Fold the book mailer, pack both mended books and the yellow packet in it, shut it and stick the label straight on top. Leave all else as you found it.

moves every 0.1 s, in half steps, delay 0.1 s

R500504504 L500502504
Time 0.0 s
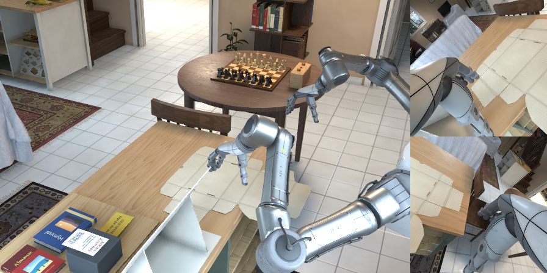C529 R595695645500600500426500567104t509490633i525612635m507613635r489613631e678664684 L520696547499600500574500433104t509510633i525388635m507387635r489387631e544693457

R500500504 L500498504
R499488502e506474499 L500488504e508480486
R499474502e506458499 L499474506e508466486
R499462502e506448499 L497460505e508454486
R500454504e504444498 L500452504e507448488
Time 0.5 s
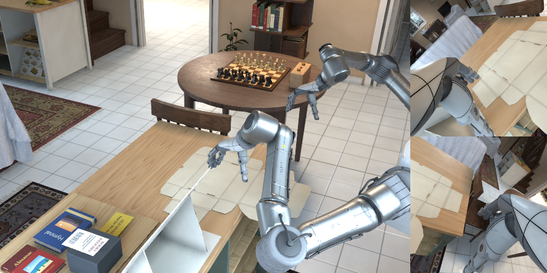C529 R595691645500600500426500567104t509490633i525612635m507613635r489613631e678661684 L520692547500600500574500433104t509510633i525388635m507387635r489387631e544690457

R500452504e504442498 L500452504e508446486
R498454503e506440499 L497454505e508446486
R499460502e506442499 L497458505e510450485
R498458503e506442499 L500456504e510448485
R498456503e506442499 L500454504e510448485
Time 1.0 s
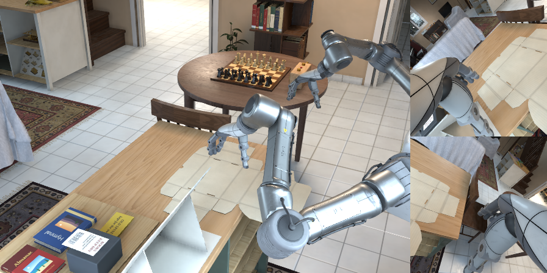C529 R596678645500600501426500567104t509490633i525612635m507613635r489613631e678649683 L520679547500600500574500433104t509510633i525388635m507387635r489387631e543678457

R500458504e506444499 L500456504e510450485
R501460503e506444499 L499460506e510450485
R498458503e506442499 L497458505e510450485
R498458503e506442499 L497456505e510448485
R498460503e506444499 L500460504e511450483
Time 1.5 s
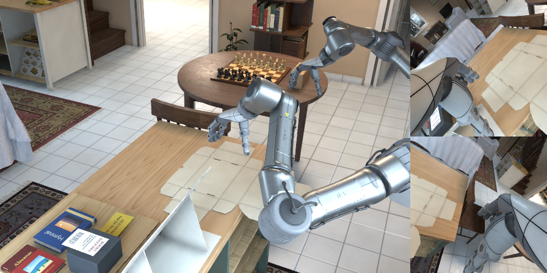C529 R595665645500600501426500567104t509490633i525612635m507613635r489613631e678635683 L520666546500600500574500433104t509510633i525388635m507387635r489387631e543663457

R501468503e507450500 L500468504e512458481
R501482503e507462500 L499482506e512470481
L499494506e511482483
Le510492485
hold
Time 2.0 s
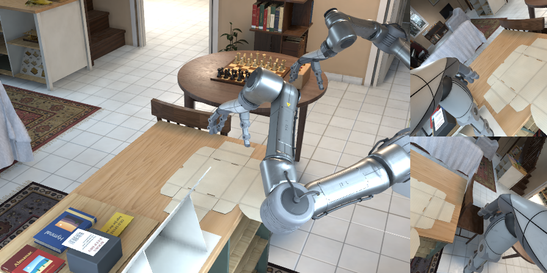C529 R596660645500600501426500567104t509490633i525612635m507613635r489613631e678629684 L521661546500600500574500433104t509510633i525388635m507387635r489387631e544658457

R498502503
hold
B500499503
B499494513
B497486530
B496478546
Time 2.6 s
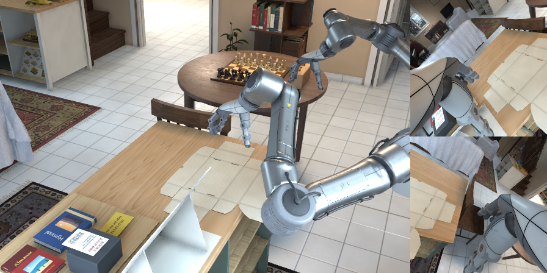C529 R594660643500600501424500565104t509490633i525612635m507613635r489613631e675629685 L521661543500600500576500435104t509510633i525388635m507387635r489387631e549658453

B495472558
B494468566
B494467569
B495469565
B496474557
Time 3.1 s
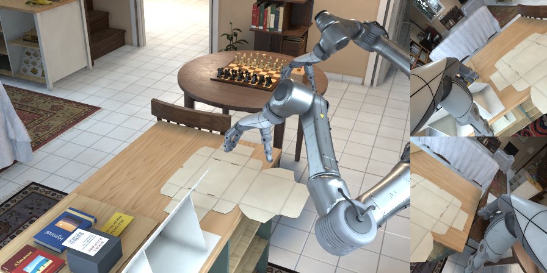C529 R585660633500600500413500549104t509490633i525612635m507613635r489613631e657629689 L534661520499600500587500451104t509510633i525388635m507387635r489387631e576658438

B496480543
B497488527
hold
hold
hold
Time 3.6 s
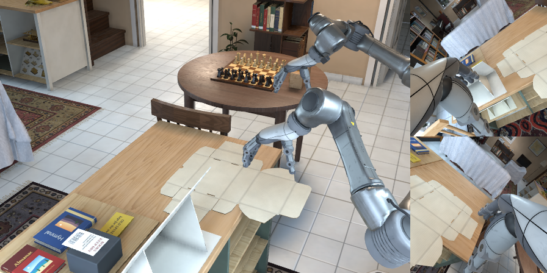C529 R580660625500600500407500537104t509490633i525612635m507613635r489613631e643629690 L544661507499600500593500463104t509510633i525388635m507387635r489387631e597658430

hold
hold
R500504504
hold
R498508496494498499500
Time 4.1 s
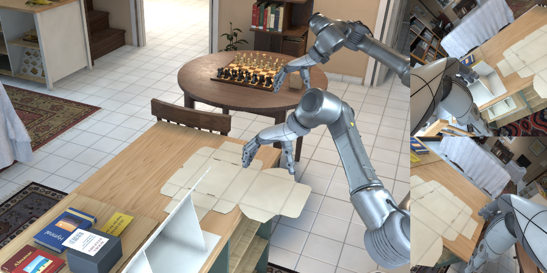C529 R580660625500600501407500537104t509490633i525612635m507613635r489613631e644629690 L544661506500600500593500463104t509510633i525388635m507387635r489387631e597658430

R498512485488498497500e507494504
R499516476482496496500e504494500
R501518465474496493500e507498504 L497502505
R503522454465494492500e509506508
R504520444458496492500e509508508
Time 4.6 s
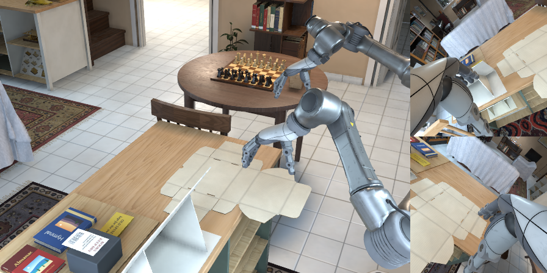C529 R580663617504599485406509533104t509490633i525612635m507613635r489613631e644632691 L544661506500600500593500463104t509510633i525388635m507387635r489387631e597658430

R504516437450498490500e510514511
R504508429440500486500e511516512
R504496425431502483500e513520513
R502482426425508481500e513526513
R493466432418514477500e515528514
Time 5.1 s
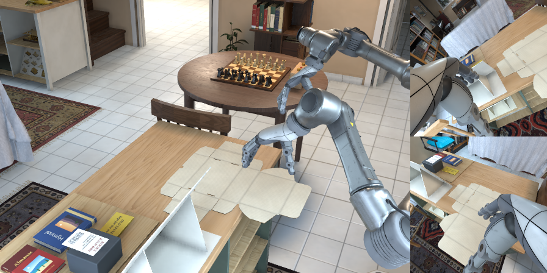C529 R582664599513582445408531524104t509490633i525612635m506613635r489613631e644637692 L544661506500600500593500463104t509510633i525388635m507387635r489387631e597658430

R479448442410522474500e520528517
R462434460405530471500e522530518
R443426486401536466500e521536515
R420422519398544463500e524536518 Le514494490
R396430558396554459500e529538518 Le514494490
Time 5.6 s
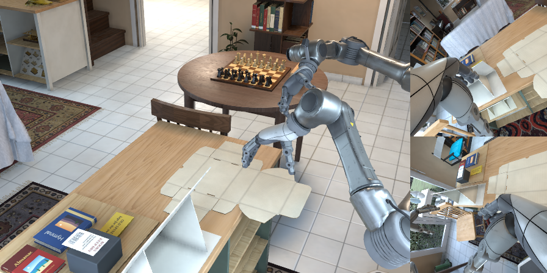C529 R576647583508515401422563504104t509490633i525612635m506613635r489613631e646648694 L544661506500600500593500463104t509510633i525388635m507387635r489387631e597658430

R376448600394562455500e529536518
R364478639393570452500e535536519
R360516675395576449500
R367554695392580442500e526534511
R385586692385580438500
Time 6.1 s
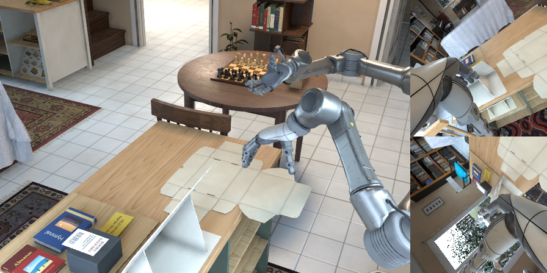C529 R542633612447442438446579471104t509490633i525612635m506613635r489613631e650662697 L544661506500600500593500463104t509510633i525388635m507387635r489387631e597658430

R406614673377578433500
R429624644375578436500
R450624622383580441500
R471610607399582446500
R489594590410582448500
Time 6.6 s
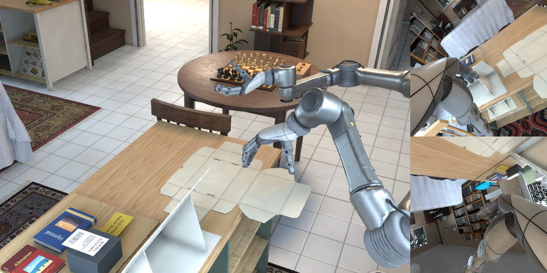C529 R519661658414477545450552431104t509490633i525612635m506613635r489613631e646671692 L544661506500600500593500463104t509510633i525388635m507387635r489387631e597658430

R496582556416570450500
R491570506416548457500e460472473
R479552461417524467500e466464479
R470532434420510476500e471462482
R470518427425504481500e476464485
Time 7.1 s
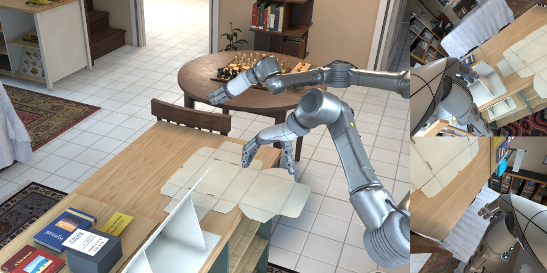C529 R517684668451554568430523432104t509490633i525612635m506613635r489613631e634667683 L544661506500600500593500463104t509510633i525388635m507387635r489387631e597658430

R475510437431504483500e486468492
R486510458440506479500e490476494
R498512480449508475500e496480500
R508518498461506471500e499484502
R518520509470502469500e504490505
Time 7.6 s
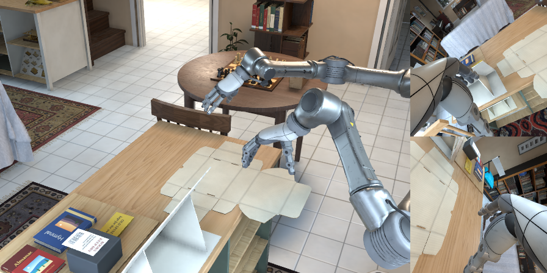C529 R515689651471592525427495432104t509490633i525612635m506613635r489613631e626661676 L544661506500600500593500463104t509510633i525388635m507387635r489387631e597658430

R524522510474498470500e503492507
R525518509478494472500e507496507
R524512508482494477500
R518510504483494482500
R512506503487494487500
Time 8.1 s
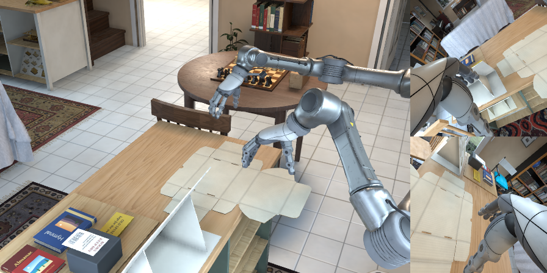C529 R523693651494600504428498430104t509490633i525612635m506613635r489613631e624660673 L544661506500600500593500463104t509510633i525388635m507387635r489387631e597658430

R505504503491496492500
R501504503
hold
hold
hold
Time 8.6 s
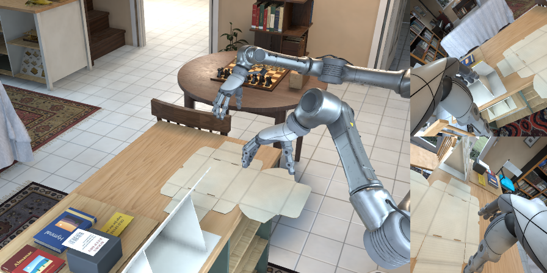C529 R525693651498600499430498429104t509490633i525612635m506613635r489613631e624660673 L544661506500600500593500463104t509510633i525388635m507387635r489387631e597658430

hold
R492504505
R491506506
R490506508
R491504506
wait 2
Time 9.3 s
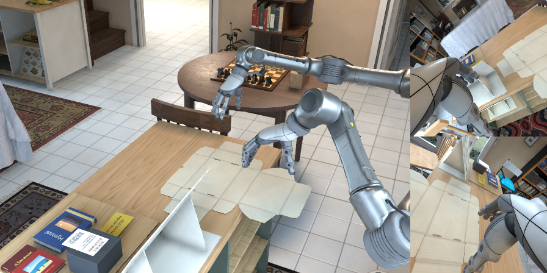C529 R525694651498600499430498429104t509490633i525612635m506613635r489613631e623660672 L544661506500600500593500463104t509510633i525388635m507387635r489387631e597658430

hold
Rt500504501i500503499m500501500
Rt503523505i501514494m500509499r500503499
Rt510561501i503529483m499524495r498515495
Rt517591482i503535475m499540485r495528487
Rt517585468i503530474m498536482r493534479
Rt513557466i502516484m499522486r495521486
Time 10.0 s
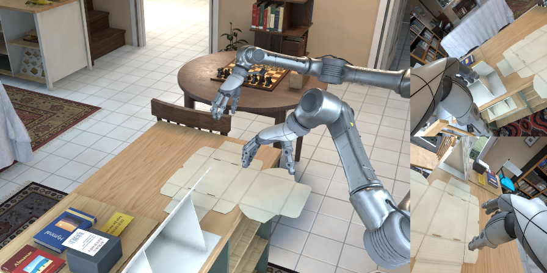C529 R525694651498600499430498429074t518547636i527638622m506639630r487629626e623660672 L544661506500600500593500463104t509510633i525388635m507387635r489387631e597658430

Ri501507492m499512489r497511491
Ri500503496m500507492r499507494
Rr499506494
R494524506m500502498 L495518511504506505500t500497501i500503501m500503500r500504500
R494558506501500498500 L496544521511516512500t501493501i500507501m500507500r500507500
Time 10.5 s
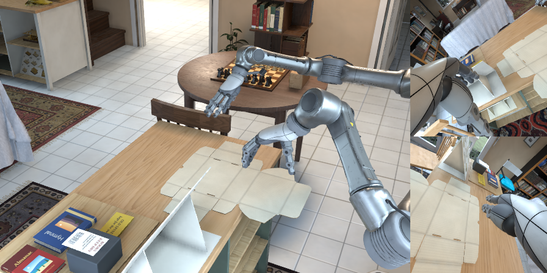C529 R525694651498600499430498429038t530604602i528652609m505665610r481656607e623660672 L544661506500600500593500463104t509510633i525388635m507387635r489387631e597658430

R493586503 L495564527518524516500t502490500i500510500m500510500r500510500
R493594503i501503496 L494572529520528517500t502490500i500510500m500511500r500510500
R495596504 L494572529521528520500t501491499i500509499m500511500r500510500
R494594506 L495572530521526520500t501491500i500509500m500511500r500510500
R493594507 L495572530521526520500t502490500i500510500m500511500r500511500
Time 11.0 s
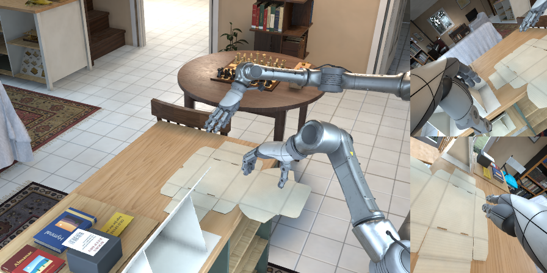C529 R525713651499600499430499429038t530604601i529652609m505666610r481657605e624670671 L543676513487598516582519446079t511497634i525401636m506401635r489401631e605681429

R491594506e516538508 L494572529521526520500t502490500i500510500m500511500r500511500
R491574506 L492574528522526518500t502489500i500511500m500511500r500511500
R492540505 L494574529522526518500t502490500i500511500m500510500r500511500
L494572529521528520500t501492500i500505500m500505500r500505500
L494574529521528520500t500498500i500504500m500504500r500504500e563558513
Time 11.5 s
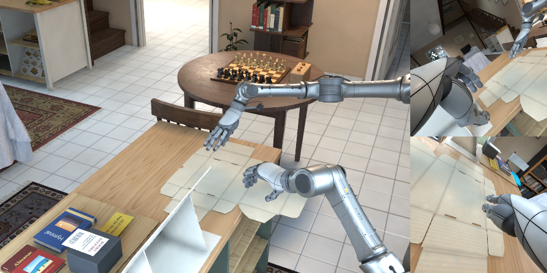C529 R525732651499600499430499429038t530604601i529652609m505666610r481657605e624679667 L541694521477590538562544435046t513481634i525418636m506419635r489418631e618707434

L494574529520526517500t500498500i500502500e555548513
L494576529520526517500i500503500e546540512
R492506505 L492576528522526518500t501490498i500507498m500503499e538536514
L491578525522526518500t500499500i500501500m500499500e533540523
L495582520522520518500i500498500m500499500e535550538
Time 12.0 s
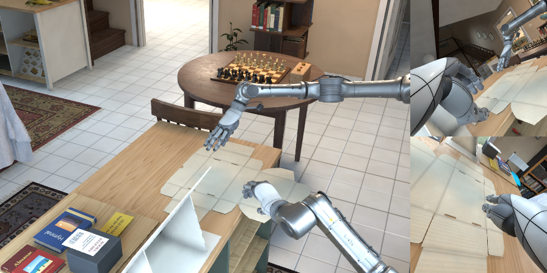C529 R525732651499600499430499429038t530604601i529652609m505666610r481657605e624679667 L540712529475576560536565433035t514475634i525424635m506423635r489422631e627719440

L496592514523514517500
L496606507525508513500
L496614502527504510500
L498620499529502511500
L498622499529500511500
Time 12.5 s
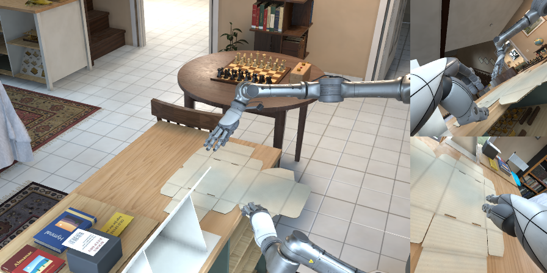C529 R525732651499600499430499429038t530604601i529652609m505666610r481657605e624679668 L539739532473554580518584449037t514476634i525422635m506422635r489422631e636738462

L498622499527500510500
L497622501527500510500
L497596501521500508500
L496548502
L497514501
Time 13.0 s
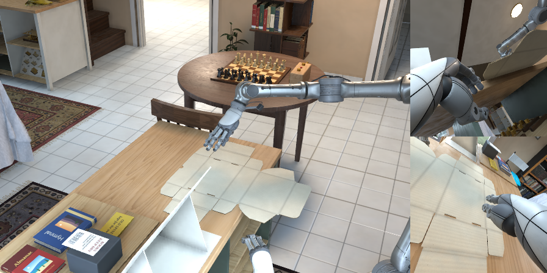C529 R525732651499600499430499429038t530604601i529652609m505666610r481657605e624679668 L540764532469531590510595471037t514476634i525422635m506422635r489422631e632743479

hold
hold
hold
L494506501
L493508500
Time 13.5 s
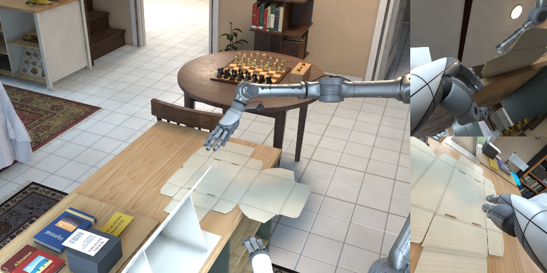C529 R525732651499600499430499429038t530604601i529652609m505666610r481657605e624679667 L540765532469531590510595470037t514476634i525422635m506422635r489422631e631743479

hold
hold
R492510505 L500508504
R490530505 L505520522
R487552506 L511530542
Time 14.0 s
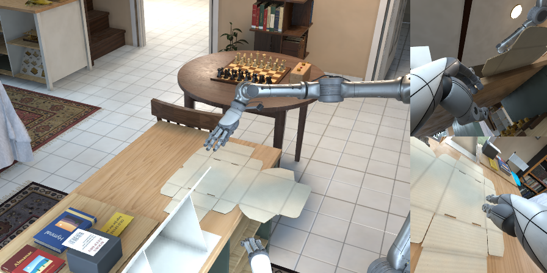C529 R525732651499600499430499429038t530604601i529652609m505666610r481657605e624679667 L539766532469531590510595470037t514476634i525422635m506422635r489422631e630743479

R487562506498500499500 L517530553
R489560507 L521524558e537514516
R490552505 L524516560
R489542507 L526508561
R489536507 L526504564e545514514
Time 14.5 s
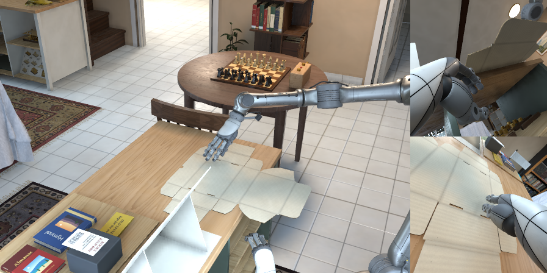C529 R524745652499600498430498429038t530604601i529652609m505666610r481657605e621683661 L544771545469531590510595470037t514476634i525422635m506422635r489422631e634745486

R489530507 L525504563e540510499
R488522504 L524504564e536508494
Ri500503496 L525504563e531506491
Ri500503496 L525506563e532508498
Ri500503495m500498502 L525506563e534510507
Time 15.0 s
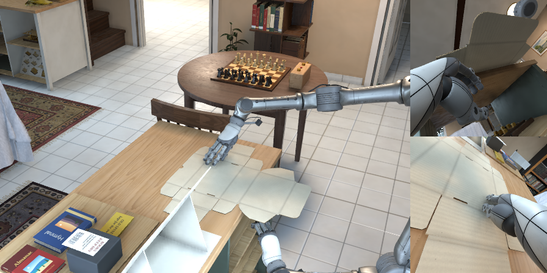C529 R525750652498600498430497429039t530604601i529652608m504667608r481657605e620684658 L551771562469532590510595470037t514476634i525422635m506422635r489422631e640747489

L525506563e529508502
Ri501503495m500497503 L525504563e525504501
R487508506i501503495m500497504 L523504561e527506510
Ri501503494 L522504559e530508516
Ri500503494m501496505 L514504537
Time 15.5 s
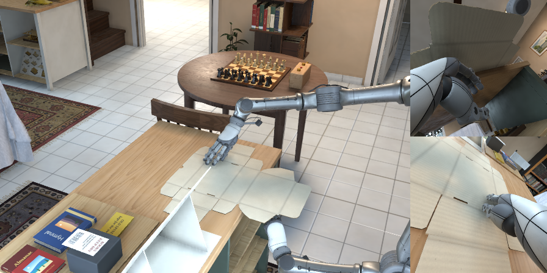C529 R524750652498600498430497429040t530604601i529654607m504667608r481657605e620684658 L558771578469531590510595470037t514476634i525422635m506422635r489422631e643749493

Ri500501497 L503504514
Ri500500499 L497506501
Rm500496505
Rm500495505
hold
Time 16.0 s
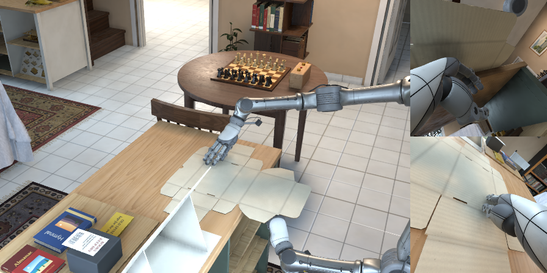C529 R524750652498600498430497429039t530604601i529653608m505667609r481657605e620684658 L560771583469531590510595470037t514476634i525422635m506422635r489422631e644749495

R489512507i500503496m500496504
R489516507m500496505
R489520507i500503495m500495505
R489520507504500498500i501503495
Ri501503495m500494506
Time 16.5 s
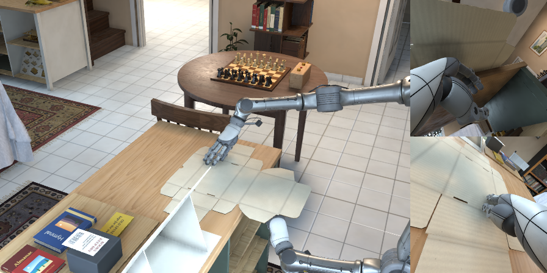C529 R524750652497600497430496429039t531605601i528654607m505667608r481657605e620685658 L561771583469531590510595470037t514476634i525422635m506422635r489422631e644749495

R489520507i501503495
R489520507i501503494
R489522507i500504493m499494507
Rt499497503i500505492
Ri500505491m499493508
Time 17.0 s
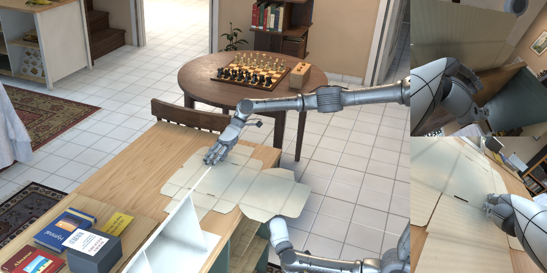C529 R524751652495600497430494429039t531607599i529656604m505668607r481657605e621685658 L561771583469531590510595470037t514476634i525422635m506422635r489422631e644749495

Rt499496504i500503496m499493508
Rt499497503i500500499m499493509
Rt499497505i500499501
R489520507t499496506m499491510 L496490500
R489522507m499490510 L494466501497500498500e519498455
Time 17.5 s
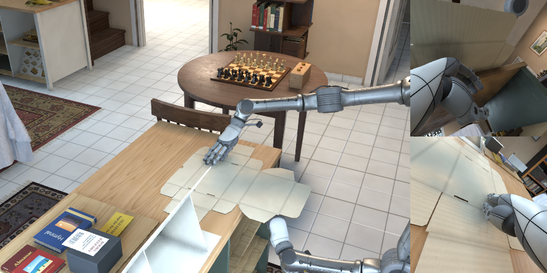C529 R524751652495600496430494429039t531606599i529655605m505668608r481657605e621685658 L561771583469531590510595470037t514476634i525422635m506422635r489422631e644749495

Rt499496505i500501499m499490510 L493442500489498495500e516492425
Rt499495506i501501499 L494428499479496492500e506482395
Ri501502496m498491511 L493424500476494490500e474464375
Rm498490511 L491434506478494491500e432440368
Rt498494506 L488444511479496492500e374400362
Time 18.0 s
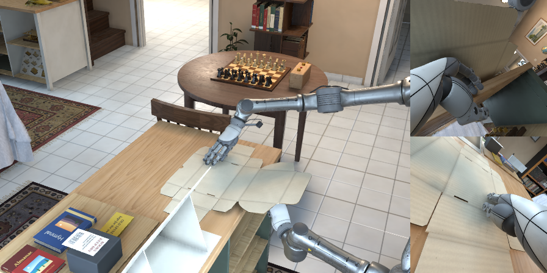C529 R524751651495600496430493429039t531606599i529655604m505667608r481657605e621685658 L559754583469547583517589456037t514476634i525422635m506423635r489422631e640745477

R489524507t498494507i500502497m498491510 L483444520481496493500
Rt498493507i500502498 L469446523483494494500
Rt499495506i500499500 L453450523484492495500r500498500
Rt498494507i500500499m499491509 L443458531486490496500
Rt498493509m500490510 L439460542492492497500r500497500
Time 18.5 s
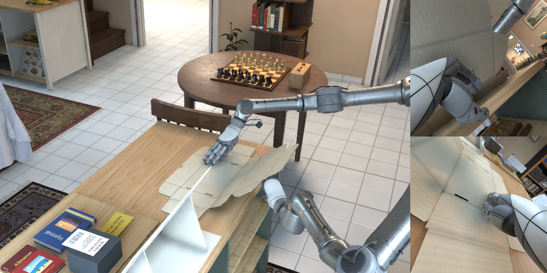C529 R524751651494600496430493429038t531606598i529655605m503667609r481657605e621686658 L553740588468560573525580446038t514476634i525422635m506422635r489423631e596710457

Rm500491509 L433466550494492499500
Rt498494507m501489511 L434474553492492497500r499498500
Rt498493508m501489511 L438476551487494494500
Rt498492508 L445480543480496490500
Rt498492509m502489511 L452488536472498485500e423344563
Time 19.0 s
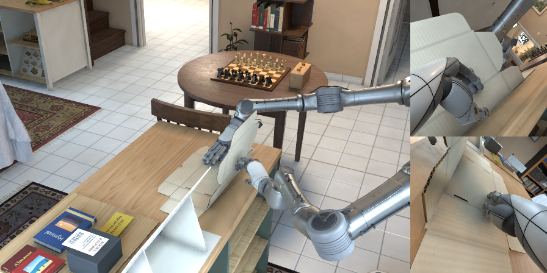C529 R524751651494600496430493429039t531606600i529655604m503666609r481657605e621686658 L537732599465566566531575442038t514476634i525422635m506422635r488423631e577692470

Rm502489511 L460496527467500482500r500497501e428312578
Rt498494507 L465500518465500481500r500496501e443288603
Rt498492508m503489511 L470506514465500481500e466286630
Rt498492509m503488512 L468508510464500482500e494294654
Rt498494508 L468510510462500481500r500497501e519322665
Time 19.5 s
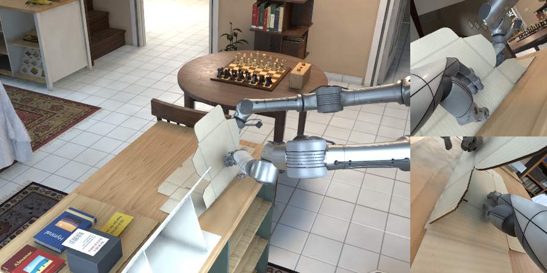C529 R524751651494600496430493429039t531605599i529655604m503666609r481657605e621685658 L530731604476586546541552425038t514476634i525422635m506422635r489421631e561650496

Rt498492509 L465510511462498481500e539356661
Rm503488513 L467514512462498481500e546398642
R492526509t498492508 L468516513462498481500e547428621
Rt497490511m504487513 L472516515462500481500r499498501e544452600
Rt497489512m504487513 L481516512474500489500e532466565
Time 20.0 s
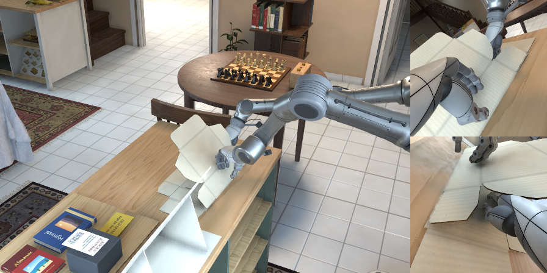C529 R524751651494600496430493429040t531605599i529655604m504667609r481657605e621686657 L522733605493599514548516413038t514476634i525422635m506422635r490424631e569623536

Rt498493509 L490516505e520472532
Rt497489512m504486513 Lr498493502
Rt498494508 L496518502498500496500r498492502
Rt498492509m504486514 L496518502
Rm505486514 Lr498491502
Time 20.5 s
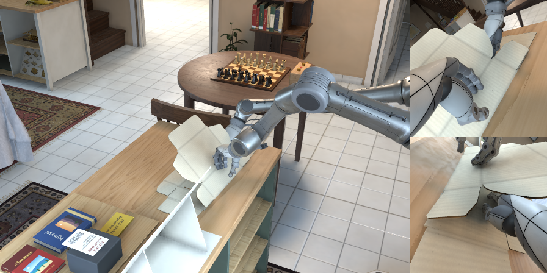C529 R524751651494600495430493429039t531605599i529655604m504666609r481657605e621685657 L522733605494599509548511413038t514476634i525422635m506422635r489425631e571622540

Rt499495506 Lr498490502
Rt498494507m505485515
Rt499495506 Lr498489502
Rt499496505m505484515 Lr498489502
Rm505484516 Lr498488502
Rt499497504m506483516
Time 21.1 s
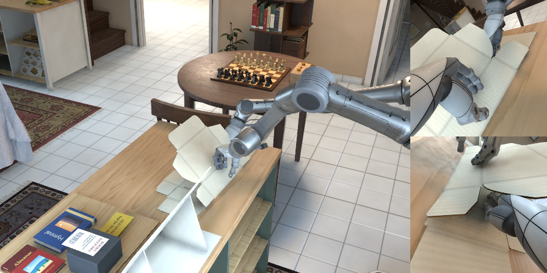C529 R524751651494600496429493429039t531605599i529655604m504667608r481657605e621686657 L521733605494599509548511413038t514476634i525422635m506422635r489424631e571622541

R492526509t499498503 Lr498488502
Rm506482517 Lr498487502
Rt500499502
Rt500500501
Rt500501500m506481518 Lr498487502
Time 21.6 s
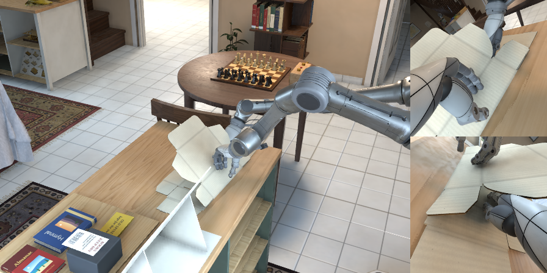C529 R524751651494600496429493430039t531606598i529655604m504667608r481657605e621686657 L521733605494599509548511413038t514476634i525422635m506422635r488423631e571622541

hold
R493526507m506480518
Rt500498501m506479519 Lr498486502
Rt499497502
Rt500499501 Lr499486503
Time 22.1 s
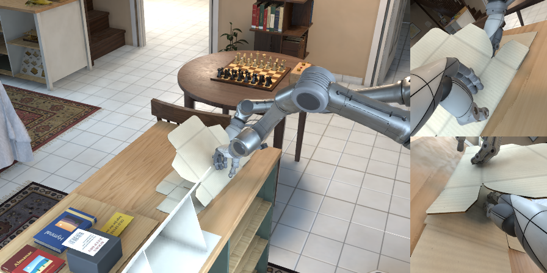C529 R523752651494600495429492430038t531607598i529655604m505667608r481657605e621686657 L521733605494599509548511413038t514476634i525422635m506422635r488423631e571622541

Rt500499502m506478520
Rt499498503
Rm506477520 Lr499486502
hold
Rt500499502m506476521
R493526507 Lr499485502
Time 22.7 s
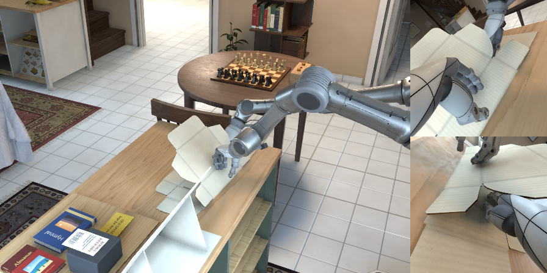C529 R523752651493600495429492430038t531607598i529655604m505667608r481657605e621686657 L521733605494599509549511413038t514476634i525422635m506422635r488423631e571622541

Rt499497503
Rt499496504
Rt499495505m506476521
Rm506475521
L499514502501502498500t500502500i500498500m500498500r499482501
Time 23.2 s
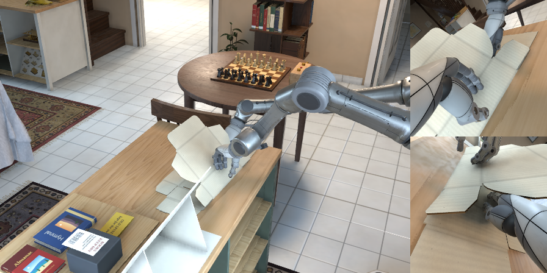C529 R523752651493600495429492430039t531606598i529655604m505667609r481657605e621686657 L521733605494599509549511413038t514476634i525422635m506422635r489422631e571622541

Rm505475522 L516498486510502504500t499505500i500495500m500495500r499478500
L538478469521502508500m500495500r499478500e503436443
Rt499497504m505475522 L557462462524504510500
Rt499498503 L564454465524504510500r500498500
R497526508m504475521 L560448472522502509500r501504500e509436421
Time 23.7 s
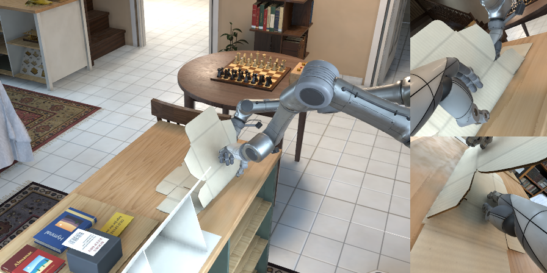C529 R523751651493600495430491430039t531605599i529655604m506666610r481657605e621686658 L529725599486596523546527416047t513481634i525417635m506417635r488401632e571614532

R497526508t500500501m504476520 L556442478522502509500r501507500
Rt500501500 L550438480521502508500r501509500
Rt500501498 L548434483519502507500r500510500
Rt500501498 L547434485514502504500r500508500
Rt500500501m504476520 L548434483510504504500r500505500
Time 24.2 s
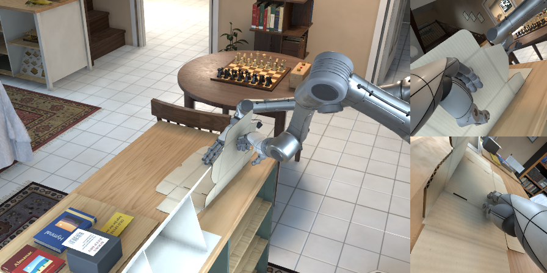C529 R523751651493600495429492430037t531607598i529655604m505666610r481657605e621686658 L542706593476588540543547423048t513481634i525417635m506417635r489413632e573602515

Rt499498503 L549436481
Rm503476520 L549440481503502499500
Rt500499501 L535464489
Rt500499502 L513490499
Rm504476519 L500506504
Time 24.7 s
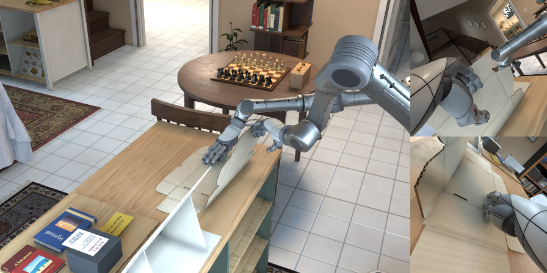C529 R523751651493600495429492430038t531606600i529655604m504666610r481657605e621686658 L553691588474586544542551424048t513481634i525417635m506417635r489416632e581588506

Rm505477519
Rt499498502
R496526510t499498503
hold
Rt499497503 L497504505
hold
Rt499497504
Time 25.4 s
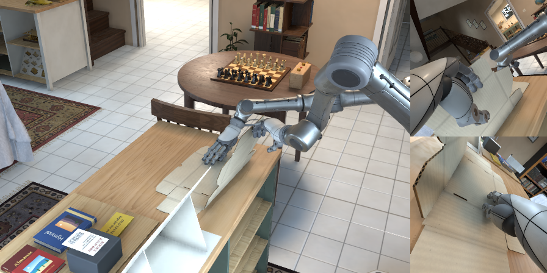C529 R523751651493600495430492429038t531606600i529655604m504665610r481657605e621686658 L553691588475587544541550424048t513481634i525417635m506417635r489416632e582588505

hold
Rm505478519
R495514508
R496486507
R494458506507498488500t499497503
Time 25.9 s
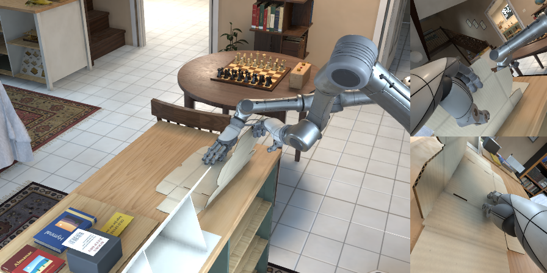C529 R523751651494600495430492429039t530605601i529655604m505664611r481657605e621686658 L553691589475587544541550424048t513481634i525417635m506417635r489416632e582588506

R493444503t500501499m502481514
R491448504
R492470502m497512491
Rt500501499m496518486
Rm496517487
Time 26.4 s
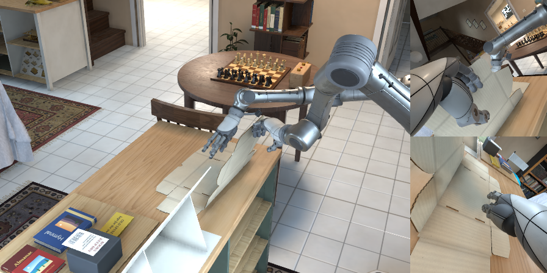C529 R523738651498600499430498429030t530604602i529655604m508645628r481657605e622681663 L553691589475587544541550424048t513481634i525417635m506417635r489416632e582588506

Rm498511490
R491506504m499507493
L499504502
R492504502
hold
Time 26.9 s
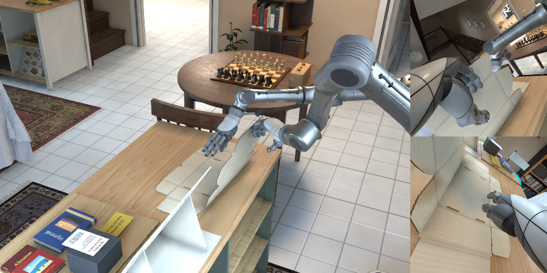C529 R524739651499600499430498429039t530604601i529655604m504665611r481657605e622681663 L553691589475587544541550424048t513481634i525417635m506417635r489416632e582588506

R493506503
hold
hold
Ri500500501
Rt498493508i499495506m500498502
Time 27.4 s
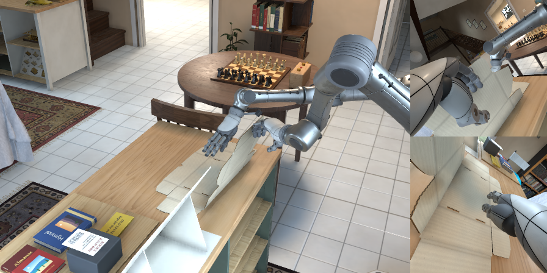C529 R524738651499600499430498429040t530604601i529655604m504666610r481657605e622681663 L554691589475587544541550424048t513481634i525417635m506417635r489416632e582588506

Rt492464527i498487514m501488511r502494506
Rt485427535i497471524m502471520r504486513
Rt482405524i497470522m502456521r506470521
Rt486420506i498471516m501465513r506470518
Rm500480505r504480510
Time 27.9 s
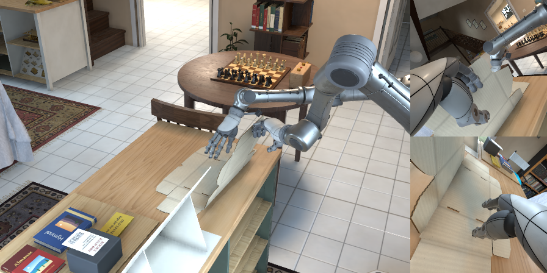C529 R524739651499600499430498429078t516538637i526629628m506636631r485641619e622681663 L553691589475587544541550424048t513481634i525417635m506417635r489416632e582588506

Rt497480496m500491501r502485505
Rm500495500
R492500502t500502500i500495501m500496500r500492502 L497506498i500501500m500501500r500502500
R496466491501510503500t501507501i500492501m500494500r500493501 L500528467511504505500t500499500r500503500
R500426477503522507500t502509501i500490501m500491500r500491500 L504550429526506511500t501490499i500506500m500503500e455590364
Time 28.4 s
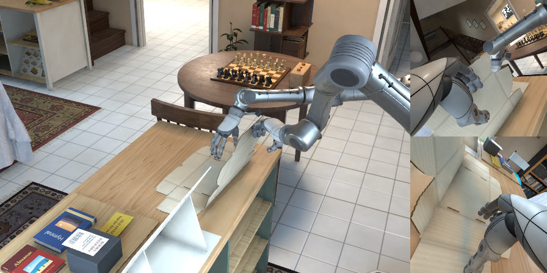C529 R524738651499600499430498429104t509491633i525611635m506613635r489613631e622681663 L553691589475587544541550424048t513481634i525417635m506417635r489416632e582588505

R502404466505528508500t502510500i500490500m500490500r500490500 L507562405535508515500t500498500i500502500m500502500e458640306
R501400461504530509500t502510500i500490500m500490500r500490500 L504560399537508516500t500493500i500504500m500502500e489664283
R502402463504530509500t501509500i500490500m500489500r500490500 L504560396537508516500t499503500i500499500e525668289
R501402468504530509500t501509500i500490500m500489500r500490500 L502558398537506516500i500499500e548648325
R503402469504530509500t502510500i500489500m500489500r500489500 L504560399537506516500t499504500e555630370
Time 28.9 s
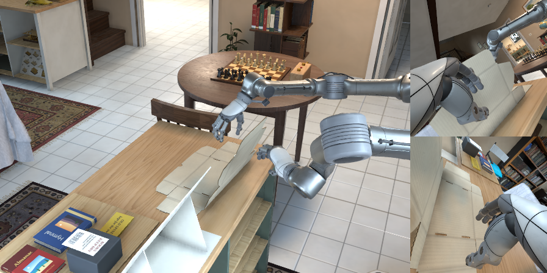C529 R525714643492600504415495447073t511507634i525595636m506598635r489598631e631678676 L555704567469568566529573438038t514475634i525422635m506420635r489419632e575623464

R502402466504530509500t501509500i500496500m500489500r500489500 L507562403537508516500m500499500e552610405
R503410457504532509500t500502500i500496500m500495500r500495500e492460505 L507562403537508516500e542590437
R502416444506532509500t500502500i500497500m500496500r500496500 L506560407535508515500e527578460
R504422434506530509500m500499500 L508542439525508509500e514550481
R506432426505530508500t501512498i499493499m500496499 L505522477512504503500
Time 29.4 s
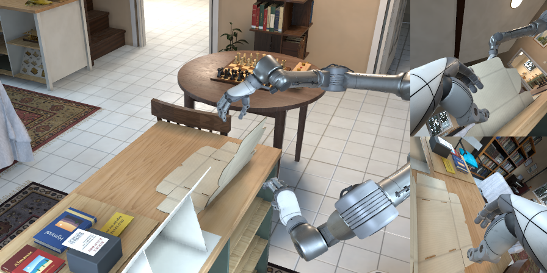C529 R526688632485598512404489473052t513516634i525584636m506585635r489585631e628669676 L556717542465539585514592463043t514479634i525420635m506419635r489419632e584651443

R508432423504530509500t500501500i500499500m500499500
R508432420505530510500t500499500i500501500
R507432417506530509500
R508434415506530509500
R508436415505530508500
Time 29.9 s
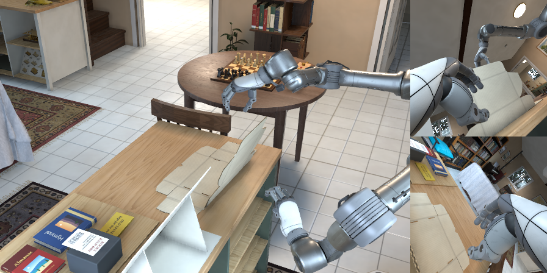C529 R529667609480596522402479502048t513519634i525582636m506583635r489584631e614658658 L557719539466534588512594468043t514479634i525420635m506419635r489419632e583654444

R507440417505530508500
R508458420506532509500
R508482420508532510500e469458405
R507522422506532509500e479456414
R506554426506532509500e485456422
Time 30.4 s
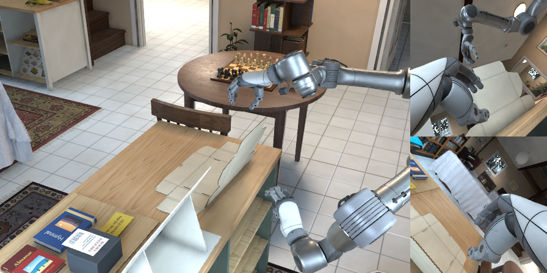C529 R532656587480592532409470528048t513518634i525583636m506583635r489584631e605648635 L557719539466534588512594468043t514479634i525420635m506419635r489419632e583654444

R506578433506532509500e489464420 L498504503
R505582439505528508500e491472419
R503558462504518505500e497478444
R500524486
hold
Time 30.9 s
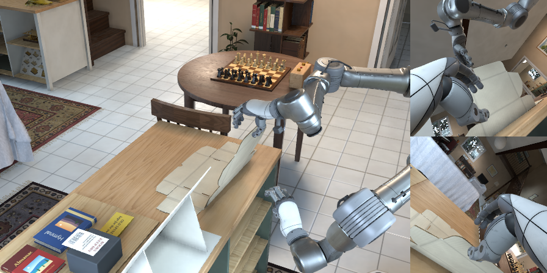C529 R533671573482589541420462546048t513518634i525583636m506583635r489584631e604643620 L557719539466534588512594468043t514479634i525420635m506419635r489419632e583654444

R497500505
R498502503498500499500
hold
R497504501 L498504499
hold
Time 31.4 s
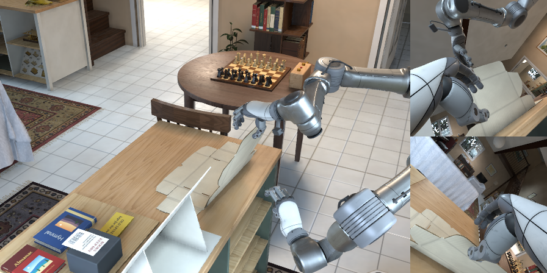C529 R534671573482590541420463547048t513518634i525583636m506583635r489584631e604643620 L557719539466534588512594468043t514479634i525420635m506419635r489419632e583654444

hold
hold
Re499494497 Le518496478
Re499496497 Le532508464
Le547520451
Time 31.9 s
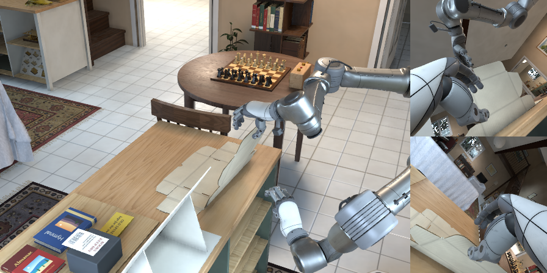C529 R533671573482590541420463547048t513518634i525583636m506583635r489584631e604643620 L557719539466534588512594468043t514479634i525420635m506419635r489419632e584655443

Le550524451
Le546520456
Le548522457
Le550522458
Le549526462
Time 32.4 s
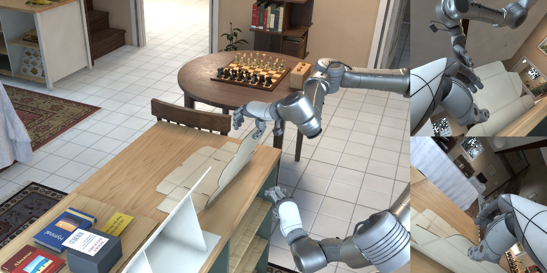C529 R534672573482590541420463547048t513518634i525583636m506583635r489584631e604643620 L557719539466535588512594468043t514479634i525420635m506419635r489419632e593663434

Le546526468
Le549526467
Le551528468
Le551530471
Le552532473
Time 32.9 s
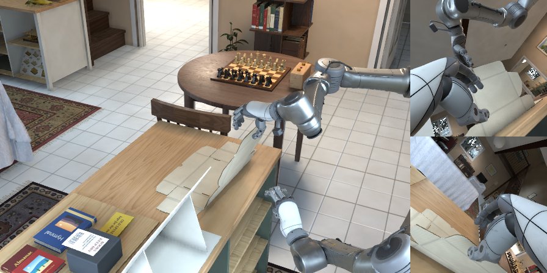C529 R534672573482590541420463547048t513518634i525583636m506583635r489584631e604643620 L557719539466535588512594468043t514479634i525420635m506419635r489419632e603673428

Le544524478
hold
hold
R497526508501500503500t500501500i500499500m500499500r500499500e501488503
R497546512501500506500r500497500e503482511
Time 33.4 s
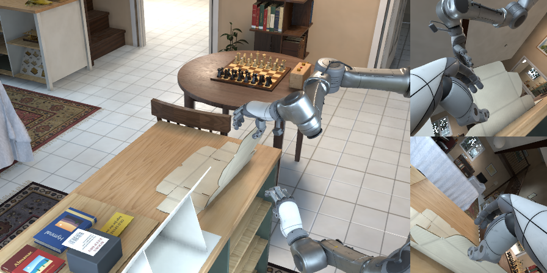C529 R534672573482590541420463547048t513518634i525583636m506583635r489584631e604643620 L557719539466534588512594468043t514479634i525420635m506419635r489419632e610680426

R498554518503500507500t500507499i500496499m500498499e501486513
R498550518504500505500t500501500i500498500m500499500r500499500e502484508
R498534511t500503500i500498500m500499500r500499500e502484501
R498516503t500508499i500495500m500497500
Rt500499500i500501500m500499500
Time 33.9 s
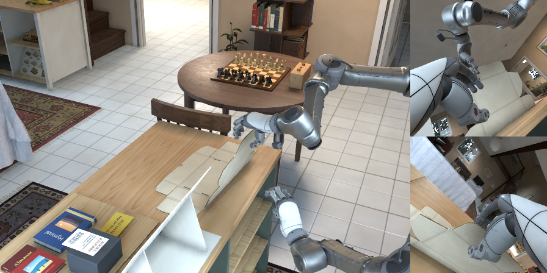C529 R533683576478588543422458546039t514524634i525578635m506580635r489581632e604642622 L557719539466534588512594468043t514479634i525420635m506419635r489419632e610680425

Rt500497500i500502500
Rt499495501
hold
R497502505
hold
hold
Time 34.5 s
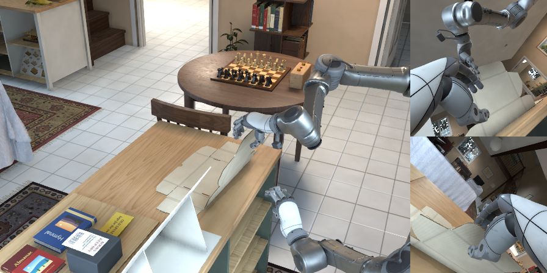C529 R533682576478588543422458546043t514521634i525580635m506580635r489581632e604642623 L557719539466534588512594468043t514479634i525420635m506419635r489419632e610680426

hold
Rt501505500i500497500m500497500r500496500
R496504502t501506500i500495500m500495500r500495500
Rt501506500r500495500
Rt501505500i500495500m500495500r500495500
Rt501504500i500495500m500495500r500495500
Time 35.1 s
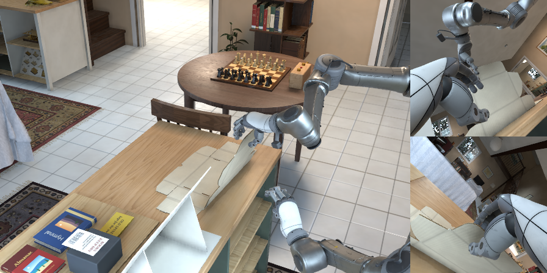C529 R533682576478588543422458546032t515527634i525576635m506575635r489575631e604642623 L557719539466534588512594468043t514479634i525420635m506419635r489419632e610680426

Rt501504500i500495500m500495500r500495500
Rt501504500i500495500m500495500r500495500
Rt501504500i500495500m500495500r500495500
Rt501504500i500495500m500495500r500494500
Rt501504500i500495500m500495500r500494500
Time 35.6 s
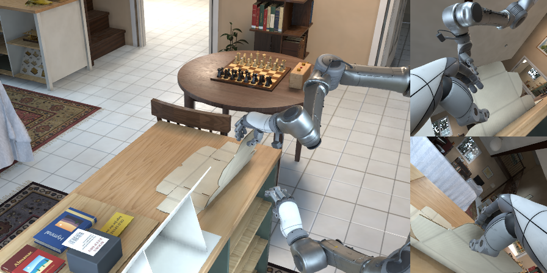C529 R533682576478588543422458546016t516534634i525567635m506566635r489566632e604642623 L557719539466534588512594468043t514479634i525420635m506419635r489419632e610680426

Rt501504500i500495500m500495500r500494500
Rt501504500i500495500m500495500r500494500
Rt501504500i500495500m500495500r500494500
Rt501504500i500495500m500495500r500495500
Rt501504500i500494500m500495500
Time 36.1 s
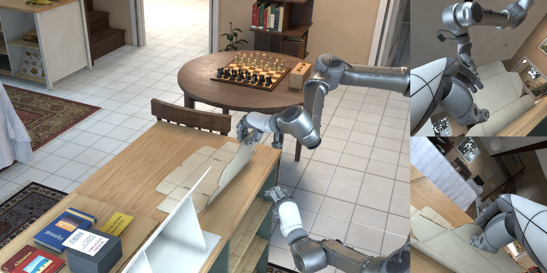C529 R533682576478588543422458546004t517539634i525560636m506559635r489558632e604642623 L557719539466534588512594468043t514479634i525420635m506419635r489419632e610680426

Rt500503499i500498499m500500499r500498499
Rt501511496i499495497m500499498r500497499
R498504503t502519493i498492496m500497498r500496498
Rt502520492i498491496m500495498
Rt502519492i498490496m500495498r500495498
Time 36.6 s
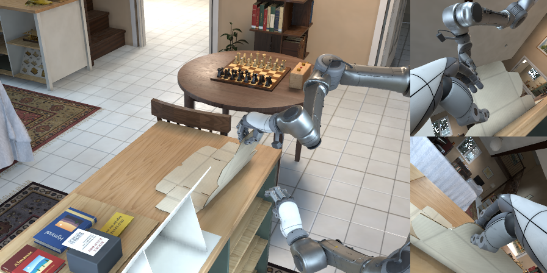C529 R533683576478588543421458546000t517542634i525557635m506557635r489557632e604642623 L557719539466534588512594468043t514479634i525420635m506419635r489419632e610680426

Rt502519493m500495498r500496498
Rt501519493
Rt501519493
R505500508498492499500t501519493e504476517
R517494518497478493500t501519492m499495497e510456549
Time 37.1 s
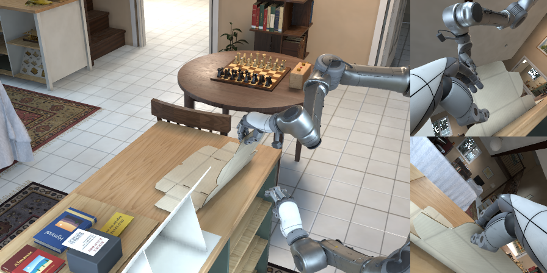C529 R534682577478588542420459544000t517542634i525557635m507556635r489556631e604641624 L557719539466534588512594468043t514479634i525420635m506419635r489419632e610680426

R529490525495470490500t501519493r500497499e518444573
R535490527494466487500t501519493
R537492523496464488500t501519493m500495498
R541494518495462492500t501519492i498489495
R546498517496462495500t501519492
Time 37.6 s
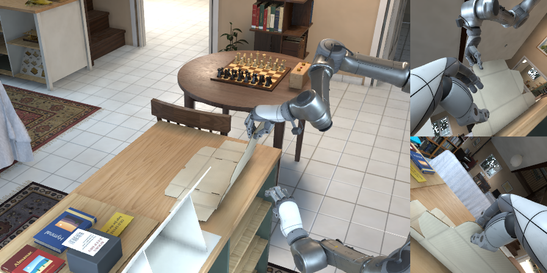C529 R543680582473591532408467518000t517543634i525557635m506556634r489554631e610633646 L557719539466534588512594468043t514479634i525420635m506419635r489419632e610680426

R549500516499462497500t501519492i498488495
R552500516499462497500t501518492e533500572
R553500517498462499500t501518492e537500573
R554502519499462497500t501519492
R554502519500462496500t501519493
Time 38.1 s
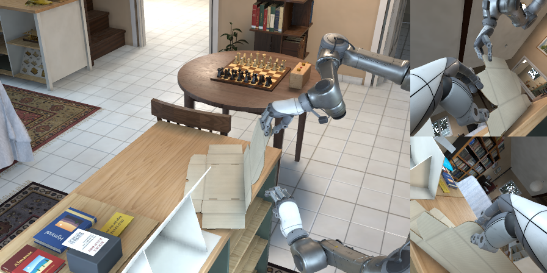C529 R556679585466591522406467489000t517542634i525557635m506556634r489554631e617635662 L557719539466534588512594468043t514479634i525420635m506419635r489419632e610680426

R555502518500462493500t501519493i497489496
R554502519501462491500t500519493
R550502522502462489500t500519492e555474556
R543502525502462489500t500519493i498488495r500499500e559470553
R537502528505462489500t500519492
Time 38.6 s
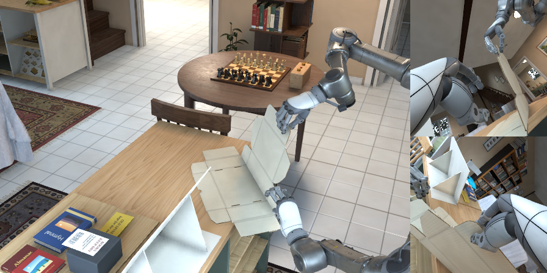C529 R570679589465593512413473458000t517543634i524558636m506556634r489554631e630634679 L557719539466534588512594468043t514479634i525420635m506419635r489419632e610680426

R530502531505464489500t500519492
R519502533506464490500t500518493r500498499
R507502538506462490500t500518493
R498502541506462490500t500518493
R491502544508464491500t500519493
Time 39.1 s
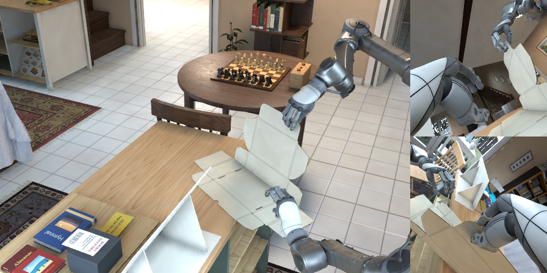C529 R576679597470595507431483430000t517542634i524557635m506555634r489553631e644628690 L557719539466534588512594468043t514479634i525420635m506419635r489419632e610680426

R487502544510464492500t500519493
R483502542510464492500t500519493
R481500542510464492500t500519492e525432487
R476500542509464494500t500519492e517446487
R475500541510464495500t499519492
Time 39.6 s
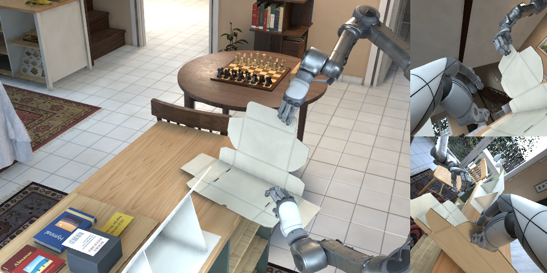C529 R573679608474596506459494409000t517542634i524557635m506555634r489552630e651613690 L557719539466534588512594468043t514479634i525420635m506419635r489419632e610680426

R474502538510462495500t499519492
R472502537509462496500t499519493
R468502536508462498500t499519493
R466502535508462498500t499519492
R463502533506462499500t499519492e479516492
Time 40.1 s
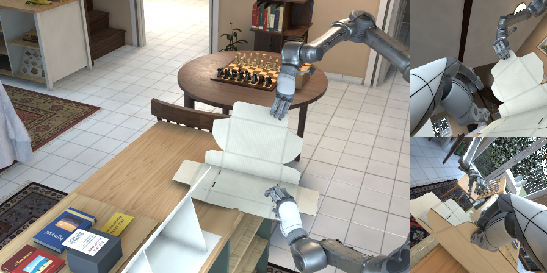C529 R566679616474597504489501401000t517542634i524557635m506555634r489552630e647619689 L557719539466534588512594468043t514479634i525420635m506419635r489419632e610680426

R460502529506462499500t499519492e476510485
R459504528507462500500t499519492e474508481
R457504527506462501500t499519492
R455504524504462500500t499519492
R453504523504462500500t499519492
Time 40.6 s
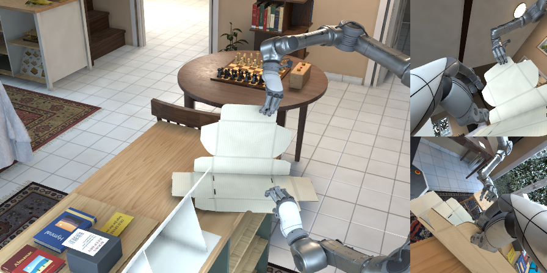C529 R556679623473596498527505404000t517542634i524557635m506555634r489552630e634629682 L557719539466534588512594468043t514479634i525420635m506419635r489419632e610680425

R450502520503462499500t499519492i499489495
R460502515502472501500t499519492
R476504508502486501500t499520492i498490496
Rt499520492i498491496
R497502505t499520492
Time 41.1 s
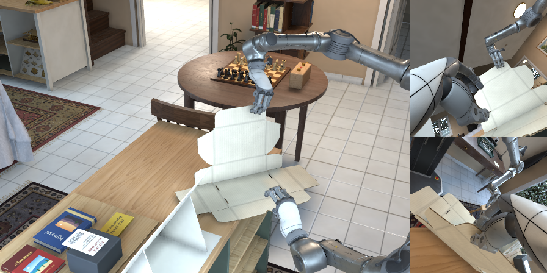C529 R549679625474596493546506412000t517542634i525556635m506555634r489553630e625633674 L557719539466534588512594468043t514479634i525420635m506419635r489419632e610680426

Rt499520492
Rt499520492
Rt499520492
R493502503t498520492
Rt498520492
Rt498520492
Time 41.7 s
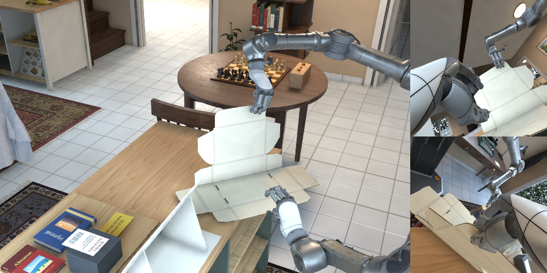C529 R549679625474596493546506411000t517542634i526556635m506555634r489553630e625633673 L557719539466534588512594468043t514479634i525420635m506419635r489419632e610680426

Rt498520492
Rt498520492
Rt498520492 L498510503
Rt498520493 L497546517
Rt498520493 L493584531500498500500
R494504506t498520492 L489604540500496500500
Rt498520492 L489602540498494499500
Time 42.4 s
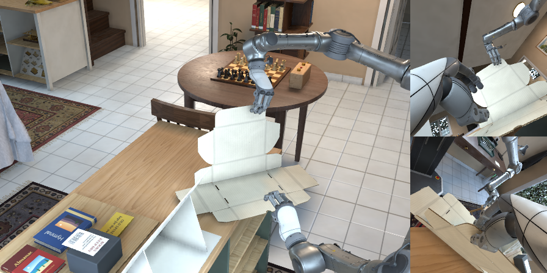C529 R549679625474596494546507411000t517542634i526556635m506555634r489553630e625633673 L557727542466534588512594468043t514479634i525420635m506419635r489419632e609688429

Rt498520492 L487582544
Rt498519492 L485560547
Rt498519492 L480534551e492528528
Rt498519492 L476516553e490518524
Rt498519492 L475504555e488514523
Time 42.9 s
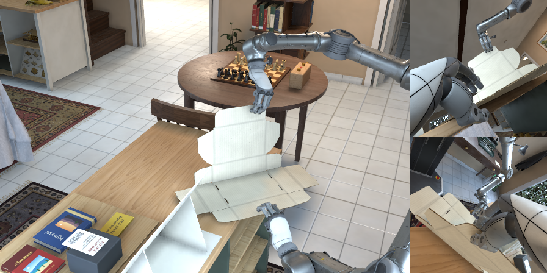C529 R549679626474596494546506411000t517542634i526556635m506555634r489553631e625633673 L553746553464534587513594468043t514479634i525420635m506419635r489419632e607705441

Rt498520493 L477504552e492516521
Rt498520493 L486502534500498500500e499506506
Rt498520493 L494504513e504498493
Rt498520492 Le510494485
Rt498520492r500498499 L497504501
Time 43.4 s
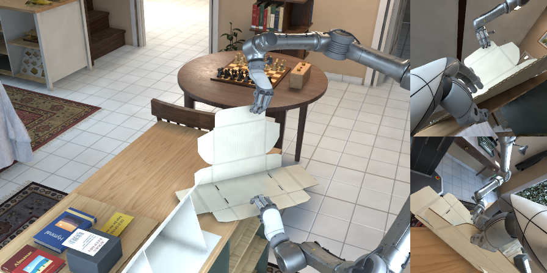C529 R548679626474596494546506411000t517542634i526556635m506555634r489553631e625633673 L549746563463534586513594469043t514479634i525420635m506419635r489419632e603709448

Rt498515494i498493497m500497498r500499499 Lt500499500i500501500m500501500r500503500
R493504507t499505498i499498499m500499499r500499500 Lt501495500i500504500m500505500r500506500
R492502509t500499500i500501500m500501500r500501500
R491502511 Li500504500m500505500r500506500
R493502512m500501500r500502500 Lt500497500i500504500m500505500r500506500
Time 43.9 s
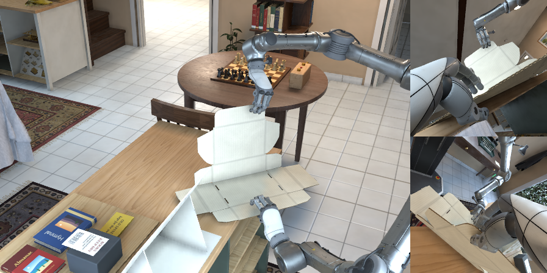C529 R548679626474596494546506412000t517540634i525557635m506556634r489553631e625633673 L549746563463534586513594469036t514475634i525423635m506423635r489424632e603709448

R493502512t500499500i500501500m500501500 Lt500497500i500504500m500505500r500506500
R493500512t500497500i500503500m500503500r500503500 Lt500497500i500504500m500505500r500506500
R491502511t499494500i500507500m500508501r500509500 Lt501497500i500504500m500505500r500506500
R491502511t499491500i500510500m500512501r500509500e511480512 Lt501496500i500504500m500505500r500506499
R491502511t498490500i500512501m500513501r500513501 Li500504500m500505500r500506499
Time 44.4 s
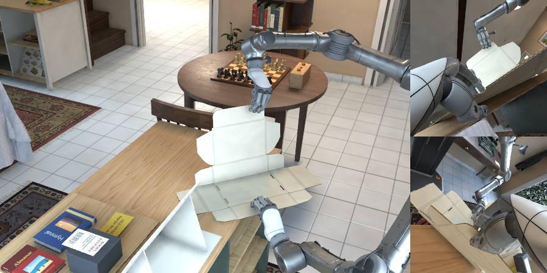C529 R547679628474596494546506411008t516537634i526562635m506560634r489558630e625633673 L549746563463534586513594469025t515471634i525429635m506431635r489433632e603709448

R492502514t498490499i499512500m500512500r500511501 Lt501496500i500504500m500505500r500506500
R492504514t498490499i499511500m500512500r500512500 Lt501496500i500505500m500505500
R493502512t499491500i500510500m500511500r500512500 Li500505500m500505500r500499500
R493502507r500511500 Lt501496500i500505500m500505500r500499499
Ri500503500m500503500 Li500505500m500500499
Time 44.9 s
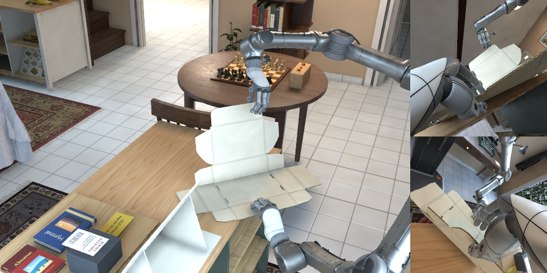C529 R547679631474596493546506412042t514521634i525580635m506580635r489577631e624633672 L549746563463534586513594469012t516466634i525436635m506438636r489439632e603709448

Rr500503500 Lt501496500i500505500m500499499
Lt501496501i500505500
Li500500499
Lt500499500i500502499r500499500
R495502504498498499500 Lt501488496i498509497m500503499r500501500
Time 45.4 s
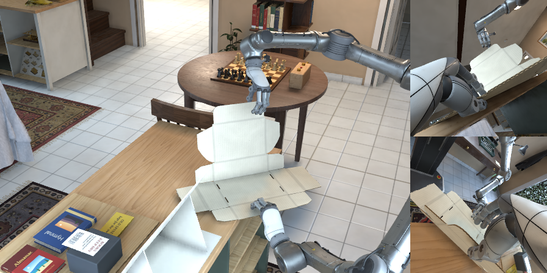C529 R546679631474596494546507412048t513518634i525583635m507583635r488584631e624633672 L549746563463534586513594469006t517461635i525440636m506438635r489438631e603709448

Lt502476489i497517493m500507497r500503499
Lt503469484i495522490m499509496r500504499
Lt503472485r500504499
Lt503472486i494522490m499508497
R493504503 Lt503472486
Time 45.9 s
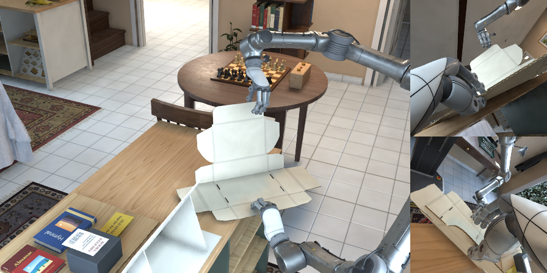C529 R546678631474596493547506412048t513518634i525583635m507583635r488584631e624633672 L549745563463534587513594469000t518456633i527442635m506440634r489441630e603709448

Lt503471486r500503499
Lt503471486e531514484
Lt503471486i496522489e554536484
R495502504 L499508502t502471486e564546488
Lt502472486e565546494
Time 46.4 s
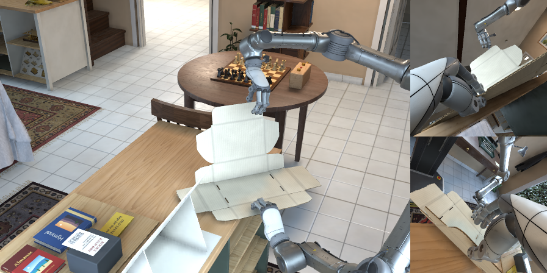C529 R546679631475596493547506412048t513518634i525583635m507583635r488584631e624633672 L549745563463533587513594469000t517457633i524442636m506441634r489441631e607713448

Lt502472486e564544500
Lt502472486e550532498
Lt502472486
Lt502472486
Lt501472486
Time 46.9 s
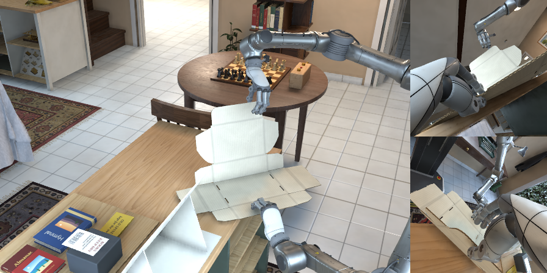C529 R547679631475596493547506412048t513518634i525583635m507583635r488584631e624633672 L549745563463534587513594469000t517457633i524442636m506441634r489442630e616722450

Lt501472486
R499502506501502498500t500503500i500499500m500499500r500499500 L496508502497500498500t501472486r500503499
R528502515503512492500t501506500i500495500m500495500r500495500 L496502502485502493500t501472486
R562502529501522484500t501506500 L495494504471504489500t501472486
R586502540500530481500t501505500i500495500m500495500r500495500e590466587 L496490507464504487500t501472486
R589502542499532478500t501505500i500495500m500495500r500495500e598462580 L495490508463504484500t501472486
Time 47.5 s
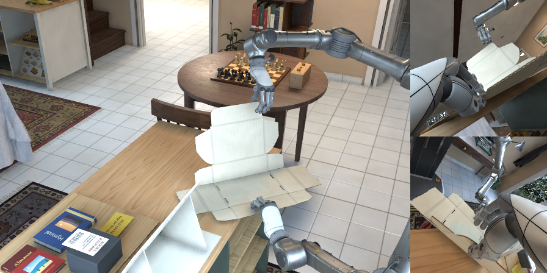C529 R553679633479598496540505408040t514523634i525579635m506579635r488580631e629632678 L549744563466542584515591461000t517457633i524442636m506441634r489442630e615719448

R589502539499530478500t501504500i500495500m500495500r500495500e598464570 L495490508461504483500t500472486
R584504539499530478500t501505500i500495500m500495500r500495500e597468563 L495490508460502485500t500472486
R571506542500532481500t501505500i500495500m500495500r500495500e595472555 L494490510462500486500t500472486
R555510544500534486500t501505500i500495500m500495500r500495500e591476547 L494490513462500486500t500472486
R535516546495534492500t501504500i500495500m500495500r500495500e585484541 L495490520460500485500t500472486
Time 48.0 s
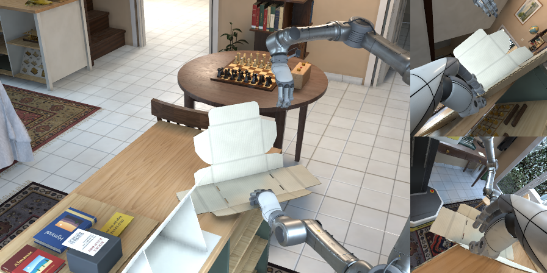C529 R577679643496600501513501401025t515530634i525571635m506572635r489572631e650626694 L548741565474570567525571434000t517457633i524442636m506441634r489443630e611713444

R518520547495536497500t501505500i500495500m500495500r500495500 L495492527460500485500t500472486
R510522549496536500500t501504500i500495500m500495500r500495500 L496492537463500484500t500471487
R507522549497536501500t501505500i500495500m500495500r500495500 L499494544463498484500t500471487
R510522549499536502500t501505500i500495500m500495500r500495500 L500494549462498486500t499471487
R508522547499536502500t501505500i500495500m500495500r500495500 L499496551464498487500t499471487
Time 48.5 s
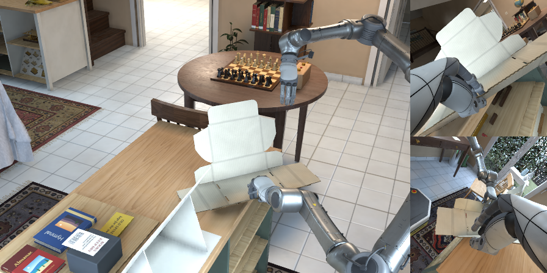C529 R584683655499600499480498402011t516537634i525563636m506564635r489564631e665626701 L548738571484590541533544416000t517458633i524443635m506442634r489443630e599709452

R508522547496536502500t501504500i500494500m500495500r500495500 L499498554466498486500t499471487
R508522547496536502500t501504500i500494500m500495500r500495500e578480515 L500498557471496486500t499471487
R508522547499538502500t501504500m500496500r500496500e577480513 L501500559472496488500t499471486
R506520546499538502500t500502499i499497499m500499500r500497500e575486512 L502502560473498490500t499471486
R508522547497536501500t501513495i498492496m500496498e574490511 L501502559473498490500t499471486
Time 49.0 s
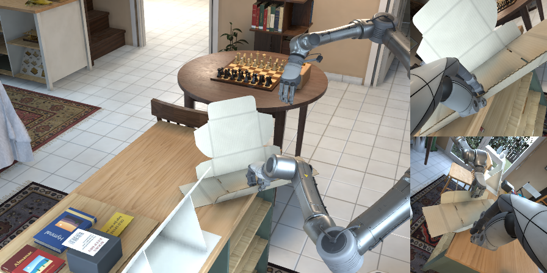C529 R587688667497600497449496414000t517543635i525556636m506556635r489557631e679625705 L549736584494599515539516409000t517458633i524443635m506442634r489443630e584705472

R508522547498536503500t503525489i497486493m499493496 L501502559474498489500t498471486
R507522545498536503500t502520492i498489495m500494497 L501502559477496488500t498471486
R507522545499536502500t501509497i498494498m500498500 L503502559479496489500t498471486
R508522547499538502500t500499500i498498500m500501501 L503502559479498492500t498471486
R509520546499538502500 L502504558481498493500t498471486m501505497
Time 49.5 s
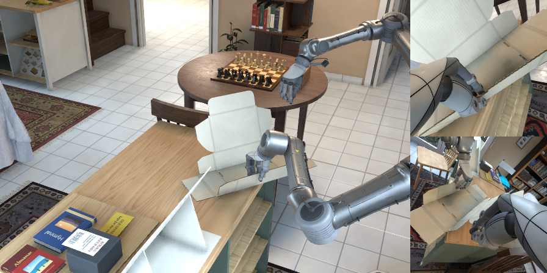C529 R590694680494600497421493439000t518547633i526556636m506554635r489555631e692625707 L551735600504600492542491410000t517458633i524443635m506442634r489443630e573698499

R509522546499536502500 L502504558482496491500t498471486
R509520543499534502500i500498499 L502504558484496492500t497471487
R504516528499522502500i500498499 L501504559484498492500t497471486
L501504555484498492500t497471486m499504498
R496504502500502500500 L499504535489498495500t497471486
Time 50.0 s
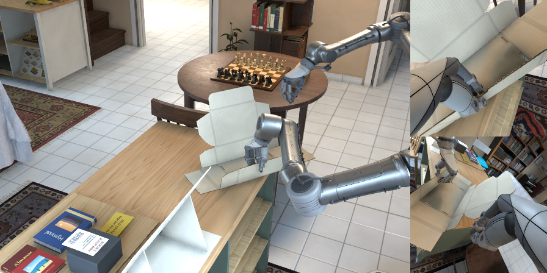C529 R592698689492600497408491462000t518545634i525555636m506554635r489555631e698625707 L553735613511597478543476413000t517458633i524443635m507442633r489443630e571694517

Lt497471486
Lt497471486
L496504500t497472486
Lt497472486
L496504502t496472486
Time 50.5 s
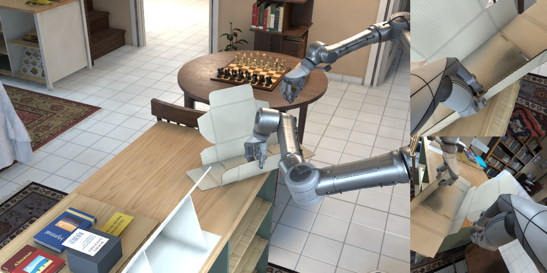C529 R592698689492600497408491463000t518545634i526555636m506554635r489555631e698625707 L553735617513596474544471415000t517457633i524443635m506442633r489443630e571692524

Lt496472487
Lt496472487
R497502498 Lt496472487
Lt496472486
Lt496472487
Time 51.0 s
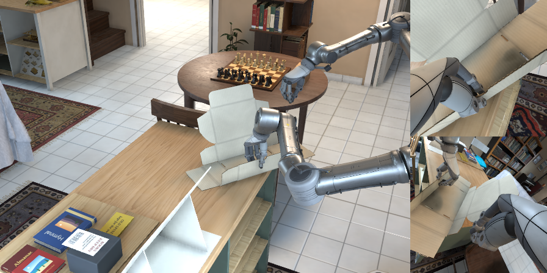C529 R592698689492600497408491463000t518545634i526555636m506554635r489555631e698625707 L553735617513596474544471415000t517458633i524443635m506442633r489443630e571692524

Ri499497499 Lt496472487
Rt500503499 Lt496472487
L498506499t495472487
L498512499502500501500t495472487
L497514498504500500500t495472487
L498514496504500500500t495472487i497520490
L498516496502500501500t495472486m500503499
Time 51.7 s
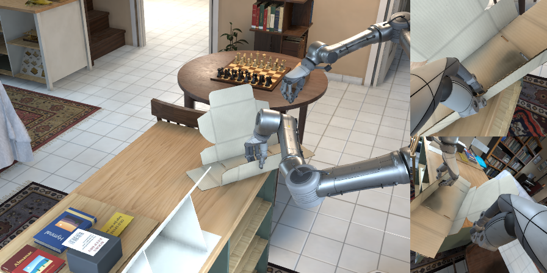C529 R593698689492600497408491463000t518545634i525555636m506554635r489555631e698625708 L553735617512597477544474414000t517458633i524443635m506443633r489444630e572693522

L497518498t495472486
Lt495472486i497520490
L497518498t495471486
L497518498t495471487i497519491
Lt495471487i496517492
Lt494471487
Lt494471487i497519491
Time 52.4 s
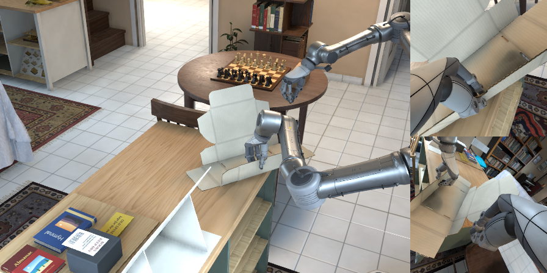C529 R593698689492600497408491463000t518545634i525555636m506554635r489555631e698625708 L553735617511597478545475414000t517458633i522444635m506443633r489444630e572694522

L497518498t494471486i499520490m500502500
Lt494471487
Re534508502 Lt494470486i497518491
Re539524505 L497518498t494470486
R496504502e538534507 Lt494471486
Re536532506 L497518498t494470486i498519491
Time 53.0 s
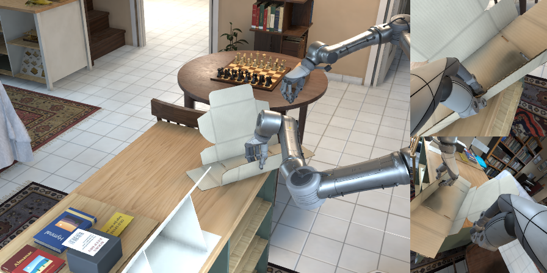C529 R593698689492600497408491463000t518545634i525555636m506554635r489555631e699629708 L553735617511597478545475414000t517459633i523444635m506443633r489444630e572694522

Re535530505 Lt493470486
Re537532504 Lt493470486
Re533536504 Lt493470486i497518491
Re531534503 Lt493470486
Re529534502 Lt493470486i497517492
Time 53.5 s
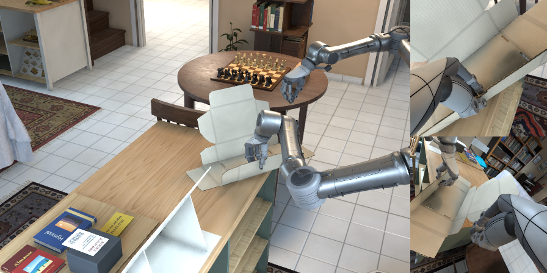C529 R593698689492600497408491463000t518545634i525555636m506554635r489555631e702644711 L553735617511597478545475414000t517459633i525445635m506444633r489444630e572694522

Re529542502 Lt493470486i496515493m500501499r500501500
Ri499498499e525548501 Lt493471486i497516492
Re522554499 Lt493471486i498518491e501504491
Re521562497 L498518499t493471486i495514494r500502500
Re511572493 L499518497t493470486m500501500
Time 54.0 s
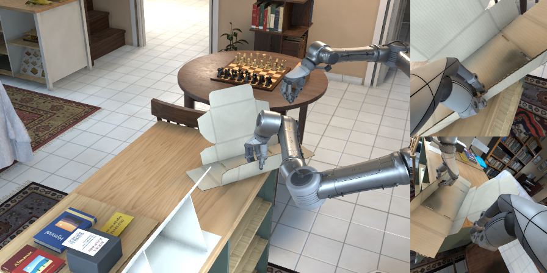C529 R593698689492600497408491463000t518545634i525556636m506554635r489555631e702658711 L553736617511597478545475414000t517459633i527445634m506443633r489444630e572694522

Re509578489 Lt493471486i496515493r500502499
Re498582485 L498520499499502497500t493471486i495514494r500503499
Re490588478 Lt493471486
Re480592471 Lt493470486r500502499
Re471590463 Lt493470486
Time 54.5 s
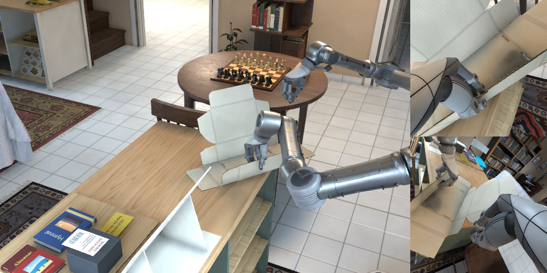C529 R593698689491600497408491463000t518545633i525556636m506554635r489555631e697682707 L553736617511597478545476414000t517459633i527445635m506444633r489446630e572694521

Re466582460 Lt493470486
Re481548474 Lt493470486
Lt493470486
Lt493470486
Lt493470486m500500501
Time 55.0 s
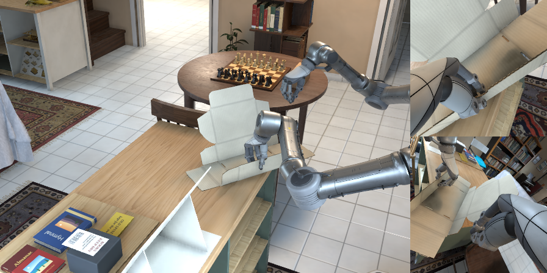C529 R593698689491600497408491463000t518545633i525556636m506554635r489555631e688699699 L553736617511597478545476414000t517459633i527445635m506444633r489446630e572694522

Lt493470486
R493510500498498503500 Lt493470486
R489526503492496516500 Lt493470486m500501499
R487542506486496529500 Lt493470486
R486548508484496533500 Lt493470486i494514493
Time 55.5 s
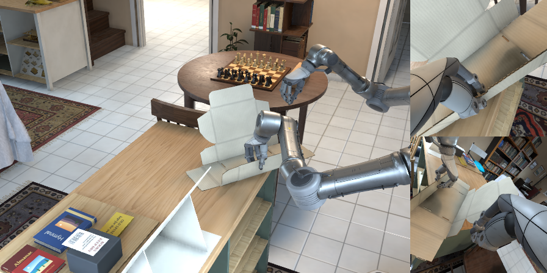C529 R591702690481598492410479462000t518545633i525556636m506554635r489555631e692705696 L553736617511597478545476414000t517459633i527445635m507443634r489446630e572694522

R486550508484496533500 Lt493470486r500502499
R484550507484494533500 Lt493470487i495515493
R484550507483494534500 Lt493470487i497517492
R483550508483496534500 Lt493470487
R484552507484496533500 Lt493470486
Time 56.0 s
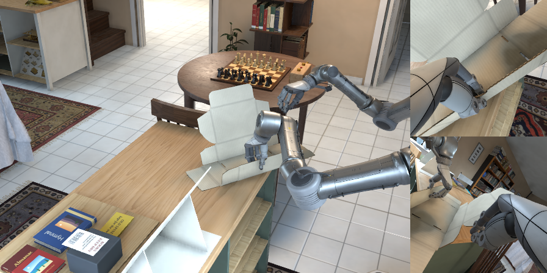C529 R588712691456587478422450463000t518545633i525556636m506554635r489555631e697718687 L553736617511597478544476414000t517459633i524445635m507443633r489446629e572694522

R484552507484496533500 Lt492470486i496515493
R482556506486496529500 L499518497t492470486
R477566500490498524500 Lt492470486i496516493
R468572492492498516500 Lt492471486i498517491
R460572485496500510500 Lt492471486i498518491
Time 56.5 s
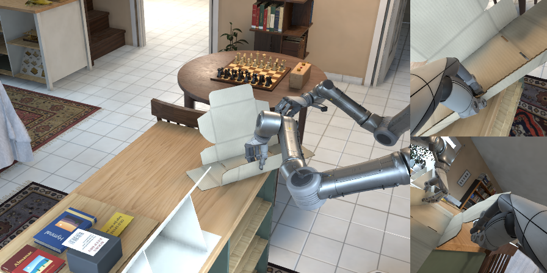C529 R583726691436569466439428468000t518545633i525556636m506554635r489555631e696729674 L553736617511597478544476414000t517459633i522445635m507443633r489446629e572694521

R458562476 L497520498t492471486
R466546467500500500500 Lt492470486i497515493
R483528459 Lt492470486i496514494m500500501
R505516451 Lt492470486i495512494
R518508445e550530461 L501518498t492470486i494511495r500502499
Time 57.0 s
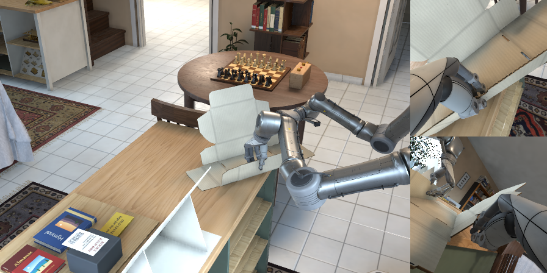C529 R576737681434567465441426469000t518545634i525556636m506554635r489555631e693736665 L553736617511597478545476414000t517460633i527445634m507443634r489446629e572694522

R519506439t500502499 Lt492470486i495513494m500501499
R511504434 Lt492470487i496515494
R496504431 Lt492470486i496515493
R484506431 Lt492470486
R472506435 Lt492470487i498517492
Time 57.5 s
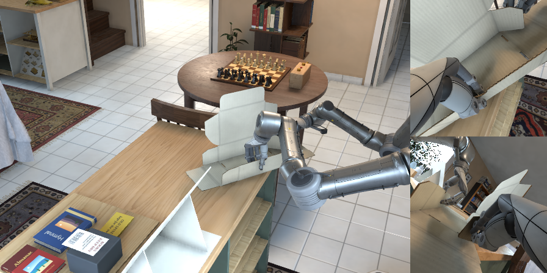C529 R578737664434567466441426468000t518544633i525555635m506554635r489555631e698741656 L553736617511597478544476414000t517459633i523445635m507443634r488446629e572694522

R461504442 Lt492470487i498517492
R450504455 L498520499t492470487i499518492
R441504473 Lt492470487i500519491
R433506494 Lt492470486i498516492
R449504506 Lt492470486i496514493
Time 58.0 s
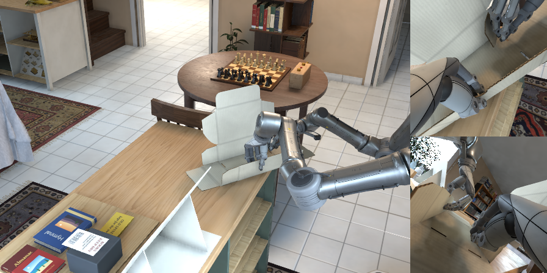C529 R568737654434567465441426468000t518545633i525555635m506554635r489553631e691742652 L553736617511597478544476414000t517459633i526445635m507443633r489446629e572694522

R500504504e517506492 Lt492470486
R541504507 L499518497t492470486i498515493
R554506519 Lt492470486i498516492
R549504538 Lt492470486i497515493
R544498554 Lt492471486i493510496
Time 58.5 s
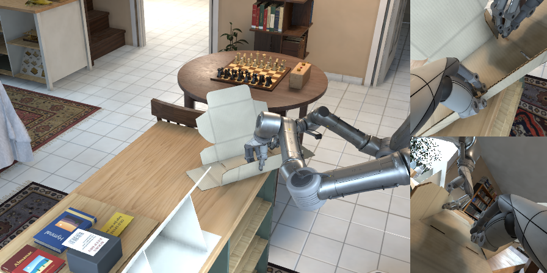C529 R572737657434567466441426468000t518545633i525555635m506554635r489555631e692742652 L553737617511597478544476414000t517460633i530446634m507443633r489446629e572694522

R545488561 L500518500t492469486
R550476564 L498520499t492470486i495513494
R553464566 Lt492471486i495515493
R548458567 Lt492471486
R530454568e528478539 Lt492471486i497517492
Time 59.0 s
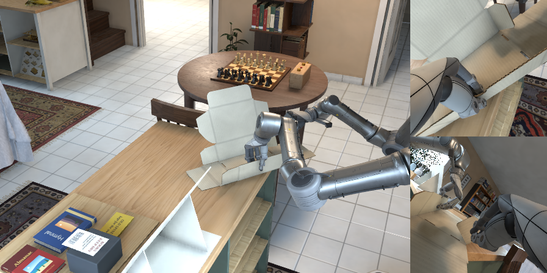C529 R586730674434567466441426469000t518545633i525555635m506554635r489555631e702739661 L553737617511597478544476414000t517459633i522444635m507443633r488446629e572695522

R498452567 Lt492471487i500519491
R468454570 L498520499t492471487i498517492
R447454570 Lt492470486i495513494
R436454573 Lt492470486
R431454573 Lt492470486
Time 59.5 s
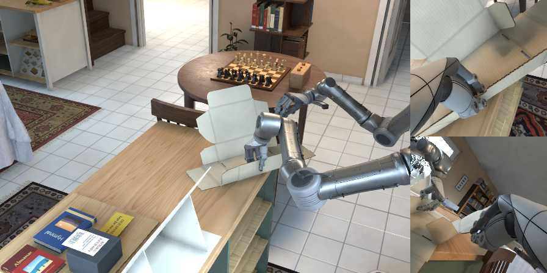C529 R582717692434567465441426468000t518545633i525555635m506554635r489555631e696730674 L553737617511597478544476414000t517459633i526445635m507443633r489446629e572695522

R431454573 Lt492470486i497515493
R433454574 L498520499t492470486
R432458568 Lt492470486i496514494
R427464556 Lt492470486i493509496
R418476536 Lt492469486m500499501
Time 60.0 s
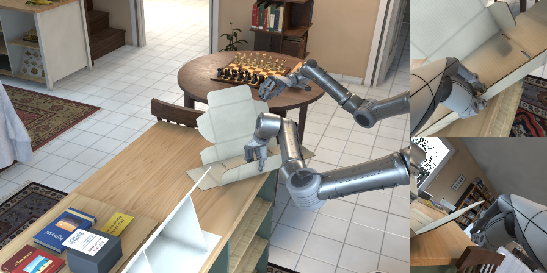C529 R565704710434567464441425468000t518545633i525555635m506554635r489555631e675713685 L553738617511597478545476414000t517460633i528446635m507444633r489447629e572695522

R408492508 Lt492469486i495512494
R403502482 Lt492470486i496515493
R405504464 Lt492470486m500501499
R419496452 Lt492470486i495513494
R445482440 Lt492470486i493511495m499505496
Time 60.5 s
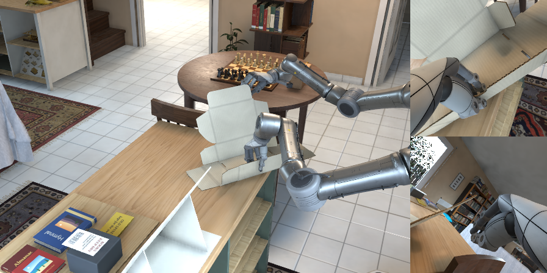C529 R543701707435567464441425468000t518545633i525555635m506554635r489555631e655701684 L553738617511597478544476414000t517459633i529446634m507443634r489446629e572695521

R471476444 Lt492470486m499505497
R487486468 Lt492470486i495514494
Lt492471487i496516493m500503499
R493506500 Lt492471487i495515493
L500518500t492470486i494513494
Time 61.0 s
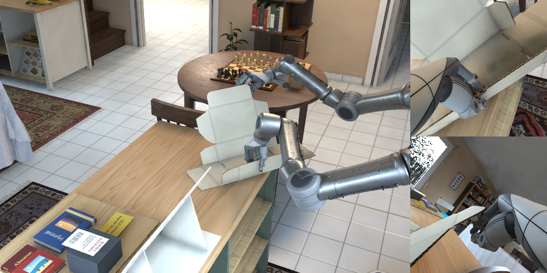C529 R539696698434567466441426468000t518545633i525555635m506554635r489555631e652703681 L553738617511597478544476414000t517460633i528446635m506444633r488446629e572695521

Lt492470486i495514493
R497498493 Lt492470486i498517492
R507482469 Lt492470486i496515493
R518468448 Lt492470486m500502499
R526466439 L499518497t492470486
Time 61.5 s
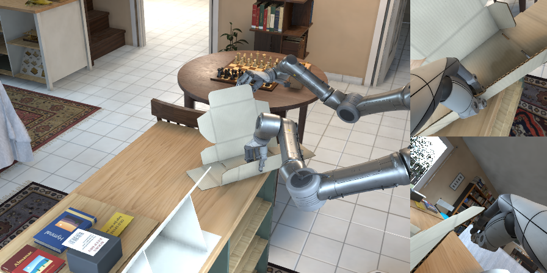C529 R540693694434567466441426468000t518545633i525555635m506554635r489555631e654705681 L553738617511597478544475414000t517459633i525445635m506445632r488446629e572695522

R528470437 Lt492470486i497516492
R529476435 L498518499t492470486
R530480434 Lt492470486
R531482432 Lt492470486i496515493
R523490451 Lt492470486r501503499
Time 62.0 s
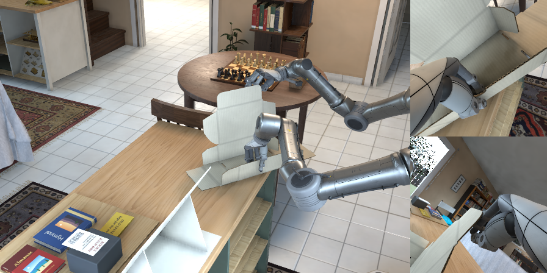C529 R550684674434567466441426468000t518545633i525555635m506554635r489555631e664716678 L553738617511597478544476414000t517459633i523445635m506444632r488446629e572695522

R502504501 Lt492470486i498516492
R488514546 L498518499t492470486i502519490
R489518566 Lt492470486i501519491r500502499
R506518565 L498520499t492470486i499517492
R529514563 Lt492469486i498514494m500501500
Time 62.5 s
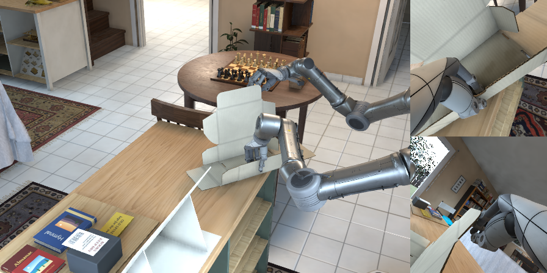C529 R551686681434567465441426468000t518545633i525555635m506554635r489555631e665714680 L553738617511597478544476414000t517460633i525446634m506445632r489447628e573695522

R551512558 L501518498t492469486i496512495
R570508553 Lt492469486
R581508541 Lt492470486i497514493
R583516519 Lt492470486i498516493
R579528490 Lt492470486
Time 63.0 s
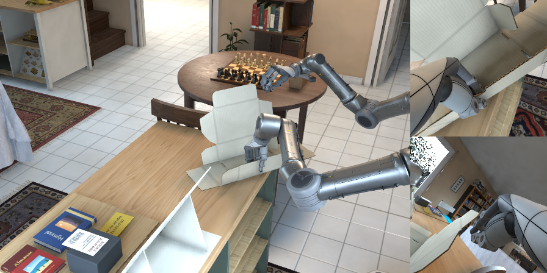C529 R571688694434567466441425469000t518545633i525555635m506554635r489555631e681716685 L553738617511597478544476414000t517459633i523445635m506444632r489446628e573695521

R569542461 Lt492469486
R562550438e586558460 Lt492469486i497514493
R559556428 Lt492469486i497514493
R558558426i500497499 Lt492469486i498515493
R558558426 L498518499t492470486i500518492
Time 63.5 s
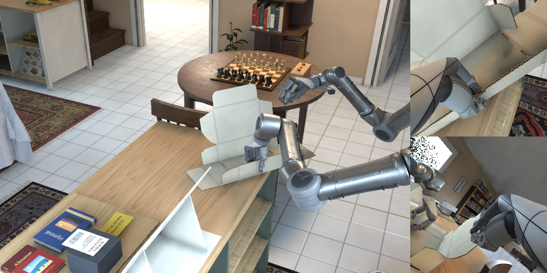C529 R588698682434567466441426469000t518545633i525555635m506554635r489555631e696727678 L553738617511597478544476414000t517459633i521445635m506444633r489446628e573695522

R555560426 Lt492470486i499517492
R548564424 L498520499t492469486i500518491
R540570421 Lt492469486i498514493
R534572422e571536417 Lt492469486i496511495
R530576422t500504500i499497499 Lt492469486i497513494
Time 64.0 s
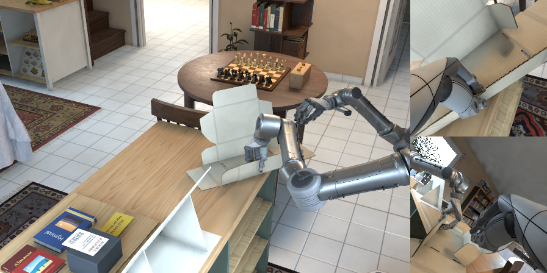C529 R602716660434567466441426469000t518545633i526555635m506554635r489555631e718740657 L553739617511597478544476414000t517459633i525445635m506444633r489446628e573695522

R527576423 Lt492470486
R523574425 Lt492470486
R518568426t500503499 L498520499t492470486i498515493
R507558429i499497499e543512420 Lt492470486i498516493
R489542432e520512430 Lt492470486i498515493
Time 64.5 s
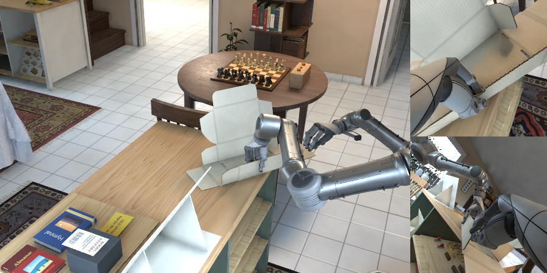C529 R608732642434567466441425469000t518545634i526556636m506554635r489555631e727745641 L553739617511597478544476414000t517459633i523445635m506444633r489446628e573695522

R472526440e502512444 Lt492470486
R464516452 Lt492470486i499516492
R462514469 L500520500t492469486
R457516497 Lt492469486i499517492
R459510528 Lt492469485i500518491
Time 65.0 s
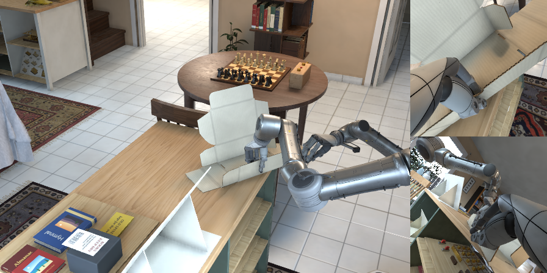C529 R602737629434567466441425469000t518545634i525556636m506554635r489554631e724748629 L553739617511597478544476414000t517460633i520446634m506445632r489447628e573696522

R460504548 Lt492469485i499516492
R452502550e470496533 Lt492469485i497510495
R442502544e460498527 Lt492469485i496508497
R434504534e455498524 Lt492469485i495507497
R431504528e454498521 Lt492470486i496512495
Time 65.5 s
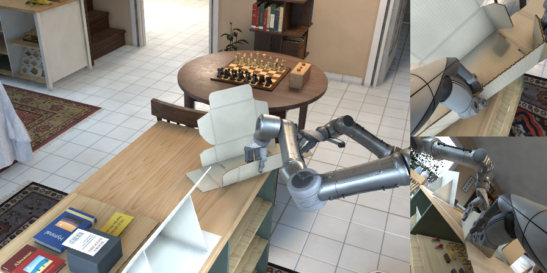C529 R590737640434567465441426468000t518545634i525556636m506554635r489554631e712748638 L553739617511597478545475414000t517459633i526444635m506444633r489447628e573696522

R431504516e455498512 Lt492471487i496514494
R434504499e459500498 Lt492471486i497515493
R443504478t500502499 Lt492470486i498516493
R458504455i500498499 Lt492470486i498515493
R476504459e509502489 Lt492470486i496510496
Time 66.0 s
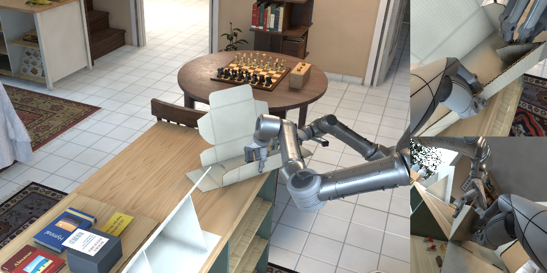C529 R574737640434567465441426468000t518545634i525555635m506554635r489555631e697747642 L553739617511597478544475414000t517459633i529445635m506444633r489447628e573696522

R498504499e532494525 Lt492470486i494506498
R520506536 Lt492469486i494508497
R538506545 Lt492470486i495513494
R548504530 Lt492470486i495514493
R553504510 Lt492470486i496515493
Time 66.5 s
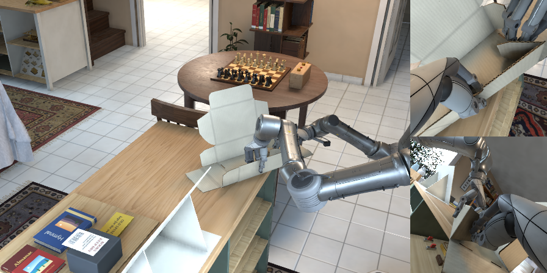C529 R578737643434567466441426468000t518545634i526555635m506554635r489555631e701745646 L553739617511597478544475414000t517459633i526444635m506444633r489447628e573696521

R556506493 Lt492470486
R558506482 Lt492470486i497516493
R550504480e567504471 Lt492470486i496514494
R526504488 Lt492470486
Lt492470486i497516493
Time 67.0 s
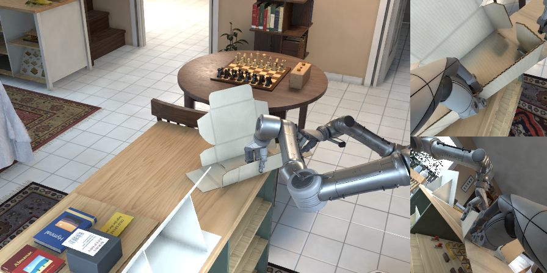C529 R593737639434567466441426469000t518545634i526555635m506554635r489555631e716746643 L553739617511597478544475414000t517459633i524444635m506444633r489447628e573696522

Lt492471486i497517492
Lt492470486i497516493
Lt492470486i496515493m500501500
R513504494t500501499i499500500m500502500r500502500 Lt492470486i496514493
R552504478499496502500t498490501i502511502m501511501r500511501 Lt492470486
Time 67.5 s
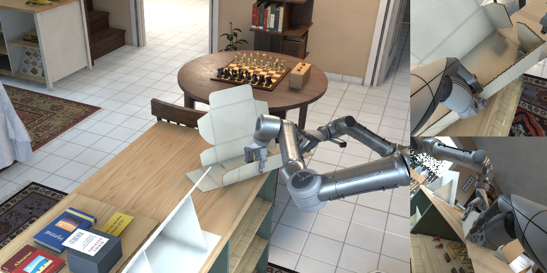C529 R594737639434567466441426468000t518545634i526556635m506554635r489555631e717746643 L553739617511597478544475414000t517459633i524444635m506444633r489447628e573696522

R581512468498494503500t496475501i500525501m501523502r500522501 Lt492470486i497516493
R584530475497496505500t495470500i500532500m500525500r500525500e608484459 Lt492470486
R571554488496496502500i499522498m500523499r500523499e595482458 Lt492470486
R556580502i499510498r500512499 Lt492470486i496515493
R544598513i499502499m500507500r500507499 Lt492470486i496514493
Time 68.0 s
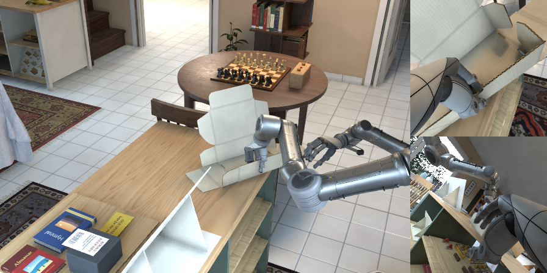C529 R612744634433564462444424468054t513515634i526587636m507584635r489585632e734744636 L553739617511597478544475414000t517459633i526444635m506444633r489447628e573696522

R533608516r500502500 Lt492470486
R520606517500500500500 Lt492470486i496515493
R502598520 Lt492470486
R485580535 Lt492471486
R467552557 Lt492471486
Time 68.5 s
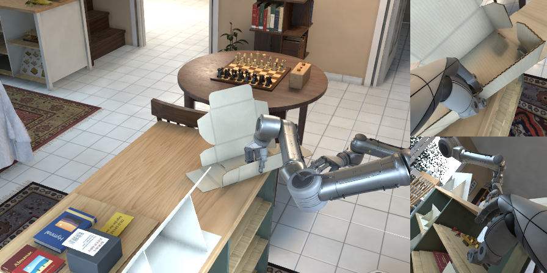C529 R618770638433564462445423468059t512513634i525588635m507588635r488589631e739743632 L553739617511597478544475414000t517459633i525444635m506444633r489447628e573696522

R454528577 Lt492471486
R446512591 Lt492471486
R447500589 Lt492470486
R456486574 Lt492471486
R471470555 Lt492470486
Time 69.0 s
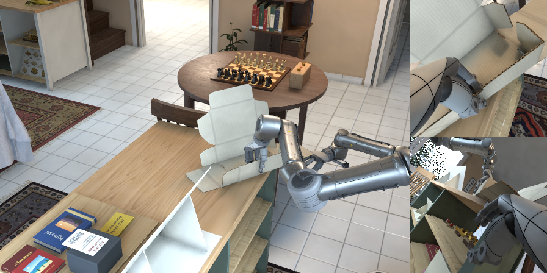C529 R605773661433564461445423468059t512513634i525588635m507588635r488589631e720743648 L553740617511597478544475414000t517459633i525444635m506444633r489447628e573696522

R485452531 Lt492470486
R496440514 Lt492470486
R498436503 Lt492471486
R496436500501500498500 Lt492471486
R490436496 Lt492471486
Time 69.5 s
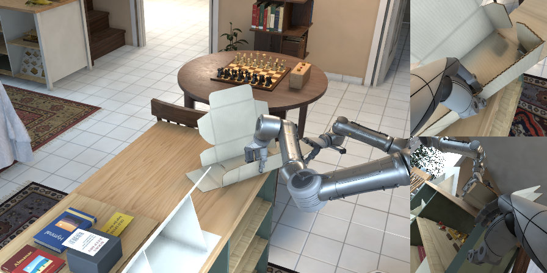C529 R604759665434565462444424468059t512513634i525588635m507588635r488589631e721741653 L553739617511597478544475414000t517459633i525444635m506444633r489447628e573696522

R485434493502500497500 Lt492471486
R480436490502500497500 Lt492471486
R476436485502500497500 Lt492471486
R472438485502500497500 Lt492470486
R467440484503500495500m500502500 Lt492471486
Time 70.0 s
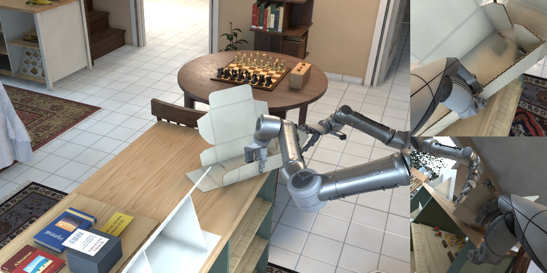C529 R600741662436568464441427466058t512513634i525588635m506588635r489589631e722738660 L553740617511597478544475414000t517459633i525444635m506444633r489447628e573696522

R464446482504500493500 Lt492471486m500502499
R460448477504500493500 Lt492471486
R455452474505500492500 Lt492471486
R450456474506500490500 Lt492471486
R447460472507500488500e452494517 Lt492471486
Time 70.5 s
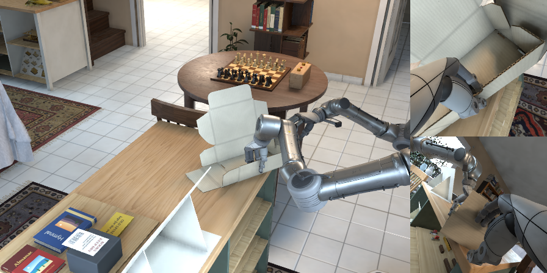C529 R591727657441574466436433463059t512513634i525588635m506588635r488589631e714734668 L553740617511597478544475414000t517459633i525444635m506444633r489447628e573696522

R444468470510502485500m500502500 Lt492471486
R440478467511502479500 Lt492471486
R442492468513500475500 Lt492471486
R445508471517500473500 Lt492471486
R452522475519500469500i500503501 Lt492471486
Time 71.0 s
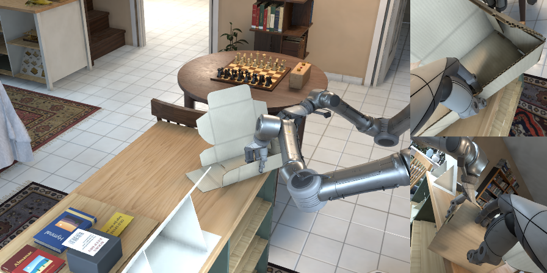C529 R577720649456586474425449457057t512513634i525586635m506588635r488589631e694730673 L553740617511597478544475414000t517459633i525444635m506444633r489447628e573696522

R463530479521500466500i500504501 Lt492471486
R472534488521500466500m500502501 Lt492471486
R480538490519500465500 Lt492471486
R485540493517500468500i500506500m500499500 Lt492471487
R490532496512500481500 Lt492470486r499501500
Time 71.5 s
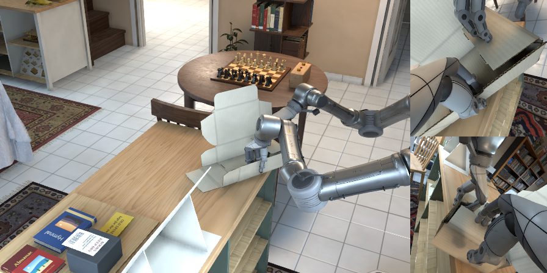C529 R572726646482598490415479451059t512513634i525587635m506590635r489589631e676722677 L553740617511597478544476414000t517459633i525444635m506444633r489447628e573696521

Lt492470486
R499526502501500494500m500499502 Lt492471486
Lt492471487
Lt492471487
Ri500500501 Lt492471487
Rm500499503 Lt492471487
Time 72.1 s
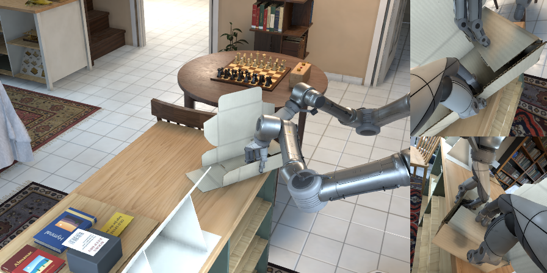C529 R571726646485599493414483451061t512513634i525591635m507589634r489589631e672721678 L553740617511597478544476414000t517459633i525444635m506444633r488447629e573696521

R499524502500500496500 Lt492471487
R501518503496498502500i501498500m500499503 Lt492471487
R502510504492498509500m500499503 Lt492471487
R502502504489500514500i500498499e542524489 Lt492470487
R502498504489500514500 Lt492470486
R501500503 Lt492470486
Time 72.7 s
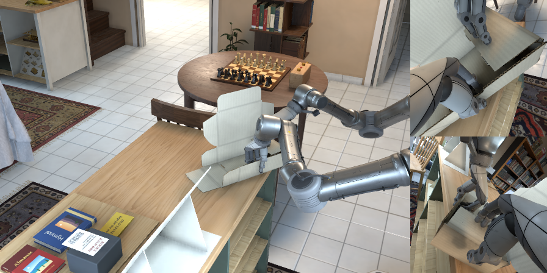C529 R571725646477596487416473452058t512513634i525588636m507587637r488589631e677724676 L553740617511597478544476414000t517459633i525444635m506444633r488447629e573696521

R497506501500500500500m500501500 Lt492471486i497516493
R494516499506500490500 Lt492471487r501502499
R492522497509500482500m500501499 Lt492470486i495513494
R492524497511500479500 Lt492470486i493508497m500501500
R494524499511500479500 Lt492470486i493510496
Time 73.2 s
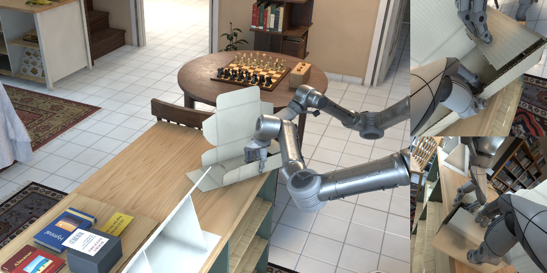C529 R571726646479597488416476452058t512513634i525588635m507587636r489589631e676723676 L553740617511597478545475414000t517459633i529445635m506444633r489447628e573696522

R493518500m500502500 Lt492471487i495516493
R494514501503498495500m500502500 Lt492471487i495517492m500502499
R497510501m500502500 Lt492471487i497518491
Lt492471487i498521490
R497510501500500496500t500503500i500497500m500498500r500497500 Lt492471486i500522488
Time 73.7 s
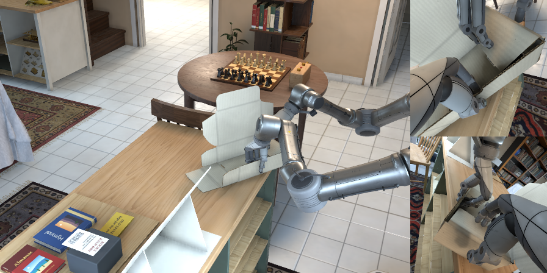C529 R571728646487599494414486451059t512513634i525588635m507589635r488589631e672721677 L553740617511597478544475414000t517459633i519444635m507444633r489447629e573696521

R499518502506500487500t501505500i500495500m500496500r500495500 L497512501t492471486i500521489m499504498r500501499
R500526504510500480500r500495500 Lt492470486i497515493
R499528506509500482500t501505500i500500501m500501500r500495500 Lt492470486i497514494
R495524508506500490500i500502500r500495500 Lt492470486
R494526510502500497500t501503501m500502501r500495500 Lt492470486i496514494r499500500
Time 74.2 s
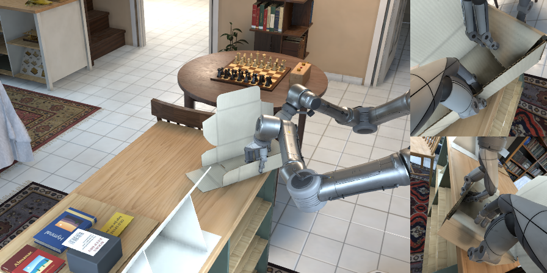C529 R572731647497600499413497450051t513518634i525585635m507587635r489583631e669718678 L553740617511597478544475414000t517459633i526444635m506445633r489447628e573696522

R493524512t500503501r500499500 Lt492470486i494511495
R494522513499500502500t501503500r500501500 Lt492470486
R494520513t501504500 Lt492471486i495514493
R496518510499500502500t501504500 Lt492471487i496517492
R499514509497500501500 Lt492471487
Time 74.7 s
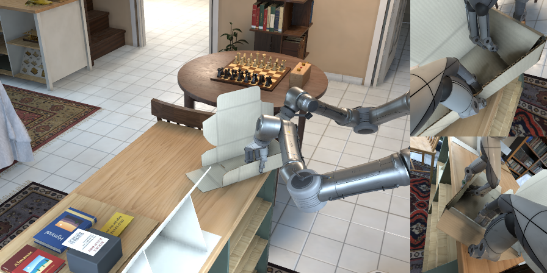C529 R571736649497600499414497450048t514523634i525587635m507589636r489583631e670719678 L553740617511597478544475414000t517459633i525443635m506444633r488446628e573696521

R500510507t501503500r500499500 Lt492471487
R501506506499502502500t501503500r500499500 Lt492471487i497518492
R501506506t501503500i500499500r500499500 Lt492471487m500505498
R503506507t501503500i500499500r500499500 Lt492471486i497518491
R503506507500500500500t500503500i499500500r500499500 Lt492471486i498520490
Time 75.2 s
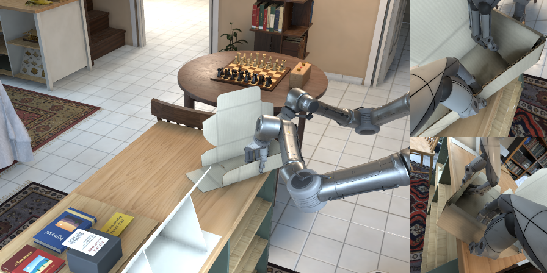C529 R572736650495600498413495450045t515528634i525588635m507589636r489585632e672720678 L553740617511597478544475414000t517459633i522444635m506444633r488446628e573696522

R503506507499500502500t500503500r500499500 Lt492471486i497517491m500505497
R503504507 Lt492470486i494511495
R504504505t500503500r499499500 Lt492470486m500504498
R504504505497500501500i500499500 Lt492470486i494512495
R503504507i500499500m500499499r500499500 Lt492471487i496517493
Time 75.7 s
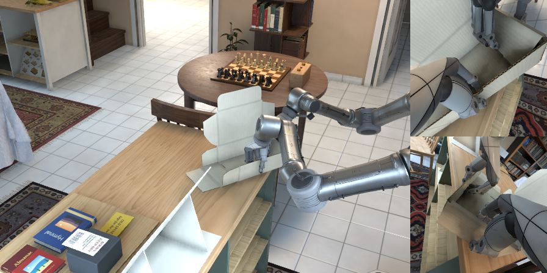C529 R573736651494600497414494450041t516533634i524590635m507590636r489587632e674720679 L553740617511597478544475414000t517459633i525443635m506444632r488446628e573696522

R503502507t500502500r500499499 Lt492471487i497518492
R501502506499502502500i500499500m500499499r500499499 Lt492471487i497518491m500505497
R502502504t500502500i500499500m500499500r500499500 Lt492471487i499520490
R502504504t500502500i500499500m499500500r500499500 Lt492471486i499521489
R502504504500500500500r500499500 Lt492471487i497517492
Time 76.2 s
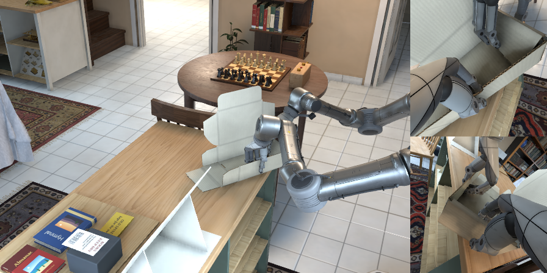C529 R574736651493600496414492450040t516535634i525592635m507591635r489589631e676721679 L553740617511597478544475414000t517459633i524444635m506444632r488446628e573696522

Rt500502500i500499500r500499500 Lt492471487
Rt500502500i500499500m501500500r500499500 Lt492471487i496515493r501500500
Rm501500500r500499500 Lt492471487
Rt500502500i500499500r500499500 Lt492471487i497517492
Rt500502500r500499500 Lt492471487i498519491
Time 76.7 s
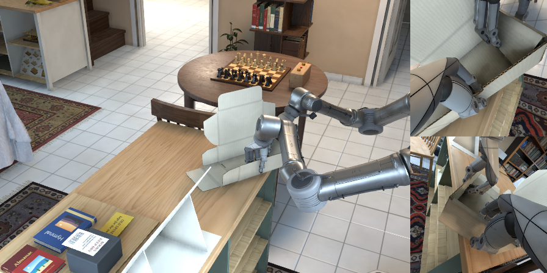C529 R575736652493600496414492450039t516538634i525593635m507593635r489590632e676721679 L553740617511597478544475414000t517459633i522444635m506444632r489445628e573696522

Rr500499500 Lt492471487i499520490
Rt500502500i500499500r500499500 Lt492471487i498518491
R497504501498500503500t500502500r500499500 Lt492471486i496515493
R497504501497500505500r500499500 Lt492471487i497516493
R499502502496500507500t500502500r500499500 Lt492471487
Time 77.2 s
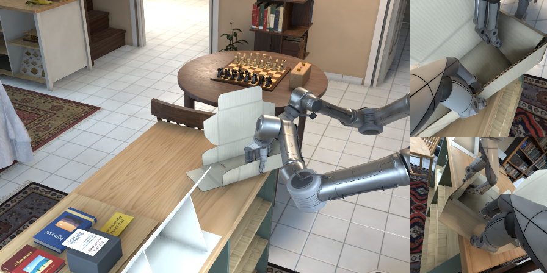C529 R575736652492600496414491450036t517541634i525593635m507593635r489591632e677721679 L553740617511597478544475414000t517459633i524444635m506444632r489445628e573696522

R499502502497500505500r500500499 Lt492471486i496515493
R497504501498500503500t500502500 Lt492471486i494510495
Rt500506497i500494500m499497500r500499500 Lt492470486
Rt502522490i499484499m499492499r500496500 Lt492471487i494513494
Rt504535480i498476497m500487498r500494500 Lt492472487i495515494
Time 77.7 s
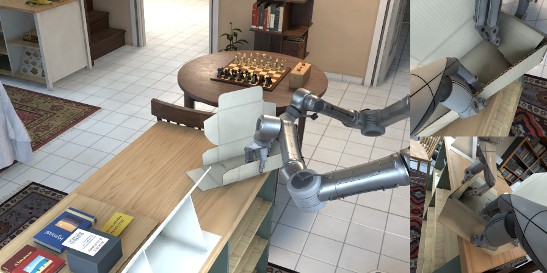C529 R575736652488599493414486450035t517542634i525593635m507593635r489591631e679722679 L553740617511597478544475414000t517458633i527443635m506444632r489445629e573696522

R496502500t505536479i498477497m500489498r500494500 Lt492472487i495516493
Rt504533481i499480497m500491499r500494500 Lt492471487i496517492
Rt503531482i499480496r500494500 Lt492471487
Rt503531482m500492498 Lt492471487i497518491
Rt503532482i498480496r500497500 Lt492471487i496516493
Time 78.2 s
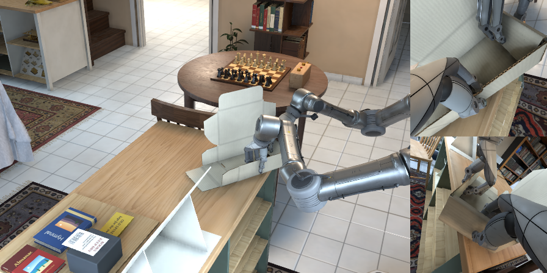C529 R575736652488599493414486450018t519550631i525584635m507584635r489584631e679722679 L553740617511597478544475414000t517459633i525444635m506444632r489445629e573696521

R495500497t503532482r500499500 Lt492471487i496515493
R497500498499500502500t503532482 Lt492471486
Rt503531482 Lt492471487
Rt502531482r500497499 Lt492471486i494513494
R496498500499500502500t502530482r500496499 Lt492471486
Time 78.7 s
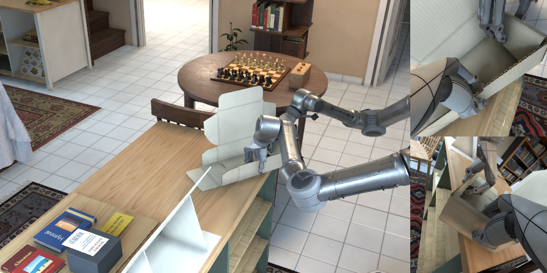C529 R575736652488599493414486450017t519551632i525584635m507584634r489584631e680722679 L553740617511597478545475414000t517459633i527444635m506444632r489445629e573696521

Rt502530482 Lt492471486i495514493
R496500500499502502500t502530483 Lt492471487i496517492
R496500500499502502500t502531483i498478495m499491498r500494499 Lt492471487
R497500501499500502500t502531483 Lt492471487i494515494
R497500501499500502500t501531482 Lt492471487i494514494
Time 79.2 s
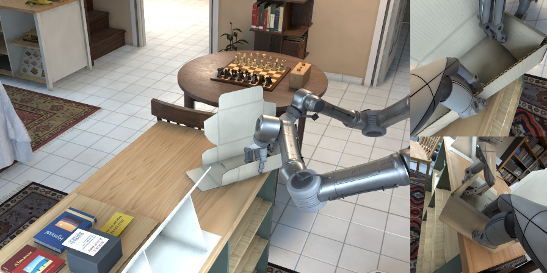C529 R576736652487599493414485451017t519551632i525584635m506584634r489583631e680723679 L553740617511597478544475414000t517459633i528444635m506444632r489445629e573696521

R497500501t501531482m500491498r500494499 Lt492471487i495515493
R497500501499500502500t501530482 Lt492471487i496518491
R499500502t501530483 Lt492471487i495516492
R499502502499502502500t501530483 Lt492471486
Rt500530483 Lt492471486i496517491
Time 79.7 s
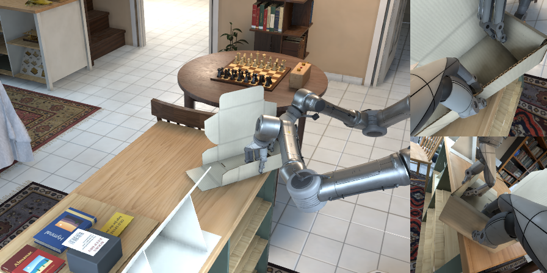C529 R576736653486599492415484450016t519551632i525584635m506584635r489583631e681723679 L553740617511597478544475414000t517459633i523444635m506444632r489445629e573696521

Rt500529483 Lt492471487i499520490
Rt500529483 Lt492471487i498519491
Rt500529483 Lt492471487i495515493
Rt500529483 Lt492471487i496517492
R496500500t499529484 Lt492471487i497518491
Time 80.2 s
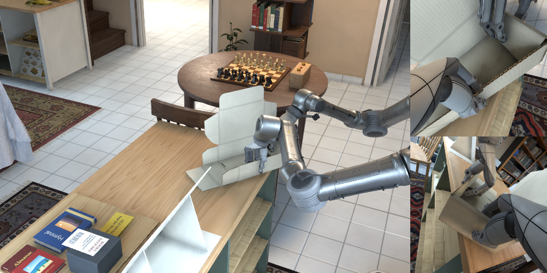C529 R576736653485599492415483451016t519551632i525584635m506584635r489583631e681723679 L553740617511597478544475414000t517459633i524444635m506444632r489445629e573696522

Rt499529484i499479495 Lt492471487i496516493
Rt499529484r500494499 Lt492471486i494513494
Rt499529484 Lt492471486i495515493
Rt499529483 Lt492471486i495516492
Rt499529484 Lt492471487i498520490
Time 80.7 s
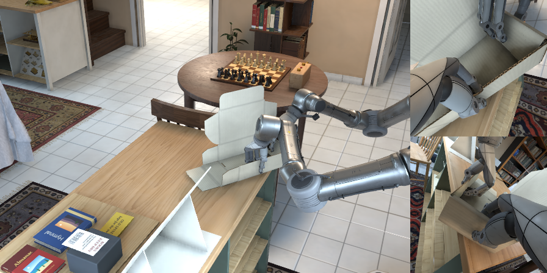C529 R576736653485599492415483451016t519551632i525583635m506584635r489583631e681723679 L553740617511597478544475414000t517459633i521444635m506444632r489445629e573696521

Rt499529484 Lt492472487i500523488
R498500499499500502500t498529484 Lt492471487
R498500499498500503500t498529484 Lt492471487i498519491
R497500501498500503500t498529484r500494499 Lt492471486i497516492
R499500502498500503500t498528484 Lt492471486
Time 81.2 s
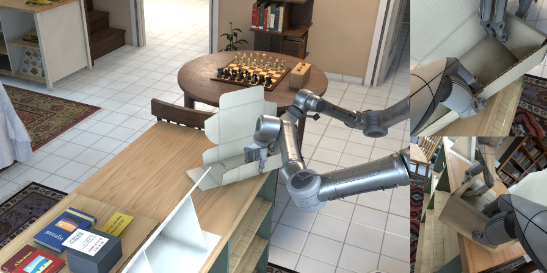C529 R576736652484598491415482451016t519551632i525583635m506584635r489583631e682723679 L553740617511597478544475414000t517459633i525445635m506444632r489445629e573696521

R499500502497500505500t498528484 Lt492471486
Rt498529484i498478495m500490497 Lt492471487i498518491
Rt497529485 Lt492471487i498519491
Rt497529485r501493498 Lt492471487i498518491
Rt497529484 Lt492471487i496515493
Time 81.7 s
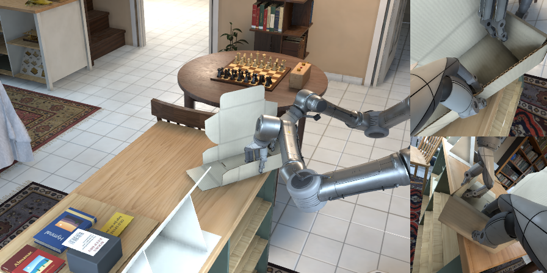C529 R576736653482598490415479451016t519551633i525583635m507583634r489583631e683724678 L553740617511597478544475414000t517459633i525445635m506444632r489445629e573696521

Rt497529484m500491498 Lt492471487
Rt497529484r500494499 Lt492471487i498519491
R497500501498502503500t497529484i499479495 Lt492471487i500522489
R498500499497502505500t497529484 Lt492471487i500521490
R500500500497500505500t497530484 Lt492471486i497516492
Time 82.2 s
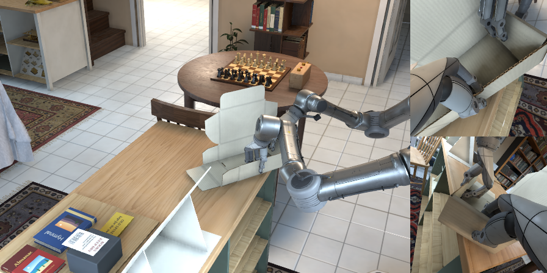C529 R576735653481598489415478451016t519551633i525583635m507583635r489582631e684724678 L553740617511597478544475414000t517459633i524445635m506444632r489445629e573696522

R499500502497500505500t497530484 Lt492471486i497515493
Rt497529484 Lt492471486
Rt497529484 Lt492471486i496514494
Rt497529484 Lt492471487i498518491
Rt497529484 Lt492471487
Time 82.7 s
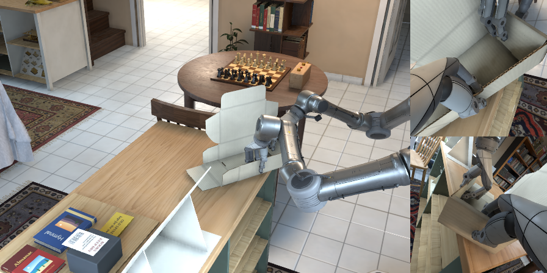C529 R576735653479597488416476451016t519551633i526583635m507583635r489583631e685725678 L553740617511597478544475414000t517459633i524444635m506444632r489445629e573696522

R496502500500500500500t497529484 Lt492471487i496515493
R496504500503500495500t497529484e502500501 Lt492471487i496513494
R494506499506500487500t497529484 Lt492471487i496514494
R494506499507500485500t497529484 Lt492471487i497516493
R494506499508500486500t497529483 Lt492471487
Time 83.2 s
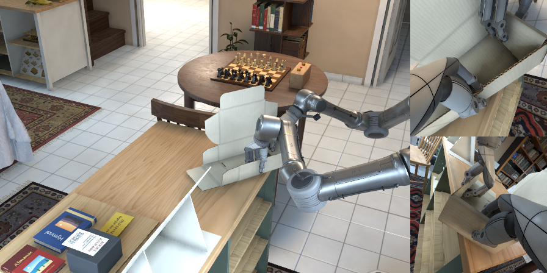C529 R576736653485598491415482451016t519551633i526582635m507583635r489582631e683724678 L553740617511597478544475414000t517459633i525444635m506444632r489445629e573696522

R495506497510500485500t497530483 Lt492471487i496515493
R494506499510500485500t498532483i498478495m500490498r500494499 Lt492471486i494510495
R494510499510500485500t498532483 Lt492471486i494511495
R494512499510500485500t498533482m500491498 Lt492471487i495514494
R496516500509500482500t498534481 Lt492472487i495515493
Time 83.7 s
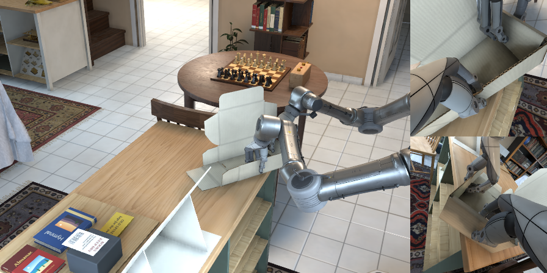C529 R576736652497600498413496450015t518549634i525581634m507581634r489579630e676720680 L553740617511597478544475414000t517458633i526444635m506444632r489445629e573696522

R496518500510500480500t498535481 Lt492472487
R496520500510500480500t498535480 Lt492472487i496516492
R496524500512500481500t498535480 Lt492472487i497518492
R497526501510500480500t498536480i498481496m500493499 Lt492472487i496517492
R497528501510500480500t505540476i498481496m499493499r499496500 Lt492472487i495514494
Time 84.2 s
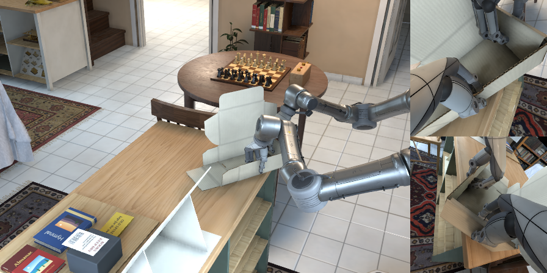C529 R576736652509599506414511451014t518549634i525579634m507579633r489578630e668716680 L553740617511597478544475414000t517458633i526444635m506444632r489445629e573696522

R497532501511500479500t505540476 Lt492472487i497518492
R499532502511500479500t506540476 Lt492472487i497518491
Rt506540476 Lt492472487i497519491
Rt506541476r500498500 Lt492472487i500522489
Rt506541476r500499500 Lt492472487i498519491
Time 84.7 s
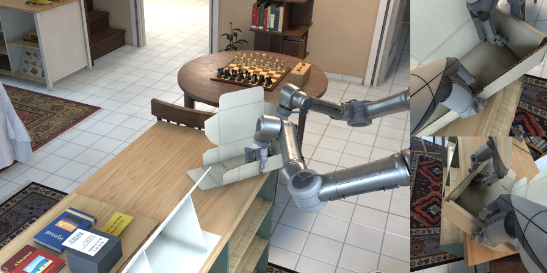C529 R575736652519598511415522452015t518548634i525578633m506579633r488576630e662712680 L553740617511597478544476414000t517459633i525444635m506444632r489445629e573696522

Rt506541475 Lt492472487i496515493
Rt506541475 Lt492472487
R500534504505500489500t506541475r500498500 Lt492472487i497517492
R500536504507500485500t506541475 Lt492472487
R501538503508500484500t506541475 Lt492472487i498519490
R501540503508500484500t506541475 Lt492472487i500523488r499501500
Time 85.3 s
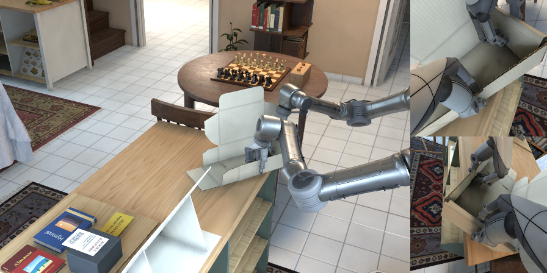C529 R575736652521597512416524452015t518548634i525578633m506579633r488577630e661711680 L554740617511597478544476414000t517458633i519444635m506443632r489445629e573696522

R501540503507500485500t506541475 Lt492472487i500522489
R500542504507500485500t506542475r500499500 Lt492472487i497517492
Rt506542475 Lt492472487i497515493
Rt506542475 Lt492472487r500502499
Rt506542475 Lt492472487i495513494
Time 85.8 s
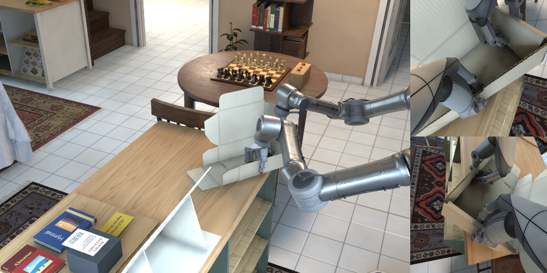C529 R575736652525596515417529453015t518547634i525578633m506579633r488576630e658710679 L553740617511597478545476414000t517458633i528444635m506444632r488445629e573696522

Rt506542475 Lt492472487
R502540504t505539479i499484498m500494500r500500501 Lt496480492i496509496m500504498r500501500
R502536504t504532484i499489499m500496500 L496508502t498494498i500503499m500501499
R501530503504500490500t503527488i499492500m500498501r500501501 Lt500501500i501500500m500499500r500499500
R501524503504500493500t503523490i499493500m500499501r500501500 L496506502i501500500
R499520502503500495500t502520492i500495500m500499501r500501500 L496502502t500500499i500499500r500498500
R499514502500500496500t502518493i500495500m500499500 L494484501m500498500r500498500
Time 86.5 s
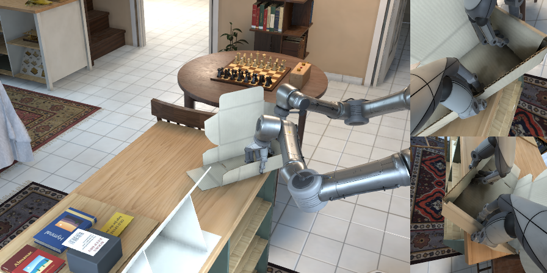C529 R575736652525596515417529453017t518547635i524579634m506581634r488578631e658710679 L553740617511597478544475414002t517461633i528443636m506443632r488444629e573696522

R497510501499500497500t502517494i500496500r500499500 L494464501t500502499i501497499m500496500r500496500
R497504501501500498500t502516494m500499500 L496452502t499507500i500491499m500491501r500490501
R498500499501500498500t501515494i500496500m501500500 L498452503t498512501i499486500m500487502r500488501
Rt501513495 L497454501t497516501i499485501m500486503r500488502
Rt501512496 L497458501t498510501i498489501m500489502r501488501
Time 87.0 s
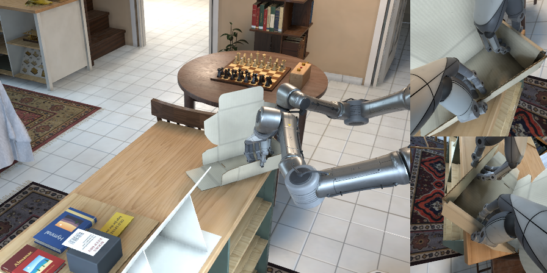C529 R575735652524596514416528453018t518547635i525581635m506582635r488579631e659710680 L553731617511597477544475414018t516468633i527434635m506433633r488434630e571692522

R497504498t501512496m500498500 L497476501t499503500
Rt501512496
Rt501512496 L497504501t500498500i499499500
Rt501512496
Rt501512496
Rt501512496
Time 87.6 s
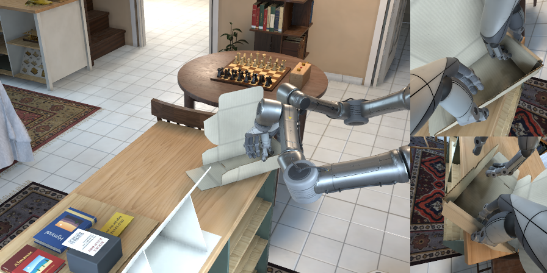C529 R575735652524596514416528453019t518547635i525582635m507582635r488579631e659710680 L553724617511597477544475414037t514476634i525422636m506423635r489422631e570688522

R498506499 L496506500
R498508499
hold
R496506500
hold
Li500501500
R491506504 L505502508507500504500t501497500i500505500m500504500r500503500
R482506506 L518494521521500511500t501496500i500506500m500505500r500504500
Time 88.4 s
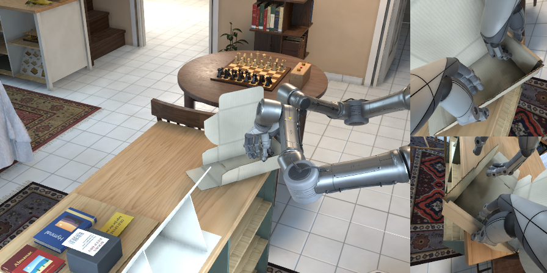C529 R575735651524596514416528453019t518547635i525582635m507582635r488579631e659710680 L553724617511597478544475414037t514476634i525423636m506423635r489422631e570689522

R478506510 L526490526531500515500t501496500i500506500r500504500
R475506510 L531490526533500516500t501497500i500506500m500505500r500504500
R475506510 L530490528533500516500t500497500i500506500m500505500r500504500
R475506510 L531490529534500517500t500497500i500506500m500505500r500504500
R475506510 L531490529534500517500t500497500i500506499m500505500r500504500
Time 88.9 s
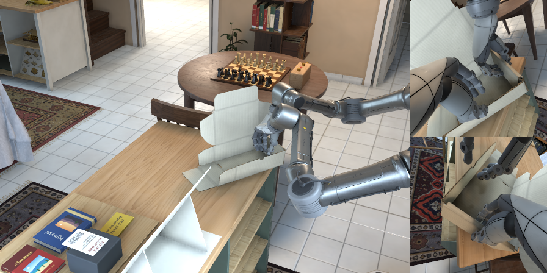C529 R570735654524596514417528452018t518547635i525581635m507582635r489580631e655708679 L561720626496600507545509411021t515470634i525434636m506432635r489429631e574700516

R475506510 L531492529533500516500t501496500i500506499m500505500r500504500
R480506509 L531492529533500516500i500505500m500505500r500504500
L531492529534500517500t501496500i500504500m500505500r500504500
L531492529534500517500t501496500i500504500m500505500r500504500e543556491
L531492529534502517500i500505500m500505500r500504500e547558496
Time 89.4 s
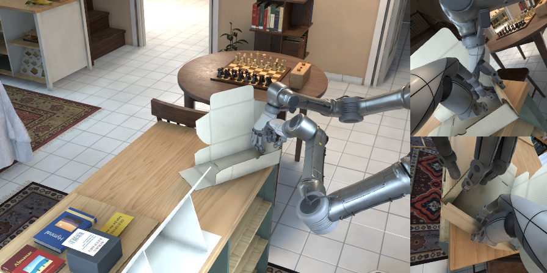C529 R566735656524596514417528452018t518547635i525581635m507582635r489580631e652707678 L570716634481591536542541419008t516465634i525442635m506439635r489436631e583714514

L521496523526502511500t501496500m500505500r500504500e540548499
L508502510513500506500m500504500r500504500e524526499
Lt501496501r500504500
L497506501t501496501r500504500
Lt501496500r500504500
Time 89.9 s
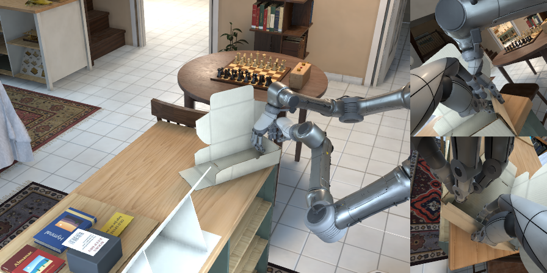C529 R566735656524596514417528452018t518547635i525581635m507582635r489580631e652707678 L573715637476585546539552424000t517460635i525445635m506445635r489441631e588719514

L498510503t501496500
L497516508500496500500t501495498i499503499m500502499
L498524511500494500500t501491497i499505498m500503499
L498526511500494500500t501489495i498507497m500503498
L498524511502494501500t500497499i500502499m500501500
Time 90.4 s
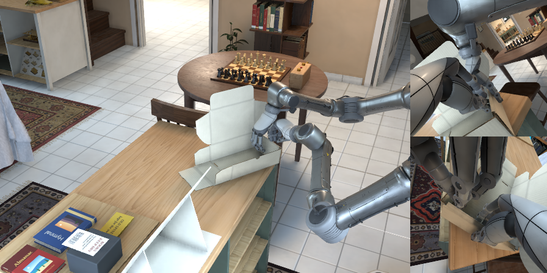C529 R566735656524596514417528452018t518547635i525581635m507582635r489580631e652707678 L573718639475585546541552425000t518456634i525446635m506446635r489445631e590721515

L496522510
L496520507501498498500
L496518502501498498500
L497516501
L497518501t500495499i499504499m500501499
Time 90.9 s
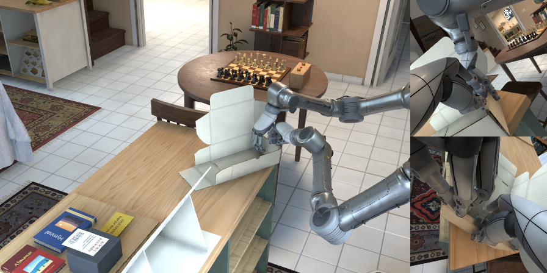C529 R566735656524596514417528452018t518548635i525581635m507582635r489580631e652707678 L573722640474585546543553427000t518455634i525445635m506446635r489445631e594724517

R494506501 L496520502t500492498i498507498m500502499
L496522502t501493497m500503498
L495524504i498508497
L493526503
L493526503i498508497
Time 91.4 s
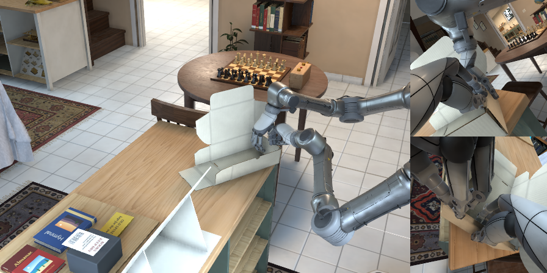C529 R566735656524596514417528452018t518548635i525581635m507582635r489580631e652707678 L573723640473584547543554427000t519450631i526442636m506446635r489445631e595725517

Lt500498499
Li498508497
Lt500499499
Lm500502499
Lt500500499i498507497
L493524503
L492526502i498507498
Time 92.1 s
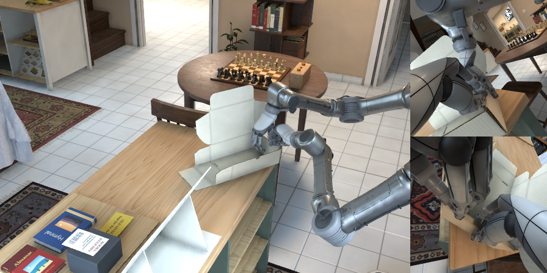C529 R566735656524596514417528452018t518547635i525581635m507582635r489580631e652707678 L573724640473584547543554427000t519449630i527442636m506447634r489445631e596726517

L492526502t500501500i498506498
hold
Rt502510496m499498499r501497500 Lt499503501i498507498
L491522504
Lt499504501
Lt499503502
L492522502i497508497
R494504501500500500500 L490524501t499502503
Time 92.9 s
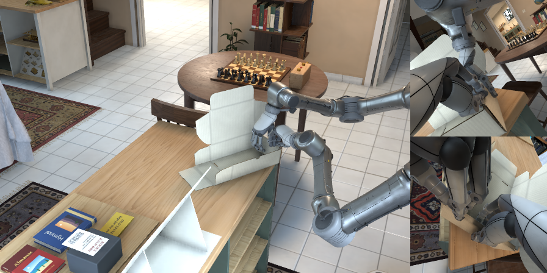C529 R566736656524596514417528452018t518548634i525581635m506582634r489580632e652707678 L573725640474584547543554427000t520447627i527441637m506447634r489445631e596726516

L490528501t499502503i497509497
L490530501
Lt499503503i497511496
Li496512496
L489528503t499503504
hold
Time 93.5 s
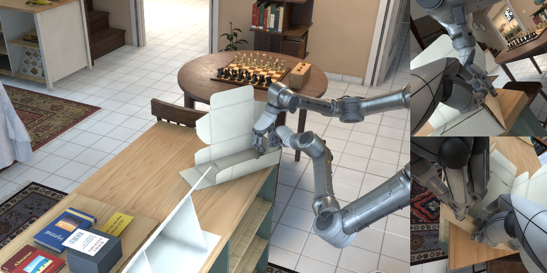C529 R566735656524596514417528452017t518548634i525581635m506582634r489580632e652707678 L573725640473584547543554428000t520444627i527439637m506447634r489445631e596727516

Lt498503503i496514495
Rt503509497m500499500 Lt498504503
Rt503509497 Lt498505503
Rt503509497 Lt498505503
Rt503510497i499495499 L489530503t498505502
Rt503509497r499497499 L487532501t498505502
Rt503509497 L487534501t498505503
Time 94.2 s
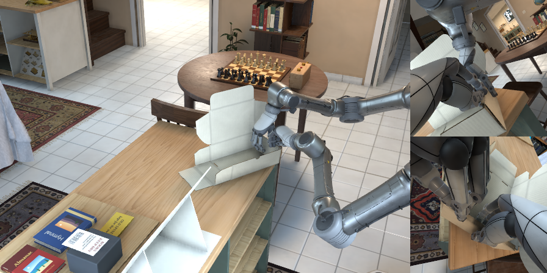C529 R566735656524596514417528452017t518548634i525580635m506582634r489580632e652707678 L573725640473584548542555428000t520441628i528437638m506447634r489445631e597727516

Rt503509497m500498500 L487534501t498505503
Rt503509497 Lt498505503
Rt503509497 Lt498506503
Rt503509497 Lt498506503
Rt503510497 Lt498506503
Rt503509497 L487534501t498506504
Rt503509497 L487538501t498506504
L487540501t498506504
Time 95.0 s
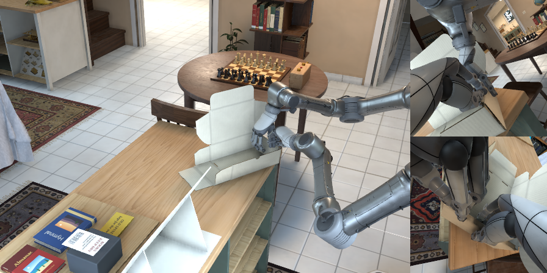C529 R566735656524596514417528452016t518548635i524580635m506581635r488579631e652707678 L572726640473584548542555428000t521440627i528436638m506447634r489445631e597727515

R494506501 L486542503t498506504
L486542503494498499500t497511505i496516496m500501500r500504500
Lt497511505
Lt497511505i495516495r500499500
Lt497510505
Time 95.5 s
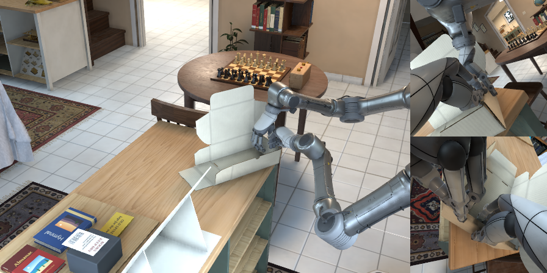C529 R567735656524596514417528452016t518548635i524580635m506581635r488579631e652707678 L572726639473583548542555428000t521439627i529434639m506447635r489448631e597727515

Lt497508504
R494504501t503521491i499488498m500495499r501496499 L486538503t497507504i495518494m500501499
R494502501t505534482i499480495m500490497r501494499 L486534503t498506503m500502499
Rt506538478i499478494m500489497r500493499 L487528501t498504503i495519494
Rt506538479i499478494r500493499 L487524501t498503502
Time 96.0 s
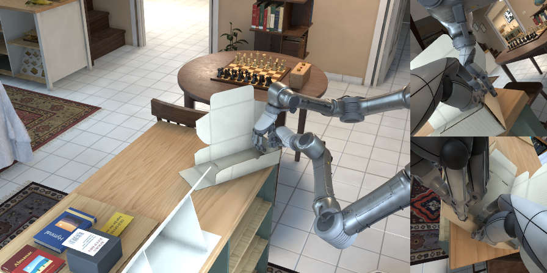C529 R567736656524596514417528452009t519552633i525577634m506578634r489577631e652707678 L572726640473584548542555428000t520441628i528436638m506448634r489444631e597727515

Rt505536480i498479494m500491498r500493499 L488520500t498501502i495519494
Rt505535480 L488516500t498500501i494519493m500502499
Rt505535480 L491514499t499498500
Rt504534480m500491497r500494499 Lt499497499i494518493
Rt504533480r500496499 Lt499495498i495519493
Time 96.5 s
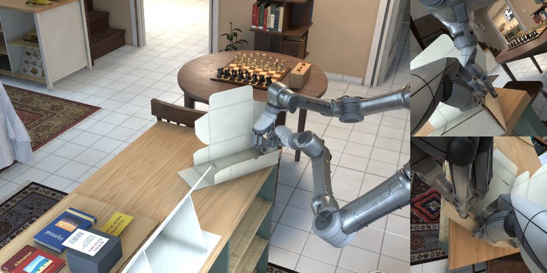C529 R566736656524596514417528452006t519554633i524576634m506577634r489576631e652707678 L571725640473584547543554427000t520443629i528438638m506450633r489444631e596726516

Rt504533481 Lt499494498i495520493m500502499
Rt504533481 Lt499493497i494520492
Rt504533481i498479493r500495499 Lt500492497i493520492
R496504500t504533481 L496504500500500500500t500491496i493520492m499502498
Rt503533481 Lt500490495i493521491
Rt503532481 Lt502491494i494521491m500503498
Rt503531482i499478493r500497499 Lt502490493i495521492
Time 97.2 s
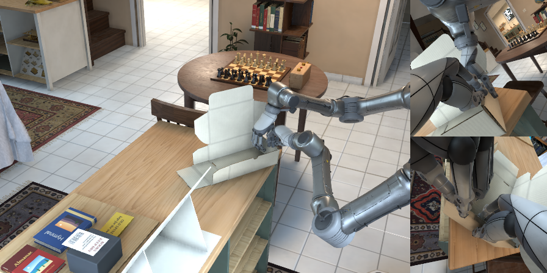C529 R566736656524596514417528452005t519555633i524577634m506577634r489576631e653707678 L571725640473584547543554427000t520443629i527438638m506451632r489444631e596726516

Rt503531482 Lt502490492
Rt503531482 L498506499t503488493i494521492
R498502499t503531482r500496499 L498512499498500499500i492518492
R498500499t502531482 L498514499t502492497i492513495m499500500
Rt502531482 Lt501495499i492510496m500499501
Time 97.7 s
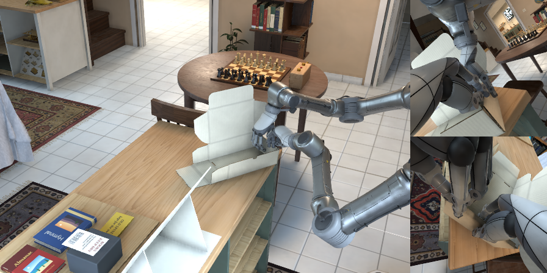C529 R567735656524596514416528452005t519555633i525577634m506577634r489576631e653707679 L571725639473585546543553427000t520442627i530444636m506452632r489444631e596726515

R497500498t502532483i498477493m500490497r500492498 L497512501t502492497i492516493m500501500
Rt502532483 Lt503488494i491520491m500502499
Rt502532483 Lt501483492i492524489m499504498
Rt502532482 L494510501t501481489i490524488m499504497
Rt502532482 L494502501498502499500t501482489m500504497
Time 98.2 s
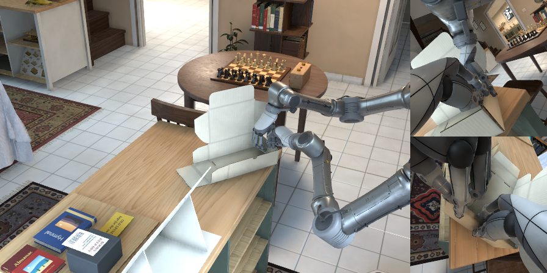C529 R567735656524596514416527452004t519555633i525576634m506576634r489574631e653707679 L571726639473584546543554427000t521440628i529441637m505453632r489444631e596727515

R496504500t502532482 L494494501498504499500t501482488i490526487
R496506500t502532482 L497488501500506500500t501483489i490525488
R497510501t502532482r500495499 L497488501500506500500t501481488i490525488
Rt502532482 L496490500t502479486i490526487m500502499
R497508501t502532482i498478493 L496496500500502500500t502479486i490527487
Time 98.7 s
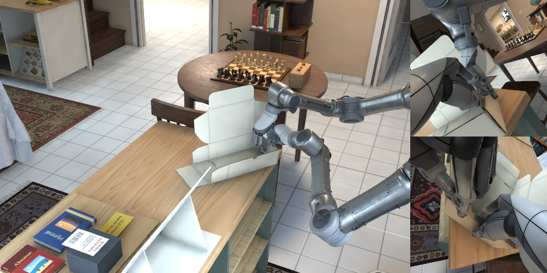C529 R567735656523596514416527452004t519555633i525576634m506575634r489574631e653707679 L571723639475585547540553425000t521439628i529441637m506455630r489444631e594724515

R497510501t501532482 L497502501501502498500t502479486
R497512501t501532482 L497506501t501481488m499501500
R497514501t501532482 L496510500t501483489i491525488m499500500
Rt501532482 L496512500t502489493i492521492m499498501
R497516501t501532482 L496512502t501495496i494518494m500496502
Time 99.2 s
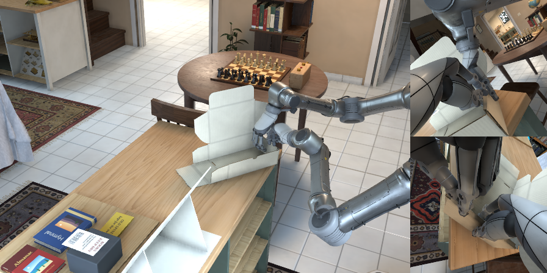C529 R567736656523596514416527452004t519555633i525575634m506575634r489574631e653707679 L571722639476585547540553425000t521439628i529440637m506455630r489444631e593724515

Rt501532483 L496510502t500503499i495513496m501494503
R497516501t501532482 L497510501t498510502i496507498m501494503
Rt501532482r500496499 L497510501t498513503i496502500m501494503
Rt501532482m500493498 L496512502
Rt501532482 L496512502t498509502i499502499
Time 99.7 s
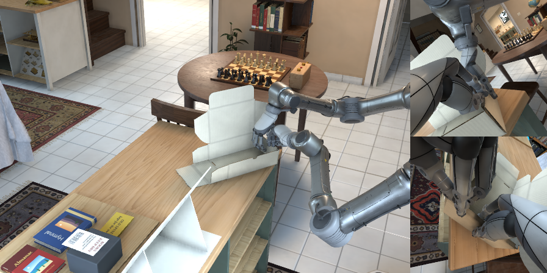C529 R567736656523596514416526452004t519555633i525575634m506575633r489574631e653707679 L571724639476585547540553425000t519448629i528442637m506450633r489444631e594724514

Rt501532482 L497514501
Rt500532482 Lt498509502
Rt500532483 Li499501500
Rt500532483
Rt500532483 Lt497519505i500498501m500497502
Rt500532482 Lt497516505i499500500
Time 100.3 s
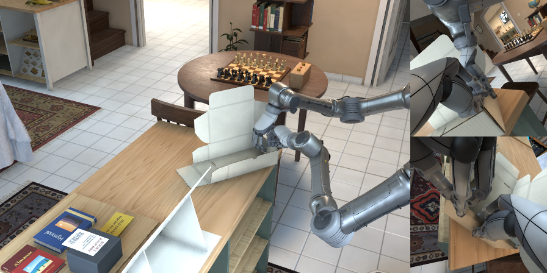C529 R567736656523596514416526452004t519555633i525575634m507575634r489574631e653707678 L571725639476584548539554425000t519449627i528443637m506448634r489444631e594725514

R497518501t500532482 L496512500t497516506
Rt500532482 L496516500i498501499
R497520501t500531483 L496518500t497514506
R497522501t500531483i498478493 L494520499t497513507i499502500
R497524501t500531483 L494522499
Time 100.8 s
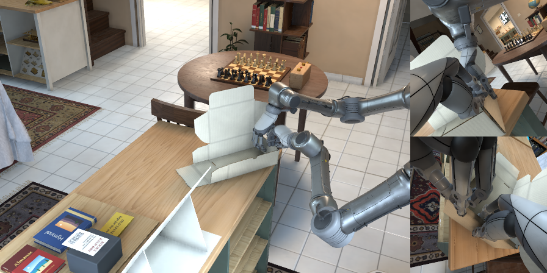C529 R567736656522597514416526452004t519555633i525575634m507575633r489573631e653707678 L571724639475584548539554425000t519451627i526443637m506445635r489444631e594725514

R497526501t500532483 L493524500i499502499
Rt505538477i498481495r499498500 L492526502t497513506
R499526502t505538477 Lt497512507i498504499
Rt505538477
Rt505538477r500498500 Lt497512506
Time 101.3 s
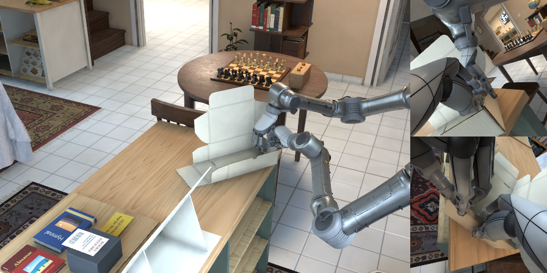C529 R567736656522597514416526452004t519555633i525575634m507575633r488574631e653707678 L572725639475584548539554426000t519447629i527439638m506444636r489444631e594725514

Rt505538477 Lt498510506i498507498
Rt505538477r500499500 Lt498510505
R497526501t505538477 Lt498510505
R497528501t505538477 L491528506t498510504i498510497m500503499
Rt505538477 Lt499495497i496519492m500507496
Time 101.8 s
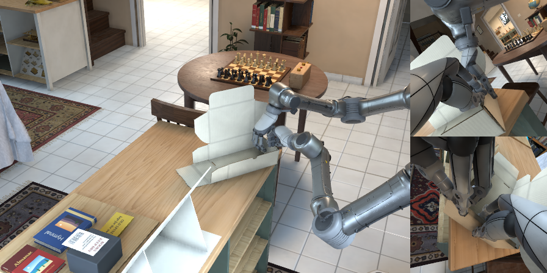C529 R567736656522597514416526452004t519555633i525575634m507575633r488574631e653707678 L572725639475584548539554426000t520445630i527438638m506444636r489444631e594725514

R497530501t505538477 L490530505497500498500t501481489i493527488m499512494
R497532501t505538477 L490530505t503475484i491530485m499513493
R497534501t505538477 L491528504t502477486
Rt505538477 L491528504t502479487i490529486m499505497
Rt505538477 Lt502479487
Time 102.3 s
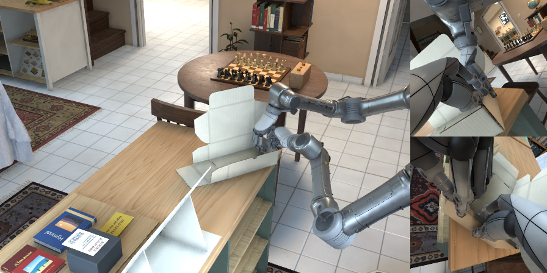C529 R567736656522597513416525452004t519555633i525574634m507574633r488574631e653708678 L571726639475584548539554425000t521441627i529439637m507453631r489444631e595725514

Rt505538477 Lt502479487
Rt505538477 Lt501480487m501500500
Rt505538477 Lt501480487
Rt505538477 L491522506t501480487
Rt505538477 L490518505t501480487
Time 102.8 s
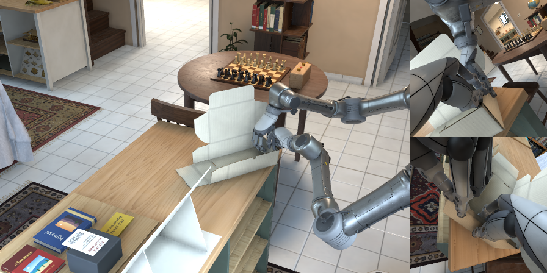C529 R566736656521597513416525452004t519554634i525574634m506574633r488574631e653708678 L571726639475584548539554426000t521439627i529438637m506456629r489444631e595726513

Rt505538477 L490512505t502480487
Rt505538477 L489508503t502479487
Rt505538477 L489504503t502479487
Rt505538477 L488502500t502479487
Rt505538477 L490500501t501482489i491527488m500499501
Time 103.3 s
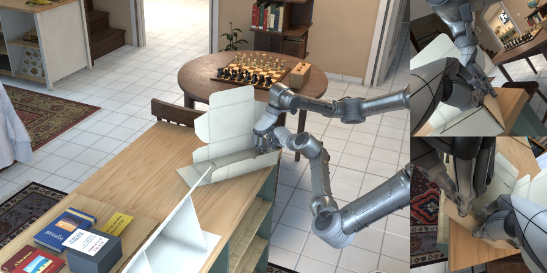C529 R566736656521597513416525452003t519554634i525574634m507574633r488574631e653708678 L571726639476585548539553425000t521440628i529439637m506456629r489444631e594725514

Rt505538477 L491502499t501484491i491526489m500498501
Rt505538477 L493506500t501484491
Rt505538477 L494510501t501482489i491527488
Rt505538477 L494512501t501482489i491526488
Rt505538477 L494514501t501480487i491527487m500499500
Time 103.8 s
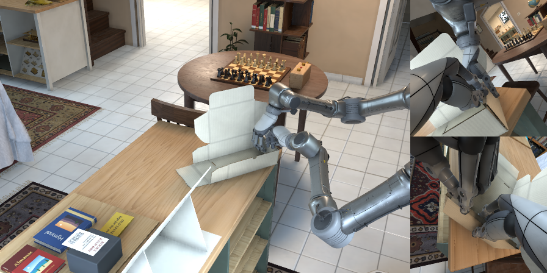C529 R566736656521597513416525452003t519554634i525574634m507574633r488574631e654708678 L570725638476585547539553425000t520441629i529439637m506456630r489444631e594724513

Rt505538477 L493516503t502479486i491528486m499500500
Rt505538477 L492518502t502477485i491531485m500501500
Rt505538477 L492520502t502477485e503504492
Rt505538477 L492522502t502480487i490531486r500504500
Rt505538477 L492524502t501483490i491527488m500499500r500501500
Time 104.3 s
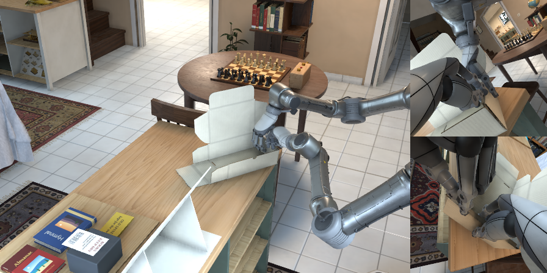C529 R566736656521597513416525452003t519554634i525574634m507574633r488574631e653708678 L570726638476584548539554425000t521440628i529438637m506456630r489444631e594724513

Rt505538477 L492524502t501483489i490529487m500501500r500502500
Rt505538477 L492526502t500487493i491525489m500499501r500498500
Rt505538477 L492530502t501485491i490527488
Rt505538477 Lt500487492i491526489m500499500
Rt505538477 L491530504t501484490i490529487m500501499
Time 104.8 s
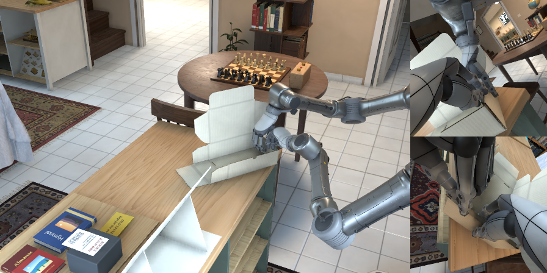C529 R566736656521597513416525452003t519554634i525574634m507574633r488574631e653708678 L570726638475584549539554426000t521439627i530437638m506455631r489445631e594725513

Rt505538477 Lt501482488i489530486m500502498
Rt505538477 Lt501481487i490532485
Rt505538477 Lt501480487
R497532501503500492500t505538477 L491528504t501481487
R497534501506500487500t505538477 Lt501481487
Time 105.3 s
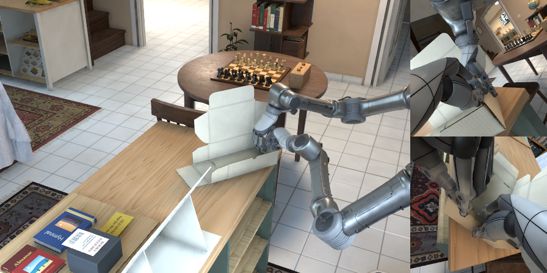C529 R566736656522597513416526453004t519554634i525574634m507574633r488574631e653708678 L571726638475584549539555426000t521438627i529437638m506455630r489445631e594725513

R496536500509500482500t505538477 Lt501482488i490532485m499501500
R496538500510500480500t505538477 Lt501481487
R496538500510500480500t505539477i498482495 Lt501481487
R496540500511500479500t505539476 Lt501481487m500501499
R497540501510500480500t505539476 Lt501481487
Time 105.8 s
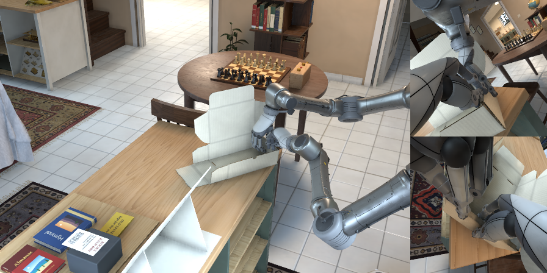C529 R566737656529594518418534454005t519553634i525574634m507575633r488574631e649705677 L571726638475584549539555426000t521438627i529436638m505456630r489445631e594725513

R497540501t505539476 Lt501481488
R496540502505500484500t505539477 Lt501481488
Rt505539477 Lt501481487
Rt505539477 Lt501481487
R499538502506500487500t504536480i498484496m500494499 L491522504t501484490i490531487m500499501
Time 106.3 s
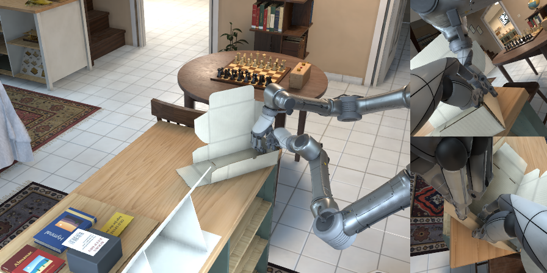C529 R566737655531593519419536454005t519553634i525574633m507575633r488574631e648704676 L571726638475584549539555426000t521437627i529436638m505456629r489445631e594725513

R499534502503500492500t504533482i498486497m500495499 L492510502497500498500t500487492i491529487
R499530502500500496500t504531484i499487498m500496500r500499500 L494498501498500499500t500489493i491528488m500498501
R499524502498500499500t503530485i499488498 L497488501t500490494i491526489m500498501
R499518502499500502500t503529486m500497500 L497478501497500498500t500488493
R499514502498500503500t503528486i499489498m500498500r500501500 L498472503490500496500t500488493i492523490
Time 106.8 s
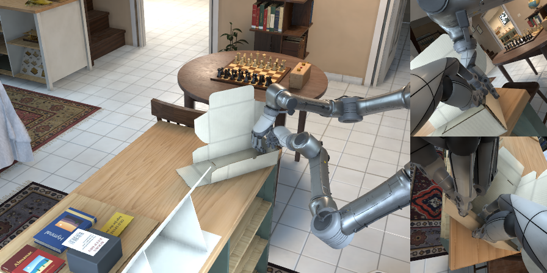C529 R566737656526595516417531453005t519554634i524575634m507575633r488574631e650706677 L571724638476584548539554425000t521440628i531441637m505455630r489445631e593725513

R501510503497500505500t503527487 L496472507485500493500t500489494i490517492
R502506501496500507500t503526487r500499499 L495474508482500491500t500490495
R500504500497500505500t502525487r500497499 L496478507482500491500t500489494i494522491
R498504499499500502500t502524488m500496499r500496499 L496488502t500488494i497525490m500499501
Rt502524488 L497498501497500498500t502490494i498524491m500498501
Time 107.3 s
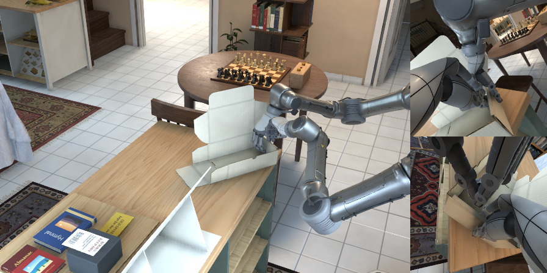C529 R566737656519597513415523452004t519555633i524576635m507576634r488575631e655709679 L570717639481591537542541419000t520442629i523436638m505454630r489445631e585715518

Rt502523489 Lt500499498i498519494m501496502
Rt502523489 Lt499507501i498512497m501494503
Rt502523489 Lt498512503i500508498m501493504
Rt502523489 Lt498511503i498505499
R497508501t502523489
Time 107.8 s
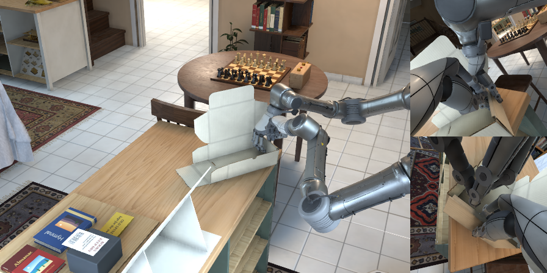C529 R567737656519597513415523452005t519555633i524576635m507576634r488574631e655709679 L570716639481591536542541419000t519449630i527442637m506451633r489445631e584714519

Rt502523489 L499506502t499507501i499502499
Rt502523489
Rt502523489
Rt502523489
Rt502523489
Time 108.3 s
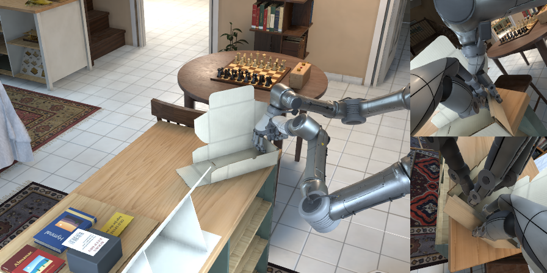C529 R567737656519597513415523452005t519555633i524576635m507576634r488574631e656709679 L570717640481591536542541419000t518455630i526444636m506447635r489445631e585714519

Rt502523489 Lt500498500i501495502m500496501
Rt502523489 Lt504479494i505458502m501477507r499489504
Rt502523489 Lt508460484i507425488m501435505r497454505
Rt502523489 Lt511451474i503416470m499405483r494423491
R497506498t502523489 Lt508464478i503434469m497424475r494422475
Rt502524487i499488497m499497499 Li503449473m498440471r495448474
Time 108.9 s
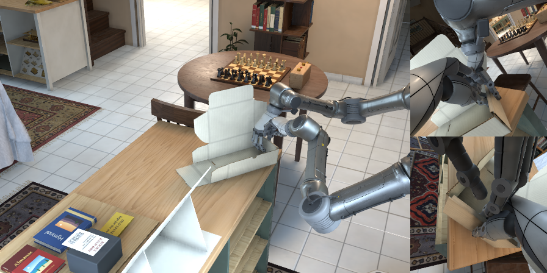C529 R566736657520597511415523452005t519555633i525576635m507576634r488575631e655708679 L571718638482592535542540419003t525419617i530401637m508399644r486401637e585715518

R505520477t502524487 Lt502492493i502465480m498454472r496463479
Rt502524488 Lt500498498i500478489m497469482r498474484
Rt502524488r500498500 Lt499508499i494498501m497500498r500511507
Rt502524488 Lt496525494i488531508m496548490r503566516
Rt502524488 Lt495544482i491555503m497570455r507599484
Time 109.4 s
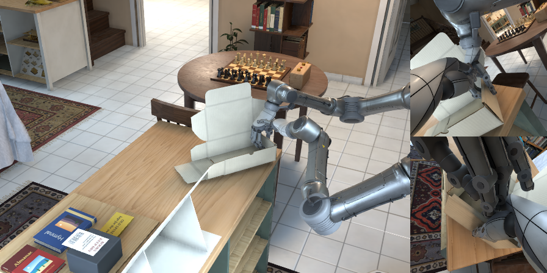C529 R566736657523597503415521451004t519555633i524576635m506576634r488574631e654708679 L571718638482592535542540418002t528408608i527392635m508388639r482360619e585714518

Rt502524488r500499500 Lt496540478i494547498m499555446r507584450
Rt502524488r501500500 Lt497524486i500534496m501524460r506538446
Rt502523488 Lt499507495i500512497
Rt502523488 Lt500503498m501501493
Rt502523488 Li500503499r500500497
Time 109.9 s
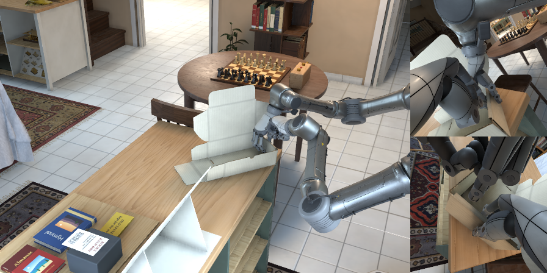C529 R567737656520597512415523452004t519556633i524577634m506576634r489574631e655709679 L570717639481591536542541419000t523451588i519445635m506453586r490457574e585714519

Rt502523489 L494512499t500501499i500504499
Rt502523489r499499500 L489522498
Rt502523489 L488528500i500501500
Rt502523488 L490526501e504506490
Rt502523488 L493522500
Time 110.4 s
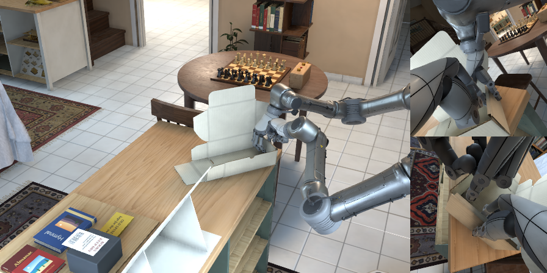C529 R567737656519597513415523452004t519556633i524577634m506576634r488574631e656709679 L569720639481591536542541419000t523452587i519449634m507453581r490457571e585715518

Rt502523488 L494520499
Rt502523488 L496518500
Rt502523488 L497516501
Rt502523489 L497514501
Rt502523489 L497514501
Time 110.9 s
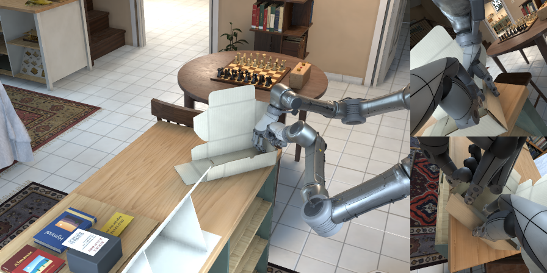C529 R567737656519597513415523452004t519556633i524577634m506576634r488574631e656709679 L569724639481591536542541419000t523452587i519448635m507453581r490457571e586716517

Rt502523489 L497518501
Rt502523488 L497522501
Rt502523488 L496524502
Rt502523488 L496528502
Rt502522488 Li500502499
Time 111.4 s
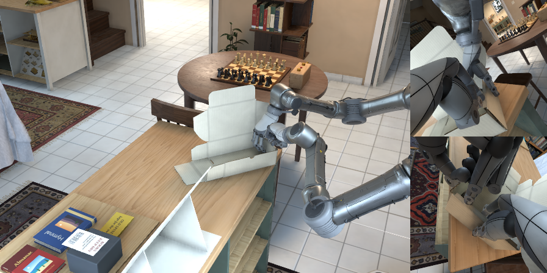C529 R567737656519597513415523452004t520556633i524577634m506576634r488574631e655709679 L569724639481591537542542419000t523452587i518447635m507453581r490457571e587717517

Rt502522489
Rt502522489
Rt502522489 Li500499500
Rt502523489 Li500499500
Rt502523489 L496528502
Rt502523489 L496530502
Rt502522488 L496532502
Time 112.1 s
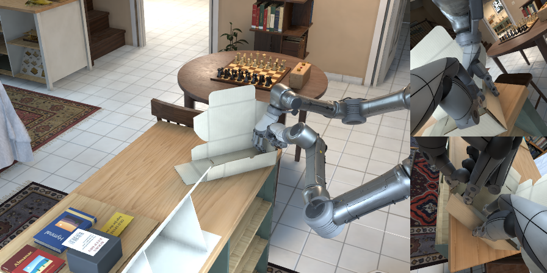C529 R567737656519597513415523452005t520556633i524577635m506576634r488574631e655709679 L569724639481591538542542420000t523452587i519448634m507453581r490457571e587717517

Rt502522488 L496534502
Rt502522489m500496499 L496536502
Rt502522489 L496538502
Rt502522489
Rt502522489
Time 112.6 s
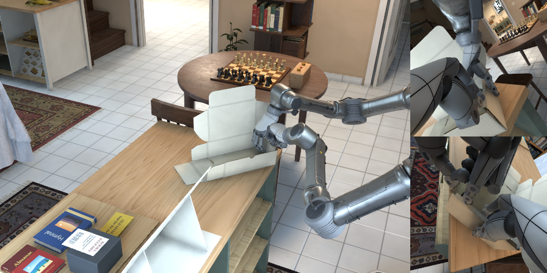C529 R567737656519597513415523452005t520556633i524577635m506577634r488574631e655709679 L569724639480590538542543420000t523452587i518448635m507453581r490457571e587718517

Rt502522489
Rt502522489
Rt502522489
Rt502522489
Rt502522489
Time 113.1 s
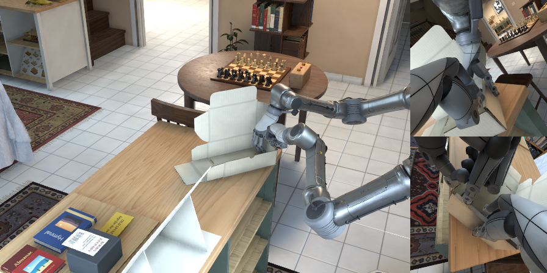C529 R567737656519597513415523452005t520556633i524578635m506577634r488575632e655709679 L569724639480590538542543420000t523452587i518448635m507453581r490457571e587718517

Rt501519491i499488498 Li500499500
Rt500508497i500495500m500498500r500499500 L498522503497500498500
R496504502t500499500i501500500m500501500r500501500 L500504500498500499500
Ri500501500 L502480489i500498500
R499502502m500501500r500502500 L503458476500500500500
Rt500500499i499501500m500501500 L496452453500502500500i499498501e476476459
Rt500498500i500502500m500503500r500503500 L486462432498502499500e471472437
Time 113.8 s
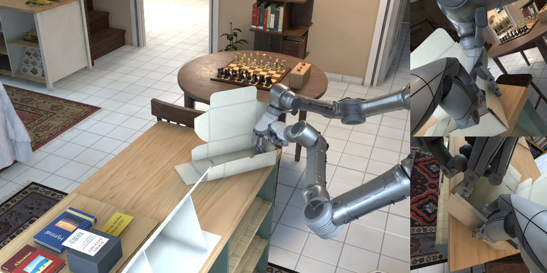C529 R567737656520597513415523452009t519554633i524579635m506578634r488576632e655709679 L569720637481590538542543420000t522452587i519449634m507453581r490457571e586717515

Rt499491500i500506500m500506500r500506500 L469478417497504498500i500499500
R496500500t497480500i501511500m500510501r500508500 L456494409495504497500
R496474500t496479501m500509501r500507500 L451500405495504497500
R497440501t497481501i500504500m500505501r500503500 L451500405495504497500
R497420501500502500500t498487501i500499500m500501500r501500500 L452500407493504496500
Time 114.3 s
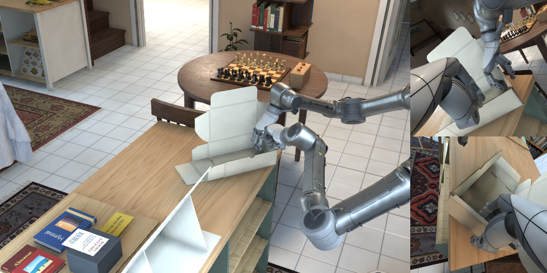C529 R567733656520597513415523452039t516534634i525591635m506589635r488585632e654706680 L561713613483592536540540417000t523452587i519448634m507453581r490457571e580707489

R496418500500504500500i500498500m500498500r501498500 L452502407493504496500
R492436495498510499500i500498500r500497500 L452500407495504497500
R489458488497516501500i500497500m500497500r500497500 L449500407495504497500
R486480484494526501500i500497500m500497500r500497500 L451500408494504499500e510432400
R484496481493532503500i500497500r500497500 L451500408494504499500
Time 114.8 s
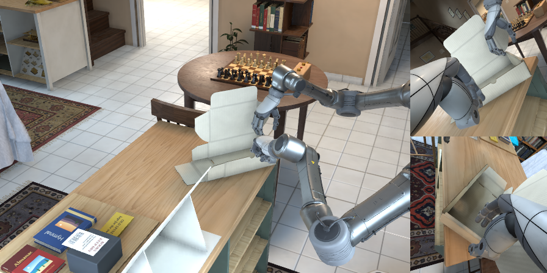C529 R566716654520597511412522458047t514524634i525588635m506587635r489582632e650700681 L550713590486593533538536415000t523452587i519448634m507453581r490457571e580697469

R483504478493536503500i500497500m501497500r500497500 L452500407495502497500
R483508478493536503500i500497500 L452500407495502497500
R483508478493536503500i500497500m500497500 L451500408495504497500
R485506479493536503500i500497500m500497500 L451500408495504497500
R485506479495536504500i500497500m500497500 L451500408495504497500
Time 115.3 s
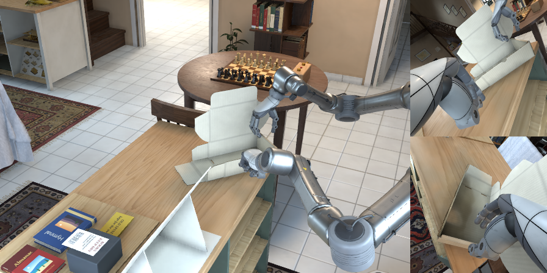C529 R562715648519598499403518486043t514524634i525583635m507583635r489578632e648704677 L538712565488595529535531412000t523452587i519448634m507453581r490457571e584679449

R485506479495536504500i500497500m500497500 L451500408495504497500
R483506478493536503500m500497500 L449498407495502497500
R485506479493536503500i500497500 L453498409494502499500
R485508479493536503500 L467500439494502499500
R485508479495536504500 L484502476497502498500
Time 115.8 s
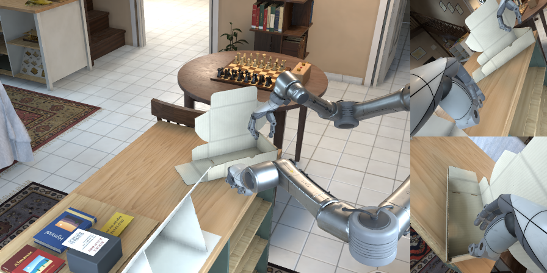C529 R558715641512598487404515522038t514524634i525579635m507578635r489578632e645710668 L526711538490596525533527410000t523452587i519448634m507453581r490457571e590662437

R485508479495536504500
R485506479493536503500
R485506479493536503500
R486506477495536504500
R486506477495536504500
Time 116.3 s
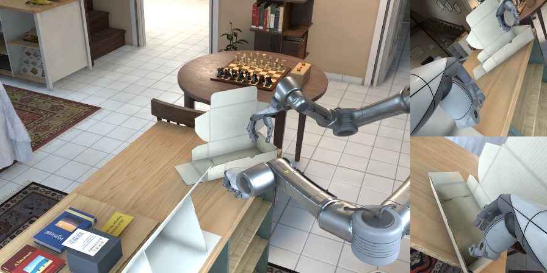C529 R555716634503598478415514552037t514524634i525578635m507578635r489578632e641714659 L525711537491597525533526409000t523452587i519448634m507453581r490457571e589661438

R486506477493536503500
R486506477493536503500
R484506476493536503500
R484506476493536503500e485504467
R486506477495536504500e487496480
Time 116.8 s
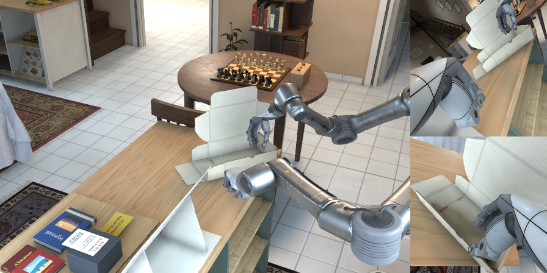C529 R551717628493596474434515574037t514524634i525578635m507578635r489578632e637716650 L525711537491597524533526409000t523452587i519448634m507453581r490457571e589662438

R490506486496524502500e494496491
Re498498496
hold
R499504502
R499504502500500500500
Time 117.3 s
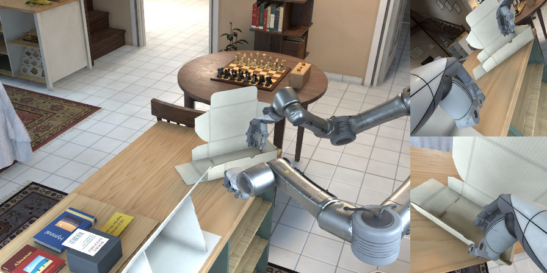C529 R549717624487595472448517584037t514524634i525578635m507578635r489578632e635715648 L525711537491597524533526409000t523452587i519448634m507453581r490457571e589661438

hold
hold
L494500501
hold
hold
hold
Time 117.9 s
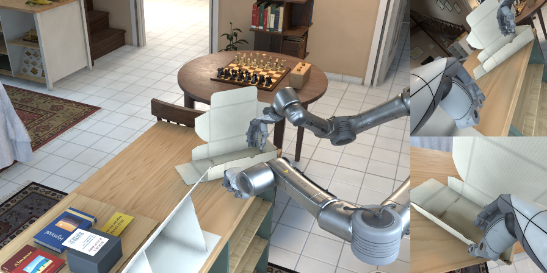C529 R549717624486595473448517584037t514524634i525578635m507578635r489578632e635715648 L525711537492597525533526409000t523452587i519448634m507453581r490457571e589661438

Lt500500501i500499501
Lt499499512i499486504m499500508r500501503
Lt494513537i500466505m498490532r499502520
Lt489541545i502456502m499461549r498478550
Lt488553532i506456497m500438543r498442555
Lt492542511i506472496m502446521r500436537
Lt497522499m502472504r501454510
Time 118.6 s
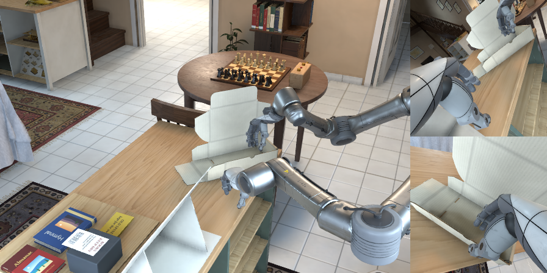C529 R549717624486595473448517584037t514524634i525578635m507578635r489578632e635715648 L525711537492597524533526409079t511496635i522397637m505405635r487421630e589661438

Lt499509498i502495498m501491499r501481499
Lr500491498
R496512502 Lt500497500i500503500m500503500r500500499
R496532502 Li500507500m500505500r500503499
R499550502 Lt501494500i500507500m500505500r500504500
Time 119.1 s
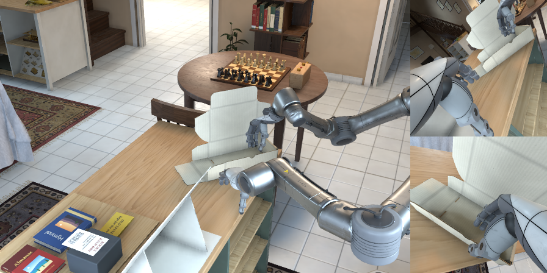C529 R549720624487595473448517584037t514524634i525578635m507578635r489578632e636716648 L525711537491597525533526409098t509506634i525392635m507391635r488391631e589661438

R499558502 Lt501495500i500506500m500505500r500505500
R499558502 Lt501495500i500507500m500505500r500505500
R499558502 Lt501495500i500507500m500505500r500505500
R499550502e523520505 Lt501495500i500507500m500505500r500505500
R498530503 Lt501495500i500507500m500505500r500505500
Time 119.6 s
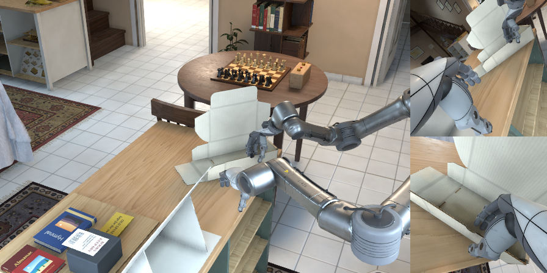C529 R550732624487595473448517584037t514524634i525578635m507578635r489578632e641721647 L525711537491597525533526409082t511499634i525403635m507398635r488398631e589661438

R498512503 Lt501495500i500507500m500505500r500505500
Lt501495500i500506500m500505500r500505500
Lt501495500i500506500m500505500r500505500
Lt501495500i500506500m500505500r500505500
Lt501495500i500505500m500505500r500505500
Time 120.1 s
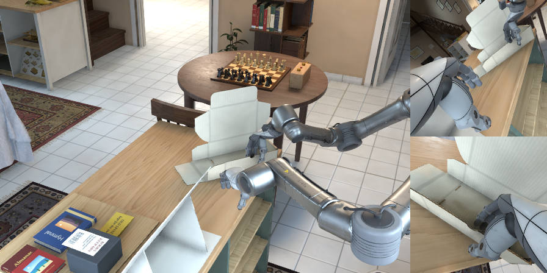C529 R550734624486595473448517584037t514524634i525578635m507578635r489578632e642722648 L525711537491597525533526409066t512491634i525413635m507406635r489406631e589661438

R498502503 Lt501495500i500505500m500505500r500505500
Lt501495500i500504500m500505500r500505500
R498502503 Lt501495500i500504500m500505500r500505500
Li500504500m500505500r500505500
Lt501496500i500504500m500505500r500505500
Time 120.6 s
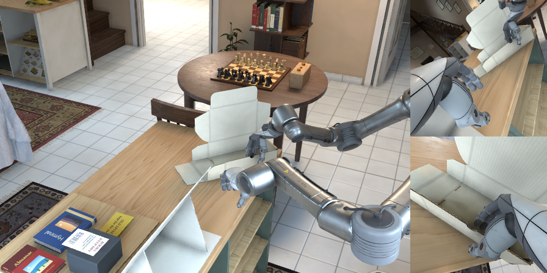C529 R550734625486595473448517584037t514524634i525578635m507578635r489578632e642722648 L525711537492597525533526409050t513484634i525420635m507414635r489414631e589661438

Lt501496500i500504500m500505500r500505500
Li500504500m500505500r500505500
Lt501497500i500503500m500505500r500505500
Rt500501500r500499500 Lt501497500i500504500m500505500r500505500
Rt501505500i500497500m500496500r500495500 Lt500497500m500505500r500505500
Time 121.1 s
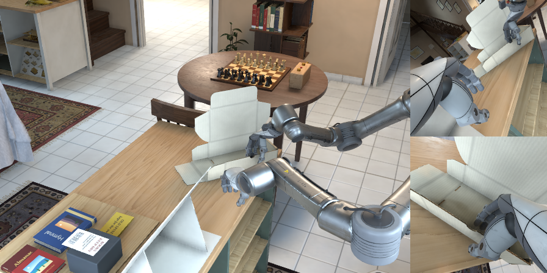C529 R550734625486595473448517584037t514524634i525578635m507578635r489578632e642721648 L525711537492597525533526409037t514478634i524426635m506423635r489422631e589661438

Rt501506500i500496500m500495500r500494500 Lt500497500i500504500m500505500r500505500
Rt501505500i500496500m500495500r500494500 Lt500497500i500503500m500505500r500505500
Rt501505500i500496500m500495500r500494500 Lt501497500i500504500m500505500r500505500
Rt501504500i500496500m500495500r500494500 Lt501497500i500504500m500505500r500505500
Rt501504500i500496500m500495500r500494500 Lt501497500i500504500m500505500r500505500
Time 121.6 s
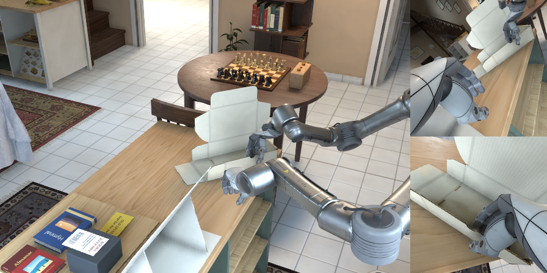C529 R550734625486595473448517584024t515531634i525572635m507571635r489570632e642721648 L525711537492597525533526409027t514474634i524432635m506430635r489429631e589661438

Rt501504500i500496500m500495500r500494500 Lt501496500i500504500m500505500r500505500
Rt501505500i500496500m500495500r500494500 Li500504500m500505500r500505500
Rt501505500i500496500m500495500r500494500 Lt501496501i500504500m500505500r500505500
Rt501505500i500496500m500495500r500494500 Li500504500m500505500r500505500
Rt501504500i500496500m500495500r500494500 Lt501496500i500504500m500505500r500505500
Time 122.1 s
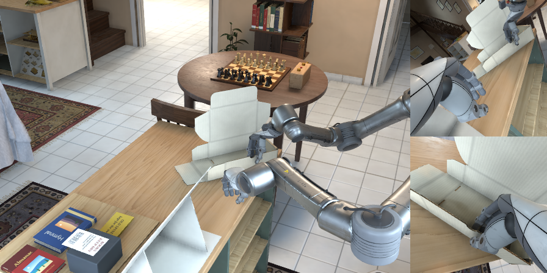C529 R550734625486595473448517584010t517538634i525566635m507563635r489560632e642721648 L525711537492597525533526409015t515469634i525438635m506438635r489437631e589661438

Rt501504500i500495500m500495500 Lt501494500i500504500m500505500r500505500
Rt500500499i500495500m500495500 Lt501494500i500504500m500505500r500505500
Rt500499500i500495500m500496500 Lt501495500i500504500
Ri500495500m500500499 Lt501495500i500503500
Rt500502499m500498499r500499499 Lt501495500
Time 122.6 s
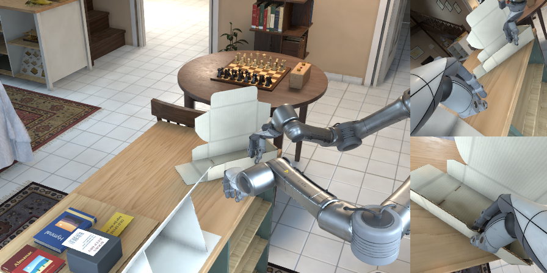C529 R550734625486595473448517584002t517539635i525559636m507557636r489555632e642721648 L525711537492597524533526409001t516462634i525444635m506445635r489444631e589661438

Rt502516495i499493497m500495498r500497499 Lt501495500
Rt503528488i497487493m499491496r500496498 Lt501495500
Rt504534483i496483491m499490495r500496498 Lt500498500i500501500m500501500
Rt504533484r500496498 Lt501489496i499507497m500504498
Rt504532484m499489495 Lt502479491i497513495m500506497
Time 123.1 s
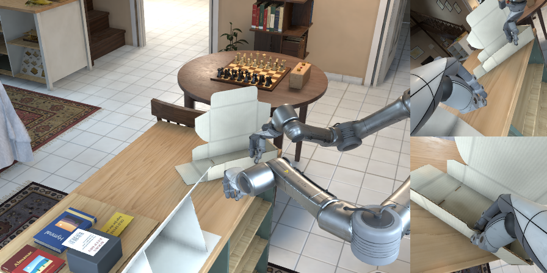C529 R550734625486595473448516584000t517542634i520556634m506556635r489553631e642721648 L525711537492597525533526409000t517457635i525444636m506445635r489445631e589661438

Rt503532484 Lt503474488i496515493m499507496
Rt503533484 Lt501483493i497510496m499504498
Rt503533484i503484492 Lt501494497i501506497m500501499
Rt503532484 Lt500500499i504503499m501499500
Rt502532484 Li501502499
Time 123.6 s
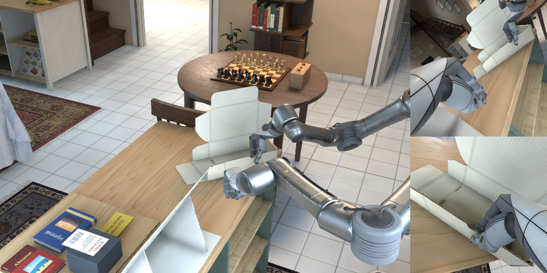C529 R550734625486595473447516584000t517542634i519556634m505555635r489553631e642722648 L525711537492597525533526409000t518454633i525445635m506447634r489445631e589661438

Rt502532484i502484493 Lm500500501
R499504502500500500500t502534483m500489494 Lt500499500
R501502498500490500500t503537480i500482491m500488493r500496498
R505500492500474500500t503538480i496483492 L499502502500498500500
R507500488500466500500t503538479
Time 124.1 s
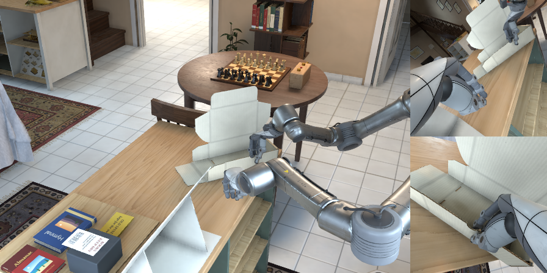C529 R550734624487595473443516581000t517542634i524556634m503555635r488552630e642722648 L525711537491597525533526409000t517456634i525445635m506447635r489445631e589661438

R507500488498464499500t503538479i496482491 Lt500498499
R506500490498462499500t503539479i492486494 L496502502
R505502492498462499500t503539479i493486493
R504502490498462499500t502538479i495482491m503488493 Lt500498500i500502500
R503504492498464499500t502537480i497479489
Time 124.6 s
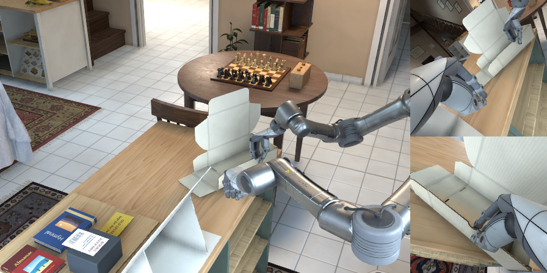C529 R553733620498595470418516555000t517543634i527557635m503554634r488551630e646721655 L525710537491597525533526409000t518456633i525445636m506447635r489445631e589661438

R501504491498462499500t502538479i494481490r500499500 Lt500497499i499503499
R500504493498462499500t502538479i493482491m503488493e510486530
R499502494498464499500t502538479i496479490
R497502493498464499500t501538479 Lt500497500
R494504494498464499500t502538479i494482491m497489494r501497499
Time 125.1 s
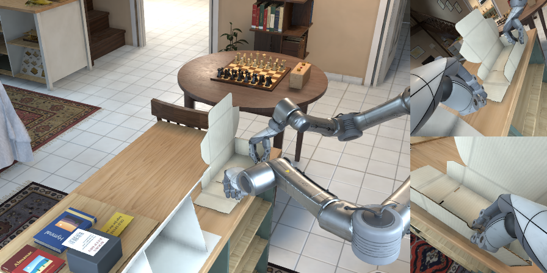C529 R554733618508596471405516528000t517542634i526556635m509555635r488552630e646718660 L525710537491597525533526409000t518456633i525445635m506447635r489445631e589661438

R493504493497462501500t502538479m496489494
R492504495498462499500t502538479i496481490 Lt500497499
R490504496498464499500t502538479i497480490m497488494 Lt500497499
R488504493498464499500t501537479m499488493 Lt500497499
R486504492498462499500t501538479i495481490 Lt500497499
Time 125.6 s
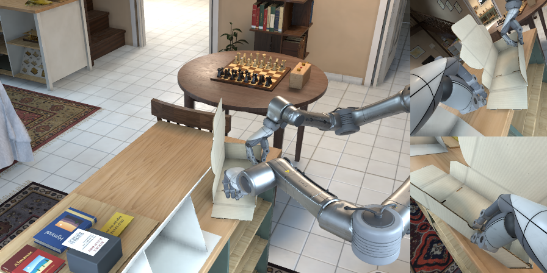C529 R553733616517595475401516495000t517542634i526557635m505554634r489551630e644713664 L525710537491597525533526409000t518456634i525445636m506447635r489445631e589661438

R485504493498462499500t501538479m502488493 Lt500497499
R483502494498464499500t501538479i495480490m503488493 Lt500497499
R484502492500464500500t501538479i496479489 Lt500497499
R482502491500464500500t501538479
R487504494498474499500t501538479i494481490m499489494 Lt500498499
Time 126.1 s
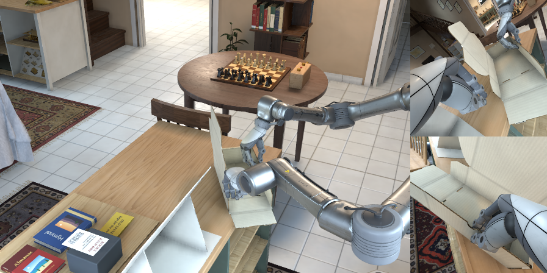C529 R550733614524595482409516463000t517542634i526557635m508555634r489551630e637706664 L525710537491597524533526409000t518455634i525445636m506447635r489445631e589661438

R492504497498488499500t501538479i495481491m497490495
R496504502t501538479
Rt501538479
Rt501537480i498480490m500488494
Rt501537480m501487493 Lt500497499
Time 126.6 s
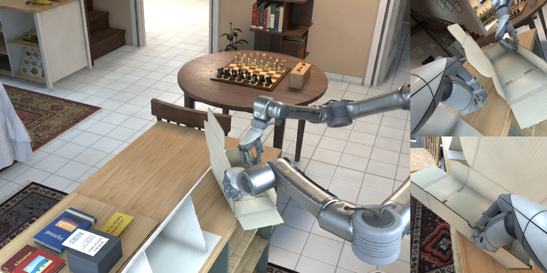C529 R549733613526595484412516455000t517543633i522557635m505555635r489552630e635704663 L525710537491597525533526409000t518456634i525445636m506447635r489445631e589661437

R498506503t501537480
R499510502499500502500t501538479m500488493
R501514503500500504500t500538479m503487492r500498499
R501514503499500506500t500538479
R501512503t500538479m502488493
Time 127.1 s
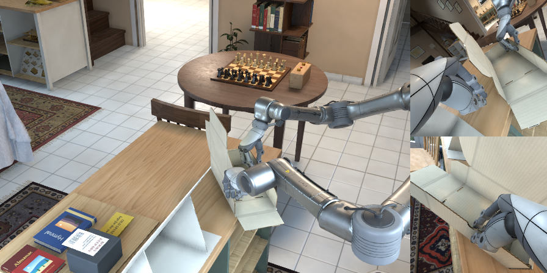C529 R549734613523596484412514455000t517542634i525557635m505554634r489551630e636705663 L525710537491597525533526409000t518456634i525445636m506447635r489445631e589661437

R501516503t500538479m500489494
R499518502t500538479
R498520503t500538479m502487492
Rt500538479
R499520502t500538479m501489494
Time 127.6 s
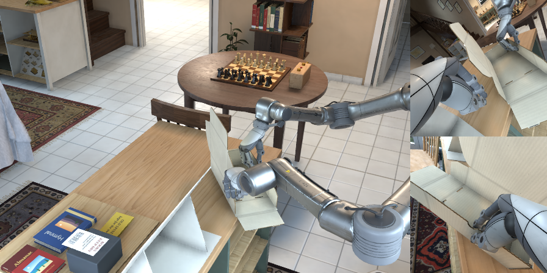C529 R549734613521596483412512455000t517542634i525557635m506554634r489551630e637706663 L525710537491597525533526409000t518456634i525445636m506447635r489445631e589661438

Rt500538479m498490495
Rt500538479i495482491m498491496
Rt500538479m498490495
Rt500538479m500490494
R501522503t500538479i493482491m499490495 Le522514480
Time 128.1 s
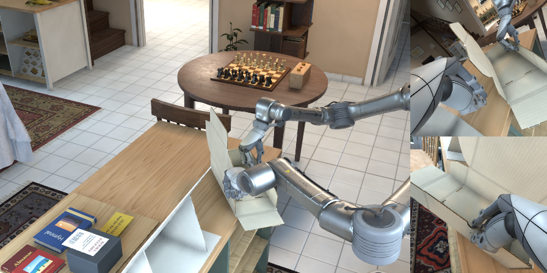C529 R549734613522596483411512456000t517542634i529556634m506553634r489551630e637706663 L525710537491597525533526409000t518456634i525445636m506447635r489445631e589661438

R501522503500498500500t500539479 Le525546483
Rt505539479r500497499 Le524560489
Rt505538479i497480489 Le525568494
Rt505538479 Le525576501
R498522503499500497500t505538480i498480490 Le522576509
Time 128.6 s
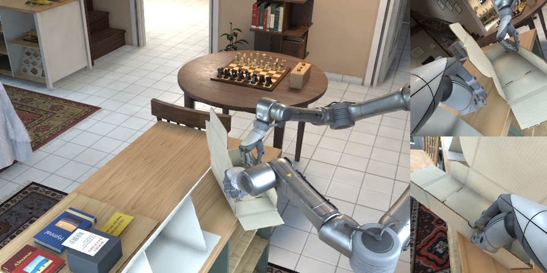C529 R549734613521596483412511455000t517542633i523556634m505554634r489551630e637706663 L525710537491596525533526409000t518456634i525445636m506447635r489445631e592681440

Rt505538479 L495504504e523580517
Rt505538479 Le522582525
Rt505538479 Le521574527
Rt505538479
Rt505538479 Le513512494
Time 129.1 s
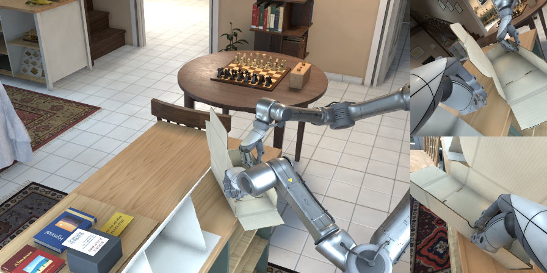C529 R549734613521596483412511455000t517542633i523556634m505554634r489551630e637706663 L525710537491596525534527410000t518456634i525445636m506447635r489445631e594698448

Rt505538479
Rt505538479
Rt505538479
Rt505538479 L492510505505502503500
Rt505538479 L487522506519504507500
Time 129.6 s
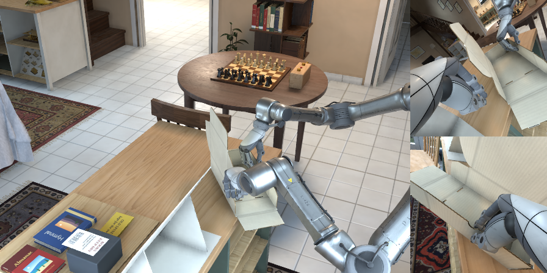C529 R549734613521596483412511455000t517542633i523556634m505554634r489551630e637706663 L525710537491596525533527410000t518456634i525445636m506447635r489445631e594700450

Rt505538479 L482532506530504509500
Rt505538479 L480536506534506510500
Rt505538479 L478536505536506511500
Rt505538479 L478536505536504511500
Rt505538479 L480538506533504511500
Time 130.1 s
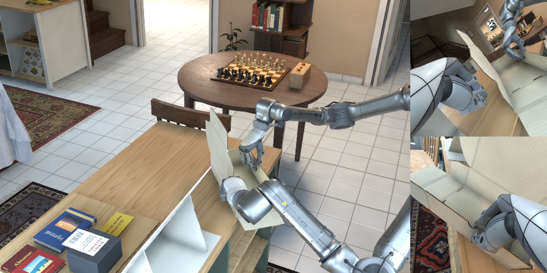C529 R549734613521596483412511455000t517542633i523556634m505554634r489551630e637706663 L521717539485585551525553419000t518456634i525445636m506447635r489445631e601711452

Rt505538479 L480540509533504511500
Rt505538479 L480548513530504509500
Rt505538479 L481562523520504505500
Rt505538479 L483568534511502505500
Rt505538479 L488566546
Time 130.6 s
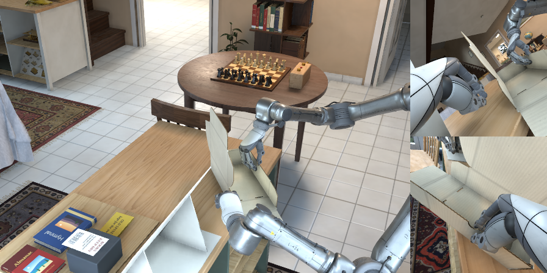C529 R549734613521596483412511455000t517542633i523556634m505554634r489551630e637706663 L517730544481567571517574435000t518456634i525445636m506447635r489445631e606725466

Rt505538479 L497554550
Rt505538479 L515536545
Rt505538479 L533520535
Rt505538479 L550512526
Rt505538479 L555508525
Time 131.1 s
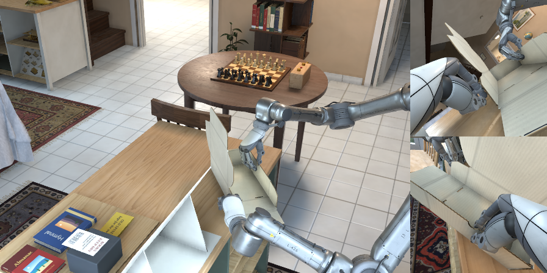C529 R549734613521596483412511455000t517542633i523556634m505554634r489551630e637706663 L521737554480567571517574435000t518456634i525445636m506447635r489445631e609729471

Rt505538479 L555506532
Rt505538479 L550506545
Rt505538479 L541504556
Rt505538480 L532504562
Rt505538479 L524506567
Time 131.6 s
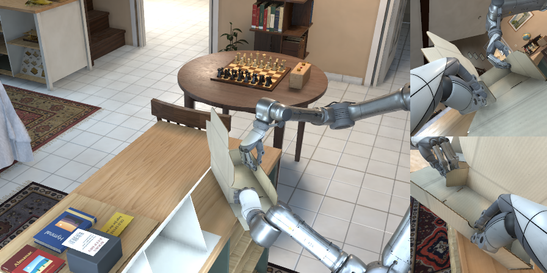C529 R549734613521596483412511455000t517542633i523556634m505554634r489551630e637706663 L535737564480567571517574435000t518456634i525445635m506447635r489445631e618734470

Rt505538479 L511506568
Rt505538479 L495506568
Rt505538479 L475504560
Rt505538479 L456506548
Rt505538480 L453506534
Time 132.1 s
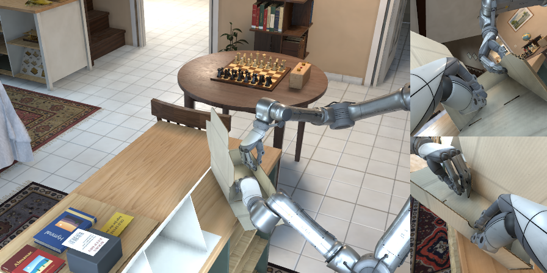C529 R549734613521596483412511455000t517542633i523556634m505554634r489551630e637706663 L535737580480567571517574435000t518456634i525445635m506447635r489446631e615736479

Rt505538480 L472506518
Rt505538479 L490506505
Rt505538479
Rt505538480r500496498
Rt505538480
Rt505538479
Rt505538479 L493508503
Rt505538479
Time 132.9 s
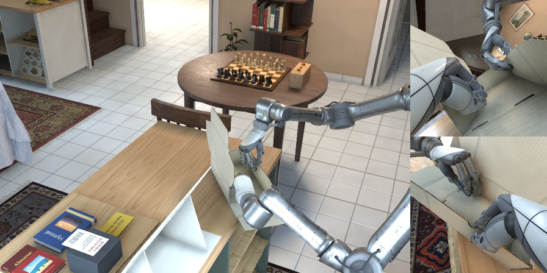C529 R549734613521596483412511455000t517542633i523556634m505554634r488550630e637706663 L531738583480567571517574435000t518456634i525445635m506447635r489445631e611735484

Rt505538480
Rt505538480
Rt505538479
Rt505538479 L498506499
Rt505538479 L516506486
Rt505538479 L535506470
Rt505538479 L534506453
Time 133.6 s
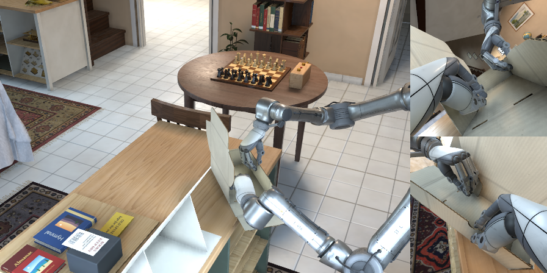C529 R549734613521596483412511454000t517542633i523556634m505554634r488550630e637706663 L533738581480567571517574435000t518456634i525445635m506447635r489445631e614736480

Rt505538480 L520506442
Rt505538480 L504506434
Rt505538479 L497504432
Rt505538479 L506500426
Rt505538479 L525500422
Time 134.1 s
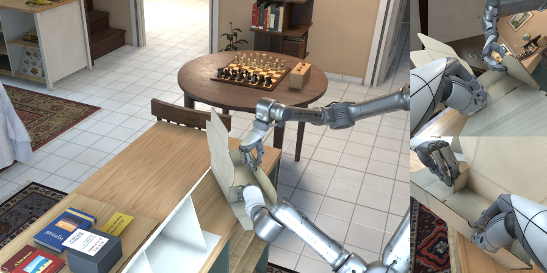C529 R549734613521596483412511455000t517542633i523556634m505554634r488550630e637706663 L537738566480567571517574435000t518456634i525445635m506447635r489445631e619735470

Rt505538479 L549498434
Rt505538479 L566498454
Rt505538479 L584502486
Rt505538480 L594504512
Rt505538480 L597506530501502498500
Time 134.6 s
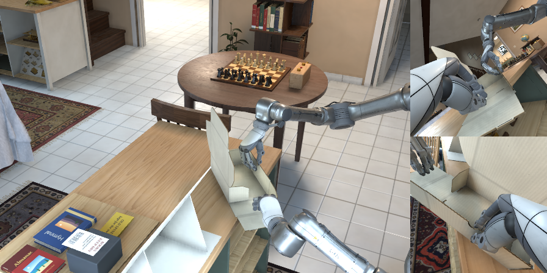C529 R549734613521596483412511455000t517542633i523556634m505554634r488550630e637706663 L552736551480567571517574435000t518456634i525445635m506447635r489445631e634735456

Rt505538480 L589506539
Rt505538480 L567508551e569520515
Rt505538479 L543508560
Rt505538479 L522510563
Rt505538479 L504510557
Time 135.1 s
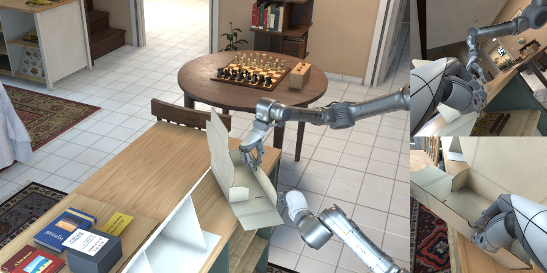C529 R549734613521596483412511455000t517542633i523556634m505554634r488550630e637706663 L573737562480567571517574435000t518456634i525445635m506447635r489445631e649740459

Rt505538480 L482510536
Rt505538480 L464508513
Rt505538480 L443506500
Rt505538479 L433506498
Rt505538480 L426506508e460494508
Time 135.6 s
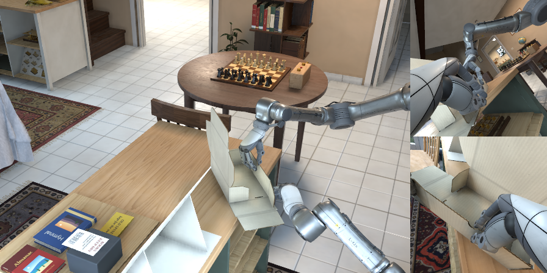C529 R549734613521596483412511455000t517542633i523556634m505554634r488550630e637706663 L566738569481567572517574435000t518456634i525445635m506447635r489445631e640741466

Rt505538479 L426506520
Rt505538479 L429504531
Rt505538479 L435504537
Rt505538480 L450504546
Rt505538480 L466506554
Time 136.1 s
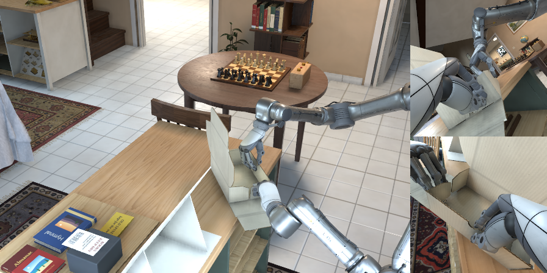C529 R549734613521596483412511455000t517542633i523556634m505554634r488550630e637706663 L550738575481567572517574435000t518456634i525445635m506447635r489445631e627739472

Rt505538479 L491506560
Rt505538479 L511504559t500498499
Rt505538479 L506506520
Rt505538480 L490506475i500501499e519502474
Rt505538480 L489506446
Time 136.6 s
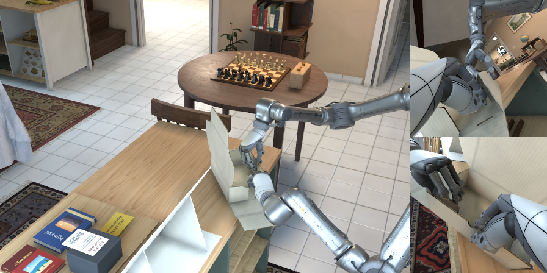C529 R549734613521596483412511454000t517542633i523557634m505554634r488550630e637706663 L548738586481567572517574435000t517456634i525445635m506447635r489445631e623740481

Rt505538480 L503504443
Rt505538479 L522504453i500502500
Rt505538479 L538506462
Rt505538479 L550506470t500497500
Rt505538480 L554506475
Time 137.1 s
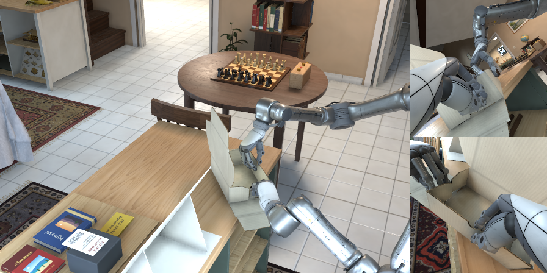C529 R549734613521596483412511455000t517542633i523557634m505554634r488550630e637706663 L551738573480567571517574435000t518456633i525445636m506447635r489445631e629740471

Rt505538480 L537504486i499503499
Rt505538480 Lt500497499
Rt505538479 Lt500497499
Rt505538479 Lt500497499m500500499
Rt505538479 L500506500t500497499
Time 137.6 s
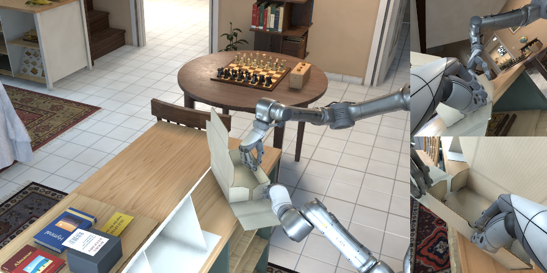C529 R549734613521596483412511455000t517542633i523556634m505554634r488550630e637706663 L560738569480567572517574435000t518456634i525445636m506447635r489445631e636740466

Rt505538480 L536506487503500499500t499504501i500495501m500493501r500493501e559504478
Rt505538480 L575506474504500500500t497518501i501481502m500483502r500484501e600502461
Rt505538479 L588518465t495529500i501471500m500473501r500473501e615496452
Rt505538479 L573538463503500502500t496526499i500473499m500473499r500473499
Rt505538479 L550566461i499484498m500482499
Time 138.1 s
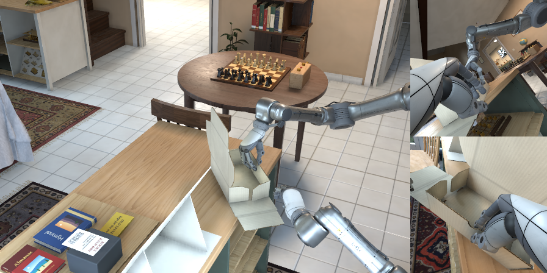C529 R549734613521596483412511455000t517542633i523557634m505554634r488550630e637706663 L572739564480566573517575436026t515471635i526428637m507430636r489429633e649740461

Rt505538479 L533590459501500498500
R500524504t505538479 L518604464
Rt505538480 L509608470
Rt505538480 L495604478
Rt505538480 L481594486
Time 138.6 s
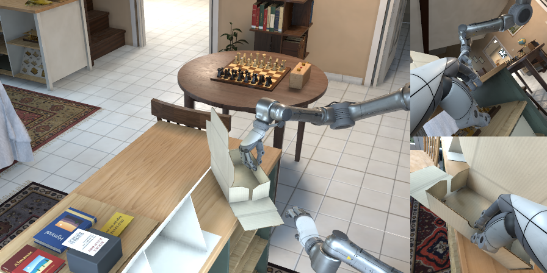C529 R549734613521596483412511455000t517542633i523557634m505554634r488550630e637706663 L581763553479564574517577438058t512487634i525412635m507412635r489411631e664740458

Rt505538479 L450568485
Rt505538480 L423540483
Rt505538480 L403520475
Rt505538480 L397508473
R500522504t505538480 L404494476
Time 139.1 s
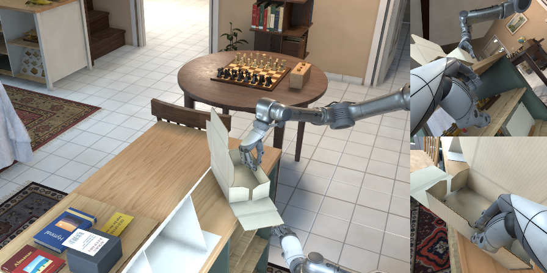C529 R549734613521596483412511455000t517542633i523556634m505554634r488550630e637706663 L567775549480564574517577438058t512487634i525412635m507412635r489411631e652742463

Rt505538479 L425480481
Rt505538479 L455462486
Rt505538479 L479446492
Rt505538480 L493438496
Rt505538480 L496436500
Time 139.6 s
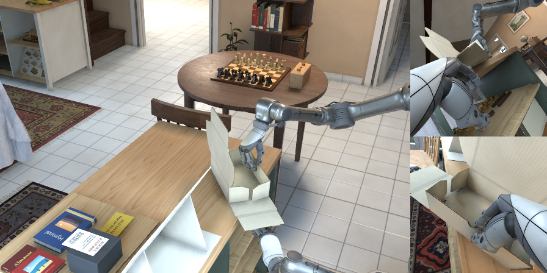C529 R549734613521596483412511455000t517542633i523557634m505554634r488550630e637706663 L551767544480565574517576438058t512487634i525412635m507412635r489411631e639739462

Rt505538480 L496434507498500499500
Rt505538479 L496434514e501476456
Rt505538479 L495434520497500501500m500499500e496474457
R498522503t505538479 L491438525496500500500m500498500e492474464
Rt505539479 L488438530494500499500
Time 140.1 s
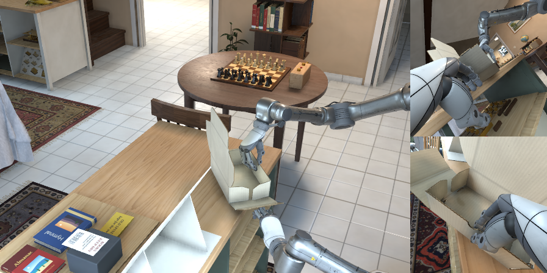C529 R549734613521596483412511455000t517542633i523556634m505554634r488550630e637706663 L551747546480567572517574436058t512487634i525412635m506413635r489411631e634732453

Rt505538479 L489442533494500499500
Rt505538479 L488442538494500499500m500498500
Rt505538479 L486446541494500499500
Rt505538479 L485450547492500497500
Rt505538479 L483456553489500495500
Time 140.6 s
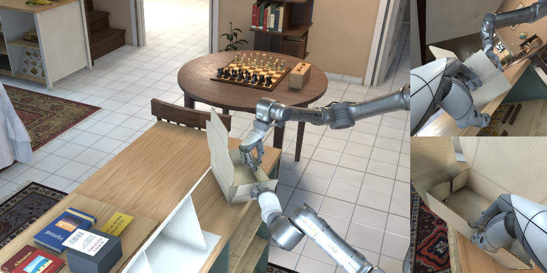C529 R549734613521596483412511455000t517542633i523556634m505554634r488550630e637706663 L548732553481571568518571432058t512487634i525412635m506412635r489411631e625727451

Rt505538479 L480458558486500496500m500498500
Rt505538479 L479464560483500497500
Rt505538479 L480474563479500496500m500498500e452498543
Rt505538479 L480486566475498494500
Rt505538479 L481504564470498491500
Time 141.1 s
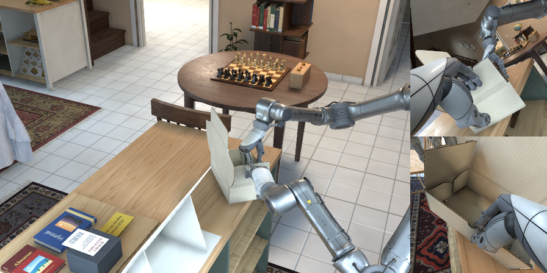C529 R549734613521596483412511455000t517542633i523556634m505554634r488550630e637706663 L545722567484580557521560422059t512487634i525412635m506411635r489411631e610724460

Rt505538479 L483518558466500490500i500497500
Rt505538479 L484528544461500490500i500496500
Rt505538479 L486534534461500490500
Rt505538479 L490536524461500490500i500499500
Rt505538479 L492534516463500491500i500501500
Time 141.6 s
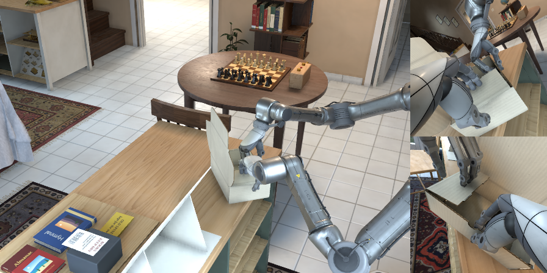C529 R549734613521596483412511455000t517542633i523556634m505554634r488550630e637706663 L542725579492595531525532409059t512487634i525411635m506411635r489411631e593718475

Rt505538479 L495522508475500494500
Rt505538479
Rt505538479 L496506502
Rt505538479 L496506502498500499500m500501500
Rt505538479
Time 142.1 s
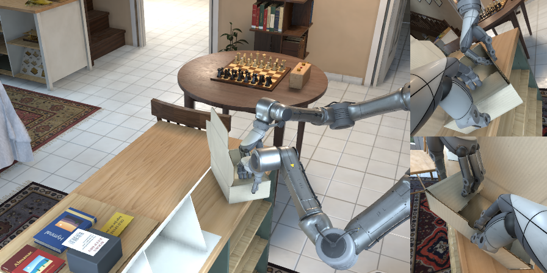C529 R549734613521596483412511455000t517542633i523556634m505554634r488550630e637706663 L541729580496599514526514405060t512487634i525412635m506410635r489411631e587714480

Rt505538479
Rt505538479 Lt500498500i500501500r500501500
Rt505538479 L497514501490500496500t501495500i500505500m500505500r500505500
Rt505538479 L496522500481500493500
Rt505538479 L494524499481500493500t501496500i500501500m500501500r500505500
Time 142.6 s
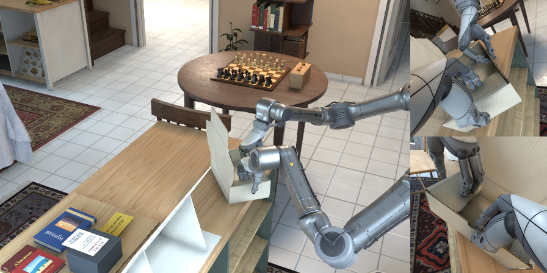C529 R549734613521596483412511455000t517542633i523556634m505554634r488550630e637706663 L541731580497600509526509404056t513484634i525413635m506411635r489414631e587714481

Rt505538479 L491524499486500496500t501496500i500499500m500499500r500505500
Rt505538479 L488524497494500499500r500505500
Rt505538479 L485524498500500500500t500497500r499500500
Rt505538479 L484524495503500499500t500497500m500499500r500499500
Rt505538479 L486522496503500499500t500497500
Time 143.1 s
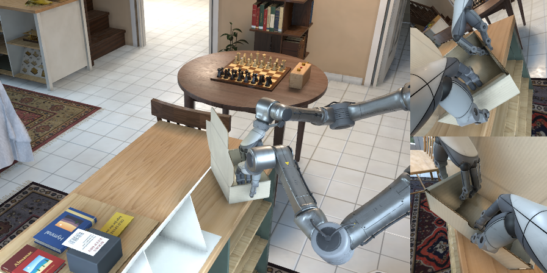C529 R549734613521596483412511455000t517542633i523556634m505554634r488550630e637706663 L540735578500600502526502404051t514479634i525413635m506411635r488417631e585712483

Rt505538479 L490516496502500501500t500497500
Rt505538479 L492510497502500501500t500497500
Rt505538479 L495508497
Rt505538480 L496506495t500498500r499500500
Rt505538479 L498506496502498501500t500498500
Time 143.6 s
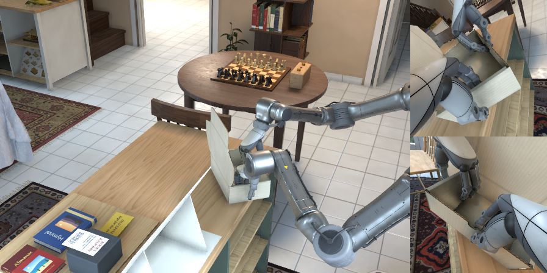C529 R549734613521596483412511455000t517542633i523556634m505554634r488550630e637706663 L539737577499600504526504404047t514475634i525412635m506410635r489415631e586713481

Rt505538479 L498504496t500498500i500501500
Rt505538479 L498504496503500499500t500498500i500501500r500501500
Rt505538479 L498504496t500498500i500501500r501500500
Rt505538479 L498504496i500501500
Rt505538479 L498504496t500498500i500501500
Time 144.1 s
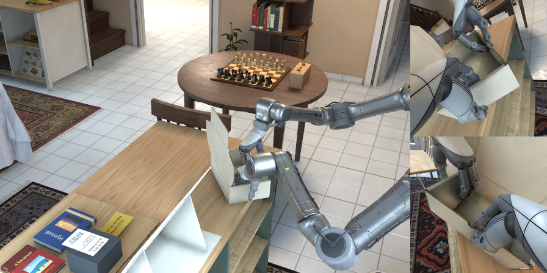C529 R549734613521596483412511455000t517542633i523556634m505554634r488550630e637706663 L539737575499600506526506404045t515472634i525411635m506410635r489413632e587713479

Rt505538479 L498504496502500501500i500501500r500501500
Rt505538479 Li500501500r499500500
Rt505538479 L498504496503500499500t500499500i500501500
Rt505538479 L498504496t500499500i500501500
Rt505538479 L498504496i500501500
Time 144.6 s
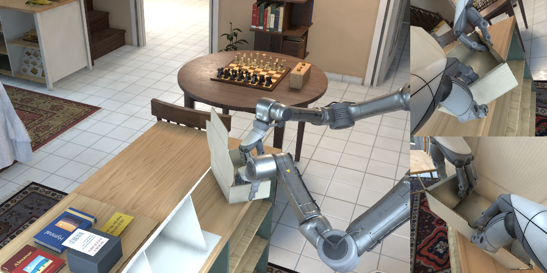C529 R549734613521596483412511455000t517542633i523556634m505554634r488550630e637706663 L539737574498600508526508404044t515470634i525410635m506409635r488411632e588714478

Rt505538479 L499504497500500500500t500499500i500501500r501500500
Rt505538479 L498504499
Rt505538479 Lt500499500i500501500
Rt505538479 Lm500501500
Rt505538479
Rt505538479 Lt500499500i500501500
Rt505538479
Rt505538479 Lm500501500
Rt505538479
Rt505538479 Lt500499500
Rt505538479
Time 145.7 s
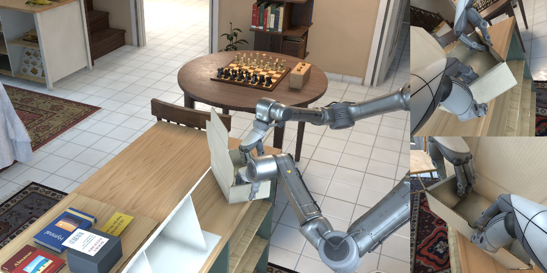C529 R549734613521596483412511455000t517542633i523556634m505554634r488550630e637706663 L540737573498600508526508404042t516467634i525409635m506409635r489410632e588714477

Rt505538479
Rt505538479
Rt505538479
Rt505538479
Rt505538479
Rt505538479
Rt505538479
Rt505538479 Lt500498499i499504500m500502500
Rt505538479 Lt501484495i499512499m500506499r500503500
Rt505538479 Lt503470488i498521498m500511498r500505499
Rt505538479 L496504502502500501500t504467483i498524496m500513497r500507499
Rt505538479 L496504502504500500500t501478488m500508498r500506499
Rt505538479 L496502502504500500500t502476487i499522495m500510498r500506500
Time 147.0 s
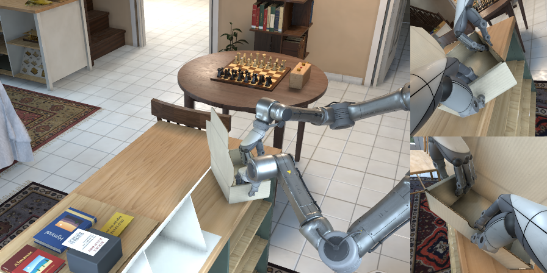C529 R549734613521596483412511455000t517542633i523556634m505554634r488550630e637706663 L540737573498600508526509404018t519451629i524417635m506416634r489415631e589714476

Rt505538479 L495502504504500500500t502477488i499522495r500505500
Rt505538479 L495502504504500500500t502475487i499522495m500510499r500505500
Rt505538479 L495502504504500500500t502474486i498522495r500505499
Rt505538479 Lt502473485m499509498r500505499
Rt505538479 L496502507502500501500t503472485r500504499
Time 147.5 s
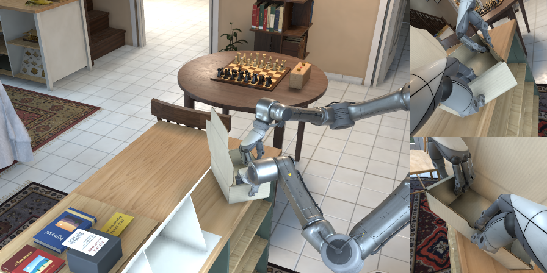C529 R549734613521596483412511455000t517542633i523556634m505554634r488550630e637706663 L539737573497599513526513404012t519450629i525422635m507421634r489421631e590715475

Rt505538479 Lt502472485i499518495m500507499r500503500
Rt505538479 Lt502473485i499517495m500506499r500503500
Rt505539479 Lt502473484i499515495m500506498r500504500
Rt505539479 Lt502473484i499516495m500507498
Rt505539479 Lt502473484r500504500
Rt505538479 Lt502473484
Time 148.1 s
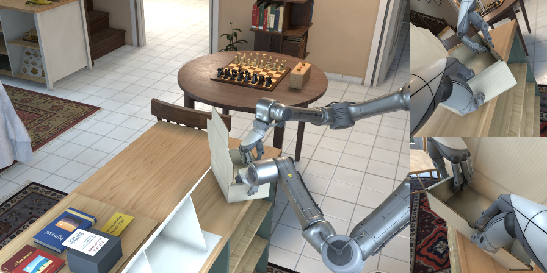C529 R549734613521596483412511455000t517542633i523556634m505553634r488550630e637706663 L539737573496599513526514404003t519447630i525428634m506427634r489426631e590715475

Rt505538479 Lt502472484r500504499
Rt505538479 Lt502472483r500505499
Rt505538479 Lt502472483
Rt505539479 Lt502472483
Rt505538479 Lt502472483
Rt505538479 L499506509497500498500t502472483
Rt505538479 L499506509490500496500t502472483
Rt505538479 L499508509486500496500t501472483
Rt505538479 L499510509484500495500t501472483
Rt505538479 L499512509484500495500t501472483
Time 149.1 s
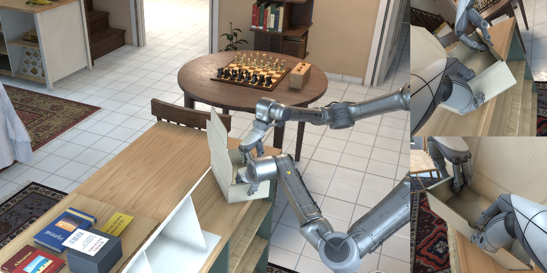C529 R549734613521596483412511455000t517542633i523556634m505553634r488550630e637706663 L539737573498600508526508404003t519447630i525428634m506427634r489426631e588714476

Rt505538479 L500514507484500495500t501472483
Rt505538479 L499516506483500494500t501472483
Rt505538479 L499518506483500494500t501472483
Rt505538480 L500522504483498494500t501472483
Rt505538480 L500524504483498494500t501472483
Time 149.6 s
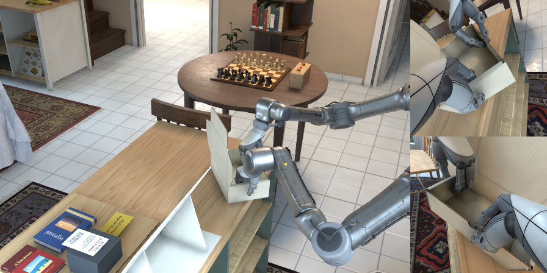C529 R549734613521596483412511455000t517542633i523556634m505554634r488550630e637706663 L539736573501600495526495404003t519447630i525428634m506427634r489427631e583710481

Rt505538479 L500526504481500493500t501472483
Rt505538479 L501528503481500493500t503472483i498518494r500505499
Rt505538479 L501530503481500493500t503472483
R500524500t505538479 L500532500479500492500t503472482
Rt505538479m501490494 L501534498483500494500t503471482
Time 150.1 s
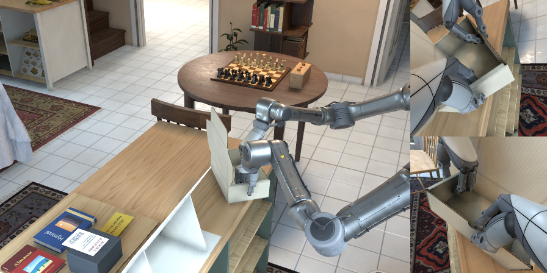C529 R549734613521596483412511455000t517542633i523557634m505554634r488550630e637706663 L539736573504598482526482405004t519448631i524428634m506427633r489427631e579706486

Rt505538480 Lt503471483
Rt505538480 Lt503471482r500505499
Rt505538479 Lt503470482
Rt505538479 Lt503470482
Rt505538479 L500530496t501484492i499508498m500503499r500502500
Rt505538479 L499526497t500500499i500501500m500501500r500499500
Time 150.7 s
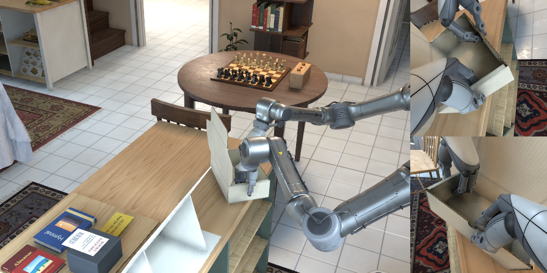C529 R549734613521596483411511455000t517542633i523557634m507555634r488550630e637706663 L539737574505597477526477406004t519449631i524429633m506428633r489428631e578704489

Rt505538480 L498520499497500498500t500501500i500499500m500499500
Rt505538480 L497510501r500499500
Rt505538479 L497498501500500500500t500500499m500499500r500499500
Rt505538479 L496494502t500501500i500499500m500499500r500499500
Rt505538479 L495496504t499505500i500496500m500495500r500495500
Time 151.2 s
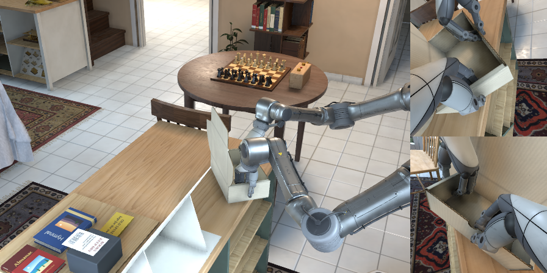C529 R549734613521596483411511455000t517542633i523556634m507554634r488550630e637706663 L539737574505597477525476406010t518452631i524426634m507425633r489426631e578705488

Rt505538480 L495500504500500500500t497517502i500490501m500490501r500493500
Rt505538480 L495484504t496521503i501490502m500491502
Rt505538480 L494450501t497517502i501494501m500495501r500498500
Rt505538479 L496424500t498510501i501500500m500500501r500501500
Rt505538479 L498416496i500502500m500502501r500502500
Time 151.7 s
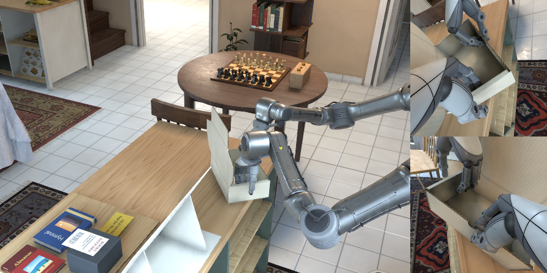C529 R549734613521596483411511455000t517542633i523556634m507554634r488550630e637706663 L539727574505597477525477406041t515474634i525416635m507416635r489420631e575700489

R494520501499508497500t505538480 L499418490i500502500r500502500
R485514502499522497500t505538480 L502422478i500502500m500502500
R474512505501532498500t505538479m498489495 L501444475i500502500m500503500
R466510505501536498500t505538479 L499476487i500503500m500503500
R466510505500536500500t505538479 Li500503500m500503500
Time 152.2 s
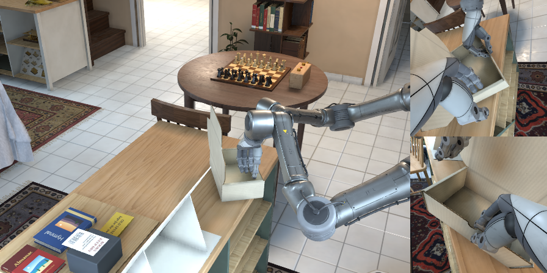C529 R545734613519596480405512470000t517542633i523556634m506554635r488551630e637707662 L540710569505597477526477406040t514476634i525419635m507419635r489422631e572692486

R466510505500536500500t505538480m500489494 Li500503500m500502500
R465510507501536498500t505538480
R464512506503536499500t505538480 Lm500501500
R463512503502536501500t505538480
R460512503500536500500t505538480
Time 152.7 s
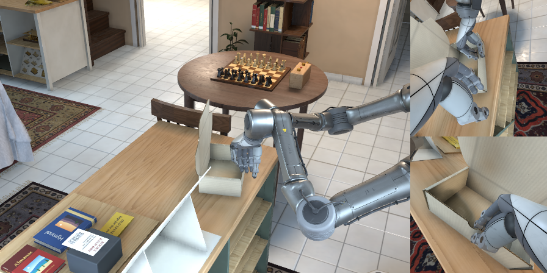C529 R536734614511596475401512501000t517542633i523557634m505554635r488551630e634708656 L540709569505597477525477406037t514476634i525423635m506422635r489422631e572692486

R463514503500532500500t505538479 L498504503
R470516503501526498500t505538480
R482518503501516498500t504538479
R489518503t504538479
Rt504538479
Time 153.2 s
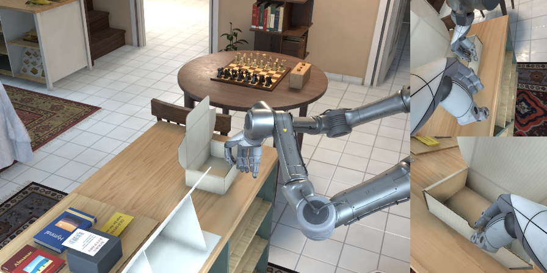C529 R530734614506596473403512522000t517542634i523556634m505554634r488551630e630708650 L540709569505597477525477406037t514476634i525423635m506422635r489422631e572692486

Rt504538479
Rt504538479
Rt504538479
Rt504538479
Rt504538479 L495502504
Rt504538479
Rt504538479 L495504504
Rt504538479
Rt504538479
Rt502530486i498485493m500492496r500497499 L494500499502498501500t500503500i500498500m500498500r500498500
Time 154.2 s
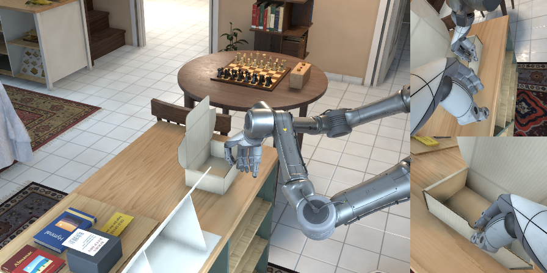C529 R530734614506596474403512522000t517542634i523556634m505554634r488551630e630708650 L540709569505597477525477406037t514476634i525423635m506422635r489422631e571692486

Rt501511497i500495498m500497499r500499500 L486480473507488504500t499506500i500494500m500494500r500494500e510500461
R497518501t500499500i501500500m500501500r500501500 L479458447509476508500t499509500i500491500m500491500r500491500
Ri501501500 L475444430513470510500t498510500i500489500m500490500r500490500
R500516500t500500499i500502500m500502500r500502500 L476442429513468510500t498511500i500489500m500489500r500489500
R500510500 L478442430513468510500t498511500i500489500m500489500r500489500
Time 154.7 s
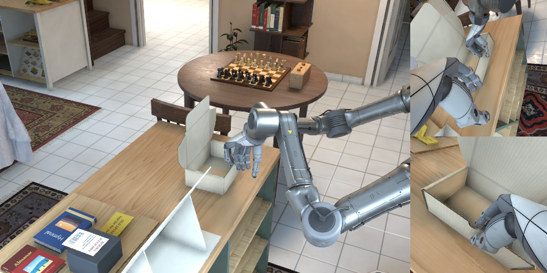C529 R530736614506596474403512522001t517539634i523557635m505555634r488551630e630708650 L537701560503599484540484410054t513484634i525413635m507413635r489413631e574691477

R500506500t500499499i500503500m500503500r500503500 L480442431511468512500t498511500i500490500m500489500r500489500
Rt499494500i500508500m500510500r500509500 L479444432511470512500t498511500i500490500m500489500r500490500
R497498501t498490500i501514500m501515500r500512500 L477444431513470510500t498511500i500489500m500489500r500490500
R496462502t498489501i501514501m501515501r500514500 L477444431513470510500t498511499i500489500m500489500r500489500e526484443
R498424503t498490501i501512501m501512501r500515501 L477444431513468510500t499508499i500495501m500492500e526484448
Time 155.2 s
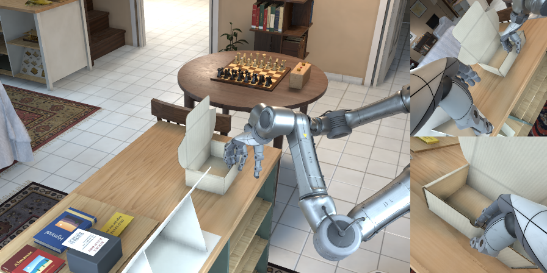C529 R530736614506596474403512522015t516534634i523566634m505565634r488560630e630708650 L531685541495600496565501424090t510502634i525396635m507396636r489396631e579687461

R508414514m501508501r500512501 L477442431511468512500i500496499r500495500e526482448
R522428525503500499500m501504500r500509501 L479444432511470512500e526480450
R541454544507502504500 L479444432511470512500e527480453
R559476560508502505500 L479444432513468510500e525480457
R570492572508504505500 L479442432513468510500e523480460
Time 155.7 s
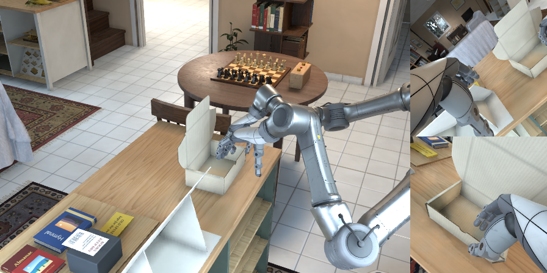C529 R535717619504597476403510524037t514524635i524578635m507577635r488578632e630703656 L525669522484599506583516446104t509510633i525387634m507388636r489387631e584684451

R574496577510504506500 L480446438510472511500
R576498575510504506500 L485468460505482508500
R576498575510504506500
R576500575510504506500 L496502502500498500500
R576500578510504506500 L497504505
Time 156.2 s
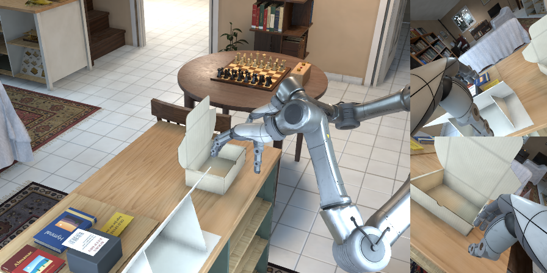C529 R554714637496599485404500528037t514524635i524578635m507577635r488578632e648710671 L522658509476597510590526465104t509510633i525387634m507388636r489387631e587681446

R577500576508504505500e592506557
R576498575508504505500
R576498575510504506500
R576498575510506506500
R577498576510506506500
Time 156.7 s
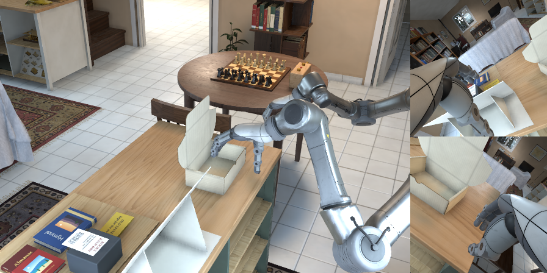C529 R574712657488599494406490531037t514524635i524578635m507577635r488578632e671713684 L522658509476597510590526465104t509510633i525387634m507388636r489387631e587681446

R576500575510504506500
R576500575510504506500
R574498574510504506500
R575498573512506507500
R570498569509506508500
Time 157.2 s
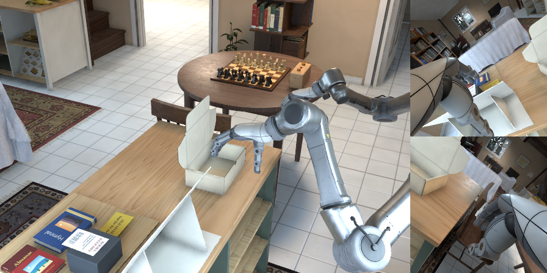C529 R597710679480598505408479534037t514524635i524578635m507577635r488578632e703711692 L522658509476597510590526465104t509510633i525387634m507388636r489387631e587681446

R543500544507502504500
R514502518
hold
hold
hold
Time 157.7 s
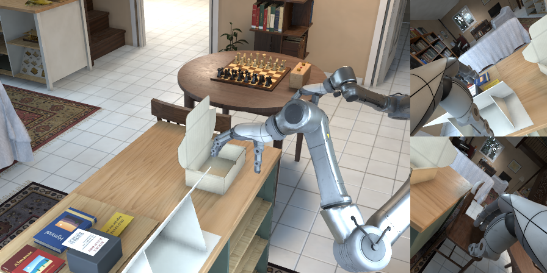C529 R605710686477597510410475535037t514524635i524578635m507577635r488578632e712710693 L522658510476597510590526465104t509510633i525387634m507388636r489387631e587681446

hold
R497504501 L499500502
L499500502
hold
L497502501
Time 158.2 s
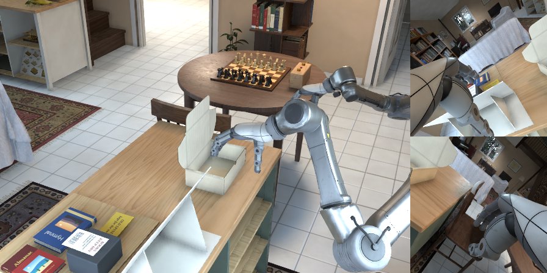C529 R605710686477597510410475535037t514524635i524578635m507577635r488578632e712710693 L522658510476597510590526465104t509510633i525387634m507388636r489387631e587681446

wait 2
Li500499500
Lt499506498i500492497m500495498r500499500
Lt498516492i500483490m500486492r500491495
Lt497524486i500476482m500481487r500483489
Lt498523484i500479481m500476481r500476482
Lm500484485r500479482
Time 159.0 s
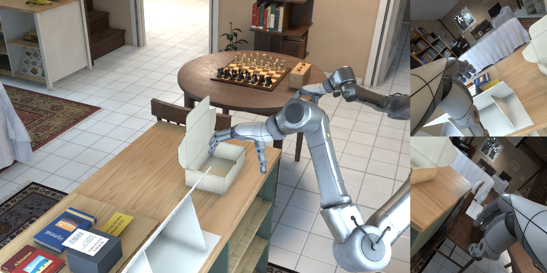C529 R605710686477597510410475535037t514524635i524578635m507577635r488578632e712710693 L522658509476597510590526465104t507526626i525366622m507372625r489374624e587681446

Li500495494m500490490
Lm500496496
hold
Le515484476
Le530450448
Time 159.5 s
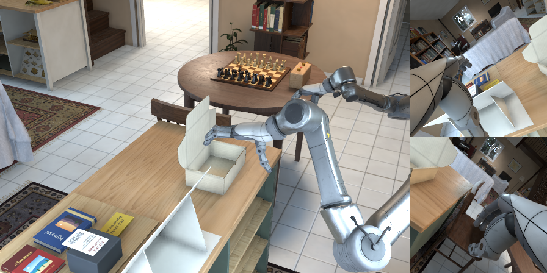C529 R605710686477597510410475535037t514524635i524578635m507577635r488578632e712710693 L522658510476597510590526465104t506539615i525358612m507357612r489357608e587681446

Le547420425
Le556402422
Le558396430
Le560394438
Le561388451
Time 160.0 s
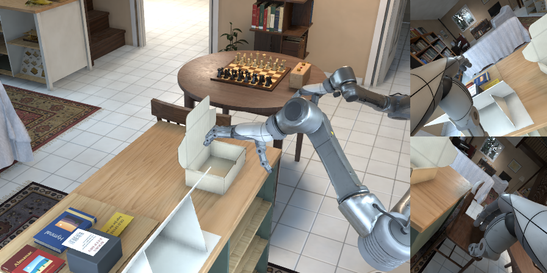C529 R605710686477597510410475535037t514524635i524578635m507577635r488578632e712710693 L522658509476597509590526465104t506539615i525358612m507357612r489357608e595662433

Le560390460
L496502502e561394467
Le558400475
Le559406478
Le556414483
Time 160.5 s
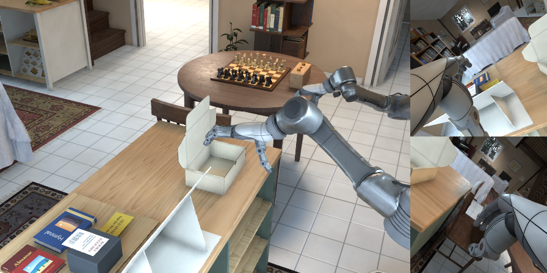C529 R605710686477597510410475535037t514524635i524578635m507577635r488578632e712710693 L522658510476597509590526465104t506539615i525358612m507357612r489357608e602641427

Le552424485
Le549434486
Le545440488
hold
Le540458489
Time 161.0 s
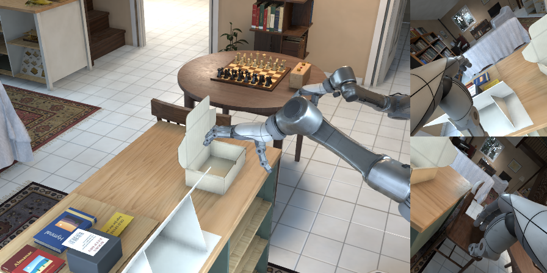C529 R605710686477597510410475535037t514524635i524578635m507577635r488578632e712710693 L522658510476597509590526465104t506539615i525358612m507357612r489357608e606629427

hold
Le540462489
L497504501
hold
hold
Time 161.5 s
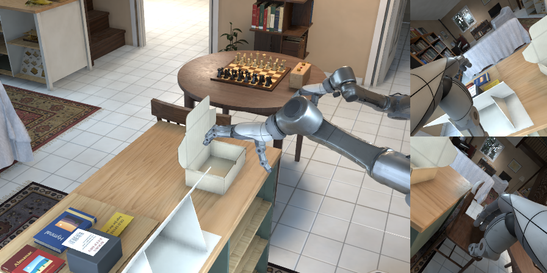C529 R605710686477597510410475535037t514524635i524578635m507577635r488578632e712710693 L522658510476597510590526465104t506539615i525358612m507357612r489357608e608623428

L497502501
hold
hold
R499500502 L496500502e529484487
R499490502e521482501 L496490502e529474487
R497476501e521468501 L497474501e529462487
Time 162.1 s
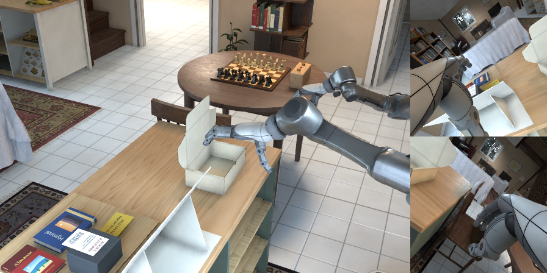C529 R605709686477597510410475535037t514524635i524578635m507577635r488578632e712710693 L522657509476597510590526465104t506539615i525358612m507357612r489357608e609623428

R497464501e518456502 L497462501e530454486
R497454501e517450503 L497452501e527450486
R498450503e516448505 L496450502e527448486
R498456503e518450502 L496456502e527450486
R496460502e519452500 L496456502e528450485
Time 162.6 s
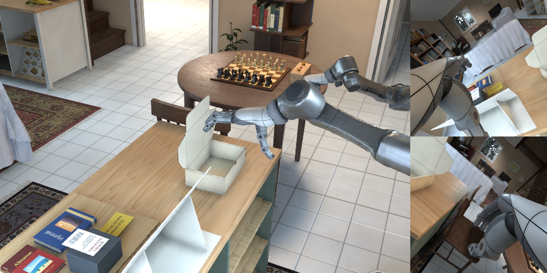C529 R605697686477597510410475535037t514524635i524578635m507577635r488578632e711699694 L522645509476597510590526465104t506539615i525358612m507357612r489357608e609612428

R497460501e520452498 L497460501e530448486
R497458501e521452501 L497458501e530446486
R499462502e522454499 L497460501e530450486
R498460503e521454501 L496456502e530450486
R496462502e521456501 L496460502e530452486
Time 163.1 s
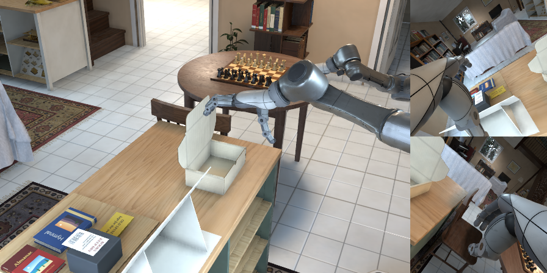C529 R605686686477597510410475535037t514524635i524578635m507577635r488578632e711687694 L522634509476597510590526465104t506539615i525358612m507357612r489357608e608601428

R496466502e522456499 L496464502e531454484
R497468501e524458496 L497468501e531454484
R497476501e526462493 L497474501e531454484
R497488501e526478495 L497486501e531468484
Re523492498
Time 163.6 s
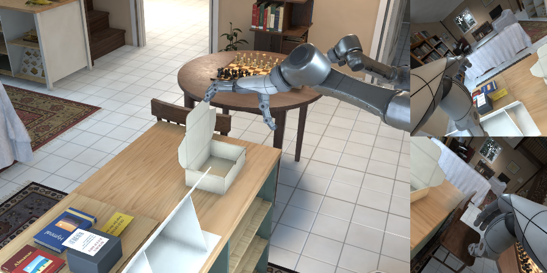C529 R605676686477597510410475535037t514524635i524578635m507577635r488578632e711677693 L522625509476597510590526465104t506539615i525358612m507357612r489357608e608590428

hold
hold
hold
hold
B501503498
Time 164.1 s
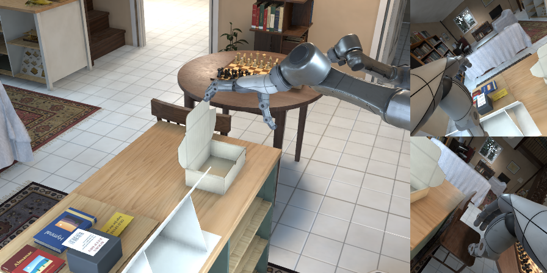C529 R605676686477597510410475535037t514524635i524578635m507577635r488578632e711676693 L522625509476597510590526465104t506539615i525358612m507357612r489357608e608589428

R498504503 B504509493
B507517486
B510526479
B514534473
B517541468
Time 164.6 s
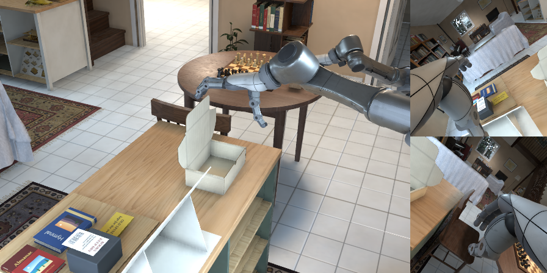C529 R605677685478597510411475539037t514524635i524578635m507577635r488578632e712676687 L515624512476597511588526461104t506539615i525358612m507357612r489357608e599589426

B520547462
B522553457
B525558453
B527562450
B528564448
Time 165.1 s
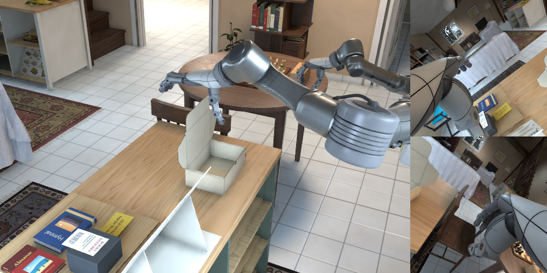C529 R605676677479597514418475552037t514524635i524578635m507577635r488578632e711676665 L489624520478597514581526448104t506539615i525358612m507357612r489357608e562589423

B528566447
B529566446
B531566445
B531564446
B527562450
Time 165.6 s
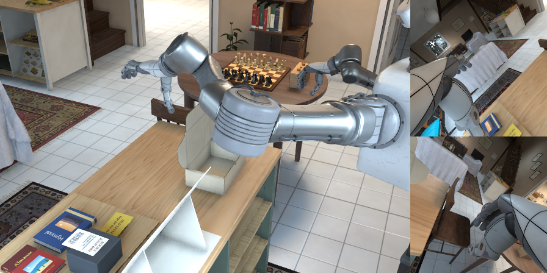C529 R603678670482597517430476567037t514524635i524578635m507577635r488578632e705677635 L459624539481597517569526433104t506539615i525358612m507357612r489357608e513589425

B524558454
B521553458
B521548463
B518541468
B514533473
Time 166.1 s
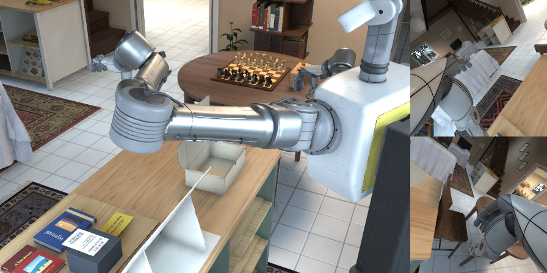C529 R597677661486597520441476577037t514524635i524578635m507577635r488578632e697676610 L434626554485597521558526423104t506539615i525358612m507357612r489357608e472588434

B509525479
B506517485
B503509492
hold
hold
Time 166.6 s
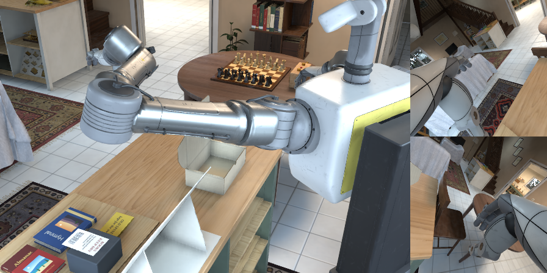C529 R598676658487597521446475580037t514524635i524578635m507577635r488578632e692676600 L428625561486597522554526420104t506539615i525358612m507357612r489357608e456588440

hold
hold
hold
hold
hold
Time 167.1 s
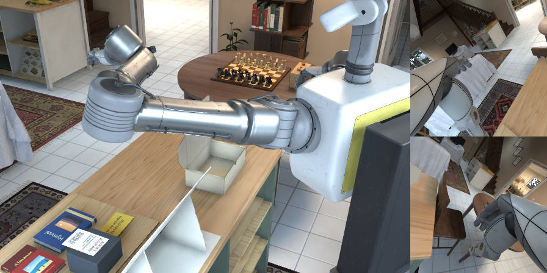C529 R598677659487597521446475580037t514524635i524578635m507577635r488578632e692676600 L429625561486597522554526420104t506539615i525358612m507357612r489357608e456588440

hold
hold
L483538485497494498500i500502502m500502502r500502502
L461578471496486495500t500496502i500506505m500506505r500505505
L450598464494482494500t501492505i500509508m500509508r500508508
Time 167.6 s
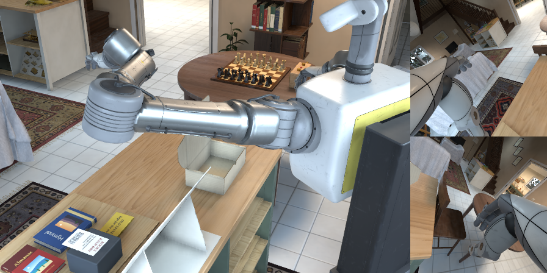C529 R599677659487597521446475580037t514524635i524578635m507577635r488578632e692676600 L427630560486597520556524421104t506539615i525359613m507358613r489358609e456588440

L451598462494484494500t501491509i500510509m500510510r500510509
L452596463494484494500t500496505i500504504m500504504r500505504
L454596464494482494500t500497504m500502501r500504504
L453594466494482494500t499494504i500502501m500501500
L453594466494484494500t500500501i500501501m500501501r500501501
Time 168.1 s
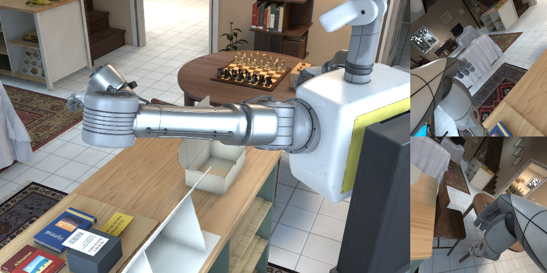C529 R598677659487597521446475580037t514524635i524578635m507577635r488578632e692676600 L413655550490599513569516430104t506530624i525368621m507368622r489368619e455592439

L453594466494484494500t500498501m500500501r500501500
L454596464494484494500t499493503i500507504m500505503
L454594464494484494500t500497500i500506505m500506505r500505504
L452594463493482496500t500501499i500501501m500502502r500501501e483526527
L453594466493482496500t499506497i500496498m500498499r500499499
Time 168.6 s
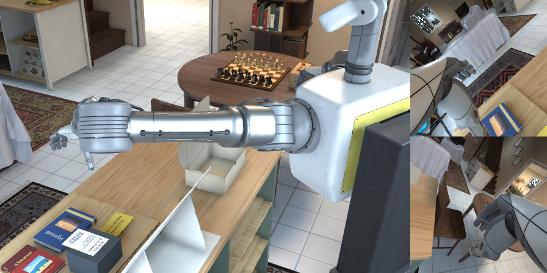C529 R598677659487597521446475580037t514524635i524578635m507577635r488578632e692676600 L400680541495600506580507440104t507522628i525374626m507373626r489371622e451599443

L452592468493484496500
L453594466494484494500
L456588465496484495500m500499499
L473556479497490498500
hold
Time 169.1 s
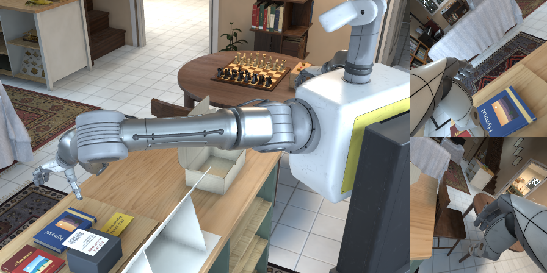C529 R598677659487597521446475580037t514524635i524578635m507577635r488578632e692676600 L388704532501600500588499452104t507528625i525370624m507370624r489369620e447609451

hold
hold
hold
hold
hold
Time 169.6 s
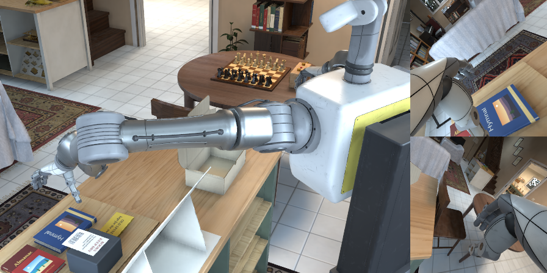C529 R598677659487597521446475580037t514524635i524578635m507577635r488578632e692676600 L388704532500600500588500452104t507528625i525370624m507370624r489369619e446610451

L504500498
hold
hold
hold
hold
L496534488502498501500
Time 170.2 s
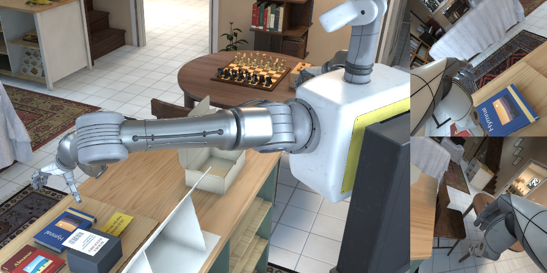C529 R598677659487597521446475580037t514524635i524578635m507577635r488578632e692676600 L388704532500600500588500452104t507528625i525370624m507370624r489369619e446610451

L490566478
L490584475
L490584478
L493582484e494550517
L496578491
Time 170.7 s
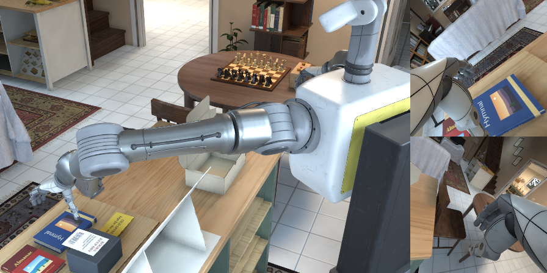C529 R598677659487597521446475580037t514524635i524578635m507577635r488578632e692676600 L385720528500600500588500453104t507528625i525370624m507370624r489369619e445620453

L500568496
L504558498
L503548499
L503540499
L503524499
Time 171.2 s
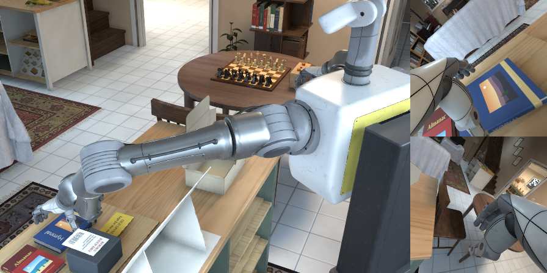C529 R598677659487597521446475580037t514524635i524578635m507577635r488578632e692677601 L385737527500600500588500453104t507528625i525370624m507370624r489369619e445632456

hold
L503500499500498500500
hold
hold
L507498511
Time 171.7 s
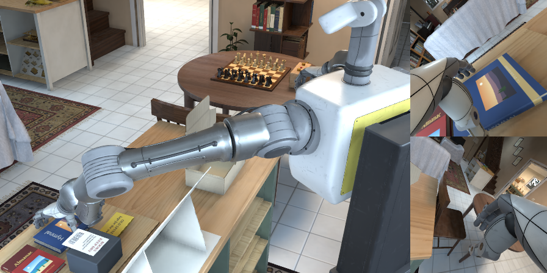C529 R598677659487597521446475580037t514524635i524578635m507577635r488578632e692677601 L385740526500600500589500454104t507528625i525370624m507370624r489369619e445635457

L512498522500502500500
L516500527
L515500521
L510500514
hold
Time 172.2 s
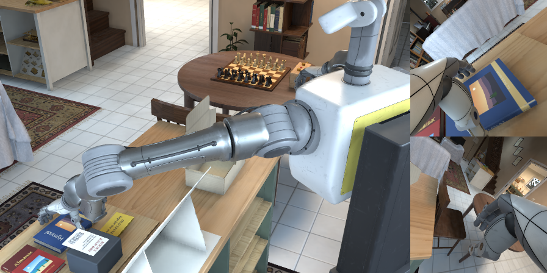C529 R598677659487597521446475580037t514524635i524578635m507577635r488578632e692677601 L387740531500600500588500453104t507528625i525370624m507370624r489369619e445636459

hold
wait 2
Li500503502m500502502r500501501
Lt501496501i500506504m500505504r500504504
Lm500505504
Li500505504m500506504r500505504
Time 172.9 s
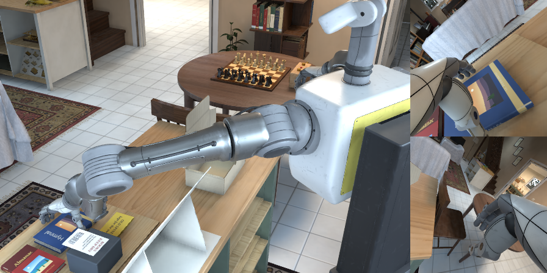C529 R598677659487597521446475580037t514524635i524578635m507577635r488578632e692677601 L388740532500600500588500453104t507528625i525373626m507372626r489370621e445636459

Li500505503m500505503r500506504
Lt500497500i500505503m500505503r500506504
Lt501495501i500506503m500505503r500506504
Lt501495502i500504503m500505503r500506503
Lt501495503i500504503m500505503r499506503
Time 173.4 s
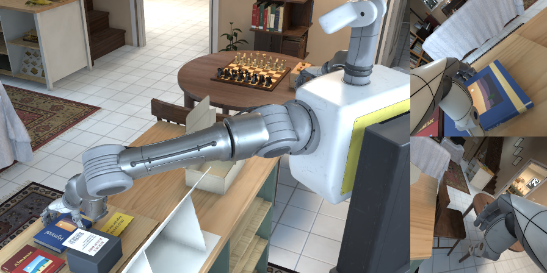C529 R598677659487597521446475580037t514524635i524578635m507577635r488578632e692677601 L388740532500600500588500453104t508521627i525381631m507380631r489379627e445636459

Lt500495503i500499500m500505503r499506503
L503500499t501495503i500500499m500505502r500505502
Lt500496503m500505502r500505501
Li500501500m500501500r500501500
Lt500489502i500508503m500503500
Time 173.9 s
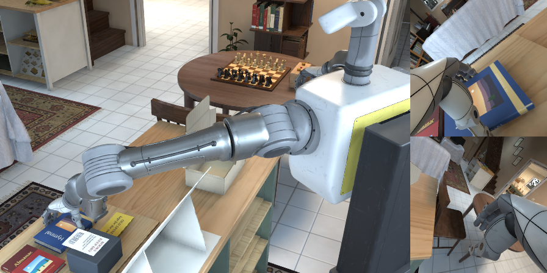C529 R598677659487597521446475580037t514524635i524578635m507577635r488578632e692677601 L387739532500600500588500453104t508516631i525382632m507386635r489386631e445636459

Lt500478504i499515505m500507501r500502501
Lt500470503i499518505m500511501r500505501
Lt500472503m500511501r500506501
Lt500471503i499518504m500512501r500506501
Lt500472503r500505501
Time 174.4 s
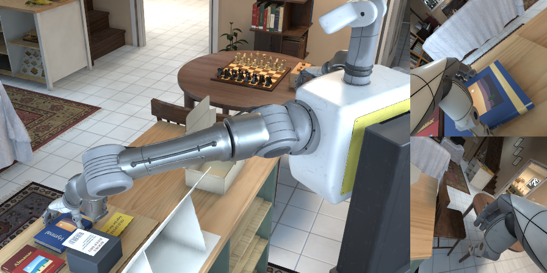C529 R598677659487597521446475580037t514524635i524578635m507577635r488578632e692677601 L388739532500600500588500453104t509512632i525385633m507386635r488385630e445636459

Lt499473503
Lt499473503i499518505
L503496499t499473503
L503466499t499473503
L502430501t499473503e495434492
L510404511500502500500t499473503
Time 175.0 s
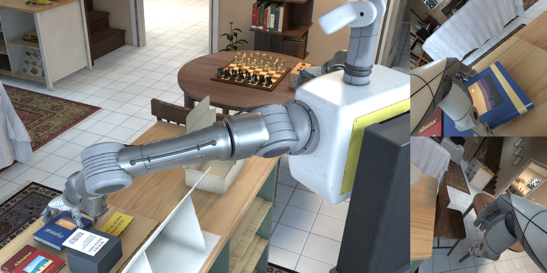C529 R598677659487597521446476580037t514524635i524578635m507577635r488578632e692677600 L388733532500600500588500453104t509512632i525384633m507385635r488385630e445630458

L522400525498502499500t499473503
L536410544498504496500t499473503
L546418559499504494500t499473503
L551422570499504494500t499473503r501506502
L553422573498504496500t498473503
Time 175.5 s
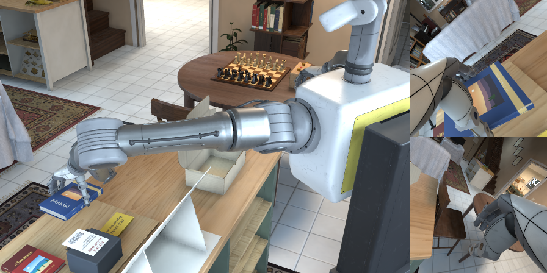C529 R598677659487597521446475580037t514524635i524578635m507577635r488578632e692676600 L395712542503600500587498451104t509512632i525384633m507385635r488385630e444617458

L553422573498502496500t498474503r500507502
L553422573t498474503r500508502e495470539
L553422573t498474503e495470542
L556422573t498474503e496472540
L561424569t498474503e497476543
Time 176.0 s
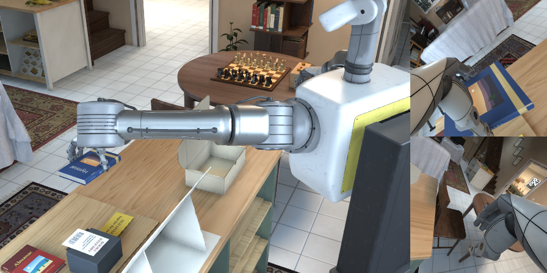C529 R598677659487597521446475580037t514524635i524578635m507577635r488578632e692676600 L408692561505600499587495450104t509512632i525384633m507385635r489385631e443610465

L566426565t498474503e497476546
L572428559t498474503e499476544
L577432555502500501500t498474503e500478542
L583434549t498474503r500508502e501480548
L590438544t498474503e503476549
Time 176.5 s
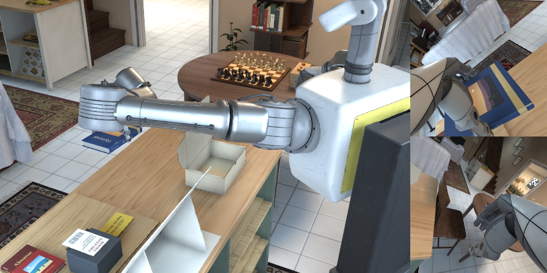C529 R598677659487597521446475580037t514524635i524578635m507577635r488578632e692676600 L426674577504600500587496451104t509512632i525384633m507385635r489385631e443604475

L595446540t498474503
L600452536497500501500t498474503i499518505
L602456533t498474503
L606460531t498474503m500513502
L608468527t498474503e511480568
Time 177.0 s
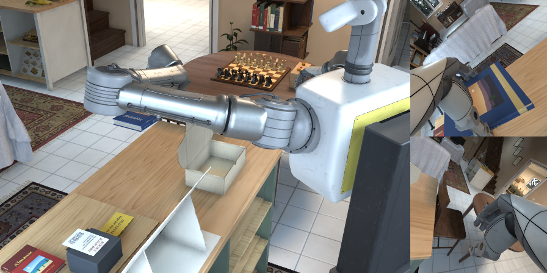C529 R598677659487597521446475580037t514524635i524578635m507577635r488578632e692676600 L454660588503600499587497451104t509512632i525383633m507385635r489385631e444599491

L611472527t498474502e516478576
L612480525t497474502m500513501r500509502e520480581
L613488523t497475503e526486587
L613496523498500499500t497475502e528490588
L613504523t497475502e535494595
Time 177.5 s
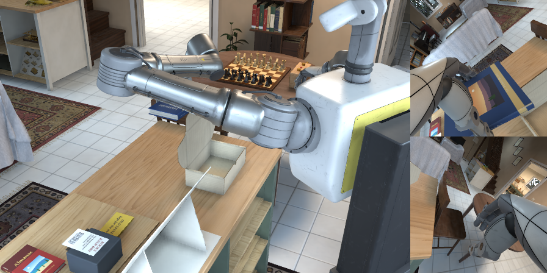C529 R598677659487597521446475580037t514524635i524578635m507577635r488578632e692676600 L480656594503600499587497451104t509512632i525383633m507385635r488385631e448595507

L610516524499500502500t497475502e540502598
L607530525501500503500t497475502e546512600
L597546525502500504500t497475502e553524599
L586560528501498506500t497475502e554536595
L572576528503498507500t497475502e555542586
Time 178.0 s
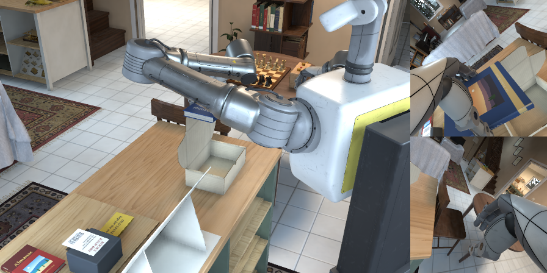C529 R599677659487597521446475580037t514524635i524578635m507577635r488578632e692676600 L508663601500600499587499451104t509512632i525383633m507385635r488385631e459598532

L559588530505496508500t497476502e560526578
L541596528506496509500t497476502r501510502e556532565
L527602529506496509500t497476502e549548554
L514606530506494509500t497476502i498519504e541566544
L505610529507494511500t497476502e544574539
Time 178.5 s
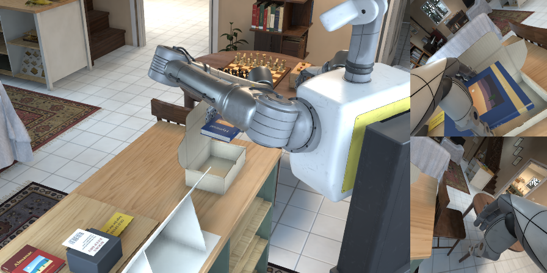C529 R599677659487597521446475580037t514524635i524578635m507577635r488578632e692676600 L520688610493600502589508455104t509512632i526383633m507385635r489385631e474609552

L498608529509494513500t497476502e540578530
L495602527508494510500t497476502m500514501e539572524
L495564516506496506500t496476502
Lt496476502
Lt496476502
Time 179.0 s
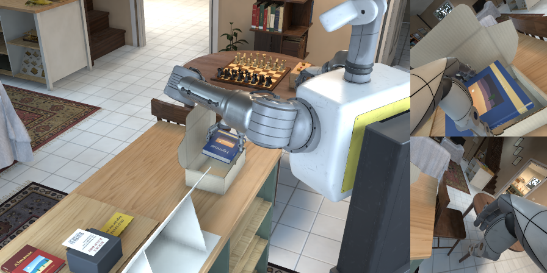C529 R599677659487597521446476580037t514524635i524578635m507577635r488578632e692677600 L520710617484599506590517460104t509512632i525384633m507385635r489385631e484628560

Lt496476502
Lt496476502
L498500499t496476502
L497500498t496476502
L495500497t496476502
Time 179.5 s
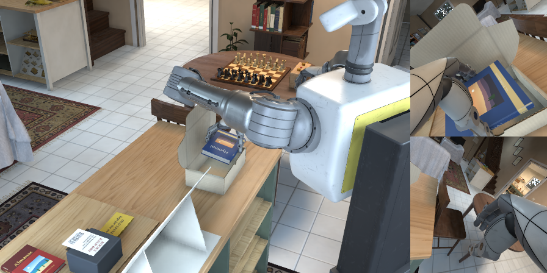C529 R599677659487597521446475580037t514524635i524578635m507577635r488578632e692676600 L519710617484599507590517460104t509512632i525384633m507385635r489385631e484628560

Lt496476502
Lt496476502
Lt496476502i499517504
Lt496476502r500510503
L493510500503500507500t496476502
L481532504508500517500t496476502r500511503
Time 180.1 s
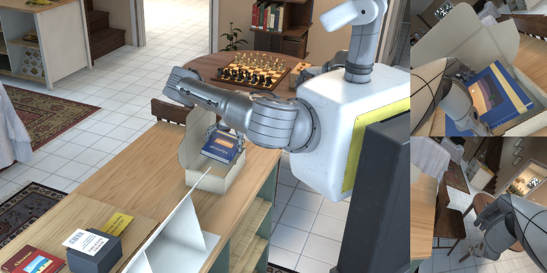C529 R599677659487597521446475580037t514524635i524578635m507577635r488578632e692676600 L519710617484599507590517460104t509512632i525384633m507385635r489385631e483628559

L474550507510500522500t496476502r500511502
L477556507509500520500t496476502e527536510
L483558504t496476502e520534505
L490560501501500498500t496476502e510530499
L495558497496500488500t496476502
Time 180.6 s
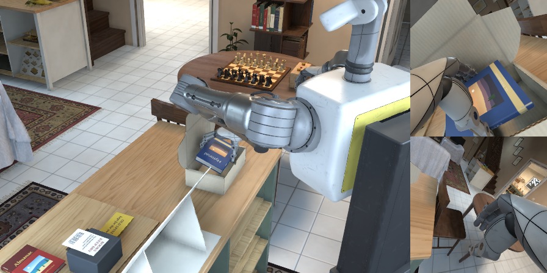C529 R599677659487597521446475580037t514524635i524578635m507577635r488578632e692676600 L513722619471595513587532462104t509512632i525385633m507386635r489386631e489637561

L497550498493502484500t496476502
L498544496492500483500t496476502
L499538497493500484500t496477502
L498534499494500482500t495477502e489508491
L496528500493500481500t495477502e486502489
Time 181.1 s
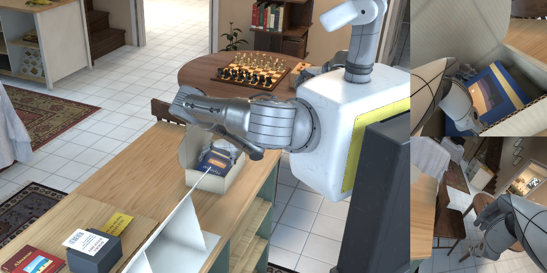C529 R598677659487597521446475580037t514524635i524578635m507577635r488578632e692676600 L513736619483598507590518460104t509512632i525385633m507386635r489386631e487644558

L496520500493500484500t495477502e488498493
L498512496t495477502
L498508496499500497500t495477502
Lt495477502
Lt495477502
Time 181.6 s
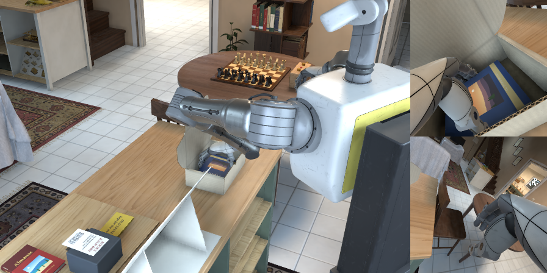C529 R599677659487597521446475580037t514524635i524578635m507577635r488578632e692677600 L513740619494600502591507459104t509512632i525385633m507386635r489386631e485644557

Lt495477502
L499500497500500500500t495477502
Lt495477502
Lt495477502
Lt495477502
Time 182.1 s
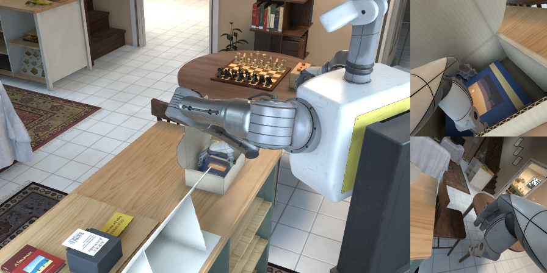C529 R598677659487597521446475580037t514524635i524578635m507577635r488578632e692677600 L513740619494600502591506459104t508512632i525385633m507386635r489386631e485644557

L499498497500500500500t495477502
Lt495477502
Lt495477502
Lt495477502
Lt495477502
L501500498t497489502i500508503m500507501r500506501
Lt500501500i500501500m500501500r500500501
Li500500499m500499500r500499500
Li500500499m500499499r500499499
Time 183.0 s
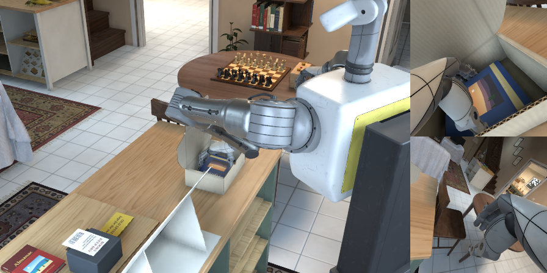C529 R599677659487597521446475580037t514524635i524578635m507577635r488578632e692676600 L513740620494600502591506459104t508513632i525384633m507386635r489385631e485644557

Lt500501500i500499500m500498499r500499499
Li500499500r500499499
L499500497t499505498i500495497m500494496r500495497
Lt499507496m500494495r500496497
Lt499506496i500497498r500498498
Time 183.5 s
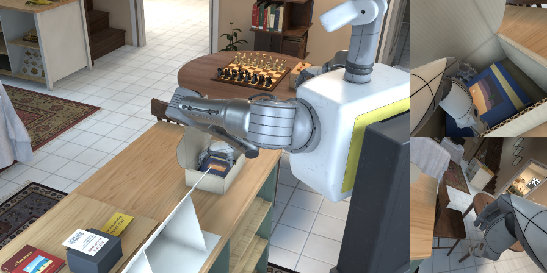C529 R599677659487597521446475580037t514524635i524578635m507577635r488578632e692676600 L513740620494600502591506459104t508513632i525381632m507384635r488382630e485644557

Lt499505496i499500500m499493496r500501500
Lt500504498m499495498r500502501
L499500497t499505498i500504503m500496499
Lt499497500i500504501m500498500r500504502
Lt499487502i500508502m500501500
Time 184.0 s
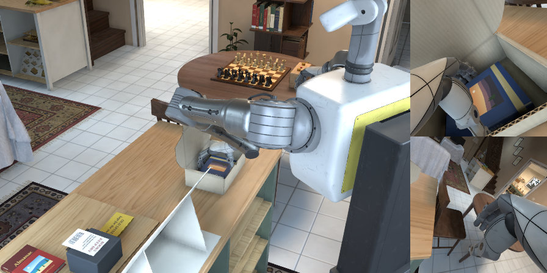C529 R599677659487597521446475580037t514524635i524578635m507577635r488578632e692676600 L513740620494600502591506459104t508513630i525380631m507385632r488382629e485644557

Lt499480503i500510502m500504500
Lt499484503i500507502r500503501
Lt499485503i500508502m500506501r500504501
L500498496503500502500t499486502i499507502
Lt498487502i499506502m500505501r500503501
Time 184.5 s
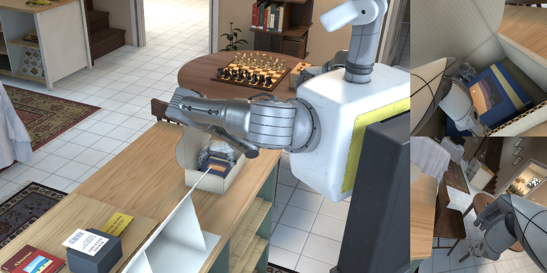C529 R599677659487597521446475580037t514524635i524578635m507577635r488578632e692676600 L513740619495600501591506459104t509510631i525384631m507384632r489384630e485644556

Lt498489502i500505502m500504501r500502501
Lt498491501m500503500
Lt498493501i500504501m500502500
Lt499496501i500502501m500501500
Lt499499500i500501500m500501500r500501500
Lt500501500i500501500m500500499r500500499
Lt500500499i500499499m500499499r500499499
Lt500501499m500498499r500498499
Li500498499
Lt500503498m500497498
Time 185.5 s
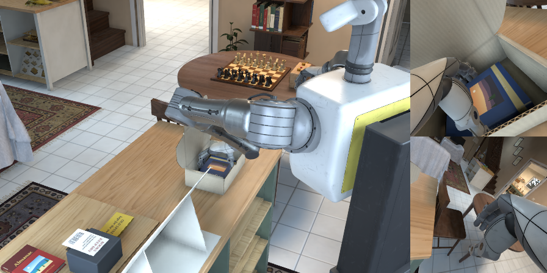C529 R599677659487597521446475580037t514524635i524578635m507577635r488578632e692676600 L513740619494600503591507460104t509511631i525382631m507384633r488382629e485644556

Lr500499500
Li500501501m500496498
Lt500503499i500502501m500495498
Lt500504499
Lt499508497i500499500m499495499r500499499
Lt499503499m500498500r500502500
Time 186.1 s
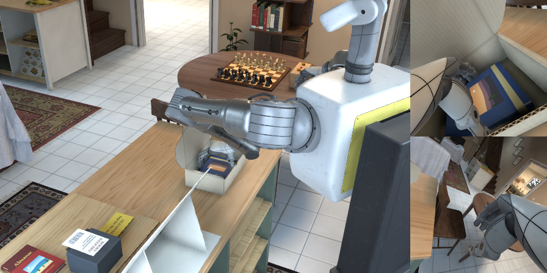C529 R599677659487597521446475580037t514524635i524578635m507577635r488578632e692676600 L513740619494600503591507460104t509512630i525383631m507384632r488381629e485644556

Lt499497501i500502501m500499500r500504502
Lt499490502i499506502m500501500
Lt499492501i500505501
Lt499495501i500503501r500503501
Lt499499500i500502501r500503501
L498500496501500503500t499501500i500501501m500501501
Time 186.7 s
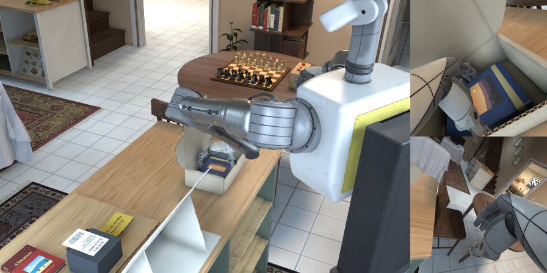C529 R599677659487597521446475580037t514524635i524578635m507577635r488578632e692676600 L513739619494600503591507460104t509510631i525383631m507383632r488384630e485644556

Lt499502499r500502500
L500496496502500504500t499502499i500499500r500501500
L500492496502500504500t499502499m500499499
L501488498501500506500r500499500
L499488497501500506500
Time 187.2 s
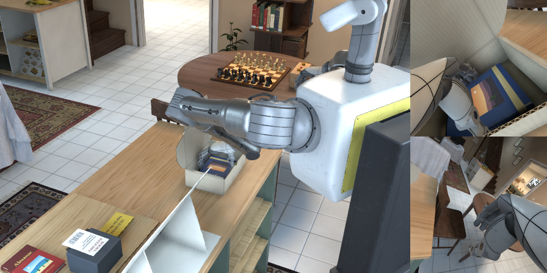C529 R598677659487597521446475580037t514524635i524578635m507577635r488578632e692676600 L513739619491600504591510460104t509512631i525383632m507385634r489386630e485644557

L501490498502500504500t499503499i500499499
L499490497502500504500
hold
Lm500496499r500496497
hold
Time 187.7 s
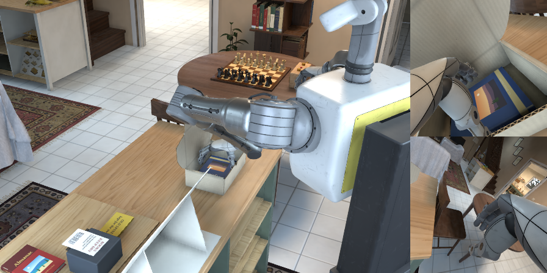C529 R599677659487597521446475580037t514524635i524578635m507577635r488578632e692676600 L513736619487599505591514460104t508514630i525382631m507385633r489385630e486643557

hold
L501476498505500508500t499496501i500503501m499500500
L502448501508500517500t499486503i499509503m500503501r500501500e508470514
L503428499509500520500t500476504i499514504m500507501r500502501e509452520
L506420494507500516500t499476502i499513503m500507501e504446517
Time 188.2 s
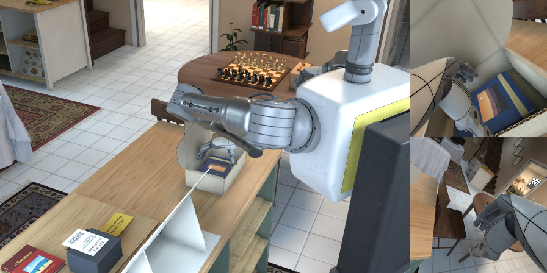C529 R598677659487597521446475580037t514524635i524578635m507577635r488578632e692676600 L513731620482598508590520460104t509509632i525385632m506385633r488381628e486640559

L510420487501500506500t498512498i501495499m500497500r500502502e491444506
L507448488497498498500m500494500e490460501
Le494484499
hold
L499502497500500500500i500499500
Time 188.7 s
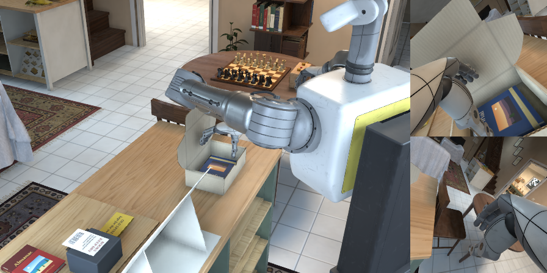C529 R599677659487597521446475580037t514524635i524578635m507577635r488578632e692677600 L514715618477597510589525461104t509511632i525386633m507385634r489384630e485631560

L501500498
L501490491499500497500t500503498i500497499m500497498r500497498
L508460472495496490500t499507496i500494496m500493496r500493496
L512434451491494485500t499507496i500493496m500493496r500493496e462452478
L506426430489490484500m500495497r500495497e456444472
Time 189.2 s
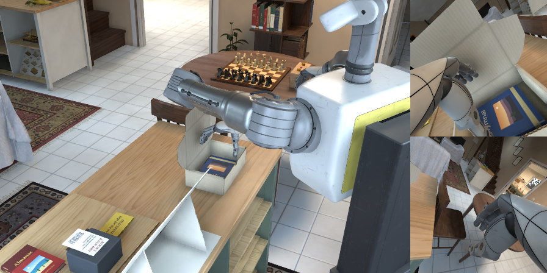C529 R599677659487597521446475580037t514524635i524578635m507577635r488578632e692677600 L515712616480598508590522462104t508516630i525382632m507381632r488381628e483629559

L496430415486486484500e451448465
L484434412488484485500e448440458
L470436415489484488500e450416455
L451442420490482489500e449420442
L435448426492480490500e441436425
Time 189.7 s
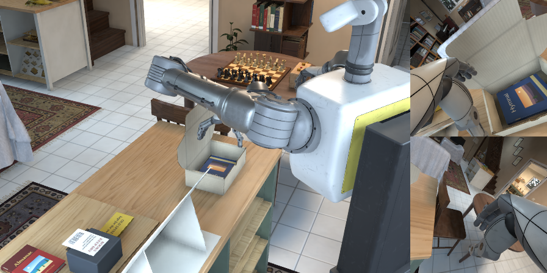C529 R599677659487597521446475580037t514524635i524578635m507577635r488578632e692676600 L513694596493600498595506471104t508521627i525377629m507377629r488376625e470613549

L419458438495480490500e437452411
L404462450498478492500
L395474456499476494500
L392482461500478496500
L391488467505478496500
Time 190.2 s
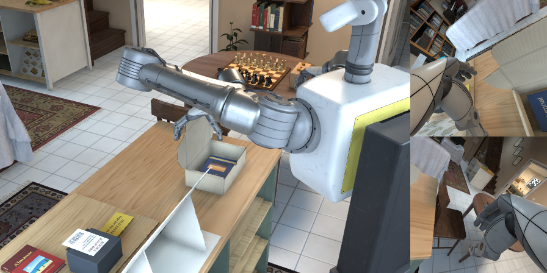C529 R598677659487597521446475580037t514524635i524578635m507577635r488578632e692677600 L492683581502600495599497489104t508521627i525377629m507377629r488376625e454602526

L391492467507478497500e467484406
L389498466507478497500e475486411
L390500464508478498500e479498414
L392504461506480499500e480510415
L394506458506482499500e486506421
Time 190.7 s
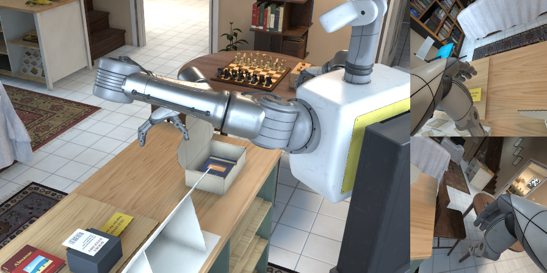C529 R598677659487597521446475580037t514524635i524578635m507577635r488578632e692677600 L463681573507600501599493509104t508521627i525377629m507377629r488376625e445600501

L397510454503484499500e492498429
L400512449502484501500
L407514442500486500500
L411514435497486501500
L415518428494486501500
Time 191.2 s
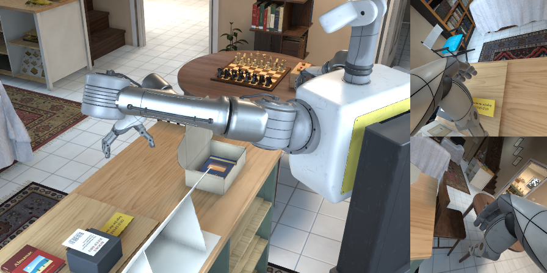C529 R598677659487597521446475580037t514524635i524578635m507577635r488578632e692677600 L436683561508600504597491523104t508521627i525377629m507377629r488376625e443601482

L420520424494486501500e504494453
L425520420493486503500
L430520416493484503500
L435522412491482504500
L436524410491478504500
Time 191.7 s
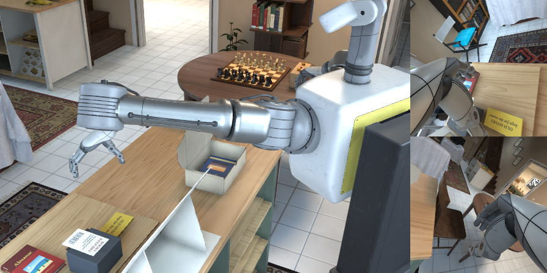C529 R598677659487597521446475580037t514524635i524578635m507577635r488578632e692677600 L415688541507600500593493536104t508521627i525377629m507377629r488376625e444601468

L437526411492474505500
L437526411494472506500e504500479
L436528413497468505500e502502485
L434528417499466506500e500508493
L435528422499464506500e497516501
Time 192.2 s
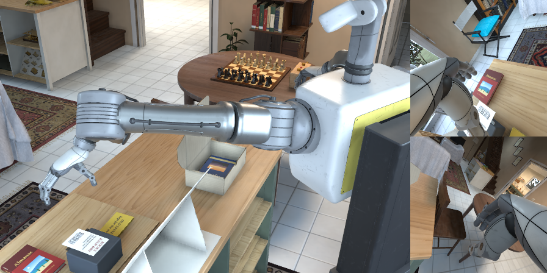C529 R598677659487597521446475580037t514524635i524578635m507577635r488578632e692676600 L397695518505600495582498558104t508521627i525377629m507377629r488376625e445602461

L436528429500462507500e496518507
L434528435503460507500e495520511
L437526439503462507500e494522517
L439526443505462508500e492526524
L447522453506466506500e492524528
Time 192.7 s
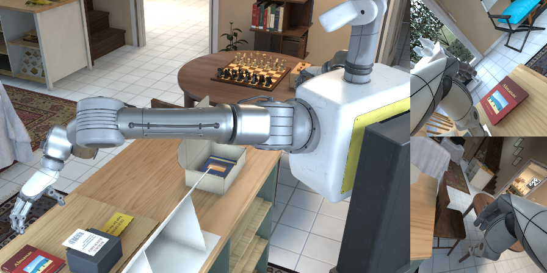C529 R598677659487597521446475580037t514524635i524578635m507577635r488578632e692677600 L378703498502600498554500584104t508521627i525377629m507377629r488376625e444609463

L472512473502482504500
L493502493
L503500499499500502500
L504500500
L502512501
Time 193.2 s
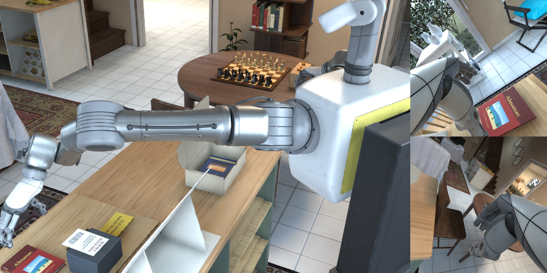C529 R598677659487597521446475580037t514524635i524578635m507577635r488578632e692677600 L372705493500600500544500590104t508521627i525377629m507377629r488376625e443611465

L499550502
L499588502499500502500
L500604500
L500600500
L501588498
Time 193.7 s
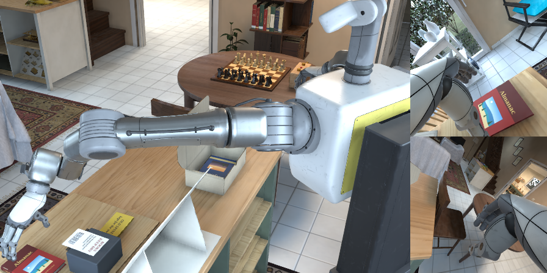C529 R598677659487597521446475580037t514524635i524578635m507577635r488578632e692677600 L371720493500600500544500590104t508521627i525377629m507377629r488376625e442621471

L503576499e502552534
L503562499
L502546501
L503524499
hold
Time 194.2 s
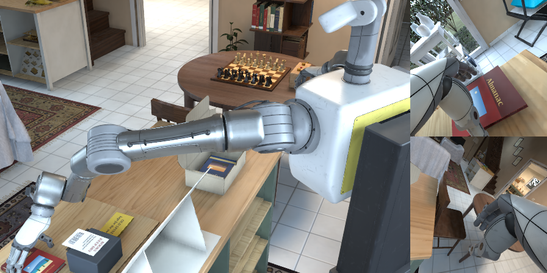C529 R598677659487597521446475580037t514524635i524578635m507577635r488578632e692677600 L371739493500600500544500590104t508521627i525377629m507377629r488376625e443634478

hold
hold
hold
hold
L504500500
hold
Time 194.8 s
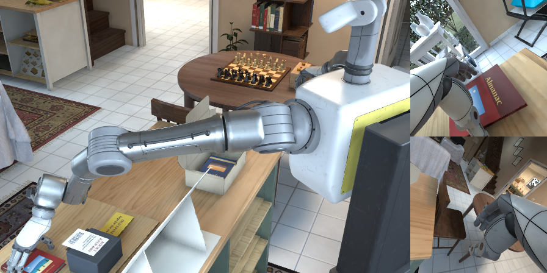C529 R598677659487597521446475580037t514524635i524578635m507577635r488578632e692677600 L371740493500600500544500590104t508521627i525377629m507377629r488376625e443635478

hold
hold
Lt500498501i500503502m500502502r500503502
Lt501495502i500505503m500505503r500505503
Lt501495502i500506503m500505503r500505503
Lt500497502i500506503m500506503r500505503
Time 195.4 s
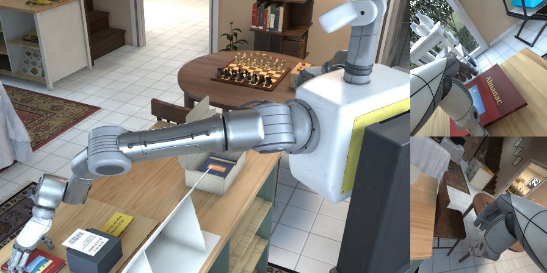C529 R598677659487597521446475580037t514524635i524578635m507577635r488578632e692677600 L371740493500600500544500590104t508519628i525380630m507379631r489378627e443635478

Lt500497502i500505503m500505503r500505503
Lm500505503r500505503
Lt500496502i499500500m500505502r500505502
Lt500497502i500500499m500506501r500505501
Lt500497502i500499499m500501500r500505500
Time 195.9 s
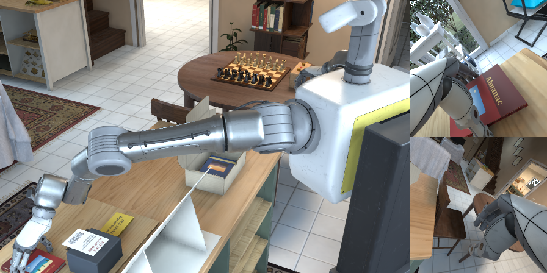C529 R598677659487597521446475580037t514524635i524578635m507577635r488578632e692677600 L371740493500600500544500590104t508513631i525385634m507386635r489386631e443635478

Lt500496502r500505500
Lt501495501r500501500
Li500499500
Lt500492502i500504501m500503500r500502501
Lt500481504i499510503m500507501r500504501
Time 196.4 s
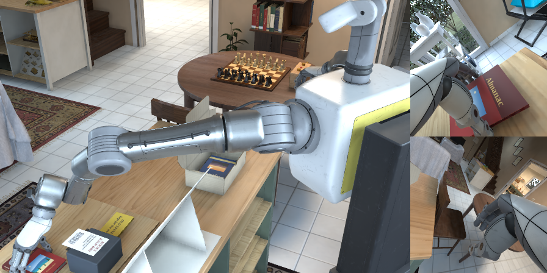C529 R598677659487597521446475580037t514524635i524578635m507577635r488578632e692677600 L371740493500600500544500590104t509509633i525384633m507388635r489389631e443635478

Lt500470504i499516504m500510501r500505501
Lt500471503
Lt501468502i499515504m500513500r500506501
Lt501468502
Lt500469502
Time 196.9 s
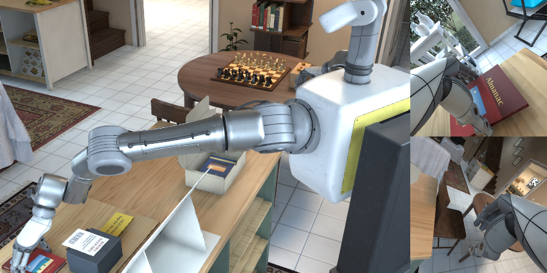C529 R598677659487597521446475580037t514524635i524578635m507577635r488578632e692677600 L372740494500600500544500590100t509506634i525389635m507389635r488389631e443635478

Lt500468502
Lt500468502
L503492499t500468502
L503460499t500468502
L503426502t500469502
L507402507501504498500t500469502
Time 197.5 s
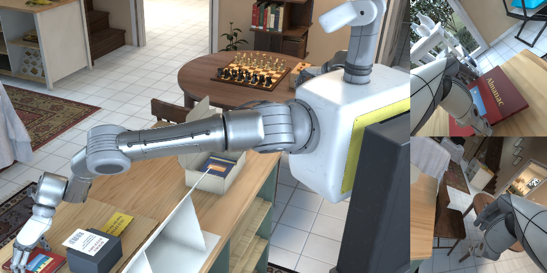C529 R598677659487597521446476580037t514524635i524578635m507577635r488578632e692677600 L372737494499600500544501590100t509506634i525389635m506390635r488389631e442632477

L516398519501510498500t500468502e498420466
L528400534502516497500t500468502e503420469
L539408548503520495500t500468502
L545414556503522495500t500469502
L549418561503524495500t500469502
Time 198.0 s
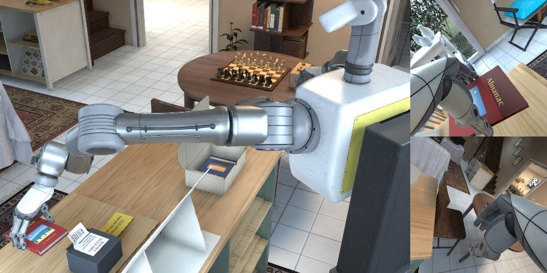C529 R598677659487597521446475580037t514524635i524578635m507577635r488578632e692677600 L377712500501600501553499585100t509506634i525389635m506390635r488389631e443613467

L556424565503524495500t499468502
L559430568502524497500t499468502
L564436571504526498500t499469502i500514504
L569442571503526499500t499469502
L573448572503524499500t499469502e503474511
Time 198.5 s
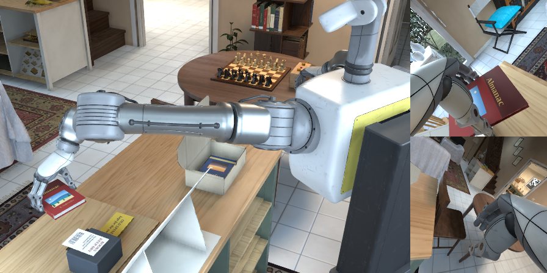C529 R598677659487597521446475580037t514524635i524578635m507577635r488578632e692676600 L393691519503600503572495569100t509506634i525389635m506390635r488389631e445602462

L575452573503524499500t499469502e501476517
L577454574502526501500t499469501e500482519
L579458573502526501500t499469501e499486525
L583462571501524503500t499469502e498486534
L583462571501524503500t499469502r500507501
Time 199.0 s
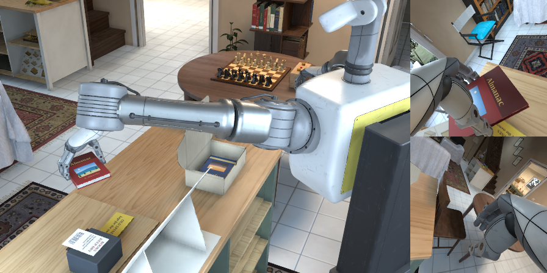C529 R598677659487597521446476580037t514524635i524578635m507577635r488578632e692677600 L412679538502600504586496551100t509506634i525389635m507390635r489389631e445597467

L584464569501526503500t499469502
L587466568500526504500t499468502
L588468567500526504500t499468502i499513503
L589470565498524503500t499468502e500486564
L589470565498524503500t499468502e503482570
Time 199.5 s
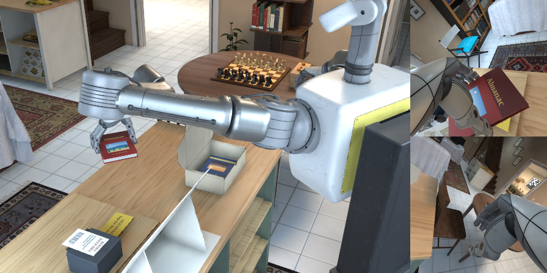C529 R598677659487597521446475580037t514524635i524578635m507577635r488578632e692677600 L432671555498600504595500533100t509506634i525389635m507390635r489390631e444596476

L593472563498526503500t499468502e507482572
L593474558496526502500t499468502e510486575
L594474557496524502500t499468502e514484579
L594474557497522501500t499468502e517484582
L595476555497522501500t499468502e522484582
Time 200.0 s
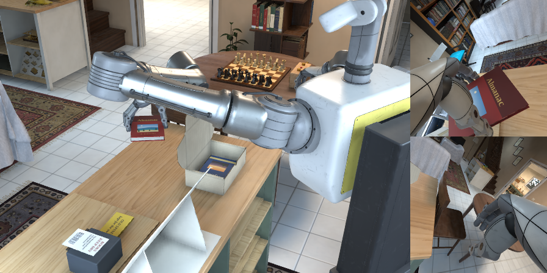C529 R598677659487597521446476580037t514524635i524578635m507577635r488578632e692677600 L456663571495600502599504511100t509506634i525389635m507390635r489390631e446593495

L598480551497522501500t499468502e526484582
L601484549499522502500t499468502e534476585
L601490546499522502500t499468502e546460588
L599498545497520501500t499468502i499512503e551466588
L599512545497518501500t499468502e550492590
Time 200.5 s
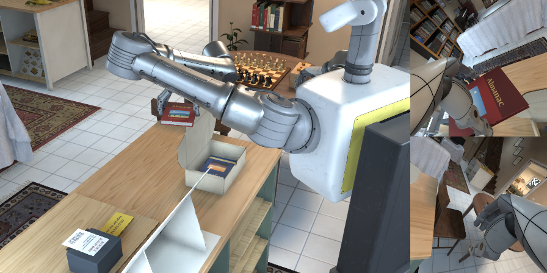C529 R598677659487597521446475580037t514524635i524578635m507577635r488578632e692676600 L481659585493600501599507491100t509506634i525389635m507390635r489390631e454587518

L595530545499518502500t499468502m500513501e548514589
L584548543501518503500t498468502e547526583
L572562543502516501500t498468502i500512503r501507501e547536576
L561576543502514501500t498468502
L548586544503512502500t498468502
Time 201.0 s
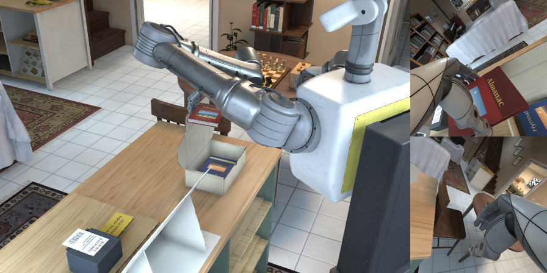C529 R599677659487597521446476580037t514524635i524578635m507577635r488578632e692677600 L505668598491600500596509475100t509506634i525389635m506390636r489390631e467591541

L537594542504512505500t498468502
L530598542504512505500t498467502e536568548
L526600542506510506500t498467502e541570544
L523600543506510506500t498467502e539568539
L520602543506510506500t498467502i499511503e542572535
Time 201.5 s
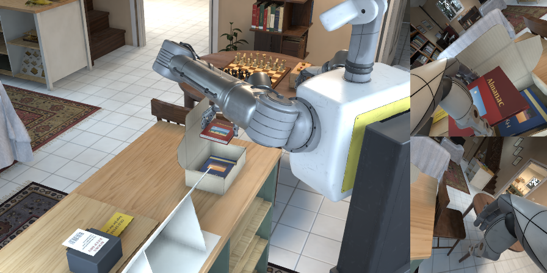C529 R599677659487597521446475580037t514524635i524578635m507577635r488578632e692676600 L515692610487599503593513465100t509506634i525389635m507390636r489390631e479608556

L514588537507508504500t499467502e535574524
L507554519t499468502e515554510
Lt499467502
L496502495t499467502
Lt499467502r500507502
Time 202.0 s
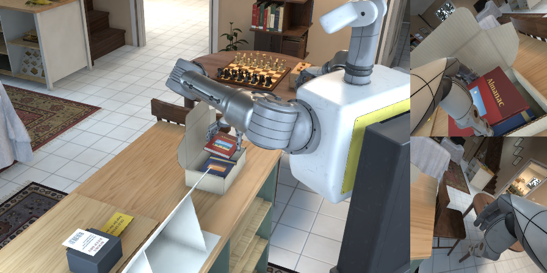C529 R598677659487597521446476580037t514524635i524578635m507577635r488578632e692677601 L519709618484598506590517461100t509506634i525389635m507390636r489390631e486623561

Lt499467502
Lt499467502
L497502498t499467502i499510503r500506501
L495502497t499467502
L496500495t499467502
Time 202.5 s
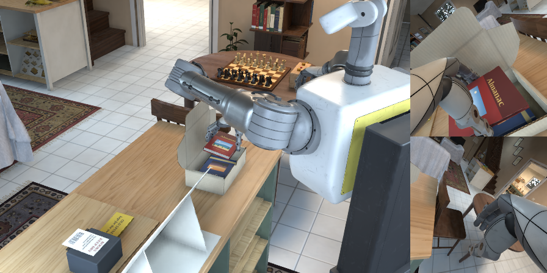C529 R599677659487597521446475580037t514524635i524578635m507577635r488578632e692677601 L519709618484599507590517461100t509506634i525389635m507390636r489390632e485623561

Lt499468502
Lt499468502
Lt499468502
L493508496502502504500t499468502
L484520495503502507500t499468502
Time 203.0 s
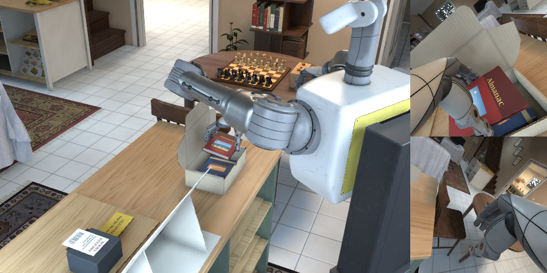C529 R599677659487597521446475580037t514524635i524578635m507577635r488578632e692677601 L518709618484598507590517461100t509506634i525389635m507390636r489390632e485623561

L480532497504502509500t499468502
L479540503505500508500t499468502
L485542502502500504500t499468502
L491538499t499467502e506518501
L497534498501500498500t498467502e504516500
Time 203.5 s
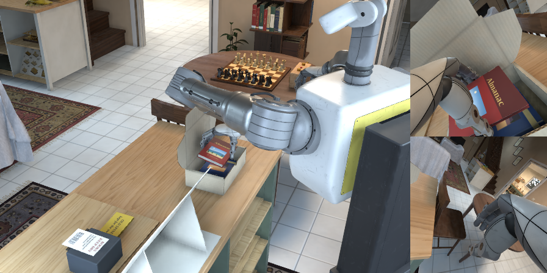C529 R598677659487597521446475580037t514524635i524578635m507577635r488578632e692677601 L514719619478597509589523460100t509506634i525389635m507390636r489390632e485630561

L499534497499500497500t498467502e504516500
L499532497499500494500t498468502e501516498
L499532497498500492500t498468502e498514496
L497532498496500488500t498468502
L497532498492500486500t498468502
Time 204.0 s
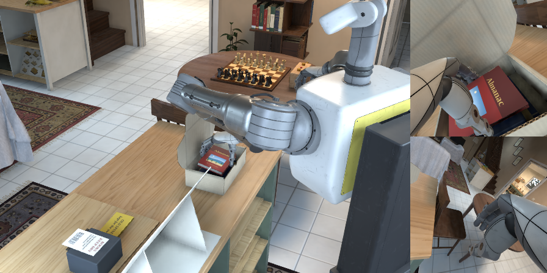C529 R599677659487597521446475580037t514524635i524578635m507577635r488578632e692677601 L513728619483598507590518460100t509506634i525389635m507390636r489390632e486635560

L496532500493500481500t498467502
L496532500492500479500t498467502
L494522499493500484500t498467501
Lt498468501
Lt498468502i500510503
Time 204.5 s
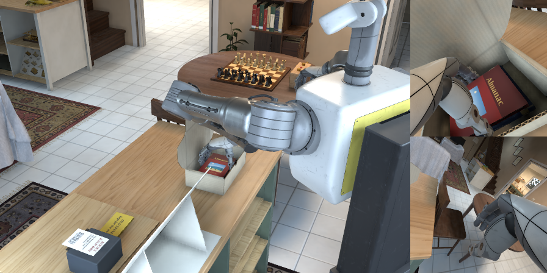C529 R598677659487597521446475580037t514524635i524578635m507577635r488578632e692677601 L513735619498600501591502460100t509506634i525388635m507390636r489390632e483639557

Lt498468502
Lt498468502
Lt498468502
L500502496t498467502
Lt498467502
Lt498467502
Lt498467502
Lt498467502
Lt498467502
L499502497t498479502i500506502m500509500r500504501
Lt500495501i500501500m500502500r500501500
Lt500501500i500499500m500499500r500499500
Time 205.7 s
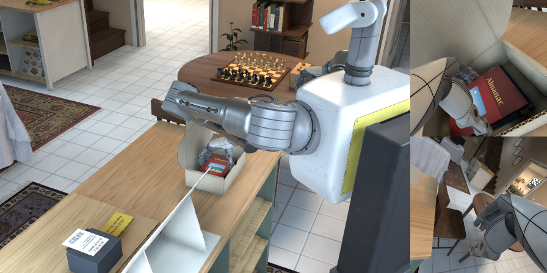C529 R599677659487597521446475580037t514524635i524578635m507577635r488578632e692677601 L513735619498600501592502460101t509506634i525388635m507390636r489389632e482639557

hold
Li500498499m500499500r500499500
Lt500499500i500498499m500499499r500498500
Lt500501500i500495498m500497499r500497499
Li500493497r500498499
Li500492496m500499500
Li500497498
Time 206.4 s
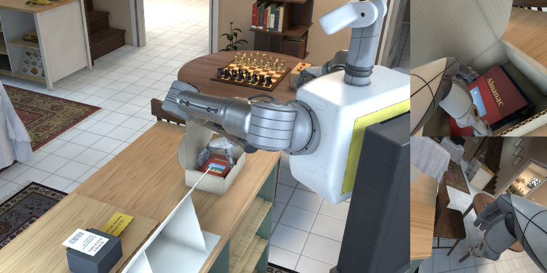C529 R599677659487597521446475580037t514524635i524578635m507577635r488578632e692677601 L513735619497600501591503460104t509510633i525385634m507386635r489386631e482639557

Lt500502499i500499499r500499500
Li501500500m500499500
Li500499499
Li500498499
hold
Li501496498m500500499
Li501495497
Li501495497m500499499
Li500494496m500499500
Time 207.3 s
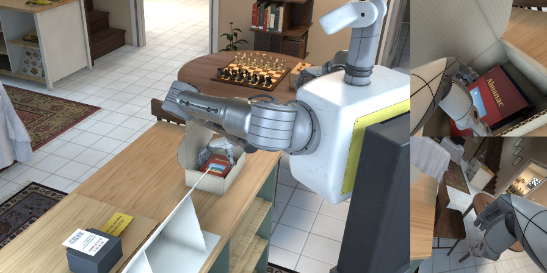C529 R599677659487597521446475580037t514524635i524578635m507577635r488578632e692677601 L513735619497600501591503460104t509512632i525388635m507386634r489385631e482639557

Li500492495
L501496498i500498498
L502474497504500505500i500501501e501478506
L503446495507502511500i500503503e503460511
L509424494509502520500e508448517
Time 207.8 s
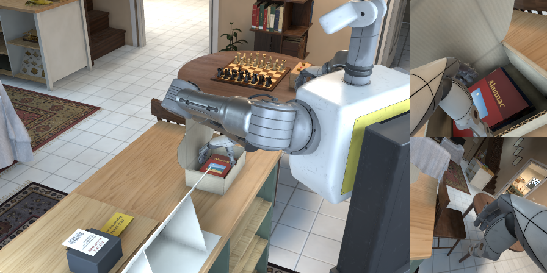C529 R598677659487597521446475580037t514524635i524578635m507577635r488578632e692677601 L513731619495600502591505460104t509512632i525383633m507385634r489385631e482637557

L513412491509500520500i500502501e513442520
L518404486508500514500
L521400478505500508500
L516398470502500501500e484430492
L508398465500502496500e472422480
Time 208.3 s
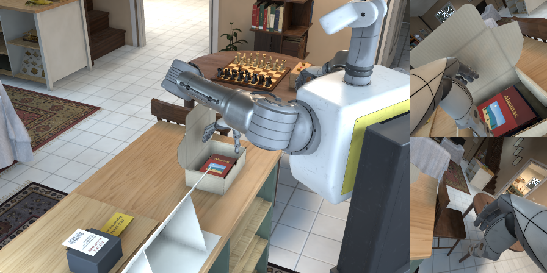C529 R599677659487597521446475580037t514524635i524578635m507577635r488578632e692677601 L517707615483598510590519460104t509512632i525386634m507385634r489385631e483623559

L500396462500502493500e469420471
L492396460500500493500e462420462
L482398461497500493500e460422454
L468400464497500493500e455424444
L452414463494500494500e452430433
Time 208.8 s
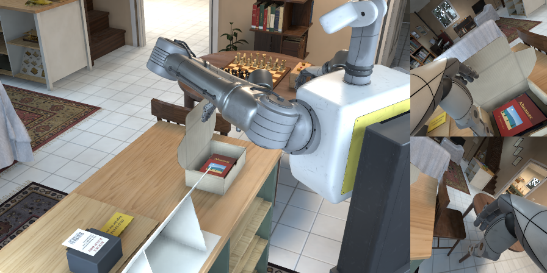C529 R599677659487597521446475580037t514524635i524578635m507577635r488578632e692677601 L515680606489599510590514459104t509512632i525386634m507385634r489385631e474603551

L432424465494500494500e449434419
L416446464493498496500
L405464464495498497500
L400486464495498497500
L397504461495498497500e453498409
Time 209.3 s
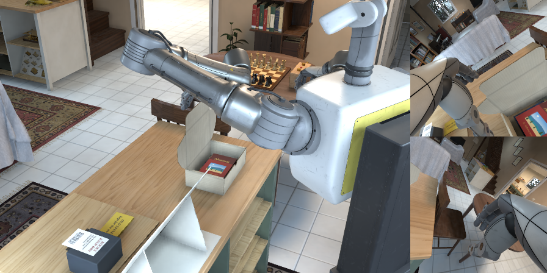C529 R599677659487597521446475580037t514524635i524578635m507577635r488578632e692677601 L496664597494600506591508459104t509512632i525386634m507385634r489385631e460591530

L397518457495498497500e459504411
L400526452497498498500e463510411
L406536446498498499500e466518411
L411540442498498499500e471520411
L417544436499498497500e476520410
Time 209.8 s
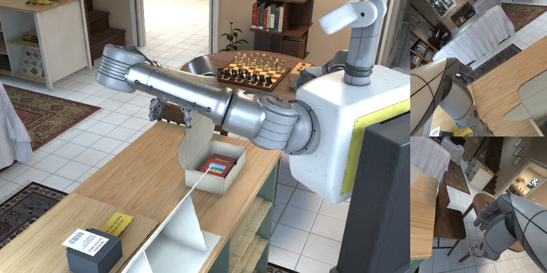C529 R598677659487597521446475580037t514524635i524578635m507577635r488578632e692677601 L468671584497600502592504460104t509512632i525386634m507385634r489385631e447594501

L423548431e480518407
L428550427501500498500
L432550424501500498500
L437550423502500497500
L441552421
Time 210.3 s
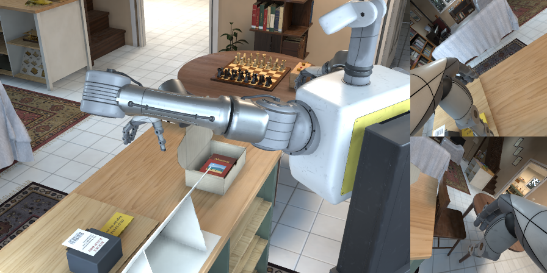C529 R598677659487597521446475580037t514524635i524578635m507577635r488578632e692677601 L450683568499600502592502460104t509512632i525386634m507385634r489385631e444599482

L442554419501500498500e507508422
L443556417498500499500
L444556420
L445558421
L444558423498498499500
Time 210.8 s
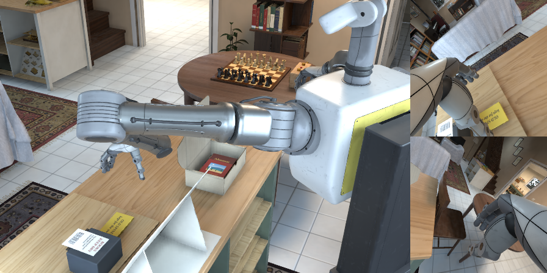C529 R598677659487597521446475580037t514524635i524578635m507577635r488578632e692677601 L433698545500600501592500460104t509512632i525386634m507385634r489385631e446603458

L448556428
L468536454
L488514481
hold
L504500500499500502500
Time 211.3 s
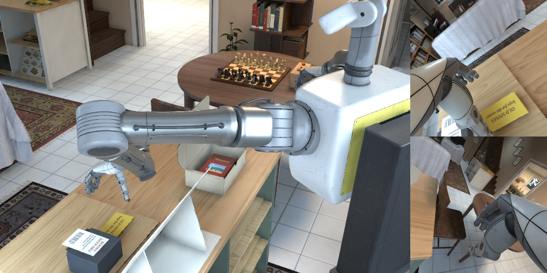C529 R598677659487597521446475580037t514524635i524578635m507577635r488578632e692677601 L426706535501600500592499461104t509512632i525386634m507385634r489385631e447605452

hold
hold
hold
hold
L502500501
L503500502
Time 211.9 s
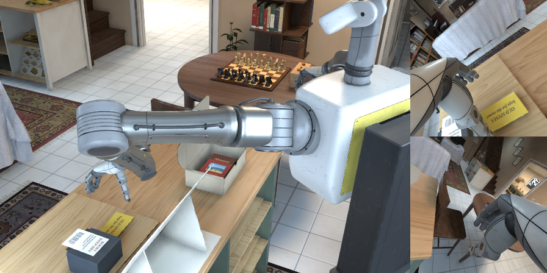C529 R598677659487597521446475580037t514524635i524578635m507577635r488578632e692677601 L426706535500600500592499461104t509512632i525386634m507385634r489385631e447605452

hold
hold
hold
L501542498t500497501i500504501m500503501r500504501e492512521
L502586501t501494502i500507502m500507501r500508501
L501606503t501491502i500510501m500510501r500511500
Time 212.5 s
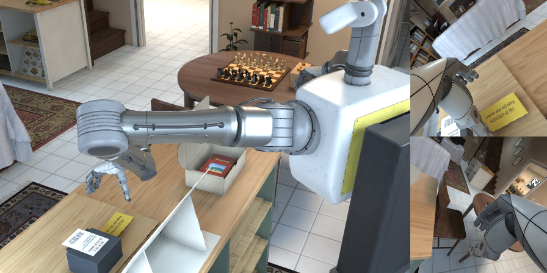C529 R598677659487597521446475580037t514524635i524578635m507577635r488578632e692677601 L426709535500600500592500461104t509512632i525387634m507386634r489386631e446606454

L499602502502498501500t500499500i500504500m500499500r500505500
L501590498t500489502i500509500m500503500r500503500
L504578498t500499500i500500499m500503500r500501500e495548527
L504564498t501496500i500501500e496538526
L503550499t500497500i500501500m500501500e498532518
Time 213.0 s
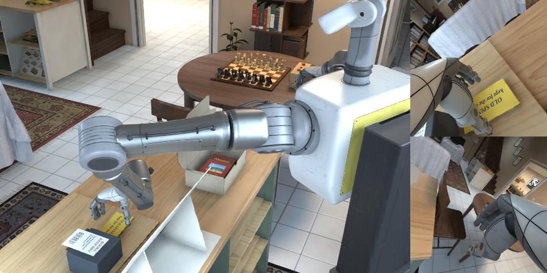C529 R598677659487597521446475580037t514524635i524578635m507577635r488578632e692677601 L426734536500600500592500462088t510501635i525399635m507394635r489395631e443622463

L501530498t500485501i499509501m500504500e499516513
Lt500501499i500499500m500501500e500502504
hold
L501506498t499507499
Lt500500499i500502500m500502501r500502500
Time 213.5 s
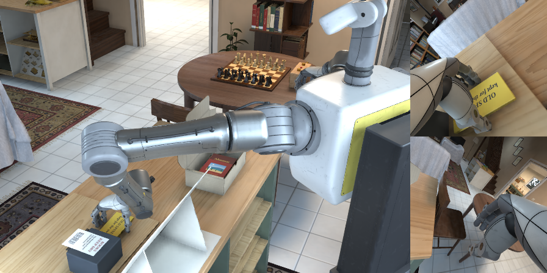C529 R598677659487597521446475580037t514524635i524578635m507577635r488578632e692677601 L426740536500600500592501461087t510500634i525397635m507396635r489396631e443626466

Lt501495500i500505500m500506500r500505500
Li500505500r500505500
Lt501494500i500505500r500505500
Lt501494501i500505500m500506501r500505500
Lt501494501i500505500r500505500
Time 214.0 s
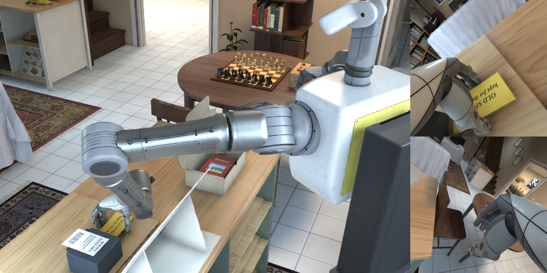C529 R598677659487597521446475580037t514524635i524578635m507577635r488578632e692677601 L426740536499600501592501462079t511497633i525403635m507399635r489401631e443626466

Lt501494500i500505500m500506500r500505500
Lt501496500i500505500m500505500r500505500
Li500505500m500505500r500505500
Lt500501500i500501500m500505500r500505500
Lr500500501
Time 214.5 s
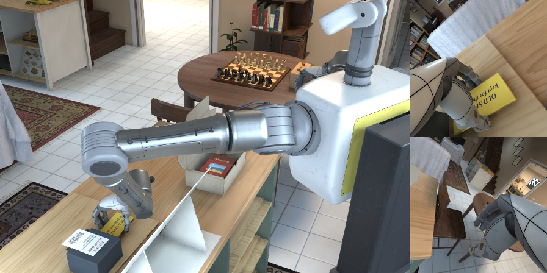C529 R598677659487597521446475580037t514524635i524578635m507577635r488578632e692677601 L426740536500600501592501462070t512493634i525409635m507404635r489409631e443626466

Li500499500m500505500r500499500
Lt500499500m500505500
hold
Lm500505500
Lt500496500i500502500m500500501
Lt501490500i500505500m500502500r500501500
Lt501484500i500508500m500503500r500502500
Lt501484500i500508500m500504500
Lt501484500i499509500m500506500r500502500
Lt501485499
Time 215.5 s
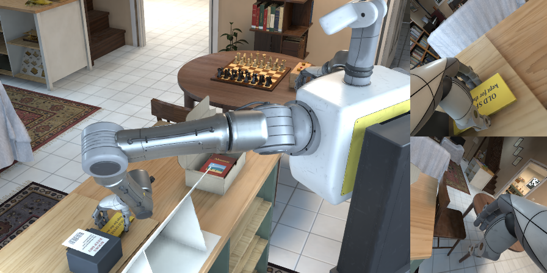C529 R598677659487597521446475580037t514524635i524578635m507577635r488578632e692677601 L426740536500600500592500462065t512491634i525410636m507409635r489409631e443626466

Lt500485499
Lt500485499r500502500
L502500497t500485499
L502472497t500485499
L503438499t500485499r500502500
L508412505t500485499i500509499r500502500
L517404515t500485499e504432482
L529408530499502497500t500485499
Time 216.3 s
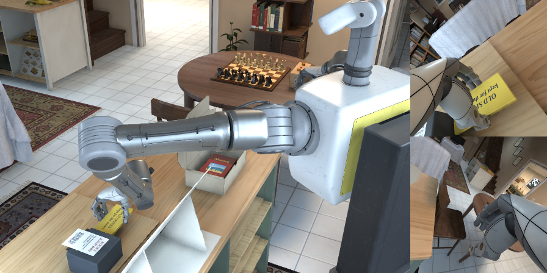C529 R598677659487597521446475580037t514524635i524578635m507577635r488578632e692677601 L426729536500600501592500462065t512491634i525410636m507410635r489410631e443619462

L539414543t500485499
L545418552498502496500t500484499
L546420555t500484499r500502500
L547420557498502499500t500484499e499464535
L548420558498502499500t500484499e500462542
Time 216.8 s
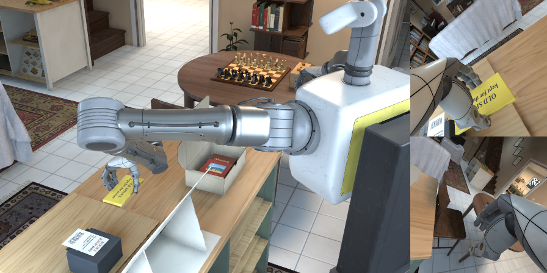C529 R598677659487597521446475580037t514524635i524578635m507577635r488578632e692677601 L436706547502600500592498460064t512491634i525411635m507410635r489410631e444608463

L547422560497502501500t500484499e498464548
L548422563t500484499e500466557
L549426566t500484499e501466562
L550428564497500501500t500484499
L552428563498500503500t500484499
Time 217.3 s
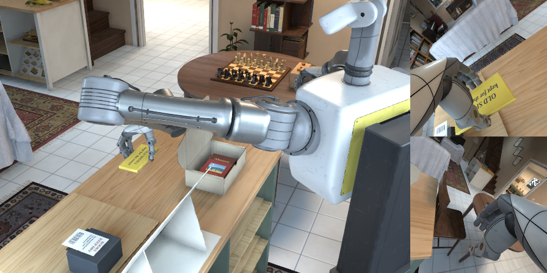C529 R598677659487597521446476580037t514524635i524578635m507577635r488578632e692677601 L448685564502600499591498460064t512491634i525411635m507410635r489411631e444599476

L559434560t500484499
L568438557t500484499e515464578
L575444554501500503500t500484499e521464584
L583452549t500484499e526466587
L589460546501500503500t500484499e529470589
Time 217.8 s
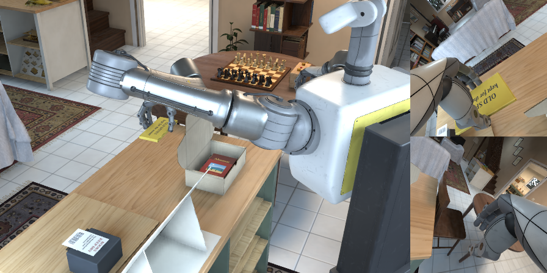C529 R598677659487597521446475580037t514524635i524578635m507577635r488578632e692677601 L466667581499600499592500460064t512491634i525411635m507410635r489411631e448589499

L594472542501500503500t500484499e531474590
L596486539503500502500t500484499e535482590
L599502538t500484499
L597516537503500502500t500484499
L589536539503500502500t500484499
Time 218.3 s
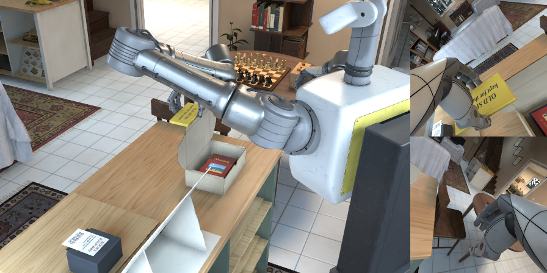C529 R598677659487597521446475580037t514524635i524578635m507577635r488578632e692677601 L489662591497600500592502460064t512491634i525411635m507410635r489411631e455586518

L580554538503500502500t500484499e546528592
L567570540503502502500t500484499e548540586
L557580538505502503500t500484499
L545588537505502503500t500484499
L535594538504500505500t500484499
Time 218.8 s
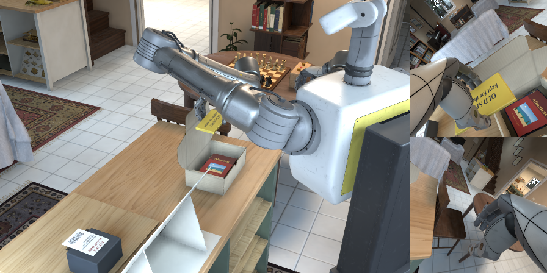C529 R599677659487597521446475580037t514524635i524578635m507577635r488578632e692677601 L509676602494600503591506460064t512491634i525411635m507410635r489411631e468596543

L528598539504500505500t500484499e543568555
L522598537504502505500t500484499e546566547
L519600538503502507500t500484499m499505499e545572542
L514594535503500507500t500484499e542572535
L506558520504500505500t500484499e524542518
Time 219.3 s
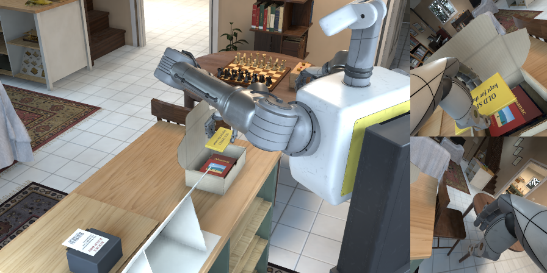C529 R599677659487597521446475580037t514524635i524578635m507577635r488578632e692677601 L517704614489599504591512460064t512491634i525411635m507410635r489411631e482618559

L501524503t500484499m500505499e507516504
Lt500484499e498500499
Lt500484499
Lt500484499
Lt500484499
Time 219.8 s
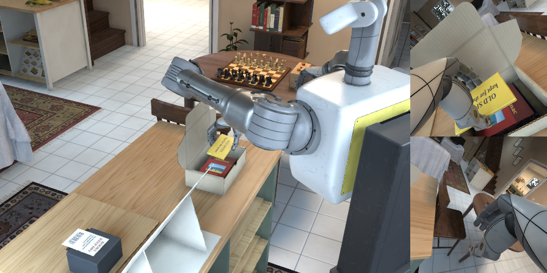C529 R599677659487597521446475580037t514524635i524578635m507577635r488578632e692677601 L517709616487599506590514460064t512491634i525411635m507410635r489411631e483621560

L497502498t500484499
L495502497t499484499
Lt499484499
Lt499484499i499508500
Lt499484499
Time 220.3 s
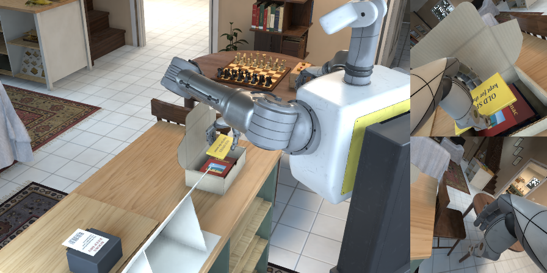C529 R599677659487597521446475580037t514524635i524578635m507577635r488578632e692677601 L517709616487599506590514460064t512491634i525411635m507410635r489411631e482621559

Lt499484499
L498508499t499485499
L493522500499500497500t499485499
L489532503499502494500t499485499
L486534503497500493500t499484499
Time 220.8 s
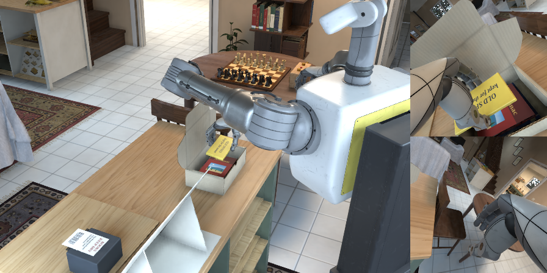C529 R599677659487597521446475580037t514524635i524578635m507577635r488578632e692677601 L516711617488599506591513460064t512491634i525410636m507410635r489411631e482623559

L487534501497500493500t499484499e498510499
L490534501497500493500t499485499
L492534502497500493500t499485499
L493534500498500492500t499485499
L494536499498500492500t499485499
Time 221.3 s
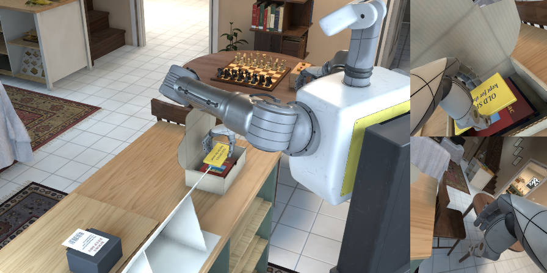C529 R599677659487597521446475580037t514524635i524578635m507577635r488578632e692678601 L514720618494600502591507459064t512491634i525410636m507410635r489411631e481627558

L494536499498500492500t499485499
L497536498497500493500t499485499
L498534499t499485499
L499528497501500498500t499485499e506510501
Lt499485499
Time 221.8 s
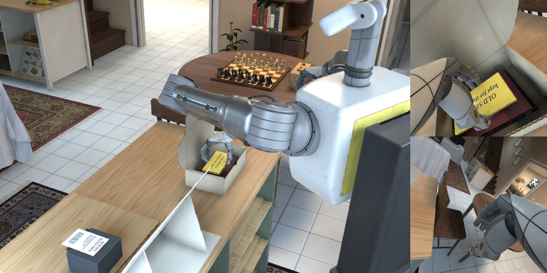C529 R598677659487597521446475580037t514524635i524578635m507577635r488578632e692678601 L513730618500600499591500459064t512491634i525410636m507410635r489411631e480634556

Lt499485499
Lt499485499
Lt499485499
Lt498485499
Lt498485499
L501500498t498485499
Lt498485499
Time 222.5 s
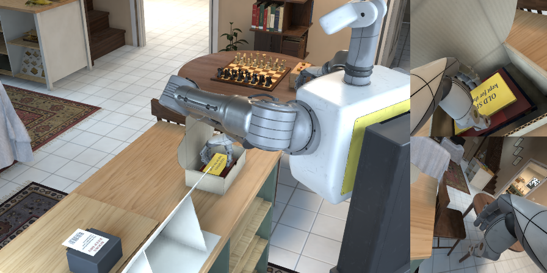C529 R599677659487597521446475580037t514524635i524578635m507577635r488578632e692677601 L513731618500600500591500459065t512491634i525410636m507410635r489411631e481634557

Lt498485499
L500502496t498485499
Lt498485499
Lt499488499i499506499m500504499
Lt499496500i500502500m500501500r500501500
Lt500501500i500499500m500499500r500499500
hold
Li500499500m500499500r500498500
Lt500501500i500499500m500499500
Lt500502500i500497500m500497500r500497500
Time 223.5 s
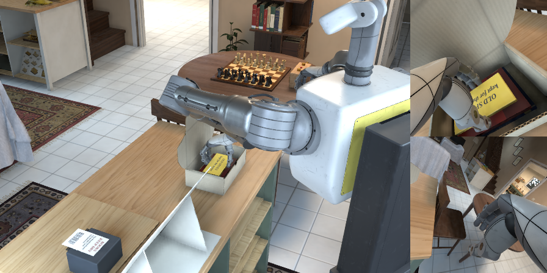C529 R599677659487597521446475580037t514524635i524578635m507577635r488578632e692677601 L513731618500600500591500459068t511493634i525409636m507408635r489409631e481634557

Lt499507500i500492500m500492500r500492500
Li500492500m500492500r500491500
Lt500503500r500493500
hold
hold
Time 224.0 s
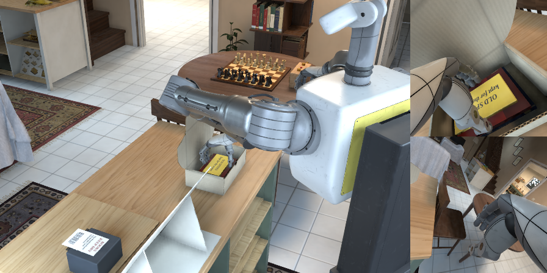C529 R599677659487597521446475580037t514524635i524578635m507577635r488578632e692677601 L513731618500600500591500459083t510499634i525400636m507400635r489399632e481634557

L501478498503500507500
L502456497506500513500
L509442494509500520500
L518440490510500522500e524466522
L527434484508502521500e524456522
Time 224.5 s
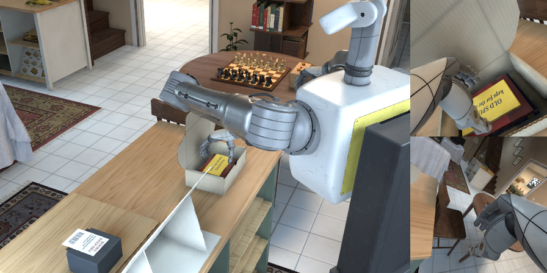C529 R599677659487597521446475580037t514524635i524578635m507577635r488578632e692677601 L514723618492600504591509460083t511499634i525400636m507399635r489399632e482631558

L531426477505504515500e515452514
Re496496507 L522414472502508508500e496438502
L507406469502510504500e481426488
L494402468502514504500e472418478
L487394471502516504500e470410469
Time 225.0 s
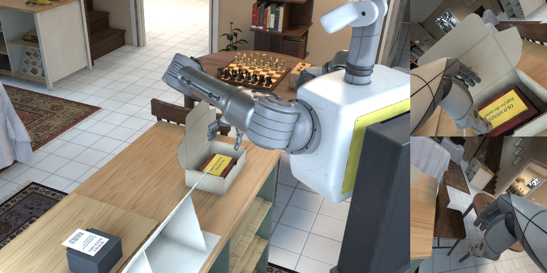C529 R599677659487597521446476580037t514524635i524578635m507577635r488578632e692677601 L519703612481598510587522456083t511499634i525400636m507399635r489399632e483617560

L484396469500516504500e469410462
L486404470500514504500e467418458
L491438480501510503500e480446471
hold
hold
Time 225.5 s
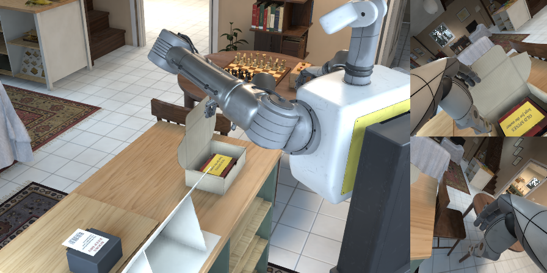C529 R599677659487597521446475580037t514524635i524578635m507577635r488578632e692677601 L516678606479597515579526445083t511499634i525400636m507399635r489399632e475597551

L498502499
hold
hold
L499500494
L499500494
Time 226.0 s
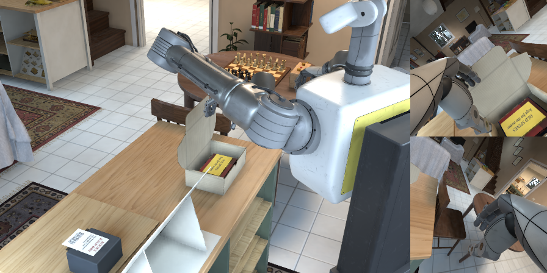C529 R599677659487597521446475580037t514524635i524578635m507577635r488578632e692677601 L516678606479597515579525445083t511499634i525400636m507399635r489399632e475597551

hold
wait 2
Lt500501500i500498500m500499500
Lt499505500i500494500m500496500r500498500
Lt499509499i500493500m500492500r500494500
Lt499509499i500493500m500490500r500491500
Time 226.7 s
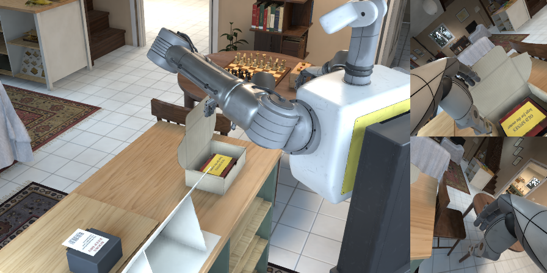C529 R599677659487597521446475580037t514524635i524578635m507577635r488578632e692677601 L516678606479597515580525445089t510502634i525395636m507397635r489398632e475597551

Lt499507499i500494499m500492500r500491500
Li500496499r500494500
Lt500501500
hold
hold
B499495505
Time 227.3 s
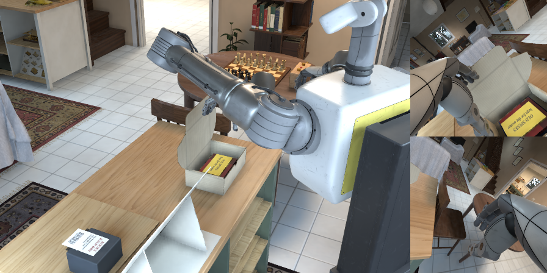C529 R599677659487597521446475580037t514524635i524578635m507577635r488578632e692677601 L516678606479597515580525445104t509510633i525388635m507388636r489387632e475597551

B498485514
B496474524
B495465532
B494456540
B493448547
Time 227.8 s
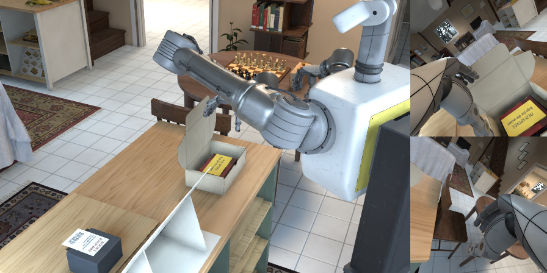C529 R596677663485597520440475576037t514524635i524578635m507577635r488578632e694677610 L518678604478597513584525451104t509510633i525388635m507388636r489387632e480597547

B493442553
B493439557
B493437558
B493437558
B493439556
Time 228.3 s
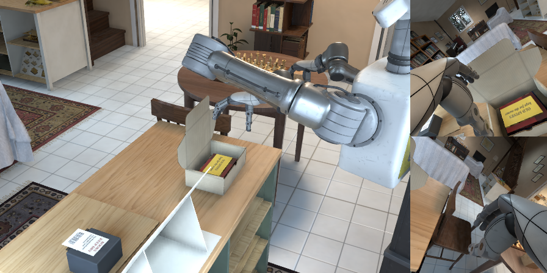C529 R592677675481597516426475562037t514524635i524578635m507577635r488578632e696677641 L526678602476597508591526469104t509510633i525388635m507388636r489387632e499597538

B493443553
B494449547
B495457540
B495466532
B496475523
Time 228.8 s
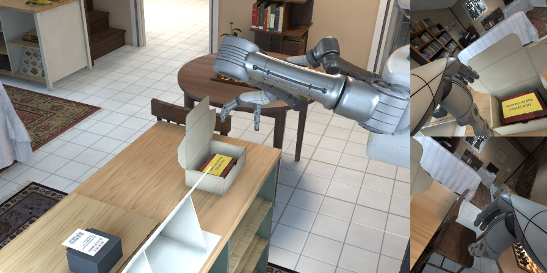C529 R583677684479597513416475549037t514524635i524578635m507577635r488578632e689677672 L531678600475597504596526485104t509510633i525388635m507388636r489387632e516597530

B497485513
hold
hold
hold
hold
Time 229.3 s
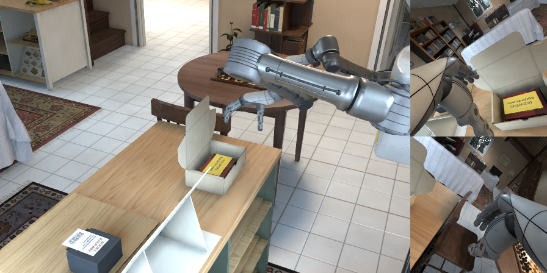C529 R582676685479597513415475546037t514524635i524578635m507577635r488578632e688677678 L533677599474597503596526489104t509510633i525388635m507388636r489387632e522598530

hold
hold
hold
hold
hold
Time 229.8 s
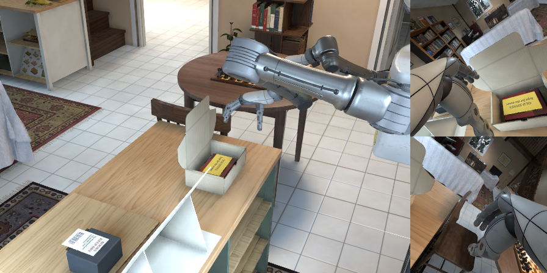C529 R582676685478597512415475546037t514524635i524578635m507577635r488578632e688677678 L534677600474597503596526488104t509510633i525388635m507388636r489387632e522598531

hold
hold
R497510498e523504498 L498510499e505500510
R497526498e523520498 L497526498e505516510
R496542500e523536498 L496544500e504532512
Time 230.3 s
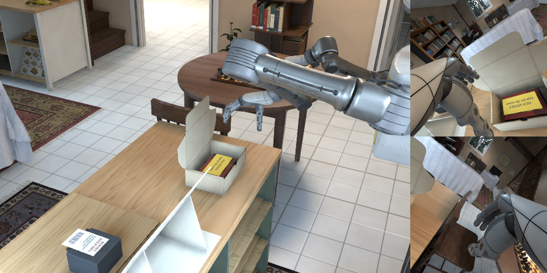C529 R582679685478597512415475546037t514524635i524578635m507577635r488578632e688679678 L533680599474597503596526488104t509510633i525388635m507388636r489387632e521600531

R496554500e525544494 L494556501e506542513
R496558500e526546493 L497558501e505544515
R497552501e523542493 L498552499e504540512
R497544501e521538497 L498544499e505534510
R497540498e520536498 L496540500e505532510
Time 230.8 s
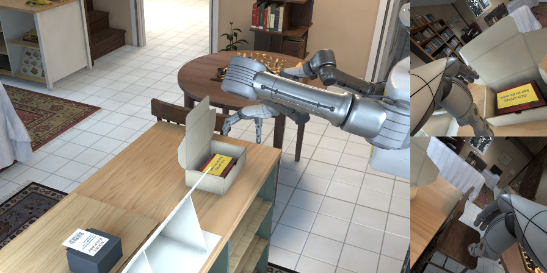C529 R582691685479597512415475546037t514524635i524578635m507577635r488578632e689689678 L533692599475597503596526488104t509510633i525388635m507388636r489387632e521610531

R497534498e518532502 L496534500e506524509
R496518500e516518505 L496520500e506510509
R496506500
hold
hold
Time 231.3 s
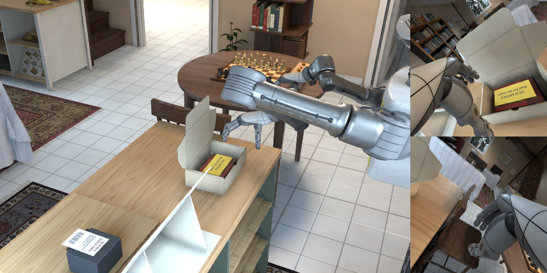C529 R582695685479597512415475546037t514524635i524578635m507577635r488578632e688696679 L533696599474597503596526488104t509510633i525388635m507388636r489387632e522617530

hold
R463488477t500501500i500498500m500499500r500498500 L458498483511502493500t500498501i500504501m500501500r500501500
R428470453499498497500 L421492467525504487500t501494501i500507501m500505500r500505500
R409458438m500499500 L398492455531506484500t501491501i500510501m500508500r500508500e473496354
R410458439499498497500 L397492454531506484500t502490501i500510500m500510500r500510500e485500354
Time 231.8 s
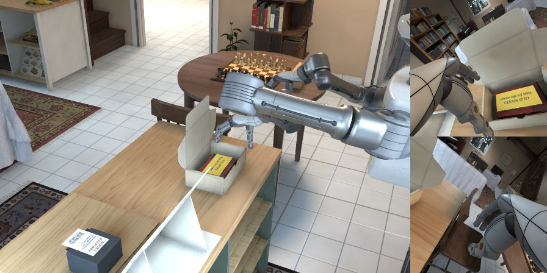C529 R571690677480597512414476545035t514525635i524576635m507577635r488576632e671695681 L521695595482597517597520489095t509506634i525395636m507392635r489392632e517617511

R416460445498498499500 L402488460531506484500t501493500i500510500m500510500r500510500e496504359
R418460446498498499500 L406486462531506484500i500510500m500511500r500510500e506506365
R416462445498498499500 L403488459531506484500t501498499i500510500m500511500r500510500e516506373
R413462443498498499500 L402490457533506485500t501495500i500510500m500511500r500511500e521508379
R412460440498496499500 L400492456533506485500t501491500i500510500m500511500r500511500e525510395
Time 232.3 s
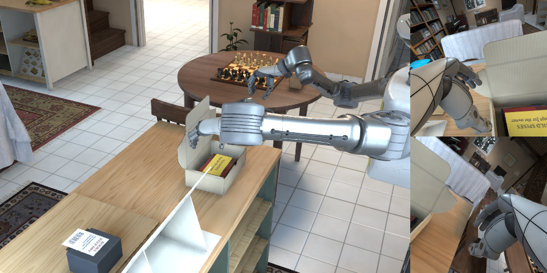C529 R549679663481598511413478544035t514525635i524576635m507576635r488576632e641689680 L497691586497591542599509488069t511496634i525412636m507409636r489409632e518620478

R414460442 L400492456531506484500t502491500i500510500m500511500r500511500
R415460444498498499500 L401490459531506484500t502491500i500506500m500511500r500511500
R415462444498498499500 L408490462530504486500t502491500i500506500m500505500r500505500
R414462442498498499500 L440494475521502492500t502490500i500505500m500505500r500505500
R414466442500498500500 L474500489t502489500
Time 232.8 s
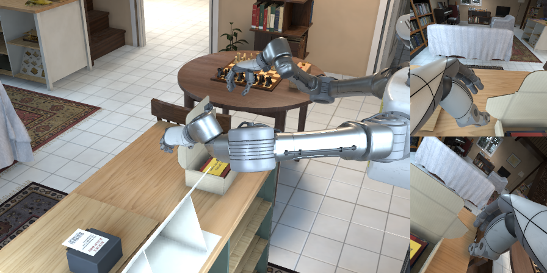C529 R527668647483598509412481543035t514525635i524576635m507576635r488576632e614679671 L476688577510577563599500484042t513482634i525424636m507423636r489422632e523625463

R413476443500498500500 L492502497503500499500t500498499i500504499m500503499
R411488442500498500500 Lt500494499i500505499m500503499
R409498438498498499500 Lt500499500i500499500m499500500
R405504436 Li500499500
R404506438499496502500e447466448 Lt500494499i500501499m500501500
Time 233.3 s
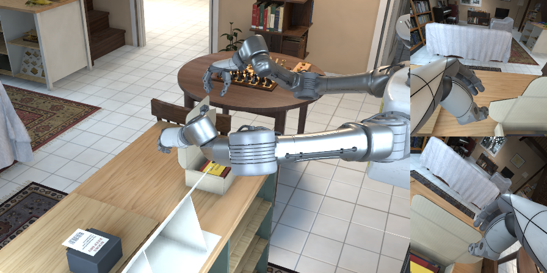C529 R507664633485599508411483542035t514525635i524576635m507576635r488576632e598671660 L476687577510577563599500484032t514475634i525427635m506426635r489424632e523626462

R413506443499496502500 Lt500498500i500499500m501500500
R445504463
R478504486 Lm500499500
hold
hold
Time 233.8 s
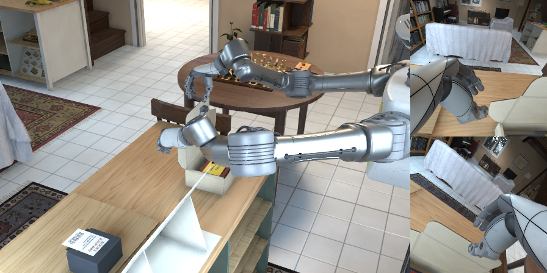C529 R493664624485599507410483540035t514525635i524576635m507576635r488576632e587665649 L475688577510577564599500484031t515473634i525426635m507425635r489424632e523626462

hold
hold
R492506497 L494506499
L492508502
R493504496 L492510505
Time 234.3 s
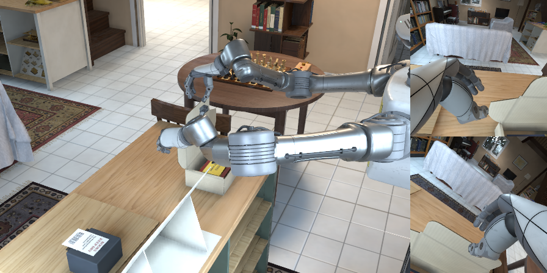C529 R492665624484598507410483540035t514525635i524576635m507576635r488576632e588665649 L475688577510577564599500484031t515473634i525426635m507425635r489424632e523626463

hold
L496504500
hold
hold
R496528500
R493552500
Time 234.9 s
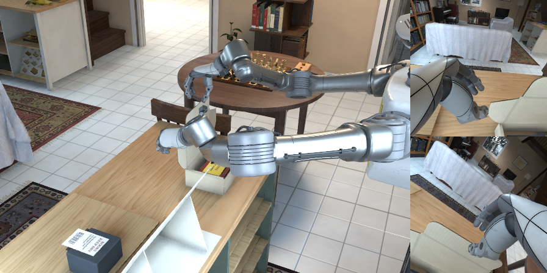C529 R492665624484598507410482540035t514525635i524576635m507576635r488576632e588666649 L475688577510577563599500484031t515473634i525426635m507425635r489424632e522626463

R493564500
R493558500
R496540500
hold
hold
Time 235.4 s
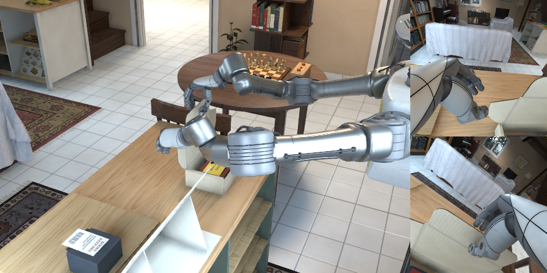C529 R492677624484598507410483540035t514525635i524576635m507576635r488576632e590672648 L475688578510577563599500484031t515473634i525426635m507425635r489424632e522626463

hold
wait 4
Rt501505500i500497500m500497500r500496500
Rt501506500i500495500m500495500r500494500
Rt501506500m500495500
Rt501505500i500495500m500495500r500494500
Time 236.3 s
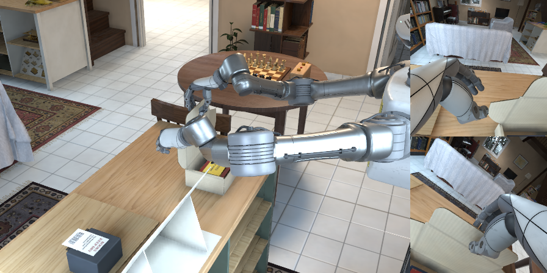C529 R492677624484598507410482540027t515530635i524572635m507573635r488572632e590673648 L475688577510577563599500484031t515473634i525426635m507425635r489424632e522626463

Rt501505500i500495500m500495500r500494500
Rt501505500i500495500m500495500r500494500
Rt501505500i500495500m500495500r500494500
Rt501505500i500495500m500495500r500494500
Rt501505500i500495500m500495500r500494500
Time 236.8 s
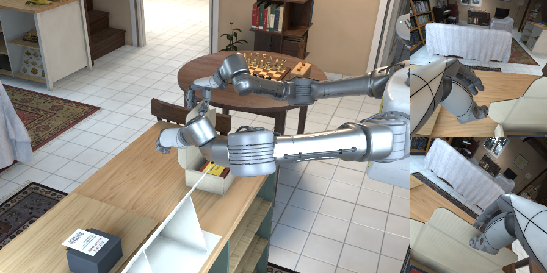C529 R492677624484598507410482540012t516537635i524565636m507565635r488563632e590673648 L475688577510577563599500484031t515473634i525426635m507425635r489424632e522626463

Rt501505500i500495500m500495500r500494500
Rt501505500i500495500m500495500r500495500
Rt500500499i500494500m500495500r500499499
Rt500502499i500497500m500499500r500497499
Rt501510497i499496498m500499499
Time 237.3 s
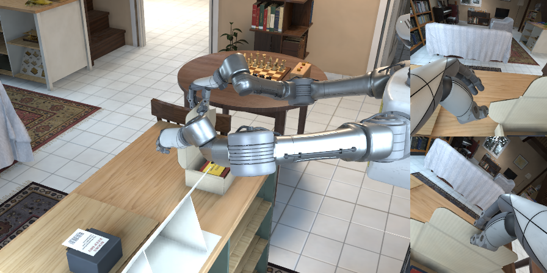C529 R492677624484598507410482540001t517540635i525557636m507558636r488558632e590673648 L475688577510577563599500484031t515473634i525426635m507425635r489424632e522626463

Rt502519493i499494496m500497497r501497499
Rt503524491i498491495m499495497r501496498
Rt502522492r500495498
Rt502520492i498490496
R496502500500502500500t502520492
Rt502520492
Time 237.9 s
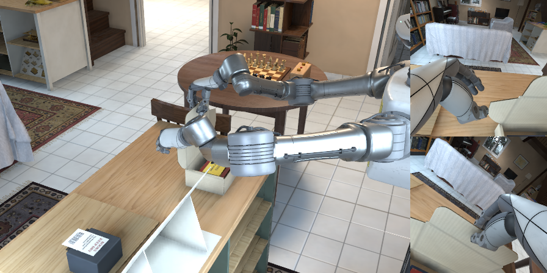C529 R492677624484598507410483540000t517543634i524557635m506558635r488558632e590673648 L475688577510577563599500484031t515473634i525426635m507425635r489424632e522626463

Rt502520492
R501502498503500507500t502520492r501494497
R509504494509500520500t501520492
R514504492514500530500t501520492
R515506491515502533500t501520492e536538525
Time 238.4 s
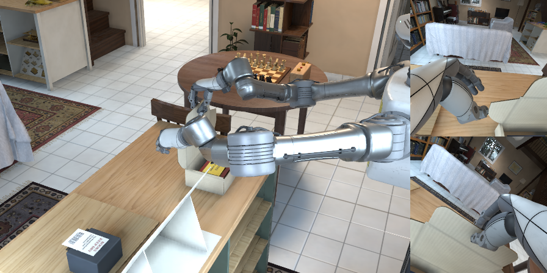C529 R493677623475596511412473539000t517543634i524557635m506558635r489558632e592675650 L475688577510577563599500484031t515473634i525426635m507425635r489424632e522626463

R514508490515502533500t501520492
R514510490515500533500t501520492
R513510491515500533500t501520492
R510512492514500535500t501520492
R507516493514500535500t501520492
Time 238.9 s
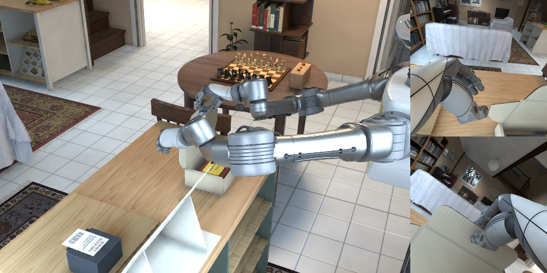C529 R497678622448582524425443533000t517543634i524558635m506558635r489559632e601686654 L475688577510577564599500484031t515473634i525426635m507425635r489424632e522626463

R506520494515500533500t501520492e535534508
R502524497515502533500t501519492e535532508
R501530498515502533500t501519492
R498538499515500533500t500519493m500493497
R496548500515500533500t500518493i498487495m500493496
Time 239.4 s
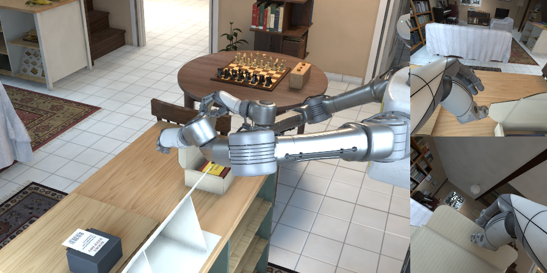C529 R499680621424556534449417523000t518544634i525559635m506559635r489560633e611696655 L475688577510577564599500484031t515473634i525426635m507425635r489424632e522626463

R486560503513500529500t500517493
R473570509510500522500t500516494m500492496r500491496e515520495
R460572515506500513500t500516494r500493497e501508494
R450570520t500517493i498489495e493502489
R456558517t500519492m500494497r500496498e493502489
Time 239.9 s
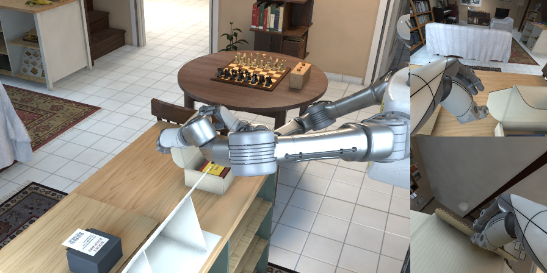C529 R494691623416538538465408515000t517543634i525558635m506559635r489557631e613700653 L475688578510577563599500484031t515473634i525426635m507425635r489424632e522626463

R475540510t500520492r500496498e500504496
R489526503t500519492i497487495m500492497e506506501
Rt500519493r500495498e508504505
Rt500519493
R506510494t500518493i498485494m499489496
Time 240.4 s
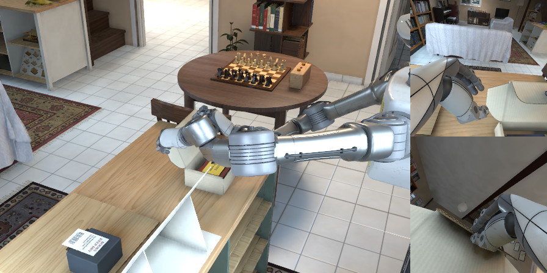C529 R490695625415537538466407515002t517543634i525561636m507562635r488559632e611700651 L475688577510577564599500484031t515473634i525426635m507425635r489424632e522626463

R527496484495500492500t500518493
R543484477495500490500t500518493
R549478474493500484500t500518493e530514516
R549476474491502480500t500518493i497487495e524510515
R549476474490502478500t500518493e518506509
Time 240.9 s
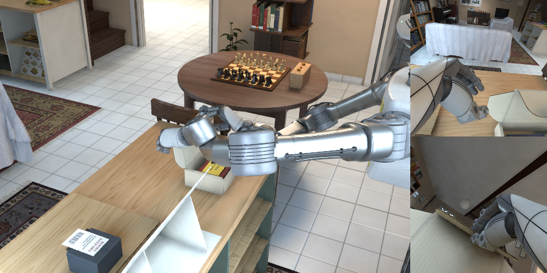C529 R501689620417543537461410517000t517543634i526559635m506559635r488558632e616702653 L475688578510577564599500484031t515473634i525426635m507425635r489424632e522626463

R536482480491500480500t500519492
R516492489t500519493m500493497
Rt500519493
R496504500499502497500t500518493
Rt500518493
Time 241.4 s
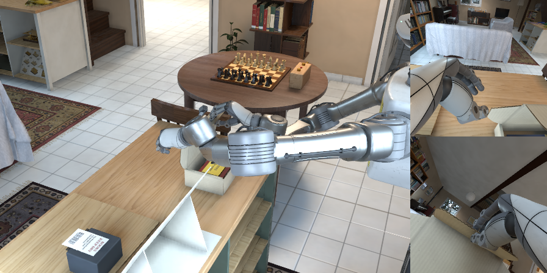C529 R507686617422553535452415521000t517544634i525558635m507558635r488558631e618703654 L475688577510577563599500484031t515473634i525426635m507425635r489424632e522626463

Rt500518492
Rt500509497i499494498m499497499r500498499
R498504499t500500501i500499500m500499500r500499500
Rt500499500i500501500m500501500r500501500
Rr500501500
Rt500500499i500501499m500501499r500502500
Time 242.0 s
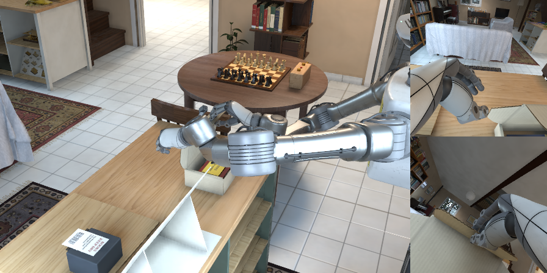C529 R508686617423553535452415522002t517541635i525559636m507559635r488558632e617703654 L475688577510577564599500484031t515473634i525426635m507425635r489424632e522626463

Rt500499500i500501500m500501500
Rt499495500i500505500m500505500r500505500
Rt499492500i500509500m500508500r500509500
Rt498490500i500510500m500510500r500510499
Rt498491500i500509500m500509500r500510500
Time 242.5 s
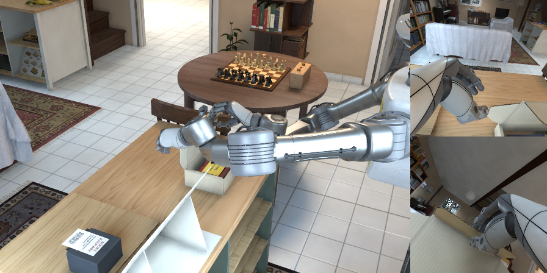C529 R508686617423553535452415522015t516536634i525567635m507566635r488566632e617703654 L475688577510577563599500484031t515473634i525426635m507425635r489424632e522626463

hold
hold
hold
Rt500499500
R499502497
R503498495
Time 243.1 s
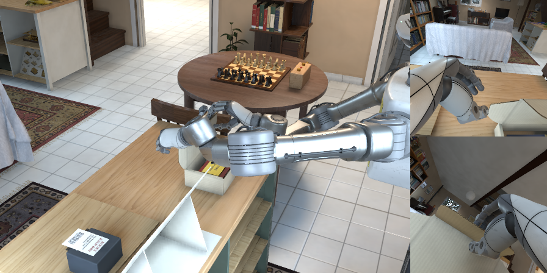C529 R508686617423553535451415522029t515528634i525574635m507574635r488574631e617703654 L475688577510577563599500484031t515473634i525426635m507425635r489424632e522626463

R514492492
R529482487
R539476491495500497500
R538476507487498494500e517502518
R529482530480498490500e524498526
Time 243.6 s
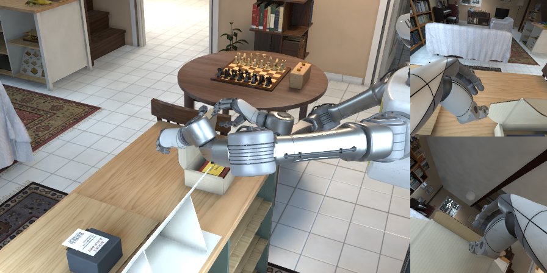C529 R514681615423554534451416523030t515528634i525574635m507574635r488574632e619704654 L475688577510577564599500484031t515473634i525426635m507425635r489424632e522626463

R518490551474498489500e531494533
R511496561469498485500e535490538
R510498567467496484500
R509498569467496484500
R507498568467498484500
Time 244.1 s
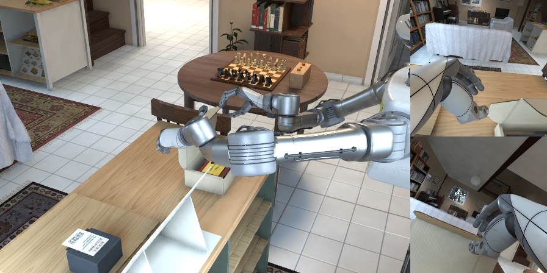C529 R520679629430570514440432542030t515528634i525574635m507574635r488574632e629701664 L475688577510577564599500484031t515473634i525426635m507425635r489424632e522626463

R508498566467498484500e535476543
R508498566467496484500
R504502566467496484500
R498508564467498484500
R489518559467498484500
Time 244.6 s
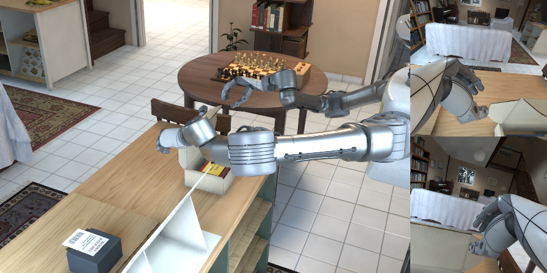C529 R523678645441580488430457557030t515528634i525574635m507574635r488574632e636696674 L475688578510577564599500484031t515473634i525426635m507425635r489424632e522626463

R479528553469496485500
R469536549469496485500
R465540549467498484500
R463542548467498484500
R461544547467496484500
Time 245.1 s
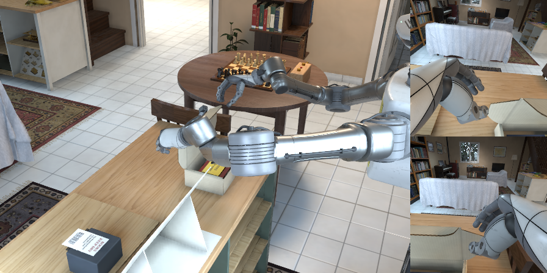C529 R519685657452580465425482563030t515528634i525574635m507574635r488574632e637692676 L475688577510577563599500484031t515473634i525426635m507425635r489424632e522626463

R469534538475498487500
R484518518
hold
R497504498
R496504500500500500500
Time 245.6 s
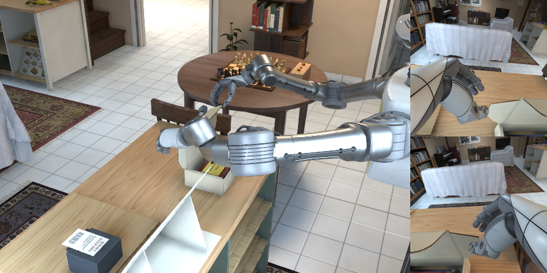C529 R514691664459577450423500563030t515528634i525574635m507574635r488574632e634689677 L475688578510577563599500484031t515473634i525426635m507425635r489424632e522626463

hold
hold
L501520522
R495506497 L509534543e488516528
R485524490 L511544554
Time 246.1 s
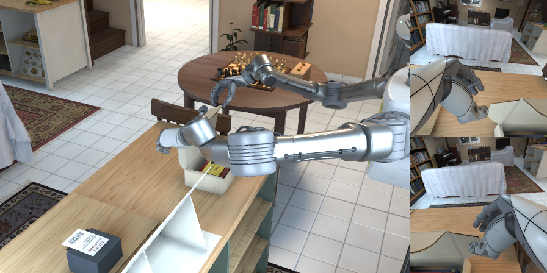C529 R514691663459577450423500563030t515528634i525574635m507574635r488574632e634689677 L475689579510577563599500484031t515473634i525426635m507425635r489424632e522627464

R475542480 L508546552
R470550472502500501500e500520486 L505550545
R473546471 L503548540
R483530482 L501532524
L499514509
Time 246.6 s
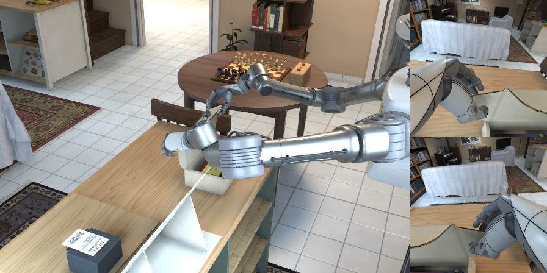C529 R509700659459577451422499563030t515528634i525574635m507574635r488574632e631693673 L478700592510577563599500484031t515473634i525426635m507425635r489424632e518637475

hold
L498504499
hold
hold
Rt501504500i500497500m499497500r500496500 Lt500497500i500503500m500503500r500504500
Rt501506500i500496500m499495500r500495500 Lt501496500i500505500m500505500r500506500
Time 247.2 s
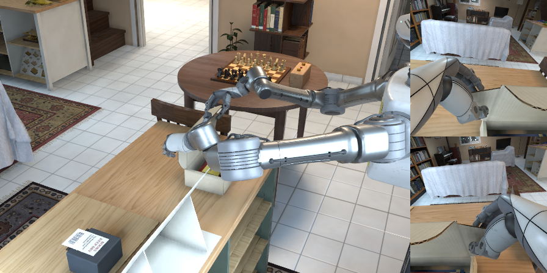C529 R508701658459577451423499563030t515528634i525574635m507574635r488574632e630694672 L478702593510577564599500484031t515473634i525426635m507425635r489424632e517639476

Ri500495500r500494500 Lt501496500i500505500r500506500
Rt501504500i500495500m500495500r500494500 Lt501497500i500505500m500505500r500506500
Rt501504500i500495500m500495500r500494500 Lt500497500i500505500m500505500r500506500
Rt501504500i500495500m500495500r500494500 Lt500497500i500505500m500505500r500506500
Rt501504500i500495500m500495500r500494500 Lt500497500i500505500m500505500r500506500
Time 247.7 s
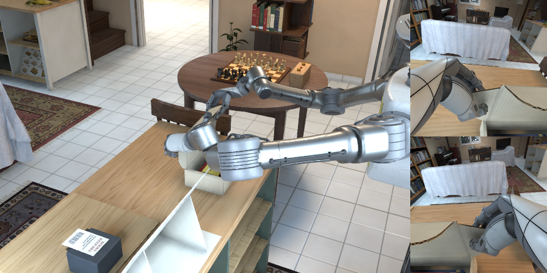C529 R508701658459577451423499563016t516535634i525567635m506567635r488565632e630694672 L478702593510577564599500484019t515468634i525433635m507432635r489433632e517639476

Rt501504500i500495500m500495500r500494500 Lt501497500i500505500m500505500r500506500
Rt501504500i500495500m500495500r500499499 Lt501496500i500505500m500505500r500506499
Rt500499500i500495500m500495500 Li500506500m500505500r500506499
Rt500499500i500495500m500495500 Lt501496500i500506500m500505500r500501500
Rt500504499i499499499m500500499 Lt500501500m500505500
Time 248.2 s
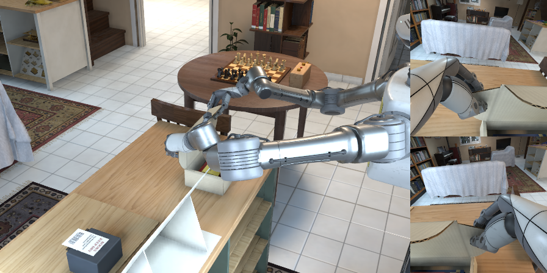C529 R508701658459577451423499563004t517539635i525559636m506559635r488562631e630694672 L478702593510577564599500484007t516464634i525441636m507440635r489441632e517639476

Rt501510498i499498499m500500499 Lt500496499i499502499m500500499r500502499
Rt501511497i499498498m500499498 Lt501491497i499503498m500500499
Rt501509498r500499500 Lt501487496i499504497m500501498
Rt500508497i499496498m500496498r500498499 Lt501488496
Rt500508497r500497499 Lt501489497i499504499r500503499
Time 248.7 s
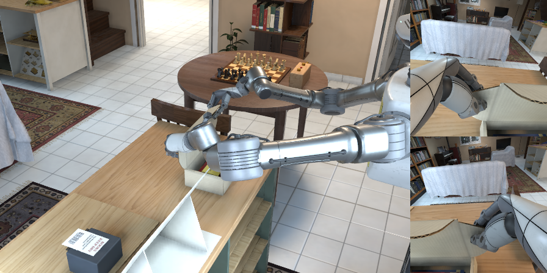C529 R508701658459577451422499563000t517542634i524557634m506559635r488562631e630694672 L478702593510577564599500484000t517461633i524446634m507443634r489441632e517639476

Rt500509496i499495498 Lt501489497i499504499
Rt500510496m500496498 Lt501490497
Rt500510496 Lt501489497i499505498m500503500
Rt500510497 Lt501489497r500504498
Rt500510497 Lt501489497
Rt500510497 L496504500500500500500t501489496
R498502503t500510497 L497502501t501489496r500503499
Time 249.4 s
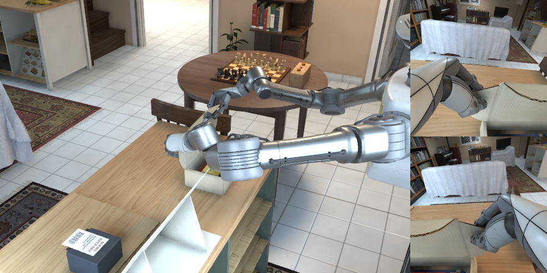C529 R508701658459577451422499563000t517542634i524557634m507558635r488561631e630694672 L478702593510577564599500484000t517461634i524446634m507444635r488442631e517639476

Rt500510497 Lt501489496
Rt500510497 Lt500489496
R497502501t500510497 Lt500489496m499502498
Rt500510497 Lt500489496
R497502501500502500500t500510497 L498504499500498500500t500489497
R501502498496514502500t499510497 L501504498503486499500t500489497
R505502496495526504500t499511496i499495498 L505504496507474500500t500489497
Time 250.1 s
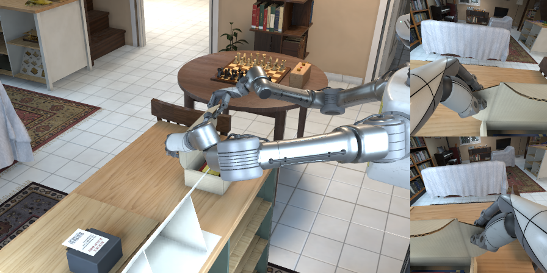C529 R508701658459577451423499563000t517542634i524557634m507558635r488561631e631694672 L479702593510577564599501484000t517460634i524446634m506444634r488442632e517639476

R507502493494532506500t499511496m500496499 L506504494509468501500t500489496
R505502492494534506500t499511496 L508504495509466501500t500489496
R505504492494534506500t499511496 L509506496510466499500t500489496i499504498e502540504
R509504489495532508500t499512496i500496499 L511508497512468500500t500488496m500502499e505554503
R511506486494532513500t499512496i500497499 L515510498513468506500t500488496e508568505
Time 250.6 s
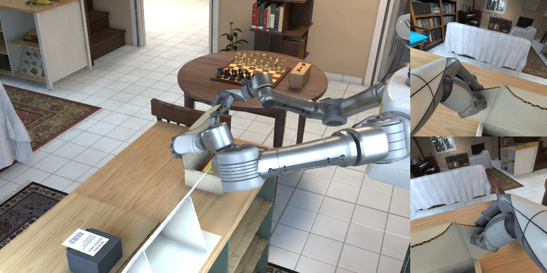C529 R510701657443572460443499582000t517541634i524556634m507558635r488562631e632704664 L480701592491572569599501511000t517461634i524447634m506443634r488441632e518648476

R513508482495530516500t499512496r501496498 L520510498514470508500t500488496i500503499e512576507
R513508480497530517500t499512496 L523510500515470510500t500489496e515582514
R512508477497530520500t499512496 L525510501518470509500t500489496e519586519
R510508473497528520500t499512496m499496498r500497499 L525510506518472509500t500489497i499505498m500503499e522588528
R506508471495528520500t499512496i499496499 L523510512518472509500t499490497e528592539
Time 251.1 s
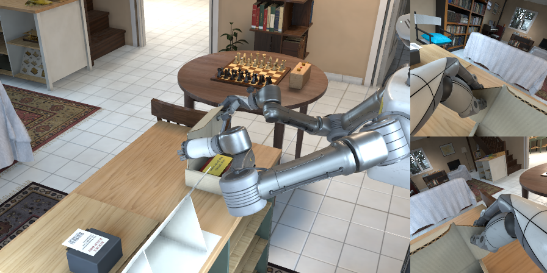C529 R514701654423560479470496595000t517542634i525556634m507558635r489562631e635718648 L485702591465560572591505541000t517460633i525446635m506443634r488441632e522672481

R500506467490528520500t499511496i499495498 L523508519521472508500t499491497i498506497e533592549
R493506465491526518500t499510497i499493498m500495498 L523508524520474505500t499491497i498508497m500504499e534584554
R491506473495516511500t499509497r500501500 L513506520514484504500t499492497e523554538
Rt499508497i498491497m500496499 Lt499492498i498509497m500503499
R492504490t499509497 Lt499492498m500502499
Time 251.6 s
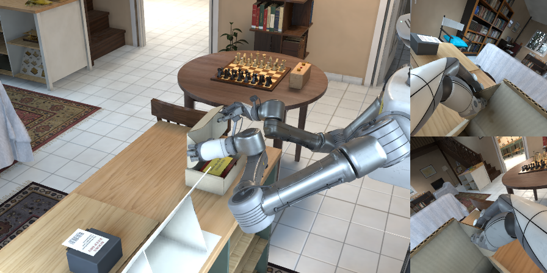C529 R515701649413548493491498600000t517543634i525559636m506558635r489560630e634724635 L489702594448548570581502559000t517458633i525442636m507444635r488444631e528688489

Rt499509497m500497499 Lt499492497
Rt499509497 Lt499492497
Rt498509497 Lt499492497
Rt499507498i499493497m500498499 Lt499494498i499507497m500501499
R491502499499494497500t500502499i500498499m500499500 L496504502499506497500t500498499i500503499m500501500
R492500505499490494500t500499500i500501500m500501500 L491502499496510495500t500501500i500499500m500499500e502500485
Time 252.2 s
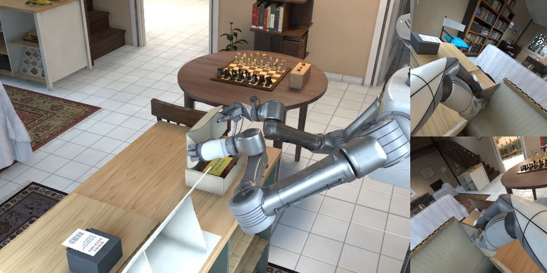C529 R515701649412547493491498600000t517543634i525559636m507558635r489561630e634724635 L489702594447547570581502559000t517459633i524442636m507444634r488445631e529688490

R495498508500488493500r500501500 L490498494494510494500r500499500e504502479
R500494512501488491500t500499500i500501500m500501500r500502500 L492496490494512494500t500501500i500499500m500499500r500498500e503500476
R512486515500490488500t500499500i500501500r500502500 L496488481492512495500t500501500i500499500r500498500e505500470
R523476517501490487500t499497500i500503500m500502499r500504500 L500478469488510493500t499503500i500497500m500497500r500497500e505498465
R531468519503490483500t499493500i500507500m500507499r500507500 L504468460487510490500t499507501i500492500m500491500r500490500
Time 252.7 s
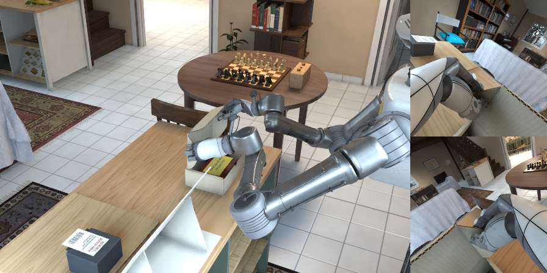C529 R516699651416553486483500599003t517542634i525561636m507561636r489563630e634721641 L488700592455553572585501552003t517460634i525440636m507442635r488442631e530689484

R532466520503490483500t498490500i500509500m499512499r500510501 L507466459487510490500t498510500i500489499m500489500r500490500
R520480513500492488500m499509500r500508501 L504478472492506495500t499507500i500492499m500491500r500489500
R505496503m500504500r500504501 Lr500495500
R497502501r499500500 Lt500500501
Ri500500499m500499500r500498500
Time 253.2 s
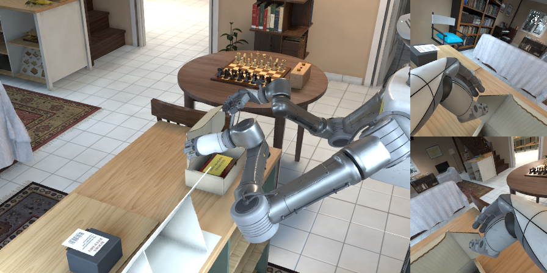C529 R523693655423561481476501597024t515531634i525571636m506572635r489574631e635717649 L490694584463561570588500547024t515470634i525430635m507430635r488429631e529684476

R496502500503498499500t500498500i500501499m500501500r500499500 L496504500498502499500t500502500i500498500m500498500r500498500
R492502502507488497500t499495500i500505499m500504500r500504500 L490502501493514503500t499505499i500494500m500494500r500494500
R487500506512476496500t499492500i500508500m500508500r500508500e521478546 L485500502490526505500t499508499i500491500m500491500r500491500
R485498509516468493500t499491500i500509500m500509500r500509500e523470557 L482500503486532508500t499508500i500492500m500491500r501492500
R485498509516466493500e523468557 L483498501484534507500
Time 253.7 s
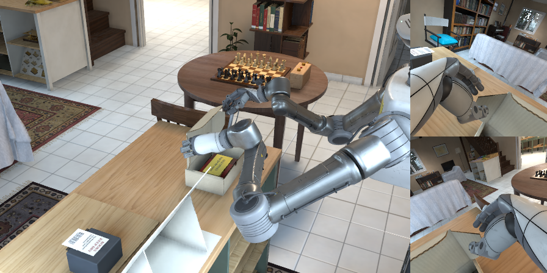C529 R522693655426564477468497595033t515526634i525575635m506575635r489576631e636715653 L489694585468564570592504538034t515474634i525424635m507424635r488423631e528681474

R486498508514466492500 L483498501484534507500r500498500
R486498508514466492500 L485498502486534508500
R486498508516466493500 L483498504486534508500
R484500507516466493500 L482498506485534505500e491446473
R484498507516466493500 L482498503485534505500e490442478
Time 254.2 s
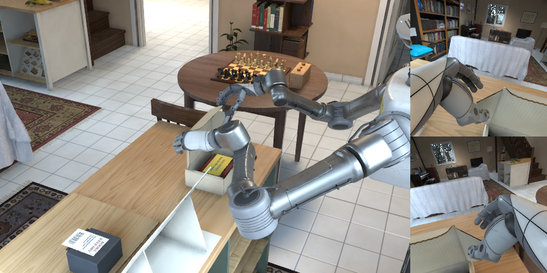C529 R519692657441573466438486577045t514520634i525581635m506582635r489582631e639703668 L486692586486573567599515504044t514479634i525419635m507418635r488418631e525668466

R483498508514466492500 L482498503484534507500e491444480
R484498507514466492500 L482498503486534508500e492446486
R484498507516466493500 L483498504486534508500
R484498507516466493500 L483498504484532507500
R486500508516468493500 L485498505484532507500
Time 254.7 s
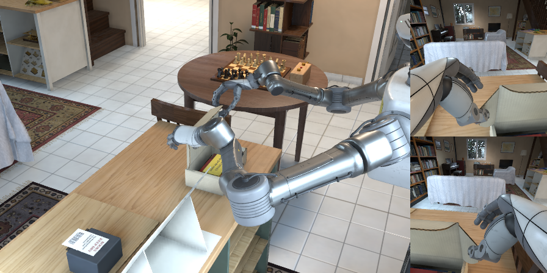C529 R517691658456581461418482555045t514520634i525581635m506582635r489582631e638692677 L483692586499581559595519475044t514479634i525419635m507418635r488418631e523658464

R484498507514468492500 L483498504484534507500
R484498507514466492500 L483498504487534506500
R484498507516466493500 L482498506487532506500
R484498507515468495500 L482498506484532507500
R482496506516468493500 L483498504484532507500
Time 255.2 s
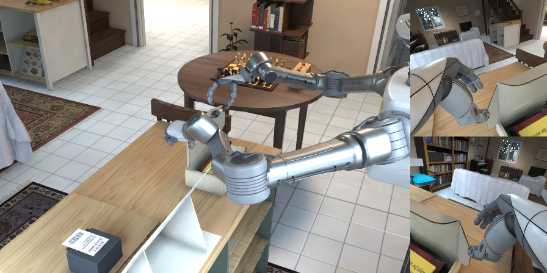C529 R514690660474589463404482522045t514520634i525581635m506582635r489582631e632676683 L480691588511589545580519443044t514479634i525419635m507418635r488418631e520641468

R482498506516468493500 L485496505484534507500e494418525
R483498504514468492500 L483498504484534507500e496412533
R485498505514468492500 L482496506484532507500
R485496505516466493500 L481496504483530508500
R483498504516466493500 L482498506483532508500
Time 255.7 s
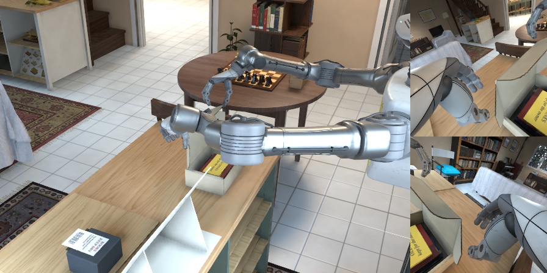C529 R511689662489594469401486494045t514520634i525581635m506582635r489582631e625668683 L478690588516594530561515422044t514479634i525419635m507418635r488418631e518625477

R482498503516468493500 L483500504484534507500
R482498503516468493500 L485500505484534507500
R483498504516468493500 L484498507484534507500
R485498505516468493500 L486498508483534508500e496490537
R485498505517468492500 L487500509483534508500
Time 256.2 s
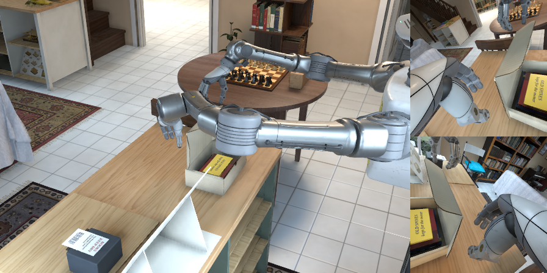C529 R509688663502598481407494463045t514520634i525581635m506582635r489582631e613659679 L475689589515598512534506406044t514479634i525419635m507418635r488418631e516626487

R485498502516468493500 L489498507484530507500
R487500501510480495500 L489500503491520504500
hold
hold
hold
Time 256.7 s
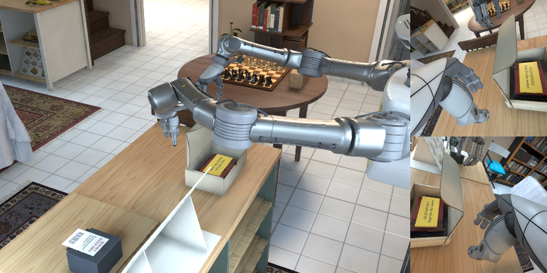C529 R507688664509599492417503444045t514520634i525581635m506582635r489582631e604653673 L473689590512599499513497401044t514479634i525419635m507418635r488418631e515627495

hold
R499528487499502502500 L507526507500498500500
R503550473501506503500 L519548514502496501500
R502554466499508502500e542536524 L524552522502494501500
R498540468497512501500 L523538524501490498500
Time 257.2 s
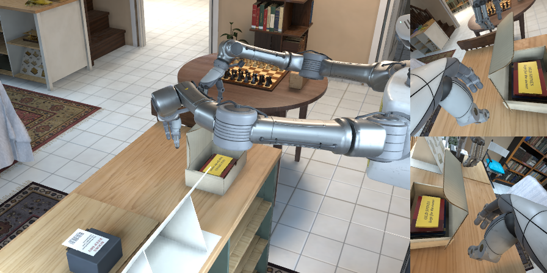C529 R508694660508599493415503447045t514520634i525581635m506582635r489582631e607658675 L476694592511599500515498401044t514479634i525419635m507418635r488418631e515629495

R496528469496520500500 L521524520500480496500
R495516474495528497500 L515514514501472494500
R498508480493532496500 L509508508503466492500e507456485
R502504485492534497500 L507506504504464493500
R505506489491536499500 L506504501504464493500
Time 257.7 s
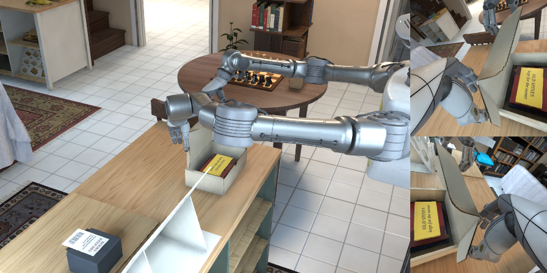C529 R508698654507599487407502464045t514520634i525581635m506582635r489582631e611662676 L482698596515599503534497406044t514480634i525419635m507418635r488418631e515625495

R504506490491536499500 L509504501504464493500
R501504487493536500500 L510504504504466493500
R500504481493534500500 L512506507505466496500
R495504474494532501500 L515506514507468497500
R493506470494528501500t500502500 L516506519507472497500
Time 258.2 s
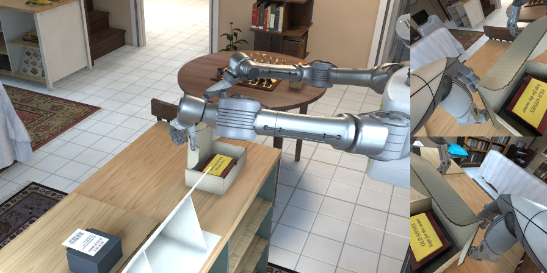C529 R510698650502598479400501495046t513519634i525581635m506582635r489582631e616667678 L485698597518598511561498421045t514480634i525419635m507418635r488418631e516621493

R493504477496516502500 L509504515504484498500
Rt501504500 L502504508
hold
hold
hold
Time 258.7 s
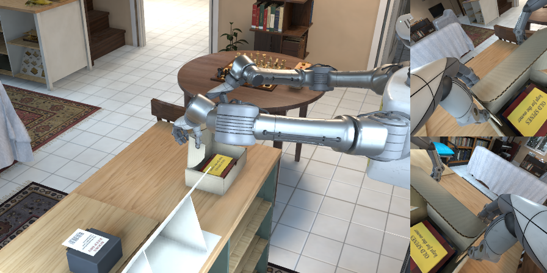C529 R509698646498597476400500508046t513519634i525581635m506582635r489582631e617670678 L488698600517597516571500429045t513480634i525419635m507418635r488418631e516624492

R508512491505494508500 L509512496505506508500
R521518482508486517500t501503499 L524518492507512516500t500499500
R527524479509484520500 L532522490509516520500
R527524479511484521500 L531524491511516521500
R524528480512482522500t500501500 L530528490511516524500
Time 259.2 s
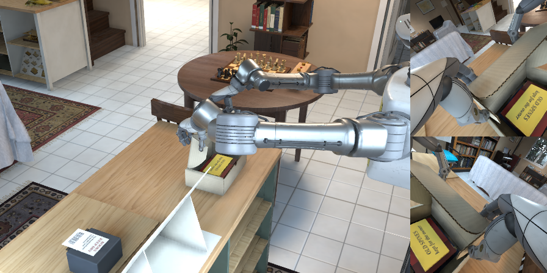C529 R514701643488597481401488500044t514521634i525581635m506582635r489582631e626677680 L493701599507598520564511424045t513480634i525419635m507418635r488418631e516632485

R522528483511482521500e557528514 L524530489510516522500t500498500
R514522490506490513500e542516512 L514522492506512513500
R503514495i500499501
R497508498500498500500t500504500i500499500r500497500
Rt500508499i500496500m500499500r500495500 Lt501497499i501502500
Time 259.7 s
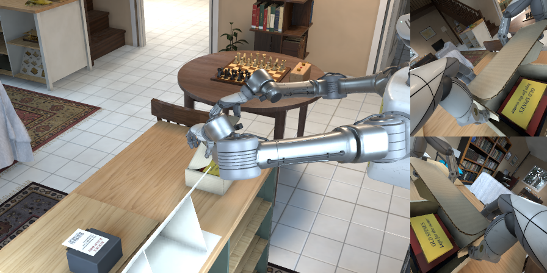C529 R518704641478596486403476490046t514520634i525582635m506582635r489582631e632681681 L498704597496597525554523419047t513481634i524418635m507418635r488418631e517640479

Rt501509499i500495499m500498500 Lt501496499
Rt500507499
Rt500505500r500498500 Lt500495500i500502500r500503500
Rt500502500i500497500 Lt501491499i500504500m500502500r500504500
R498508499502500501500t499500500i500498500 L497508501502500501500t501487498i499506499m500503499
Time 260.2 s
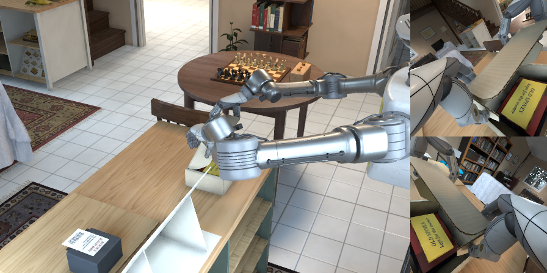C529 R518705641478596485403476489041t514523634i525582635m506580635r489577631e632681681 L498704597497597526554523419047t513481634i525418635m507418635r488419631e517640479

R506518494505498508500m500501500 L505520496505502508500t501489498r500502500
R515528491507494516500i500499500 L515530491508506514500t500494499m500502500r500502500e510546469
R519534488511492521500t500501500 L519538488509508520500t499499500i500503500m500500501r500502500e514560466
R519536488512492522500t500501500 L518540490510510522500t499500501i501502501e517568468
R515540488512490522500 L515544491510510522500t499501500i501501500e520568468
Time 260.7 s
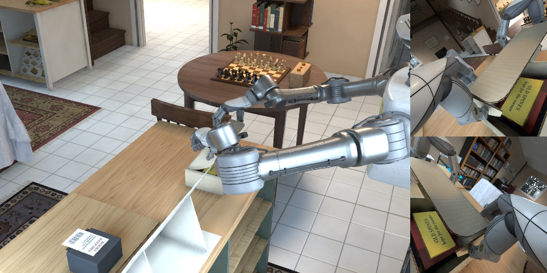C529 R521708639469594489407468485044t514521634i525582635m506581635r489576631e638687680 L501708596489595531549532419038t514475633i524420635m507421635r488423631e518649475

R512540489512490522500 L511546493508510524500t499500500m500499500
R511542490513490520500 L510548495507508523500t499499500i500501500
R507540493512492519500 L508546495506508520500t499498500
R502528497507494511500 L502532497503506514500t499498500i500501500
R497514498504498505500 L497518501t500498500i500501500
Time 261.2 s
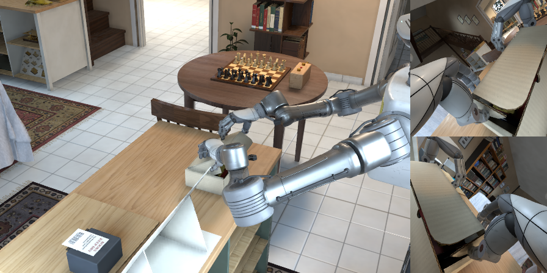C529 R525718637451587496417452472046t513519634i525582635m506581635r489576631e649699675 L505718595472587539532547418045t513480634i525418635m507420635r488424631e525669469

Lt500497500
hold
R496504500
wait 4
R504496517t500502500 L486500484t500498500i500501500
R510486532t500501500 L480490468t500501500i500501500
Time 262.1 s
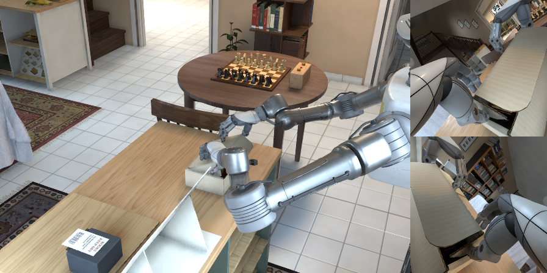C529 R525718637450587497417452471046t513518634i525582635m506581635r489576631e649700675 L505718595471587540531548418046t513481635i524418635m507420635r488424631e525670469

R513474539t500499500i500501500m500501500r500501500 L478476460i500500499m500499500r500499500
R513462536t499496500i500503500m500503500r500505500 L479462461501500498500i500499500
R513444532t499494500i500507500m500507500r500512500 L480446464t500502500m500498500r500498500e500434458
R511438528t499492500i500509500m500509500r500514500 L482440468t500502500i500499500m500498500r500498500e499424464
R506458518i500506500 L487460480t499504500i500497500m500496500r500496500
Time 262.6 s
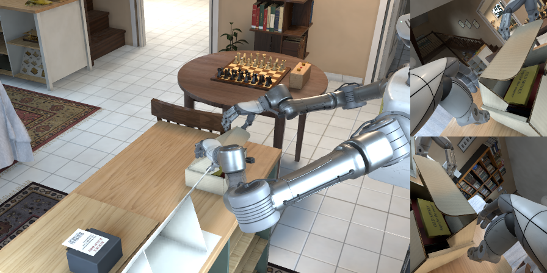C529 R528709646450587497417452471052t513516634i525585635m506584635r489581631e654690683 L501709586472587540531548418048t513482635i525416635m507419635r488423631e525661460

Ri500503500 L493486493t500502500i500498500r500493500
Lr500493500
R494504501
R496498500498502499500t500501500
R496478500497510489500i500499500
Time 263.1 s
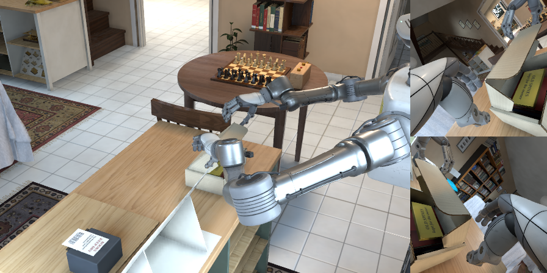C529 R530703648450587497417452471064t512510634i525591635m506591635r489591631e654686686 L500703583472587540532548418054t513485634i525414635m507415635r488415631e525655458

R492460497495518478500
R487454490494522472500
R484458481495524471500r500499500
R479468470495524471500
R473476460495524471500
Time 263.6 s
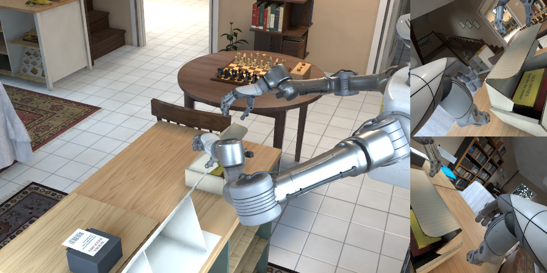C529 R529694646466594499407467487063t512511634i525590635m506591635r489591631e644678687 L500703583471587540532548418054t513485634i525414635m507415635r488414631e525655458

R470482453495524471500
R470482450496524472500
R470484450496524472500
R470488450495524471500
R470496450494524472500
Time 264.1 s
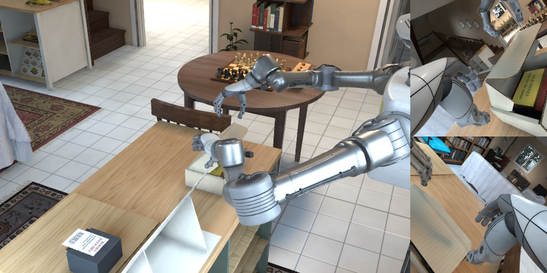C529 R523689635491600499401492510063t512511634i525590635m506591635r489590631e620671680 L500703583471587540532548418054t513485634i525414635m507415635r488414631e525655458

R470502453495524474500
R470510453495522474500
R469518452495522471500
R469522452495524471500e442474450
R472522454495522474500e451482450
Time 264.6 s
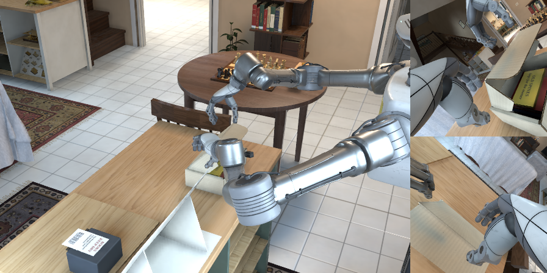C529 R517690621519598491408521532063t512511634i525590635m506591635r489590631e597663663 L500703584471587540532548418054t513485634i525414635m507415635r488414631e525655458

R482514472498514485500e473490471
R490508489
hold
hold
hold
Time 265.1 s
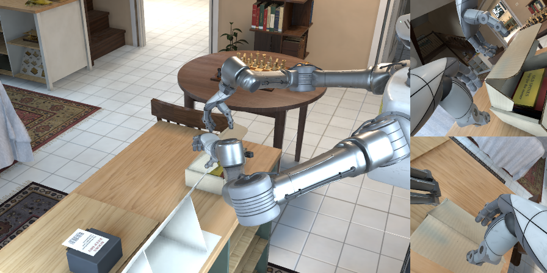C529 R514692616527595487413530540063t512511634i525590635m506591635r489590631e593662658 L500703584471587540531548418054t513485634i525414635m507415635r488414631e525655458

hold
R495504497
R495506497
hold
hold
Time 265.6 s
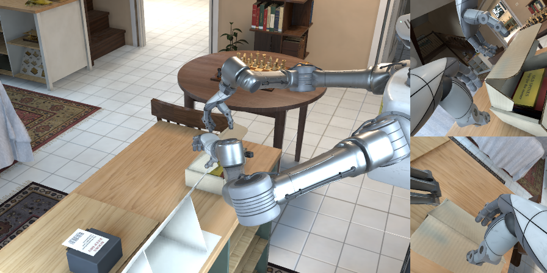C529 R514692615527595488413530540063t512511634i525590635m506591635r489590631e593662658 L500703583471587540532548418054t513485634i525414635m507415635r488414631e525655458

hold
R502520497
R509538494499500497500
R513548491
R511544493499500497500
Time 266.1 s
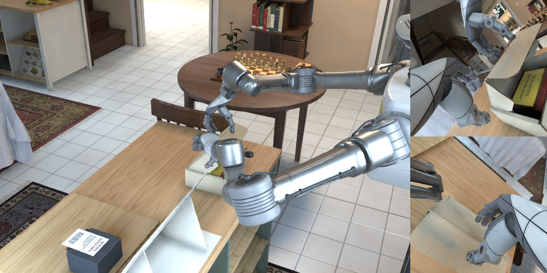C529 R516698614528595487413531540063t512511634i525590635m506591635r489590631e594666658 L500703584472587540531548418054t513485634i525414635m507415635r488414631e525655458

R506530494
R499514497498500499500
hold
hold
R499510497507500511500t500499500i500497500m500497501r500496500
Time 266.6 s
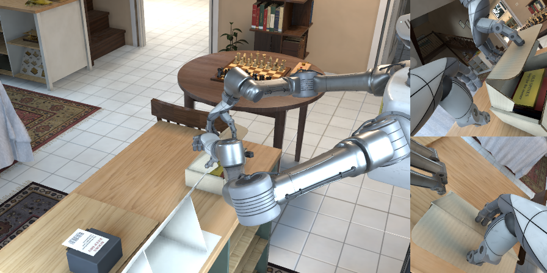C529 R517701614529595487414532539063t512511634i525590635m506591635r489590631e595668658 L500703583471587540531548418054t513485634i525414635m507415635r488414631e525655458

R502514497511500524500i500493500m500493501r500493500
R504518498514500530500i500490500m500490500r500490500
R502518497513500532500i500489500m500489500r500490500
R499518497513500532500t500499500i500495500m500494500r500495500
R498518499514500530500i500496500m500495500r500496500
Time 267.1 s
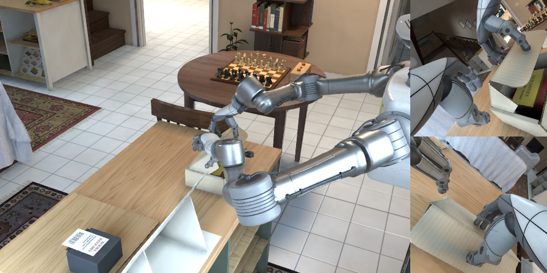C529 R518704614506600497409507541054t512509634i525578636m506579636r489579631e600674661 L500703583471587540531548418054t513485634i525414635m507415635r488414631e525655458

R498520499514500530500t500508499i500498499m500500499r500496500e530524516
R498520499515500533500t501509499e528522515
R497520501515500533500t501511500i500497500m500499500r500496500
R496518500514500530500t500508500i500497500m500498500r500497500
R494514499509500520500t500507500
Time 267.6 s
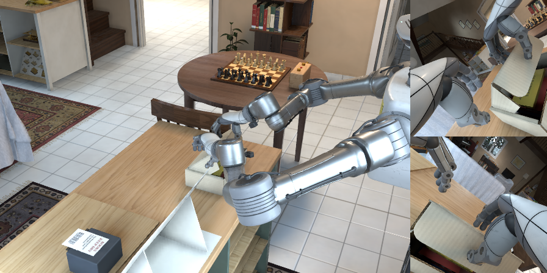C529 R517707614479597510412476541046t513514634i525575635m506577635r489573631e606680664 L500703584471587540531548418054t513485634i525414635m507415635r488414631e525655458

Rt500505500
Rt500508500i500497500m500496500r500499500
Rt500506500i500495500r500496500
Rt500506500
Rt500506499
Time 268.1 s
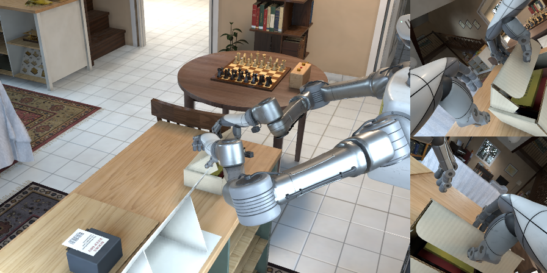C529 R517707614473595512413470540040t513517634i525572635m506573635r489570632e608682664 L500703583471587540531548418054t513485634i525414635m507415635r488414631e525655458

R496508500501500503500t500507499r500499500
R499520497506500513500t500507499
R505534496511500524500t500507500
R507542493514500530500t500507499r500499500
R507544493514500530500t500507500e532538498
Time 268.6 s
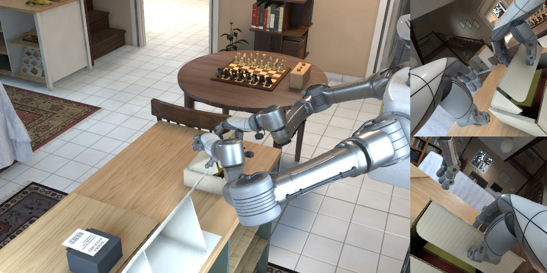C529 R518711614459589519419455537038t513517634i525570635m506572635r489569632e612688664 L500703583471587540531548418054t513485634i525414635m507415635r488414631e525655458

R507544493513500529500t500506500i499499500r500498499e530534497
R509542494513500529500t500508500i499495499m500496500e531534496
R509544494513500529500t500508499e530536493
R509540494512500526500t500508499i500495499r500499500e526532493
R503530495508500517500t500508499m500498499
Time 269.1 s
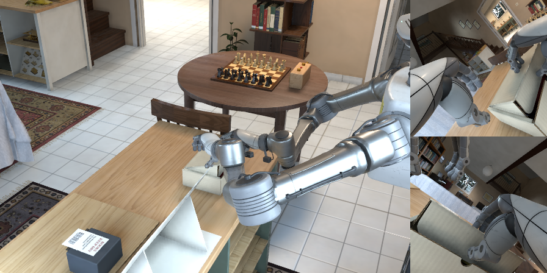C529 R520719612440575527432434532036t513518634i524570635m506571636r489569631e617695662 L500703583471587540531548418054t513485634i525414635m507415635r488414631e525655458

R498516499t500506499i500496499
Rt500504499i500497499
Rt500503500m500499500
Rt500503500i500498500
Rt500503500
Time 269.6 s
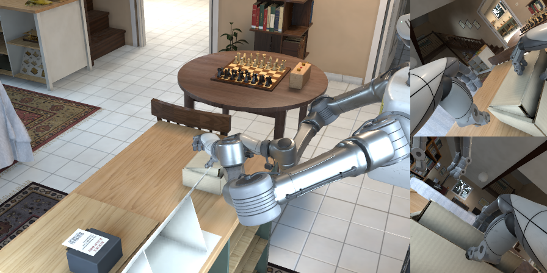C529 R520721612436571529435430530037t513517634i525570635m506571635r489569631e619698661 L500703583471587540531548418054t513485634i525414635m507415635r488414631e525655458

hold
Rt500503500
R496506500499500497500t500502500i500499500
R499504497497500493500t500501500m500499500r500499500
R503502495495500490500t500499500i500501500m500501500r500501500
R506500494494500487500
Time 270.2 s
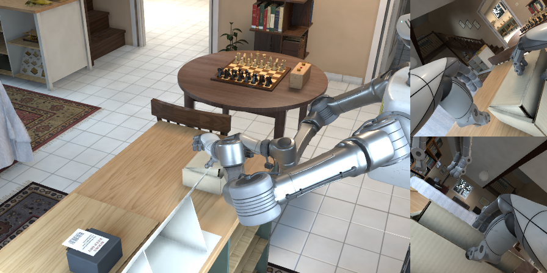C529 R521721612438573528434432531039t513516634i525571636m506572636r489569632e619698661 L500703583472587540532548418054t513485634i525414635m507415635r488414631e525655458

R506498494493500484500t500499500m500501500r500501500
R506500494493500484500t500499500i500500499r500501500
R506502494493500484500t500497500i500502500m500502500r500503500
R507506493493500481500t499495500i500508500m500508499r500507499e497492505
R507512493493500481500t499495500i499514499m500513498r500513499e495492504
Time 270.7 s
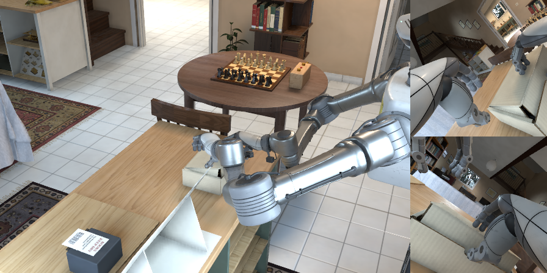C529 R523720611448582524426442535044t513514634i526575636m507576637r489572632e619697661 L500703584471587540531548418054t513485634i525414635m507415635r488414631e525655458

R506520494493500481500t500498500i499513499m500512498r500513500
R503526495493500481500t500501500i499510499r500508500
R499526497493500484500t501503500
R499524497493500489500t501503500i500501499m500499500
R498522499495500492500t501503500i500496500m500498500
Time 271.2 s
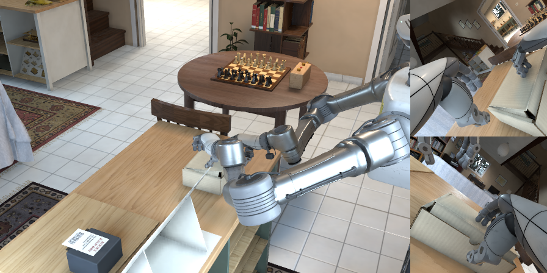C529 R526724609461590518418457538063t512512634i524591635m507591634r489586631e617696661 L500703583471587540531548418054t513485634i525414635m507415635r488414631e525655458

R498518499497500493500t501503500i500495501m500497501
R498516499i500495501m500495501
R498514499498500496500
R498512499m500494500
Rm500494500
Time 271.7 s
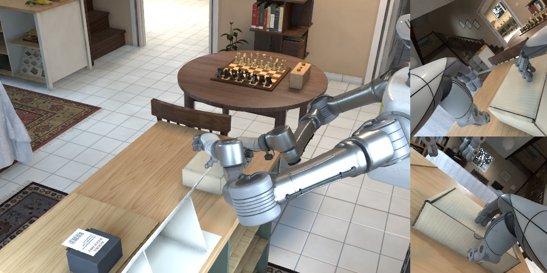C529 R526728609466593515416462539056t513516634i524586635m507590635r489586631e618697661 L500703583471587540531548418054t513485634i525414635m507415635r488414631e525655458

Rm500493500
Ri501499500
R496504500t500501500i500498500m500496500r500498500 L496502500t501496499i500501500m500502500r500502500
R496484500t501505500i500495500m500494500r500495500e496488507 L496482500t501493500i500505500m500505500r500505500
R497458498t501508500i500492500m500491499r500492500e491480511 L496462500t501494500i500508500m500508500r500508500
R498440499t502510500m500491500e485474512 L497450501t501496500i500505500m500505500r500505500
R497434501500500500500t501504500i500495500m500494500r500495500e485472512 L498448499t501496500i500505500m500505500r500505500
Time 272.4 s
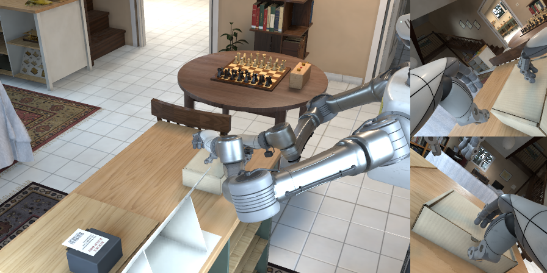C529 R526722609466593515416463539043t514522634i525579636m507582635r489580631e616694662 L500698584471587540531548418041t514478634i525420635m507421635r488421631e524649458

R496430500t501503500i500495500m500495500r500495500e482468510 L498448499t501496500i500504500r500503500
R496432500i500498500m500499500e480468509 L496454500
R496458500t501513497i499493498m500496498r500498500 L496472500t500496499
R496486500t500501500i500499500m500497500 Lt500499500
Rt500505499i500496500m500497500 Lt500498500i500501500
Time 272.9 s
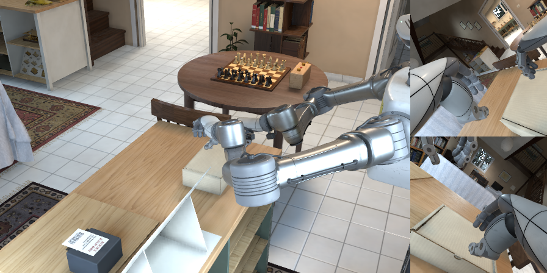C529 R527707609466593515416462539030t515528634i525573635m507576635r489574631e612688664 L500686584471587540531548418033t515474634i525425635m507425635r488424631e524640457

Rt500511497i500493498m500496499 Lt500494499i500504499m500502499
Rt499497501i500502500m500500501 Lt500501500i501500500m499500500
Rm500501501 Lt500502500i500499500 B501506494
Rm500502501 Lm500499501 B502516483
B504527470
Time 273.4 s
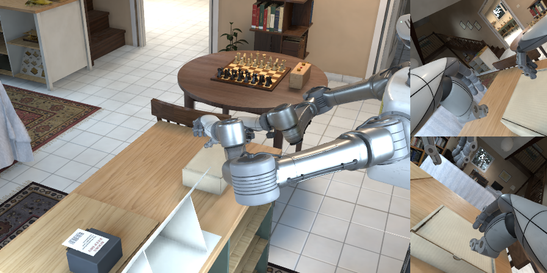C529 R527706609466593515416462540025t515531634i525572635m507573636r489574631e612688663 L500686584472587540531548418030t515472634i525426635m506425635r488424631e523640457

B505537459
B507547449
B507555441
B508561435
B509564431
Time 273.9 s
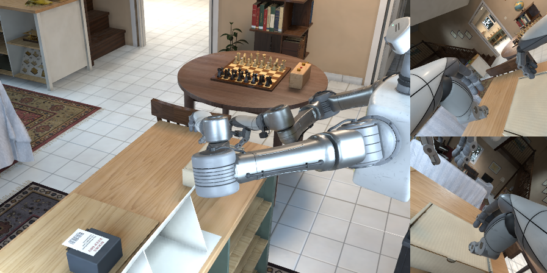C529 R525706613469593520424462553030t515528634i525574635m507574636r489574631e618688652 L495686593478587544518548414032t515473634i525425635m507425636r488424631e499640462

B510565429
B510564429
B511563432
B511559438
B509552444
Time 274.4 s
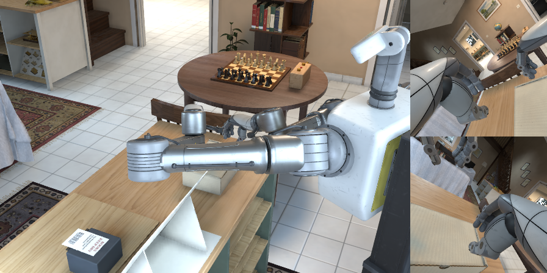C529 R524707619475593528439463570030t515528634i525574635m507574636r489574631e627689633 L490687607491587548495548412032t515473634i525425635m507425636r488424631e462640480

B506542453
B504532463
L507498497500498500500 B502522475
B500511488
hold
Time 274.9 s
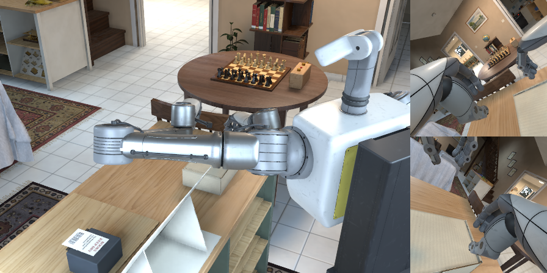C529 R526707623480593531451463579030t515528634i525574635m507574636r489574631e629689621 L490686616498587549482548414032t515473634i525425635m507425636r488424631e442639496

hold
hold
hold
hold
hold
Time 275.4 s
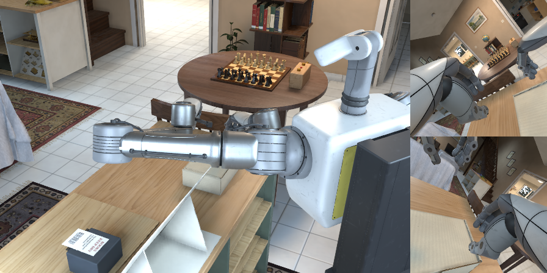C529 R526707623480593531451463579030t515528634i525574635m507574636r489574631e629689621 L490687616498587549482548414032t515473634i525425635m507425636r488424631e441640496

hold
hold
R500500507499486494500 L469506474488492497500
R496498514497470489500 L435512450476482492500
R496496518499464487500 L420514436473478490500
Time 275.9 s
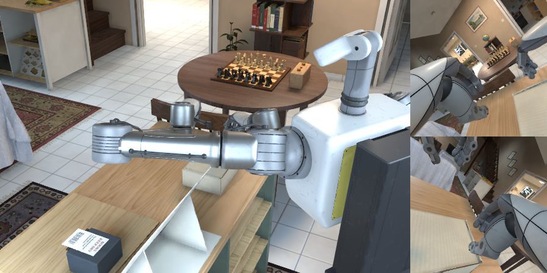C529 R526707624480593530448464577030t515528634i525574635m507574636r489574631e630688621 L487687615498589546484545412032t515473634i525425635m507425636r488424631e441638494

R496496518499462487500 L423516435471478489500
R496498518496462488500e530444528 L423516435470478491500
R497498520496462488500 L424516436470478491500
R496498521497462489500 L428518434471478489500
R497498520496462491500 L430520431470478488500e514444471
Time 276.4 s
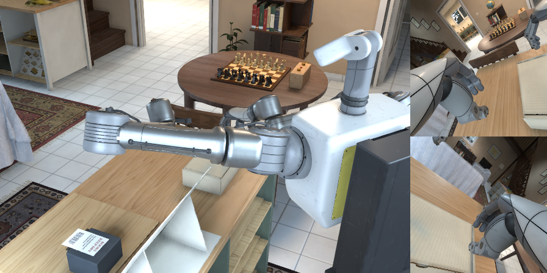C529 R524706628484596522421473556030t515528634i525574635m507574636r489574631e637676628 L466692597501597522506522403032t515473634i525425635m507425636r488424631e442622480

R496500518496462491500 L431520429470478488500
R496498518496462491500 L433520430470478488500
R496500518496462491500 L434524428469480490500
R497502520498462492500 L434524428469480490500
R497502520497460493500 L432522427470480488500
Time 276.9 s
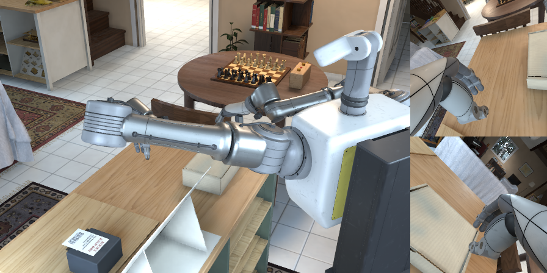C529 R522706633487598515405483526030t515528634i525574635m507574636r489574631e641663632 L448697578511599497526495404032t515473634i525425635m507425636r488424631e445612472

R496500518497460493500 L432520427470480488500
R497502520497462493500 L432520427469480490500
R497502520499462494500 L431522426469480490500
R497502520498462496500 L428520427470480488500e498496515
R496502521497462493500 L426520426470480488500e497498520
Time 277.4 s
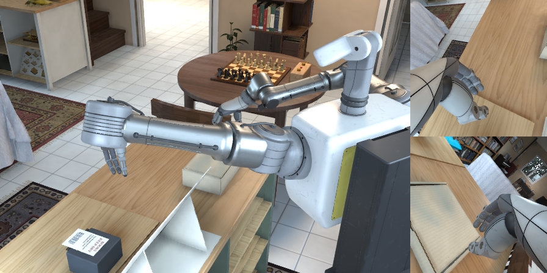C529 R521707637489599509401490491030t515527634i525574635m507574636r489574631e638648635 L430703557525594475541466415032t515473634i525425635m507425636r488424631e446611469

R495502520497462493500 L428520427470480488500e495504527
R496502518497462493500 L430522423470480488500e493512531
R497502517497462493500 L430520423471482486500e491516537
R498502515498460492500 L432520420471482486500e488522546
R496502514500460493500 L435522419470484484500
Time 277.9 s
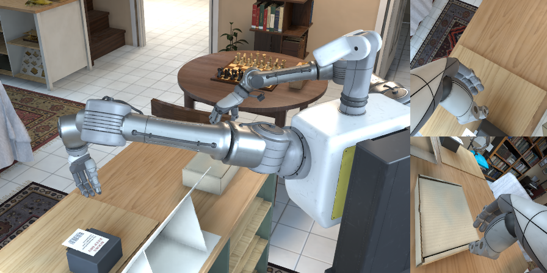C529 R519708643492600504409494458030t515527634i525574635m507574636r489574631e629643635 L411708537543580459548441435032t515473634i525425635m507425636r488424631e444613474

R496504514499462494500 L436524418470484484500
R497506512497462493500 L436526418470484484500
R499504513498462492500 L443524422472486485500
R499502513500460493500 L467514451481492488500
R500502512501464494500 L491506480
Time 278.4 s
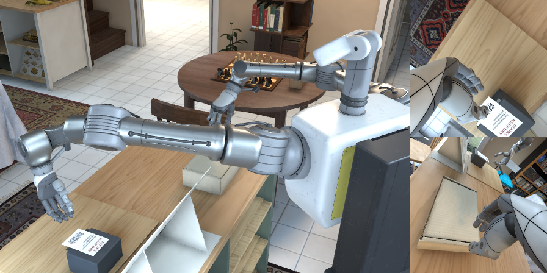C529 R517708647497600500432498427030t515527634i525574635m507574636r489574631e609648630 L394713514563559449545419462032t515473634i525425635m507425636r488424631e441627489

R502502504500478496500
R504500500502492497500
hold
hold
hold
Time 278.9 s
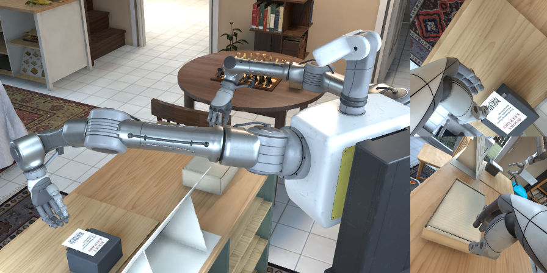C529 R517708648500600500443500418030t515527634i525574635m507574636r489574631e603648628 L394713513563557448544418463032t515473634i525425635m507425636r488424631e441627489

hold
R507500497 L506498499
R509500496 L508496498
R512498496 L509496496
hold
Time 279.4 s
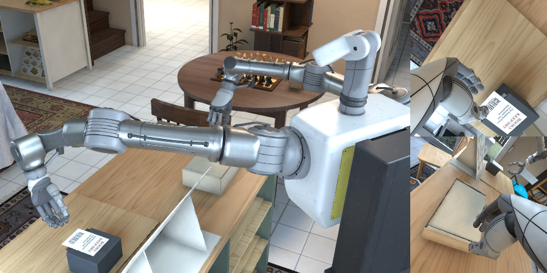C529 R517709648500600500443500418030t515527634i525574635m507574636r489574631e604648628 L394713513563557448544418463032t515473634i525425635m507425636r488424631e441627489

hold
hold
L504516486500486500500
L507532474499472502500
L510536469499468502500e499512490
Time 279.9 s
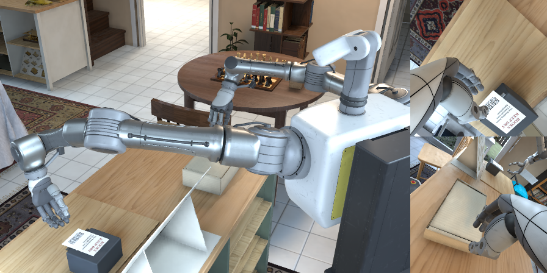C529 R518708648500600500443500418030t515527634i525574635m507574636r489574631e605648628 L394714512565557450545418465032t515473634i525425635m507425636r488424631e441627488

L514534471500472500500e501508491
L518526476502480501500
L523520482502488501500
R504502498 L526516485
L525514487500498500500
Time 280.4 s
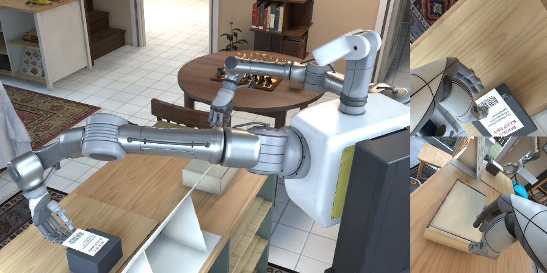C529 R518708648500600500443500418030t515527634i525574635m507574636r489574631e605647628 L398722506574557465552418475032t515473634i525425635m507425636r488424631e441628482

L517508492
hold
hold
Lt500499500m500502499r500501500
Lt501496501i500504501m500506500r500504500
Li500504500m500505500r500504500
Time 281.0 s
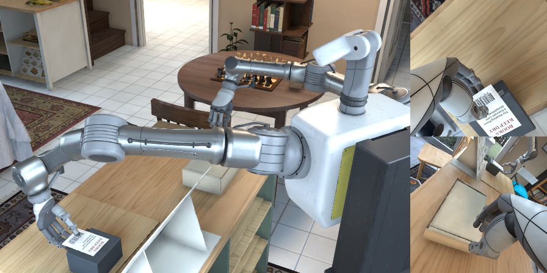C529 R518708648500600500443500418030t515527634i525574635m507574636r489574631e605648628 L401724504574557465552418476032t515473634i525425635m507425635r488424631e441627479

Lt501496500i500505500m500505500r500504500
Lt501495500i500506500m500505500r500504500
Lt501495500m500505500r500504500
Lt501496500i500505500m500505500r500504500
Lt501495500i500506500m500505500r500505500
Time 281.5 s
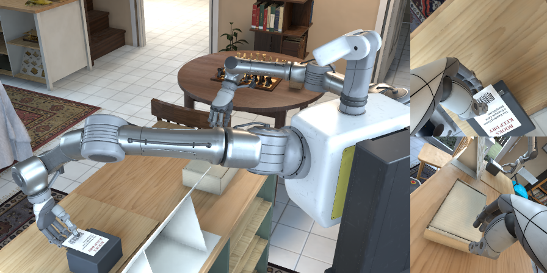C529 R518708648500600500443500418030t515527634i525574635m507574636r489574631e605648628 L401724504574557465552418476017t516466635i525433636m507434635r488431631e441627479

Lt501495500i500506500m500505500r500504500
Lt501495500i500506500m500505500r500505500
Lt501495500i500506500m500505500r500505500
Lt501495500i500505500m500505500r500505500
Lt500497499i500503499m500501499r500505500
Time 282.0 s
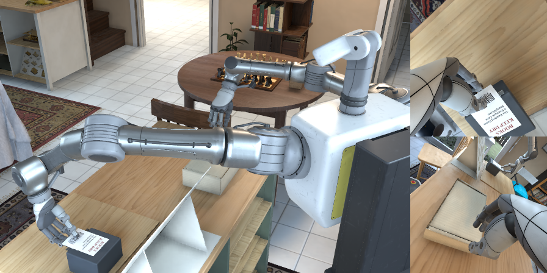C529 R518708648500600500443500418030t515527634i525574635m507574636r489574631e605648628 L401724504574557465552418476001t517460635i525442636m507442636r488439631e441627479

Lt501491496i499505497m500501498r500507500
Lt502484494i498508496m500502498r500506500
Lt502483493m499504498
Lt501484494
Lt501484494i499507497r500501500
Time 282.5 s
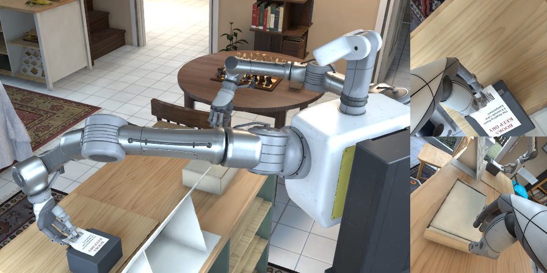C529 R518708648500600500443500418030t515527634i525574635m507574636r489574631e605648628 L401724504574557465552418476000t517458634i524444635m507443634r488447631e441627479

Lt501485495i499508497
Lt501485494
Lt501485494
L502500501t501484494i498507497
L499488502t501484494
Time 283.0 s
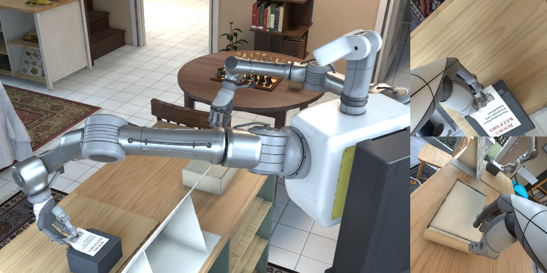C529 R518708648500600500443500418030t515527634i525574635m507574636r489574631e605648628 L401724504574557465552418476000t517458634i525444635m506444634r489448631e441627480

L496474502t501484494
L492460505t500485495
L492450505t500487495
L492438505t500487495i499508497
L492428505t500487495e507470504
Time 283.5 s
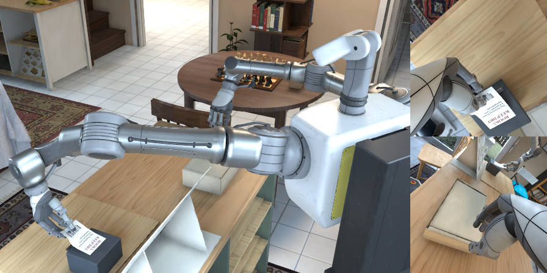C529 R518708648500600500443500418030t515527634i525574635m507574636r489574631e605648628 L399717505574557465552418476000t518456633i524444635m506443635r489448631e442624478

L492422505t499487495e504474505
L491428506t499487495i498508497m500505498e504482505
L496454502t499487495e502490508
Lt499487495
Lt499487495
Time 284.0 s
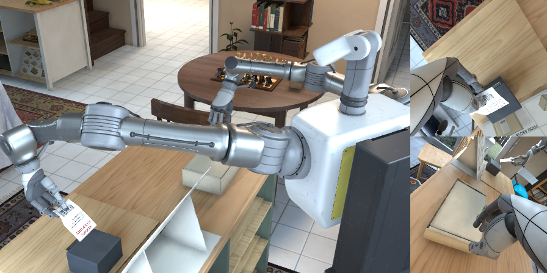C529 R518708648500600500443500418030t515527634i525574635m507574636r489574631e605648628 L397699507574558466552418476000t518456633i525444635m506443635r489448631e443617476

Lt499487495
L505500503500502500500t499487495
L520498524500516500500t499487495
L537498547498530499500t499487495
L546498559499538497500t498487495
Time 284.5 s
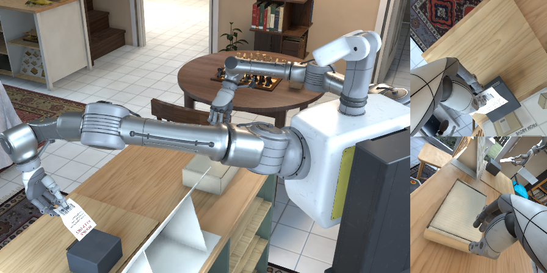C529 R518708648500600500443500418030t515527634i525574635m507574636r489574631e605648628 L399699510572557460550418472000t518456633i525444635m506443635r489448631e443616478

L547500557499538497500t498487495
L545500556499538497500t498487495
L545498556500538496500t498487495
L545498556500536496500t498487495e500494545
L548500556500536496500t498487495e502492546
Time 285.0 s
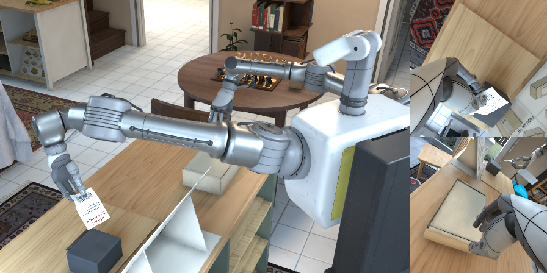C529 R518708648500600500443500418030t515527634i525574635m507574636r489574631e605648628 L408699523557555439537417459000t518456633i525444635m506443635r489448631e443615483

L548500556500538496500t498487495
L549500554502538497500t498487495
L549500554501536498500t498487495
L550500552501536498500t498487495
L550500552500538496500t497487495
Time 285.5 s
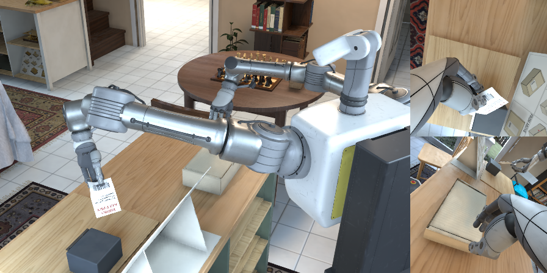C529 R518709648500600500443500418030t515527634i525574635m507574636r489574631e605648628 L419699537535554423518416449000t518456633i525444635m506443635r489448631e444613492

L550500552500538496500t497488495e509494550
L549502550502538497500t497488495
L550502548501538498500t497487495m500504498
L551502546501536498500t497486495m500504498
L551502546501536498500t497486495
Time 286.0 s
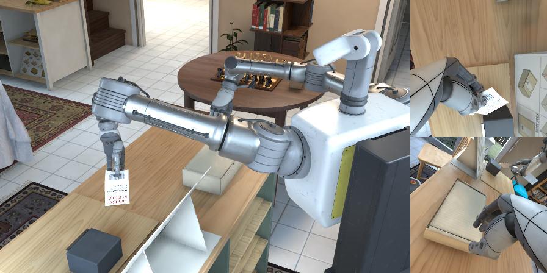C529 R518708648500600500443500418030t515527634i525574635m507574636r489574631e605647628 L431699552504554416495416446000t518456633i525445635m506443635r489448631e446612505

L551502546502538497500t497487495
L552502544502538497500t497487495e515494545
L552500542503538499500t497487495
L553500540503538499500t497487495
L552502537501538498500t497487495
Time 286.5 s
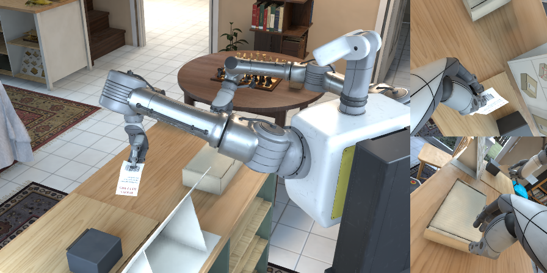C529 R518709648500600500443500418030t515527634i525574635m507574636r489574631e605648628 L442699563479555419477417449000t518456633i525445635m506443635r489448631e448612513

L552500537501536498500t496487495
L552500537503536499500t496487495
L553500536503538499500t496487495e518494542
L553500536503538499500t496487495e521490542
L556500535503538499500t496487495
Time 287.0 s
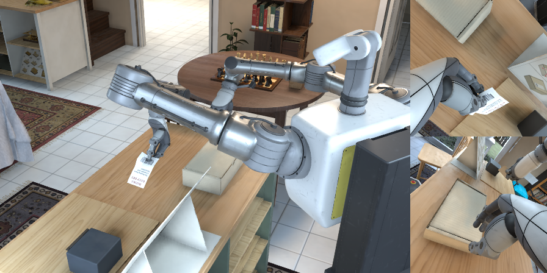C529 R518708648500600500443500418030t515527634i525574635m507574636r489574631e605647628 L455699575451557434459418460000t518456633i525445635m506443635r489448631e453610524

L554502534502536501500t496487495
L554500534502538501500t496487495
L556500535503538499500t496487495
L558500536503538499500t496487495
L559502534503538499500t496487495
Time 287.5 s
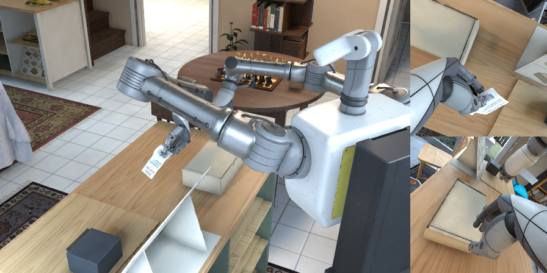C529 R518708648500600500443500418030t515527634i525574635m507574636r489574631e605648628 L469699585432558455447419475000t518456633i525445635m506443635r489448631e458611534

L560502535502538501500t496487495e527498540
L562502536502538501500t495487495e532496543
L562502536503538499500t495487495e529498540
L561502538503538499500t495487495e529502540
L561502538503536499500t495487495e531500538
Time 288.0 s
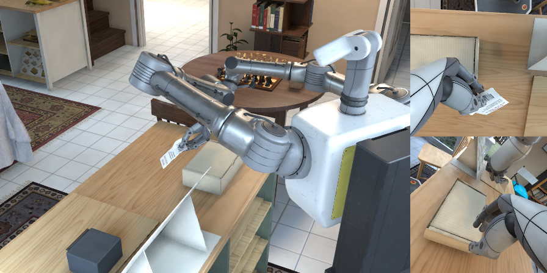C529 R518708648500600500443500418030t515527634i525574635m507574636r489574631e605648628 L482700595421558480442419491000t518456633i525445635m506443635r489448631e464610542

L564504537503538499500t495487495
L566504539504538500500t495487495
L567504540504538500500t495487495
L567504540503538499500t495487495
L564506540503538499500t495487495
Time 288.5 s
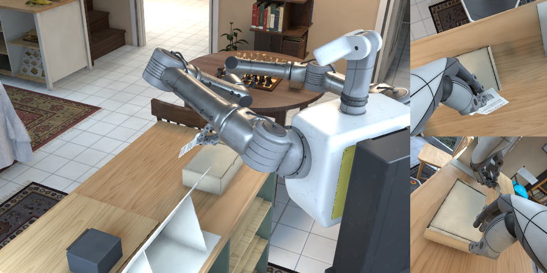C529 R518708648500600500443500418030t515527634i525574635m507574636r489574631e605647628 L499700607419558509443419509000t518456633i525445635m506443635r489448631e472612552

L561508538504536500500t495487495
L552516530503530502500t495487495
L539524520502522501500t494487495
L525534509t494487495e517518518
L514540500503504499500t494487495e512522515
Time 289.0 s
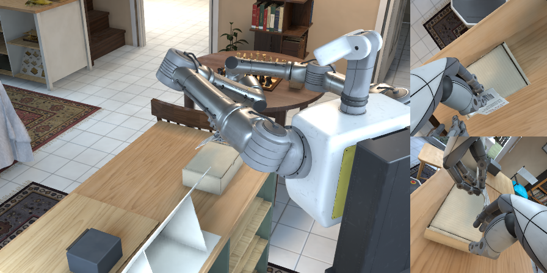C529 R518708648500600500443500418030t515527634i525574635m507574636r489574631e605648628 L514704618425557533448418524000t518456633i525445635m506443635r489448631e481616561

L511544493502502501500t494487495e510524514
L515544491501502503500t494487495
L518544490502500504500t494487495
L518542490504500505500t494487495
L515544491t494487495
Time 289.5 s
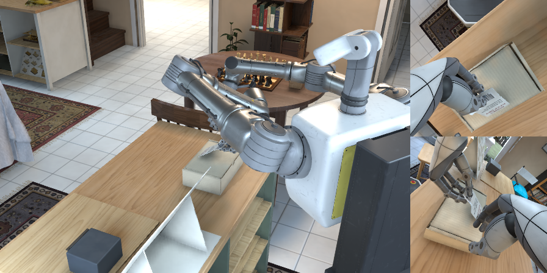C529 R518708648500600500443500418030t515527634i525574635m507574636r489574631e605647628 L518715616424555535450416523000t518456633i525445635m506443635r489448631e485624565

L513542491502500504500t494487495
L509528494t494487495
Lt494487495
Lt494486494m500502499
Lt494486494
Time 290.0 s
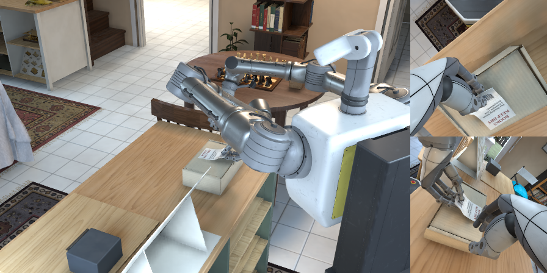C529 R518708648500600500443500418030t515527634i525574635m507574636r489574631e605647628 L520721615423553535452415522000t517457634i525445635m506445634r489448631e486628567

R497502493 Lt494486494m500501499
R476510464e476498492 L500504500495500504500t494486495
R452518433500498500500e472504485 L499504502492500505500t494486495
R443528417e467512482 L499504502493500503500t494486495
R448536418e467516482 Lt494485495
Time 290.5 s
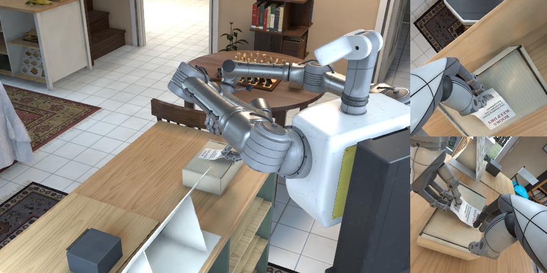C529 R513710641500600500443500418030t515527634i525574635m507574636r489574631e602648627 L520721616422553534453415524000t517457634i525445635m506446634r489448631e487628567

R457544426 Lt494485495
R468548438 Lt494486495
R482540461 Lt494486494
R493530477 Lt494486494
R499524490 Lt494486494m500501500
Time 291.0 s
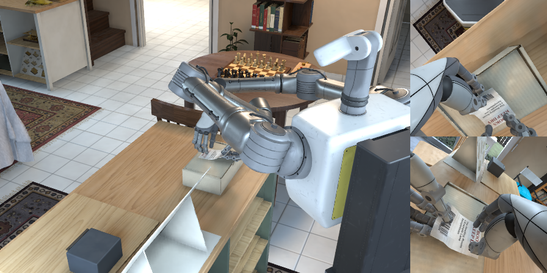C529 R503721624500600500443500418030t515527634i525574635m507574636r489574631e596654623 L520721616422554533453416526000t517457634i525445635m506445634r489448631e488628568

R500520496 Lt494486495
R501512498 Lt494486495
Lt494486494m500501499
Lt494485494
R502510501 Lt494485494
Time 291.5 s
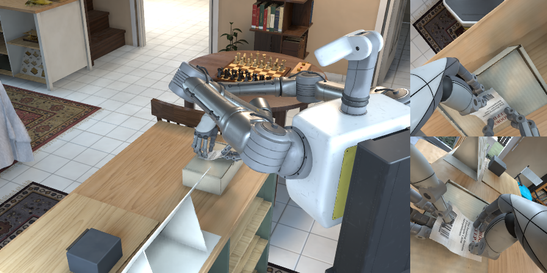C529 R502723623500600500443500418030t515527634i525574635m507573635r489574631e595656622 L520722616422553533453416526000t517457634i525445635m506445635r489448631e488628568

Lt494485494
Rt500501499 Lt499504500i500501500m500501500
Lt499508501i500501500m500501500
Rt500501500 Lt499509501i500500499m500499500
Lt498510501m500499500
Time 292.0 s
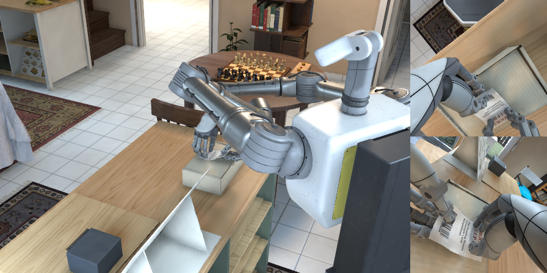C529 R502723623500600500443500418030t515527634i525574635m507574635r489574631e595656622 L520722616422554533453416526000t517461634i525445635m506447634r489448631e488628568

Rt500503500i500499500 Lt498509500i500499500
Rt500508499i500496500m500498500 Lt498509500
Rt501511498i500494499m500497500 Lt498510500
Rt501510498 Lt498510500
Rt500503499i500499500m500499500 Lt499508499
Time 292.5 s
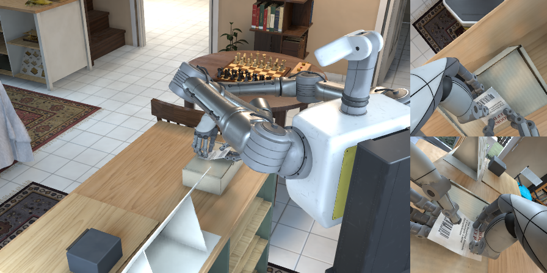C529 R502723623500600500443500418024t516532633i525571635m507573635r489574631e595656622 L520722616422553533453416526013t514475635i525444635m506447634r489448631e488628568

Rt499497501i500502501
Rt499495501i500503501 Lt500502500m500498501
Rt499496501m500501501
Rt499496501i500503501
Rt499496501i500504501m500501501
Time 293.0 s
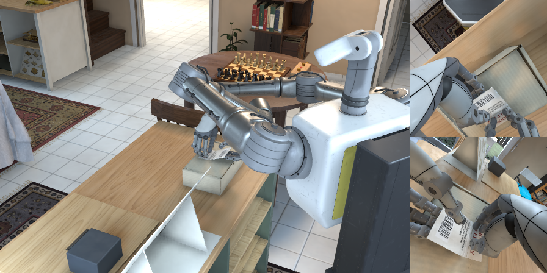C529 R502724623499600500443499418020t516534633i525569635m507572634r489574631e595656622 L520722616422553533453415526021t513483634i525444635m506447634r489448631e488628568

L505502496
Rt499496501 L513502494
L519502493
Rt499496501 L522502490
Rm500502501 L526502488
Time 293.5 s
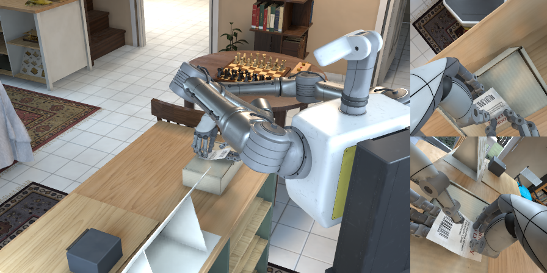C529 R502724623500600500443500418022t516533633i524570635m507572634r489574631e595656623 L521722615422553533453415525022t513483634i525444635m506446636r489448631e489628568

L529500487m500499499
L535492486
L540482480500500500500
L538466474500494500500
L524450465500486500500m500501499
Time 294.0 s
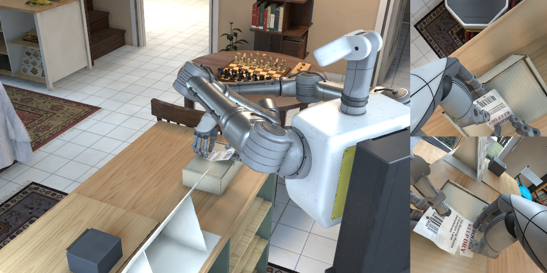C529 R502723623500600500443500418025t515531634i525571635m507573635r489574631e595656623 L527720612422553533453415525023t513483634i525443635m507444636r489448631e492628570

L496436462500476500500e488446485
Rt500499500 L467430458500468500500i500501500m500499500e470440472
L450424459500462500500e461436461
L445424459498460499500
L443424460497460501500
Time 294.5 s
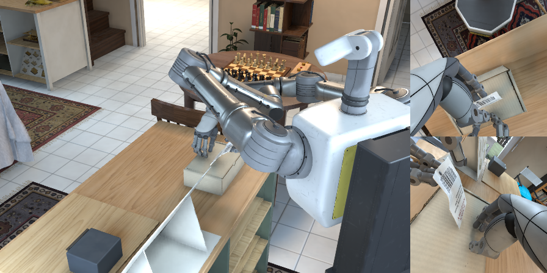C529 R502724623500600500443500418027t515530634i524572635m507573635r489574631e595656622 L523702601416553512448415512022t513483634i525445635m506444635r488448631e485612562

L443424460499460502500
L444422458499460502500
L447428460500462500500
L466454474500476500500
L487482490497490501500
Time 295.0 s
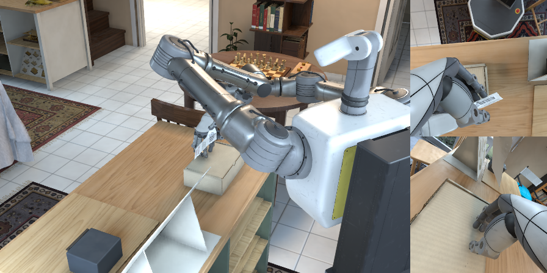C529 R502724623500600500443500418027t515529634i524572635m507573635r489574631e595656622 L509684591417553486447416496022t513483634i525445635m506444635r488448631e475601551

hold
hold
L501502498
hold
L499502497
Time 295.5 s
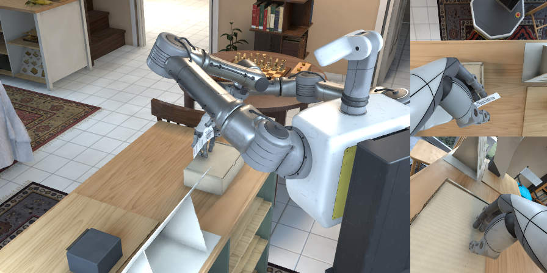C529 R502724623500600500443500418027t515529634i524572635m507573635r489574631e595656622 L508682589417553482447415494022t513483634i525445635m506444635r489448631e475600549

L498502499
L498502499
hold
hold
Lt502490500m500499499
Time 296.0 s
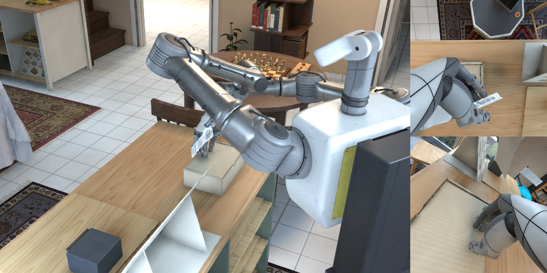C529 R502724623500600500443500418027t515529634i524572635m507573635r489574631e595656622 L507682589417553482447415494022t513483634i525445635m506444635r489448631e474600549

Lt501493501
Lt501492501
Lt501492500
Lt502489499
Lt502489499
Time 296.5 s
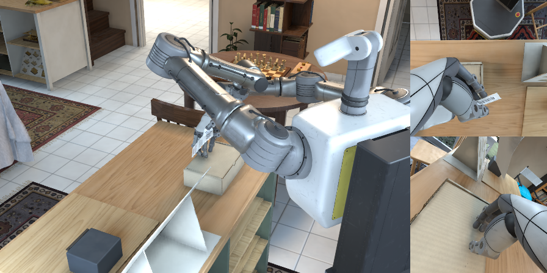C529 R502724623500600500443500418027t515529634i524572635m507573635r489574631e595656622 L507682589417553482447415494011t515472635i525445635m506443634r489448631e474600549

Lt502490499
Lt502490499
Lt502490498
Lt502489498
Lt502488497
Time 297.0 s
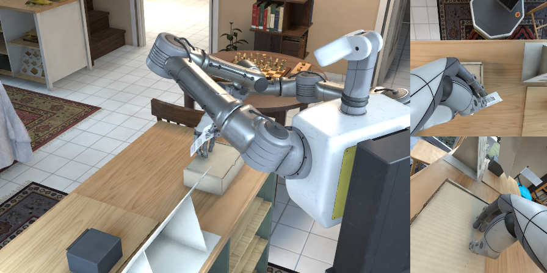C529 R502724623500600500443500418027t515529634i524572635m507573635r489574631e595656622 L507682589417553482447415494000t517457634i525444635m506442634r489448631e474600549

Lt502487496m500500499
Lt502489496i499503499
Lt502491496i499504498
Lt502492497i499505498
L502502501
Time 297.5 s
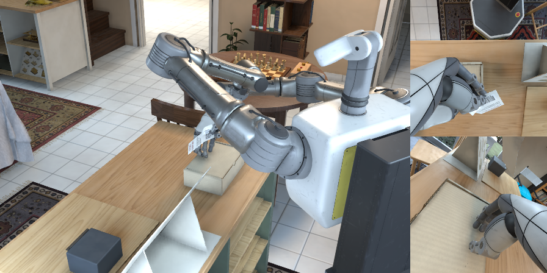C529 R502724623500600500443500418027t515529634i524572635m507573635r489574631e595656622 L507682589417553482447415494000t518454633i525442636m507440634r489448631e474600549

hold
hold
L501502498
hold
R504498500
R506480506
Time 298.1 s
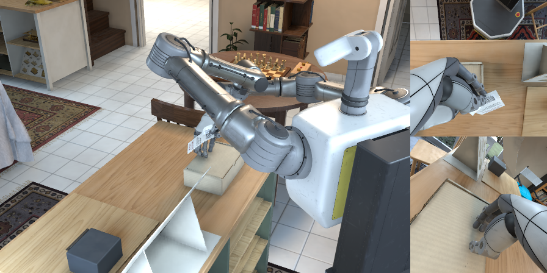C529 R502724623500600500443500418027t515529634i524572635m507573635r489574631e595656622 L507682589417553482447415494000t518454633i526442636m507440634r489448631e474600549

R514464518 L508512514500508500500
R529458537t500499500i500501500 L518530542498522496500
R544462558e519472514 L526544564495534492500
R551466574t500499500e519474512 L527548571495538492500
R553468578t500499500e513478510 L527550571497538493500
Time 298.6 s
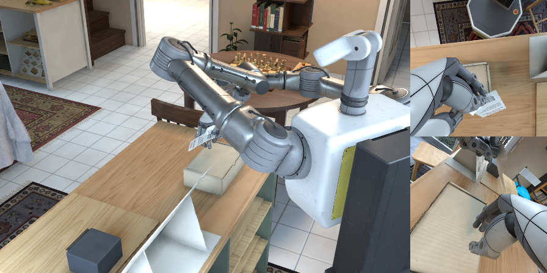C529 R507716631500600500443500418029t515528634i525573636m507574635r489574631e600651626 L510687598417555492444417504000t518454633i526442636m507440634r489448631e477605554

R555468579e515480507 L523550569497538493500
R543474560e504484505 L521550560497534493500e527540533
R522488528 L517548544499526494500e524534526
L515548526499518497500
L509548508
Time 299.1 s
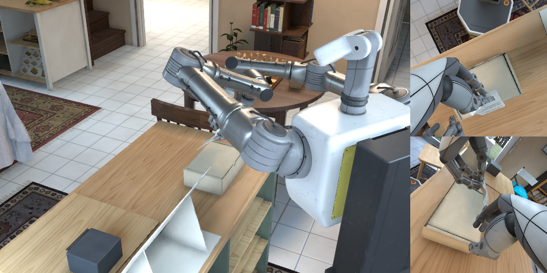C529 R518709648499600500443499418030t515528634i525574636m507574635r489574631e605647628 L516700615421560514444421524000t518454633i526442636m507440634r489448631e484615563

L508548498
L511546493
L515546491
L515546491
R502500497 L515546491502500501500
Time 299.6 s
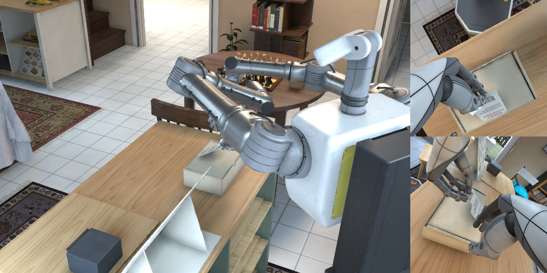C529 R518709648500600500443500418030t515528634i525574636m507574635r489574631e604647628 L519712616422560517445421526000t518454633i526442636m507440634r489448631e487624566

L515546491
L511536493
L505518496
hold
hold
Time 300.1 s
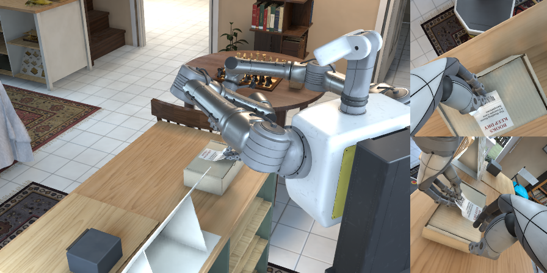C529 R518709648500600500443500418030t515528634i525574636m507574635r489574631e604647628 L522721615422560517445420525000t518454633i526442636m507441634r489448631e489630568

hold
hold
hold
R499500497
hold
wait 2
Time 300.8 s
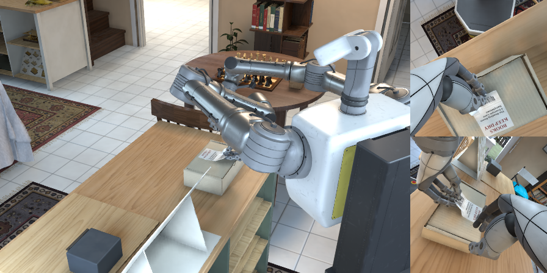C529 R518709648500600500443500418030t515528634i525574636m507574635r489574631e604647628 L522721615422560518445421525000t518454633i526442636m507441634r489448631e488630568

Re490488496 L499504497501500503500
Re486470496
R502500497e482458496
Re478458493 L499504497
Re475458491
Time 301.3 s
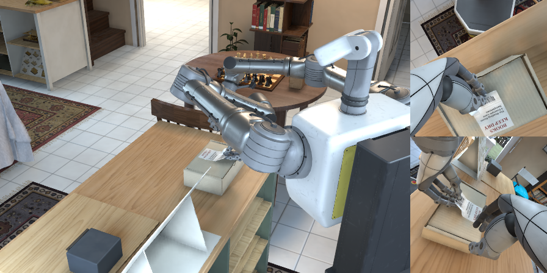C529 R518709647500600500443500418030t515528634i525574636m507574635r489574631e603642628 L522721615422559518445420525000t518454633i525442636m507442634r489448631e489630568

R493502489503502499500
R471510456509502494500e464464482 L502500497
R452522423514500490500 L503498495
R444528408515500491500
R449536412511500493500
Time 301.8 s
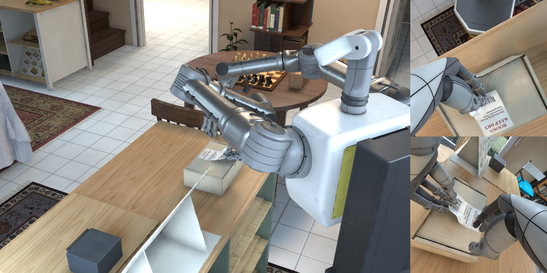C529 R510713635506600508443510418030t515527634i525574636m507574635r489574631e594631624 L522721615421559518445420525000t518454633i526442636m507441634r489448631e489630568

R462540425508500495500e455504474
R473542441e465508476 Lm500502499
R486534463e478514486
R494526482e488518493
R501522494e494522499
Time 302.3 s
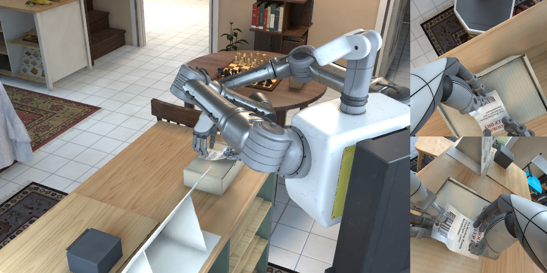C529 R503721623508599511443514419030t515527634i525574636m507574635r489574631e587632620 L522721615421559518445420525000t518454633i526442636m507441634r489448631e489630568

R502516497
R504512498
hold
Ri501503501m500502501
Rm500503501
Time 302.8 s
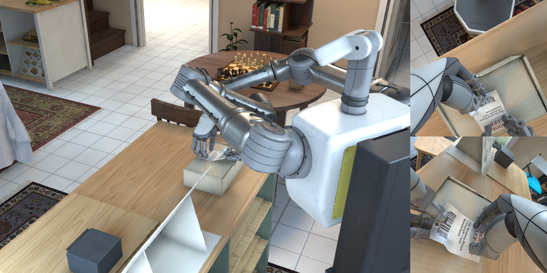C529 R503723622508599511443513419028t515527634i524571635m507572635r489574631e587635620 L522721614421559518446420525000t518454633i526442636m507441634r489448631e489630568

Ri501504501 Lt499506500i500501500m500501500
Rm499504501 Lt499509501i499500500m500501500
Ri501505501 Lt498510501i500499500
R503510499 Lt498511501i500499500m500499500
Ri501505501m500504502 Lt498511501
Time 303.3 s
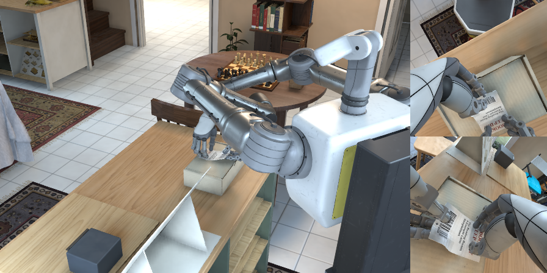C529 R503723622507599511443513419029t515528634i525572635m506573635r489574631e587635620 L522721614421559518446420525005t516463634i525442636m507441634r489448631e489630568

Ri501506501 Lt498511501
Lt498511500
Lt498511500m500501500
Ri501506501 Lt499509500
Rm501504502
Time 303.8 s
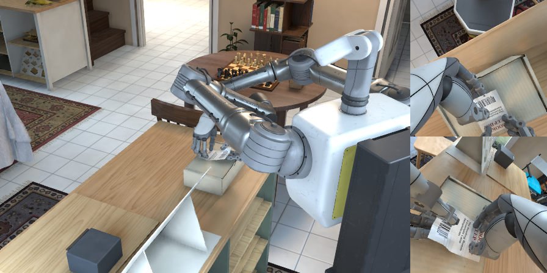C529 R503723623507599511443513419029t515528634i525572635m506573635r489574631e587635620 L522721614421559518446420525024t513482635i525441636m507441634r489448631e489630568

Ri501507502
hold
hold
Rm500504502
Ri500507501 Lt500500499
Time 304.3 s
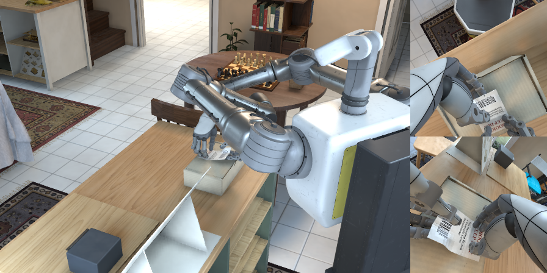C529 R503723623507599511443513419029t515528634i525573635m507574635r489574631e587635620 L522721614421559518446420525026t513484635i525441636m507441634r489448631e489630568

hold
Ri500508501
Rm501504502 Lt500499500
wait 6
L504502498
L508502495
Ri501507502 L510502495
Rm500505503 L513500494
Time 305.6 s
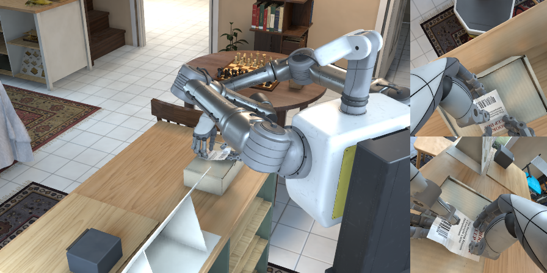C529 R503723623507599511443513419030t515528634i525574635m507573635r489574631e587635620 L523721614421559518446420525025t513483634i525441636m507441634r489448631e489630569

hold
Rm500505502
Ri501507501
Lt500501500
hold
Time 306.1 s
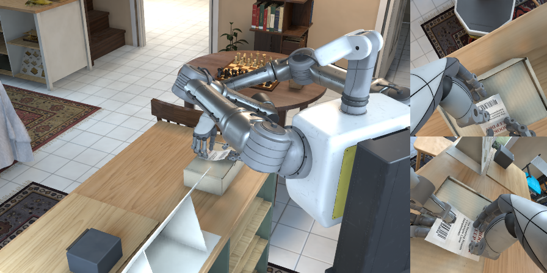C529 R503723623507599511443513419030t515528634i525574636m507574636r489574631e587635620 L524721614421559518446420525025t513483634i525441636m507441634r489448631e490630569

L501502498t502486500i500490500m500489501r500487500
Ri501506501 L514498492t502489500i500485500m500486501r500480501
L528492485t501495500i499484500r500478501
L536490480t499505500i499487500m500484502r500489499e515486507
R504512498 L532486480t499509500i500489500m500483501r500487499e513484506
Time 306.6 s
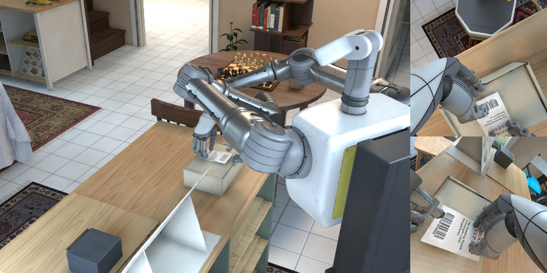C529 R503723623507599511443513419030t515528634i525574636m507574636r489574631e587635620 L528719612421559518445420525030t515474634i525426636m507429635r488427632e491630570

R508512495499500502500m500505501 L517476473500494500500t498510499i500489499m500486500r500487499e499476497
R512514496496500502500 L500464462500490500500t498511500i500489500m500488500r500485500e484468488
R516514493493498503500 L480452452500486500500i500492500e468456475
R517514492493498503500i501505500m500503501 L467440444498480499500t499505500e458446465
R517512492493500503500i501504500 L462436441498478499500
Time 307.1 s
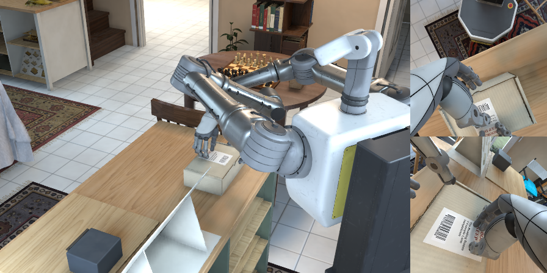C529 R504723622504600507443508418032t515528634i525575636m506576635r489574631e590635621 L528710602420559512444420520062t512488634i525410636m507410635r488409631e489623568

R519512493492500502500m500502501 L461434442499478502500
R518512494491498504500i501501500 L459436441499478502500
R517512496493498503500m500501501 L459434441499478502500
R512510496496500502500i501499500 L460434440497478501500
R508510495498500499500i500498500 L464438444497478501500
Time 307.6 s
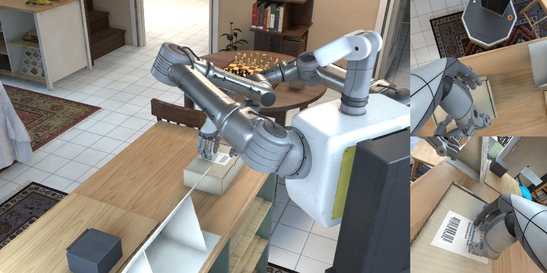C529 R507723621499600500443500418033t515528634i526578635m506576635r489574631e595638625 L518692586420559497441420510064t512489634i525409636m507409635r488409631e477609555

Rt500505499m501500500 L477462465
Rt501512498i498494499m501497500 L492488486499494502500
Rt501517496i498491498m500496499
R506508501t501512497i499492498
Rt498490502i501501501m500501501
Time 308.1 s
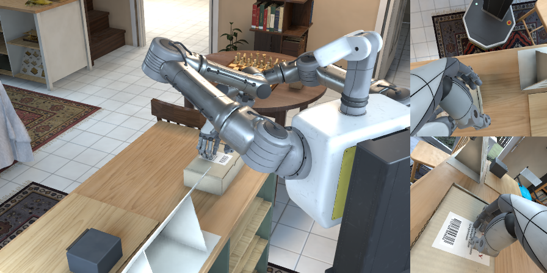C529 R507724620499600499443499418015t517540631i524570634m506572634r489574631e596639625 L513686580420559490440420505064t512489634i525409636m507409635r488409631e471603547

hold
R508504498m501503503
R516504489500500500500t499492501i500504501
R524506484t499494501i500504501
R528506485m500503501
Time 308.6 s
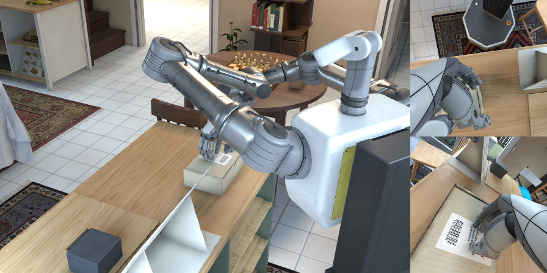C529 R509724619499600500442499418029t515528634i525574636m507572635r489574631e597638626 L513686580420559490440420505064t512489634i525409636m507409635r488409631e471602547

R531508484i500501500
R530508486m500503501
R530506486
R532506487t500501500i500499500
R532508487
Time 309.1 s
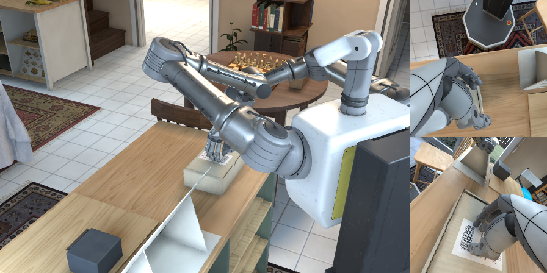C529 R515724616499600500443499418033t514526634i525575636m506574636r489574631e604635628 L513686580420559490440420505064t512489634i525409636m507409635r488409631e471602547

R530508486
R524508489t500501500
R515508495
hold
hold
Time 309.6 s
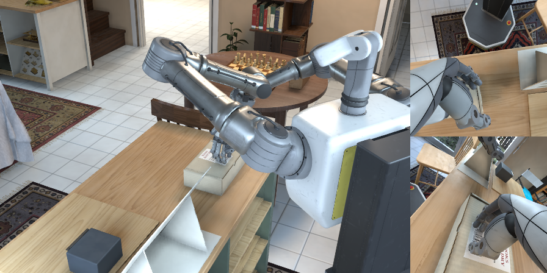C529 R520724614499600500443499418031t515527634i525574636m506575636r489574631e609633630 L514686580420559490440420505064t512489634i525409636m507409635r488409631e471602547

R506490501t500499500i500501500m501502501r500502500
R511472509t499495500i500505500m501506501r500505500
R520460529t499492500i500508500m500508500r500508500e520478505
R531458545t498490500i500510500m500509499r500510500e528480508
R540460560t498489500i500511500m499509499r500511500e534486510
R544462572t499491499i500509499m500508499r500509500e534492510
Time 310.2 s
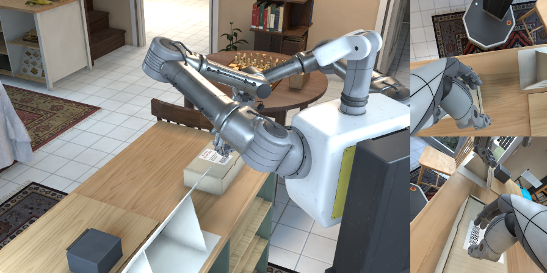C529 R524717620499600500443499418046t514520634i525582636m507583636r489582631e613629631 L514686580420559490440420505064t512489634i525409636m507409635r488409631e472602547

R547460579i500506500e534496510
R548460577e528494508
R548460575499500497500t500499500i500501500e524492503
R546462574e515494502
R547460576e510498504
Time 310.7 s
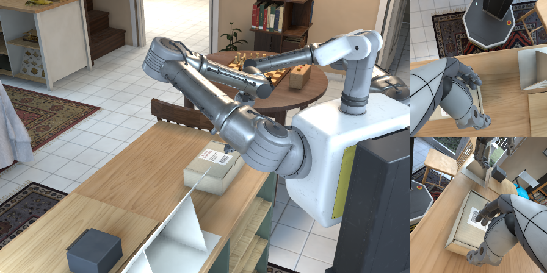C529 R537705642500600499443499418064t512511634i525591635m507591635r489591631e625626634 L514686580420559490440420505064t512489634i525409636m507409635r488409631e471602547

R543464571e507496500
R529478544501500498500
hold
hold
hold
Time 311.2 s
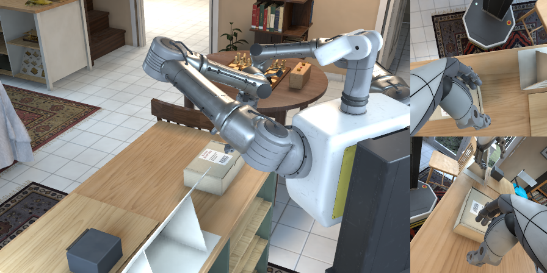C529 R545699654500600499443499418064t512511634i525591635m507591635r489591631e627625634 L514686580420559490440420505064t512489634i525409636m507409635r488409631e471602547

hold
hold
hold
hold
hold
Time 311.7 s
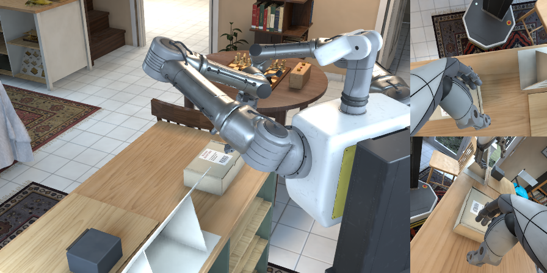C529 R544699654500600499443500418064t512511634i525591635m507591635r489591631e627625634 L514686580420559490440420505064t512489634i525409636m507409635r488409631e471602547

hold
hold
hold
hold
hold
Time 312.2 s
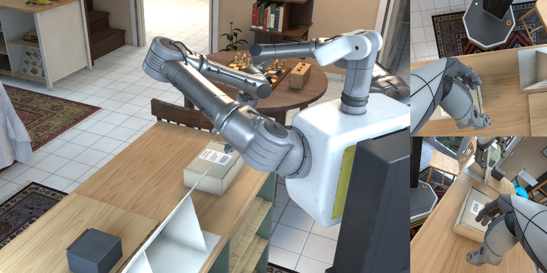C529 R544699654500600499443500418064t512511634i525591635m507591635r489591631e627625634 L514686580420559490440420505064t512489634i525409636m507409635r488409631e471602547

done
